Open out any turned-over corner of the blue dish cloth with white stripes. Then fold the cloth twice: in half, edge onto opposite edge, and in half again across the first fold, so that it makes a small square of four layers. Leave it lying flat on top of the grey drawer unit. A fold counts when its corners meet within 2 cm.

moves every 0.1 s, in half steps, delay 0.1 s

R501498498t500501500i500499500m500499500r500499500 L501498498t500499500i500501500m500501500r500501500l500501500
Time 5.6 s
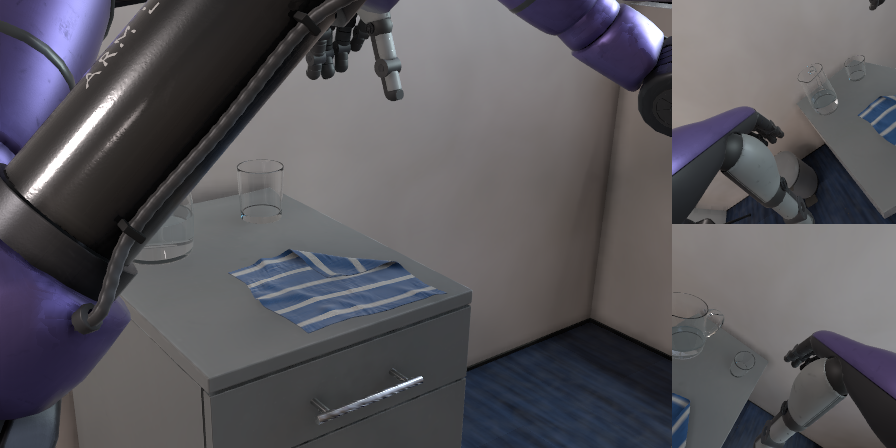C521 R507563588500600500443500582168t526482716i537682718m507683719r478684713l451681680e627557549 L422577473500600500557500418168t526518716i537318718m507317719r478316713l451319680e448555333

Rt500509501i500491501m500491500r500491500l500494504 L510500506500502500500t500491501i500509501m500509500r500509500l500506504
Rt500512501i500486501m500488500r500488500l500491505 L523506515500506500500t500488501i500514501m500512500r500512500l500508504
Rt500515501i500487500m500488500r500488500l500493504 L536510525500512500500t500485501i500513500m500512500r500512500
R502498499t500513500i500489500m500488500r500488500 L544514533500514500500t500487500i500511500m500512500r500512500
Rt500513500i500488500m500488500r500488500l501492504 L549514536500514500500t500487500i500512500m500512500r500512500
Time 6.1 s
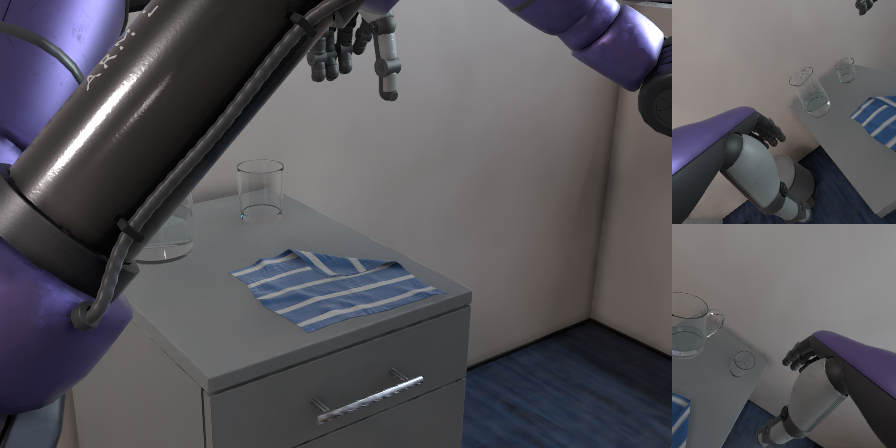C521 R507563588500600500443500582142t526499718i537665719m507668719r478668713l451671685e627557549 L428580478500600499551499414141t526501718i537335719m507332719r478331713l451328684e447556337

Rt500513500i500487500m500488500r500488500l501490504 L550514538502516499500t500487500i500513500m500512500r500512500l500502501
Rt500513500i500488500m500488500r500488500l500490504 L550512538504516499500t500487500i500512500m500512500r500512500
Rt500512500i500488500m500488500r500488500 L551514536504516499500t500488500i500512500m500512500r500512500
Rt500510500i500488500m500488500r500488500l500489502 L552514538502516499500t500490500i500512500m500512500r500512500l501505502
Rt500510500i500488500m500488500r500488500l500484502 L552514538501516498500t500490500i500512500m500512500r500512500l501512505
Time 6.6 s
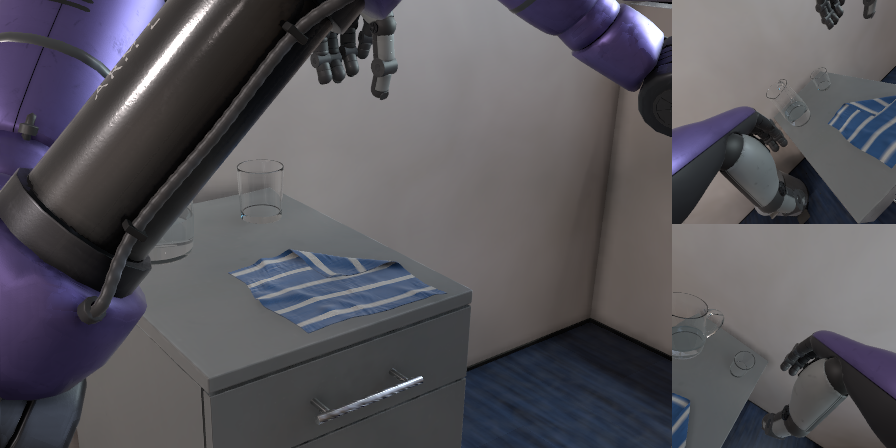C521 R507563588500600500443500582102t526518718i537645719m507648719r478648713l452657690e627557549 L442584489499600498538498407102t526482718i537355719m507352719r478351713l451330686e448560347

Rt500509500i500488500m500488500r500488500l500486501 L552514538503516497500t500491500i500512500m500512500r500512500l501519506
Rt500509500i500488500m500488500r500488500l500489500 L551516536503516497500t500491500i500512500m500512500r500512500l500523504
Rt500509500i500488500m500488500r500488500l500490500 L552514538504514499500t500492500i500512500m500512500r500512500
Rt500509500i500488500m500488500r500488500l500489500 L550514538504514499500t500492500i500512500m500512500r500512500l500510500
Rt500509500i500488500m500488500r500488500l500489500 L550514538504516499500t500492500i500512500m500512500r500512500l500510500
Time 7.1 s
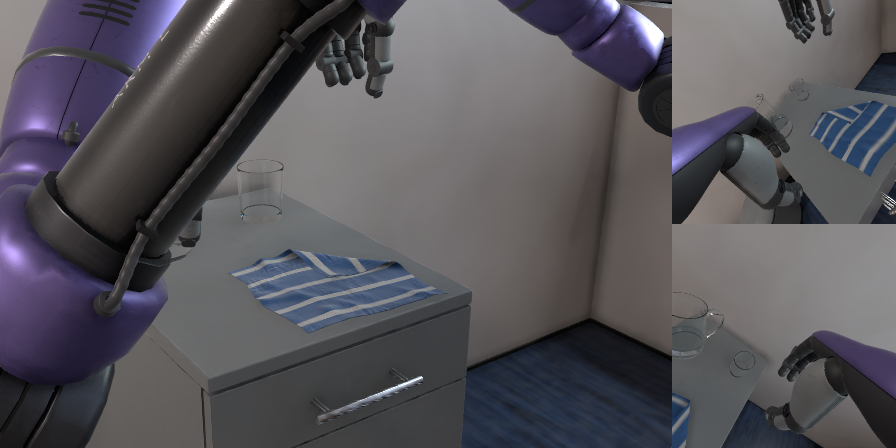C521 R507563588500600500443500582069t526532718i537625719m507629719r478629713l452635691e627557549 L455589499499600497524498403069t526468718i537375719m507371719r478371713l452358691e449564358

Rt500509500i500489500m500488500r500488500l500489500 L550514538504516499500t500491500i500511500m500512500r500512500l500511500
Rt500510500i500495500m500490500r500495500l500489500 L552514538503516497500t500491500i500505500m500510500r500505500l500510500
Rt500510500i500497500m500495500r500495500l500495500 L552514538503514497500t500490500i500503500m500505500r500505500l500510500
Rt500499500i500498500m500499500r500497500l500494500 L549514536501514498500t500496500m500501500r500504500l500512500
Rt500504499i500495499m500497499 L552514538504516499500t500496499i500505499m500502499
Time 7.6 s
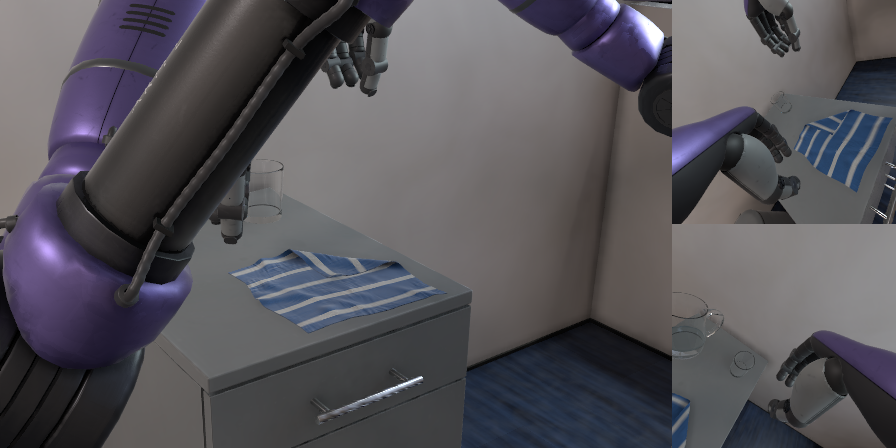C521 R507563588500600500443500582044t527545718i537615720m507616719r478617713l451622691e627557549 L468593510499600497510497401045t527455718i536385719m507384719r478383713l452376692e452567369

Rt500503500i500499500m500499500 L550514538504516499500t500497500i500501500m500501500l500502500
Rt500507499i500498499m500498499 L552514538504514499500t500496500l500502500
Rt501514497i500494498m500497499 L550514538503514497500
Rt500501500i500501500m499500500 L552516538503516497500t500494499i500503500m500502500
Rt500505499i500499500m500499500 L550514538504516499500t501488497i500507498m500504499e521512546
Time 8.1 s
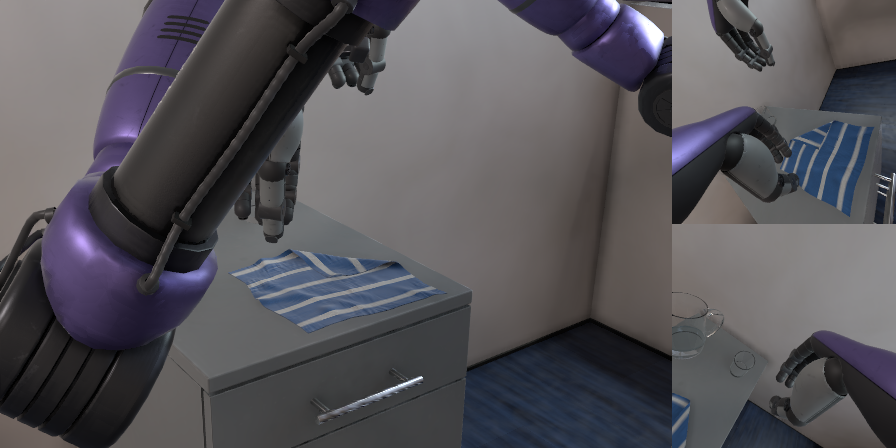C521 R507563588500600500443500582030t527555716i537609718m507612718r478616713l451619691e627557549 L482598521499600497494497400038t527451717i537387719m507386719r478385713l452381691e455569380

Rt499493502i500505502m500502501 L552514538504514499500t499500500i500499500m499500500
Rt499496501i500503501 L551516536501514498500t499504501m500498500
L547518537501514498500
L547524535504514499500
L546526533504514499500
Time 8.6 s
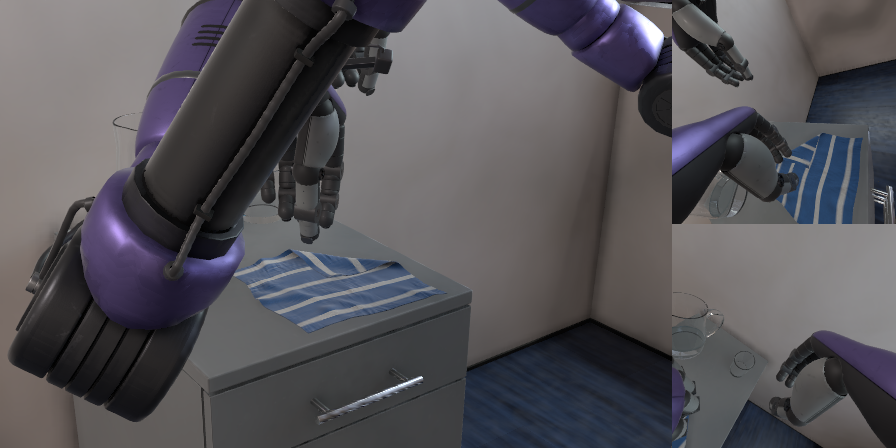C521 R507563588500600500443500582039t526549717i537614720m507614719r478616713l451619691e627557549 L495603531499600496480496402038t526450717i537386719m507385719r478385713l452381691e459571392

L538522527504512499500
L526516518503508497500
L513508509
hold
L502498499504500499500
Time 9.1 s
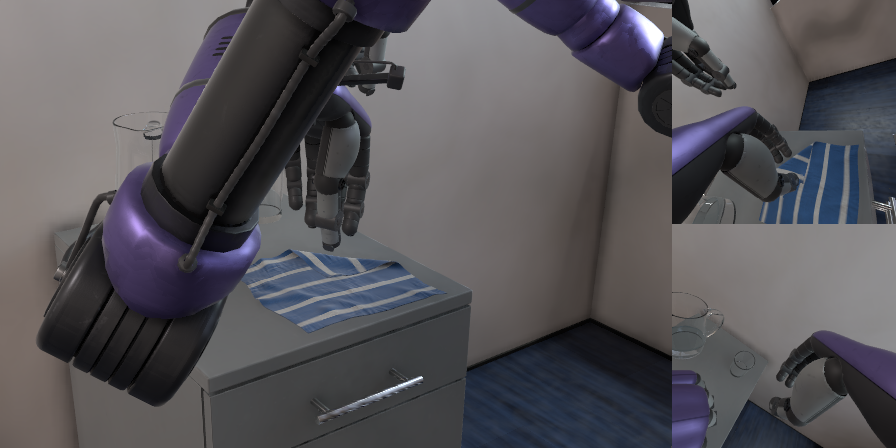C521 R507563588500600500443500582039t526549717i537614720m507614719r478616713l451619691e627557549 L501608536499600496474496404039t526450717i537386719m507385719r478385713l452381691e462571396

hold
hold
L501498498
hold
R501496496 L501496496
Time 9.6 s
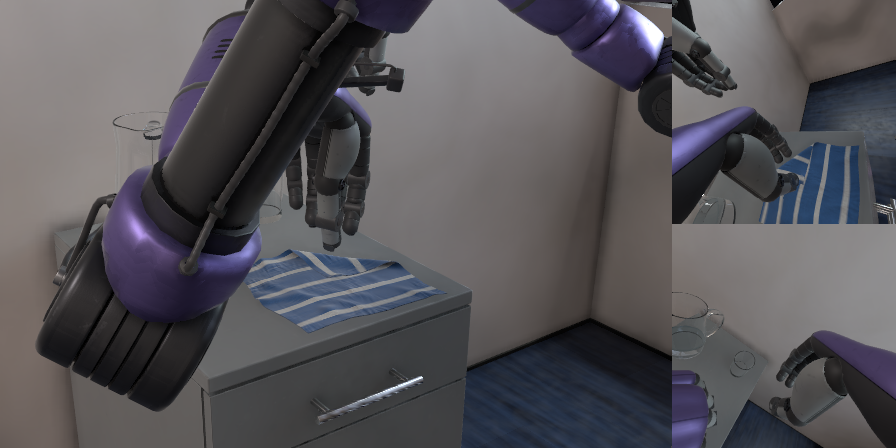C521 R507563588500600500443500582039t526549717i537614720m507614719r478616713l451619691e627557549 L501607536499600498473497404039t526450717i537386719m507385719r478385713l452381691e462572395

hold
hold
hold
L502502499
L502514501
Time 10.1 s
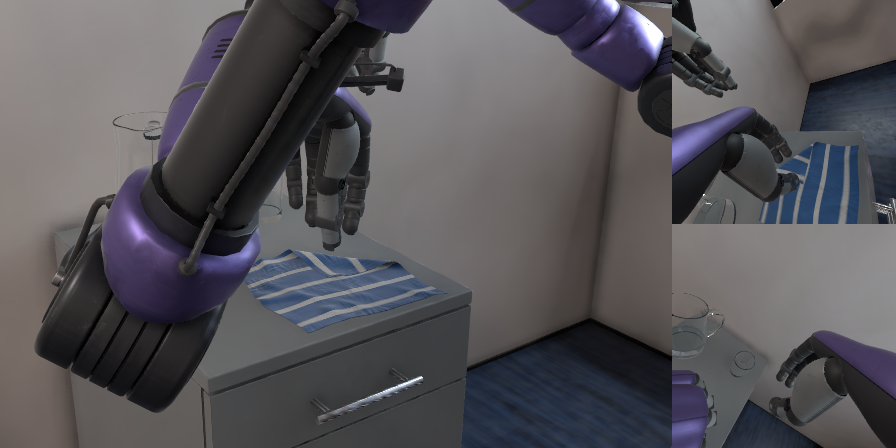C521 R507563588500600500443500582039t526549717i537614720m507614719r478616713l451619691e627557549 L501607536499600498473498404039t526450717i537386719m507385719r478385713l452381691e462572395

L504528505
L503536503
L502536501
L502532499
L502530499
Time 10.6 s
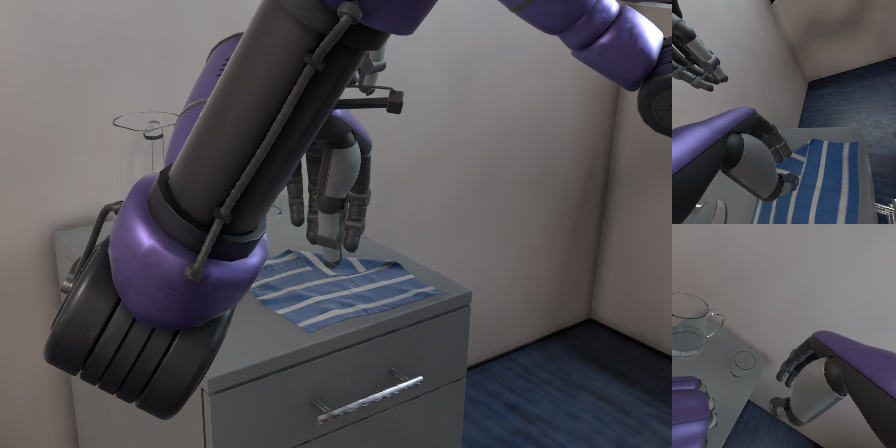C521 R507563588500600500443500582039t526549717i537614720m507614719r478616713l451619691e627557549 L501616537499600497473497404039t526450717i537386719m507385719r478385713l452381691e464573394

L500524500
L501518498
L501508498
hold
hold
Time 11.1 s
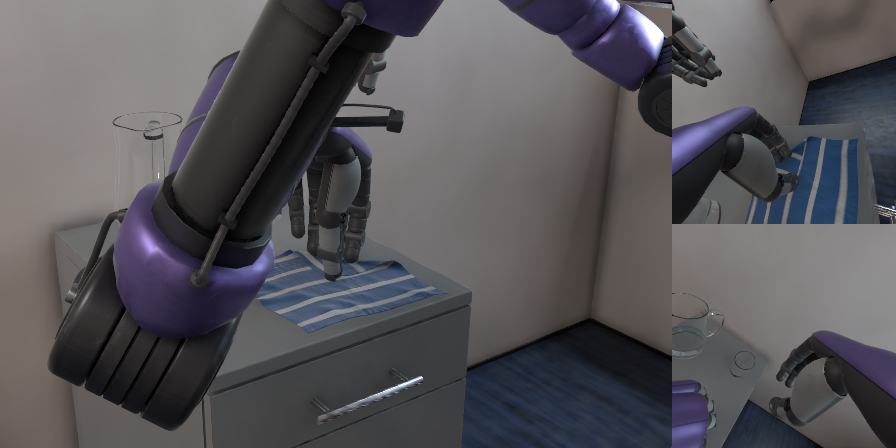C521 R507563588500600500443500582039t526549717i537614720m507614719r478616713l451619691e627557549 L501620537500600498473498404038t526450717i536387719m507386719r478385713l452381691e465574392

L499504496i501498501
L499500496i501497501
Lm500500501
hold
hold
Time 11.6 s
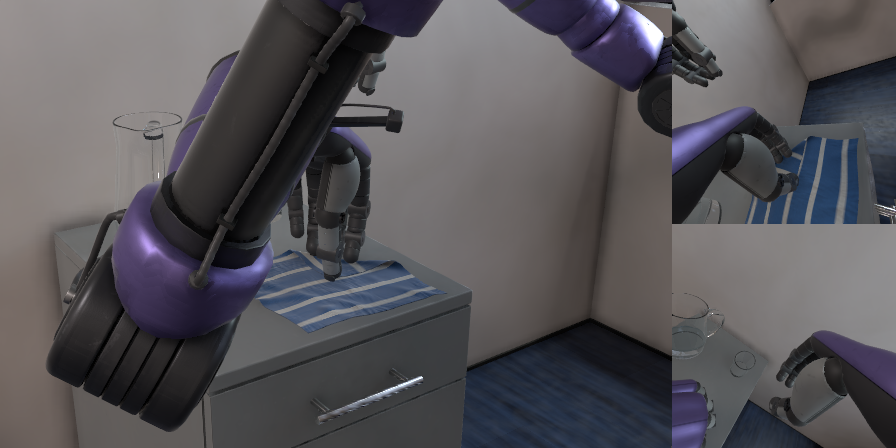C521 R507563588500600500443500582039t526549717i537614720m507614719r478616713l451619691e627557549 L501619537500600498473498404038t526450717i537386719m507385720r478385713l452381691e464574392

Lt500496500i500505500m500506500r500505500l500506500
hold
Lt500496500i499505500m500506500r500505500l500506500
Lt500496500i499505500m500506500r500505500l500506500
Li500505500m500506500r500505500l500506500
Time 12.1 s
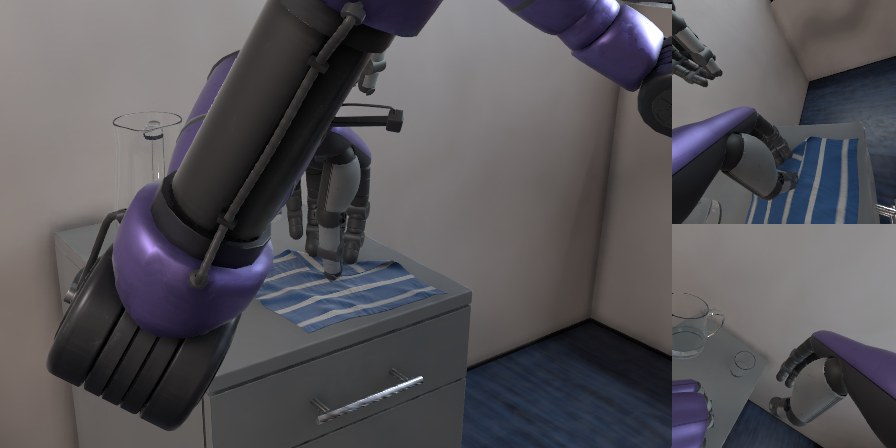C521 R507563588500600500443500582039t526549717i537614720m507614719r478616713l451619691e627557549 L501620537499600498473498404027t526446717i537392719m507393720r478391713l451389692e464574392

Lt500496500i500505500m500506500r500505500l501506500
Lt500496500i500505500m500506500r500505500l501506500
Lt500496500i500505500m500506500r500505500l500506500
Lt500496500i500505500m500506500r500505500l500506500
Lt500496500i500505500m500506500r500505500l500506500
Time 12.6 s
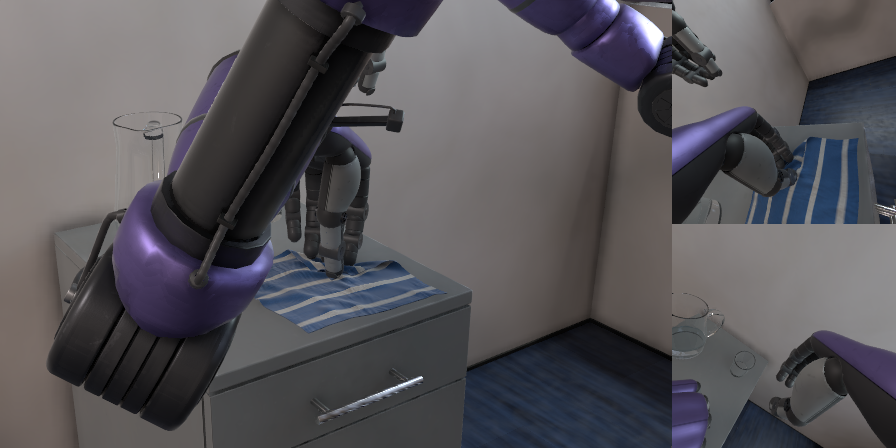C521 R507563588500600500443500582039t526549717i537614720m507614719r478616713l451619691e627557549 L501620537499600498473498404012t527440718i537401719m507403720r478399713l452399692e464574392

Lt500496500i500505500m500506500r500505500l500506500
Lt500495500i500505500m500506500r500505500l500506499
Lt500495500i500505500m500506500r500505500l500506499
Lt500495500i500505500r500505500
Lt500495500i500505500r500505500
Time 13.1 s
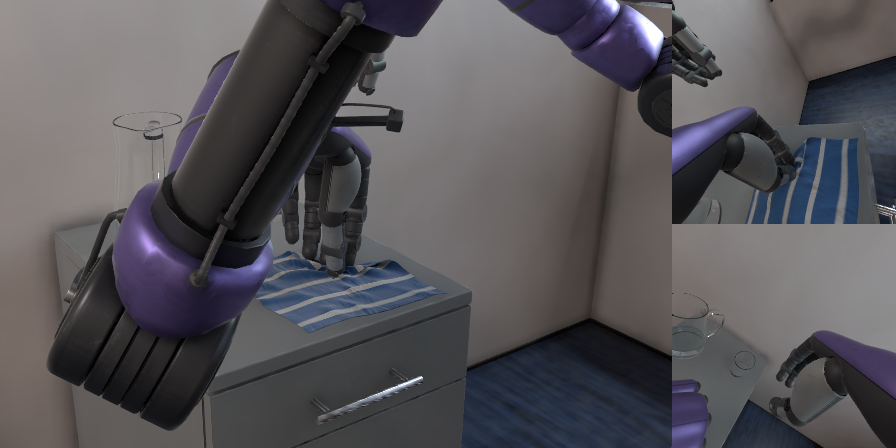C521 R507563588500600500443500582039t526549717i537614720m507614719r478616713l451619691e627557549 L501620537499600498473498404000t527433718i537409720m507412720r478407713l451408691e464574393

Lt499495500i500504500r500505500
Lt499494500
Lt500493499
Lt500492499
Lt501493498i500505499m500502499
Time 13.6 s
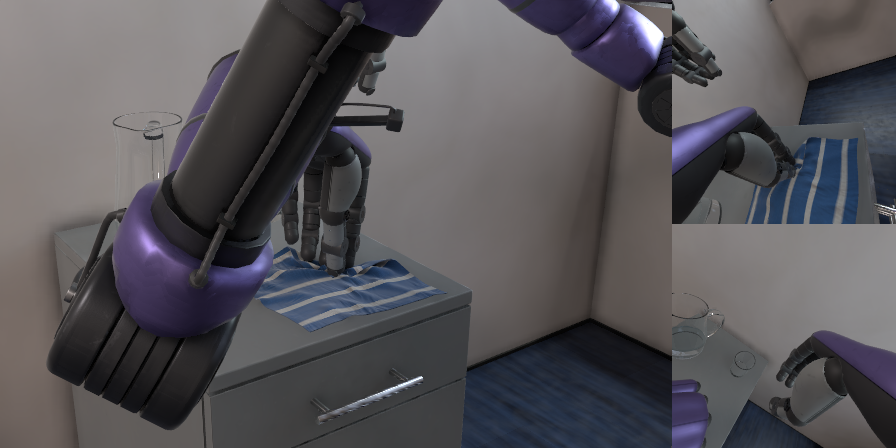C521 R507563588500600500443500582039t526549717i537614720m507614719r478616713l451619691e627557549 L501620537499600498473498404000t526429719i537411720m507412720r478412713l452409691e464574393

Lt502485495i499509497m500504498
Lt503476491i499514495m500506497
Lt503474490i498514494m500506496
Lm501505497
hold
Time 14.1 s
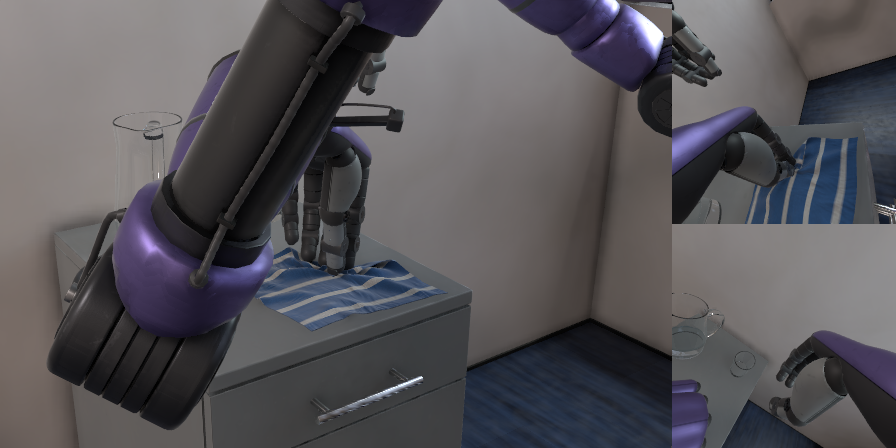C521 R507563588500600500443500582039t526549717i537614720m507614719r478616713l451619691e627557549 L501620537499600498473498404000t525426717i537410720m507415718r478412713l452409691e464574393

L501502498i499516494
Lm500505498
hold
hold
L502492501
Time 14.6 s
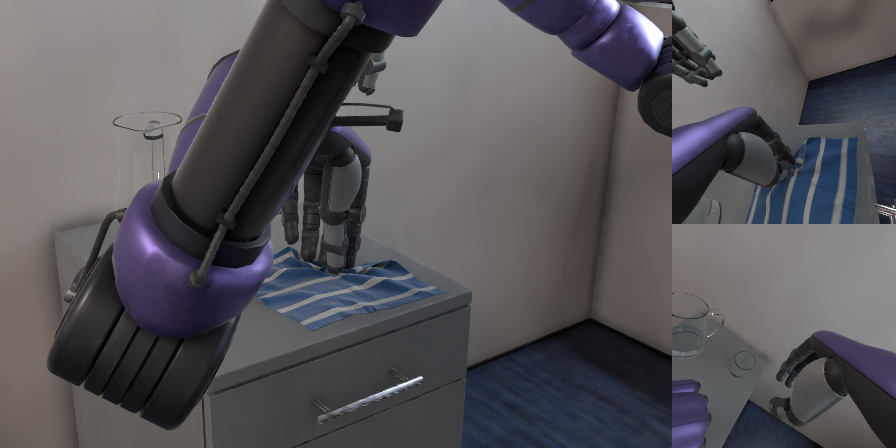C521 R507563588500600500443500582039t526549717i537614720m507614719r478616713l451619691e627557549 L501619537499600498473498404000t525426717i538410720m507415718r478412713l452409691e464574393

L504482505500500500500
L505474509502500499500
L505472511
L504476507
L503484503
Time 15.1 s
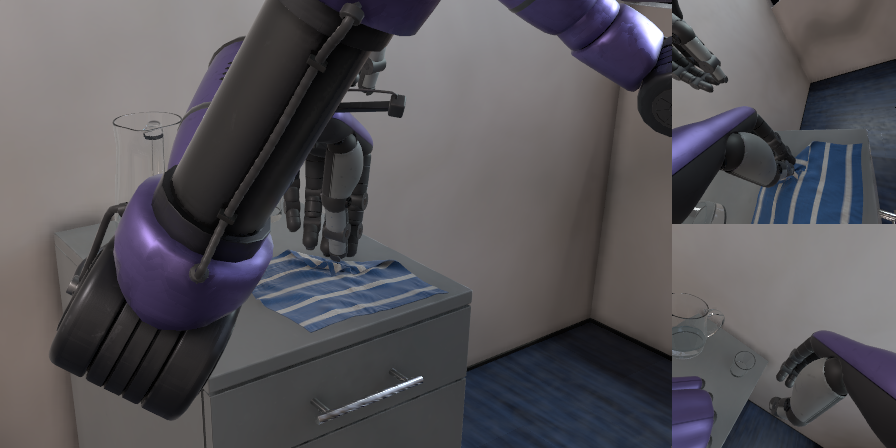C521 R507563588500600500443500582039t526549717i537614720m507614719r478616713l451619691e627557549 L502614539500600499473499404000t526426717i538410720m507415719r478412713l452409691e464573396

hold
L502498499
Lt501502501i499499499m500494501r500496500l500496500
hold
hold
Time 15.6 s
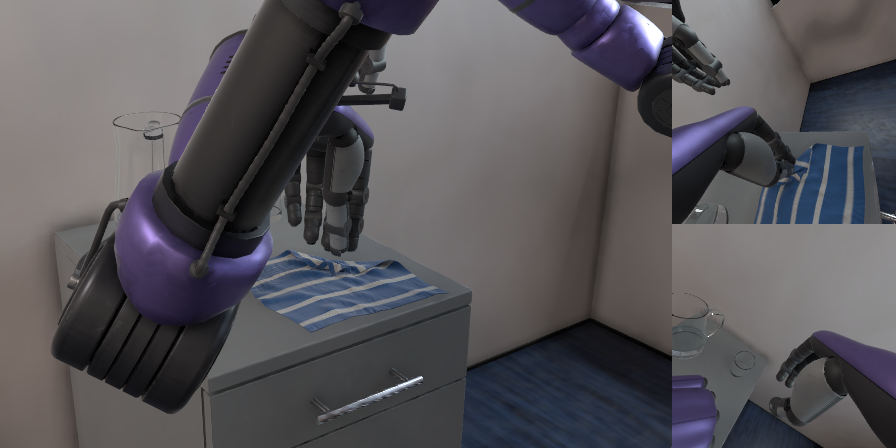C521 R507563588500600500443500582039t526549717i537614720m507614719r478616713l451619691e627557549 L502613540500600498473498404000t525427718i537408720m507411719r478409713l452406691e464573397

Lt501496499i499504499m500499500
hold
Lt501498499i500502499
Lt501499500
Lt501499499
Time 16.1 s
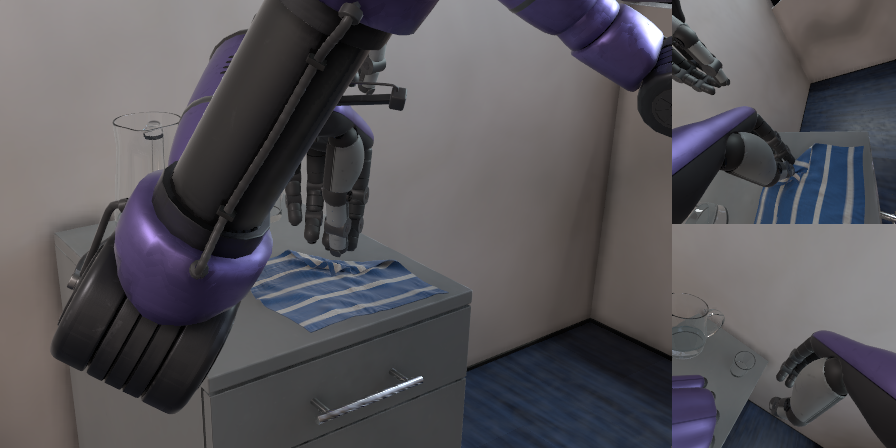C521 R507563588500600500443500582039t526549717i537614720m507614719r478616713l451619691e627557549 L502613540500600498473498404000t525428718i537408720m507409719r478408713l452405691e464573396

Lt501498499
hold
Lt501496499i500503499
hold
hold
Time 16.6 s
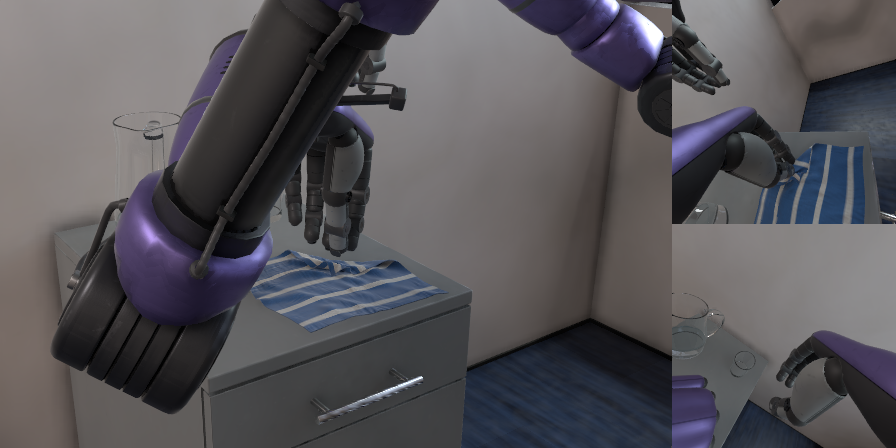C521 R507563588500600500443500582039t526549717i537614720m507614719r478616713l451619691e627557549 L502613540500600498473498404000t525427717i537408720m507409719r478408713l452405691e464573396

Lt501498499
Li500502499
hold
R503498497 L499498498r500499500
R516506489500498500500e521496515 L496496495t501502500i500498500m500496500r500495500l500495501
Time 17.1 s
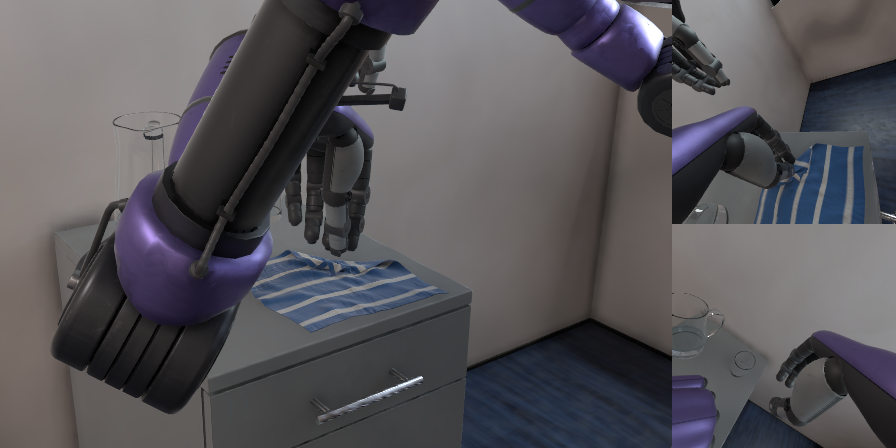C521 R507563588500600500443500582039t526549717i537614720m507614719r478616713l451619691e627557549 L502613540500600498473498404000t525427717i538408719m507409719r478408713l452405691e464573396

R532518481e550494532 L494494491t501512500i500489500m500488500r500489500l499489501
R553534473500496500500e582496544 L496496493t501515500i500493498m500487499r500484500l500487500
R571548464498492501500e594512526 L499498496t500515501i499486500m500486500r500488500l500487500
R582556459496492499500e595530497 Lr500492500
R583558455496492499500e590536482 Ll501495500
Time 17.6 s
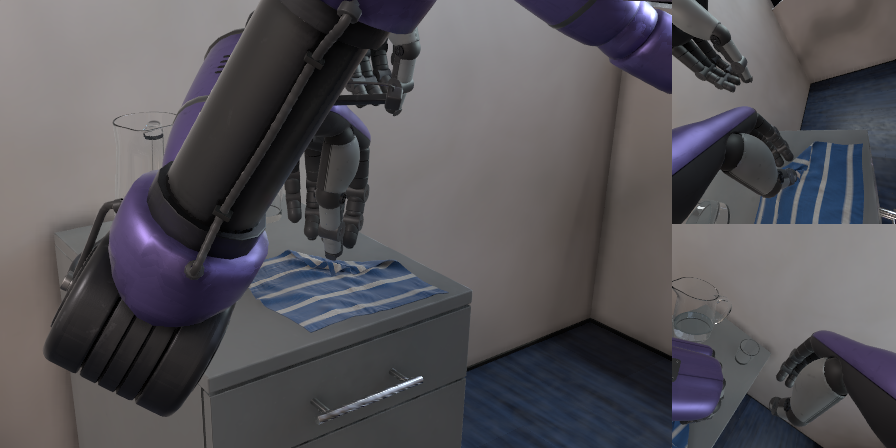C521 R522573580499600501439498579039t526549717i537614720m507614719r478616713l451619691e649561554 L501613539500600499473499404025t526444718i537393719m507392719r478391713l451388691e463572395

R582556453495492497500
R583560455495492497500
R583558456496492495500
R583558455496492495500
R583560455497492497500
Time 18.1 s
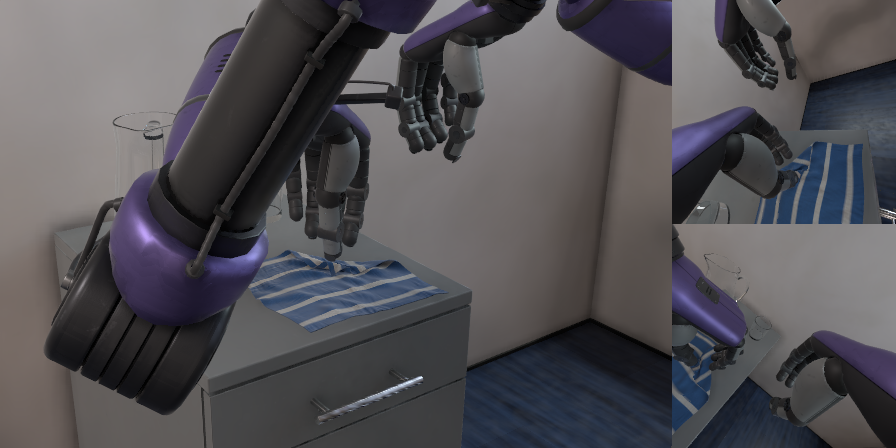C521 R543588568499600501433499574039t526549717i537614720m507614719r478616713l451619691e677569547 L501613539500600498473498404028t526445718i536391719m507391719r478390713l452386691e463572395

R580564458497492497500
R571564462497494497500e579512462
R559558467496494495500e563510464
R541542476
R524522487
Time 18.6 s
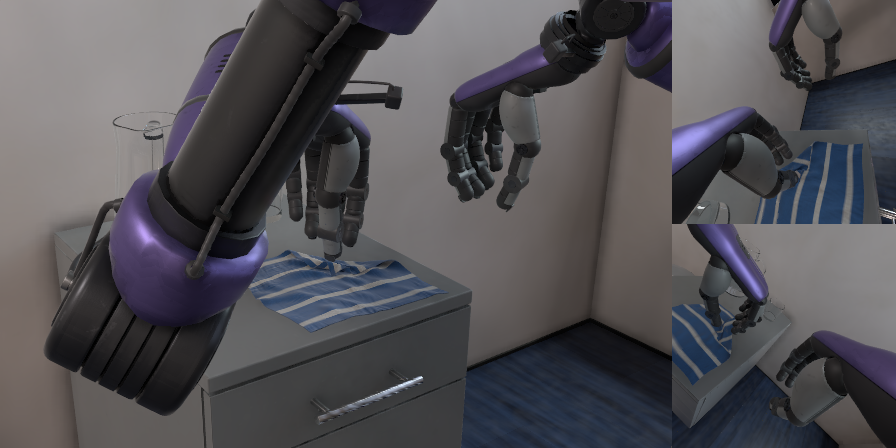C521 R560604559500600500428500570039t526549717i537614720m507614719r478616713l451619691e701572536 L501613539500600498473498404028t526445718i536391719m507391719r478390713l452386691e463572395

R511508493
R503502497499498498500
hold
hold
hold
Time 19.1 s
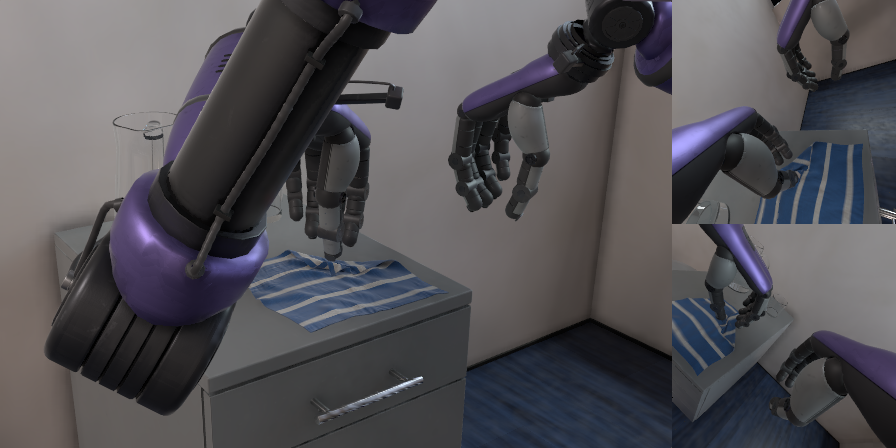C521 R562605558501600499428501569039t526549717i537614720m507614719r478616713l451619691e702571536 L501613539500600498473498404028t526445718i536391719m507391719r478390713l452386691e463572395

hold
hold
L500498500
hold
hold
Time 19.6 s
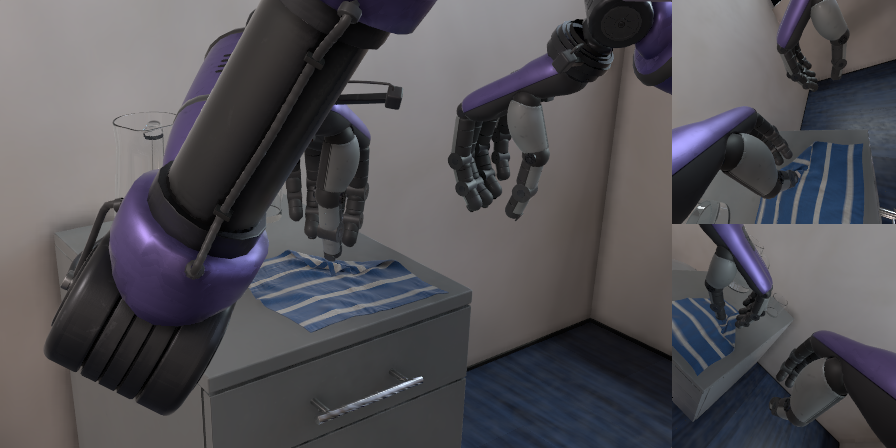C521 R561605559501600499428501569039t526549717i537614720m507614719r478616713l451619691e702571536 L501613539500600498473498404028t526445718i536391719m507391719r478390713l452386691e463572396

hold
L501510498t500498500i500502500m500502500r500502500l500502500
L501522496
L501528496
L499526496
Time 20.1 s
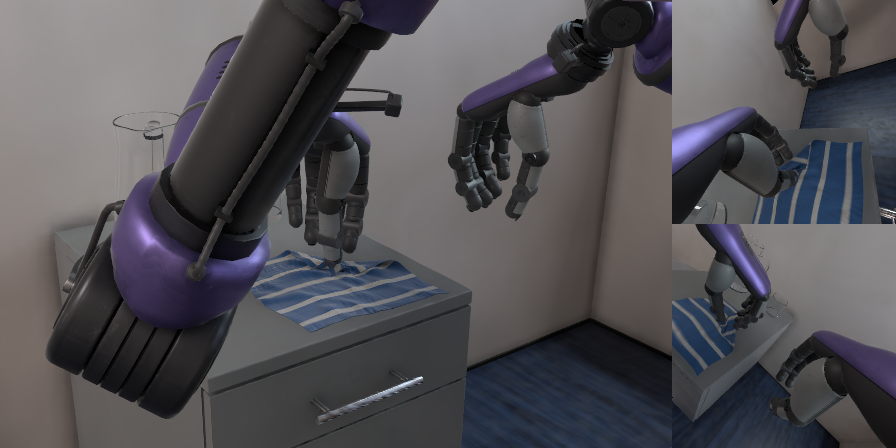C521 R561605559501600499428501569039t526549717i537614720m507614719r478616713l451619691e702571536 L501617538500600498473498404025t526443718i536393719m507393719r478392713l452388691e464573394

L499520498
L499516498
hold
L501506496
hold
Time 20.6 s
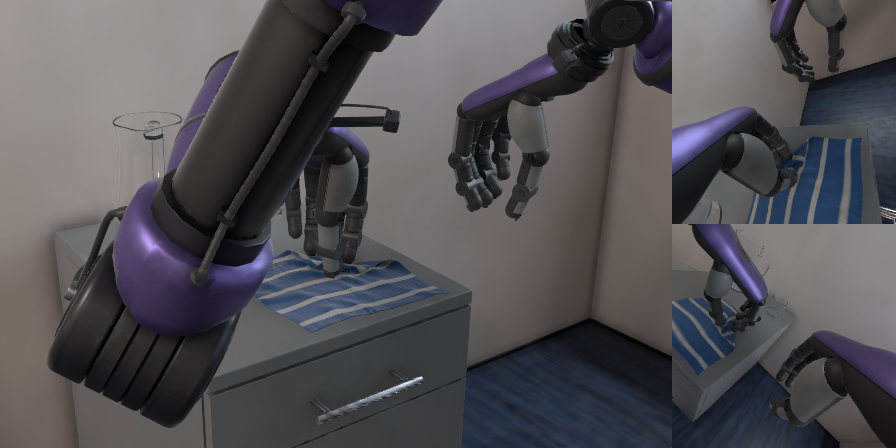C521 R562605558501600499428501569039t526549717i537614720m507614719r478616713l451619691e702571536 L500620539500600499473499404024t526443718i536394719m507393719r478392713l452388691e464573393

Li500498501m500499501
Lt500495500i500502501m500503501r500504500l500504500
Li500504500m500505500r500505500l500505500
Lt500494500i500505500m500505500r500505500l500505500
Lt500495500i500505500m500506500r500505500l500505500
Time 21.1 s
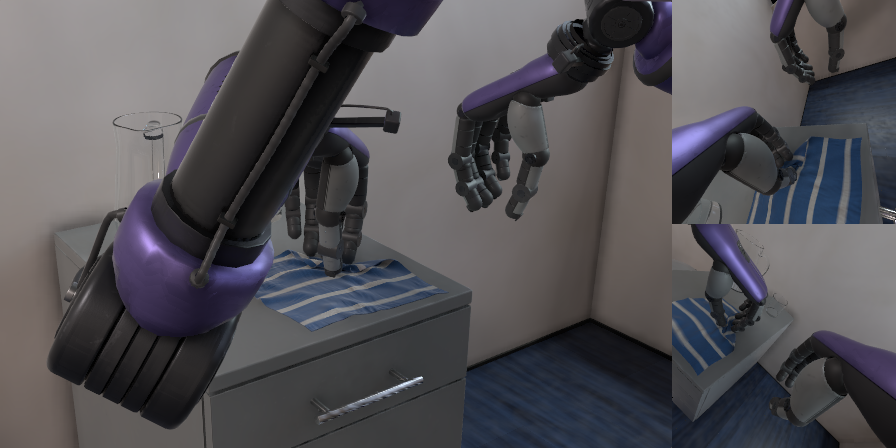C521 R562605558501600499428501569039t526549717i537614720m507614719r478616713l451619691e702571536 L500620539500600499473499404015t526439718i536398719m507398719r478396713l452393691e464574393

Lt500495500i500504500m500505500r500505500l500505500
Lt500494500i500505500m500505500r500505500l500505500
Lt500494500i500505500m500505500r500505500l500505500
Lt500493499i500505500m500505500r500505500l500505500
Lt500493499i500505500m500505500r500505500l500505500
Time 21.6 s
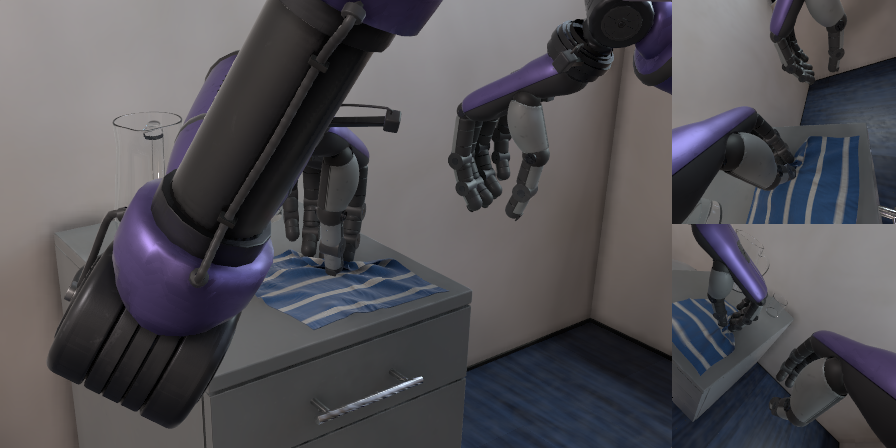C521 R562605558501600499428501569039t526549717i537614720m507614719r478616713l451619691e702571536 L500620538500600499473499404001t526432718i536405719m507406719r478404713l452401691e464573393

Lt500493499i500505500m500505500r500505500l500505500
Lt500498499i500501500m500505500r500505500l500505500
Lt500492497i500504498m500502499r500505500l500505500
Lt501482495i500509497m500504498
Lt502473491i499514495m501505497
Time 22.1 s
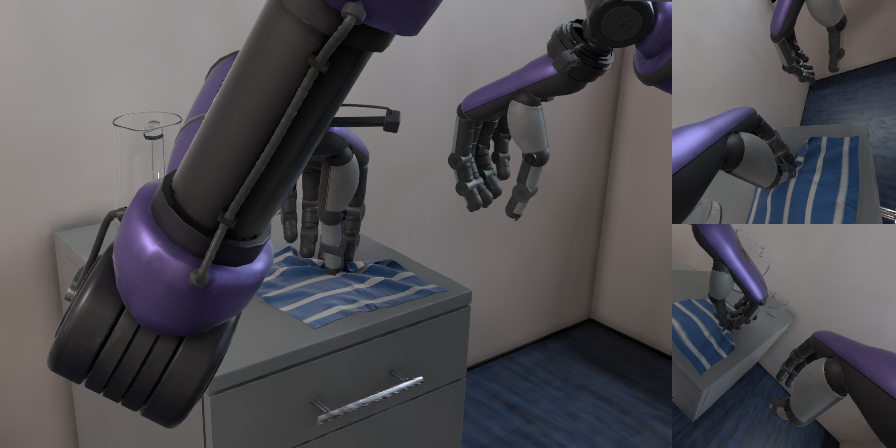C521 R562605558501600499428501569039t526549717i537614720m507614719r478616713l451619691e702571536 L500620539500600499474499404000t526432718i537407720m507410719r478412713l451408691e464574393

L501506496500500500500t502471490i499515495m501506497
Lt502472490
hold
hold
L504496501
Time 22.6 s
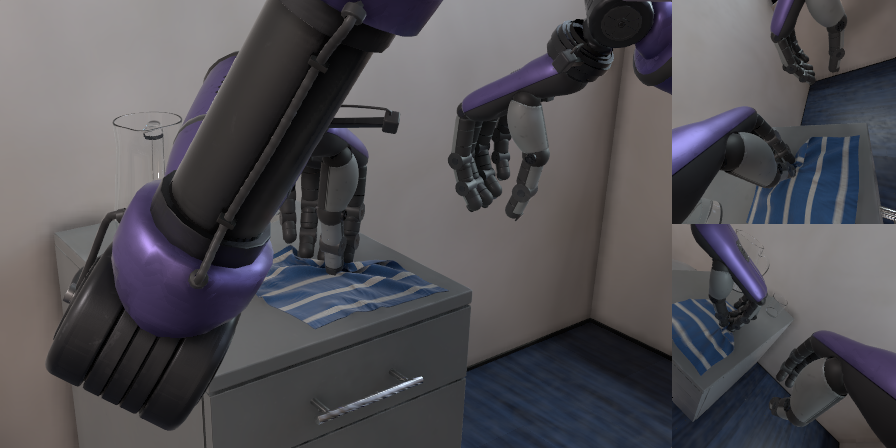C521 R562605558501600499428501569039t526549717i537614720m507614719r478616713l451619691e702571536 L500620539500600499474500404000t527431719i537407720m507410719r478412713l452409691e464574392

L505484505
L506472509
L505464511
L502470508
L504480505
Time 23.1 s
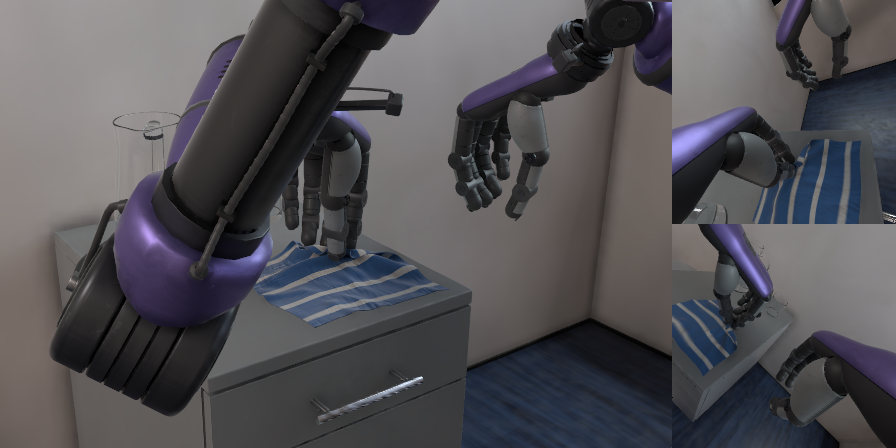C521 R562605559501600499428501569039t526549717i537614720m507614719r478616713l451619691e702571536 L501613541500600499474499404000t527430718i538406720m507410719r478412713l452409691e464572397

L502490501
hold
hold
hold
hold
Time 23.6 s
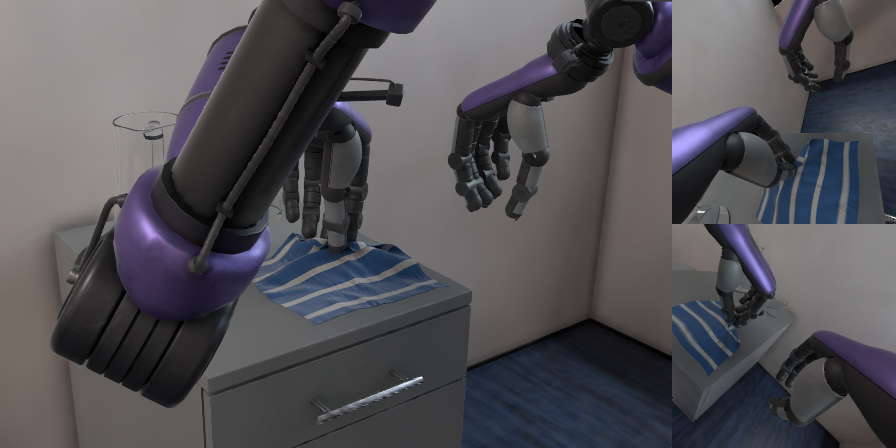C521 R561605559501600499428501569039t526549717i537614720m507614719r478616713l451619691e702571536 L501612541500600499474499404000t527430718i538406720m507410719r478412713l452409691e464572398

hold
L500512492
L498524486
L498528486
L497522488
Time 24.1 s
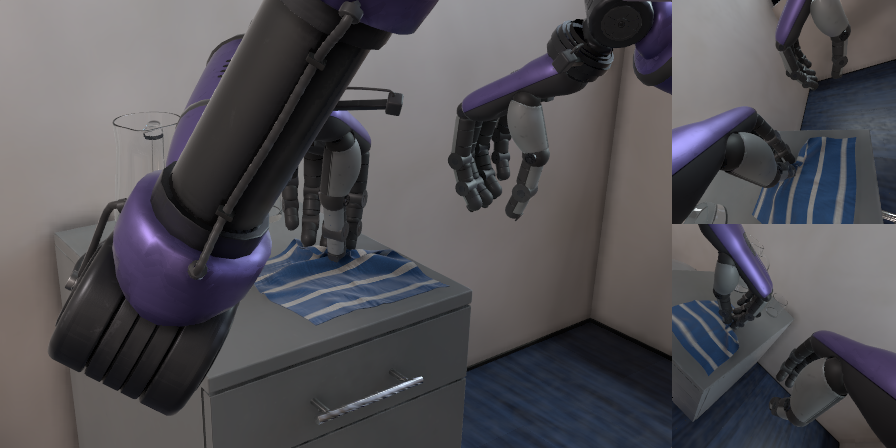C521 R561605558501600499428501569039t526549717i537614720m507614719r478616713l451619691e702571536 L501616539500600499474499404000t527430718i538406720m507410719r478412713l452409691e464573395

L500512494
hold
hold
hold
hold
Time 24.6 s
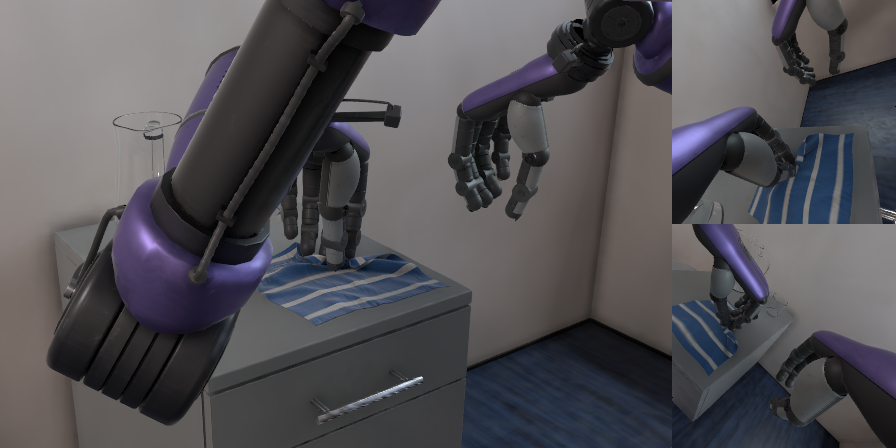C521 R562605559501600499428501569039t526549717i537614720m507614719r478616713l451619691e702571536 L501618539500600499474499404000t527430718i538406720m507410719r478412713l452409691e464573393

hold
Lt502477492i498513495m500504498r500498500l500498500
Lt501491495i499502497m500495499r500491500l499491500
L499498498t500507498i499490499m500487499r500484501l500485500
Lt500514500i500485501m500486500r501489499l500489500
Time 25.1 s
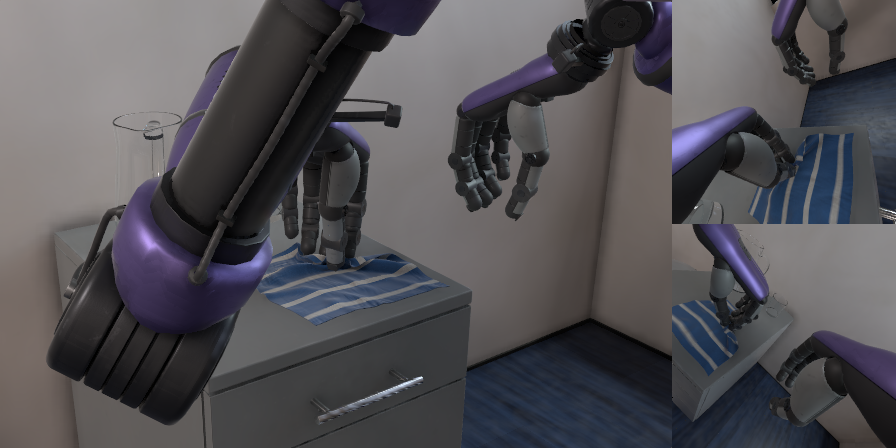C521 R562605559501600499428501569039t526549717i537614720m507614719r478616713l451619691e702571536 L501618539500600499473499404000t526429716i537403719m507405718r478404713l451400691e464573394

Lt500517501i500488500m500486501r500488500l500489500
Lt500510501i500495500m500493501l500492500
Lt500502500m500498500
Li500501500l501498500
hold
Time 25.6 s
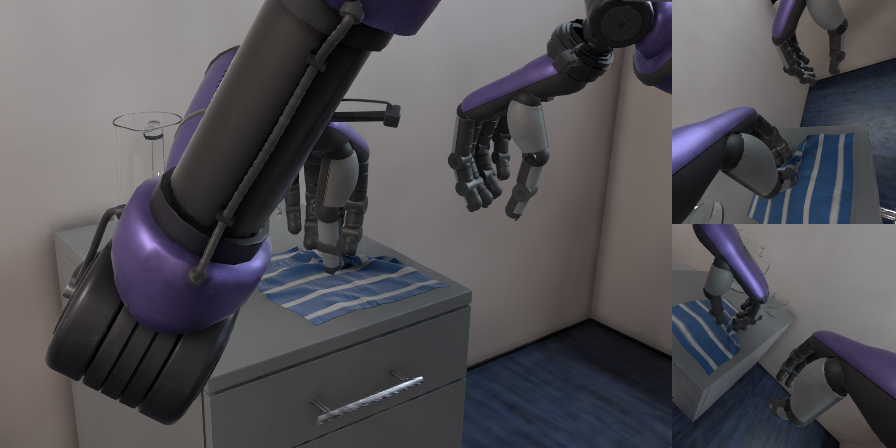C521 R562605559501600499428501569039t526549717i537614720m507614719r478616713l451619691e702571536 L500618539500600499474499404026t526444718i537392720m507392719r478392713l451388691e464573393

hold
L502496499t500495500i500505500m500504500r500506500l500505500
hold
L502496499i500506500m500504500r500506500l500505500
Lt500496500i500506500m500504500r500506500l500505500
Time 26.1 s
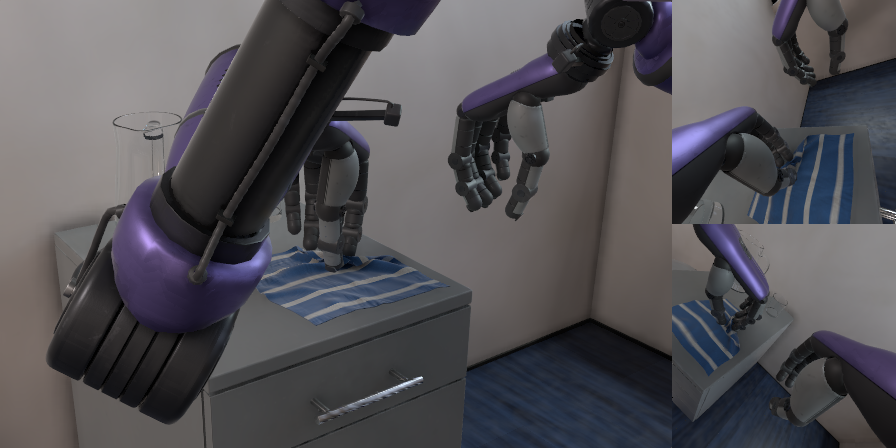C521 R562605559501600499428501569039t526549717i537614720m507614719r478616713l451619691e702571536 L501618539500600499474499404016t527439718i537398720m507396719r478398713l452393691e464573394

Lt500496500i500506500m500504500r500506500l500505500
Lt500496500i500506500m500504500r500506500l500505500
Lt500496500i500506500m500504500r500506499l500505500
Lt500496500i500506499m500504500r500506500l500505500
Lt499496500i500507499m500504500r500506500l500505500
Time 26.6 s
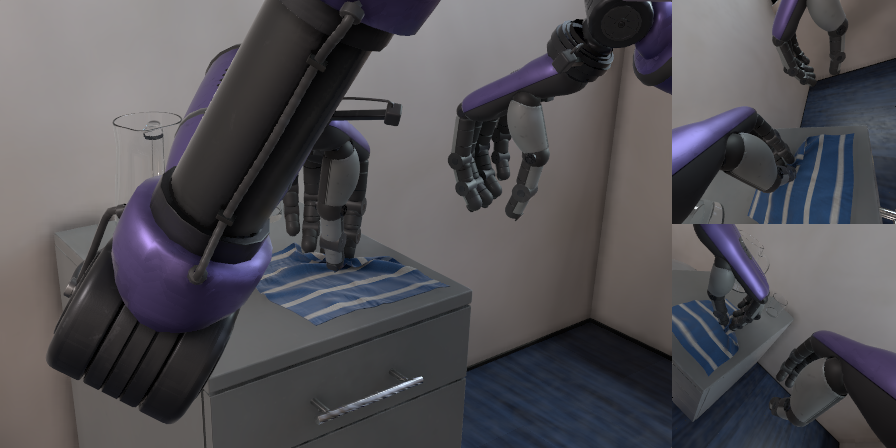C521 R562605559501600499428501569039t526549717i537614720m507614719r478616713l451619691e702571536 L501618539500600499474499404002t527434718i537407720m507403719r478407713l452401691e464573394

Lt499496500i500506500m500505500r500505500l500506500
Lt500495500m500505500l500506500
Lt500494499m500505500
Lt500493499m500505500
Lt501493498i499505498m500501500
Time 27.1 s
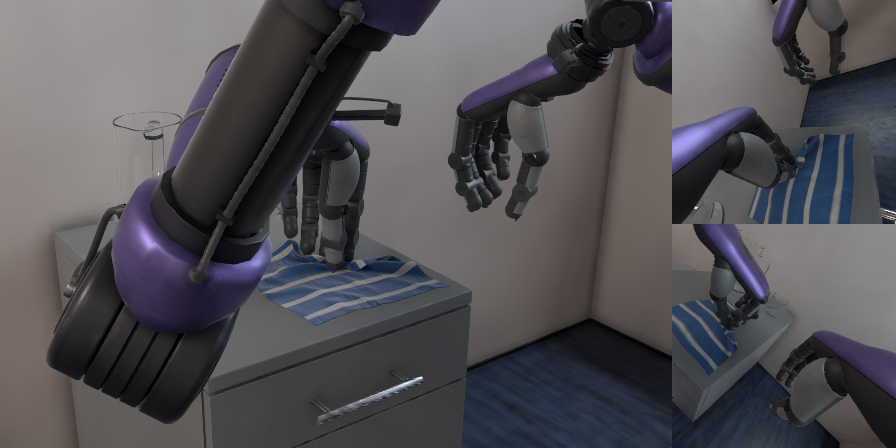C521 R562605559501600499428501569039t526549717i537614720m507614719r478616713l451619691e702571536 L501618539500600499474499404000t526432719i537409721m507410719r478412713l451409691e464573394

Lt502484495i499510496m500502498
Lt503476491i498515494m500504497
Lt503473491i498517494m500506497
hold
Lt504474491
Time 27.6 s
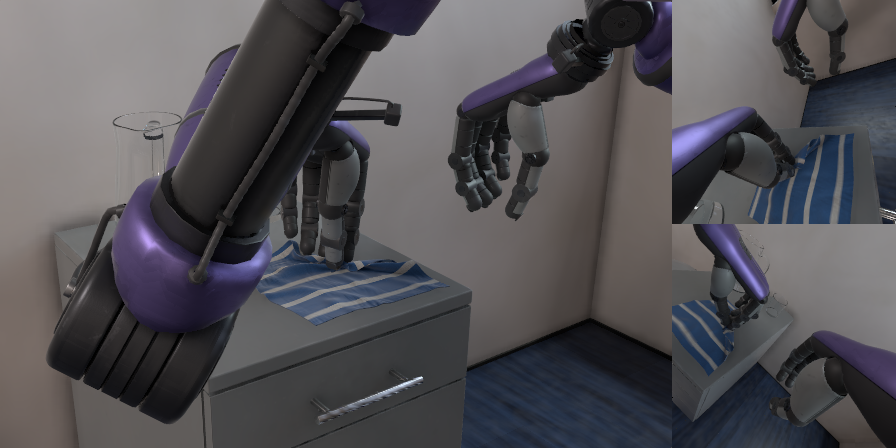C521 R562605559501600499428501569039t526549717i537614720m507614719r478616713l451619691e702571536 L501618539500600499474499404000t525429718i537409721m507410719r478412713l451409691e464573394

hold
hold
L502492499
L502482499
L501472502
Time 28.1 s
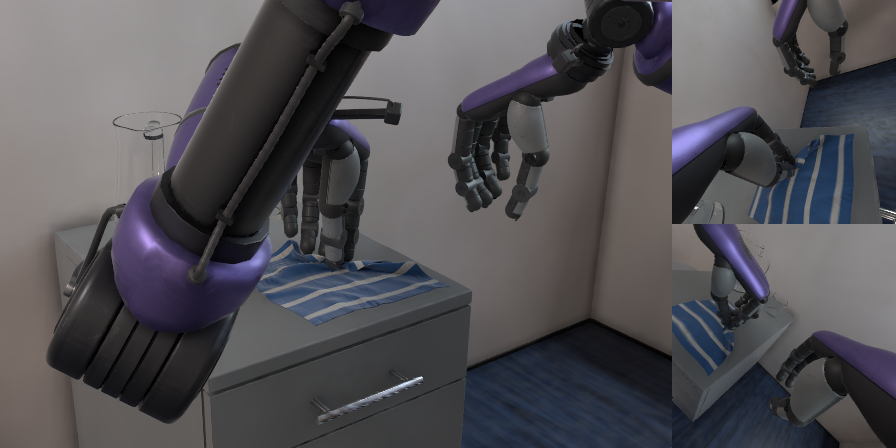C521 R562605559501600499428501569039t526549717i537614720m507614719r478616713l451619691e702571536 L501616539500600499474499404000t525429718i537409721m507410719r478412713l451409691e464573394

L501468502
L502472501
L502482499
L502490499
hold
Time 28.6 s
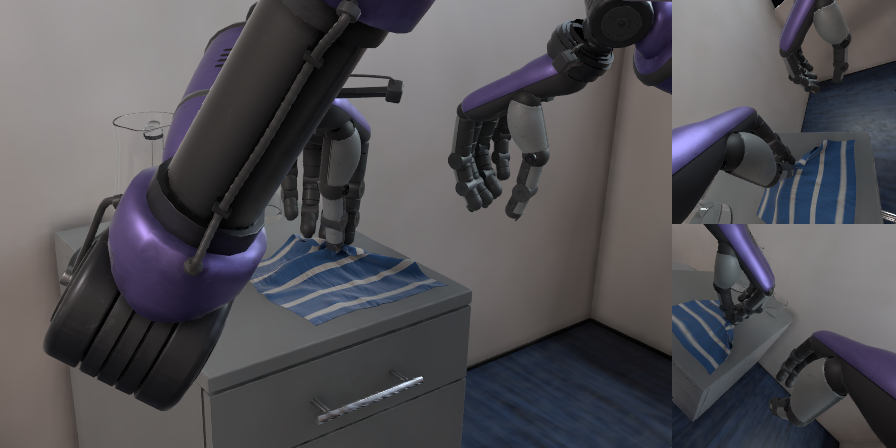C521 R562605559501600499428501569039t526549717i537614720m507614719r478616713l451619691e702571536 L501610540500600499474499404000t525429718i537409721m507410719r478412713l451409691e463572397

hold
hold
R499498496i500499500m500499500r500499500l500498500 L502498499498500501500
R492500488505500505500t500509500i500490500m500491500r500491500l500490500 L502498501492500502500
R484502473509502510500t500511500i500488500m500488500r500488500l501487500 L501498504485500504500
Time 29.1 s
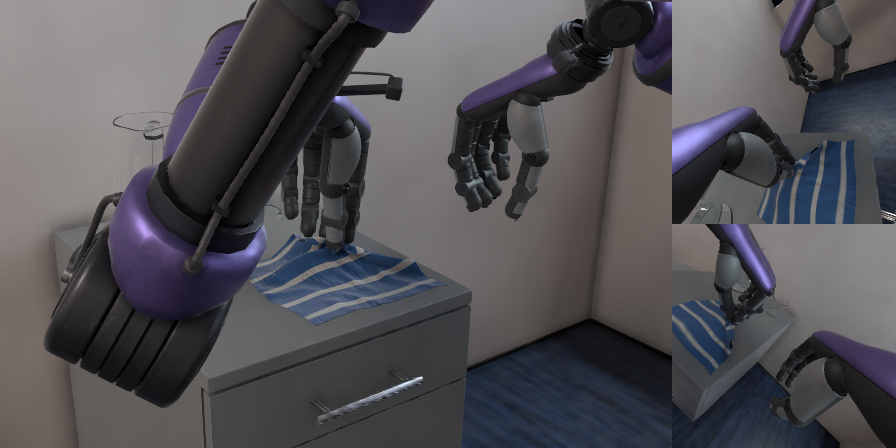C521 R561605558500600500428499569036t526551717i537612720m507612719r478613713l451615692e702572535 L501610540499600496474496404000t525429718i537409721m507410719r478412713l451409691e463571399

R473506454517502516500t500511500i500487500m500488500r500488500l501487500 L502498506477500506500
R463508442523500523500t500510500i500494500m500495500r500495500l501493499 L504496507477500508500
R458510429526500526500t500502500i500495500m500495500r500495500e513528428 L505496503481500507500
R455512425526500528500t500503500r500496500l500499500 L504496501489500505500
R453514426526500528500i500497499m500499499 L500496500
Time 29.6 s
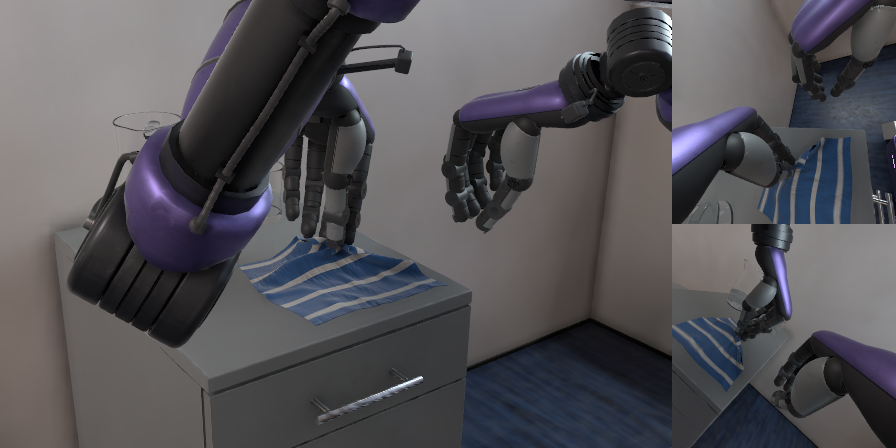C521 R549606545480596521432471568010t526563717i537599720m507599719r478600713l452603691e706579517 L501610540494597478475478406000t525429718i537409721m507410719r478412713l451409691e463567414

R453514426526500528500t501508498i500495498m500499499e505524418 L501498498500502500500
R451514428526500528500t500501500i500499500m500499500
R448516429524498527500t501505499i500497500m500497500
R439516430519496524500t501508497i500496498m500497499e473518439 L500498500
R432514432515498519500t500499501i500502500m500501500e450520454
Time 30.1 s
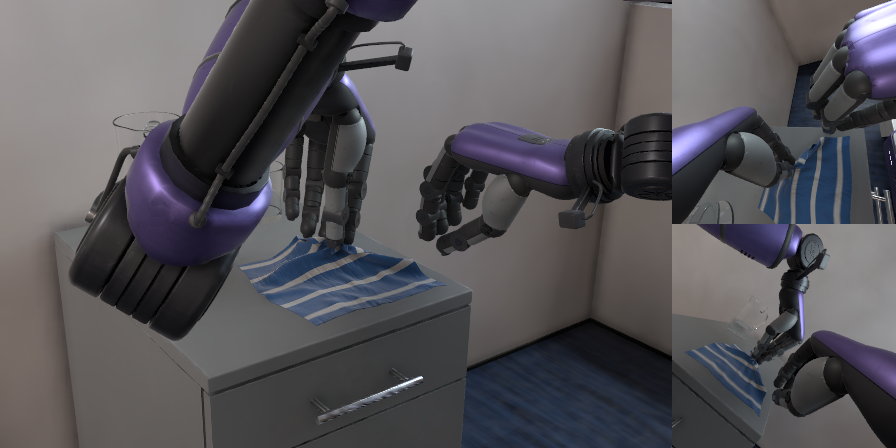C521 R534609528459581543443441557000t527570716i537593718m507596718r478599713l452602691e705585492 L501610540494597478474477406000t525429718i537409721m507410719r478412713l451409691e463566415

R420514435510498514500m500502501e427522462
R410514437506498509500e412522468
R408510442504496507500e406520474
R411508446504496507500e409514477
R424510457502496506500e422508486
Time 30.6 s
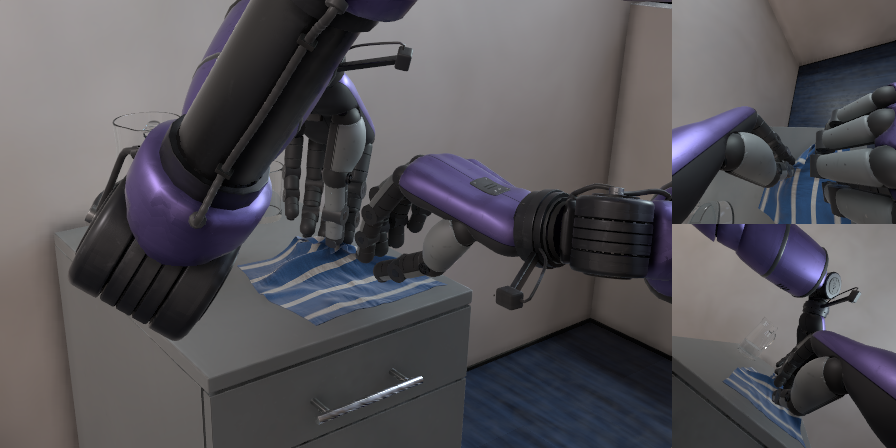C521 R510611512452572550449431551006t526566718i537597719m507598719r478599713l452602691e684591480 L501610540494597478474477406000t525429718i537409721m507410719r478412713l451409691e463566415

R441512466501496504500e438504494
R461514479e457502503
R476516488
R481518493
R484518494
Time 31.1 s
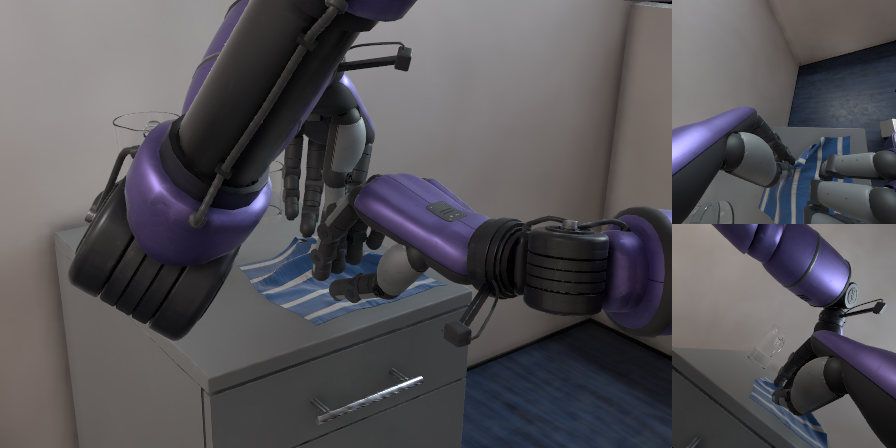C521 R499615507451571551450429550006t526566718i537597719m507598719r478599713l452602691e674591477 L501610540494597478474478406000t525429718i537409721m507410719r478412713l451409691e463566415

R486516495 L501498498
R491512496
R495508497
hold
hold
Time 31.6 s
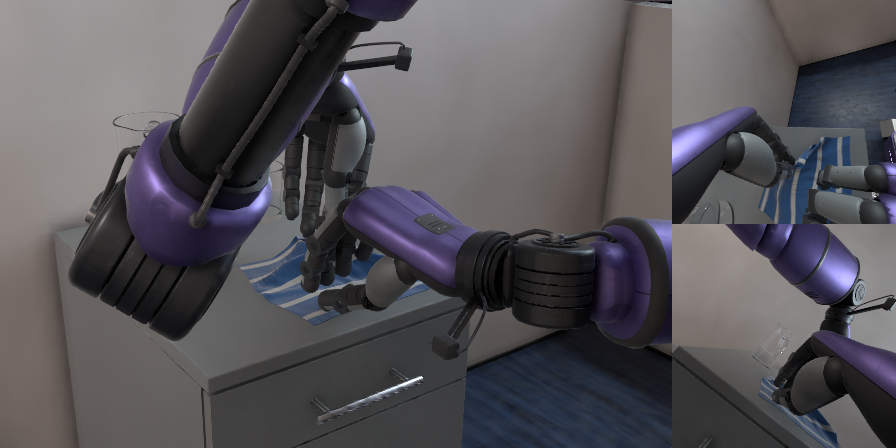C521 R496618506450571550450429550004t526568717i537597719m507598719r478599713l452602691e671591477 L501610540494597478474478406000t525429718i537409721m507410719r478412713l451409691e463566415

Rt500497501
L502498501
Rt500496501 L505500511
L508502523
Rt500496501 L511504532
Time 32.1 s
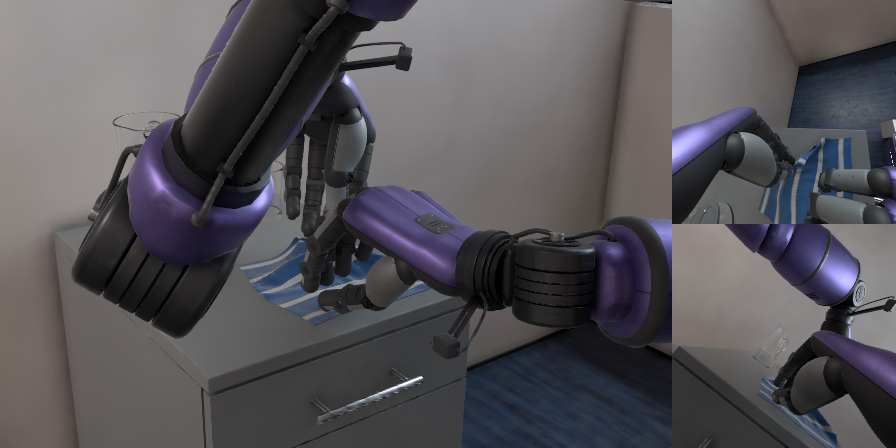C521 R496618506450571550450430550004t526568717i537597719m507598719r478599713l452602691e672591477 L502611543494597478474477406000t525429718i537409721m507410719r478412713l451409691e464566417

Rt500495501 L511504534
L511502534
L509500535
Rt500495501 L508500529
Rt499494501 L507502519
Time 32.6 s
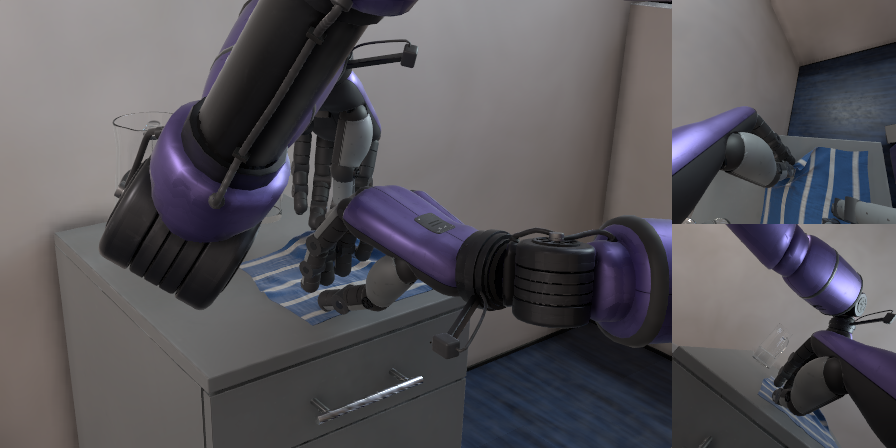C521 R496618506450571550450430550005t526567717i537597719m507598719r478599713l452602691e672591477 L504612552494597477474476407000t525429718i537409721m507410719r478412713l451409691e467564426

L504500507
hold
hold
Rt500494502
L500500500
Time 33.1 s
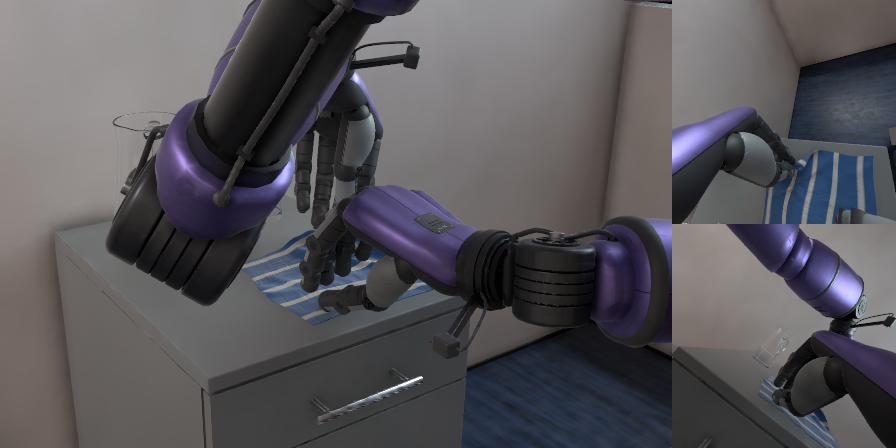C521 R496618506450571550450430550005t526567717i537597719m507598719r478599713l452602691e672591477 L505612553494597478474478406000t525429718i537409721m507410719r478412713l451409691e468564426

L502506508
L506512515
L508514521
L508512521
L507510517
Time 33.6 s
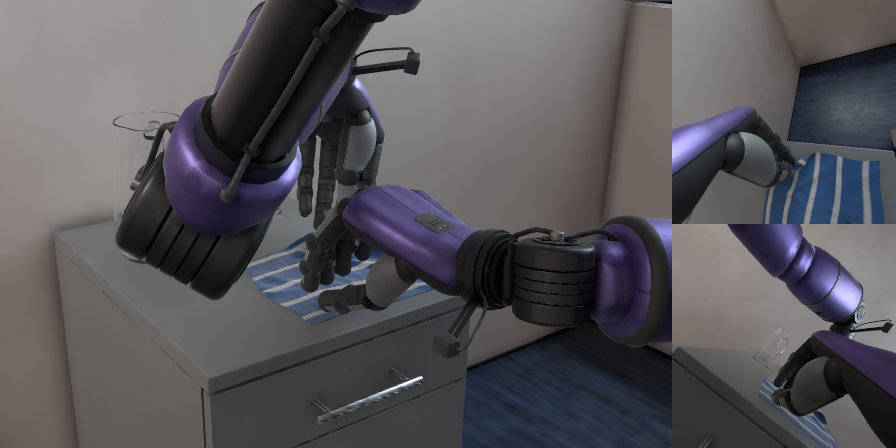C521 R496618506450571550450430550005t526567717i537597719m507598719r478599713l452602691e672591477 L506616557494597477474477406000t525429718i537409721m507410719r478412713l451409691e470563430

Rt500494502 L505510511
L504504505
Rt500493502
hold
hold
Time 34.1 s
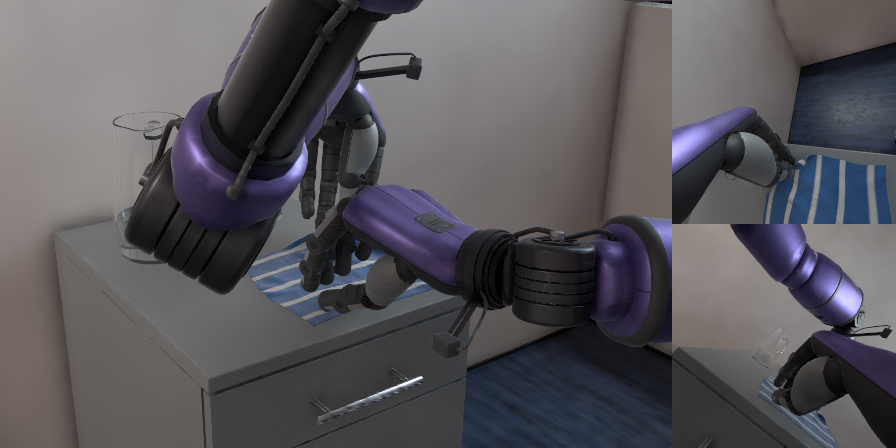C521 R496618506450571550450430550005t526567718i537597719m507598719r478599713l452602691e672591477 L506617559494597478474477406000t525429718i537409721m507410719r478412713l451409691e471563430

L503498510
L503498520
L504498522
L502500516
L501498510
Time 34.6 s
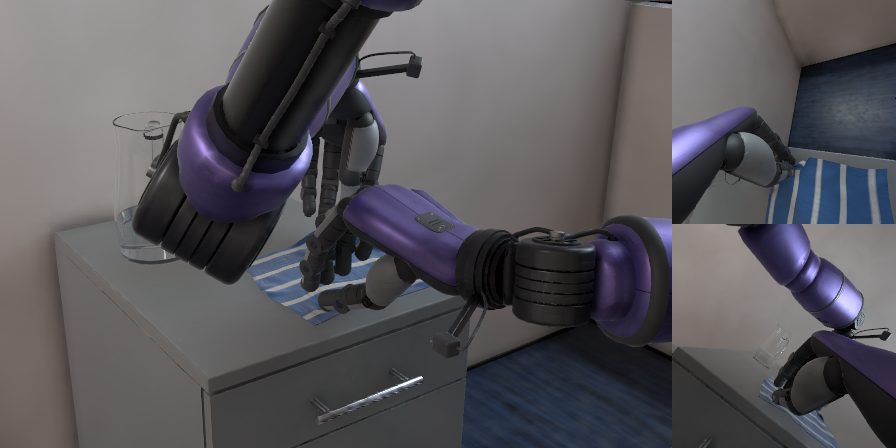C521 R496618506450571550450429550005t526567718i537597719m507598719r478599713l452602691e672591477 L507618563494597477474477406000t525429718i537409721m507410719r478412713l451409691e472562434

hold
Rt499492501
L501498498
hold
hold
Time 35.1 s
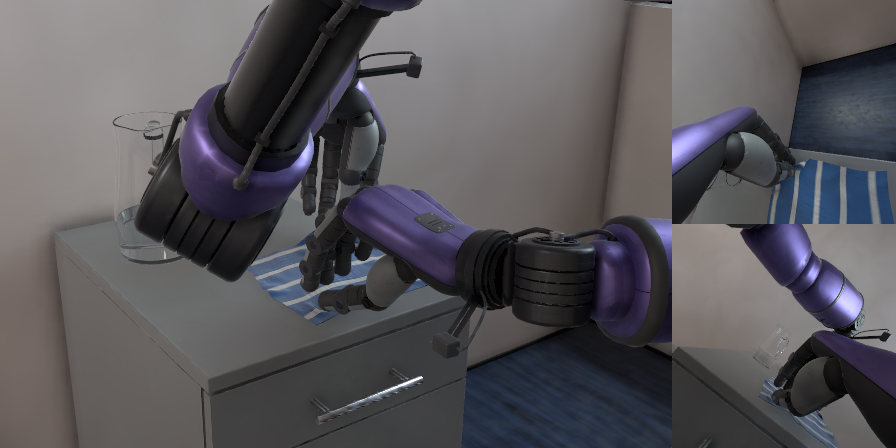C521 R496618506450571550450429550006t526566717i537597719m507598719r478599713l452602691e672591477 L507617564494597478474477406000t525429718i537409721m507410719r478412713l451409691e472562434

hold
hold
hold
hold
Rt500493502
hold
hold
hold
Rt500493502
hold
hold
hold
Rt500493502
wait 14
L499494488514500496500
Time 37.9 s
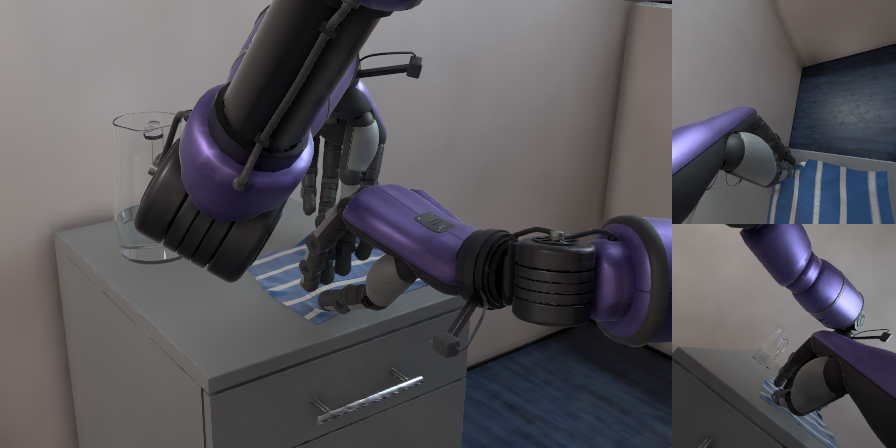C521 R496618506450571550450429550006t526566718i537597719m507598719r478599713l452602691e672591477 L507617564494597478474478406000t525429718i537409721m507410719r478412713l451409691e472562434

L496490476527500493500
Rt500493502 L491488465533498491500
L491490467534500489500
L493494473526500491500
L494498479517500493500
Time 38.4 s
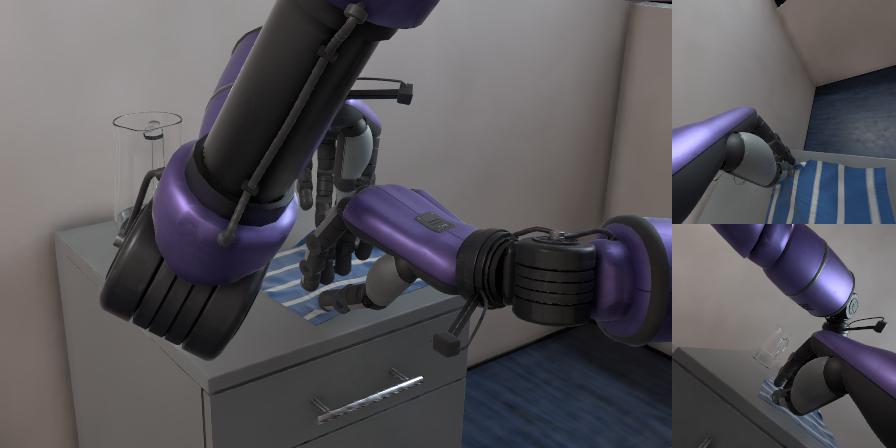C521 R496618506450571550450430550006t526566718i537597719m507598719r478599713l452602691e672591477 L505614559501600507473507404000t524428718i537409721m507410719r478412713l451409691e469572408

L497498490507500496500
hold
L499500498498500501500
hold
hold
hold
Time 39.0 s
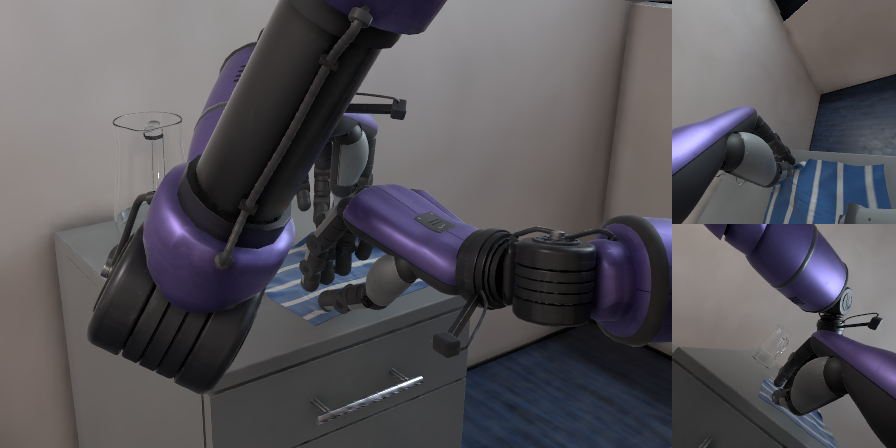C521 R496618506450571550450429550006t526566718i537597719m507598719r478599713l452602691e672591477 L505614558503599510474511404000t524428718i537409721m507410719r478412713l451409691e468573404

Rt500493501 Lt504476491i499516494m501505497l500499500
L501500498t503485494i499508496m501499498r500494500l500494500
Lt502504498i500493500m500488500r500484501l500485500
Lt502517500i499485499m500486500r501488499l500480500
Lt502521501i500482499m500483501r500484500l500486500
Li500486499m500490501r500490500l500491500
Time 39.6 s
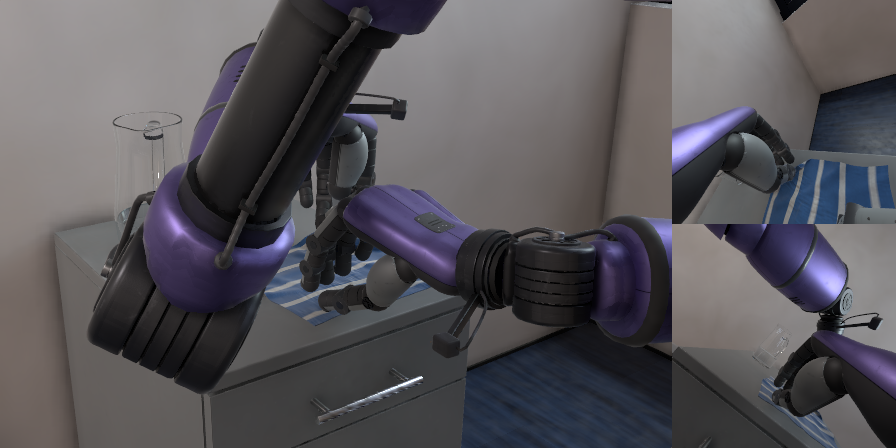C521 R496618506450571550450429550006t526566717i537597719m507598719r478599713l452602691e672591477 L505614558503599510474510404019t527442717i537397719m507395718r479397712l451389691e468573404

Lt500505501i500493500
hold
Lt500499500
L501500496
L500502494
Rt499494502 L498502492
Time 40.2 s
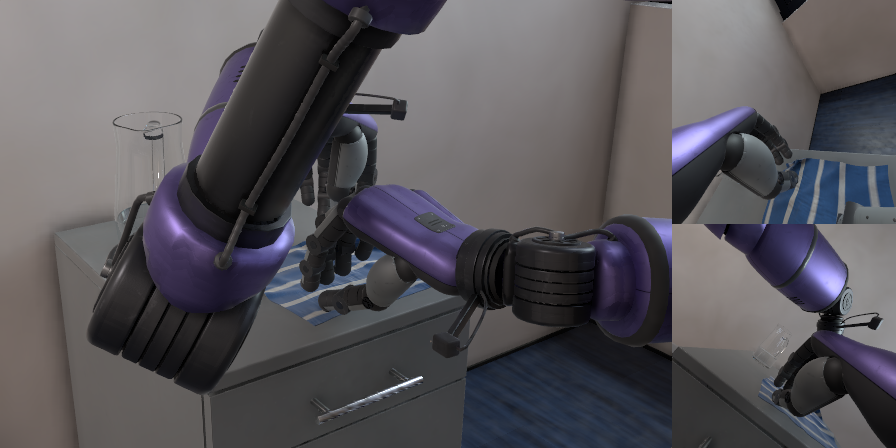C521 R496618506450571550450429550006t526566717i537597719m507598719r478599713l452602691e672591477 L505615558503599510474510404030t527446718i537390719m507390719r478389713l451386691e468573404

L497502490
L497504490
L499506490
L498504492
L498502492
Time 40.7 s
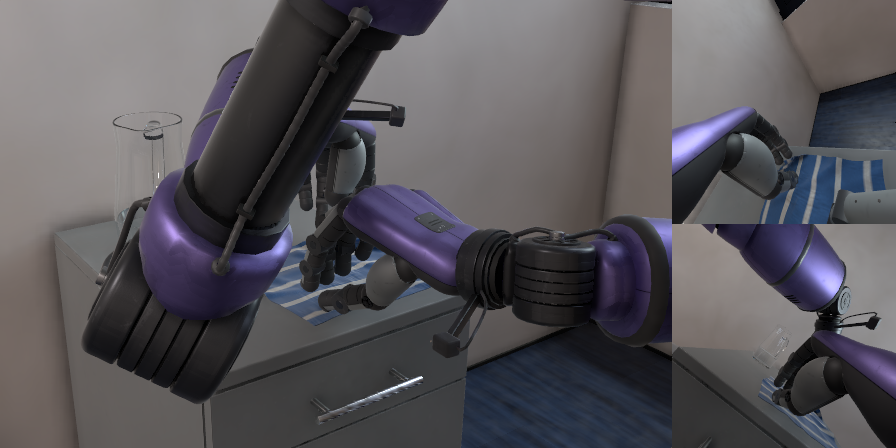C521 R496618506450571550450430550006t526566718i537597719m507598719r478599713l452602691e672591477 L504616556503599510474511404030t527446718i537390719m507390719r478389713l451386691e468574401

L500500494
L503500495
Rt500494501 L501500498
hold
hold
hold
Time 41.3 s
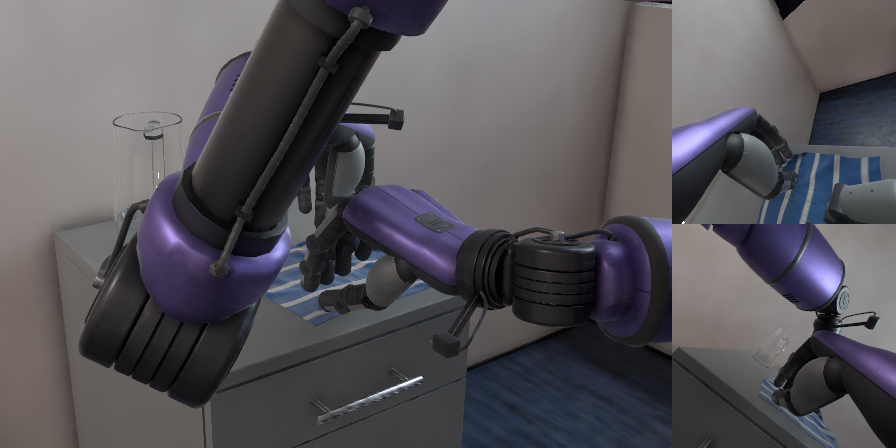C521 R496618506450571550450430550006t526566717i537597719m507598719r478599713l452602691e672591477 L504617555503599510474510404030t527446718i537390719m507390719r478389713l451386691e468574400

Rt500494502 L505504509
L506510523502500499500
L508508535504500499500
L509500541508500498500
L510494545510500499500
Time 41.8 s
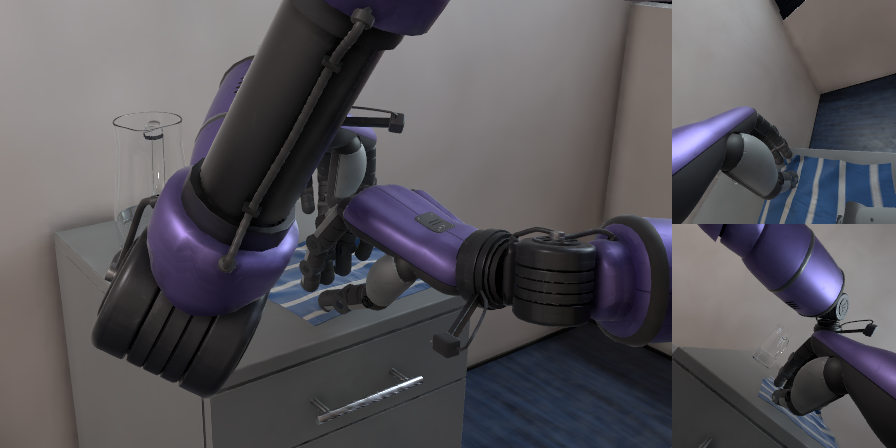C521 R496618506450571550450430550006t526566718i537597719m507598719r478599713l452602691e672591477 L505619562504599512473513404030t527446718i537390719m507390719r478389713l451386691e470574405

L512494544510498499500
L510496543510498499500
L510496545510500497500
L510496545510500497500e501488535
L510494545510498499500e487480537
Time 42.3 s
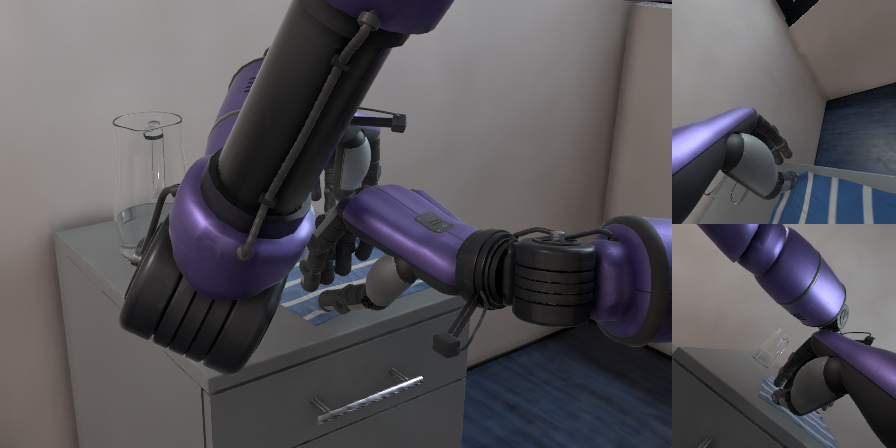C521 R496618506450571550450430550006t526566718i537597719m507598719r478599713l452602691e672591477 L508618575506598518474519405031t527447718i537390719m507390719r478389713l451386691e473572413

Rt500494501 L511490541510498499500e491482534
L509478535510500497500t500498500e500488531
L508460523
L503442510
L501448504
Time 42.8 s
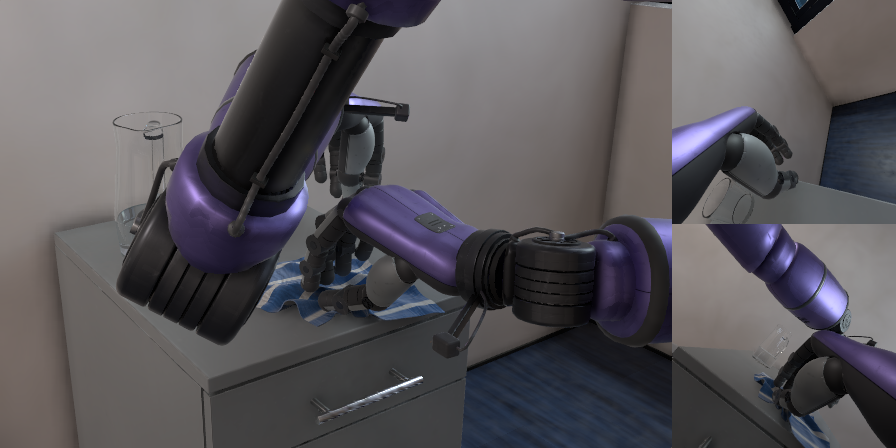C521 R496618506450571550450430550006t526566717i537597719m507598719r478599713l452602691e672591477 L510610583507597523474524406030t527446718i537390719m507390719r478389713l451386691e471569419

L502470499
L502490499t500501500
hold
L501498498
hold
L501498496t500496500i500504500m500504500r500504500l501504500
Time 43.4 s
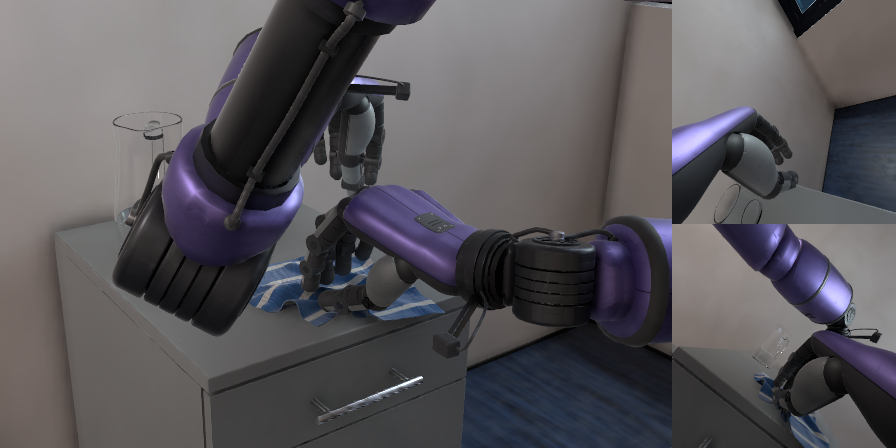C521 R496618506450571550450430550006t526566717i537597719m507598719r478599713l452602691e672591477 L510606584507597523474524406030t527447718i537390719m507390719r478389713l451386691e470568420

L498500484498498501500t500496499i500501500m500501500
L496500470494496502500t500489497i500505499m500503499l500503500
L493500452490496503500t500498500i500501500m500501500
L491500438486496504500t500493498i500505499m500503499
L489502428485496504500t501489497i500507498m500504499
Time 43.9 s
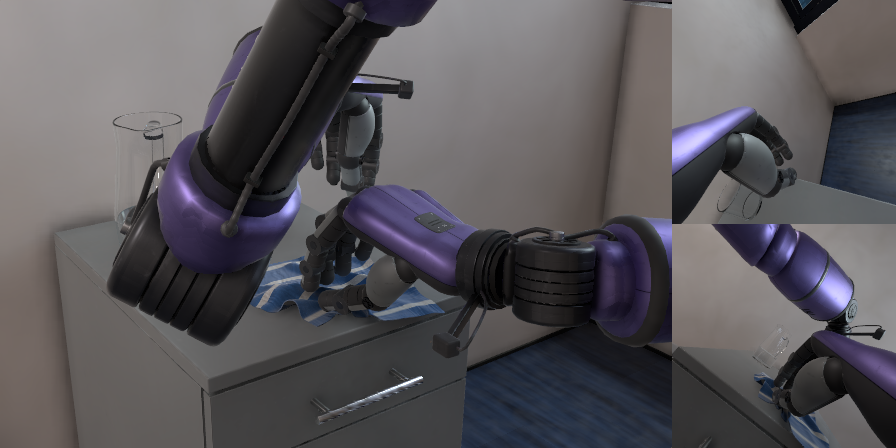C521 R496618506450571550450430550006t526566717i537597719m507598719r478599713l452602691e672591477 L508606576505598519477520405020t527439716i537394719m507393719r478393713l452390691e469570414

L488502427483496505500t500501500i501500500m500501500
Rt501495502 L490502426480494503500t500500501i500501500m500501500
L490502426480494503500t499510503i500496502m500498501
L490500432482496503500
L491502442482498503500
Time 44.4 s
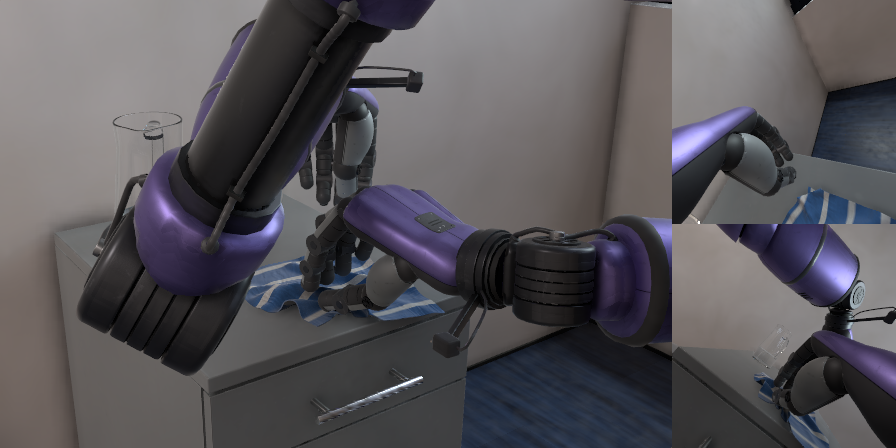C521 R496618506450571550450430550005t526567718i537597719m507598719r478599713l452602691e672591477 L505607555501600507483507402017t527439717i537396719m507395719r478393713l452390691e465571405

L493502460486498502500i500499500
L496500476490500501500
L499498488
Rt500494501
hold
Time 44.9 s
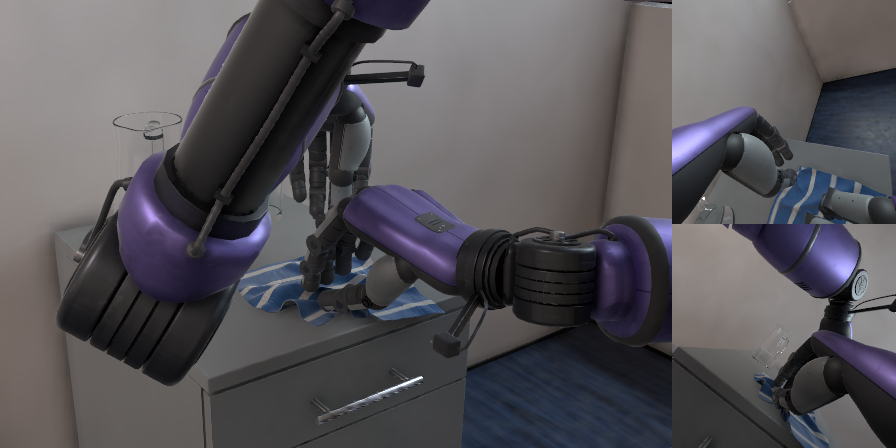C521 R496618506450571550450430550005t527567718i537597719m507598719r478599713l452602691e672591477 L503607547500600500484500401021t526442717i537394719m507394719r478393713l452390691e463570404

hold
L497512497498510501500
L495524495501520502500
L492532494500524500500
L492532494500522500500
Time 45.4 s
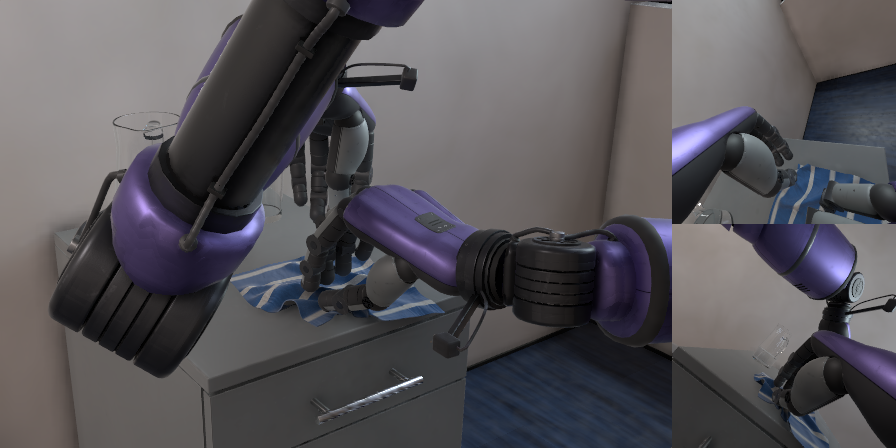C521 R496618506450571550450430550006t527566717i537597719m507598719r478599713l452602691e672591477 L503611546499600498474498403021t526442717i537394719m507394719r478393713l452390691e460568404

L495528495502514499500
L498526494
L498524494
L501520496
L501510498
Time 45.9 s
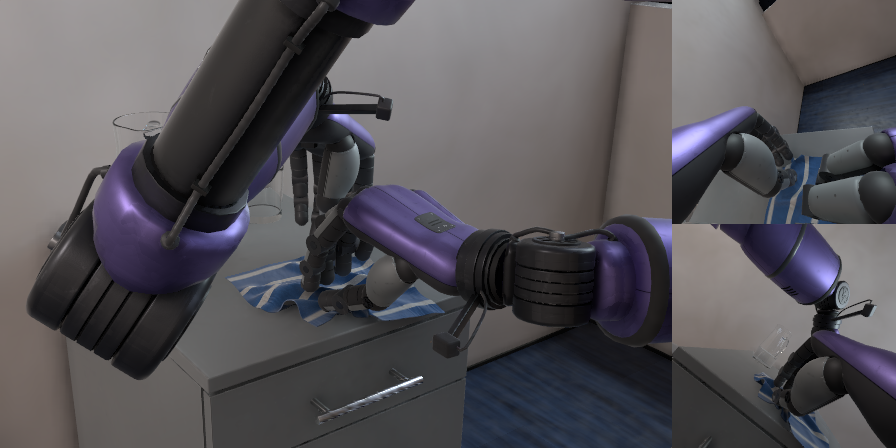C521 R496618506450571550450430550006t527566717i537597719m507598719r478599713l452602691e672591477 L502619545499600499466498406021t526442717i537394719m507394719r478393713l452390691e459568401

L502500499500500500500
hold
Rt499494502
Lt500505500i500495500m500495500r500495500l500495500
L502498508500498500500t500508500i500492500m500492500r500492500l500492500
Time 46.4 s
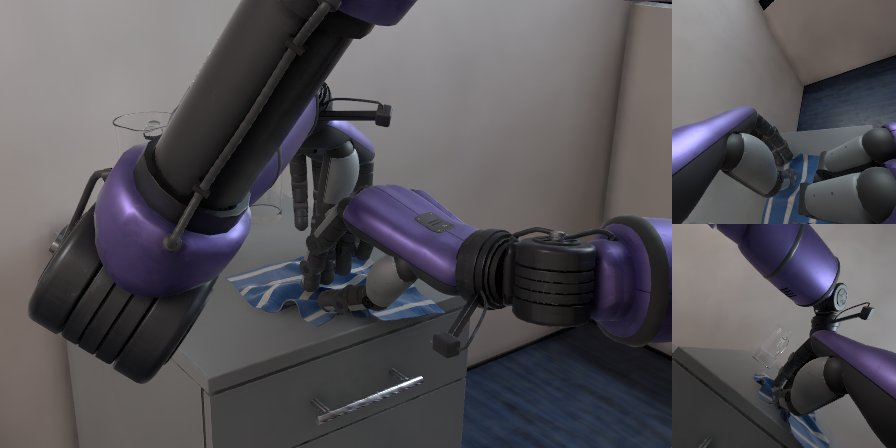C521 R496618506450571550450430550006t526566718i537597719m507598719r478599713l452602691e672591477 L502619545499600499466498406022t526442717i537394719m507394719r478393713l452389691e459568401

L503498518500496500500
L502498524
L502498524501496502500
L503498526
Rt500494501 L504500524502496499500
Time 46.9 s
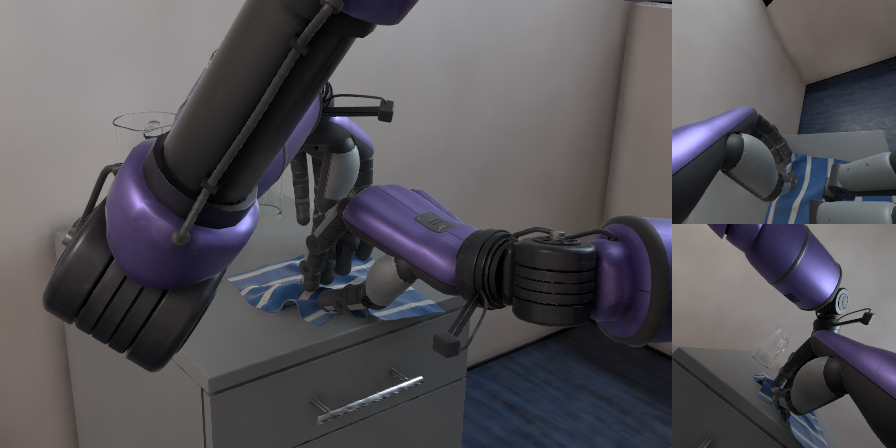C521 R496618506450571550450430550006t526566718i537597719m507598719r478599713l452602691e672591477 L502619551500600498468498405037t526449717i537387719m507386719r478385713l451382691e461568407

L504498524502496499500
L504498524
L504498524502496501500
L504498524
L504498524502496501500
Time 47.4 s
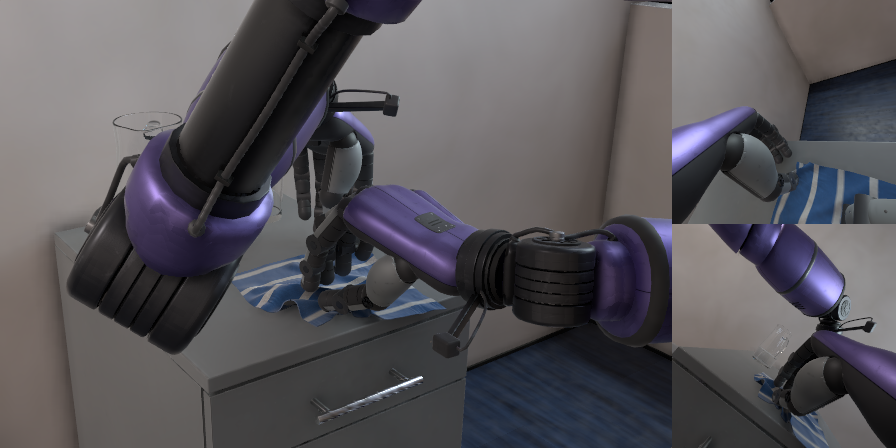C521 R496618506450571550450430550006t526566718i537597719m507598719r478599713l452602691e672591477 L503620558500600498471498404037t526449717i537387719m507386719r478385713l451382691e464568413

L504498524
L503498520502496499500
L502498514
L502498508
hold
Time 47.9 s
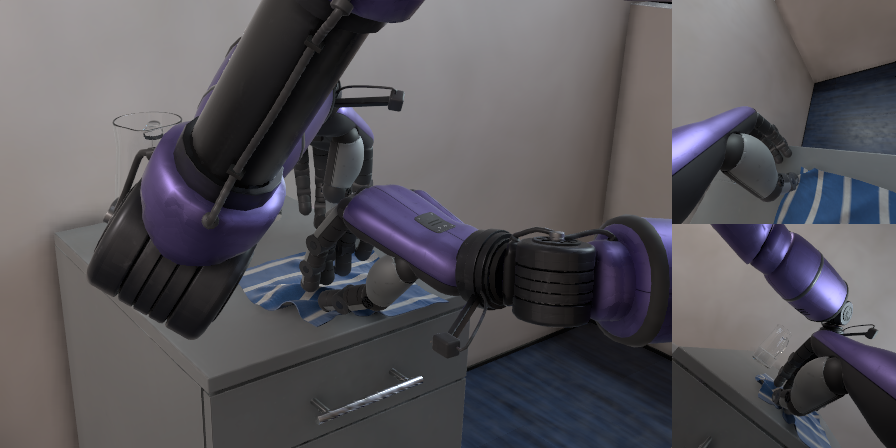C521 R496618506450571550450430550006t526566718i537597719m507598719r478599713l452602691e672591477 L504620563500600498474498403037t526449717i537387719m507386719r478385713l451382691e466567417

hold
hold
R505490496 L499484498
R509476494 L500468500
R517468493 L500458500
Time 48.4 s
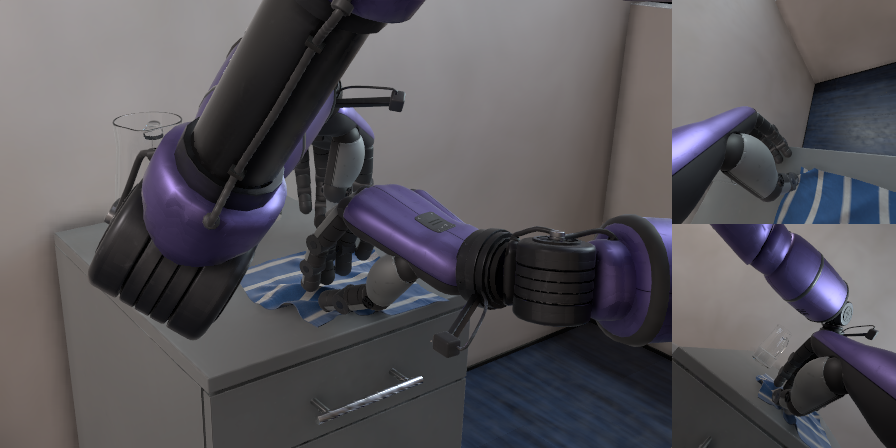C521 R497616506450571550450430550010t526562719i537597719m507598719r478599713l452602691e672591476 L503618564500600499474499403037t526449717i537386719m507386719r478385713l451382691e466567417

R527466499498500499500t500503499 L502460499
R548468510495500495500t500505499e532498510 L496462495
R568468521491502490500e544498517 L491464488498498501500
R579470539486502485500e549496526 L475470469498492501500
R579474553481500482500e541496535 L462478450498486501500
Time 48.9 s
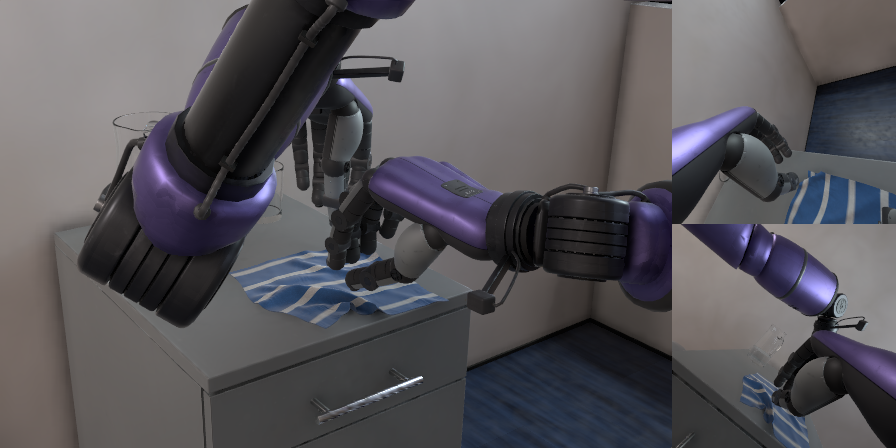C521 R509608508455577545446436554006t526566718i537598719m507598719r478599713l452602691e684591478 L502608562500600499476499403037t526449717i537386719m507386719r478385713l451382691e463565417

R576478564480502479500e527494546 L450486437500482500500
R573482571479502477500e513494556 L450490431498480499500
R570484574479502477500e501494564 L446490430496480499500
R564486574479502477500e488496570 L446492430496482501500
R540488572479502475500e457496570 L447496427494482502500
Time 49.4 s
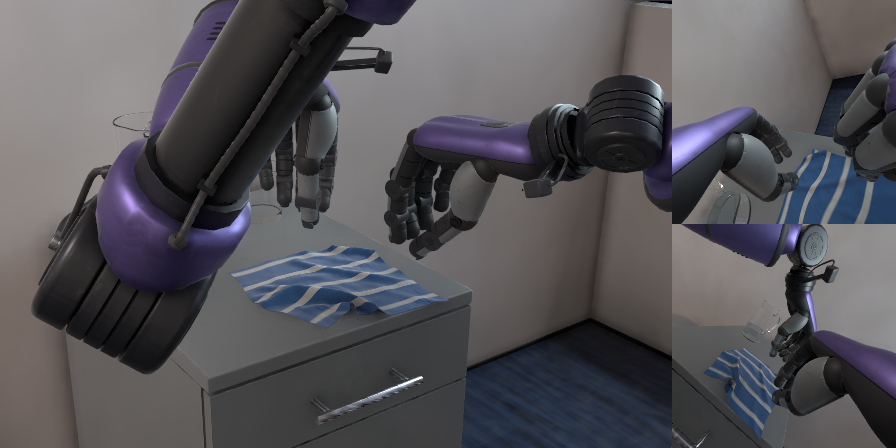C521 R530605525471592526434461565006t526566718i537598719m507598719r478599713l452602691e691589493 L488603545500600501494501400037t526449717i537386719m507386719r478385713l451382691e457568397

R518492568478502473500e425496568 L450496424494482502500
R497496563480502472500e400496567 L452498422494480500500
R487498558481502474500e394492568 L452504414494480500500
R484498548484502478500e408482581 L452510407494478502500
R488496539487502483500e433474589 L456512406494478502500
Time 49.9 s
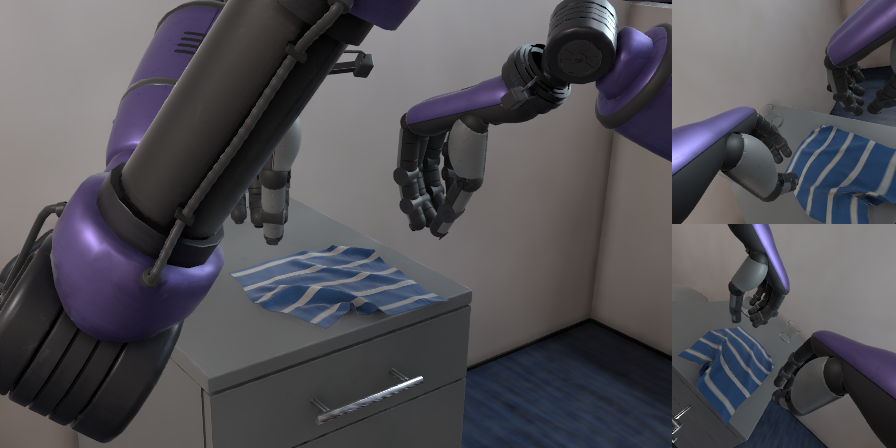C521 R534605541494600504428493569006t526566718i537598719m507598719r478599713l452602691e672586511 L475602524501600501513501401037t526449717i537386719m507386719r478385713l451382691e455569374

R492496525493500489500e459478561 L463514411494480502500
R497496511499500496500e479488529 L466514422494482502500
R501496502 L476510444494488502500
L487506468492494502500
L494504487
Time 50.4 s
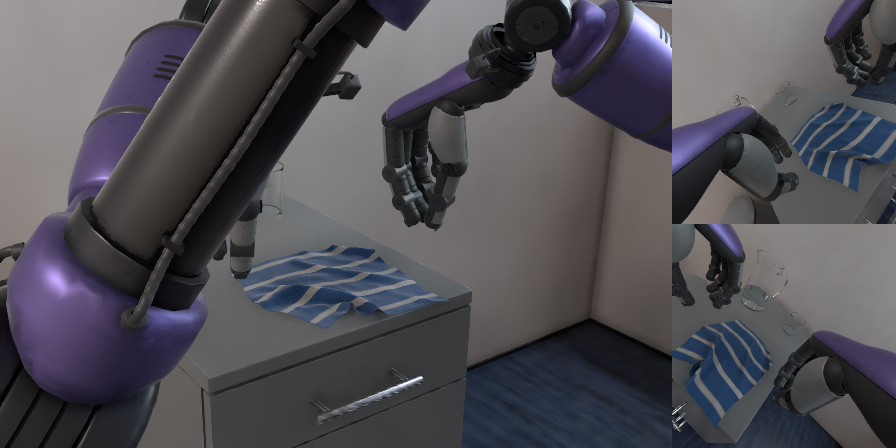C521 R533605545501600499428502569006t526566718i537598719m507598719r478599713l452602691e667583519 L466605505501600502529502404037t526450717i537386719m507386719r478385713l451382691e455568355

R499500498
R499498498500500500500
L501498498498500501500
L501498498t500505500i500496500m500496500r500495500l500496500
L508498498500506500500t500513500i500487500m500487500r500487500l500487500
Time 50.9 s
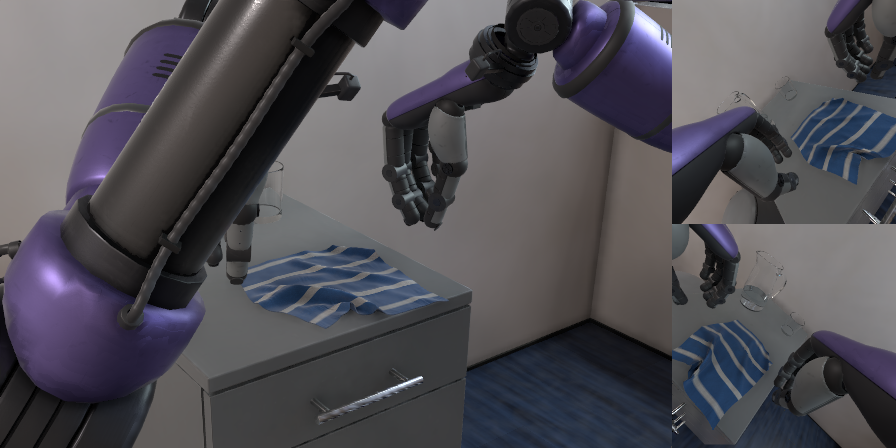C521 R533605545501600499428501570006t526566718i537598719m507598719r478599713l452602691e667583519 L466605504500600499529499404037t526450717i537386719m507386719r478385713l451382691e455567356

L515500500500514500500t500517500i500483500m500484500r500486500l500484500
L525502499500522500500m500488500r500488500
R501500498 L535502499500530500500
L539504498502532499500i500499500
L539504498501534498500
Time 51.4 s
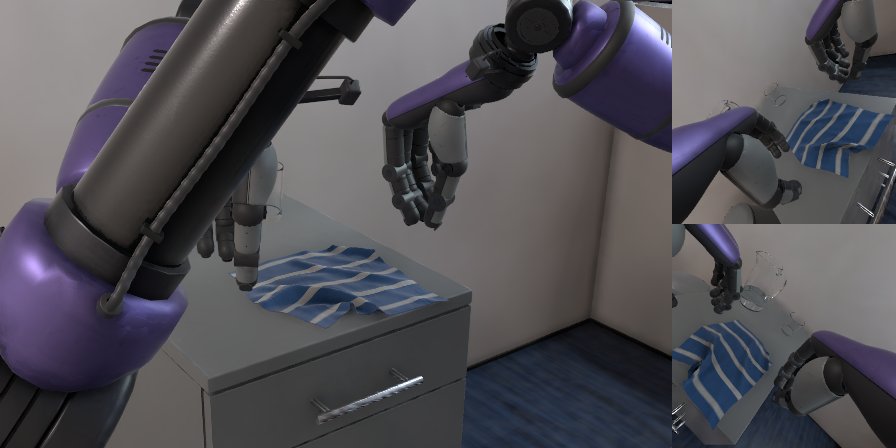C521 R533605545501600499428501570006t526566718i537598719m507598719r478599713l452602691e667584519 L472606504499600498510498401072t526467717i537369719m507369719r478368713l451365691e450564356

L539502498501534498500
L539502500501534498500
L541502499501534498500
L541504499501534498500
L539502500501534498500
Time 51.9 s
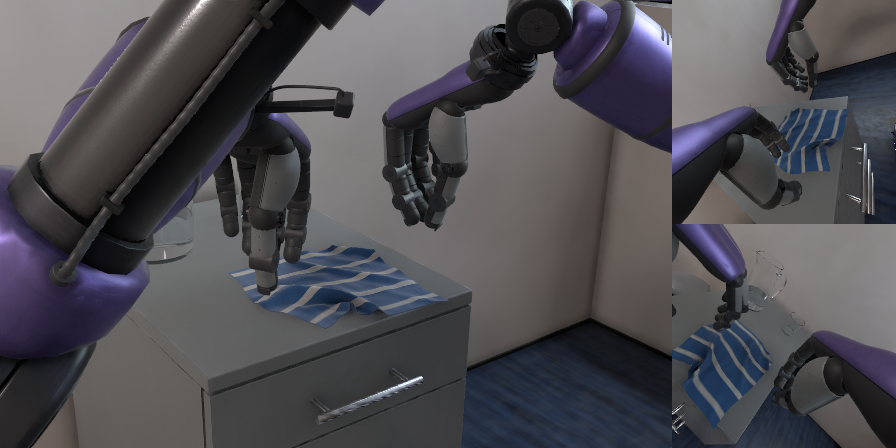C521 R533605545501600499428501570006t526566718i537598719m507598719r478599713l452602691e667584519 L482607504498600498477498403072t526467717i537369719m507369719r478368713l451365691e444559359

L539502500501534496500
L541502499501534496500
L541504499501532498500
L541504499501532498500
L541502499501534498500
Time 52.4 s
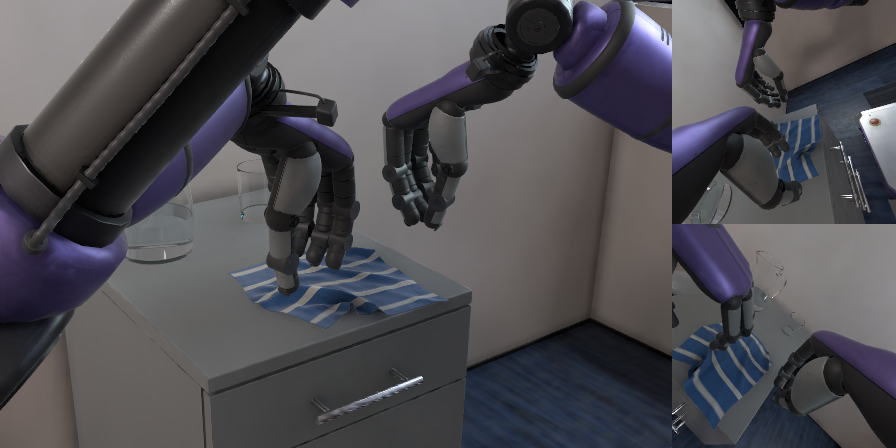C521 R533605545501600499428501570006t526566718i537598719m507598719r478599713l452602691e667584519 L493609504498600499446498416072t526467717i537369719m507369719r478368713l451365691e440557366

L540502502501534498500
L539502500499532496500
L535502499499528496500
L529502498499522498500
L520500499499514498500
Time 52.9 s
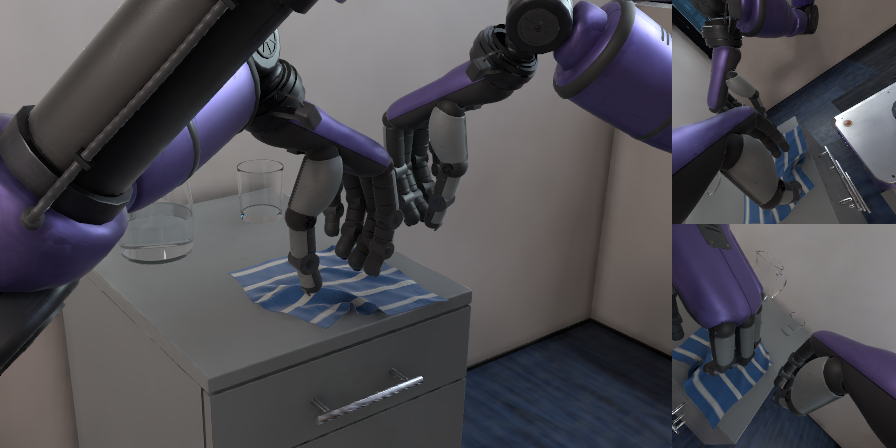C521 R533605545501600499428501570006t526566718i537598719m507598719r478599713l452602691e667584519 L503610505498600499423498436072t526467717i537369719m507369719r478368713l451365691e439556376

L510500499499506498500
L502500499
hold
hold
L506510498
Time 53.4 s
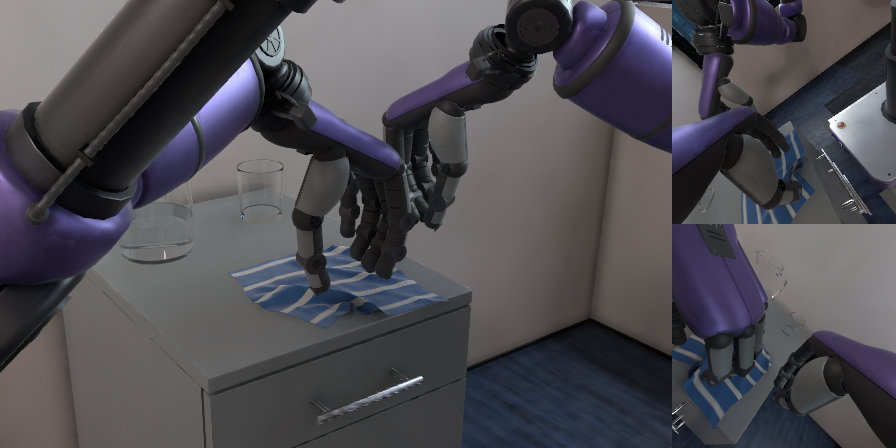C521 R533605545501600499428501570006t526566718i537598719m507598719r478599713l452602691e667584519 L505610505499600499420499440072t526467717i537369719m507369719r478368713l451365691e439556377

L510522499
L513530501
L509528502
L506526500
L504524499
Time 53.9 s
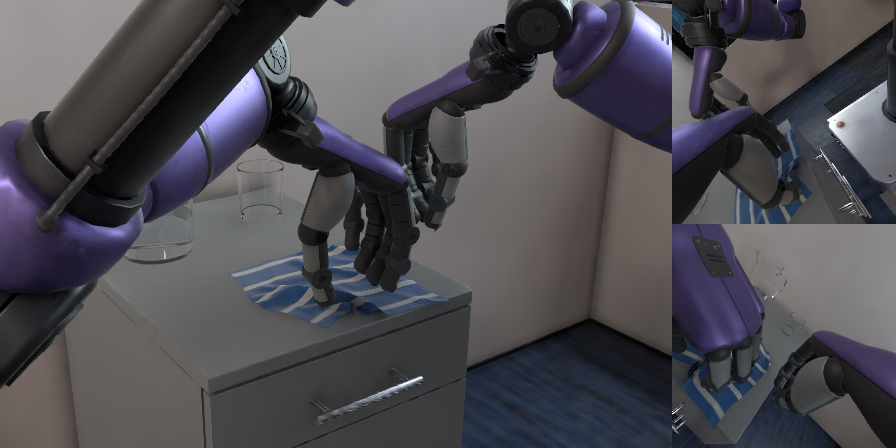C521 R533605545501600499428501570006t526566718i537598719m507598719r478599713l452602691e667584519 L506617505499600498420498440072t526467717i537369719m507369719r478368713l451365691e441558377

L501518498
L501514498
hold
L499506498501500502500
hold
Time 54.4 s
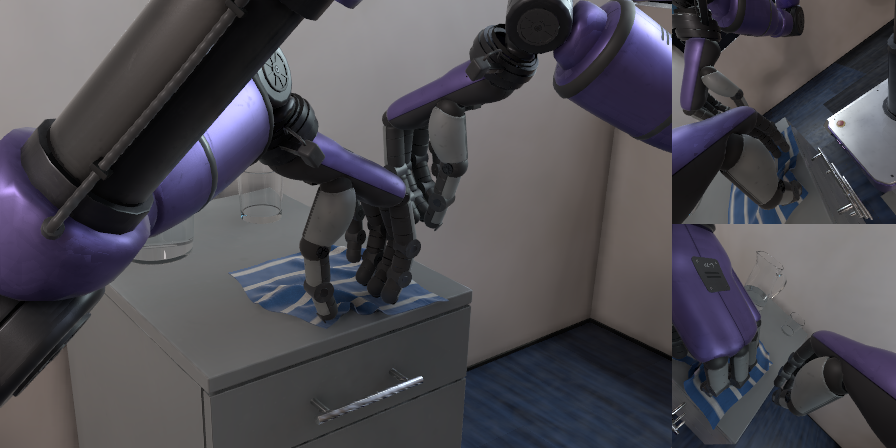C521 R533605545501600499428501570006t526566718i537598719m507598719r478599713l452602691e667583519 L507620505500600499420500440072t526467717i537370719m507370719r478368713l451365691e442559376

Lm500499501
Lt500504501i500494501m500494501r500496500l500495500
L497506497t500515500i500484500m500484500r500487500l501490500
L496506495t500523500i500475500m500474500r500482500l501483500
L496506493t501523499i500475499m500476499
L496506493t501516499i500482499m500483499
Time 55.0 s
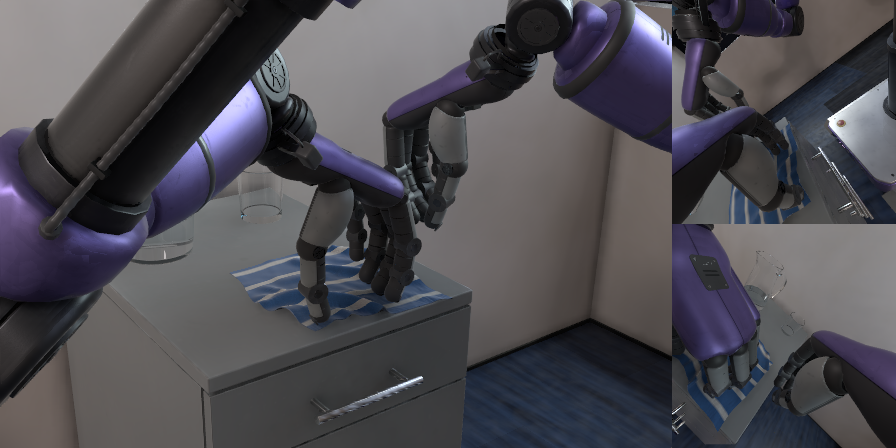C521 R533605545501600499428501570006t526566718i537598719m507598719r478599713l452602691e667584519 L506620505500600500420500440108t526485718i537351719m507351719r478353713l452350692e442559375

L496506495l500498500
L496504495t500492501i500503501m500500501r500502500l500501500
L496502495t500479501i500513501m500507501
L496502493t500471500i500518501m500510501
L496504493t501472498i500516500m500510500
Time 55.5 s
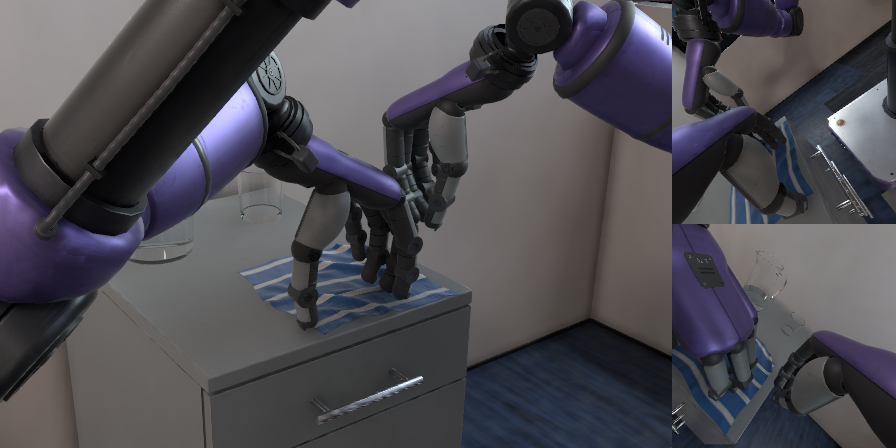C521 R533605545501600499428501570006t526566718i537598719m507598719r478599713l452602691e667583519 L505620504500600500420500440111t527483718i537347719m507344718r478351713l452348691e441558374

L496506493i500512500m500508500r500503500l500503500
L494506493t500494499i500509499m500508500r500508500l500508500
L494506493t499501501i500507500m500508501r500510500l500510500e506506513
L494506493t499504501m500506500r500509500l499508500
L496504493m500505500r500507500l499506500
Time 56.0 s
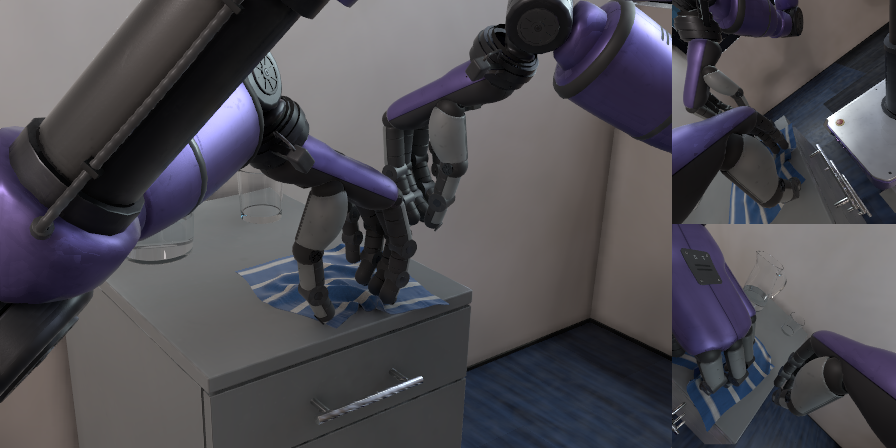C521 R533605545501600499428501570006t526566718i537598719m507598719r478599713l452602691e667584519 L504620503500600500420500440075t527461716i537362719m507358719r478360713l452358691e441558373

Lt500504501i500502500m500503500r500505500l500504500
L497506497t500503500
Lr500502500l500502500
Lt500503500
hold
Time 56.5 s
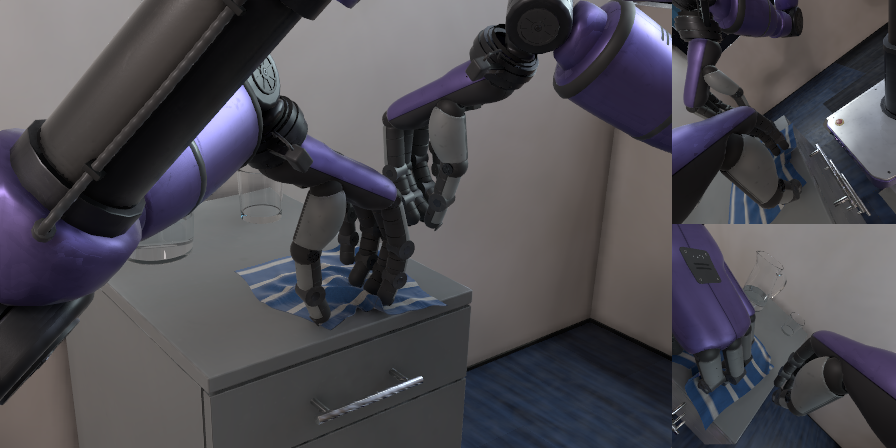C521 R533605545501600499428501570006t526566718i537598719m507598719r478599713l452602691e667584519 L504620503500600500420500440078t527466717i537363719m507362719r478367713l452363691e441558373

L499504496t500502501
L499494496
L499482496i500501500
L500466500499500502500
L502458499t500511500i500493500m500495500r500489500l501490500
L502468499499500502500t500518500i500486500m500488500r500482500l501486500
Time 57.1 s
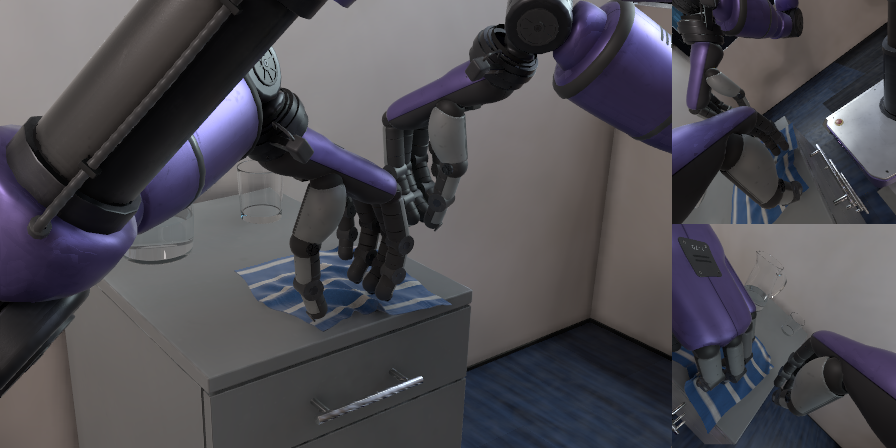C521 R533605545501600499428501570006t526566718i537598719m507598719r478599713l452602691e667584519 L504615503499600499420499440079t526468718i537364719m507362719r478367713l452363692e439557374

L502482499
L502492499
Ll500496500
Ll500496500
hold
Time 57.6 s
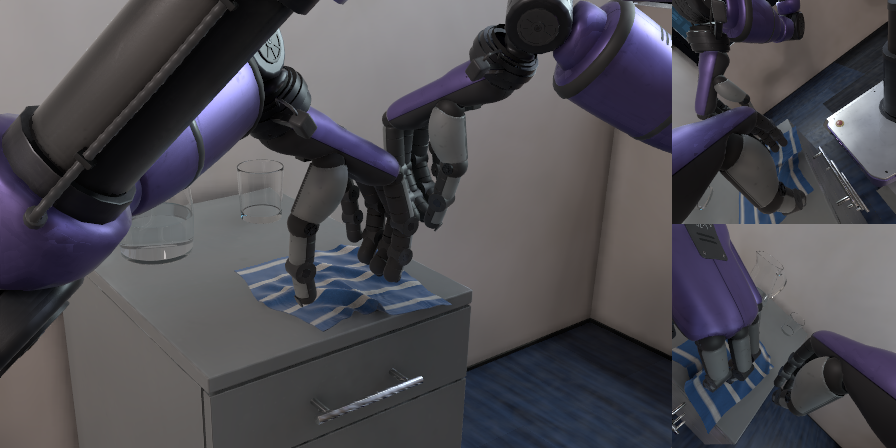C521 R533605545501600499428501570006t526566718i537598719m507598719r478599713l452602691e667584519 L504612503498600499420498440110t526486718i537350719m507350719r478349713l452347691e439556375

L499498498t500495500i500505500m500504500r500504500l500504500
L499498498500496500500t500488500i500513500m500512500r500512500l500511500
L497498497500492500500t500488500i500513500
L495498495500486500500t500489500i500512500m500512500r500512500l499509499
L493498496500480500500t500491500i500512500m500511500r500512500l500510500
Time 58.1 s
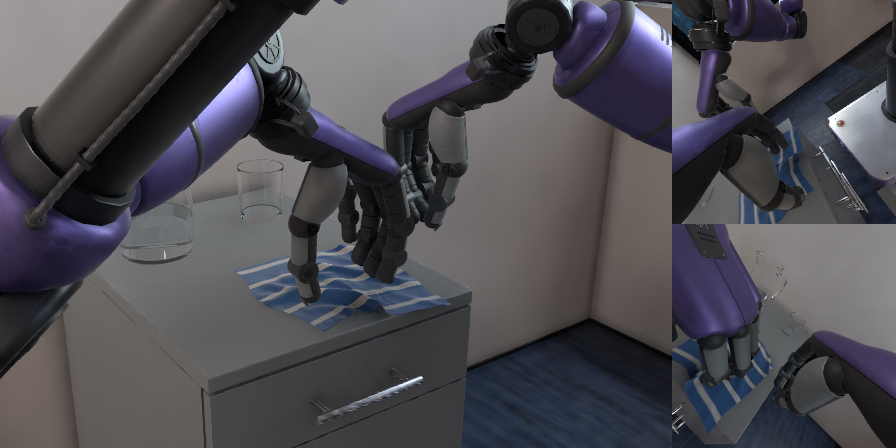C521 R533605545501600499428501570006t526566718i537598719m507598719r478599713l452602691e667584519 L503612503498600498423498436087t526475718i537363719m507361719r478360713l452356691e439556373

L495498495500478500500t500491500i500511500m500511500r500513500l500511500
R501498496 L493496498502478501500t500491500i500511500m500511500r500513499l500512500
R495500483500496500500 L493496496501478502500t500490500i500511500m500511500r500513499l500511500
R491504467500492500500 L492498494501478502500t500490500i500511500m500511500r500513500l500511500
R488508456500490500500 L493498496501478502500t500490500i500511500m500511500r500511500l500512500
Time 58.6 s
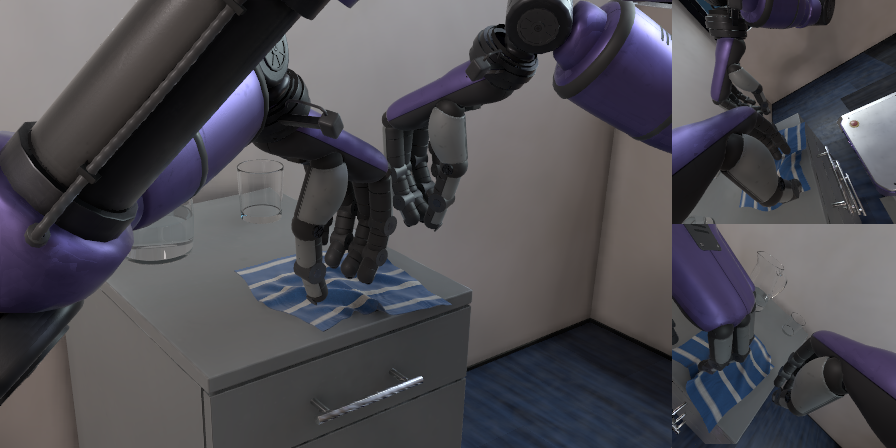C521 R532605543501600499427502568006t526566718i537598719m507598719r478599713l452602691e667584518 L501611502499600498439498421054t527461718i537381719m507379719r478381712l452374691e441558367

R486508450501488502500 L493498496500478500500t500489500i500511500m500511500r500512500l500512500
R486508448501488502500 L493496496500480500500t500489500i500511500m500511500r500510500l500512500
R486510450500488500500e493492519 L493498496501480502500t500488500i500505500m500510500r500505500l500506500
R486510450500488500500e493484541 L493496496501478502500t500489500i500505500m500505500r500503500l500506500
R487508454498488501500e492488531 L493498496501478502500t500495500m500503500l500503500
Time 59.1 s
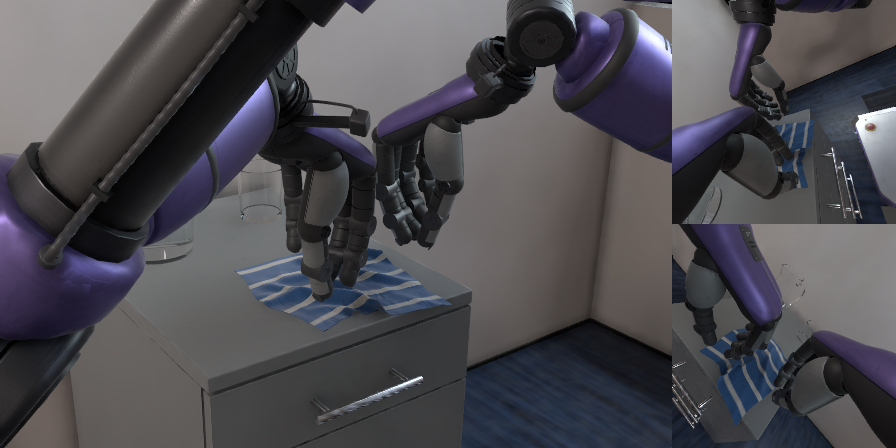C521 R528608530501600500420501560006t526566718i537598719m507598719r478599713l452602691e666583519 L498611501499600498458498409022t527444718i537395719m507396719r478395713l452391691e445561361

R491506459496490501500e491496511 L493498496501480502500t500499499i500501500m500501500
R494504471498494501500 L495498495501480502500t500496498i500503499m500502499
R499500488498496501500 L493498498501478502500t499500500i501500500m500499500
R501498496 L495498495499478502500t500496500i500502500m500501500
L495496495499478502500t500493498i500504499m500501500
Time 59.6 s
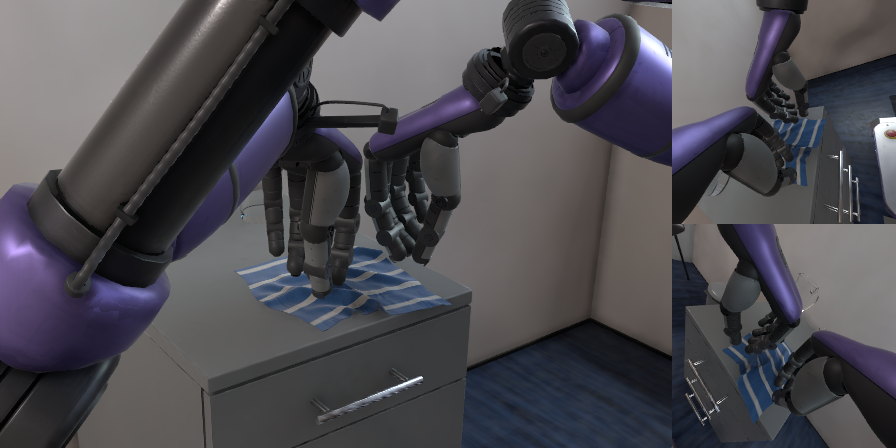C521 R526609523501600500416501554006t526566718i537598719m507598719r478599713l452602691e665583520 L496610501500600499478499402014t526439717i537398719m507398719r478397713l452393691e451565357

L495498495501478502500t501487496i499507498m500503499
L493498498501480502500t500503501i500498501m500500501
L493498496499480502500m500499501
L493498496499480502500i500495501
L495498497499482502500
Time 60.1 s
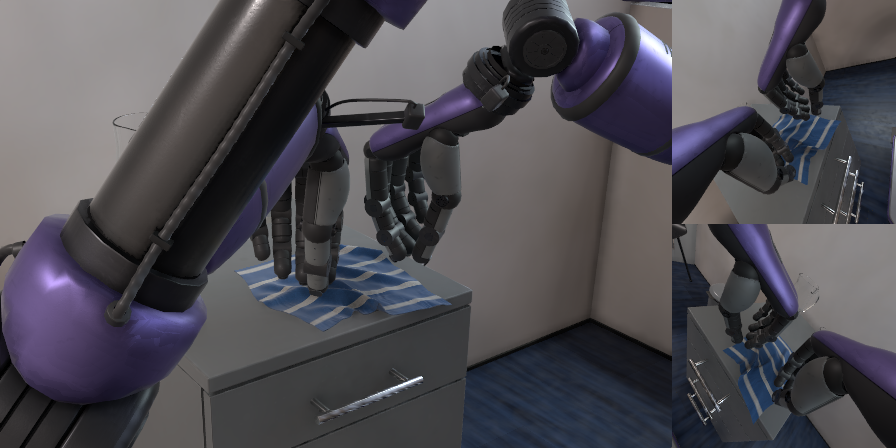C521 R526609523501600499416502554006t526566718i537598719m507598719r478599713l452602691e665583520 L493610500500600499500499400012t527437717i537399720m507398719r478397713l452393691e457569355

L499498496499488502500
hold
L502498499499498502500
L500498500
hold
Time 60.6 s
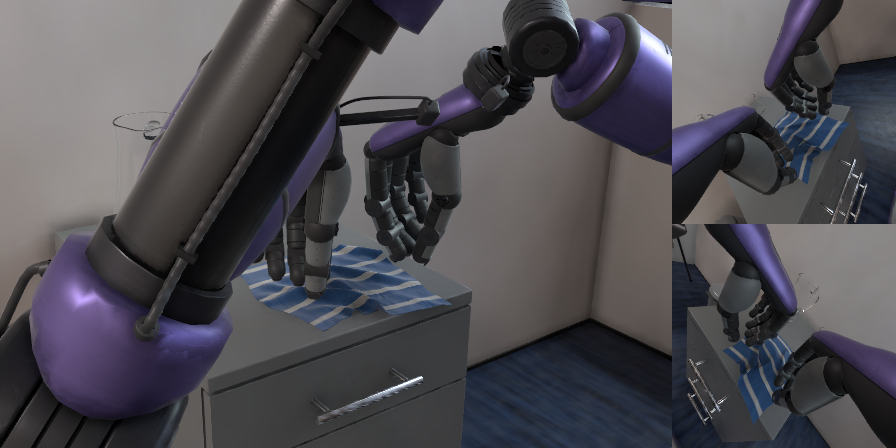C521 R526609523501600499416502554006t526566718i537598719m507598719r478599713l452602691e665583520 L493609499499600498509498400014t527438718i537398719m507398719r478397713l452393691e460571356

L499500498500500500500
L501500498
hold
R501502498 L502500499
R502510491 L506510500
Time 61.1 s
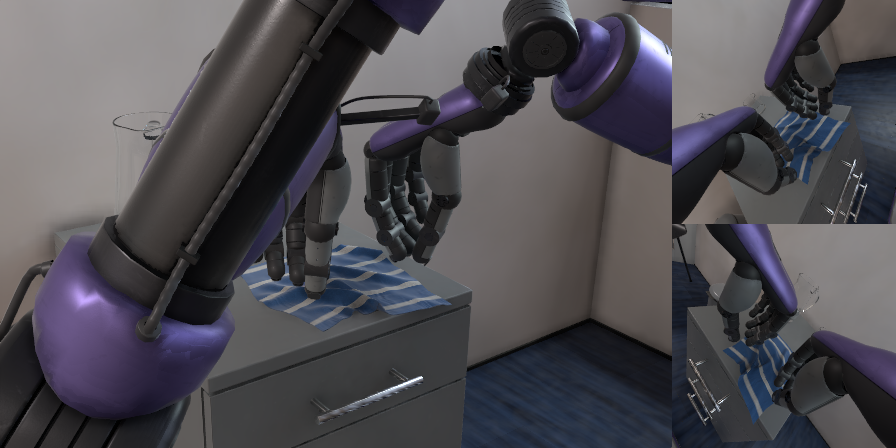C521 R526609523501600499416502554006t526566718i537598719m507598719r478599713l452602691e665583520 L493610500499600498509498400014t527438718i537398719m507398719r478397713l452393691e460571356

R502522485501496502500 L513522501502500499500
R504530482502494501500 L516530500
R505532486 L514530498502500499500
R502528493 L508528498
R501526496 L502524499
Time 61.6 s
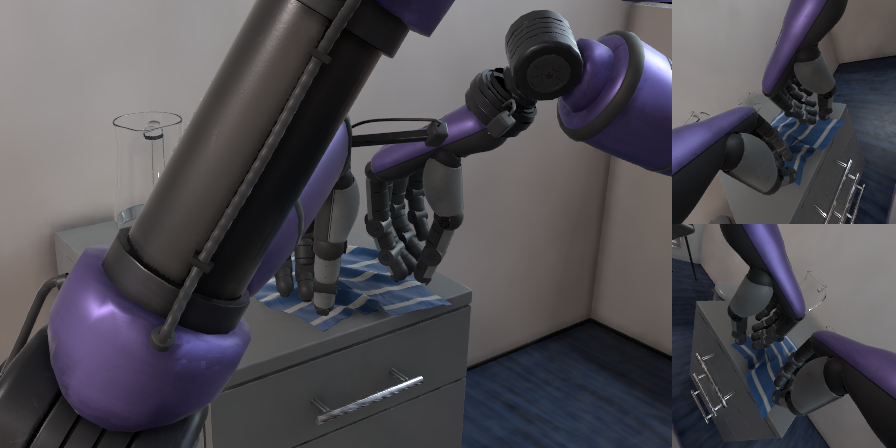C521 R526617520501600500415501552006t526566718i537598719m507598719r478599713l452602691e669584518 L495617500500600498509498400014t527438718i537398719m507398719r478397713l452393691e463573354

R501522498 L502520499
R501516498 L502514499
L501508498
hold
R502508499
Rt501500500 Lt499500500
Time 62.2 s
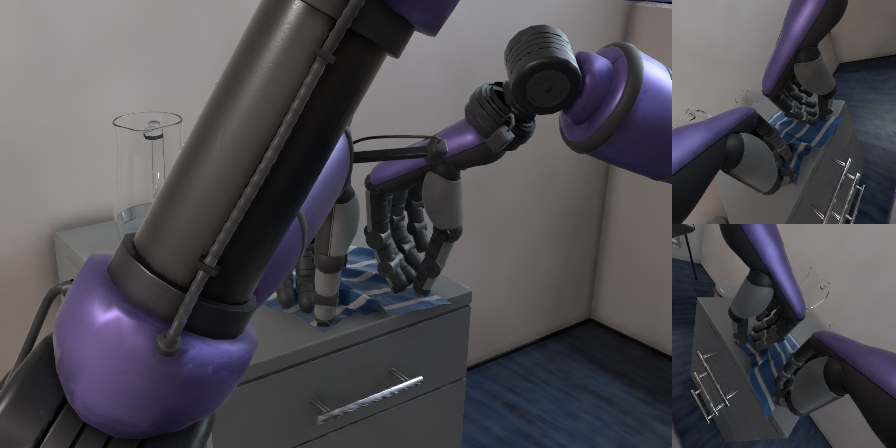C521 R526620519501600500415501552006t526566718i537597719m507598719r478599713l452602691e670584517 L496620500500600499509499400014t527438718i536398719m507398719r478397713l452393691e464573353

Li500499501m500499500
Ri500501501m500499500 L496506493500508500500
L489506491500514500500i501499501
L482506488500516500500
L482506486500516500500
L482506486498518501500
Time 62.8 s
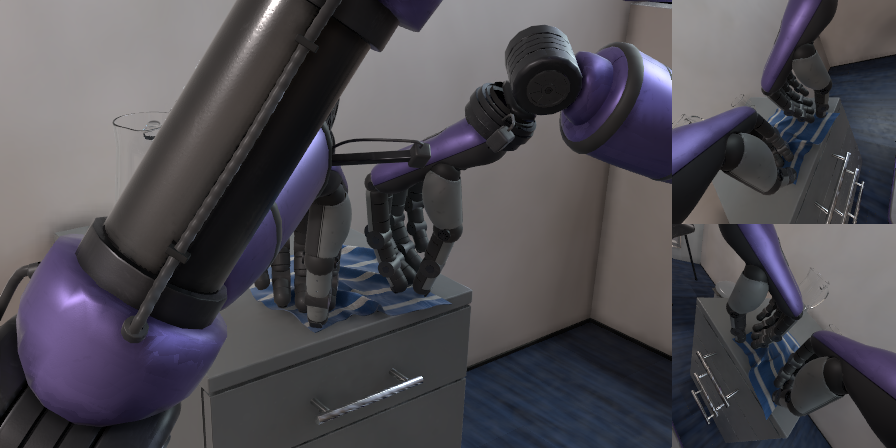C521 R526620519500600500415500552005t526566718i537597719m507597719r478599713l452602691e671584517 L493620499500600500497500400014t526438718i537398720m507397719r478397713l452393691e457568350

L482506486498516501500
Rt501500500i501502500 L482506486498514501500
L486506487500512500500i499499500
Ri501503500 L492506492
Rm500501500 Lt501500500
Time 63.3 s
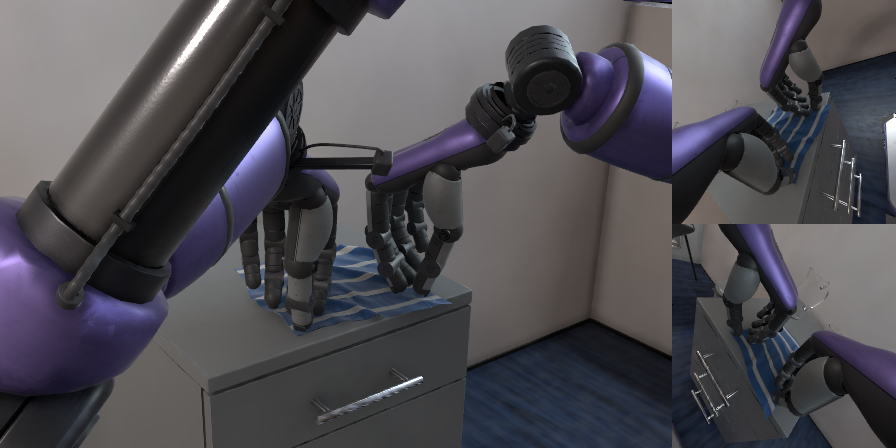C521 R526620519500600500415501552005t526566717i537597719m507597719r478599713l452602691e671584517 L490620497500600500484500401014t526438717i537398720m507397719r478397713l452393691e450562347

Ri500502501 L497506497498500501500
hold
hold
Lt500501501
R501504498i499502501 L499502496
R501490498 L499488496
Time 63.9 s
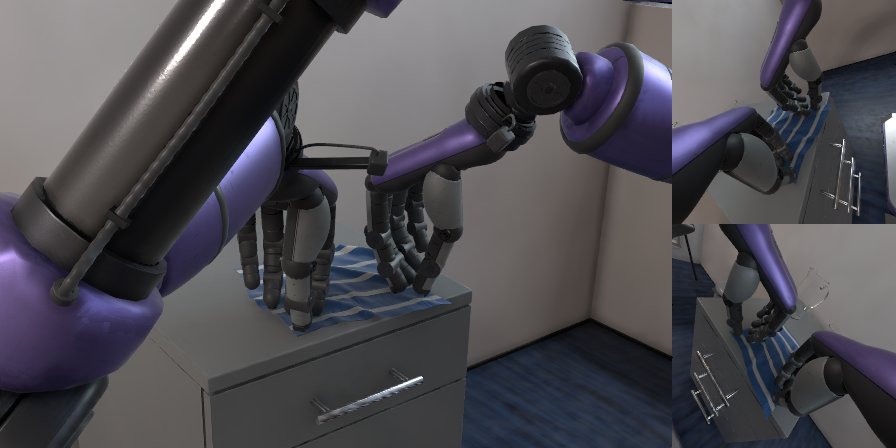C521 R526620519500600500415501552006t526566717i537597719m507598719r478599713l452602691e671584517 L489620496500600500484500401014t527437718i537398720m507397719r478397713l452393691e449562348

R502474499 L502472499t499502500
R498458509 L505456511500496500500i500501500
R494454522i500499499e467486532 L511454526500494500500t500500499
R488470547499502496500t499500500e463482539 L515468548498490501500
R480486570501506496500e462482542 L520486565498486501500
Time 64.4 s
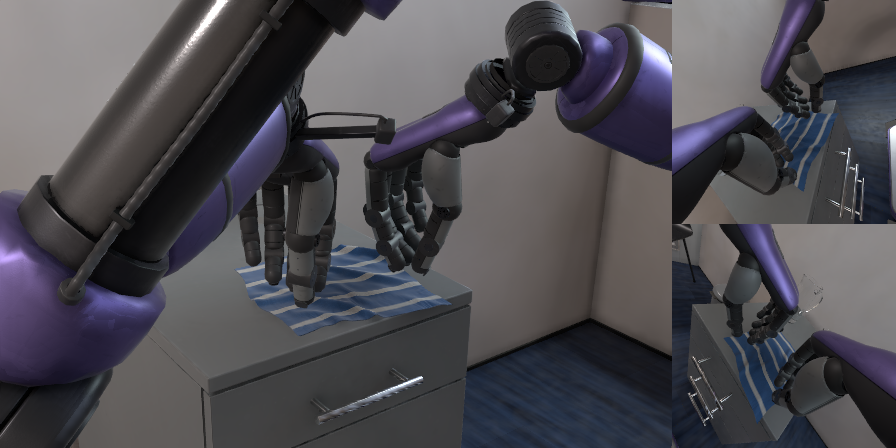C521 R525611525501600500415501553006t527566718i536598719m507598719r478599713l452602691e666583521 L491611502500600500489500401015t526439717i536398720m507397719r478397713l452394691e450564356

R477496581499506496500 L524494572498482501500
R477494583501506496500 L526494572501482502500
R479492582501506498500 L525492570502484501500
R478494581504508499500 L522494565502486501500
R479496576504508501500 L517496547502490501500
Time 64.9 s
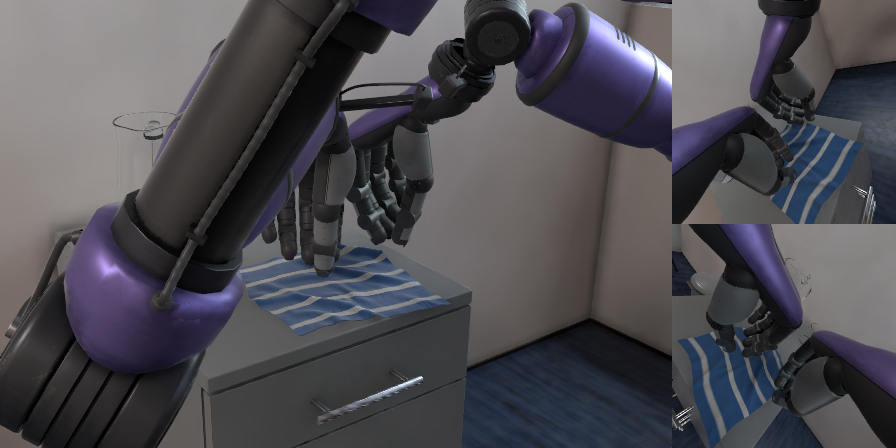C521 R519611547506600499418506558006t526566718i536598719m507598719r478599713l452602691e657578530 L497610521501600498505498400014t526438717i536398720m507397719r478397713l452394691e462573379

R481496565504506501500 L512496528502494501500
R488494547504504501500 L508496512504496501500
R493496527
R498498509 L501500498
R501498502
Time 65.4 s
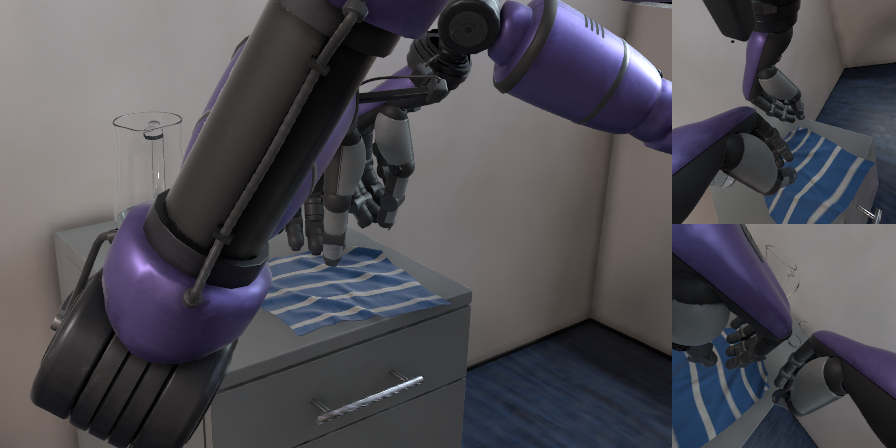C521 R515610558507600500420506560006t526566718i536598719m507598719r478599713l452602691e653575534 L498610525500600499509499400014t526438717i536398720m507397719r478397713l452394691e464575383

R501498498502502501500
R501500498
R501502498 L502502499
R501514496 L503510503
R500530494e502500499 L504520507
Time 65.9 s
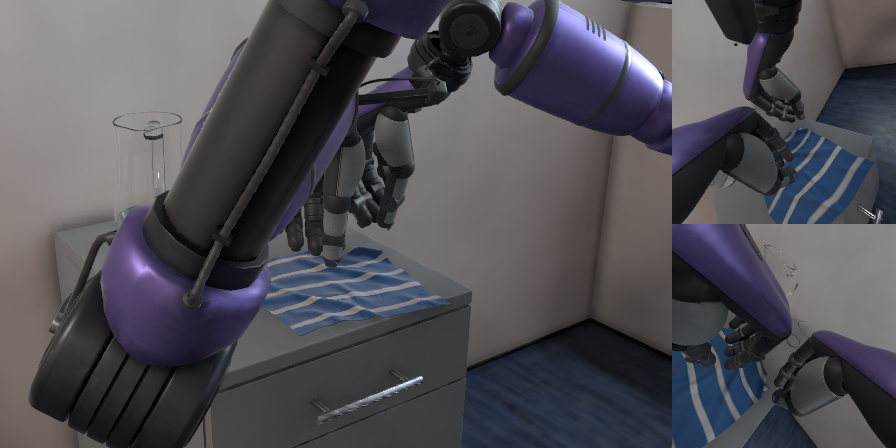C521 R515611558507600500421505561006t526566718i536598719m507598719r478599713l452602691e654576534 L498611526500600499509499400014t526438717i536398720m507397719r478397713l452394691e465575382

R500536492 L503528510
R500532494 L504530507
R498524494 L503528503
R501520498 L502524501
R502510499 L502518499
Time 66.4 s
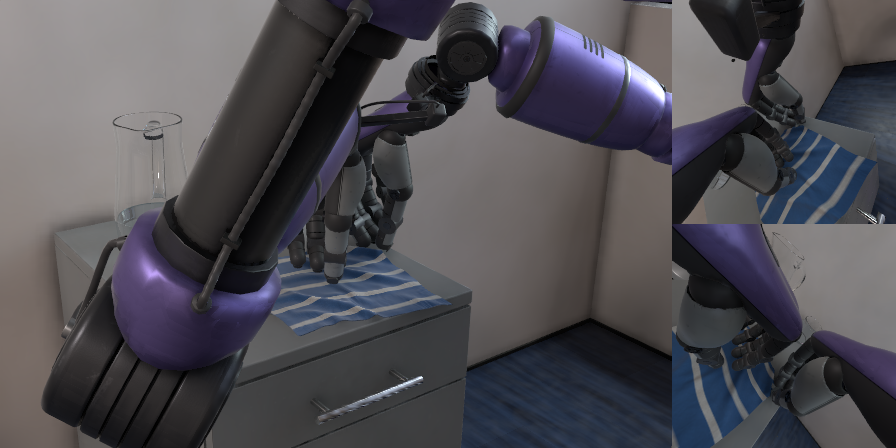C521 R515619557507600501421505561006t526566718i536597719m507598719r478599713l452602691e656577532 L498618527500600498509498400014t526438717i536398720m507397719r478397713l452394691e467576382

Ri501501501 L504514499
hold
L501506498
Li501498500
Ri500502501
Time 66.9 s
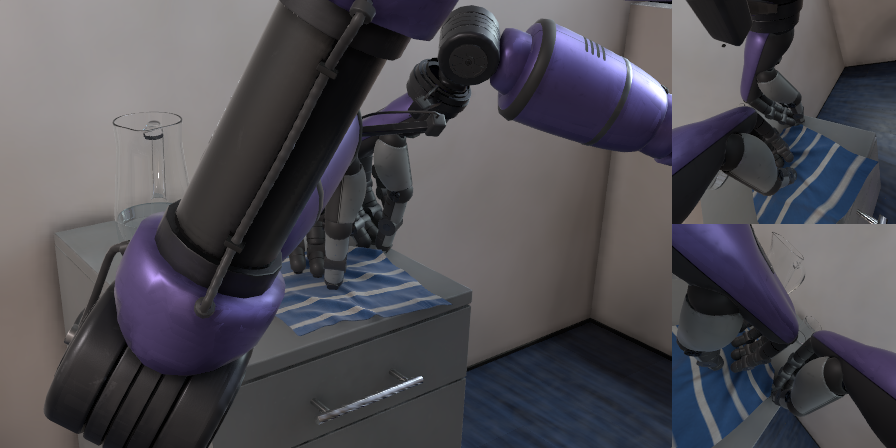C521 R515619557506600501421504561005t526566718i537596719m507598719r478599713l452602691e656577532 L499620528500600499509499400014t527438717i537399719m507397719r478397713l452394691e467576381

Li501497501m500501500
R505506503i500503501 Li500497501
R507506511 Lt500500501
R509506516
R509504518i500504501 Li500496501
R509504516i500505501 Lt499501500
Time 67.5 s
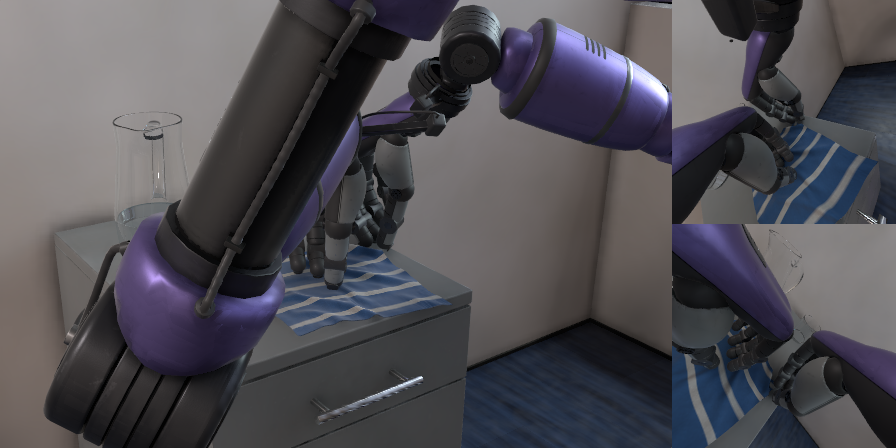C521 R516619560506600501420504560005t526566718i537596719m507598719r478599713l452602691e657577533 L499620528500600499509499400013t526438718i537398719m507398719r478397713l452394691e467576381

R506506513
R504504507
Ri501505502
Ri501505502
Ri501505502 Li500497501
hold
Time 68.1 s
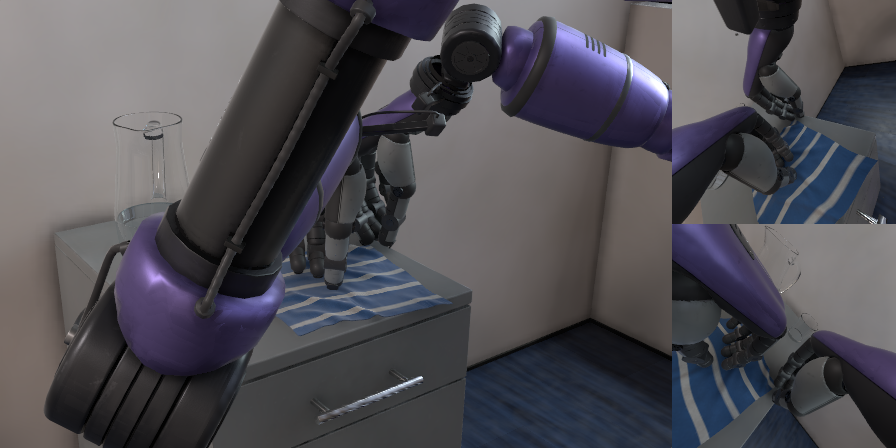C521 R517619562506600500420504560006t526566718i537597719m507598719r478599713l452602691e658576534 L499620528500600499509499400013t526438718i537398719m507398719r478397713l452394691e467577381

R505506505i500506502 Lt500501500
R506506509
R508506512
R508506512 Lt500502501
hold
hold
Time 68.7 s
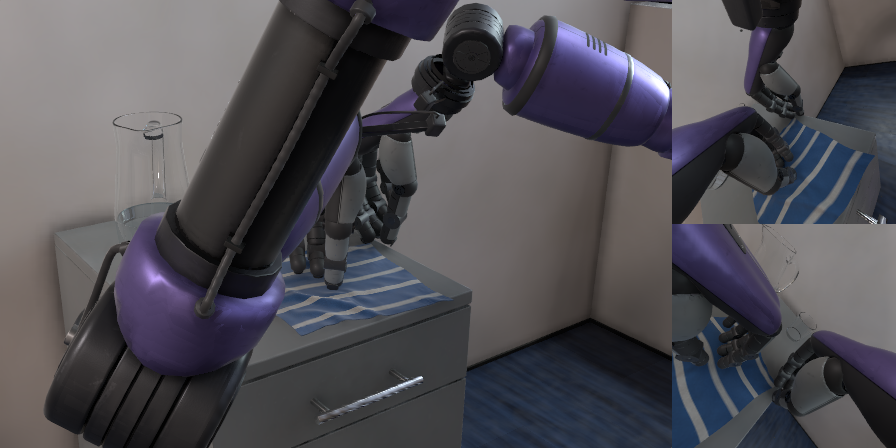C521 R517619565506600500420504560006t526566718i537598720m507598719r478599713l452602691e659576535 L499620528500600499509499400014t526438718i537398719m507398719r478397713l452394691e467577381

hold
L501502496i501497501
L501498496
L501492498
L502486499i500499501
R504502499 L502480499t500499499i499502500
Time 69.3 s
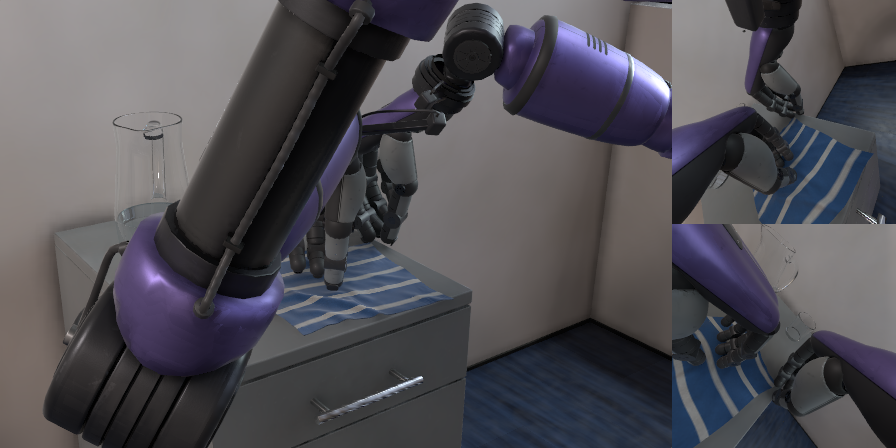C521 R517619565506600500420504560006t526566718i537598720m507598719r478599713l452602691e659576535 L499619527500600499509499400017t526440718i538395720m507398719r478397713l452394691e467576381

R504496499 L501478498i499503499
R504488499 L502474499
R502478499 L500472500
R500468500i500498499 L500472500
R499468498i500496499 L502476499
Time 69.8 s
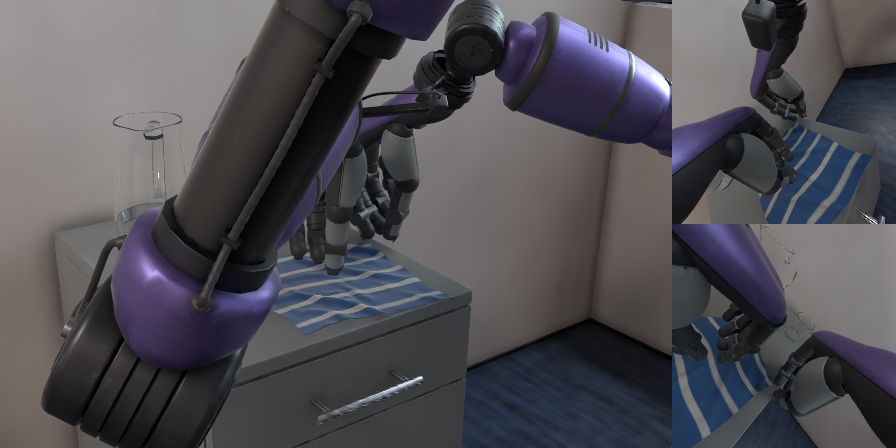C521 R518616565506600501421504561008t526566718i537602721m507598719r478599713l452602691e658575536 L499612527500600499509499400014t526438717i537398719m507398719r478397713l452394691e466576383

R499480498i500496499 L501486498
hold
hold
hold
R507492488500502500500t500496500i500504500m500504500r500504500l500504500 L490492492500498500500t500504500i500496500m500495500r500495500l500495500
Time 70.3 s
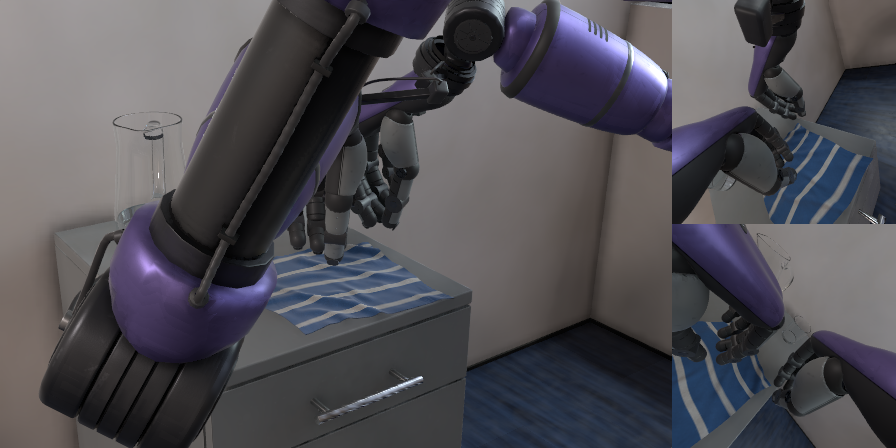C521 R518613565507600501421505561006t526566718i537598720m507598719r478599713l452602691e657575536 L499610527500600499509499400014t526438717i537398719m507398719r478397713l452394691e466575384

R513484474501506502500t500488500i500513500m500512500r500512500l500511500 L475488484500496500500t500512500i500488500m500487500r500488500l500488500
R517480462501508504500t500484500i500515500m500515500r500516500l501511500e501506487 L462484475500494500500
R519480457501510502500i500512500m500512500l500512500 L459484470500492500500
R521484457500512500500 L457488470500490500500
R520488453498512501500 L455492471498492501500
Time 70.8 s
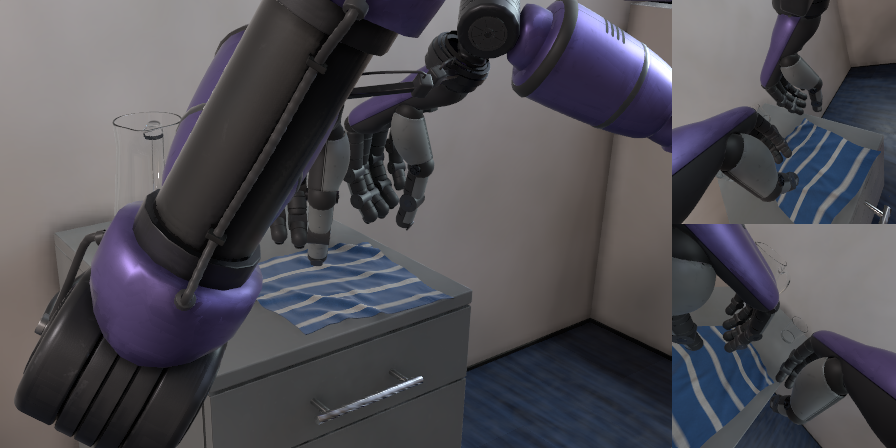C521 R522609557503600501425502566037t526550718i537614720m507614719r478615713l452616691e660578531 L490607522500600500514500401038t526450717i537386719m507386719r478385713l452382691e462573377

R520492453498510501500 L454498469498492501500
R522498451498510501500 L455500471498492501500
R522498451498510501500 L455504471499492502500
R520498453499508498500 L457502472499492502500
R516498467499506498500 L467504478498494501500
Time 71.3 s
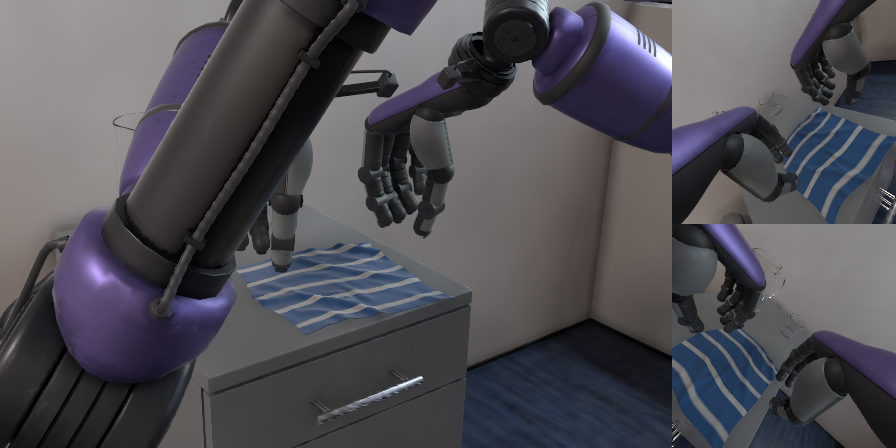C521 R527607545500600500433500574039t526550718i537614720m507615719r478615713l452619691e663582521 L478607515500600500521500402038t526450717i537386719m507385719r478385713l452382691e458571367

R510500476498504499500e491500496 L479500485498496501500
L490500492
hold
R499500498499500498500
hold
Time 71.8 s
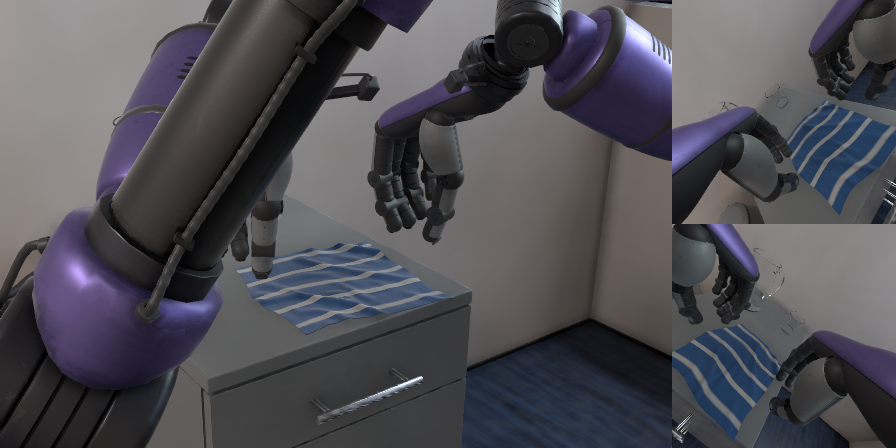C521 R529607541500600499435501576039t526550718i537614720m507615719r478615713l452619691e663583520 L474607512501600499524499403038t526450717i537386719m507385719r478385713l452382691e457570365

hold
R488510495 L507512504501498502500
R473522491500502500500 L513526511501496502500
R463532487 L518538512500496500500
R463536485500502500500 L515538510502496499500
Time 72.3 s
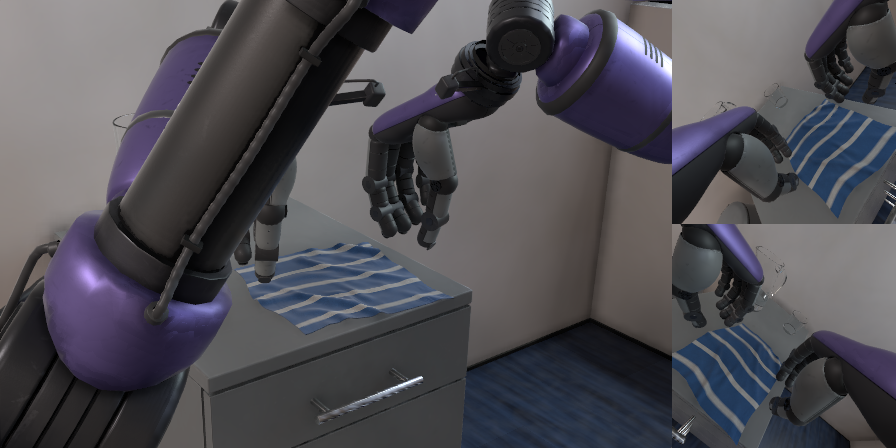C521 R525611540501600499436501576039t526550718i537614720m507615719r478615713l452619691e659583518 L475611514500600499526499403038t526450717i537386719m507385719r478385713l452382691e460572367

R476536488 L510536506
R490532494 L505532503
R499526498 L502524499
R503522497 L501518498
R501512498e502498508 L501508498
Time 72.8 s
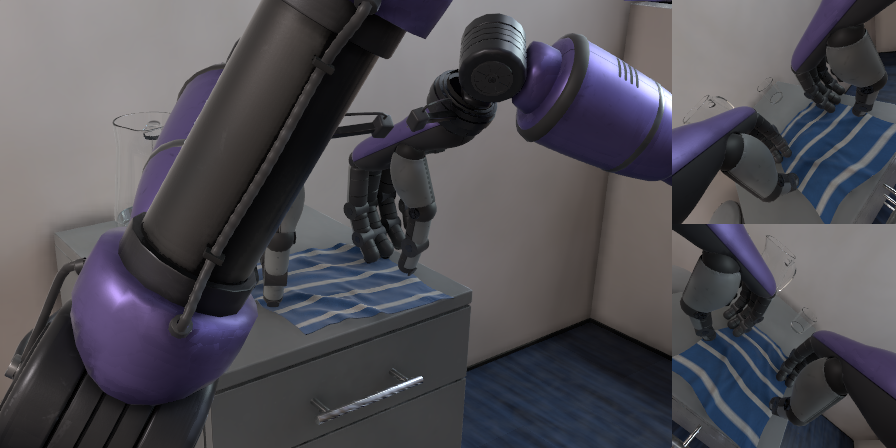C521 R520620538502600499436502577039t526550718i537614720m507615719r478615713l452619691e658584515 L477620515500600499527499404038t526450717i537386719m507386719r478385713l452382691e463574365

hold
hold
Li500499500
Rt501505500i500497500m500496500r500495500l500495500 Lt500496500i500503500m500504500r500504500l500505500
Rt500506500i500496500m500495500 Li500504500m500505500r500505500l500506500
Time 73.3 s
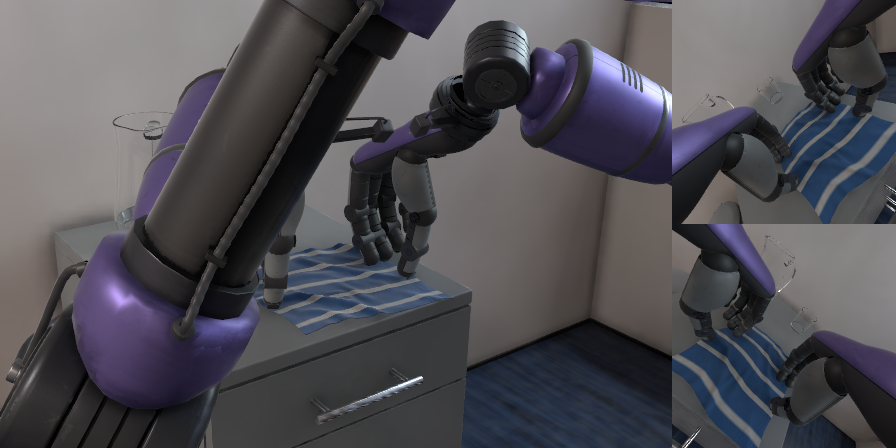C521 R520620538500600500436500577037t526550718i537613719m507614719r478614713l452618691e659584516 L477620515500600500527500404037t526450717i537387719m507386719r478386713l451383691e463574365

Ri500495500r500495500l500494500 Lt500496500i500504500r500505500l500506500
Rt500505500i500496500m500495500r500495500l500494500 Lt500496500i500505500m500505500r500505500l500506500
Rt500505500i500496500m500496500r500495500l500494500 Li500504500m500505500r500505500l500506500
Ri500496500m500495500r500495500l500494500 Lt500496500i500504500m500505500r500505500l501506500
Rt500505500i500496500m500496500r500495500l500494500 Lt500496500i500505500m500505500r500505500l501506500
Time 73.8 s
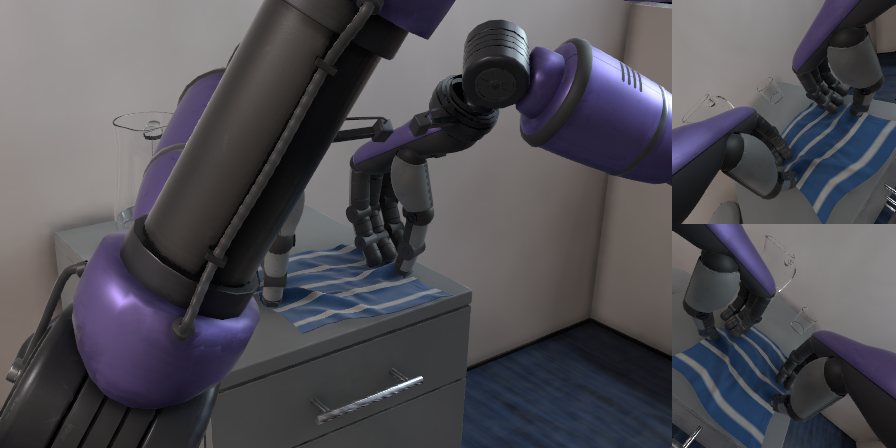C521 R520620538500600499436501577023t526557718i537606719m507606719r478606713l452608691e659584516 L477620515500600499527499404024t526445717i536394719m507395719r478394713l452393691e463574365

Rt500506500i500496500m500496500r500495500l500494500 Lt500496500m500505500r500505500l500506500
Ri500496500m500496500r500495500l500494500 Lt500496500i500505500m500505500r500505500l500506500
Rt500507499i500496500m500496500r500495500l500494500 Lt500496500i500505500m500505500r500505500l500506500
Rt501507499i500496500m500495500r500495500l500494500 Lt500496500i500505500m500505500r500505500l500506500
Rt501507499i500496500m500495500r500494500l500494500 Lt500496500i500505500m500505500r500505500l500506500
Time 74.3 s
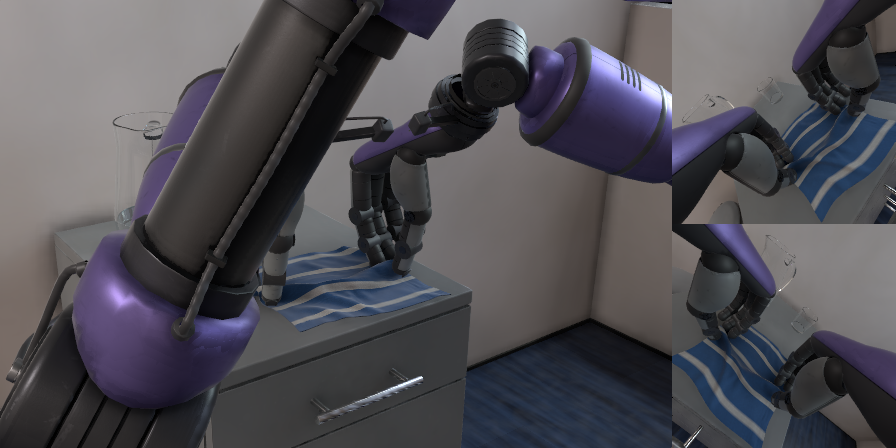C521 R520620538501600499436501577009t526564718i537599719m507599719r478598713l452598691e659584516 L477620515500600499527499404011t526439717i536401719m507402719r478402713l452403691e463574365

Rt500505500i500496500m500495500r500494500l500494500 Lt500495500i500505500m500505500r500505500l500506500
Rt500504500i500496500m500496500r500494500 Lt500495500i500505500m500505500r500505500
Rt500504500i500496500m500496500r500494500 Lt500495500i500505500m500505500r500505500
Rt500505500i500496500m500495500 Lt500495500i500505500m500505500r500505500
Rt500505500i500495500m500495500 Lt500495500i500506500m500504500
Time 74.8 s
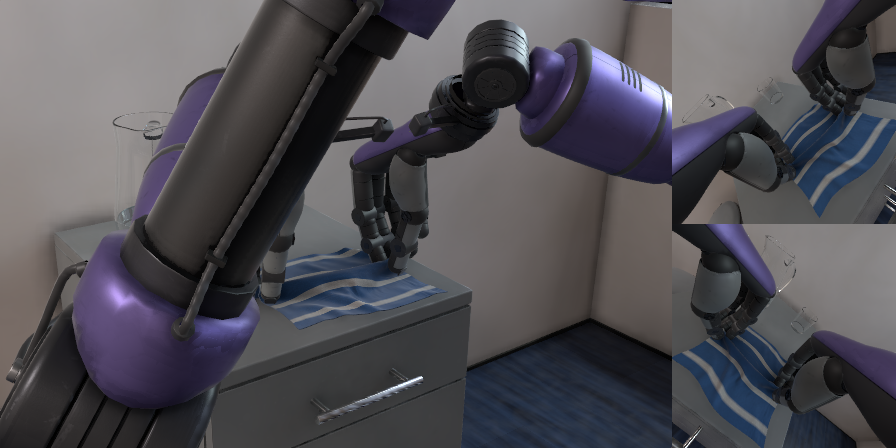C521 R520620538500600499436501577000t526569718i537594719m507592719r478588713l452592691e659584516 L477620515500600500527500404000t526433718i537408720m507410719r478410713l452409691e463574365

Rt500506500i500495500m500495500 Lt500494500
Rt500503499i500498499m500499500 Lt501493498i500505498m500502499
Rt501513496i499493498m500497499 Lt502483495i499511496m500505498
Rt502523492i499488495m500494497 Lt502474491i499516494m500507497
Rt502529490i498484495m501492497 Lt502473491i498517494m501507497
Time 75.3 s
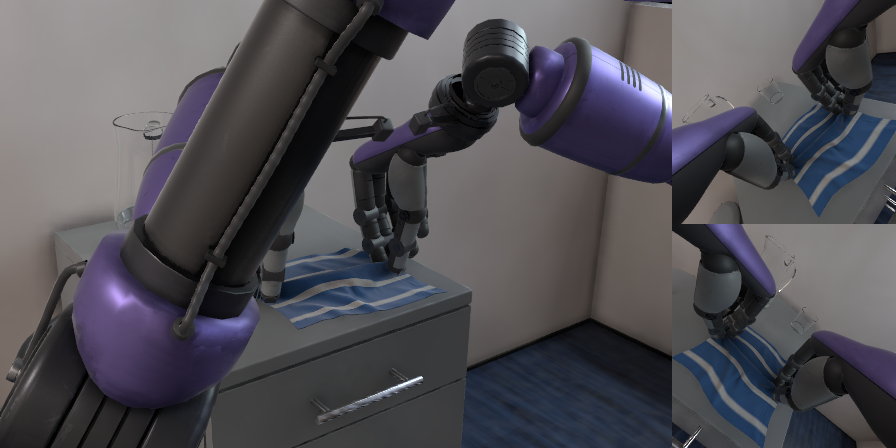C521 R520620538500600499436501577000t526570719i537593720m507589719r478588713l452592691e659584516 L477620515500600500527500404000t526431718i537408721m507413719r478412713l452409691e463574365

Rm501493497
L503508497
Ri499485494
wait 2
R503494497 L501494498
R501478498 L501480498
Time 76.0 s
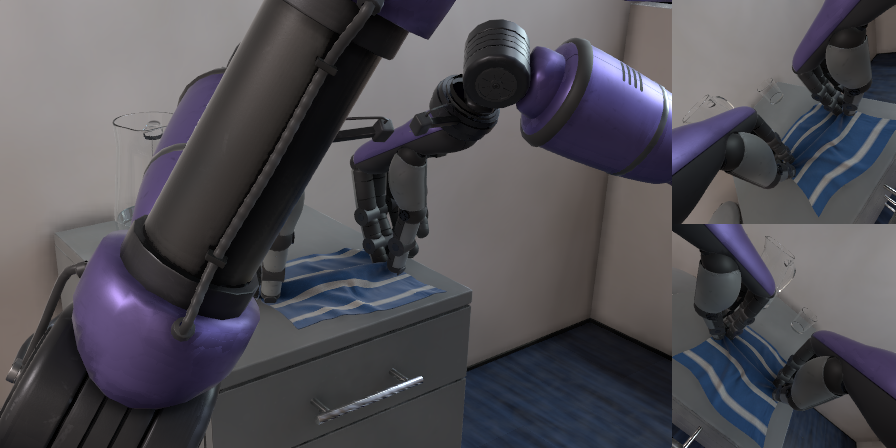C521 R520619538500600499436501577000t527571719i537593721m507588720r478588713l452592691e659584516 L477620515500600500527500404000t526431718i537408721m508413720r478412713l452409691e463574365

R497458503502500499500 L500462500501498502500
R492448510504498501500 L497452505
R483446528510494506500 L491446519508496506500
R475446544515490508500e490480546 L484444531515492510500
R472446551517490510500e493478552 L481442536520488511500
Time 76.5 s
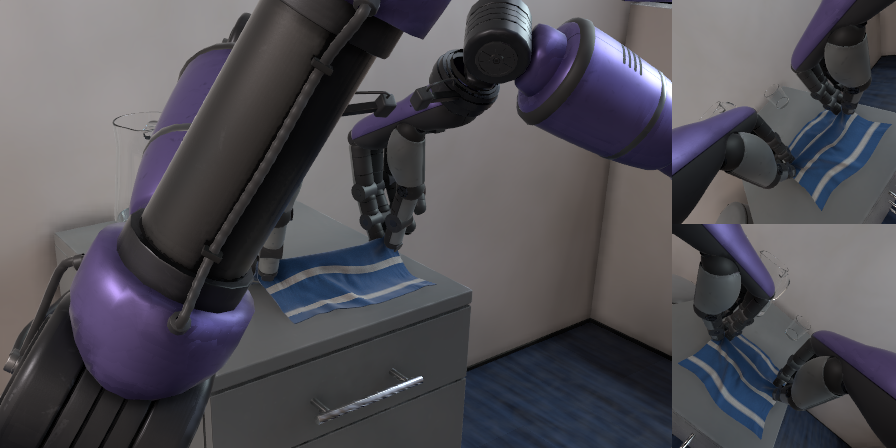C521 R517608543497600505434495575000t527571719i537593721m507588720r478588713l452592691e656582521 L475609518497600504530505405000t526431718i537408721m508413720r478412713l452409691e463574368

R469446552520490511500 L479442539520488511500
R473452547518490512500 L482450534518490512500
R478458539515492510500i498484494 L485456529515492510500
R484470525511494509500 L491468519510496508500
R492482515506496507500 L495482512508498506500
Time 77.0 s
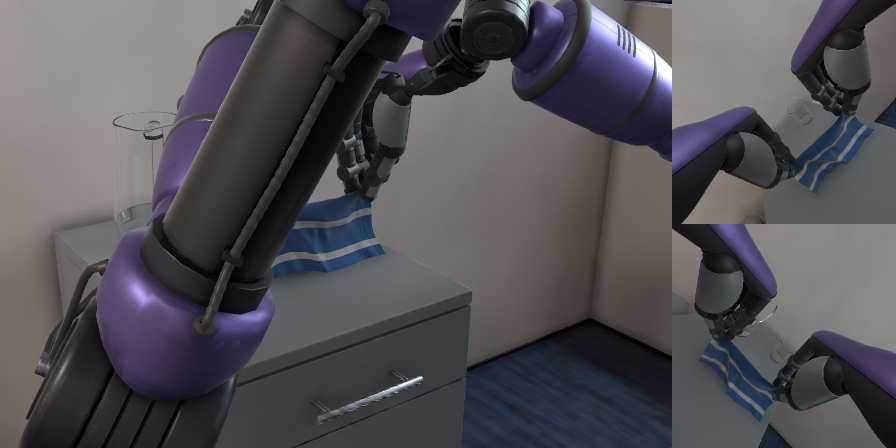C521 R509595556488597519429478567000t526571719i537593721m507588720r478588713l452592691e655578530 L469595528487597519537522410000t526431718i537408721m508413720r478412713l452409691e466576372

L497494505
R500498500 L502498499
Le492496510
hold
hold
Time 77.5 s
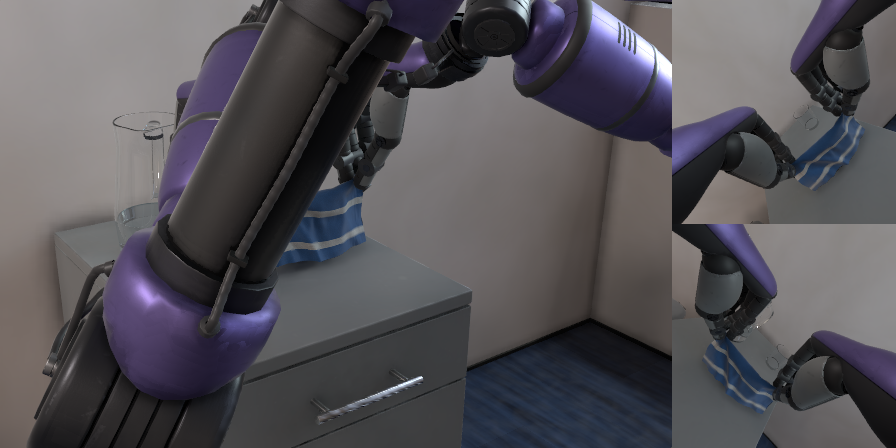C521 R508594558486597520428476565000t526571719i537593721m507588720r478588713l452592691e656578531 L468594530485597521537525411000t526431718i537408721m508413720r478412713l452409691e466576372

hold
hold
hold
hold
hold
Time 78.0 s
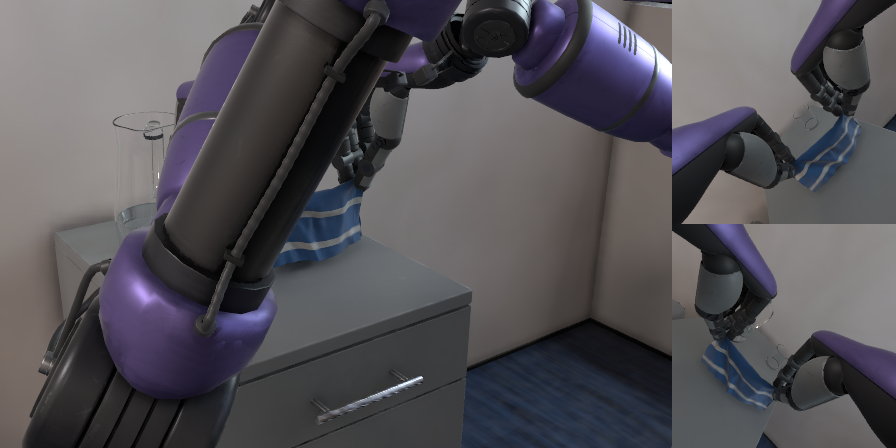C521 R508594558486597520428476565000t526571719i537593721m507588720r478588713l452592691e656578530 L468594530485597521537525411000t526431718i537408721m508413720r478412713l452409691e466576372

hold
hold
hold
hold
hold
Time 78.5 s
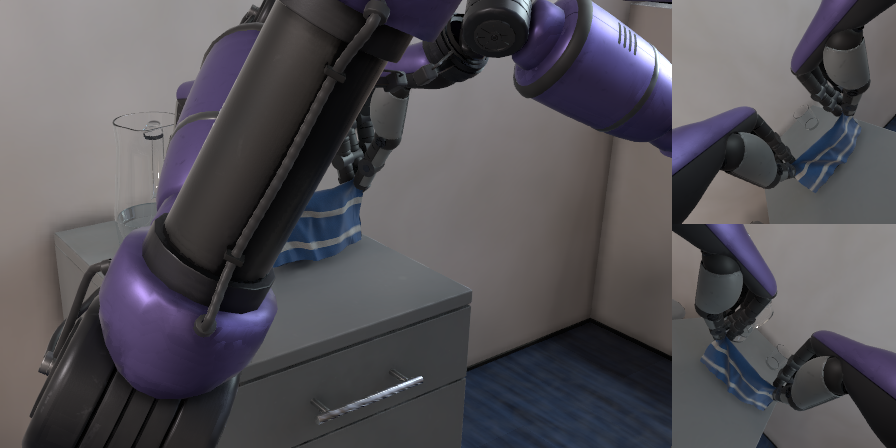C521 R508594558486597520428476565000t526571719i537593721m507588720r478588713l452592691e656578530 L468594530485597521537525411000t526431718i537408721m508413720r478412713l452409691e466576372

hold
hold
hold
hold
hold
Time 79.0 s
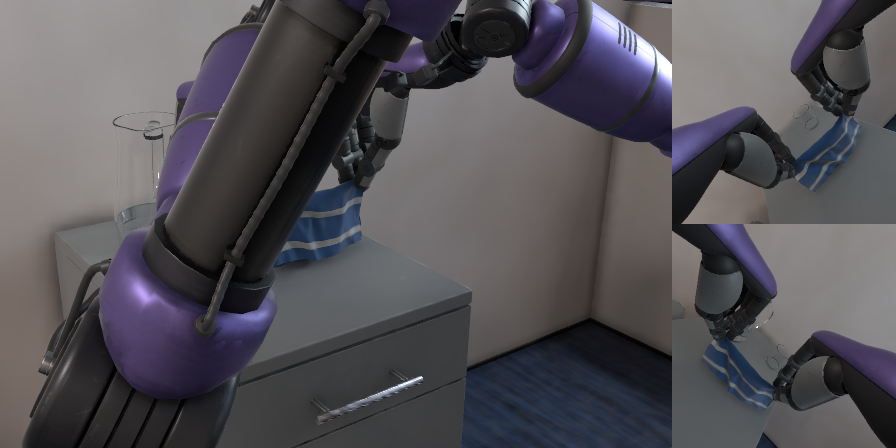C521 R508594558486597520428476565000t526571719i537593721m507588720r478588713l452592691e656578530 L468594530485597521537525411000t526431718i537408721m508413720r478412713l452409691e466576372

hold
hold
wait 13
R509508489503500503500 L508508490502500501500
R516518477505500505500 L516518477505500503500
R525522462510500506500e537512484 L525522464508500506500
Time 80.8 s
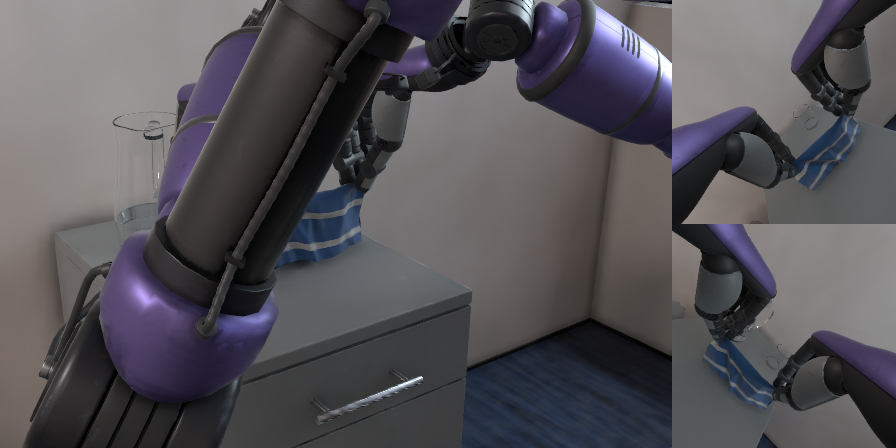C521 R510596556485596522429474565000t526571719i537593721m507588720r478588713l452592691e659579528 L470596528484596522537527411000t526431718i537408721m508413720r478412713l452409691e468577368

R529516455510500506500 L530518457510498508500
R534518451510500506500 L536516451510500508500
R536518449508500506500 L540518448508500506500
R537522446505500503500 L537522446505500503500e521500449
R536528449 L536530449e515498456
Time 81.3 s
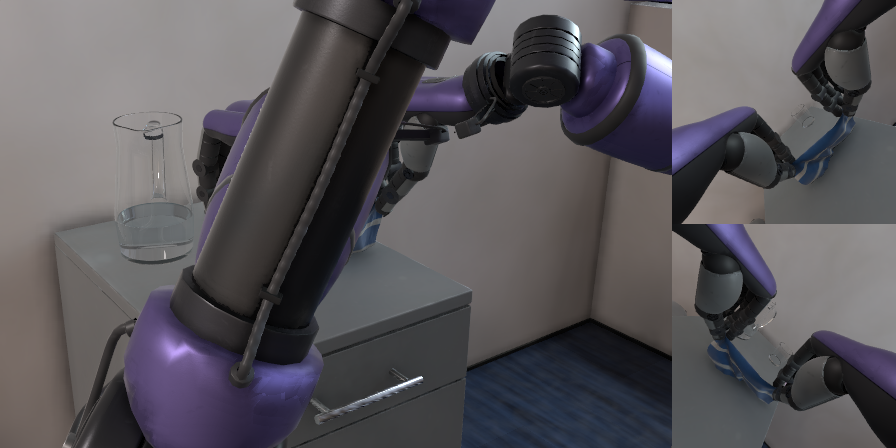C521 R518600544479593530431464563000t526571719i537593721m507588720r478588713l452592691e673583519 L478600516478593530536536414000t526431718i537408721m508413720r478412713l452409691e477578348

R534538451 L534538451e517498462
R533542454 L533544454e520498466
R532544456 L530544459498500501500e520496468
R527542462 L526542460e517496472
R525538462 L527536462e515498477
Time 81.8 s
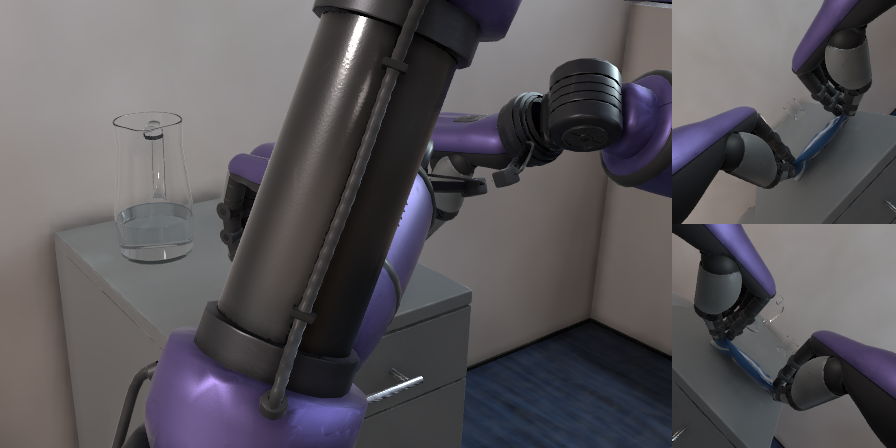C521 R526611532479593530431464563000t526571719i537593721m507588720r478588713l452592691e683585511 L486611504478593531535537414000t526431718i537408721m508413720r478412713l452409691e484577334

R523530465 L526530466
R518516474e508498498 L520520474
R514510482e502498506 L512512482
R506506492 L506506492
hold
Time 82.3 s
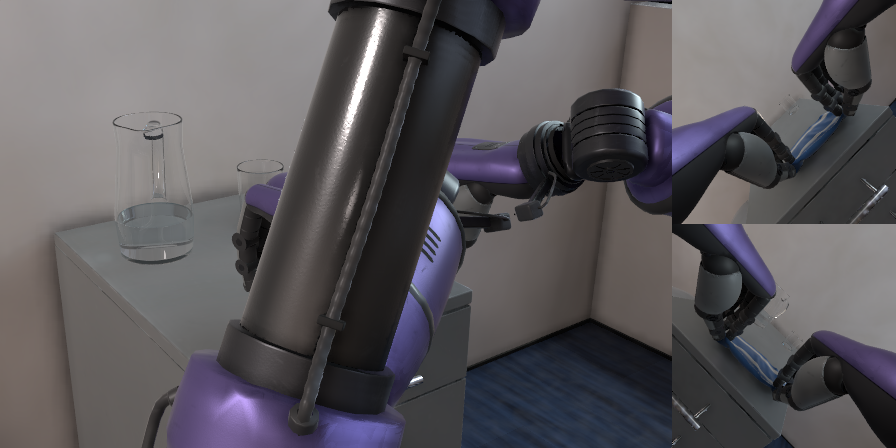C521 R531617526479593530431464563000t526571719i537593721m507588720r478588713l452592691e688586508 L491617498478593530535537414000t526431718i537408721m508413720r478412713l452409691e488576327

hold
hold
R501498498
hold
hold
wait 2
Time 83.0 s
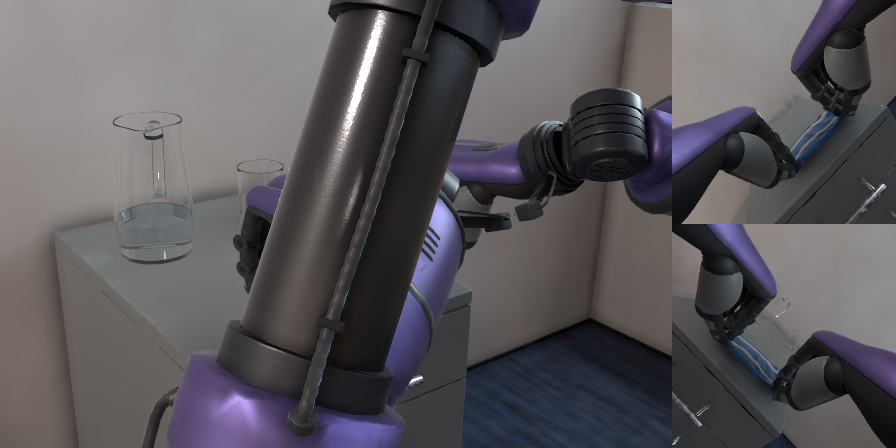C521 R531616526480593530431465563000t526571719i537593721m507588720r478588713l452592691e688586508 L491617498478593530535536414000t526431718i537408721m508413720r478412713l452409691e487576327

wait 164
R501498498t502524491i499487495m500496497r500503500l500502500 L501500496t502478492i499513495m500503497r499497500l500497500
R503498495t501506496i500501498m500508499r500511500l500509500 L503500495t501498497i500496499m499488500r499484501l500490500
Rt500486499i500515500m500518500r499526502l499516500 L505498495t500518499i500481500m500477501r500477500l499471501
R505500495t500482500i500519500m500526502r500518500l501517500 L505498495t501523500i499475500m500471502r501472500l500476500
R505500495t500476501i500519500m500519501r501511499 L505498495t500528501i499479500m500483499r501482499
R505500495t500488500i500509499r500506499l500512500 L505500495498500499500t499515501i500486499m500487499r500488500l501490499
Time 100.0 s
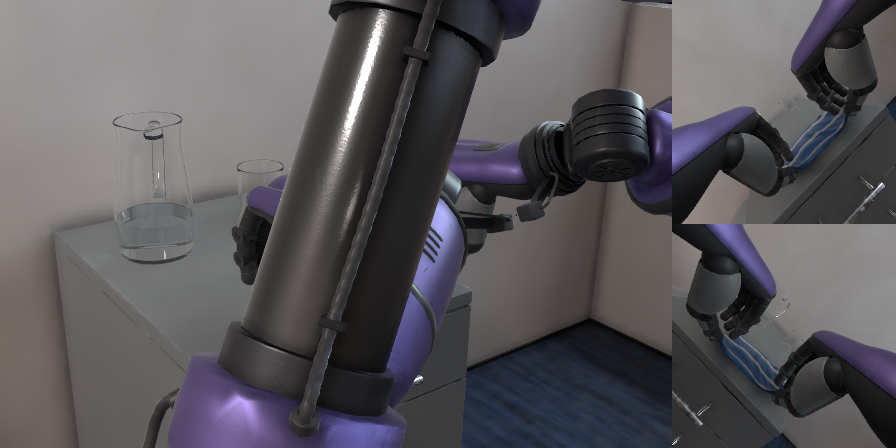C521 R531617525479593530431465563026t526557718i537609720m507610720r478610714l452609691e688586508 L491617497478593530535536414035t527448717i537387721m507387720r478385713l451382692e488575326

R503498495492500494500t500495500 L505500495492500494500t499507500
R505500495484500488500 L502500493485500490500t499505500
R502498493477500484500 L504500493477500484500t500505501l500498500
R506498490472500481500 L506500492472500481500
R506496490471500479500e437498521 L506500492469500479500t500501501
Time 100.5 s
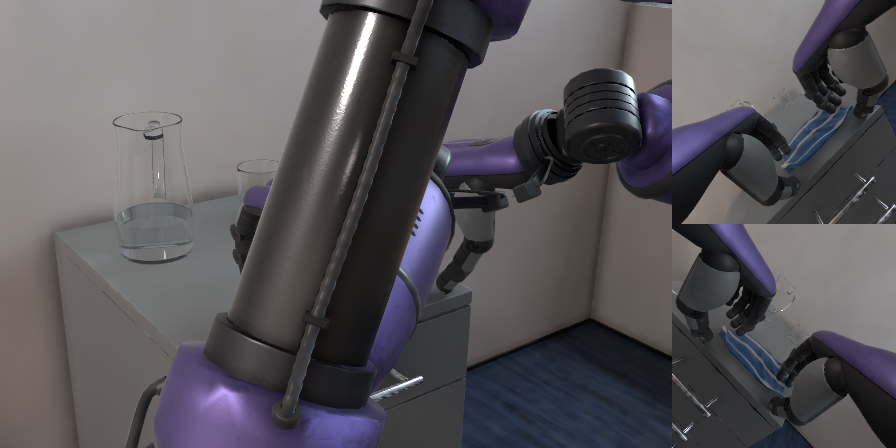C521 R533617523488598517428480566040t526549718i537615719m507615720r478615713l451619692e682587509 L493617495488598518538521410056t526460718i537378720m507378719r478377713l452374691e483577336

R508498490474500480500m500499500e439496521 L508498490470500481500t500498500
R511498480482500486500 L512500482480500487500
R517496472492500494500 L518498476490500494500
R515470477499502498500 L517474479
R509446495 L508448492498502501500e482500534
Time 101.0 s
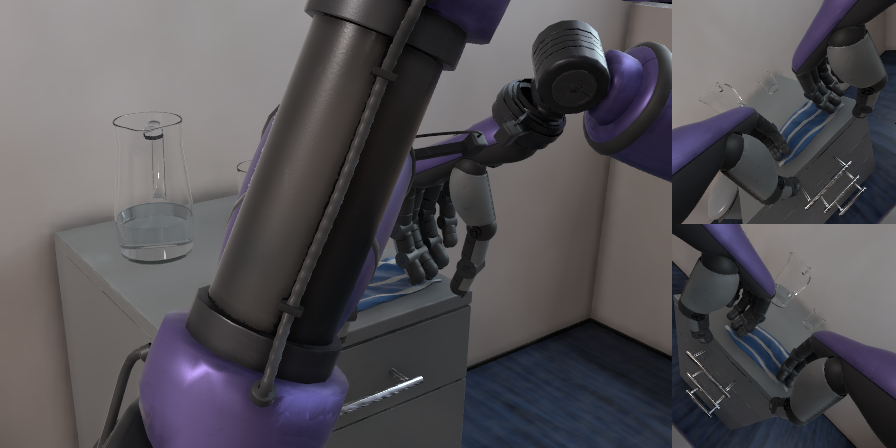C521 R537617517501600498426502568040t526549718i537615719m507614720r478615713l451619692e675587509 L497617489500600499540499408055t526459718i537378720m507378719r478377713l452374691e480579344

R516440527501498498500 L505448505498510501500e465496547
R530452556499496498500 L506464515498520501500
R541462580499494498500 L510480520498530501500
R545466589500494500500e538472571 L507486527499534498500
R546466593500496500500e542468571 L507492527499536498500
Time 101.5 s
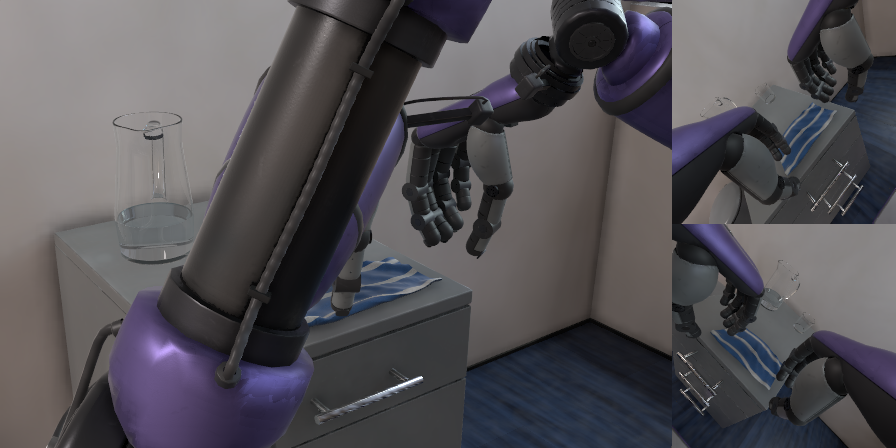C521 R544604529501600499424501565039t526549718i537615719m507614720r478615713l451619692e680583520 L499608492499600499523499403055t526459718i537378720m507378719r478377713l452374691e469575351

R546468593500498500500 L507492527501536498500
R548468593502498499500 L507490527502536499500
R548468591504496499500 L507490527503534497500
R546470593 L508490529503534497500
R546474591502498499500 L507492527503534497500
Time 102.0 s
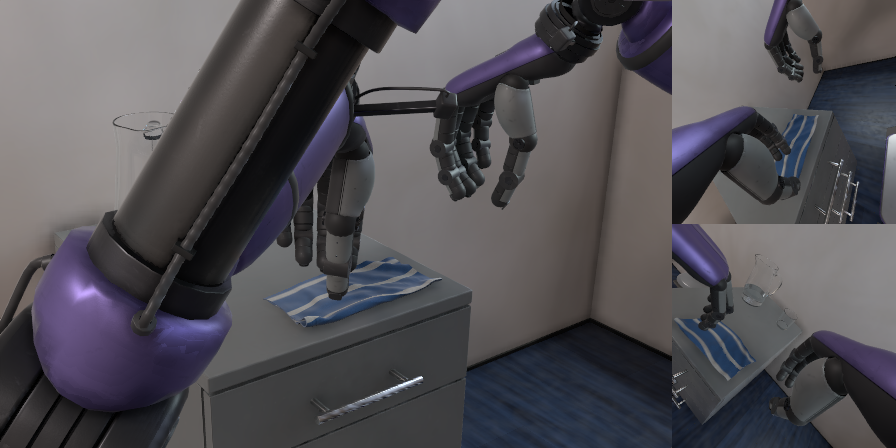C521 R556595555501600499421501561039t526549718i537615719m507614720r478615713l451619692e694574535 L501606499498600498489498401055t526459718i537378720m507378719r478377713l452374691e456569361

R544482583502498501500 L509492526501534498500
R538490572502498501500 L509492526501534498500
R528498550 L509494526503534497500
R516500529 L507496527503534497500
R507500511504502499500 L505498528503534497500
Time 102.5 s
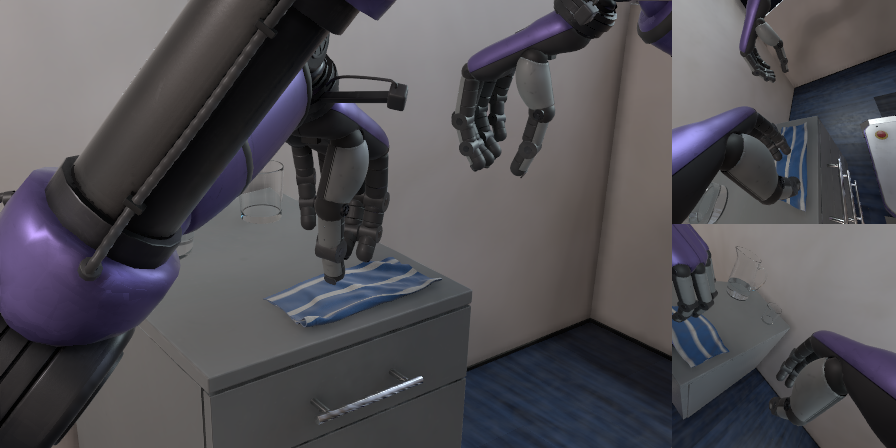C521 R565593573500600498419501559039t526549718i537615719m507614720r478615713l451619692e705567542 L504605507498600498456497410055t526459718i537378720m507378719r478377713l452374691e446563373

L508498529503534497500
L508502529501534498500
L509502526501532498500
L509502526501530498500
L508502523502528499500
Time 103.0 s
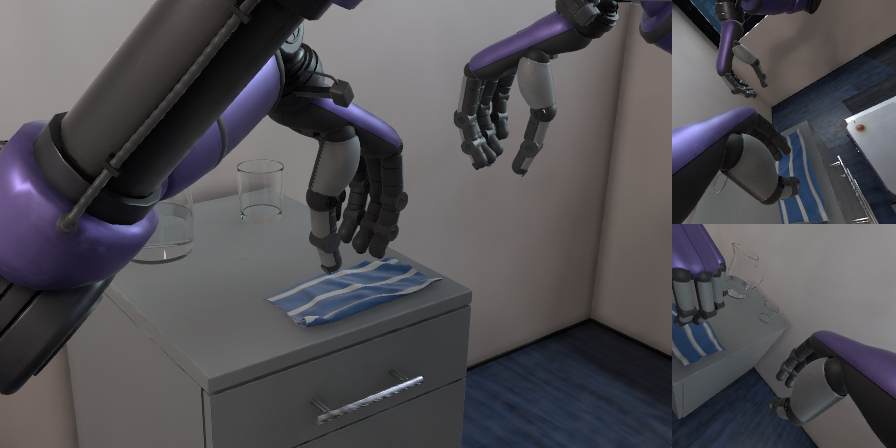C521 R566593575500600500420500560039t526549718i537615719m507614720r478615713l451619692e705567542 L506606514498600498428497430055t526459718i537378720m507378719r478377713l452374691e442558387

L505502517504522499500
L503500512504512499500
R501498498 L503500503501506498500
L501498502
hold
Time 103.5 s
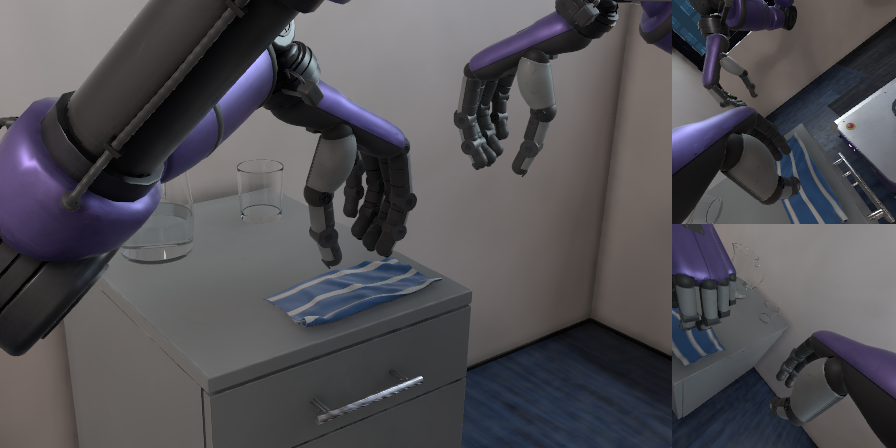C521 R566593574500600500420500560039t526549718i537615719m507614720r478615713l451619692e705567542 L507607518499600499418499443055t526459718i537378720m507378719r478377713l452374691e441557392

L502498499
hold
L501500498501500502500
hold
hold
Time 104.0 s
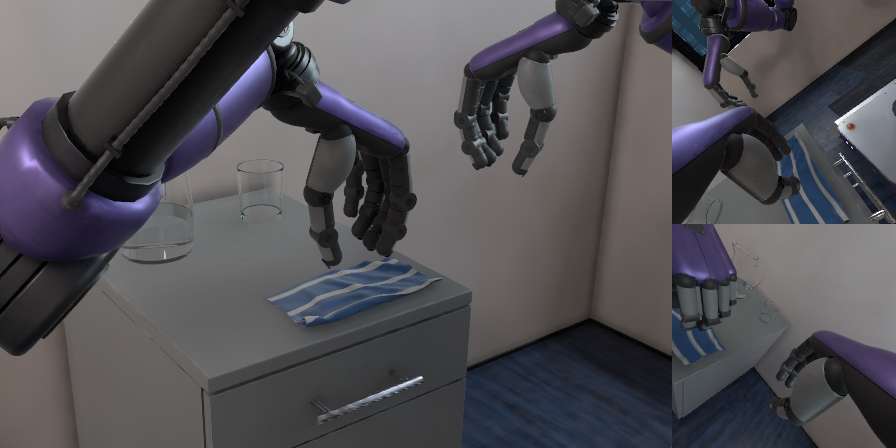C521 R566593575500600500420500560039t526549718i537615719m507614720r478615713l451619692e705567542 L507607518498600499418498442055t526459718i537378720m507378719r478377713l452374691e441557392

L500512500
L500528500
L499538498499498498500
L499538498
L499534498
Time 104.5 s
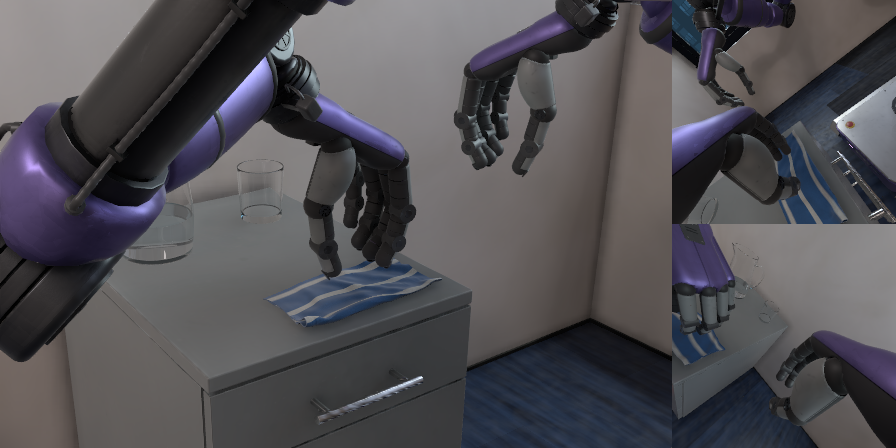C521 R566593575500600500420500560039t526549718i537615719m507614720r478615713l451619692e705567542 L507613518499600499419499442055t526459718i537378720m507378719r478377713l452374691e443558391

L501530498
L499522498
L501518498
L502508499
hold
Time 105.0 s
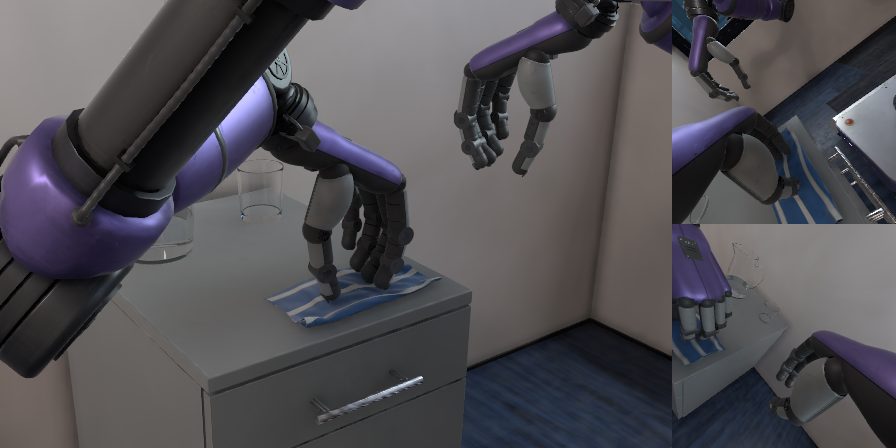C521 R566592574500600500420500560039t526549718i537615719m507614720r478615713l451619692e705567542 L507620518500600499419499442054t526459718i537379719m507378719r478377713l452374691e444560389

hold
Lt500494500i500505500m500505500r500506500l500505500
hold
Lt500494500i500505500m500505500r500506500l500505500
Lt500494500i500505500m500505500r500506500l500505500
Lt500494500i500505500m500505500r500506500l500505500
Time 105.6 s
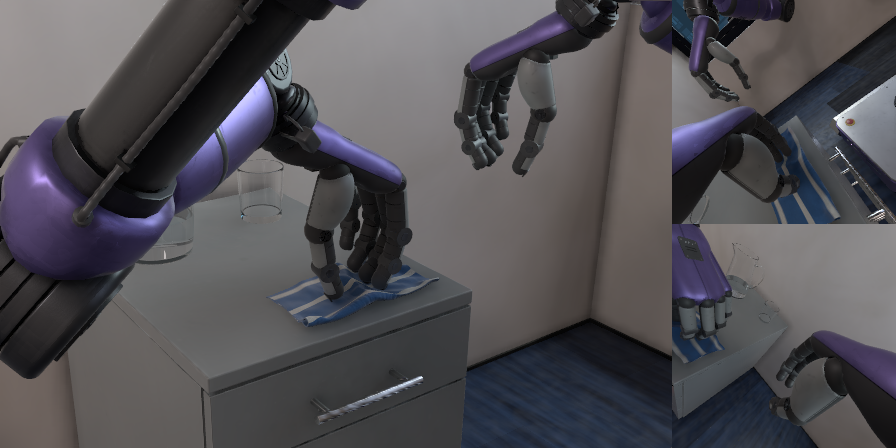C521 R566593574500600500420500560039t526549718i537615719m507614720r478615713l451619692e705567542 L507620518499600499419499441044t526453718i537384719m507383719r478383713l452379691e444560389

Lt500494500i500505500m500505500r500506500l500506500
Lt500494499i500505500m500505500r500506500l500506500
Lt500494499i500505500m500505500r500506500l500506500
Lt500495500i500505500m500505500r500506500l500506500
Li500505500m500505500r500506500l500506500
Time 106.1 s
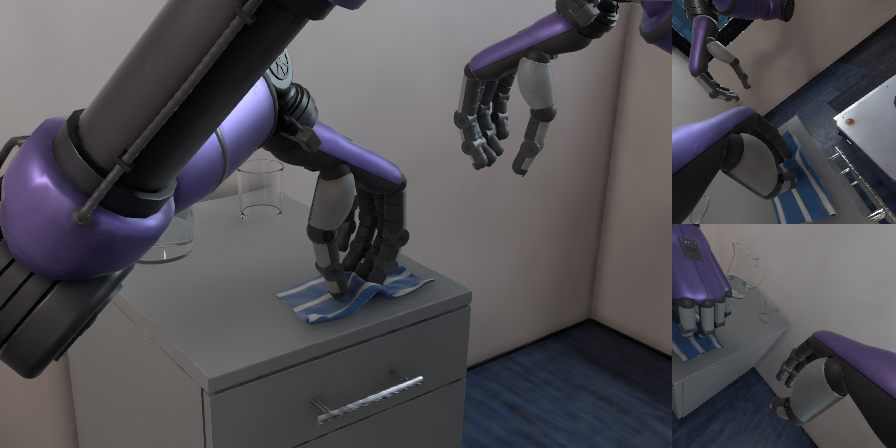C521 R566593574500600500420500560039t526549718i537615719m507614720r478615713l451619692e705567542 L507620518499600500419499441027t526445717i537392719m507392719r478393713l452389691e444560389

Lt500496500i500504500m500505500r500506500l500506500
Lt500495500i500505500m500505500r500506500l500506500
Lt500495500i500504500m500505500r500506500l500506500
Lt500495500i500504500m500505500r500506500l500506500
Lt500494500i500504500m500505500r500506500l500506500
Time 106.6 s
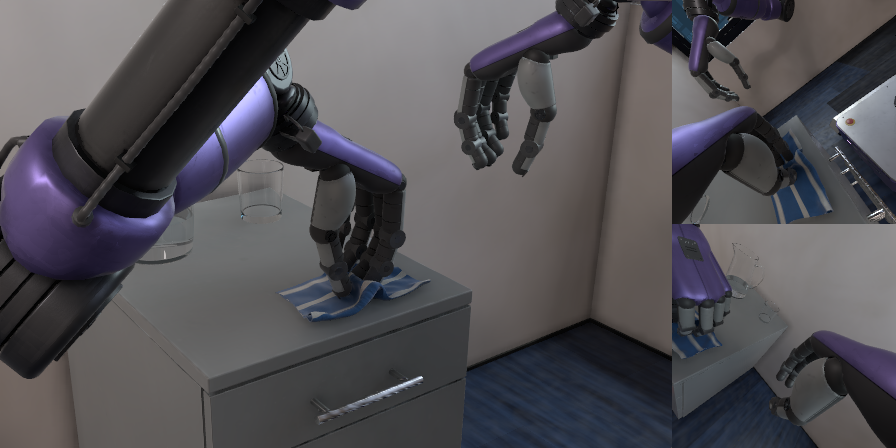C521 R566593574500600500420500560039t526549718i537615719m507614720r478615713l451619692e705567542 L507620518499600499419499441013t526439718i537399719m507399719r478403713l451398691e444560389

Lt500494500i500504500m500505500r500506500l500506500
Lt500494500i500504500m500505500r500506499l501506500
Lt500494500i500504500m500505500l501505500
Lt500494499i500504500m500505500
Lt500498499i500505500m500506500r500501500
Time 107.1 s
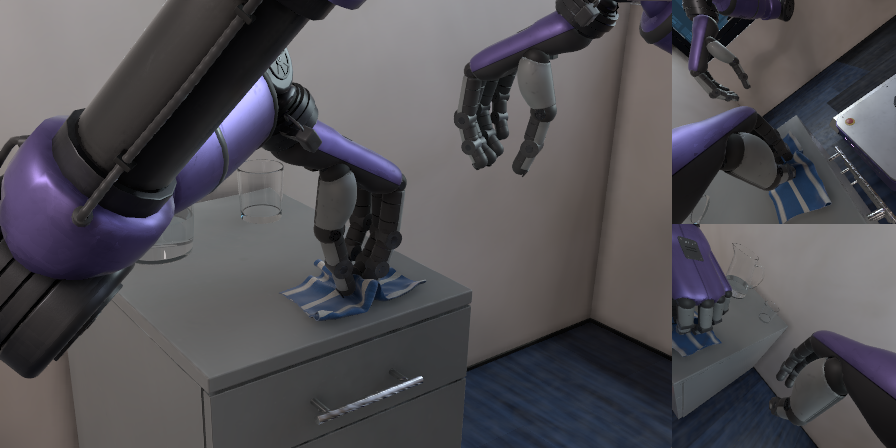C521 R566593574500600500420500560039t526549718i537615719m507614720r478615713l451619692e705567542 L507620518499600499419499441000t526432719i537405719m507406720r478411712l452407692e444560389

Li500505500m500506499
Li500506499
Lt501493498i500503499m500502499
Lt502483495i499506497m500503498
Lt502475492i499511496m500505497
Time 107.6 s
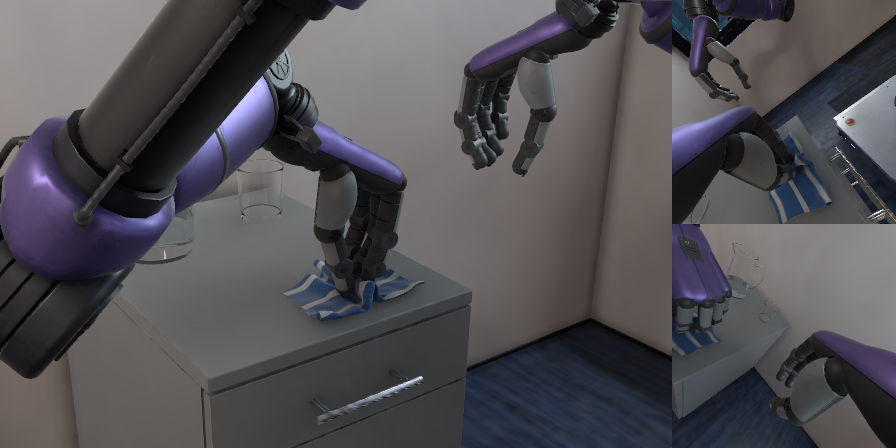C521 R566593574500600500420500560039t526549718i537615719m507614720r478615713l451619692e705567542 L507620518499600500419499441000t526433718i537408720m507411719r478412713l452408692e444560389

Lt503473491i499513495m501506497
hold
hold
hold
Lt502474491
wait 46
L501496496
L501484496
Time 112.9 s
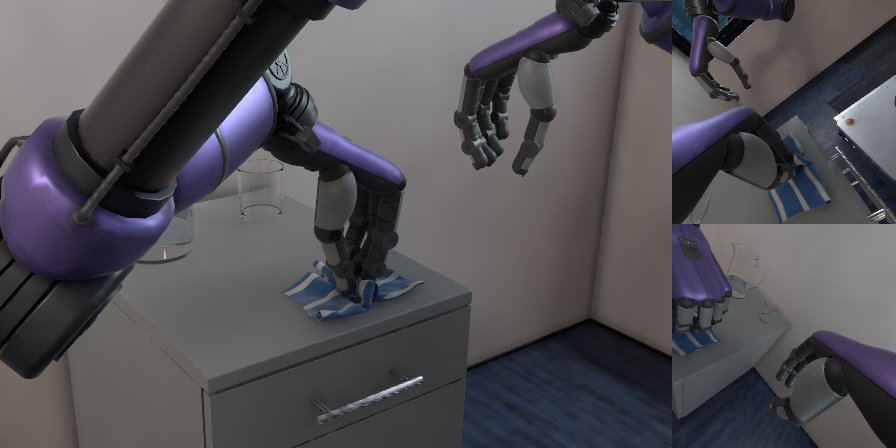C521 R566593574500600500420500560039t526549718i537615719m507614720r478615713l451619692e705567542 L507619518499600499419499441000t526432718i537408720m508411719r478412713l452408692e444560389

L501470498
L502464499
L502472499
L499484498
L499492498
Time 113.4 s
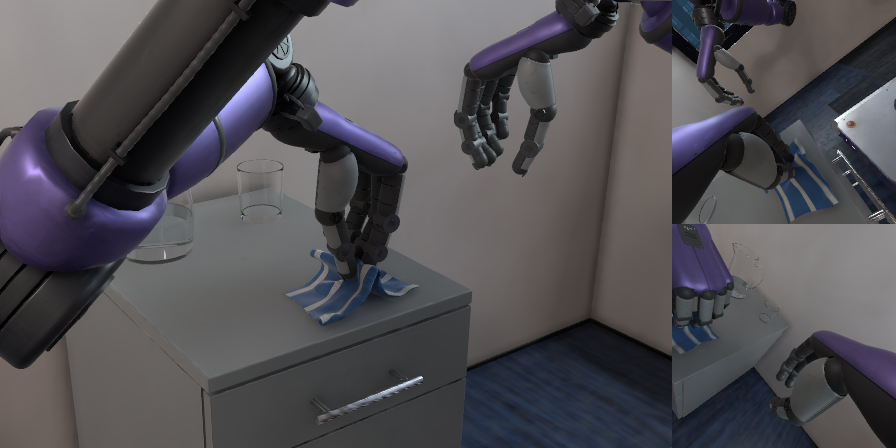C521 R566593575500600500420500560039t526549718i537615719m507614720r478615713l451619692e705567542 L507613518499600500419499442000t526432718i537408720m508411719r478412713l452408692e443558390

hold
hold
hold
hold
L494490493497500505500
L486478487494500508500
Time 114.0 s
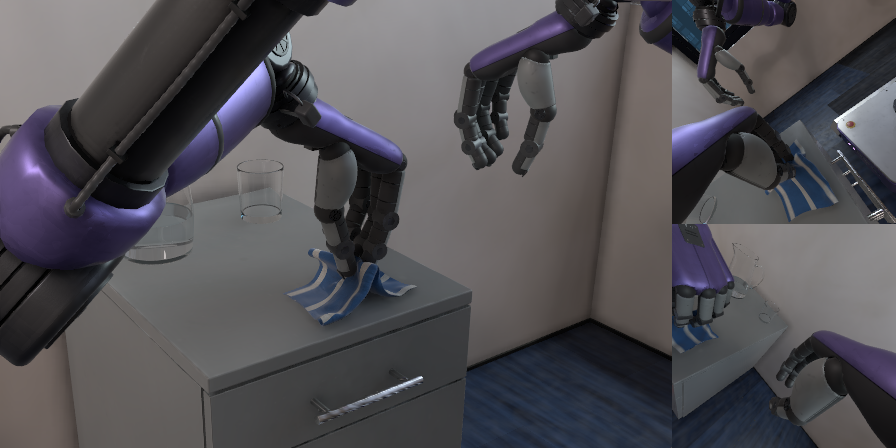C521 R566593574500600500420500560039t526549718i537615719m507614720r478615713l451619692e705567542 L506612518498600498419497442000t526432718i537408720m508411719r478412713l452408692e442557391

L476462482491500513500
L468452475490500515500
L464444473486500518500
L461444471483500521500
L465448472484500519500m500507497
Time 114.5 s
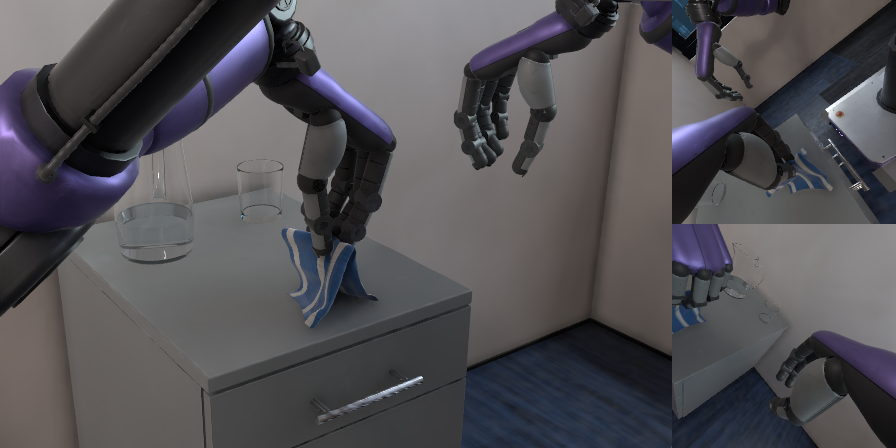C521 R566593574500600500420500560039t526549718i537615719m507614720r478615713l451619692e705567542 L496600511483598489421480442000t526432718i537408720m508411719r478412713l452408692e435549397

L471456477485500514500e491476544
L481470484489502511500
L490482492
L496492495495500504500
hold
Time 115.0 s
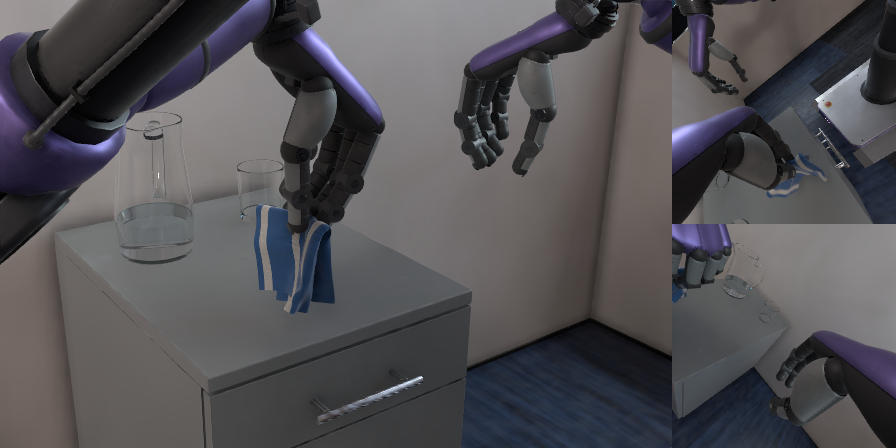C521 R566593575500600500420500560039t526549718i537615719m507614720r478615713l451619692e705567541 L491593506475595482423469444000t526432718i537408720m507411719r478412713l452408691e433545401

L502498499
hold
hold
hold
hold
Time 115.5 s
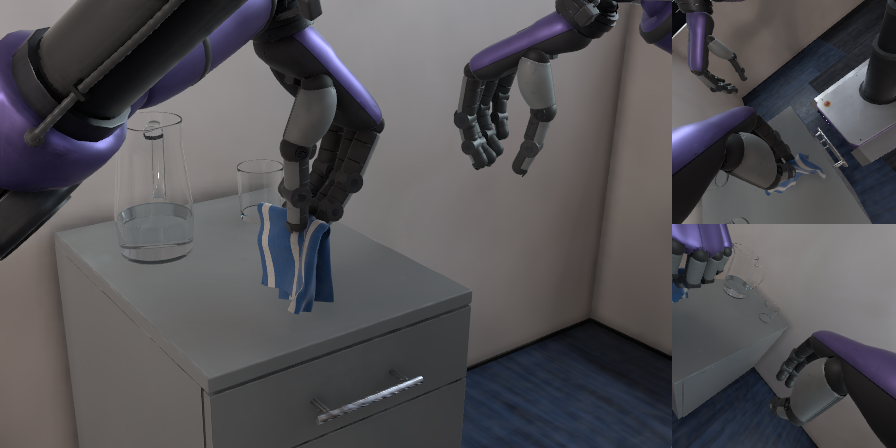C521 R566593574500600500420500560039t526549718i537615719m507614720r478615713l451619692e705567541 L491593507475595481423469444000t526432718i537408720m507411719r478412713l452408691e433545402

hold
hold
hold
hold
hold
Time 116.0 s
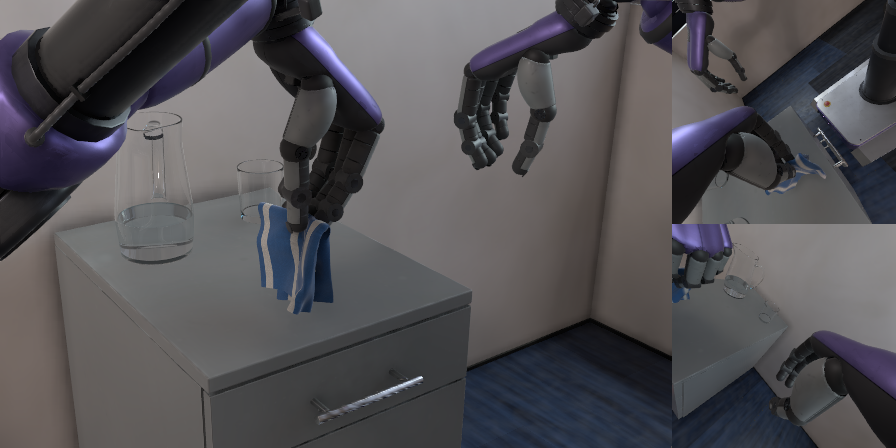C521 R566593575500600500420500560039t526549718i537615719m507614720r478615713l451619692e705567541 L491593507475595481423469444000t526432718i537408720m507411719r478412713l452408691e433545402

hold
hold
hold
hold
hold
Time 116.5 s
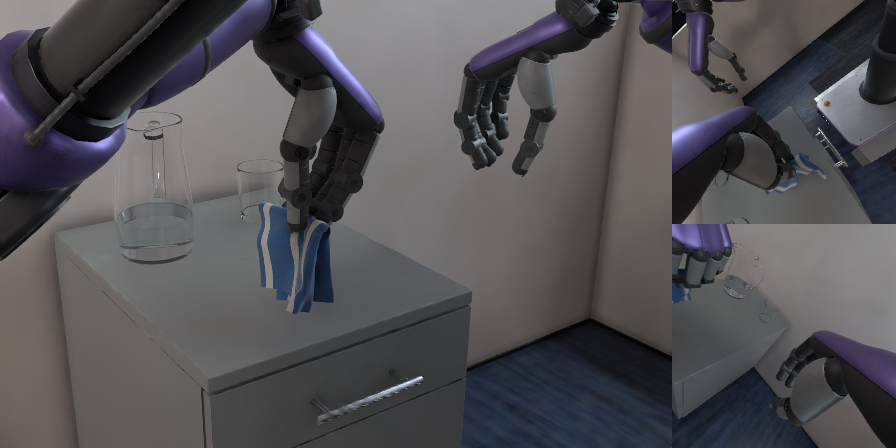C521 R566593574500600500420500560039t526549718i537615719m507614720r478615713l451619692e705567541 L491593507475595481423469444000t526432718i537408720m507411719r478412713l452408691e433545402

hold
L509512504499500502500
L517524510497500505500
L529530517494500508500
L538524525494502510500
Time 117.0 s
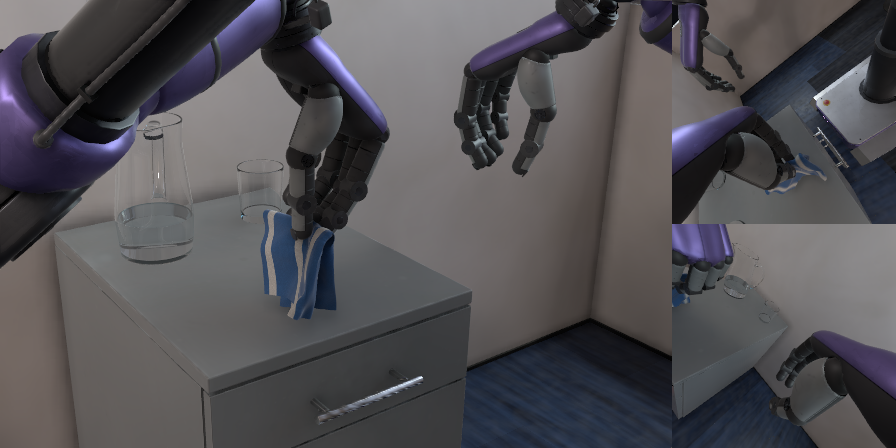C521 R566593575500600500420500560039t526549718i537615719m507614720r478615713l451619692e705567541 L494597509472594478424465445000t526432718i537408720m507411719r478412713l452408691e436546407

L548518531495502512500
L553512535497500511500
L558512538498500507500
L558518538
L556526537
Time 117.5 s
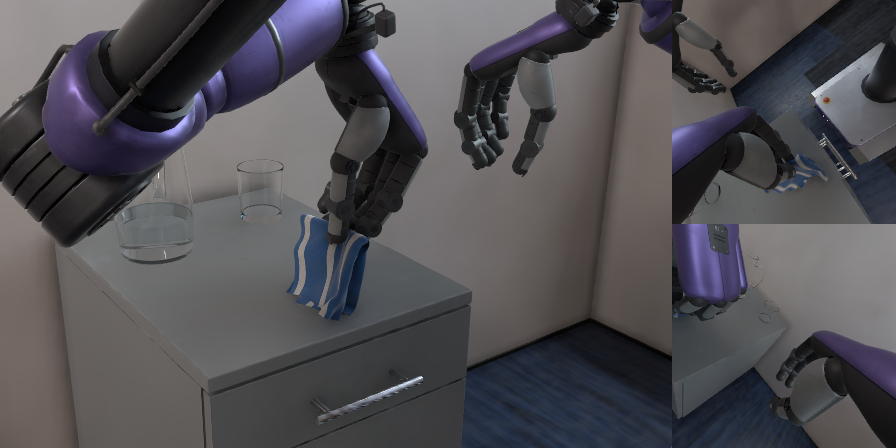C521 R566593575500600500420500560039t526549718i537615719m507614720r478615713l451619692e705567541 L507602518465589473427455448000t526432718i537408720m507411719r478412713l452408691e447548426

L551534534
L548540531
L545540527
L542534526
L535526523
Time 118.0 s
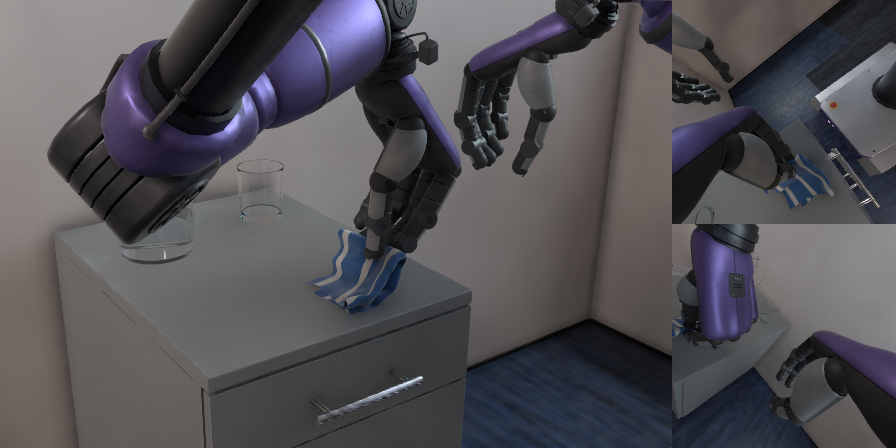C521 R566593575500600500420500560039t526549718i537615719m507614720r478615713l451619692e705567542 L519613527465589472428455448000t526432718i537408720m507411719r478412713l452408691e457552434

L528518517
L517512510
L511504503
hold
hold
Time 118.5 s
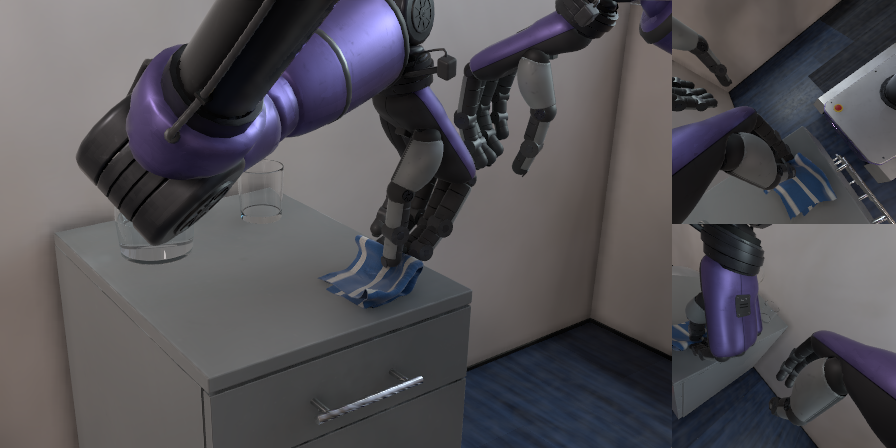C521 R566593575500600500420500560039t526549718i537615719m507614720r478615713l451619692e705567541 L523616530465590474427456447000t526432718i537408720m507411719r478412713l452408691e460553436

hold
hold
hold
L491486496
L478470494502500499500
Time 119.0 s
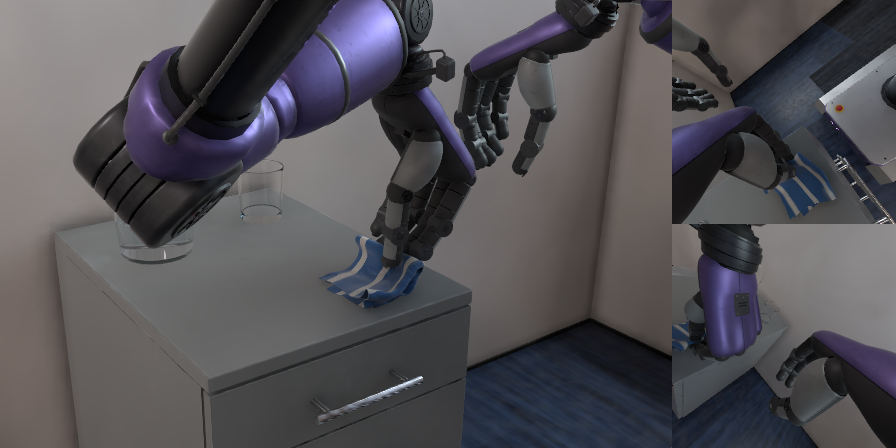C521 R566593575500600500420500560039t526549718i537615719m507614720r478615713l451619692e705567541 L523615530465590475427457447000t526432718i537408720m507411719r478412713l452408691e460553435

L464454491503500497500t502474491
L456446489503500495500
L446446492503500495500
L436454495501500496500
L429462497500500494500
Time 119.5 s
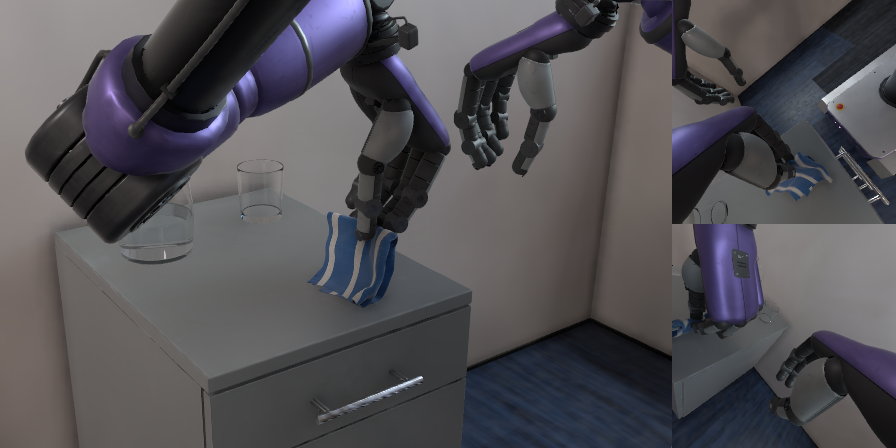C521 R566593574500600500420500560039t526549718i537615719m507614720r478615713l451619692e705567541 L510602528469593479425463445000t526432718i537407720m507411719r478412713l452408691e449549428

L421468501500500494500
L421472501501498496500
L430476501501498498500
L461492500498498501500
L494510502495500505500
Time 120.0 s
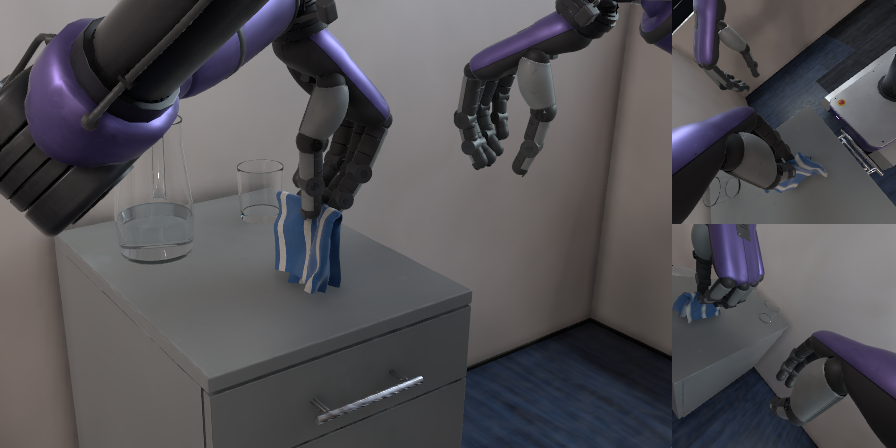C521 R566592574500600500420500560039t526549718i537615719m507614720r478615713l451619692e705567541 L493596529475595481423469444000t526431718i537407720m507411719r478412713l452408691e440544421

L525522501494500510500
L540522502496500509500
L546522500496500509500
L547520498496502507500
L545520498498502507500
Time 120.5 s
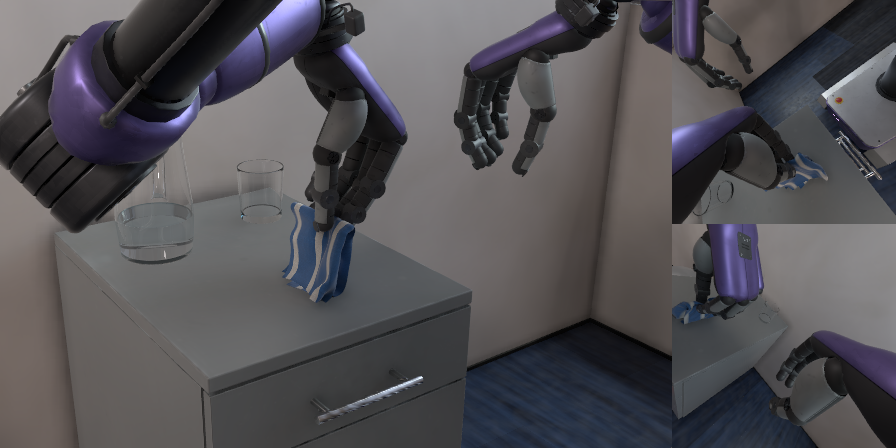C521 R566593575500600500420500560039t526549718i537615719m507614720r478615713l451619692e705567542 L501603529468592476426460446000t526432718i537407720m507411719r478412713l452408691e447546428

L543518499499500504500
L535514499499500504500
L527508499
L514502498500500500500
hold
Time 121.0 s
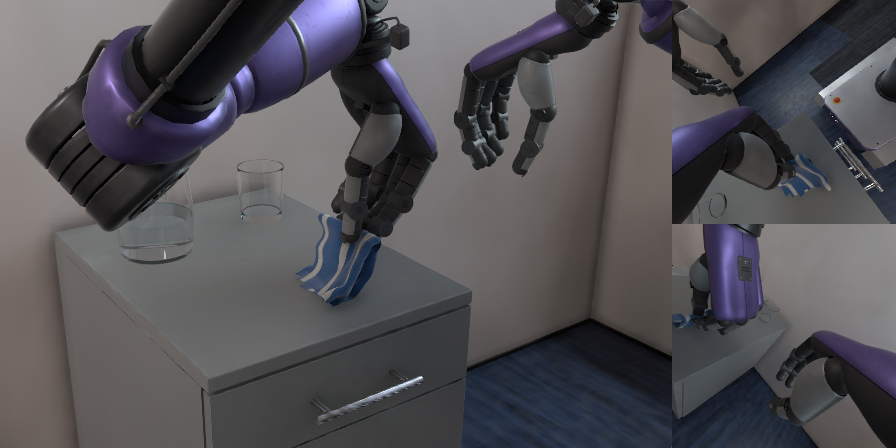C521 R566593575500600500420500560039t526549718i537615719m507614720r478615713l451619692e705567542 L509606529465590474427456447000t526432718i537407720m507411719r478412713l452408691e451548432

hold
hold
hold
hold
hold
hold
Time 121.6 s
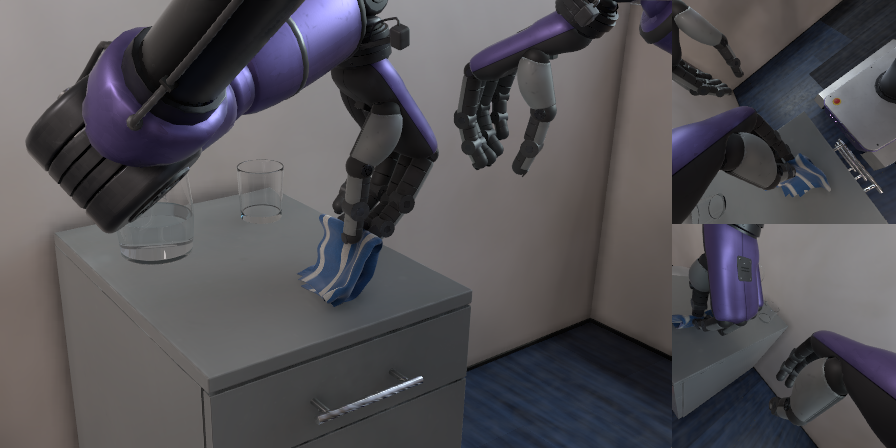C521 R566593575500600500420500560039t526549718i537615719m507614720r478615713l451619692e705567541 L509606529465590475427457447000t526432718i537407720m507411719r478412713l452408691e451548432

L502494499505500495500
L502486499509500489500
L502478499514500482500
L502472499516500477500
L502470501517500472500
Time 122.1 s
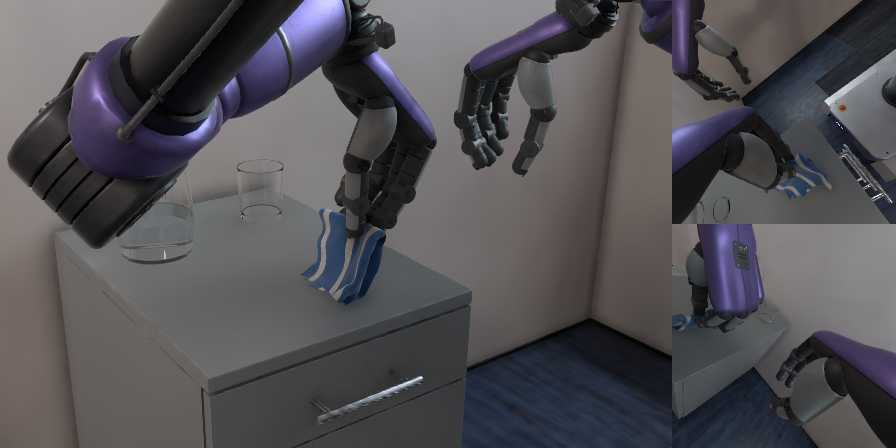C521 R566593575500600500420500560039t526549718i537615719m507614720r478615713l451619692e705567541 L510602530477596484422472444000t526431718i537407720m507411719r478412713l452408691e448551423

L504472501519500472500
L505476503519500472500
L507478504517500472500
L510480506517498472500
L512482505518498474500
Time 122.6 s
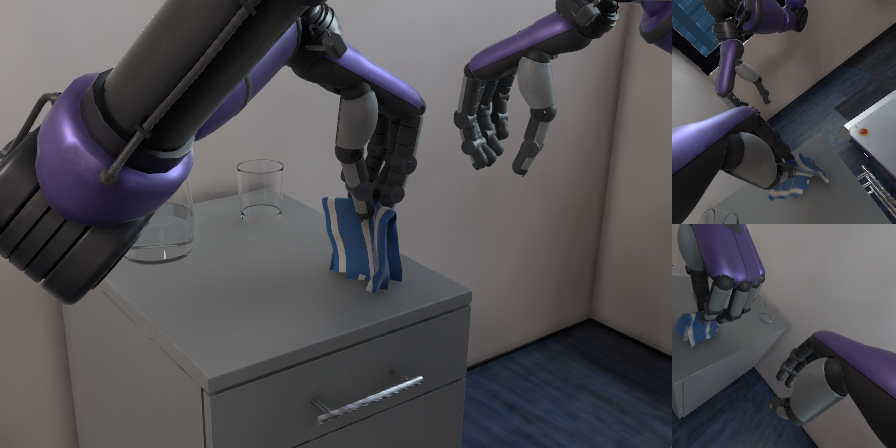C521 R566593575500600500420500560039t526549718i537615719m507614720r478615713l451619692e705567541 L514596533503600502419504442000t526431718i537407720m507411720r478412713l452408691e446556407

L512486505518500474500
L510486508516500475500
L508492506513498480500
L507494504509498487500
L506498500504500493500
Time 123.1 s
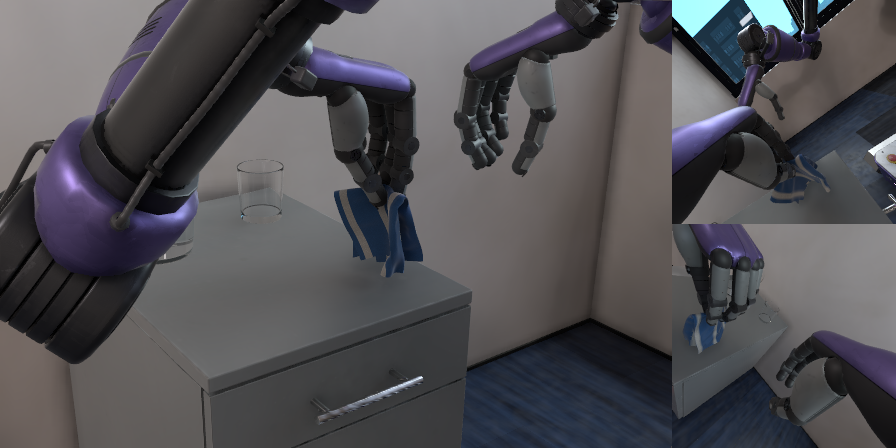C521 R566593574500600500420500560039t526549718i537615719m507614720r478615713l451619692e705567542 L517592535522596516422528444000t526431718i537407720m507411720r478412713l452408691e449562396

L502498499
L494514493501500498500
L484524486503498495500
L470530475504498493500
L456524468506500492500
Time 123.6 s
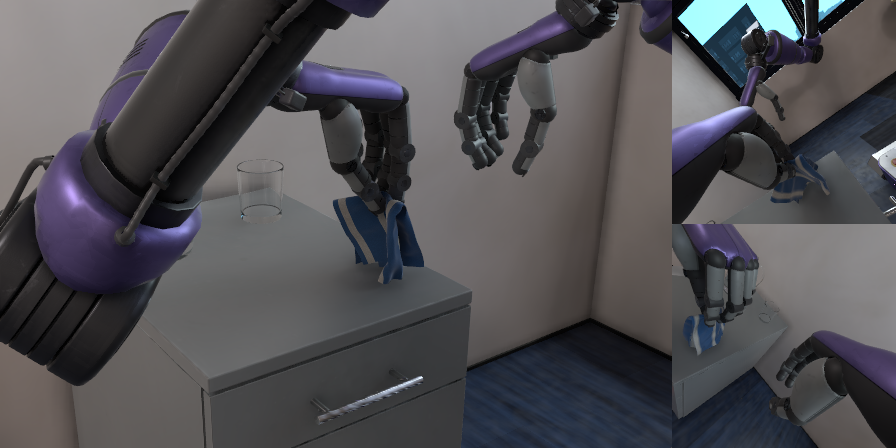C521 R566593574500600500420500560039t526549718i537615719m507614720r478615713l451619692e705567541 L514596533527594519424533444000t526431718i537407720m507411720r478412713l452408691e449564389

L450520462506500492500
L445516459506500490500
L443518458504500493500
L443522458501500496500
L445530459
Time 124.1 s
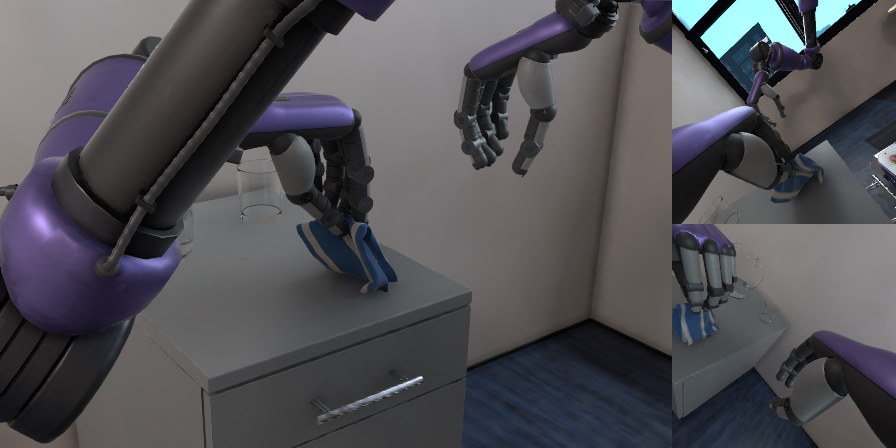C521 R566593574500600500420500560039t526549718i537615719m507614720r478615713l451619692e705567542 L500601523534591526427542447000t527431718i537407720m507411720r478412713l452408691e448564372

L446538461
L450544462
L455546463
L460540467
L464532473
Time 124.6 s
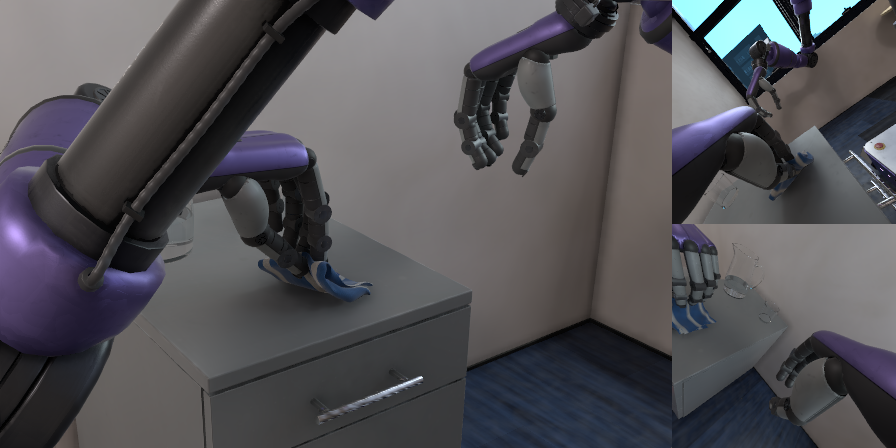C521 R566593574500600500420500560039t526549718i537615719m507614720r478615713l451619692e705567541 L487612513534590525427543447000t527431718i537407720m507411720r478412713l452408691e447562362

L472522481
L482514486
L494506491
hold
hold
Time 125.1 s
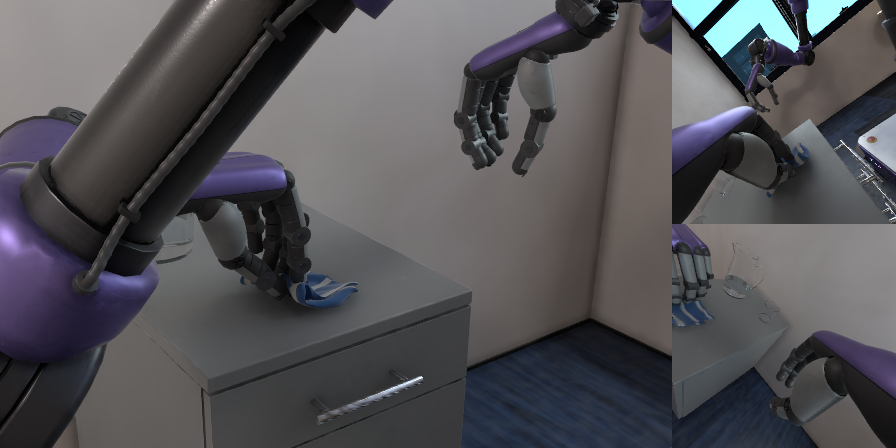C521 R566593574500600500420500560039t526549718i537615719m507614720r478615713l451619692e705567541 L482616510534591525427542446000t527431718i537407720m507411720r478412713l452408691e446562360

hold
hold
hold
L490500509
L480500518
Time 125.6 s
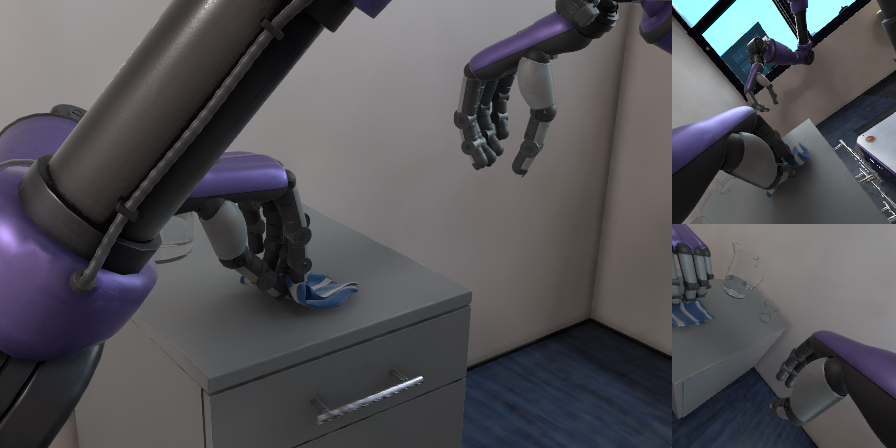C521 R566593574500600500420500560039t526549718i537615719m507614720r478615713l451619692e705567542 L482616510533591524426541446000t527431718i538407720m507411720r478412713l452408691e446561361

L476498525
L476498525
L474500526
L474500526
L479498520
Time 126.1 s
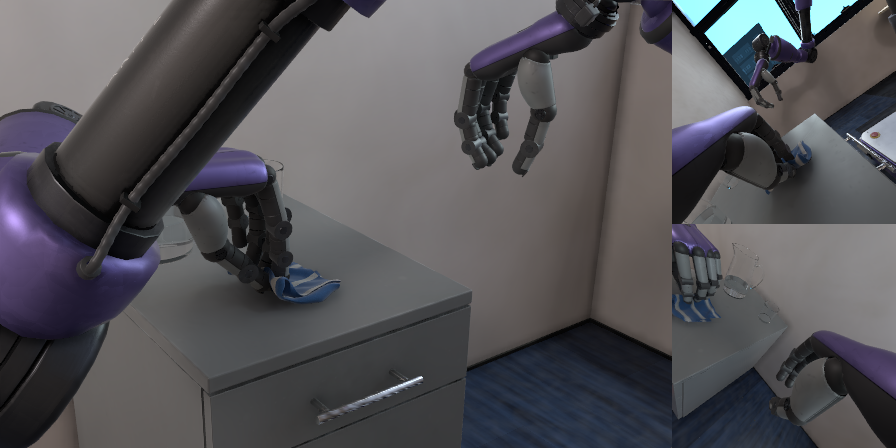C521 R566593574500600500420500560039t526549718i537615719m507614720r478615713l451619692e705567541 L475617518534591524426542447000t527431718i537407720m507411720r478412713l452408691e445561370

L485498514
L491498506
hold
hold
hold
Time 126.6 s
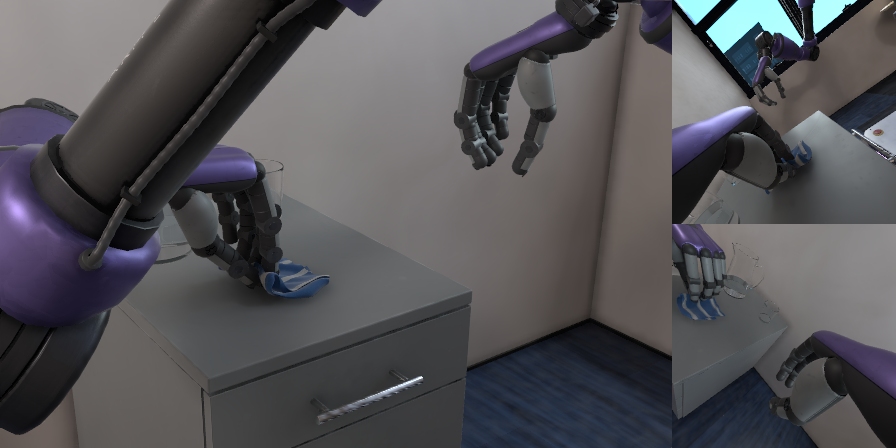C521 R566593574500600500420500560039t526549718i537615719m507614720r478615713l451619692e705567541 L472616520534591524426541446000t527431718i537407720m507411720r478412713l452408691e444561372

hold
L506488498496500507500
L512476499490500515500
L516460500485500523500
L520454499483500528500
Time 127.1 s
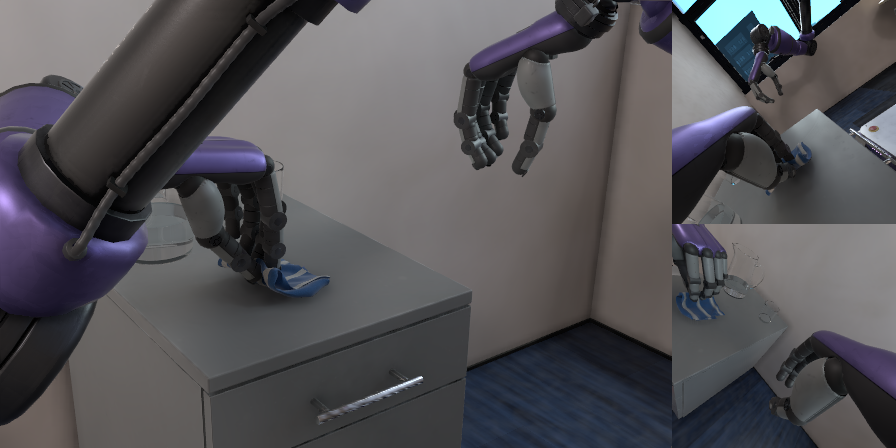C521 R566593575500600500420500560039t526549718i537615719m507614720r478615713l451619692e705567542 L474613519524596517423529444000t527431718i537407720m507411720r478412713l452408691e440557374

L520450499481500530500
L522452496479502529500
L519452493480502526500
L518456489480502526500
L514458484480502526500
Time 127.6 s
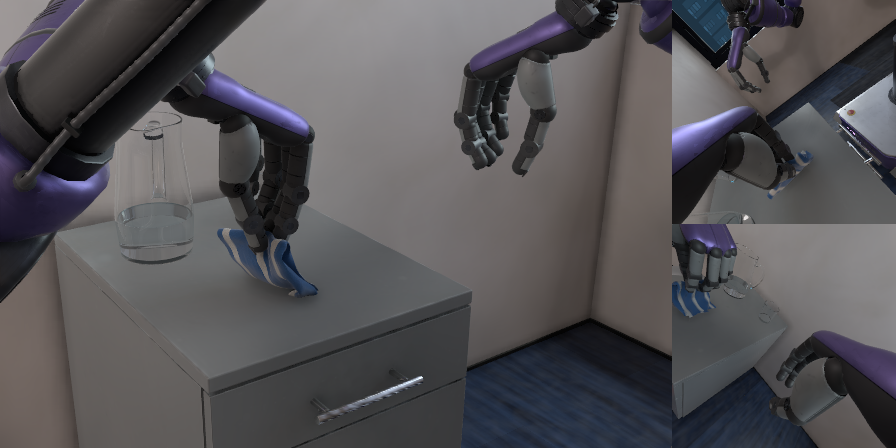C521 R566593574500600500420500560039t526549718i537615719m507614720r478615713l451619692e705567541 L477601517495600497419494441000t527431718i537407720m507411720r478412713l452408691e432547388

L514460482480502526500
L512464484484500523500
L511472487486500518500
L508482490491502511500
L505492496495502504500
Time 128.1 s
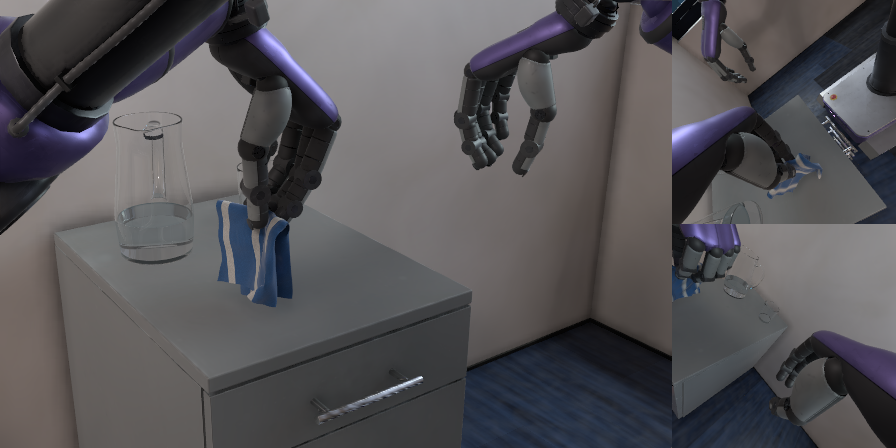C521 R566593575500600500420500560039t526549718i537615719m507614720r478615713l451619692e705567541 L478593512475595483423469443000t527431718i538407720m507411720r478412713l452408691e430541401

L509510504496502501500
L517524508495500504500
L529530515494500508500
L540524524494502510500
L548518532494502510500
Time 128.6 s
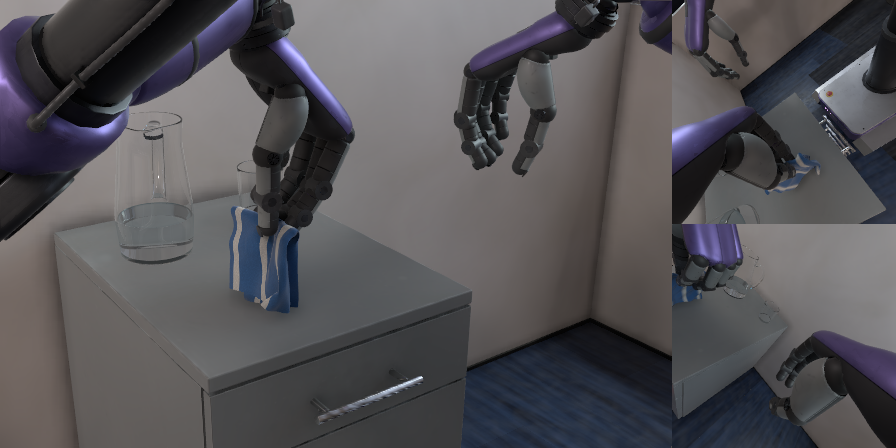C521 R566593574500600500420500560039t526549718i537615719m507614720r478615713l451619692e705567541 L483599516470593477425462446000t527431718i538407720m507411720r478412713l452408691e434543411

L554512537496500509500
L558514538498500507500
L558518536
L556526537
L551534534
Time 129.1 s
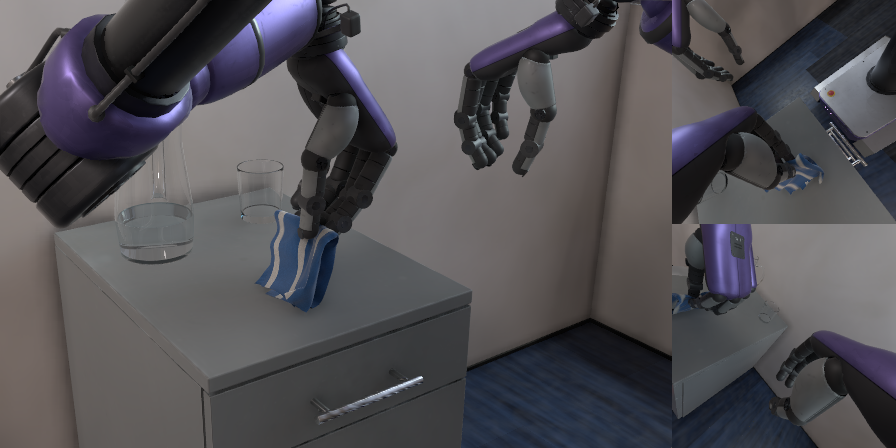C521 R566593575500600500420500560039t526549718i537615719m507614720r478615713l451619692e705567541 L496604526465589473428455447000t527431718i538407720m507411720r478412713l452408691e445545428

L548540531
L545540527
L542534526
L537528523
L528518517
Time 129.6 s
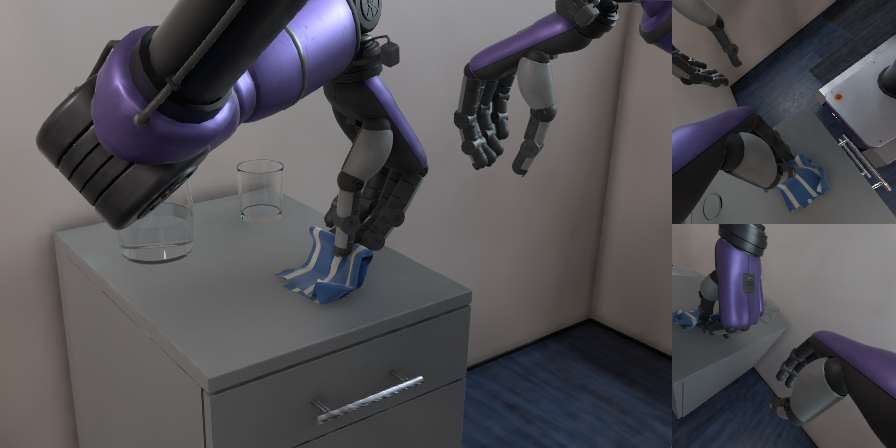C521 R566593575500600500420500560039t526549718i537615719m507614720r478615713l451619692e705567541 L508614534465589473428455448000t527431718i538407720m507411720r478412713l452408691e454549435

L520512511
L509506504
hold
hold
hold
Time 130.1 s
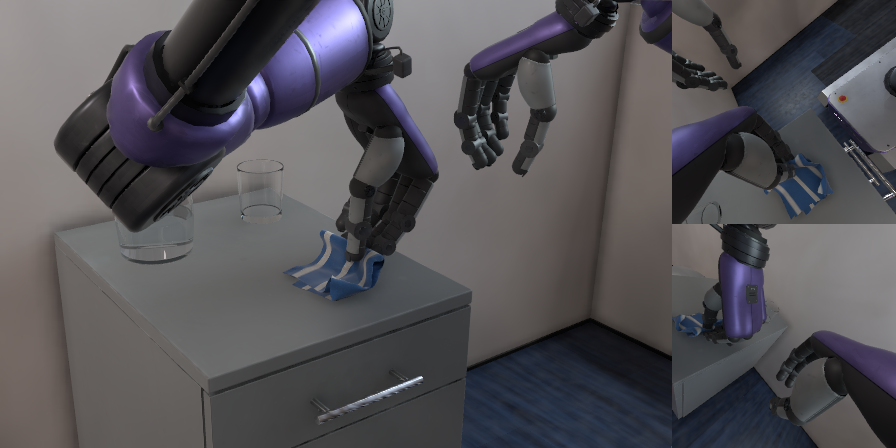C521 R566593574500600500420500560039t526549718i537615719m507614720r478615713l451619692e705567541 L510616536465590474427457447000t527431718i538407720m507411720r478412713l452408691e456550435

hold
hold
Rt526510500i501519503m500509503r500502500
Rt567540486i504567496m499550508r499521504l498508500
Rt585572460i507606474m499607493r495574499l492527498 L502498499
Rt561595433i508606452m501625467r494602482l483565482
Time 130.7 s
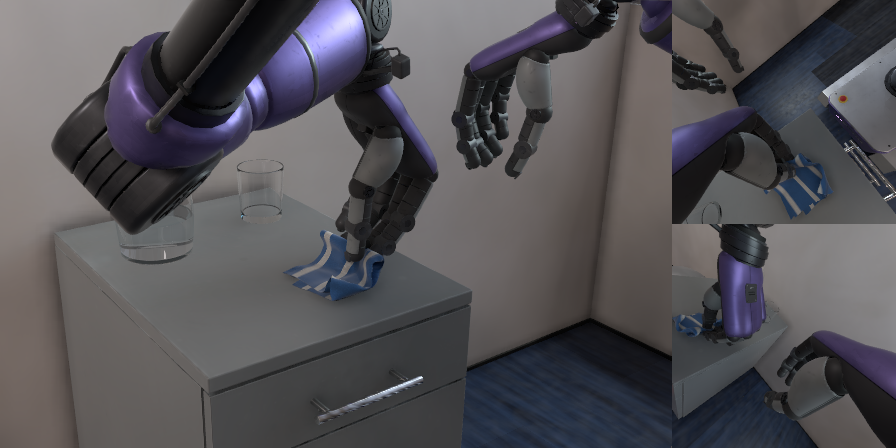C521 R566593574500600500420500560056t576572713i540660720m506647727r477629716l450624692e705567541 L510616536465590475427457447000t527431718i538407720m507411719r478412713l452408691e456550435

Rt504597423i505559464m502598451r493608453l482574469
Rt480563449i502524479l488556468
Rt488522481i501510490m500509492r499518486l497523483
Rt501495505i495490510m499483516r501496503l499512489
Rt500471520i484435542m498422539r502458528l501493506
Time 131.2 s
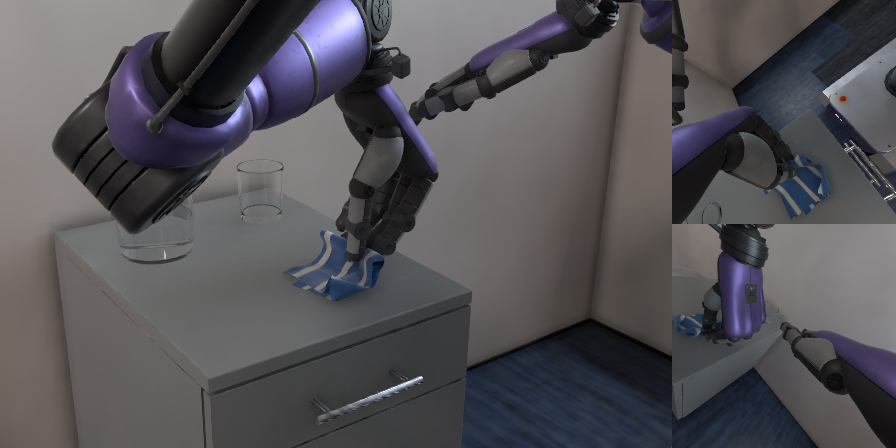C521 R566593575500600500420500560051t605678631i546747674m508763684r469746678l431706658e705567541 L510616536465590475427457447000t527431718i538407720m507411719r478412713l452408691e456550435

Rt479450524i484377550m500346507r507374521l508435526
Rt456432512i491365527m504341441r511336459l524372498
Rt442431491i498411503m505401412r511377413l528378442
Rt458450487m504470438r505455420l509431430
Rt476473490i500494498m501496479l509486452
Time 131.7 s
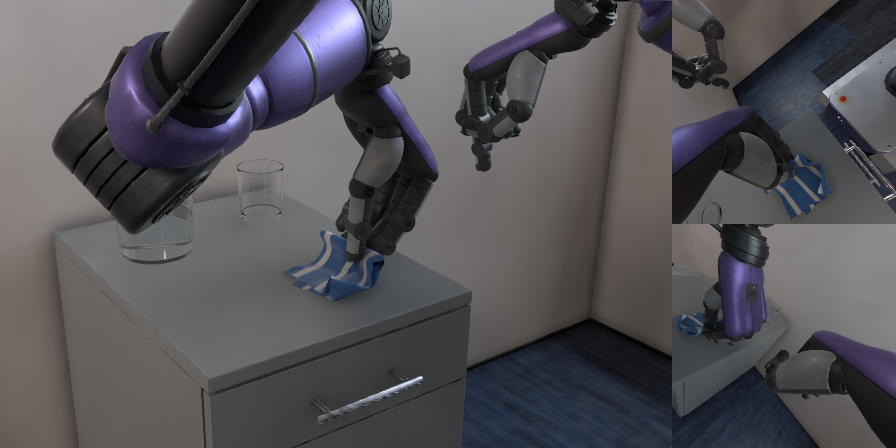C521 R566593574501600500420501560000t555595650i529593721m510578641r482570634l452569633e705567542 L510616536465590475427457447000t527431718i538407720m507411720r478412713l452408691e456550435

Rt488495493i501493498m500499496r500501491l505501486
R501500496t495498498i501493498m500500498l501501493
R501502479504498499500t498498497r500500498
R499506459508494498500t498498497
R499510430514492496500t499499498
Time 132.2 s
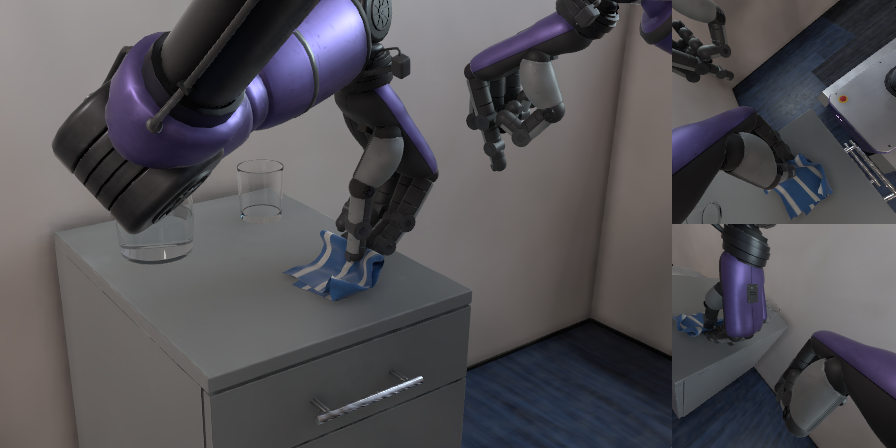C521 R566593572501600501419500559000t537578641i530585718m511576630r482570616l461568605e705568540 L510616536465590475427457447000t527431718i538407720m507411720r478412713l452408691e456550435

R499514407517490495500
R500518392519488495500e488524470
R499522384521488492500e481526468
R497522383521486492500
R495522381518484491500
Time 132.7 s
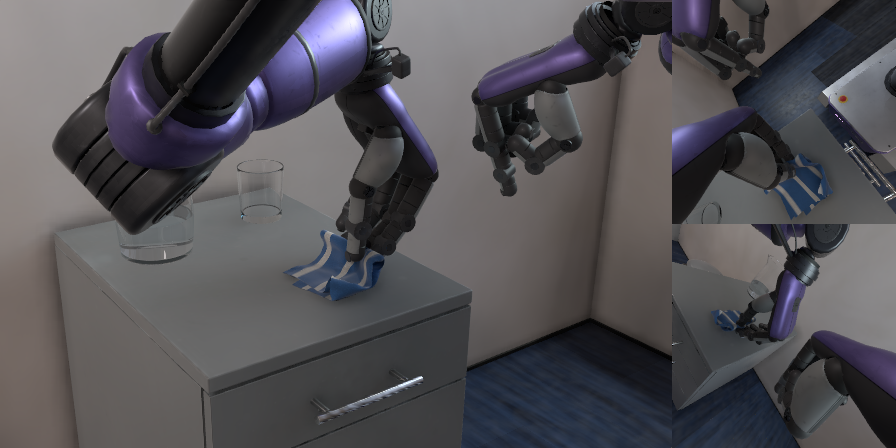C521 R566597547503598520414492551000t537577640i530584718m511576630r482570615l461568604e704575529 L510616536465590474427457447000t527431718i538407720m507411720r478412713l452408691e456550435

R483524384518484491500
R470524390520484490500
R449522398520484490500e418532464
R433520406520484490500e401528473
R417520423520484490500e390522478
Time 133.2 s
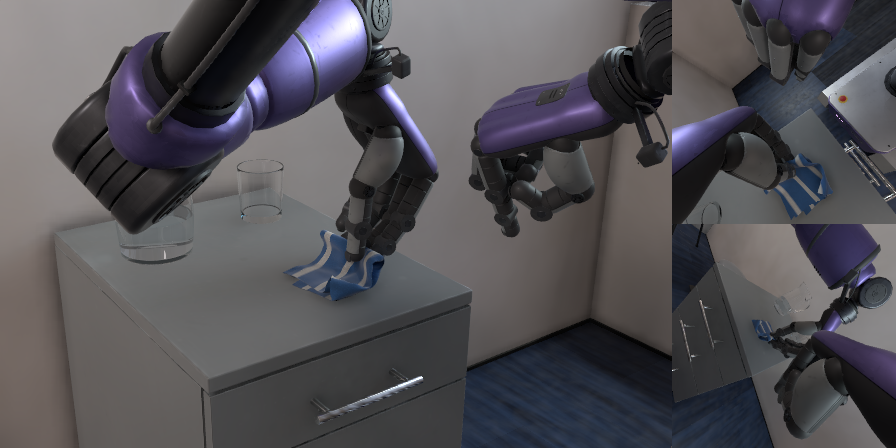C521 R558602520505590542408488537000t537577640i530584718m511576630r482570615l461568604e688584515 L510616536465590475427457447000t527431718i538407720m507411719r478412713l452408691e456550435

R408518436518484491500e389516482
R401512448517482493500e391508488
R400512453517482493500e398502491
R399512455517484495500e404496491
R399512455516484498500e409492494
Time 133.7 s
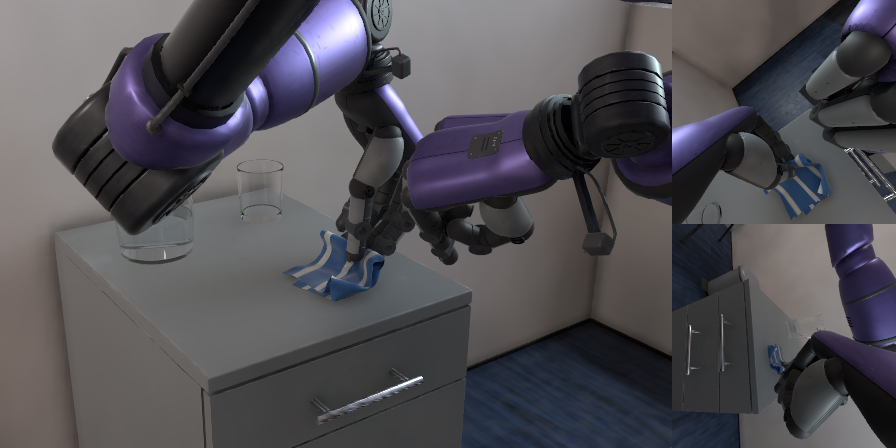C521 R532606505506578562403490523000t537577640i530584718m511576630r482570615l461568604e658587507 L510616536465590475427457447000t527431718i538407720m507411719r478412713l452408691e456550435

R398514461516482498500e415488498
R399514474518482497500e422484503
R405512495510486499500e434480510
R412510518502490501500e449480518
R422508540e463480531
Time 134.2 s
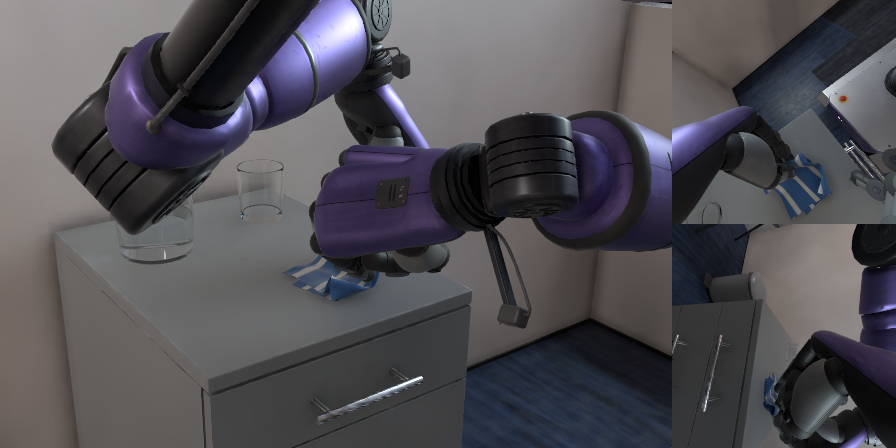C521 R505608500504565576401492511000t537577640i530584718m511576630r482570615l461568604e634583503 L510616536465590475427457447000t527431718i538407720m507411719r478412713l452408691e456550435

R431508550e465474555
R444508555e464462587
R458510557e467454600
R485516550e495468582
R511522541e525488555
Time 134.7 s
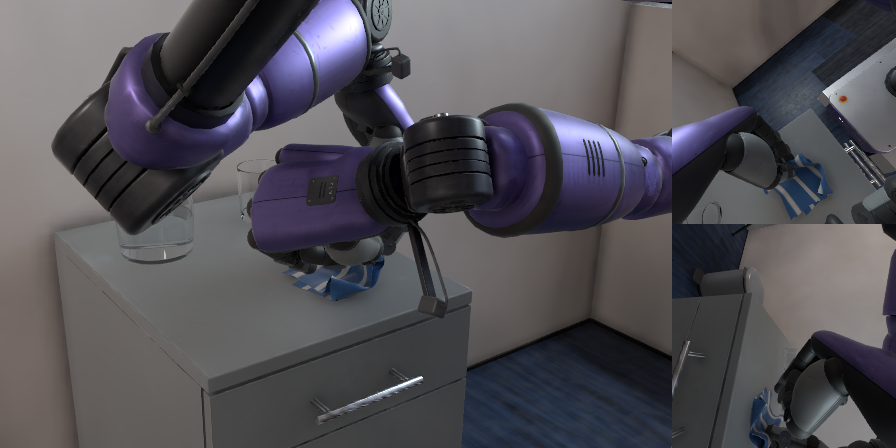C521 R489611513502565576401492510000t537577640i530584718m511576630r482570615l461568604e624574518 L510616536465590475427457447000t527431718i538407720m507411719r478412713l452408691e456550435

R531526531
R535524530
R531520523
R523514516
hold
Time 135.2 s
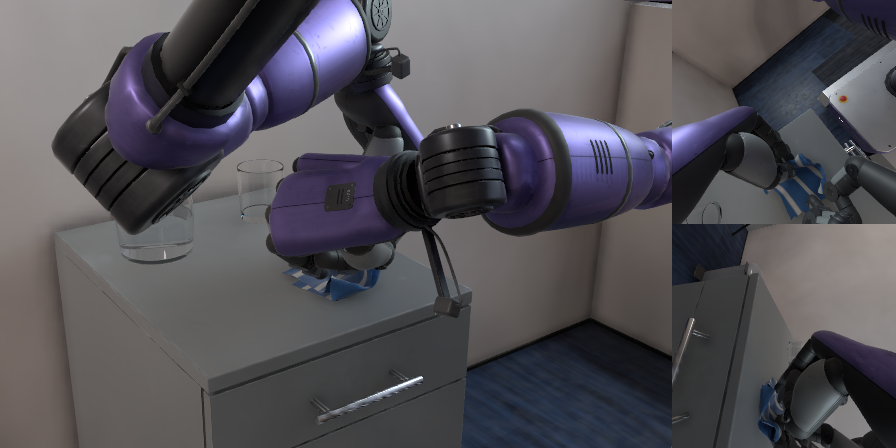C521 R496617520500567574401491508000t537577640i530584718m511576630r482570615l461568604e634575525 L510616536465590475427457447000t527431718i538407720m507411719r478412713l452408691e456550435

hold
R499498498
hold
hold
R506502492
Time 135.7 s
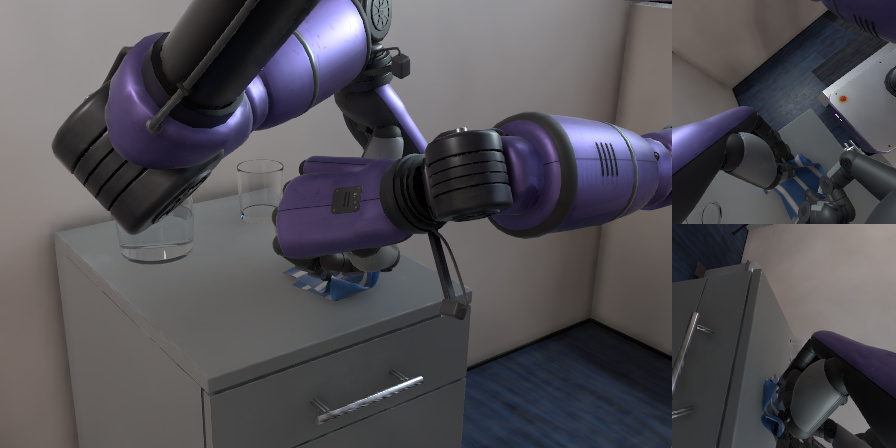C521 R497617521500567574401491509000t537577640i530584718m511576630r482570615l461568604e634575525 L510616536465590475427457447000t527431718i538407720m507411719r478412713l452408691e456550435

R510506483
R512506476
R513500474
R515496473e499500498
R515496473
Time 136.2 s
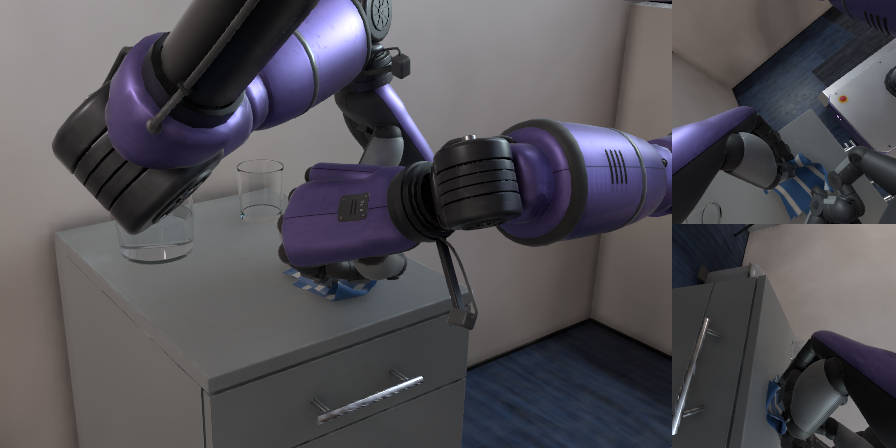C521 R499619516500567574401491508000t537577640i530584718m511576630r482570615l461568604e636577522 L510616536465590475427457447000t527431718i538407720m507411719r478412713l452408691e456550435

R514498475
R515500473
R515498471
R513498472
R510498476
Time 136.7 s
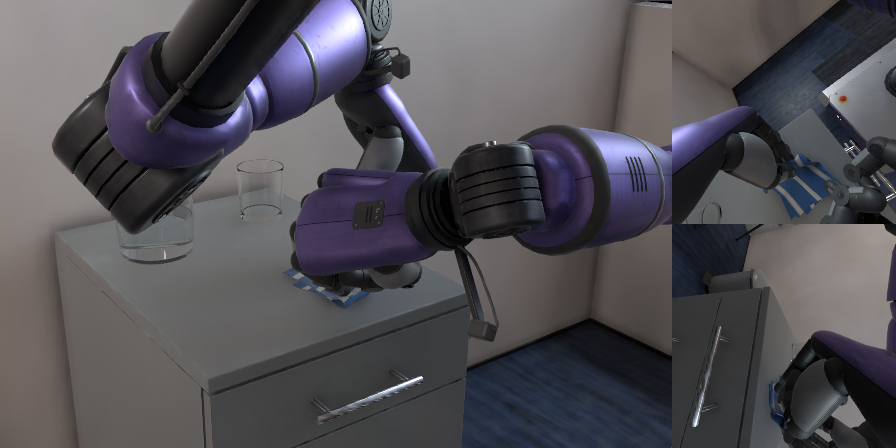C521 R503618509500567574401491508000t537577640i530584718m511576630r482570615l461568604e637579518 L510616536465590475427457447000t527431718i538407720m507411719r478412713l452408691e456550435

R508500483
R505500488
hold
R501498498
hold
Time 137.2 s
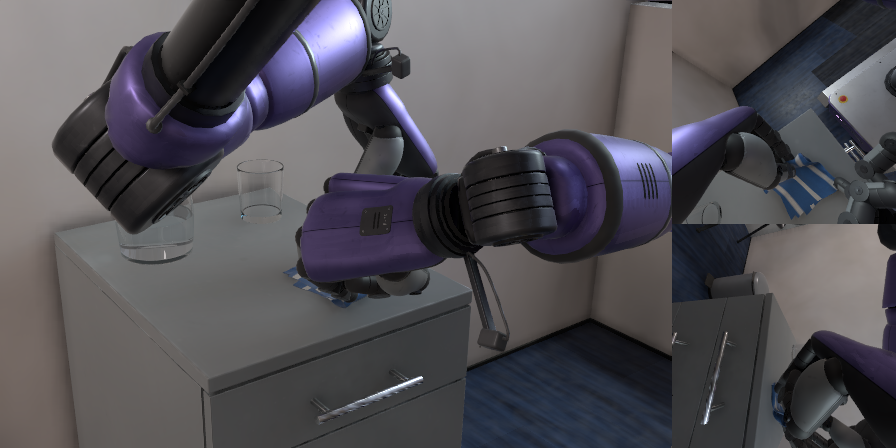C521 R505618506501567574401491509000t537577640i530584718m511576630r482570615l461568604e637579517 L510616536465590475427457447000t527431718i538407720m507411719r478412713l452408691e456550435

hold
R496488495e488494509
R490476492
R469472502
R451478518
R442486532
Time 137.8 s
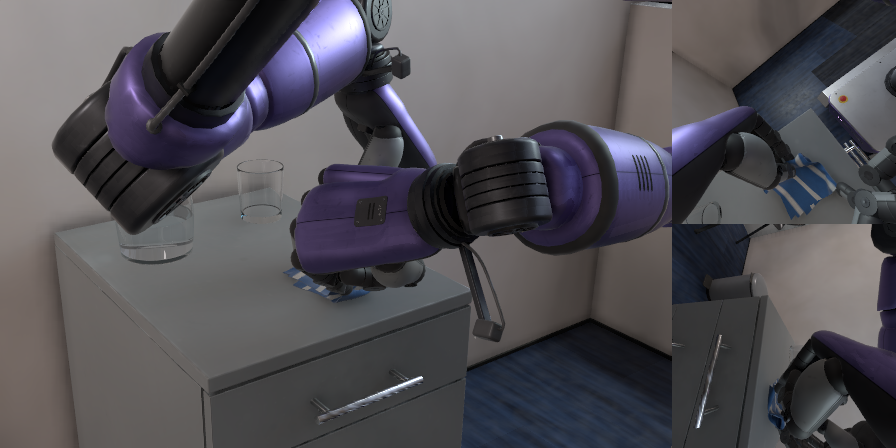C521 R500614506500567575401491509000t537577640i530584718m511576630r482570615l461568604e631577517 L510616536465590475427457447000t527431718i538407720m507411719r478412713l452408691e456550435

R445492540e464478520
R456502545e479480531
R468510550
R481518543
R489518530
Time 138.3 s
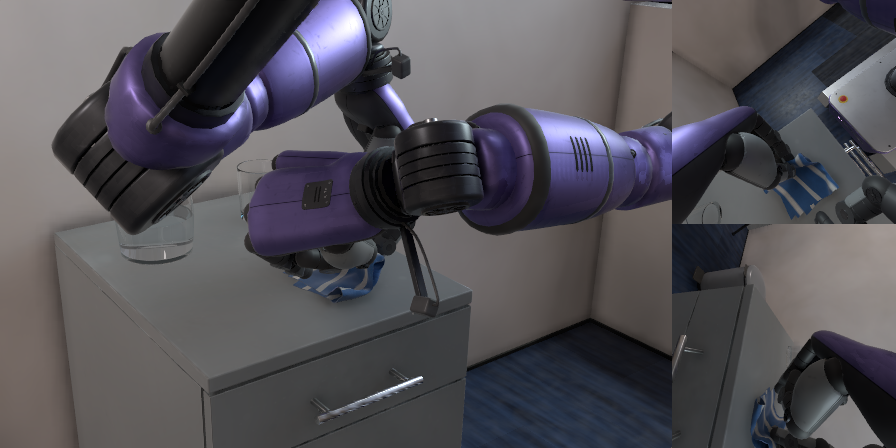C521 R488615518503567575401493510000t537577640i530584718m511576630r482570615l461568604e624574520 L510616536465590475427457447000t527431718i538407720m507411719r478412713l452408691e456550435

R496520516
R500522506
R502522501
R504518499
R502508499
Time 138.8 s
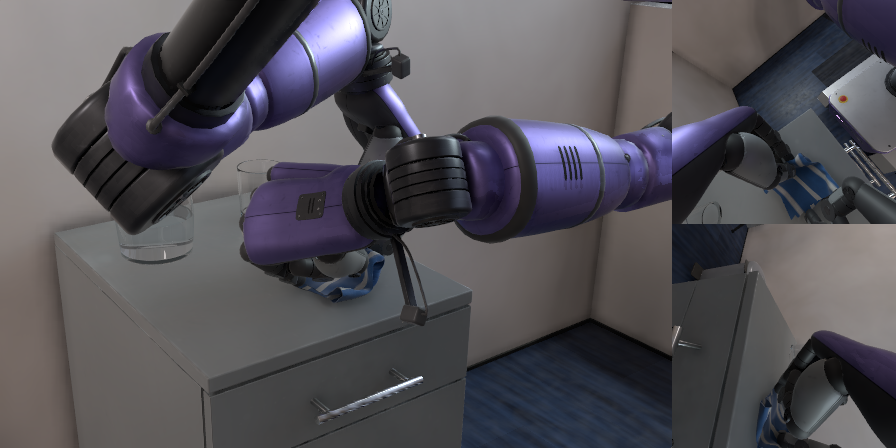C521 R487621521501567574401492509000t537577640i530584718m511576630r482570615l461568604e626574520 L510616536465590475427457447000t527431718i538407720m507411719r478412713l452408691e456550435

R502504499
hold
hold
R504498501
R505492503
R504492505i500499500
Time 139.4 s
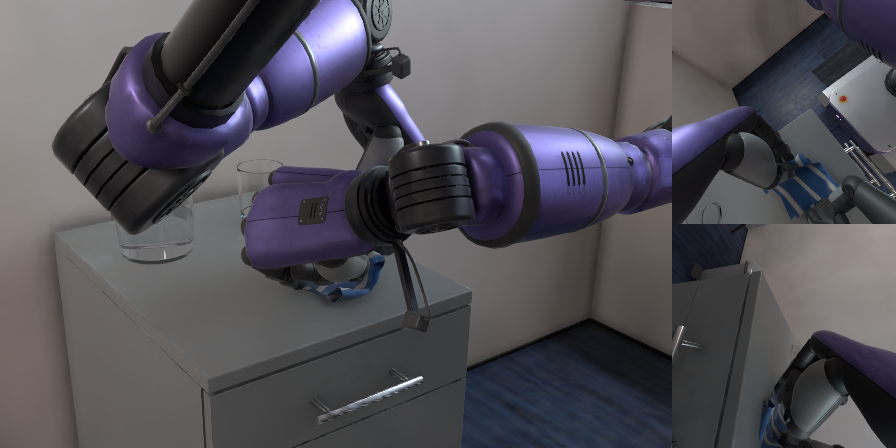C521 R487621521500567574401491509000t537577640i530584718m511576630r482570615l461568604e627574521 L510616536465590475427457447000t527431718i538407720m507411719r478412713l452408691e456550435

R504496505
R502504501
R502508499e494494508
hold
R500504500
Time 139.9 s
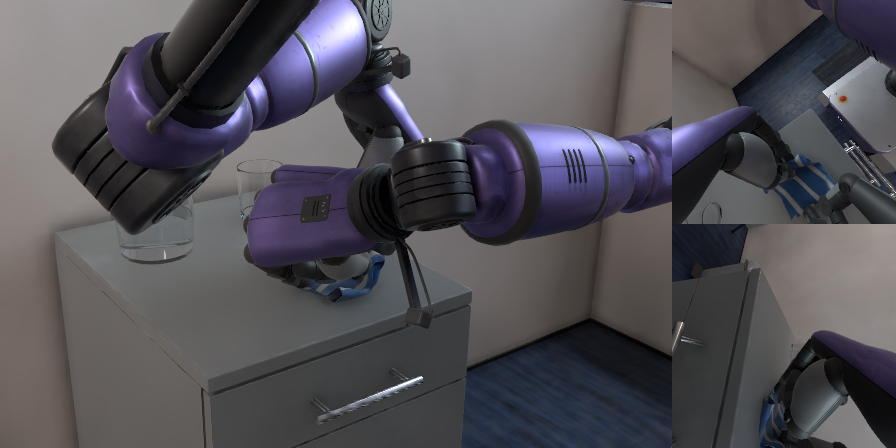C521 R488621522500567575401491509000t537577640i530583718m511576630r482570615l461568604e627574522 L510616536465590475427457447000t527431718i538407720m507411719r478412713l452408691e456550435

R499504502i500499500
R495504505
R492504510i500502501
R492504515i499504501
R490504515i499505502
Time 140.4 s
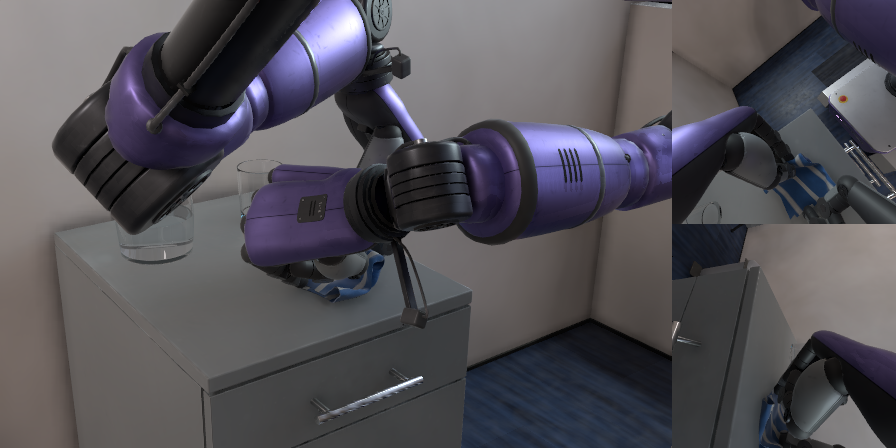C521 R486621523501567575401491509000t537577641i531580717m511576630r482570615l461568604e626573522 L510616536465590475427457447000t527431718i538407720m507411719r478412713l452408691e456550435

R490506515i499504501
R492506515i499505502
R494506514
R495506512i499506502
R498504507
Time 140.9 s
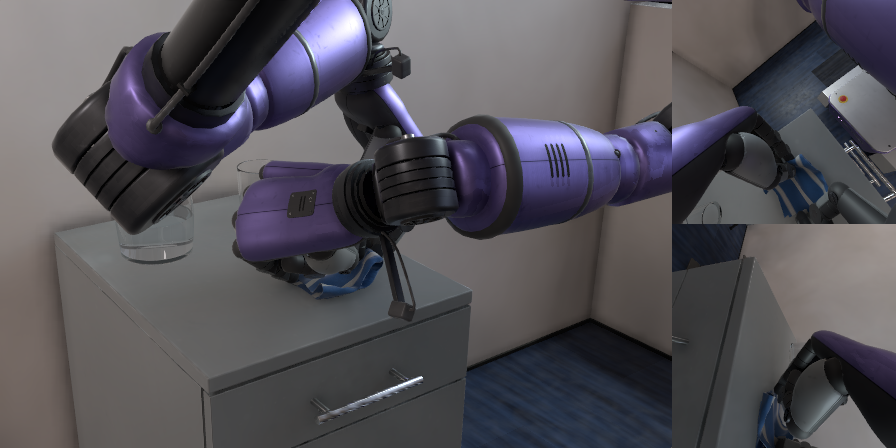C521 R483621527501567574401491509000t537577640i530582717m511576630r482570615l461568604e625572523 L510616536465590475427457447000t527431718i538407720m507411719r478412713l452408691e456550435

hold
Ri499506502
hold
Ri499506502
R501504502i499505501
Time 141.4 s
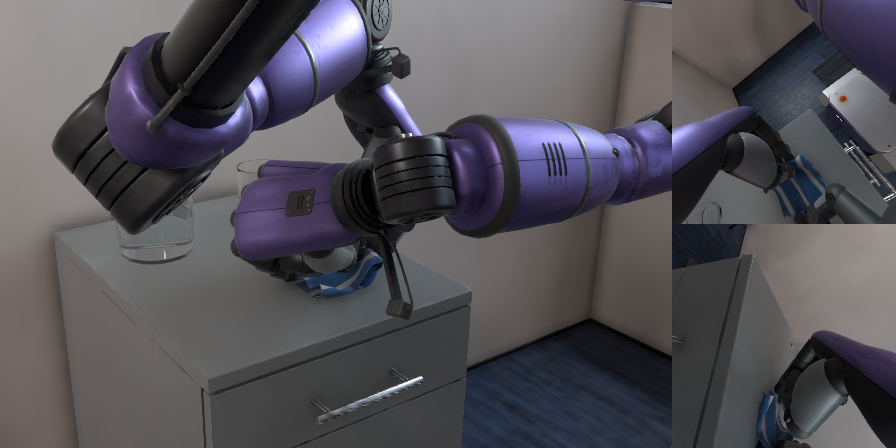C521 R483621527501567574401491509000t537577640i530584718m511576630r482570615l461568604e625572523 L510616536465590475427457447000t527431718i538407720m507411719r478412713l452408691e456550435

hold
hold
Ri499506502
R502504501i499507502
R500504506i499506502
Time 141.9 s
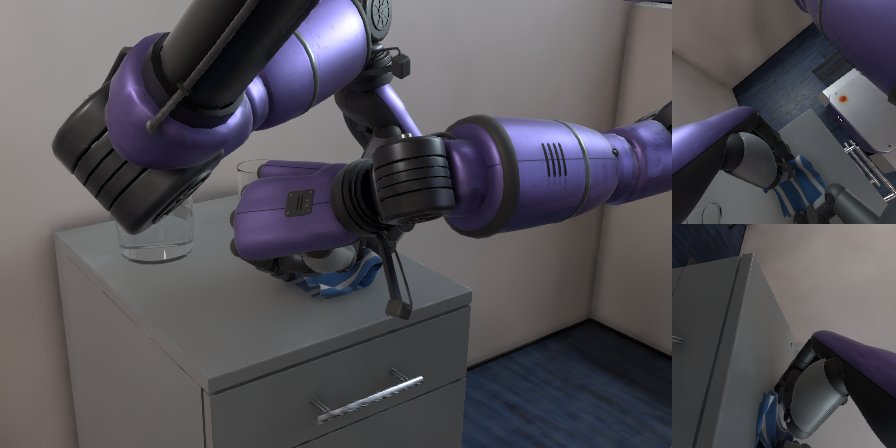C521 R483621527500567574401491509000t537577640i530584718m511576630r482570615l461568604e625572524 L510616536465590475427457447000t527431718i538407720m507411719r478412713l452408691e456550435

R497504513
R495504518
R495504518
R496504518i500502501
R497504513
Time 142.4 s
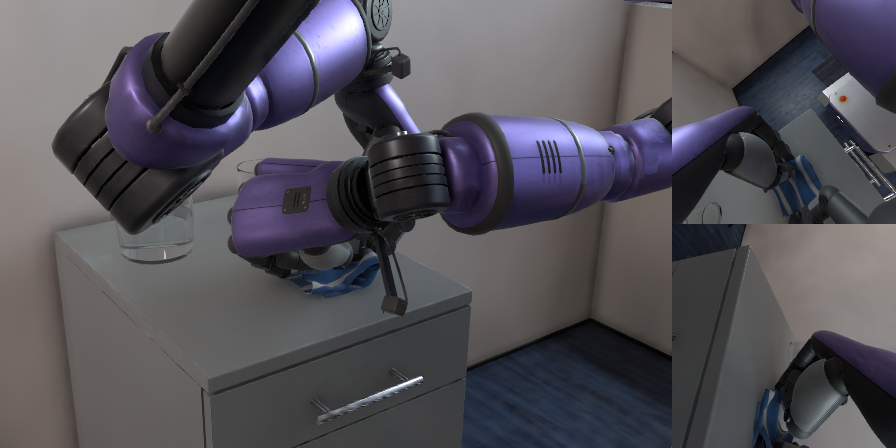C521 R481621531501567574401491509000t537577640i530586719m511576630r482570615l461568604e624571525 L510616536465590475427457447000t527431718i538407720m507411719r478412713l452408691e456550435

R500502508i500501500
R503498503i500501500
R502490499
R502478493i500496499e490490509
R500464484
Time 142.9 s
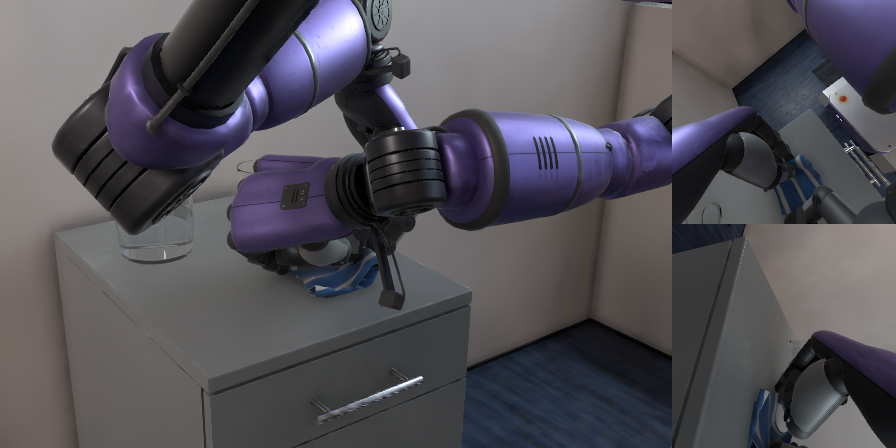C521 R481620532500567574401491509000t537577640i530586718m511576630r482570615l461568604e624571526 L510616536465590475427457447000t527431718i538407720m507411719r478412713l452408691e456550435

R506460469i500498500
R518464452
R530474442
R533482439e499510482
R529488448e496506486
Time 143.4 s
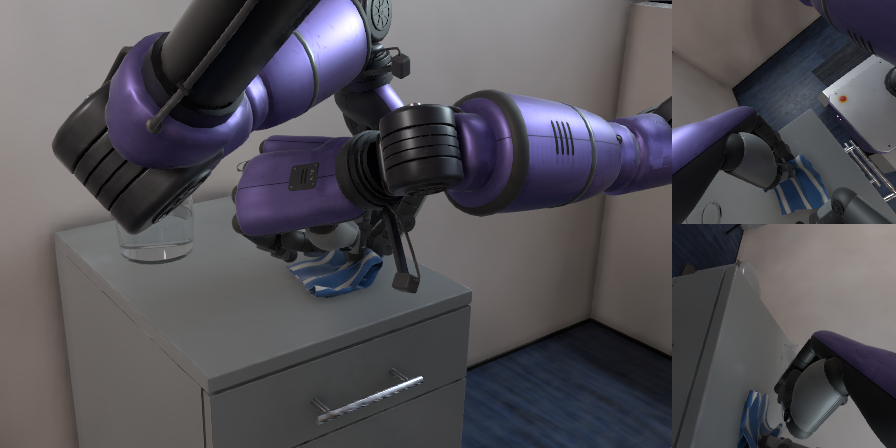C521 R485611521499567574401490508000t537577640i530583718m511576630r482570615l461568604e625573523 L510616536465590475427457447000t527431718i538407720m507411719r478412713l452408691e456550435

R522492465
R511494480
R504498491
R501500498
hold
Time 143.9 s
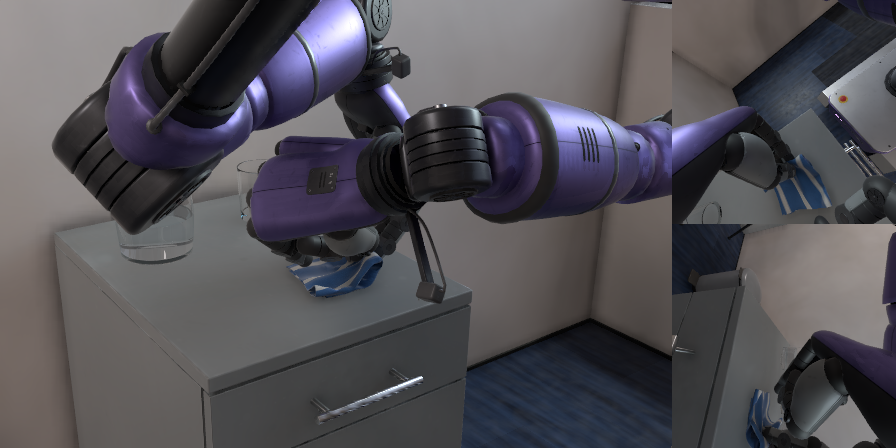C521 R489610515500567574401491508000t537577640i530583718m511576630r482570615l461568604e625573521 L510616536465590475427457447000t527431718i538407720m507411719r478412713l452408691e456550435

hold
R509510495
R519522493
R521528492
R517524493
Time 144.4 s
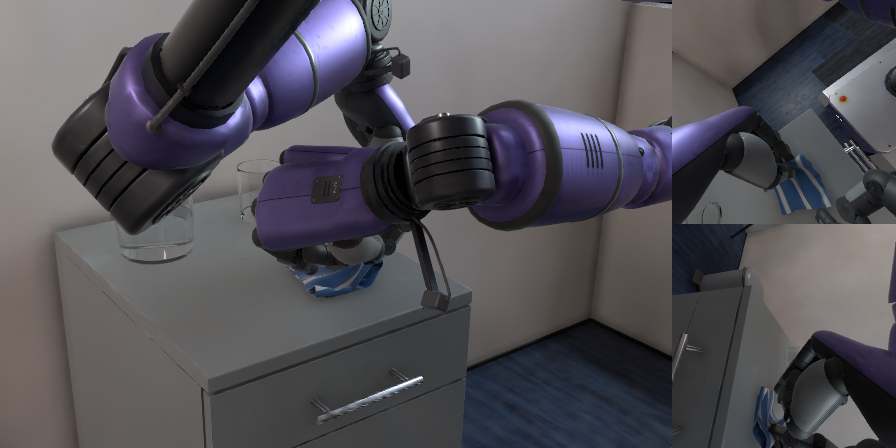C521 R492614514501567574401491509000t537577640i530583718m511576630r482570615l461568604e628575520 L510616536465590475427457447000t527431718i538407720m507411719r478412713l452408691e456550435

R512520492
R510516491
R506512490
R506512490
R506510492
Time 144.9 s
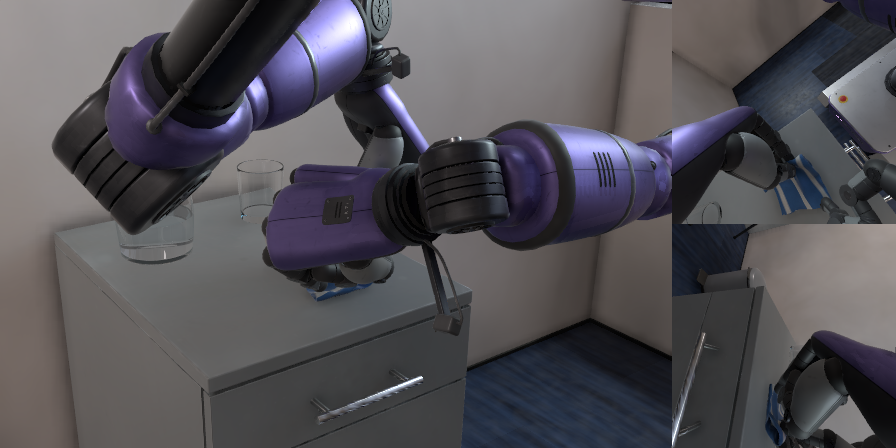C521 R494618512501567574401491509000t537577640i530583718m511576630r482570615l461568604e630577518 L510616536465590475427457447000t527431718i538407720m507411719r478412713l452408691e456550435

R506512492
R505512495
R503512495
hold
R503506497
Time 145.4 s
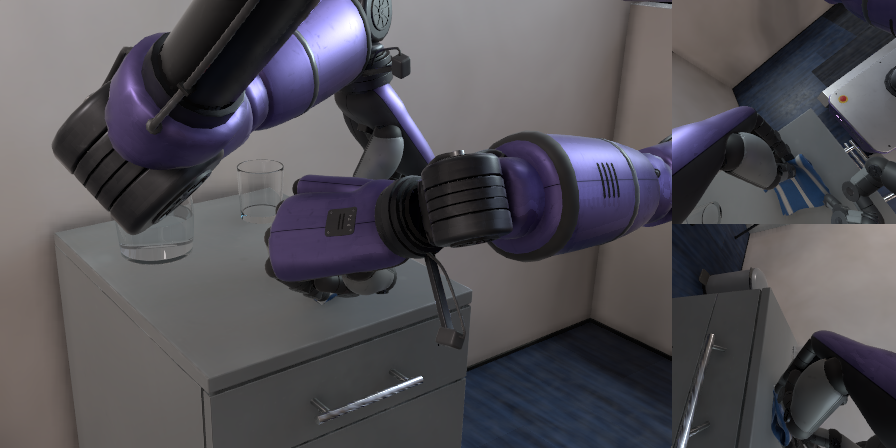C521 R495621511501567575401491509000t537577640i530583718m511576630r482570615l461568604e631577517 L510616536465590475427457447000t527431718i538407720m507411719r478412713l452408691e456550435

Re497494511
hold
hold
R501504504
R500504508
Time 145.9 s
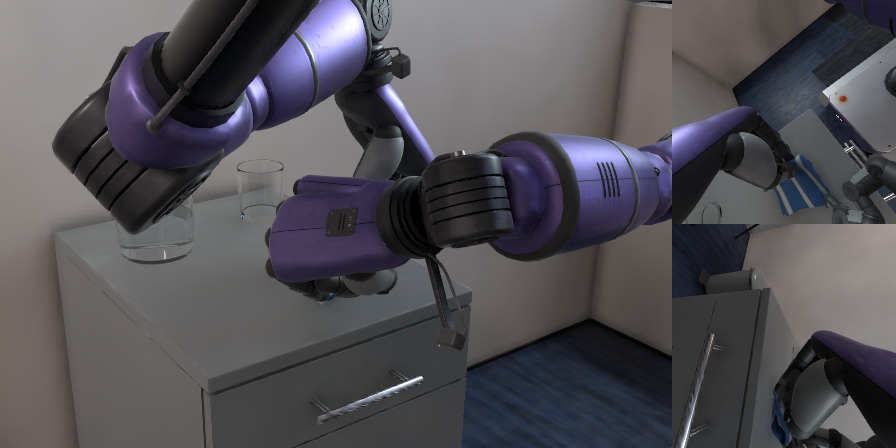C521 R495621511500567575401491509000t537577640i530583718m511576630r482570615l461568604e631577518 L510616536465590475427457447000t527431718i538407720m507411719r478412713l452408691e456550435

R499504513i500502501
R500504515
hold
Ri499503501
hold
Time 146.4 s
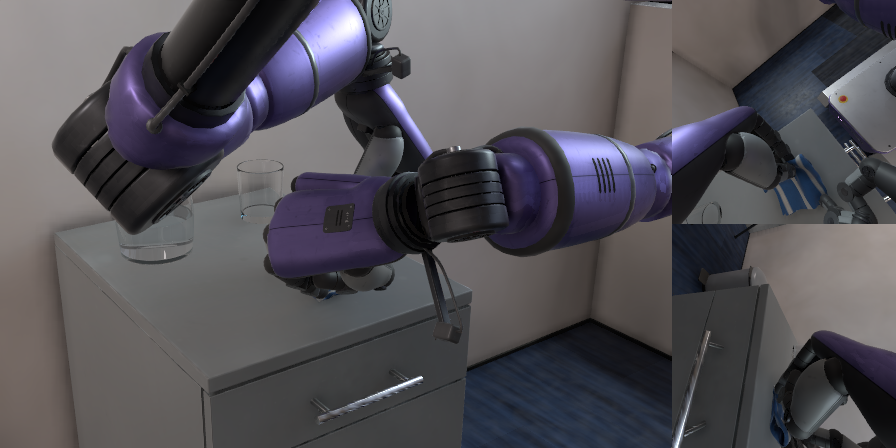C521 R495621513500567574401491509000t537577640i530584718m511576630r482570615l461568604e631576519 L510616536465590475427457447000t527431718i538407720m507411719r478412713l452408691e456550435

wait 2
R504506499 L502498499t502478492i498511495m500503497r500497501l499498500
R507506496 L504498501t501495497i499496499m500491499r500488501l498487501
R509504494 L504498501t500515500i500483500m500475502r500473502l499479501
R507504494 L504498501t500523501i500484501m500481501r501480500l501482500
R505506495 L504498501t499524502i500484500m500485500r501490498l502491499
R505506496i500499500 L504498501t500511500i500491499m500493499r500494499l501490499
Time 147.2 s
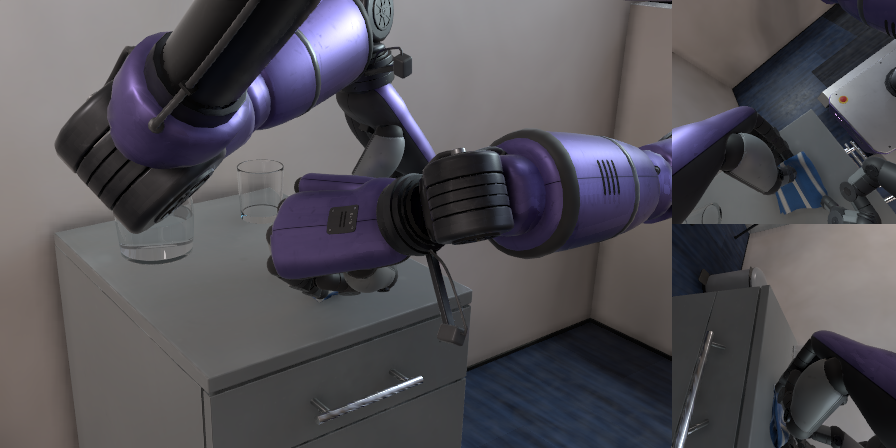C521 R495621513500567574401491509000t537577640i530586719m511576630r482570615l461568604e632577519 L511616536465590475427457447030t527447718i537391720m507390720r479388714l452388692e456550436

R508504498i500498499 L504498501505500495500r499494500
Ri500497499 L505498503511500487500m500497500
R506506500i500499500 L504498501517500479500
R507506502 L504498501519500472500t500499500
L504498501521500469500
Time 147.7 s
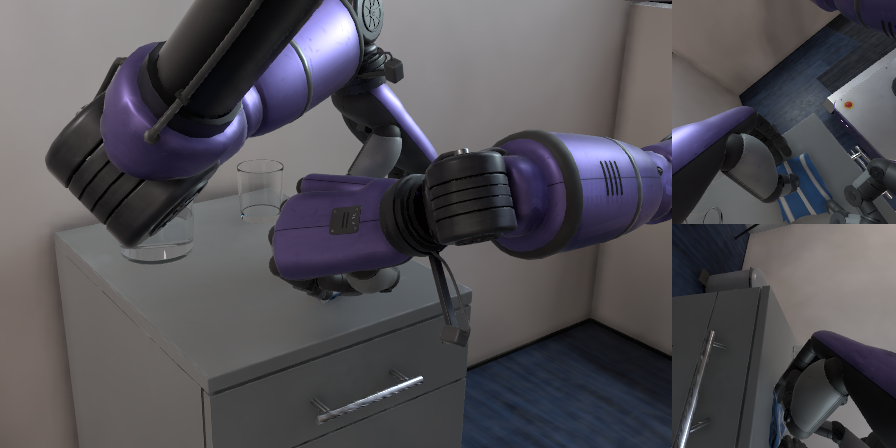C521 R496621512500567574401491509000t537577640i530583718m511576630r482570615l461568604e632577519 L513616538476596483423471444043t527453718i537384719m507384719r478383713l452379691e453554426

R505506505 L505500503519500472500
R507506504 L508502506518498476500
L510502508515498479500
L517496510
L520484513501500498500
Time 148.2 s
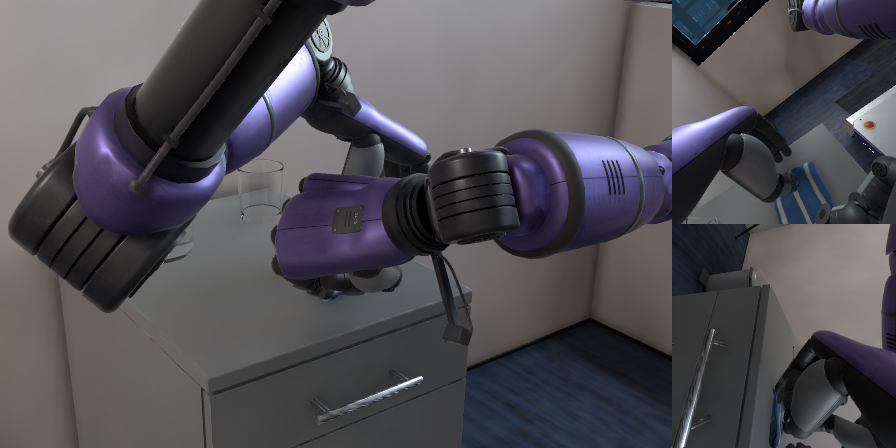C521 R497621513500567574401491509000t537577640i530584718m511576630r482570615l461568604e633577519 L517616540499600499419499441042t527452718i537384719m507384719r478383713l452379691e453560413

L517460510
L507444504
L502452501
L500472500
L502488499
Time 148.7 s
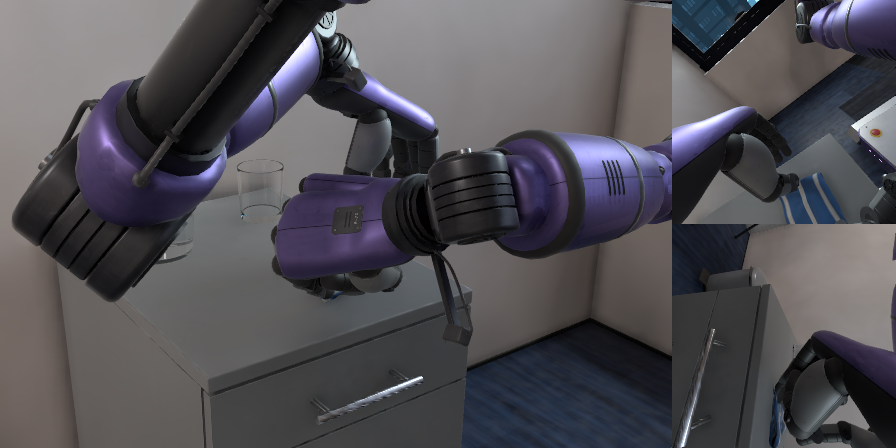C521 R497621513500567574401491509000t537577640i530584718m511576630r482570615l461568604e633577519 L519606543499600500419499441042t527452718i537384719m507384719r478383713l452379691e452557417

hold
hold
L501500498
Ri500499499
hold
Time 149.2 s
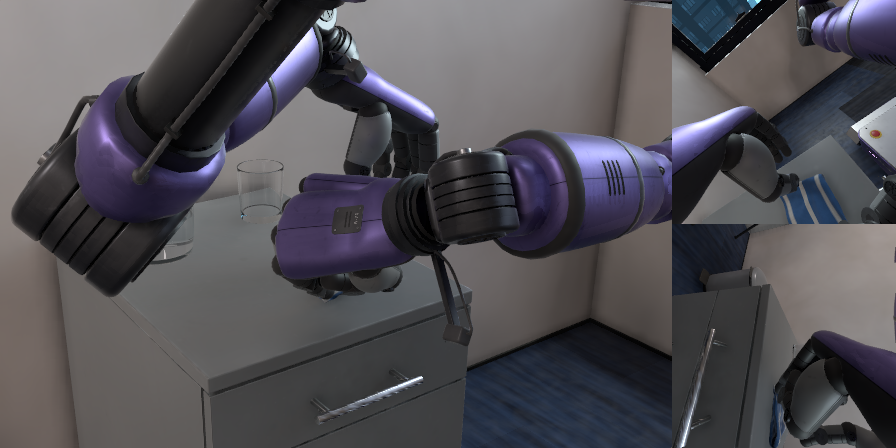C521 R497621513500567574401491509000t537577640i530584718m511576630r482570615l461568604e633577519 L519605543499600499419499441042t527452718i537384719m507384719r478383713l452379691e452557418

R502498499 L504504491500502500500
R501484498i501496499 L508514477500508500500
R494476485i501492497 L511524464500512500500
R484476465i501495499 L512532459500514500500
R477482446i499503501e457494472 L508536467500512500500
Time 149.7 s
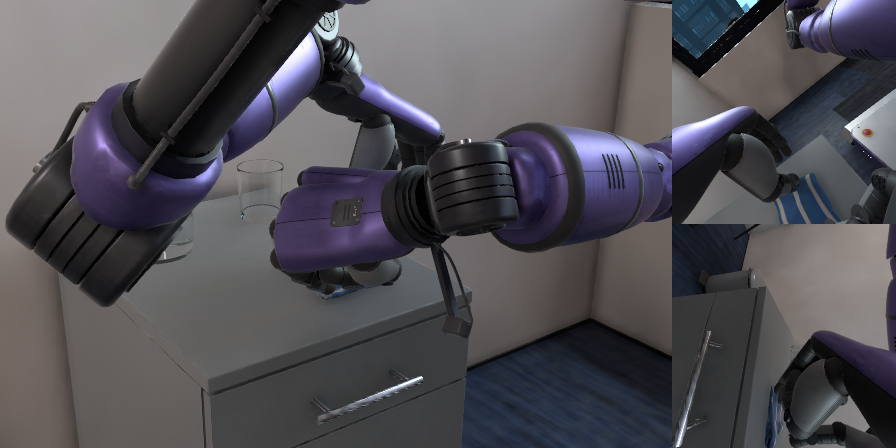C521 R495617510500567574401491509000t537577640i531578716m511576630r482570615l461568604e630577517 L522610536499600500415499448042t527452718i537384719m507384719r478383713l452379691e451559413

R472486437 L505538482
R476490444 L505534495
R485494459 L501528498
R492496477 L500518500
hold
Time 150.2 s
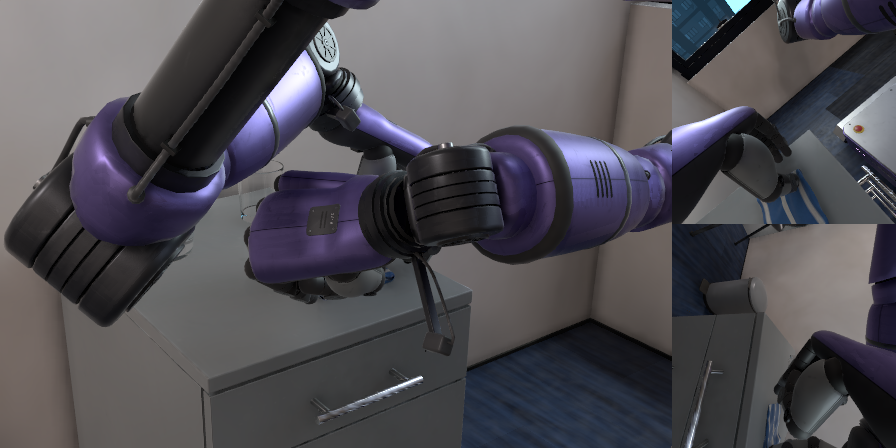C521 R490615498501566575401491509000t536576641i531580717m511576630r482570615l461568604e622576508 L522619534499600499413499450042t527452718i537384719m507384719r478383713l452379691e453561411

hold
R502500499 Lt500501500
hold
hold
L504484499497498505500t500496500i500503500m500504500r500505500l500504500
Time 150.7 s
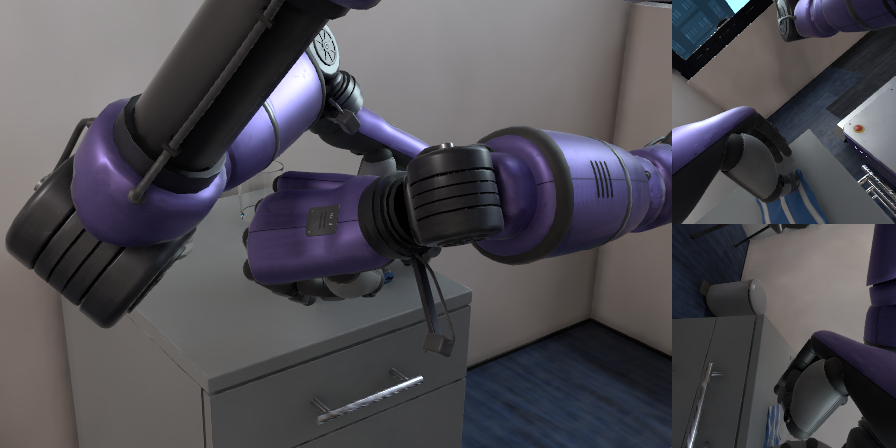C521 R490615497501567574401491509000t536576641i531580717m511576630r482570615l461568604e622577508 L522619534499600499413499450042t527453718i537384719m507384719r478383713l452379691e453561411

R501498502 L502470499493498512500t500488500i500510500m500512500r500513500l500512500
R496496516 L497462503489498520500i500510500m500512500r500513500l500512500
R492496531 L485464504485496523500t500489500i500511500m500512500r500511500l500512500
R485496552e498486538 L472476504485496523500t500497500i500504500m500505500l500506500
R482496563e488472563 L462488504489496520500t499497500i500504500m500504500l500504500
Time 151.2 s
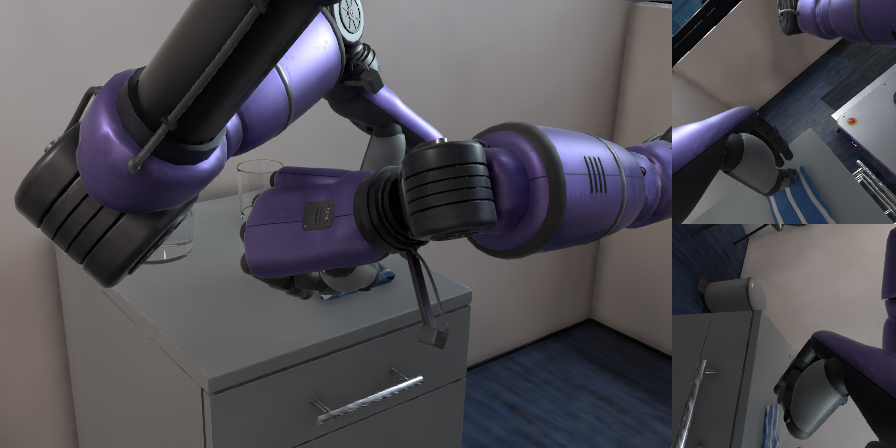C521 R488615504501566575401491509000t536576641i531580717m511576630r482570615l461568604e622575512 L518612534483598489417479448015t527439718i537397719m507399719r478398713l452395691e452554423

R485498566e486464578 L461498502488498518500t500501500i500499500m500501500
R493500564e499472566 L465502501488498518500t500495498i500503499m500502499
R502502560e513484548 L480510501t500497500i500503500m500501500
R508504554 L494518500499500504500t500495499i500502500m500502500
R511510547 L497526497t501489497i499505499m500503499
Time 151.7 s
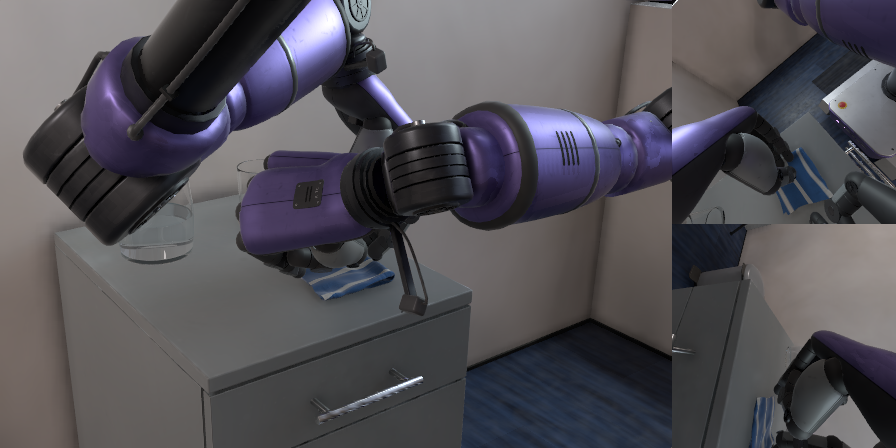C521 R486615521501567574401492509000t536576641i531580717m511576630r482570615l461568604e623570526 L510614534472594481421466449009t527435717i537400719m507401719r478399713l452396691e452550429

R514512542 L499526498t500500501i500501500m500499500
R511516526 L501522498t500498500i500501500m500500499
R507518511 L501516498t500496498i500503499m500502499r500506500l500505500
R502520501 L501508498t500503501i500499501m500499501r500501500l500500499
R501516498 Lm500498501l500499500
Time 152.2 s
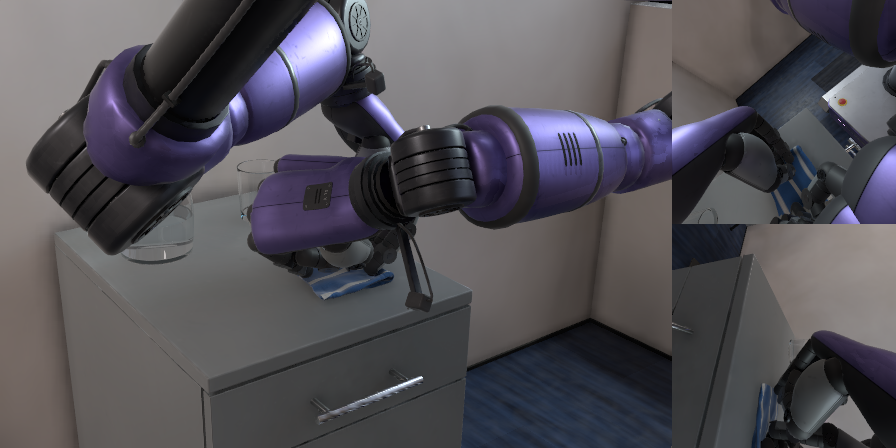C521 R488620527501567574401491509000t536576641i531580717m511576630r482570615l461568604e627570530 L509619534471594481421466449000t527429715i537405718m507403718r478403713l452399691e452552428

R501508498 Li500495502l500497500
Li500494502m500497501
hold
Ri499504502 Li501493502m500497501
R502504501i499505502
R499504504i499506502 Li501492502
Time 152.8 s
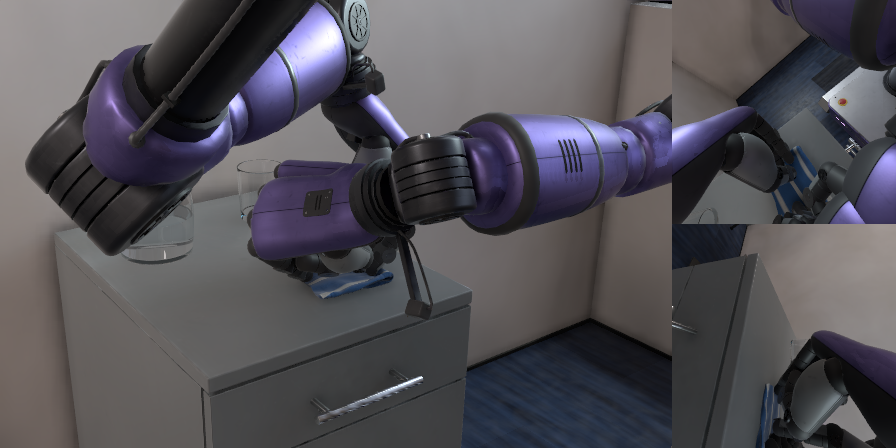C521 R488621527500567574401491509000t536576641i531581717m511576630r482570615l461568604e627570529 L509619534471594482421466449007t527435718i537403719m507401719r478400713l452396691e452552428

R496504509i499506502 Lm500498501
R493504512
R494504514e491490513 Li500492503
R494504514
R495504512 Lm500498501
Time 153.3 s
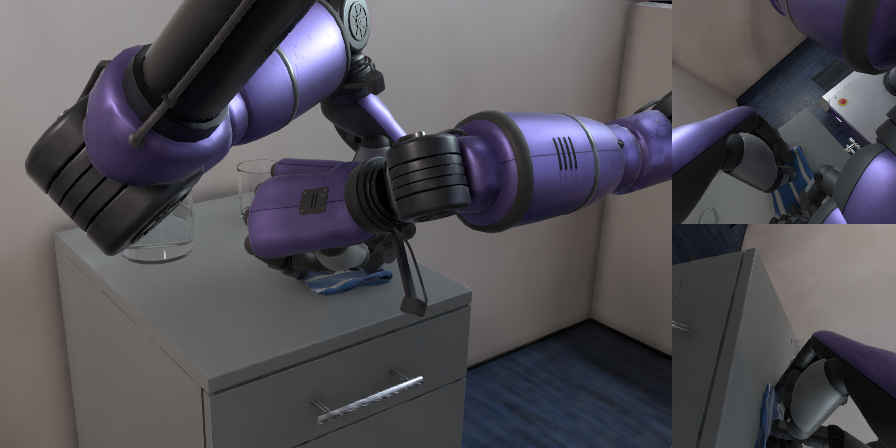C521 R487621530501567575401491509000t537577640i530584718m511576630r482570615l461568604e626569531 L509619534471594482421466449008t527435718i537402719m507400719r478400713l452396691e452552428

R498502507 Li501491503
R499500502i499505501
R500492500 Li501490502m500499501
R498482494
R496472485i499506502
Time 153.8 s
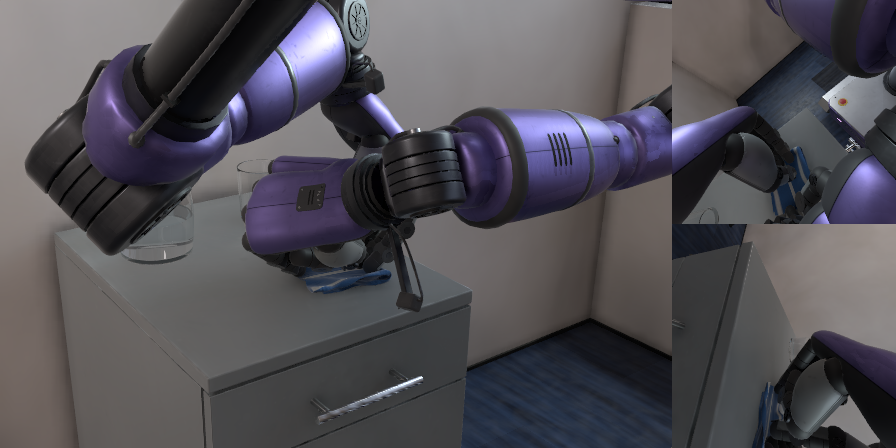C521 R486620531501567574401491509000t537577641i530582717m511576630r482570615l461568604e626569531 L509618534472594482421466449008t527435718i537402719m507400720r478400713l452396691e452552428

R494468471i499504501 Li501490503
R496476449i500501500
R504488431e475504468
R509496419e475508463 Li500491503
R508496417
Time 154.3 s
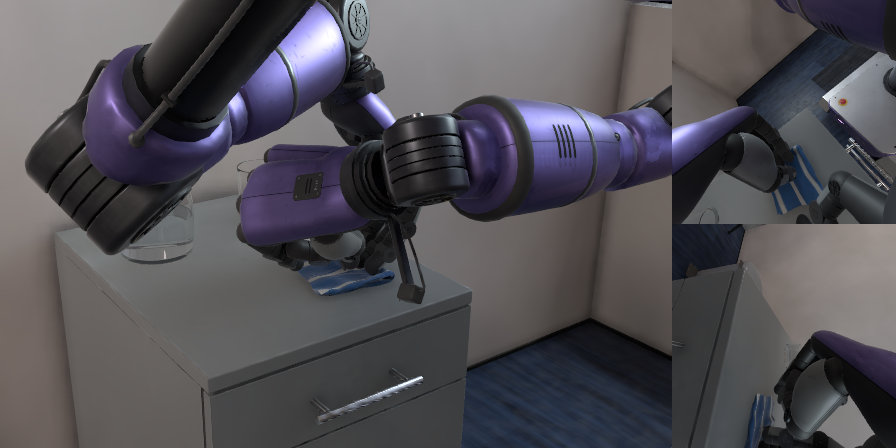C521 R486614519500567574401491508000t536576641i531580717m511576630r482570615l461568604e622570525 L509618534472594482421466449009t527435718i537400719m507400720r478400713l452396691e452552428

R509498421i499503501 Lm499500500
R508498429
R505500449 Lm500500499
R502498470
R503500487 Lm501500499
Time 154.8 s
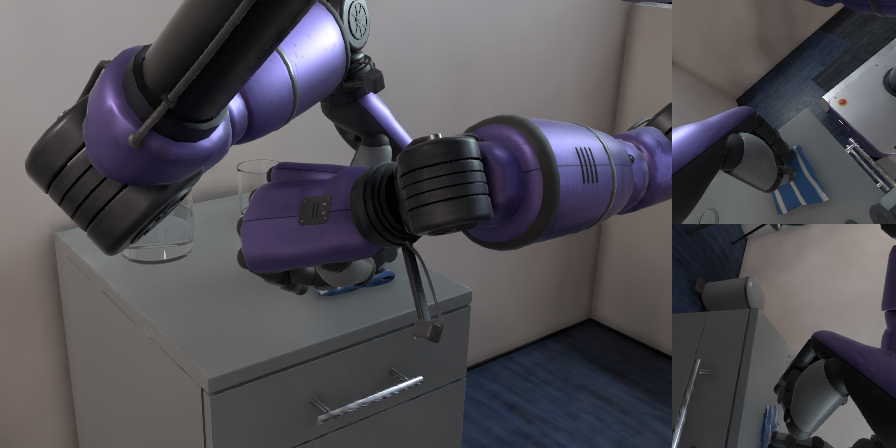C521 R488614501500566575401491509000t536576641i531581717m511576630r482570615l461568604e618573514 L509618534472594482421466449009t527435718i537401720m507400719r478400713l452396691e452552428

Li501491502
hold
hold
R500498500
R500498500 Lm500500501
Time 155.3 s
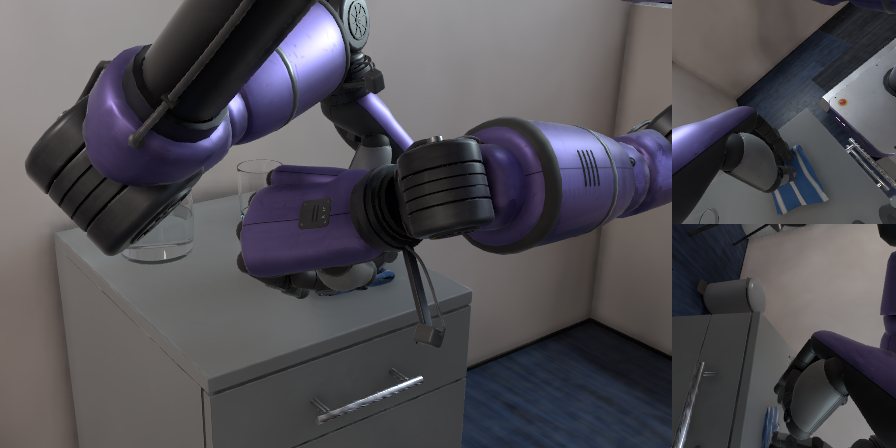C521 R488614500501567574401491509000t536577641i531581717m511576630r482570615l461568604e618573514 L509618534472594482421466449009t527435718i537400719m507400719r478400713l452396691e452552428

hold
R500498500
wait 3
R517494495e506496513 L500490500t500509500i500483503m499492500r500491500l500492500
R537488490 L497474505t500517500i500472502m499483499r501489499l501488500
R560480486 L496460509t500524500i500465500m500475500r501480499l499480500
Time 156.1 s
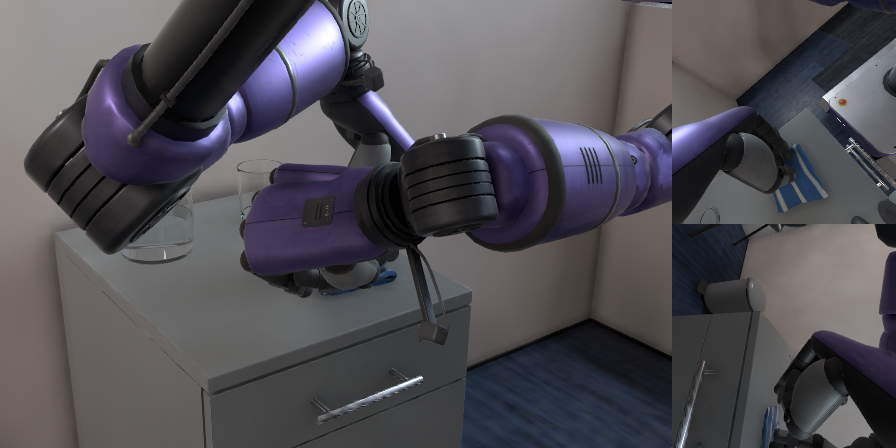C521 R491613500500567574401491509000t536577641i530581717m511576630r482570615l461568604e620573516 L509616535472594482421466449028t527443718i537385722m507392719r478393713l452389691e452551428

R582478482 L497454511t500526500i500470497m500474500r500477500l501482501
R596476488500502500500e554514525 L493450512t500520500i500489498l500480500
R602476503496506499500e560512529 L492450510i500501499m500491500r499485500l500485499
R602480524489510499500e571510530 L488454503i500507500r500492500
R600484539485514500500e577508531 L482454496500498500500
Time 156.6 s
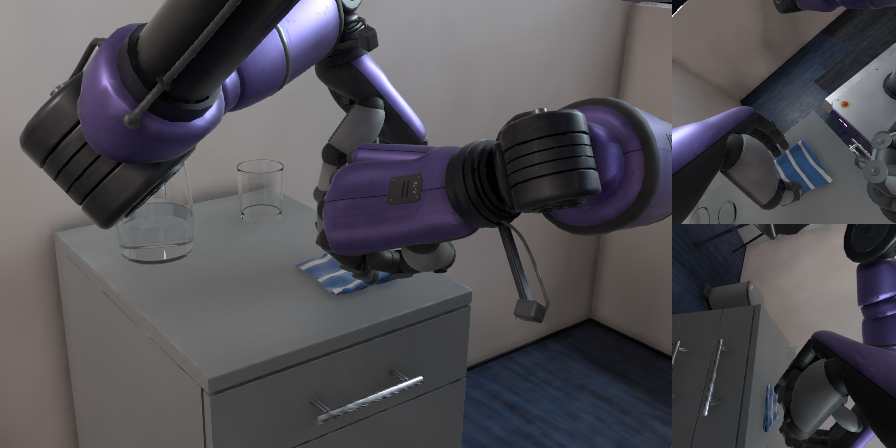C521 R516607499498571570401488509000t536577641i530581717m511576630r482570615l461568604e639577523 L507604538472594482421466449080t526471718i537364719m507366719r478365713l452362691e449546433

R598486548484516500500e581506532 L471460483503490497500l500499500
R599488550484518500500e585502531 L458470468507482494500
R599488550485518500500e588496532 L442480445508474492500
R597486552485516500500e590492533 L429486428510468491500
R594486557485516500500e594486534 L422492418510468491500
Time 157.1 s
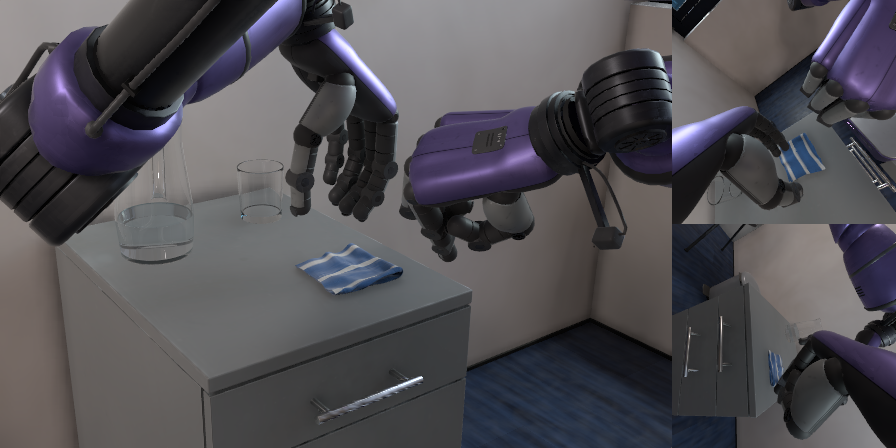C521 R542604512502583555403487523000t536577641i530581717m511576630r482570615l461568604e666577533 L494595528480597486430476432079t526471718i537365719m507366719r478364713l452361691e439548412

R590484565484516500500e595478538 L419492416509468489500
R583482575482516503500e595470543 L418492419508468490500
R575480583480518503500e594462547 L419494416506468490500
R565478594478520504500e588452549 L419494416506468492500
R555474601476520504500e582444550 L422492418508468492500
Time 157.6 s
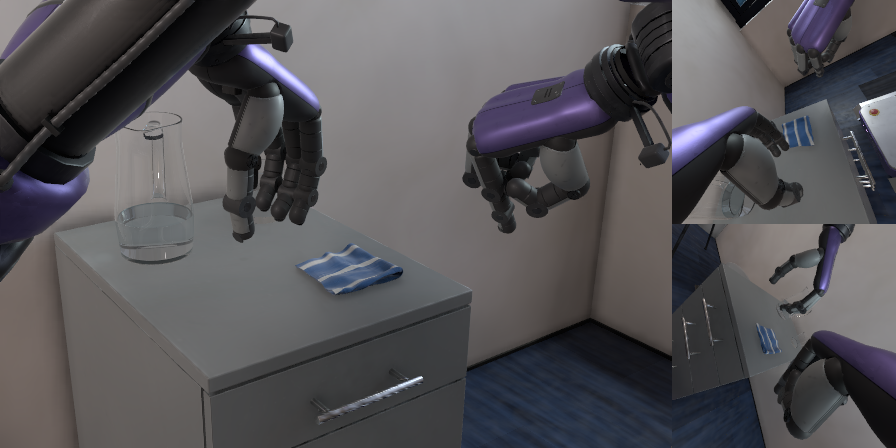C521 R563599531504593536408490538000t536577641i530581717m511576630r482570615l461568604e695568545 L474593506494600495452493412079t527471718i537365719m507366719r478364713l452361691e430546369

R543474604474520505500e574440550 L430494426506472492500
R534474609477520506500e567438548 L441498437503476495500
R530474610479518508500e562438543 L459500455499484498500
R531474606479518508500e558440538 L476500471496490499500
R528476596481516507500 L490500486
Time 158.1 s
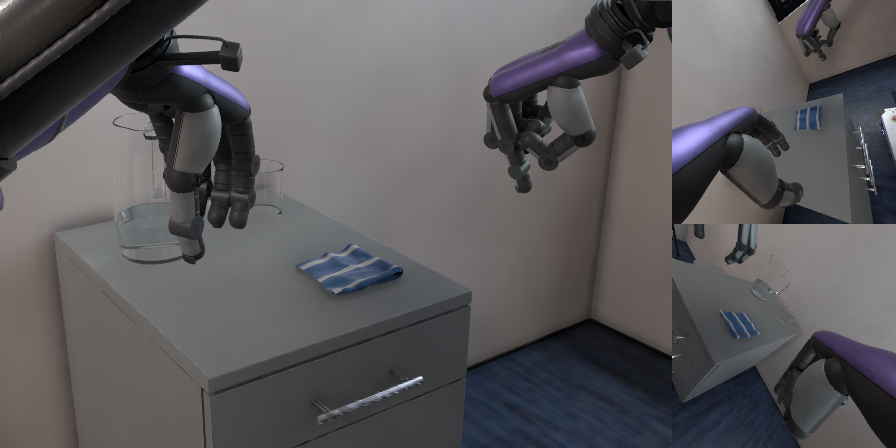C521 R572593558503599510415498553000t536577641i530581717m511576630r482570615l461568604e716550557 L461591493501600502470502405079t527471718i537365719m507366719r478364713l452361691e429538342

R522480581485514506500
R517486553491510506500 L502502499497500503500
R510492530497508505500
R505496511 L501498498
hold
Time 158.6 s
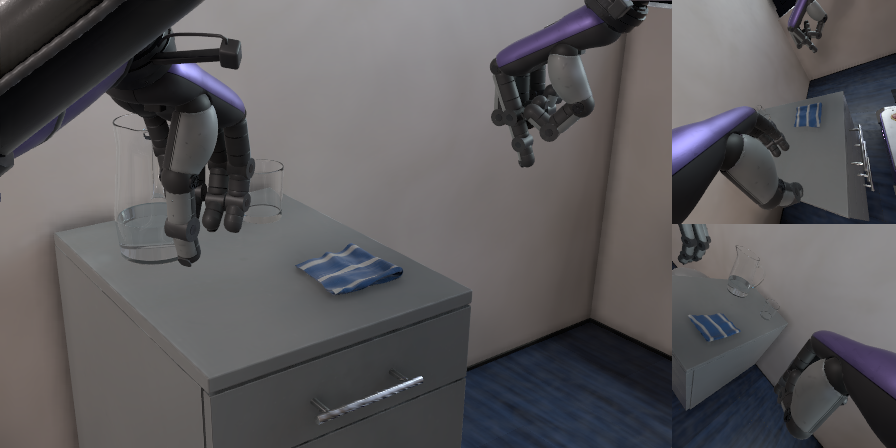C521 R575590572500600498420501560000t536577641i530581717m511576630r482570615l461568604e724542560 L460591492500600500471500404079t527471718i537365719m507366719r478364713l452361691e428538343

R501500498
R501500498502500499500
R501500498
hold
hold
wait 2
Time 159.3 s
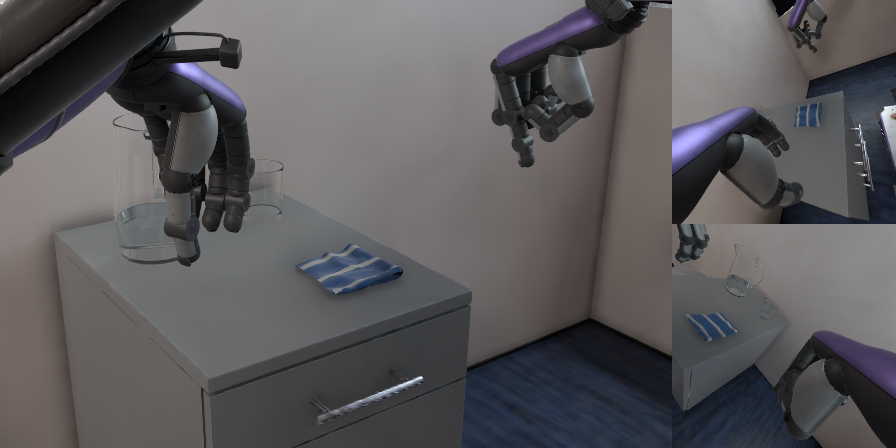C521 R575590571500600500420500560000t536577641i530581717m511576630r482570615l461568604e723542560 L460591492500600500471500404079t527471718i537365719m507366719r478364713l452361691e428538343

R501500498
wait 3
Rt500501503i499508502m500500501
Rt499498530i497532507m499501517r500498509l501499502
Rt495469567i496563508m497522558r499503544l502495525
Rt489429572i505587501m496574582r496549588l498517567
Rt492412543i505565497m496598566r496598585l491574581
Rt497443512i507538494m499582528r498597548l489612547
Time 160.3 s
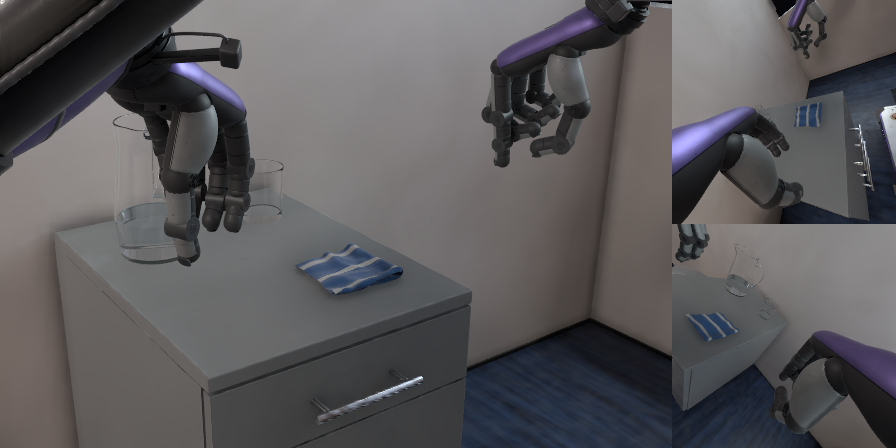C521 R575591571500600500420500560084t528529717i531655724m507621707r480592689l460570656e724543560 L460591492500600500471500404079t527471718i537365719m507366719r478364713l452361691e428538343

Rt500473497i504519495r500565508l494585509
Rt500490497m501513499r500528497l498542489
Rl500514493
Ri501501500
Rl499505497
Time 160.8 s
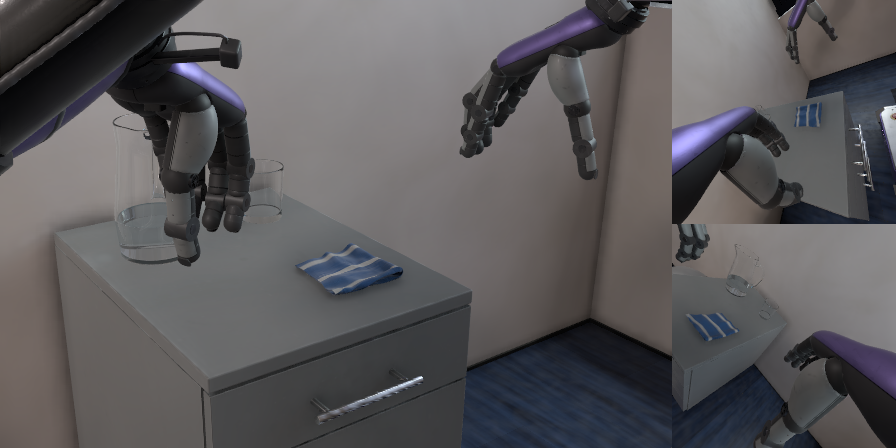C521 R575590571500600500420500560168t527482716i536683718m507683719r478683713l452678681e724542560 L460591492500600500471500404079t527471718i537365719m507366719r478364713l452361691e428538343

hold
hold
hold
hold
hold
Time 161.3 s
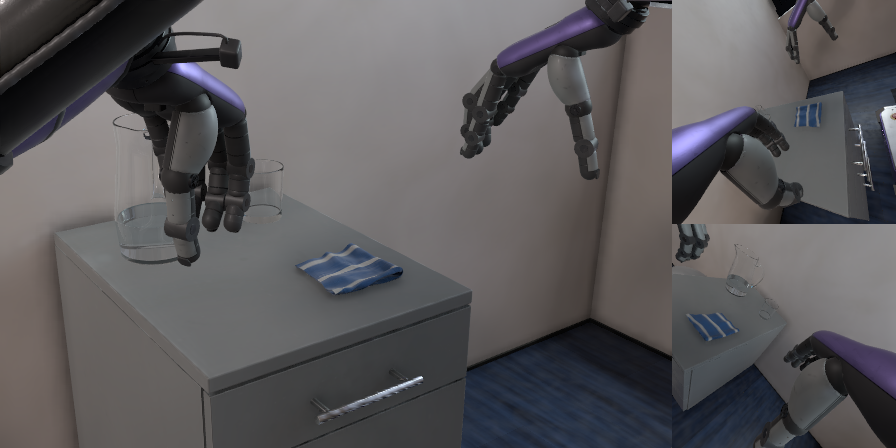C521 R575591571500600500420500560168t527482716i537681719m507683719r478683713l452677682e723542560 L460591492500600500471500404079t527471718i537365719m507366719r478364713l452361691e428538343

hold
hold
hold
hold
hold
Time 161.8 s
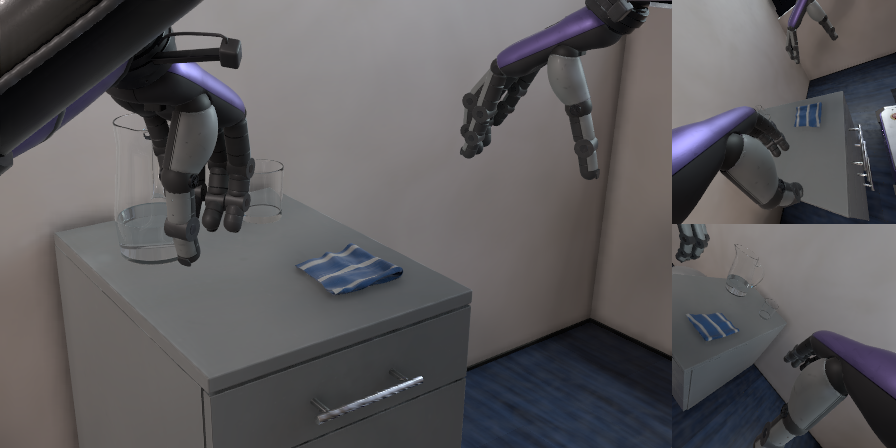C521 R575591571500600500420500560168t527482716i537681719m507683719r478683713l452677682e723542560 L460591492500600500471500404079t527471718i537365719m507366719r478364713l452361691e428538343

done
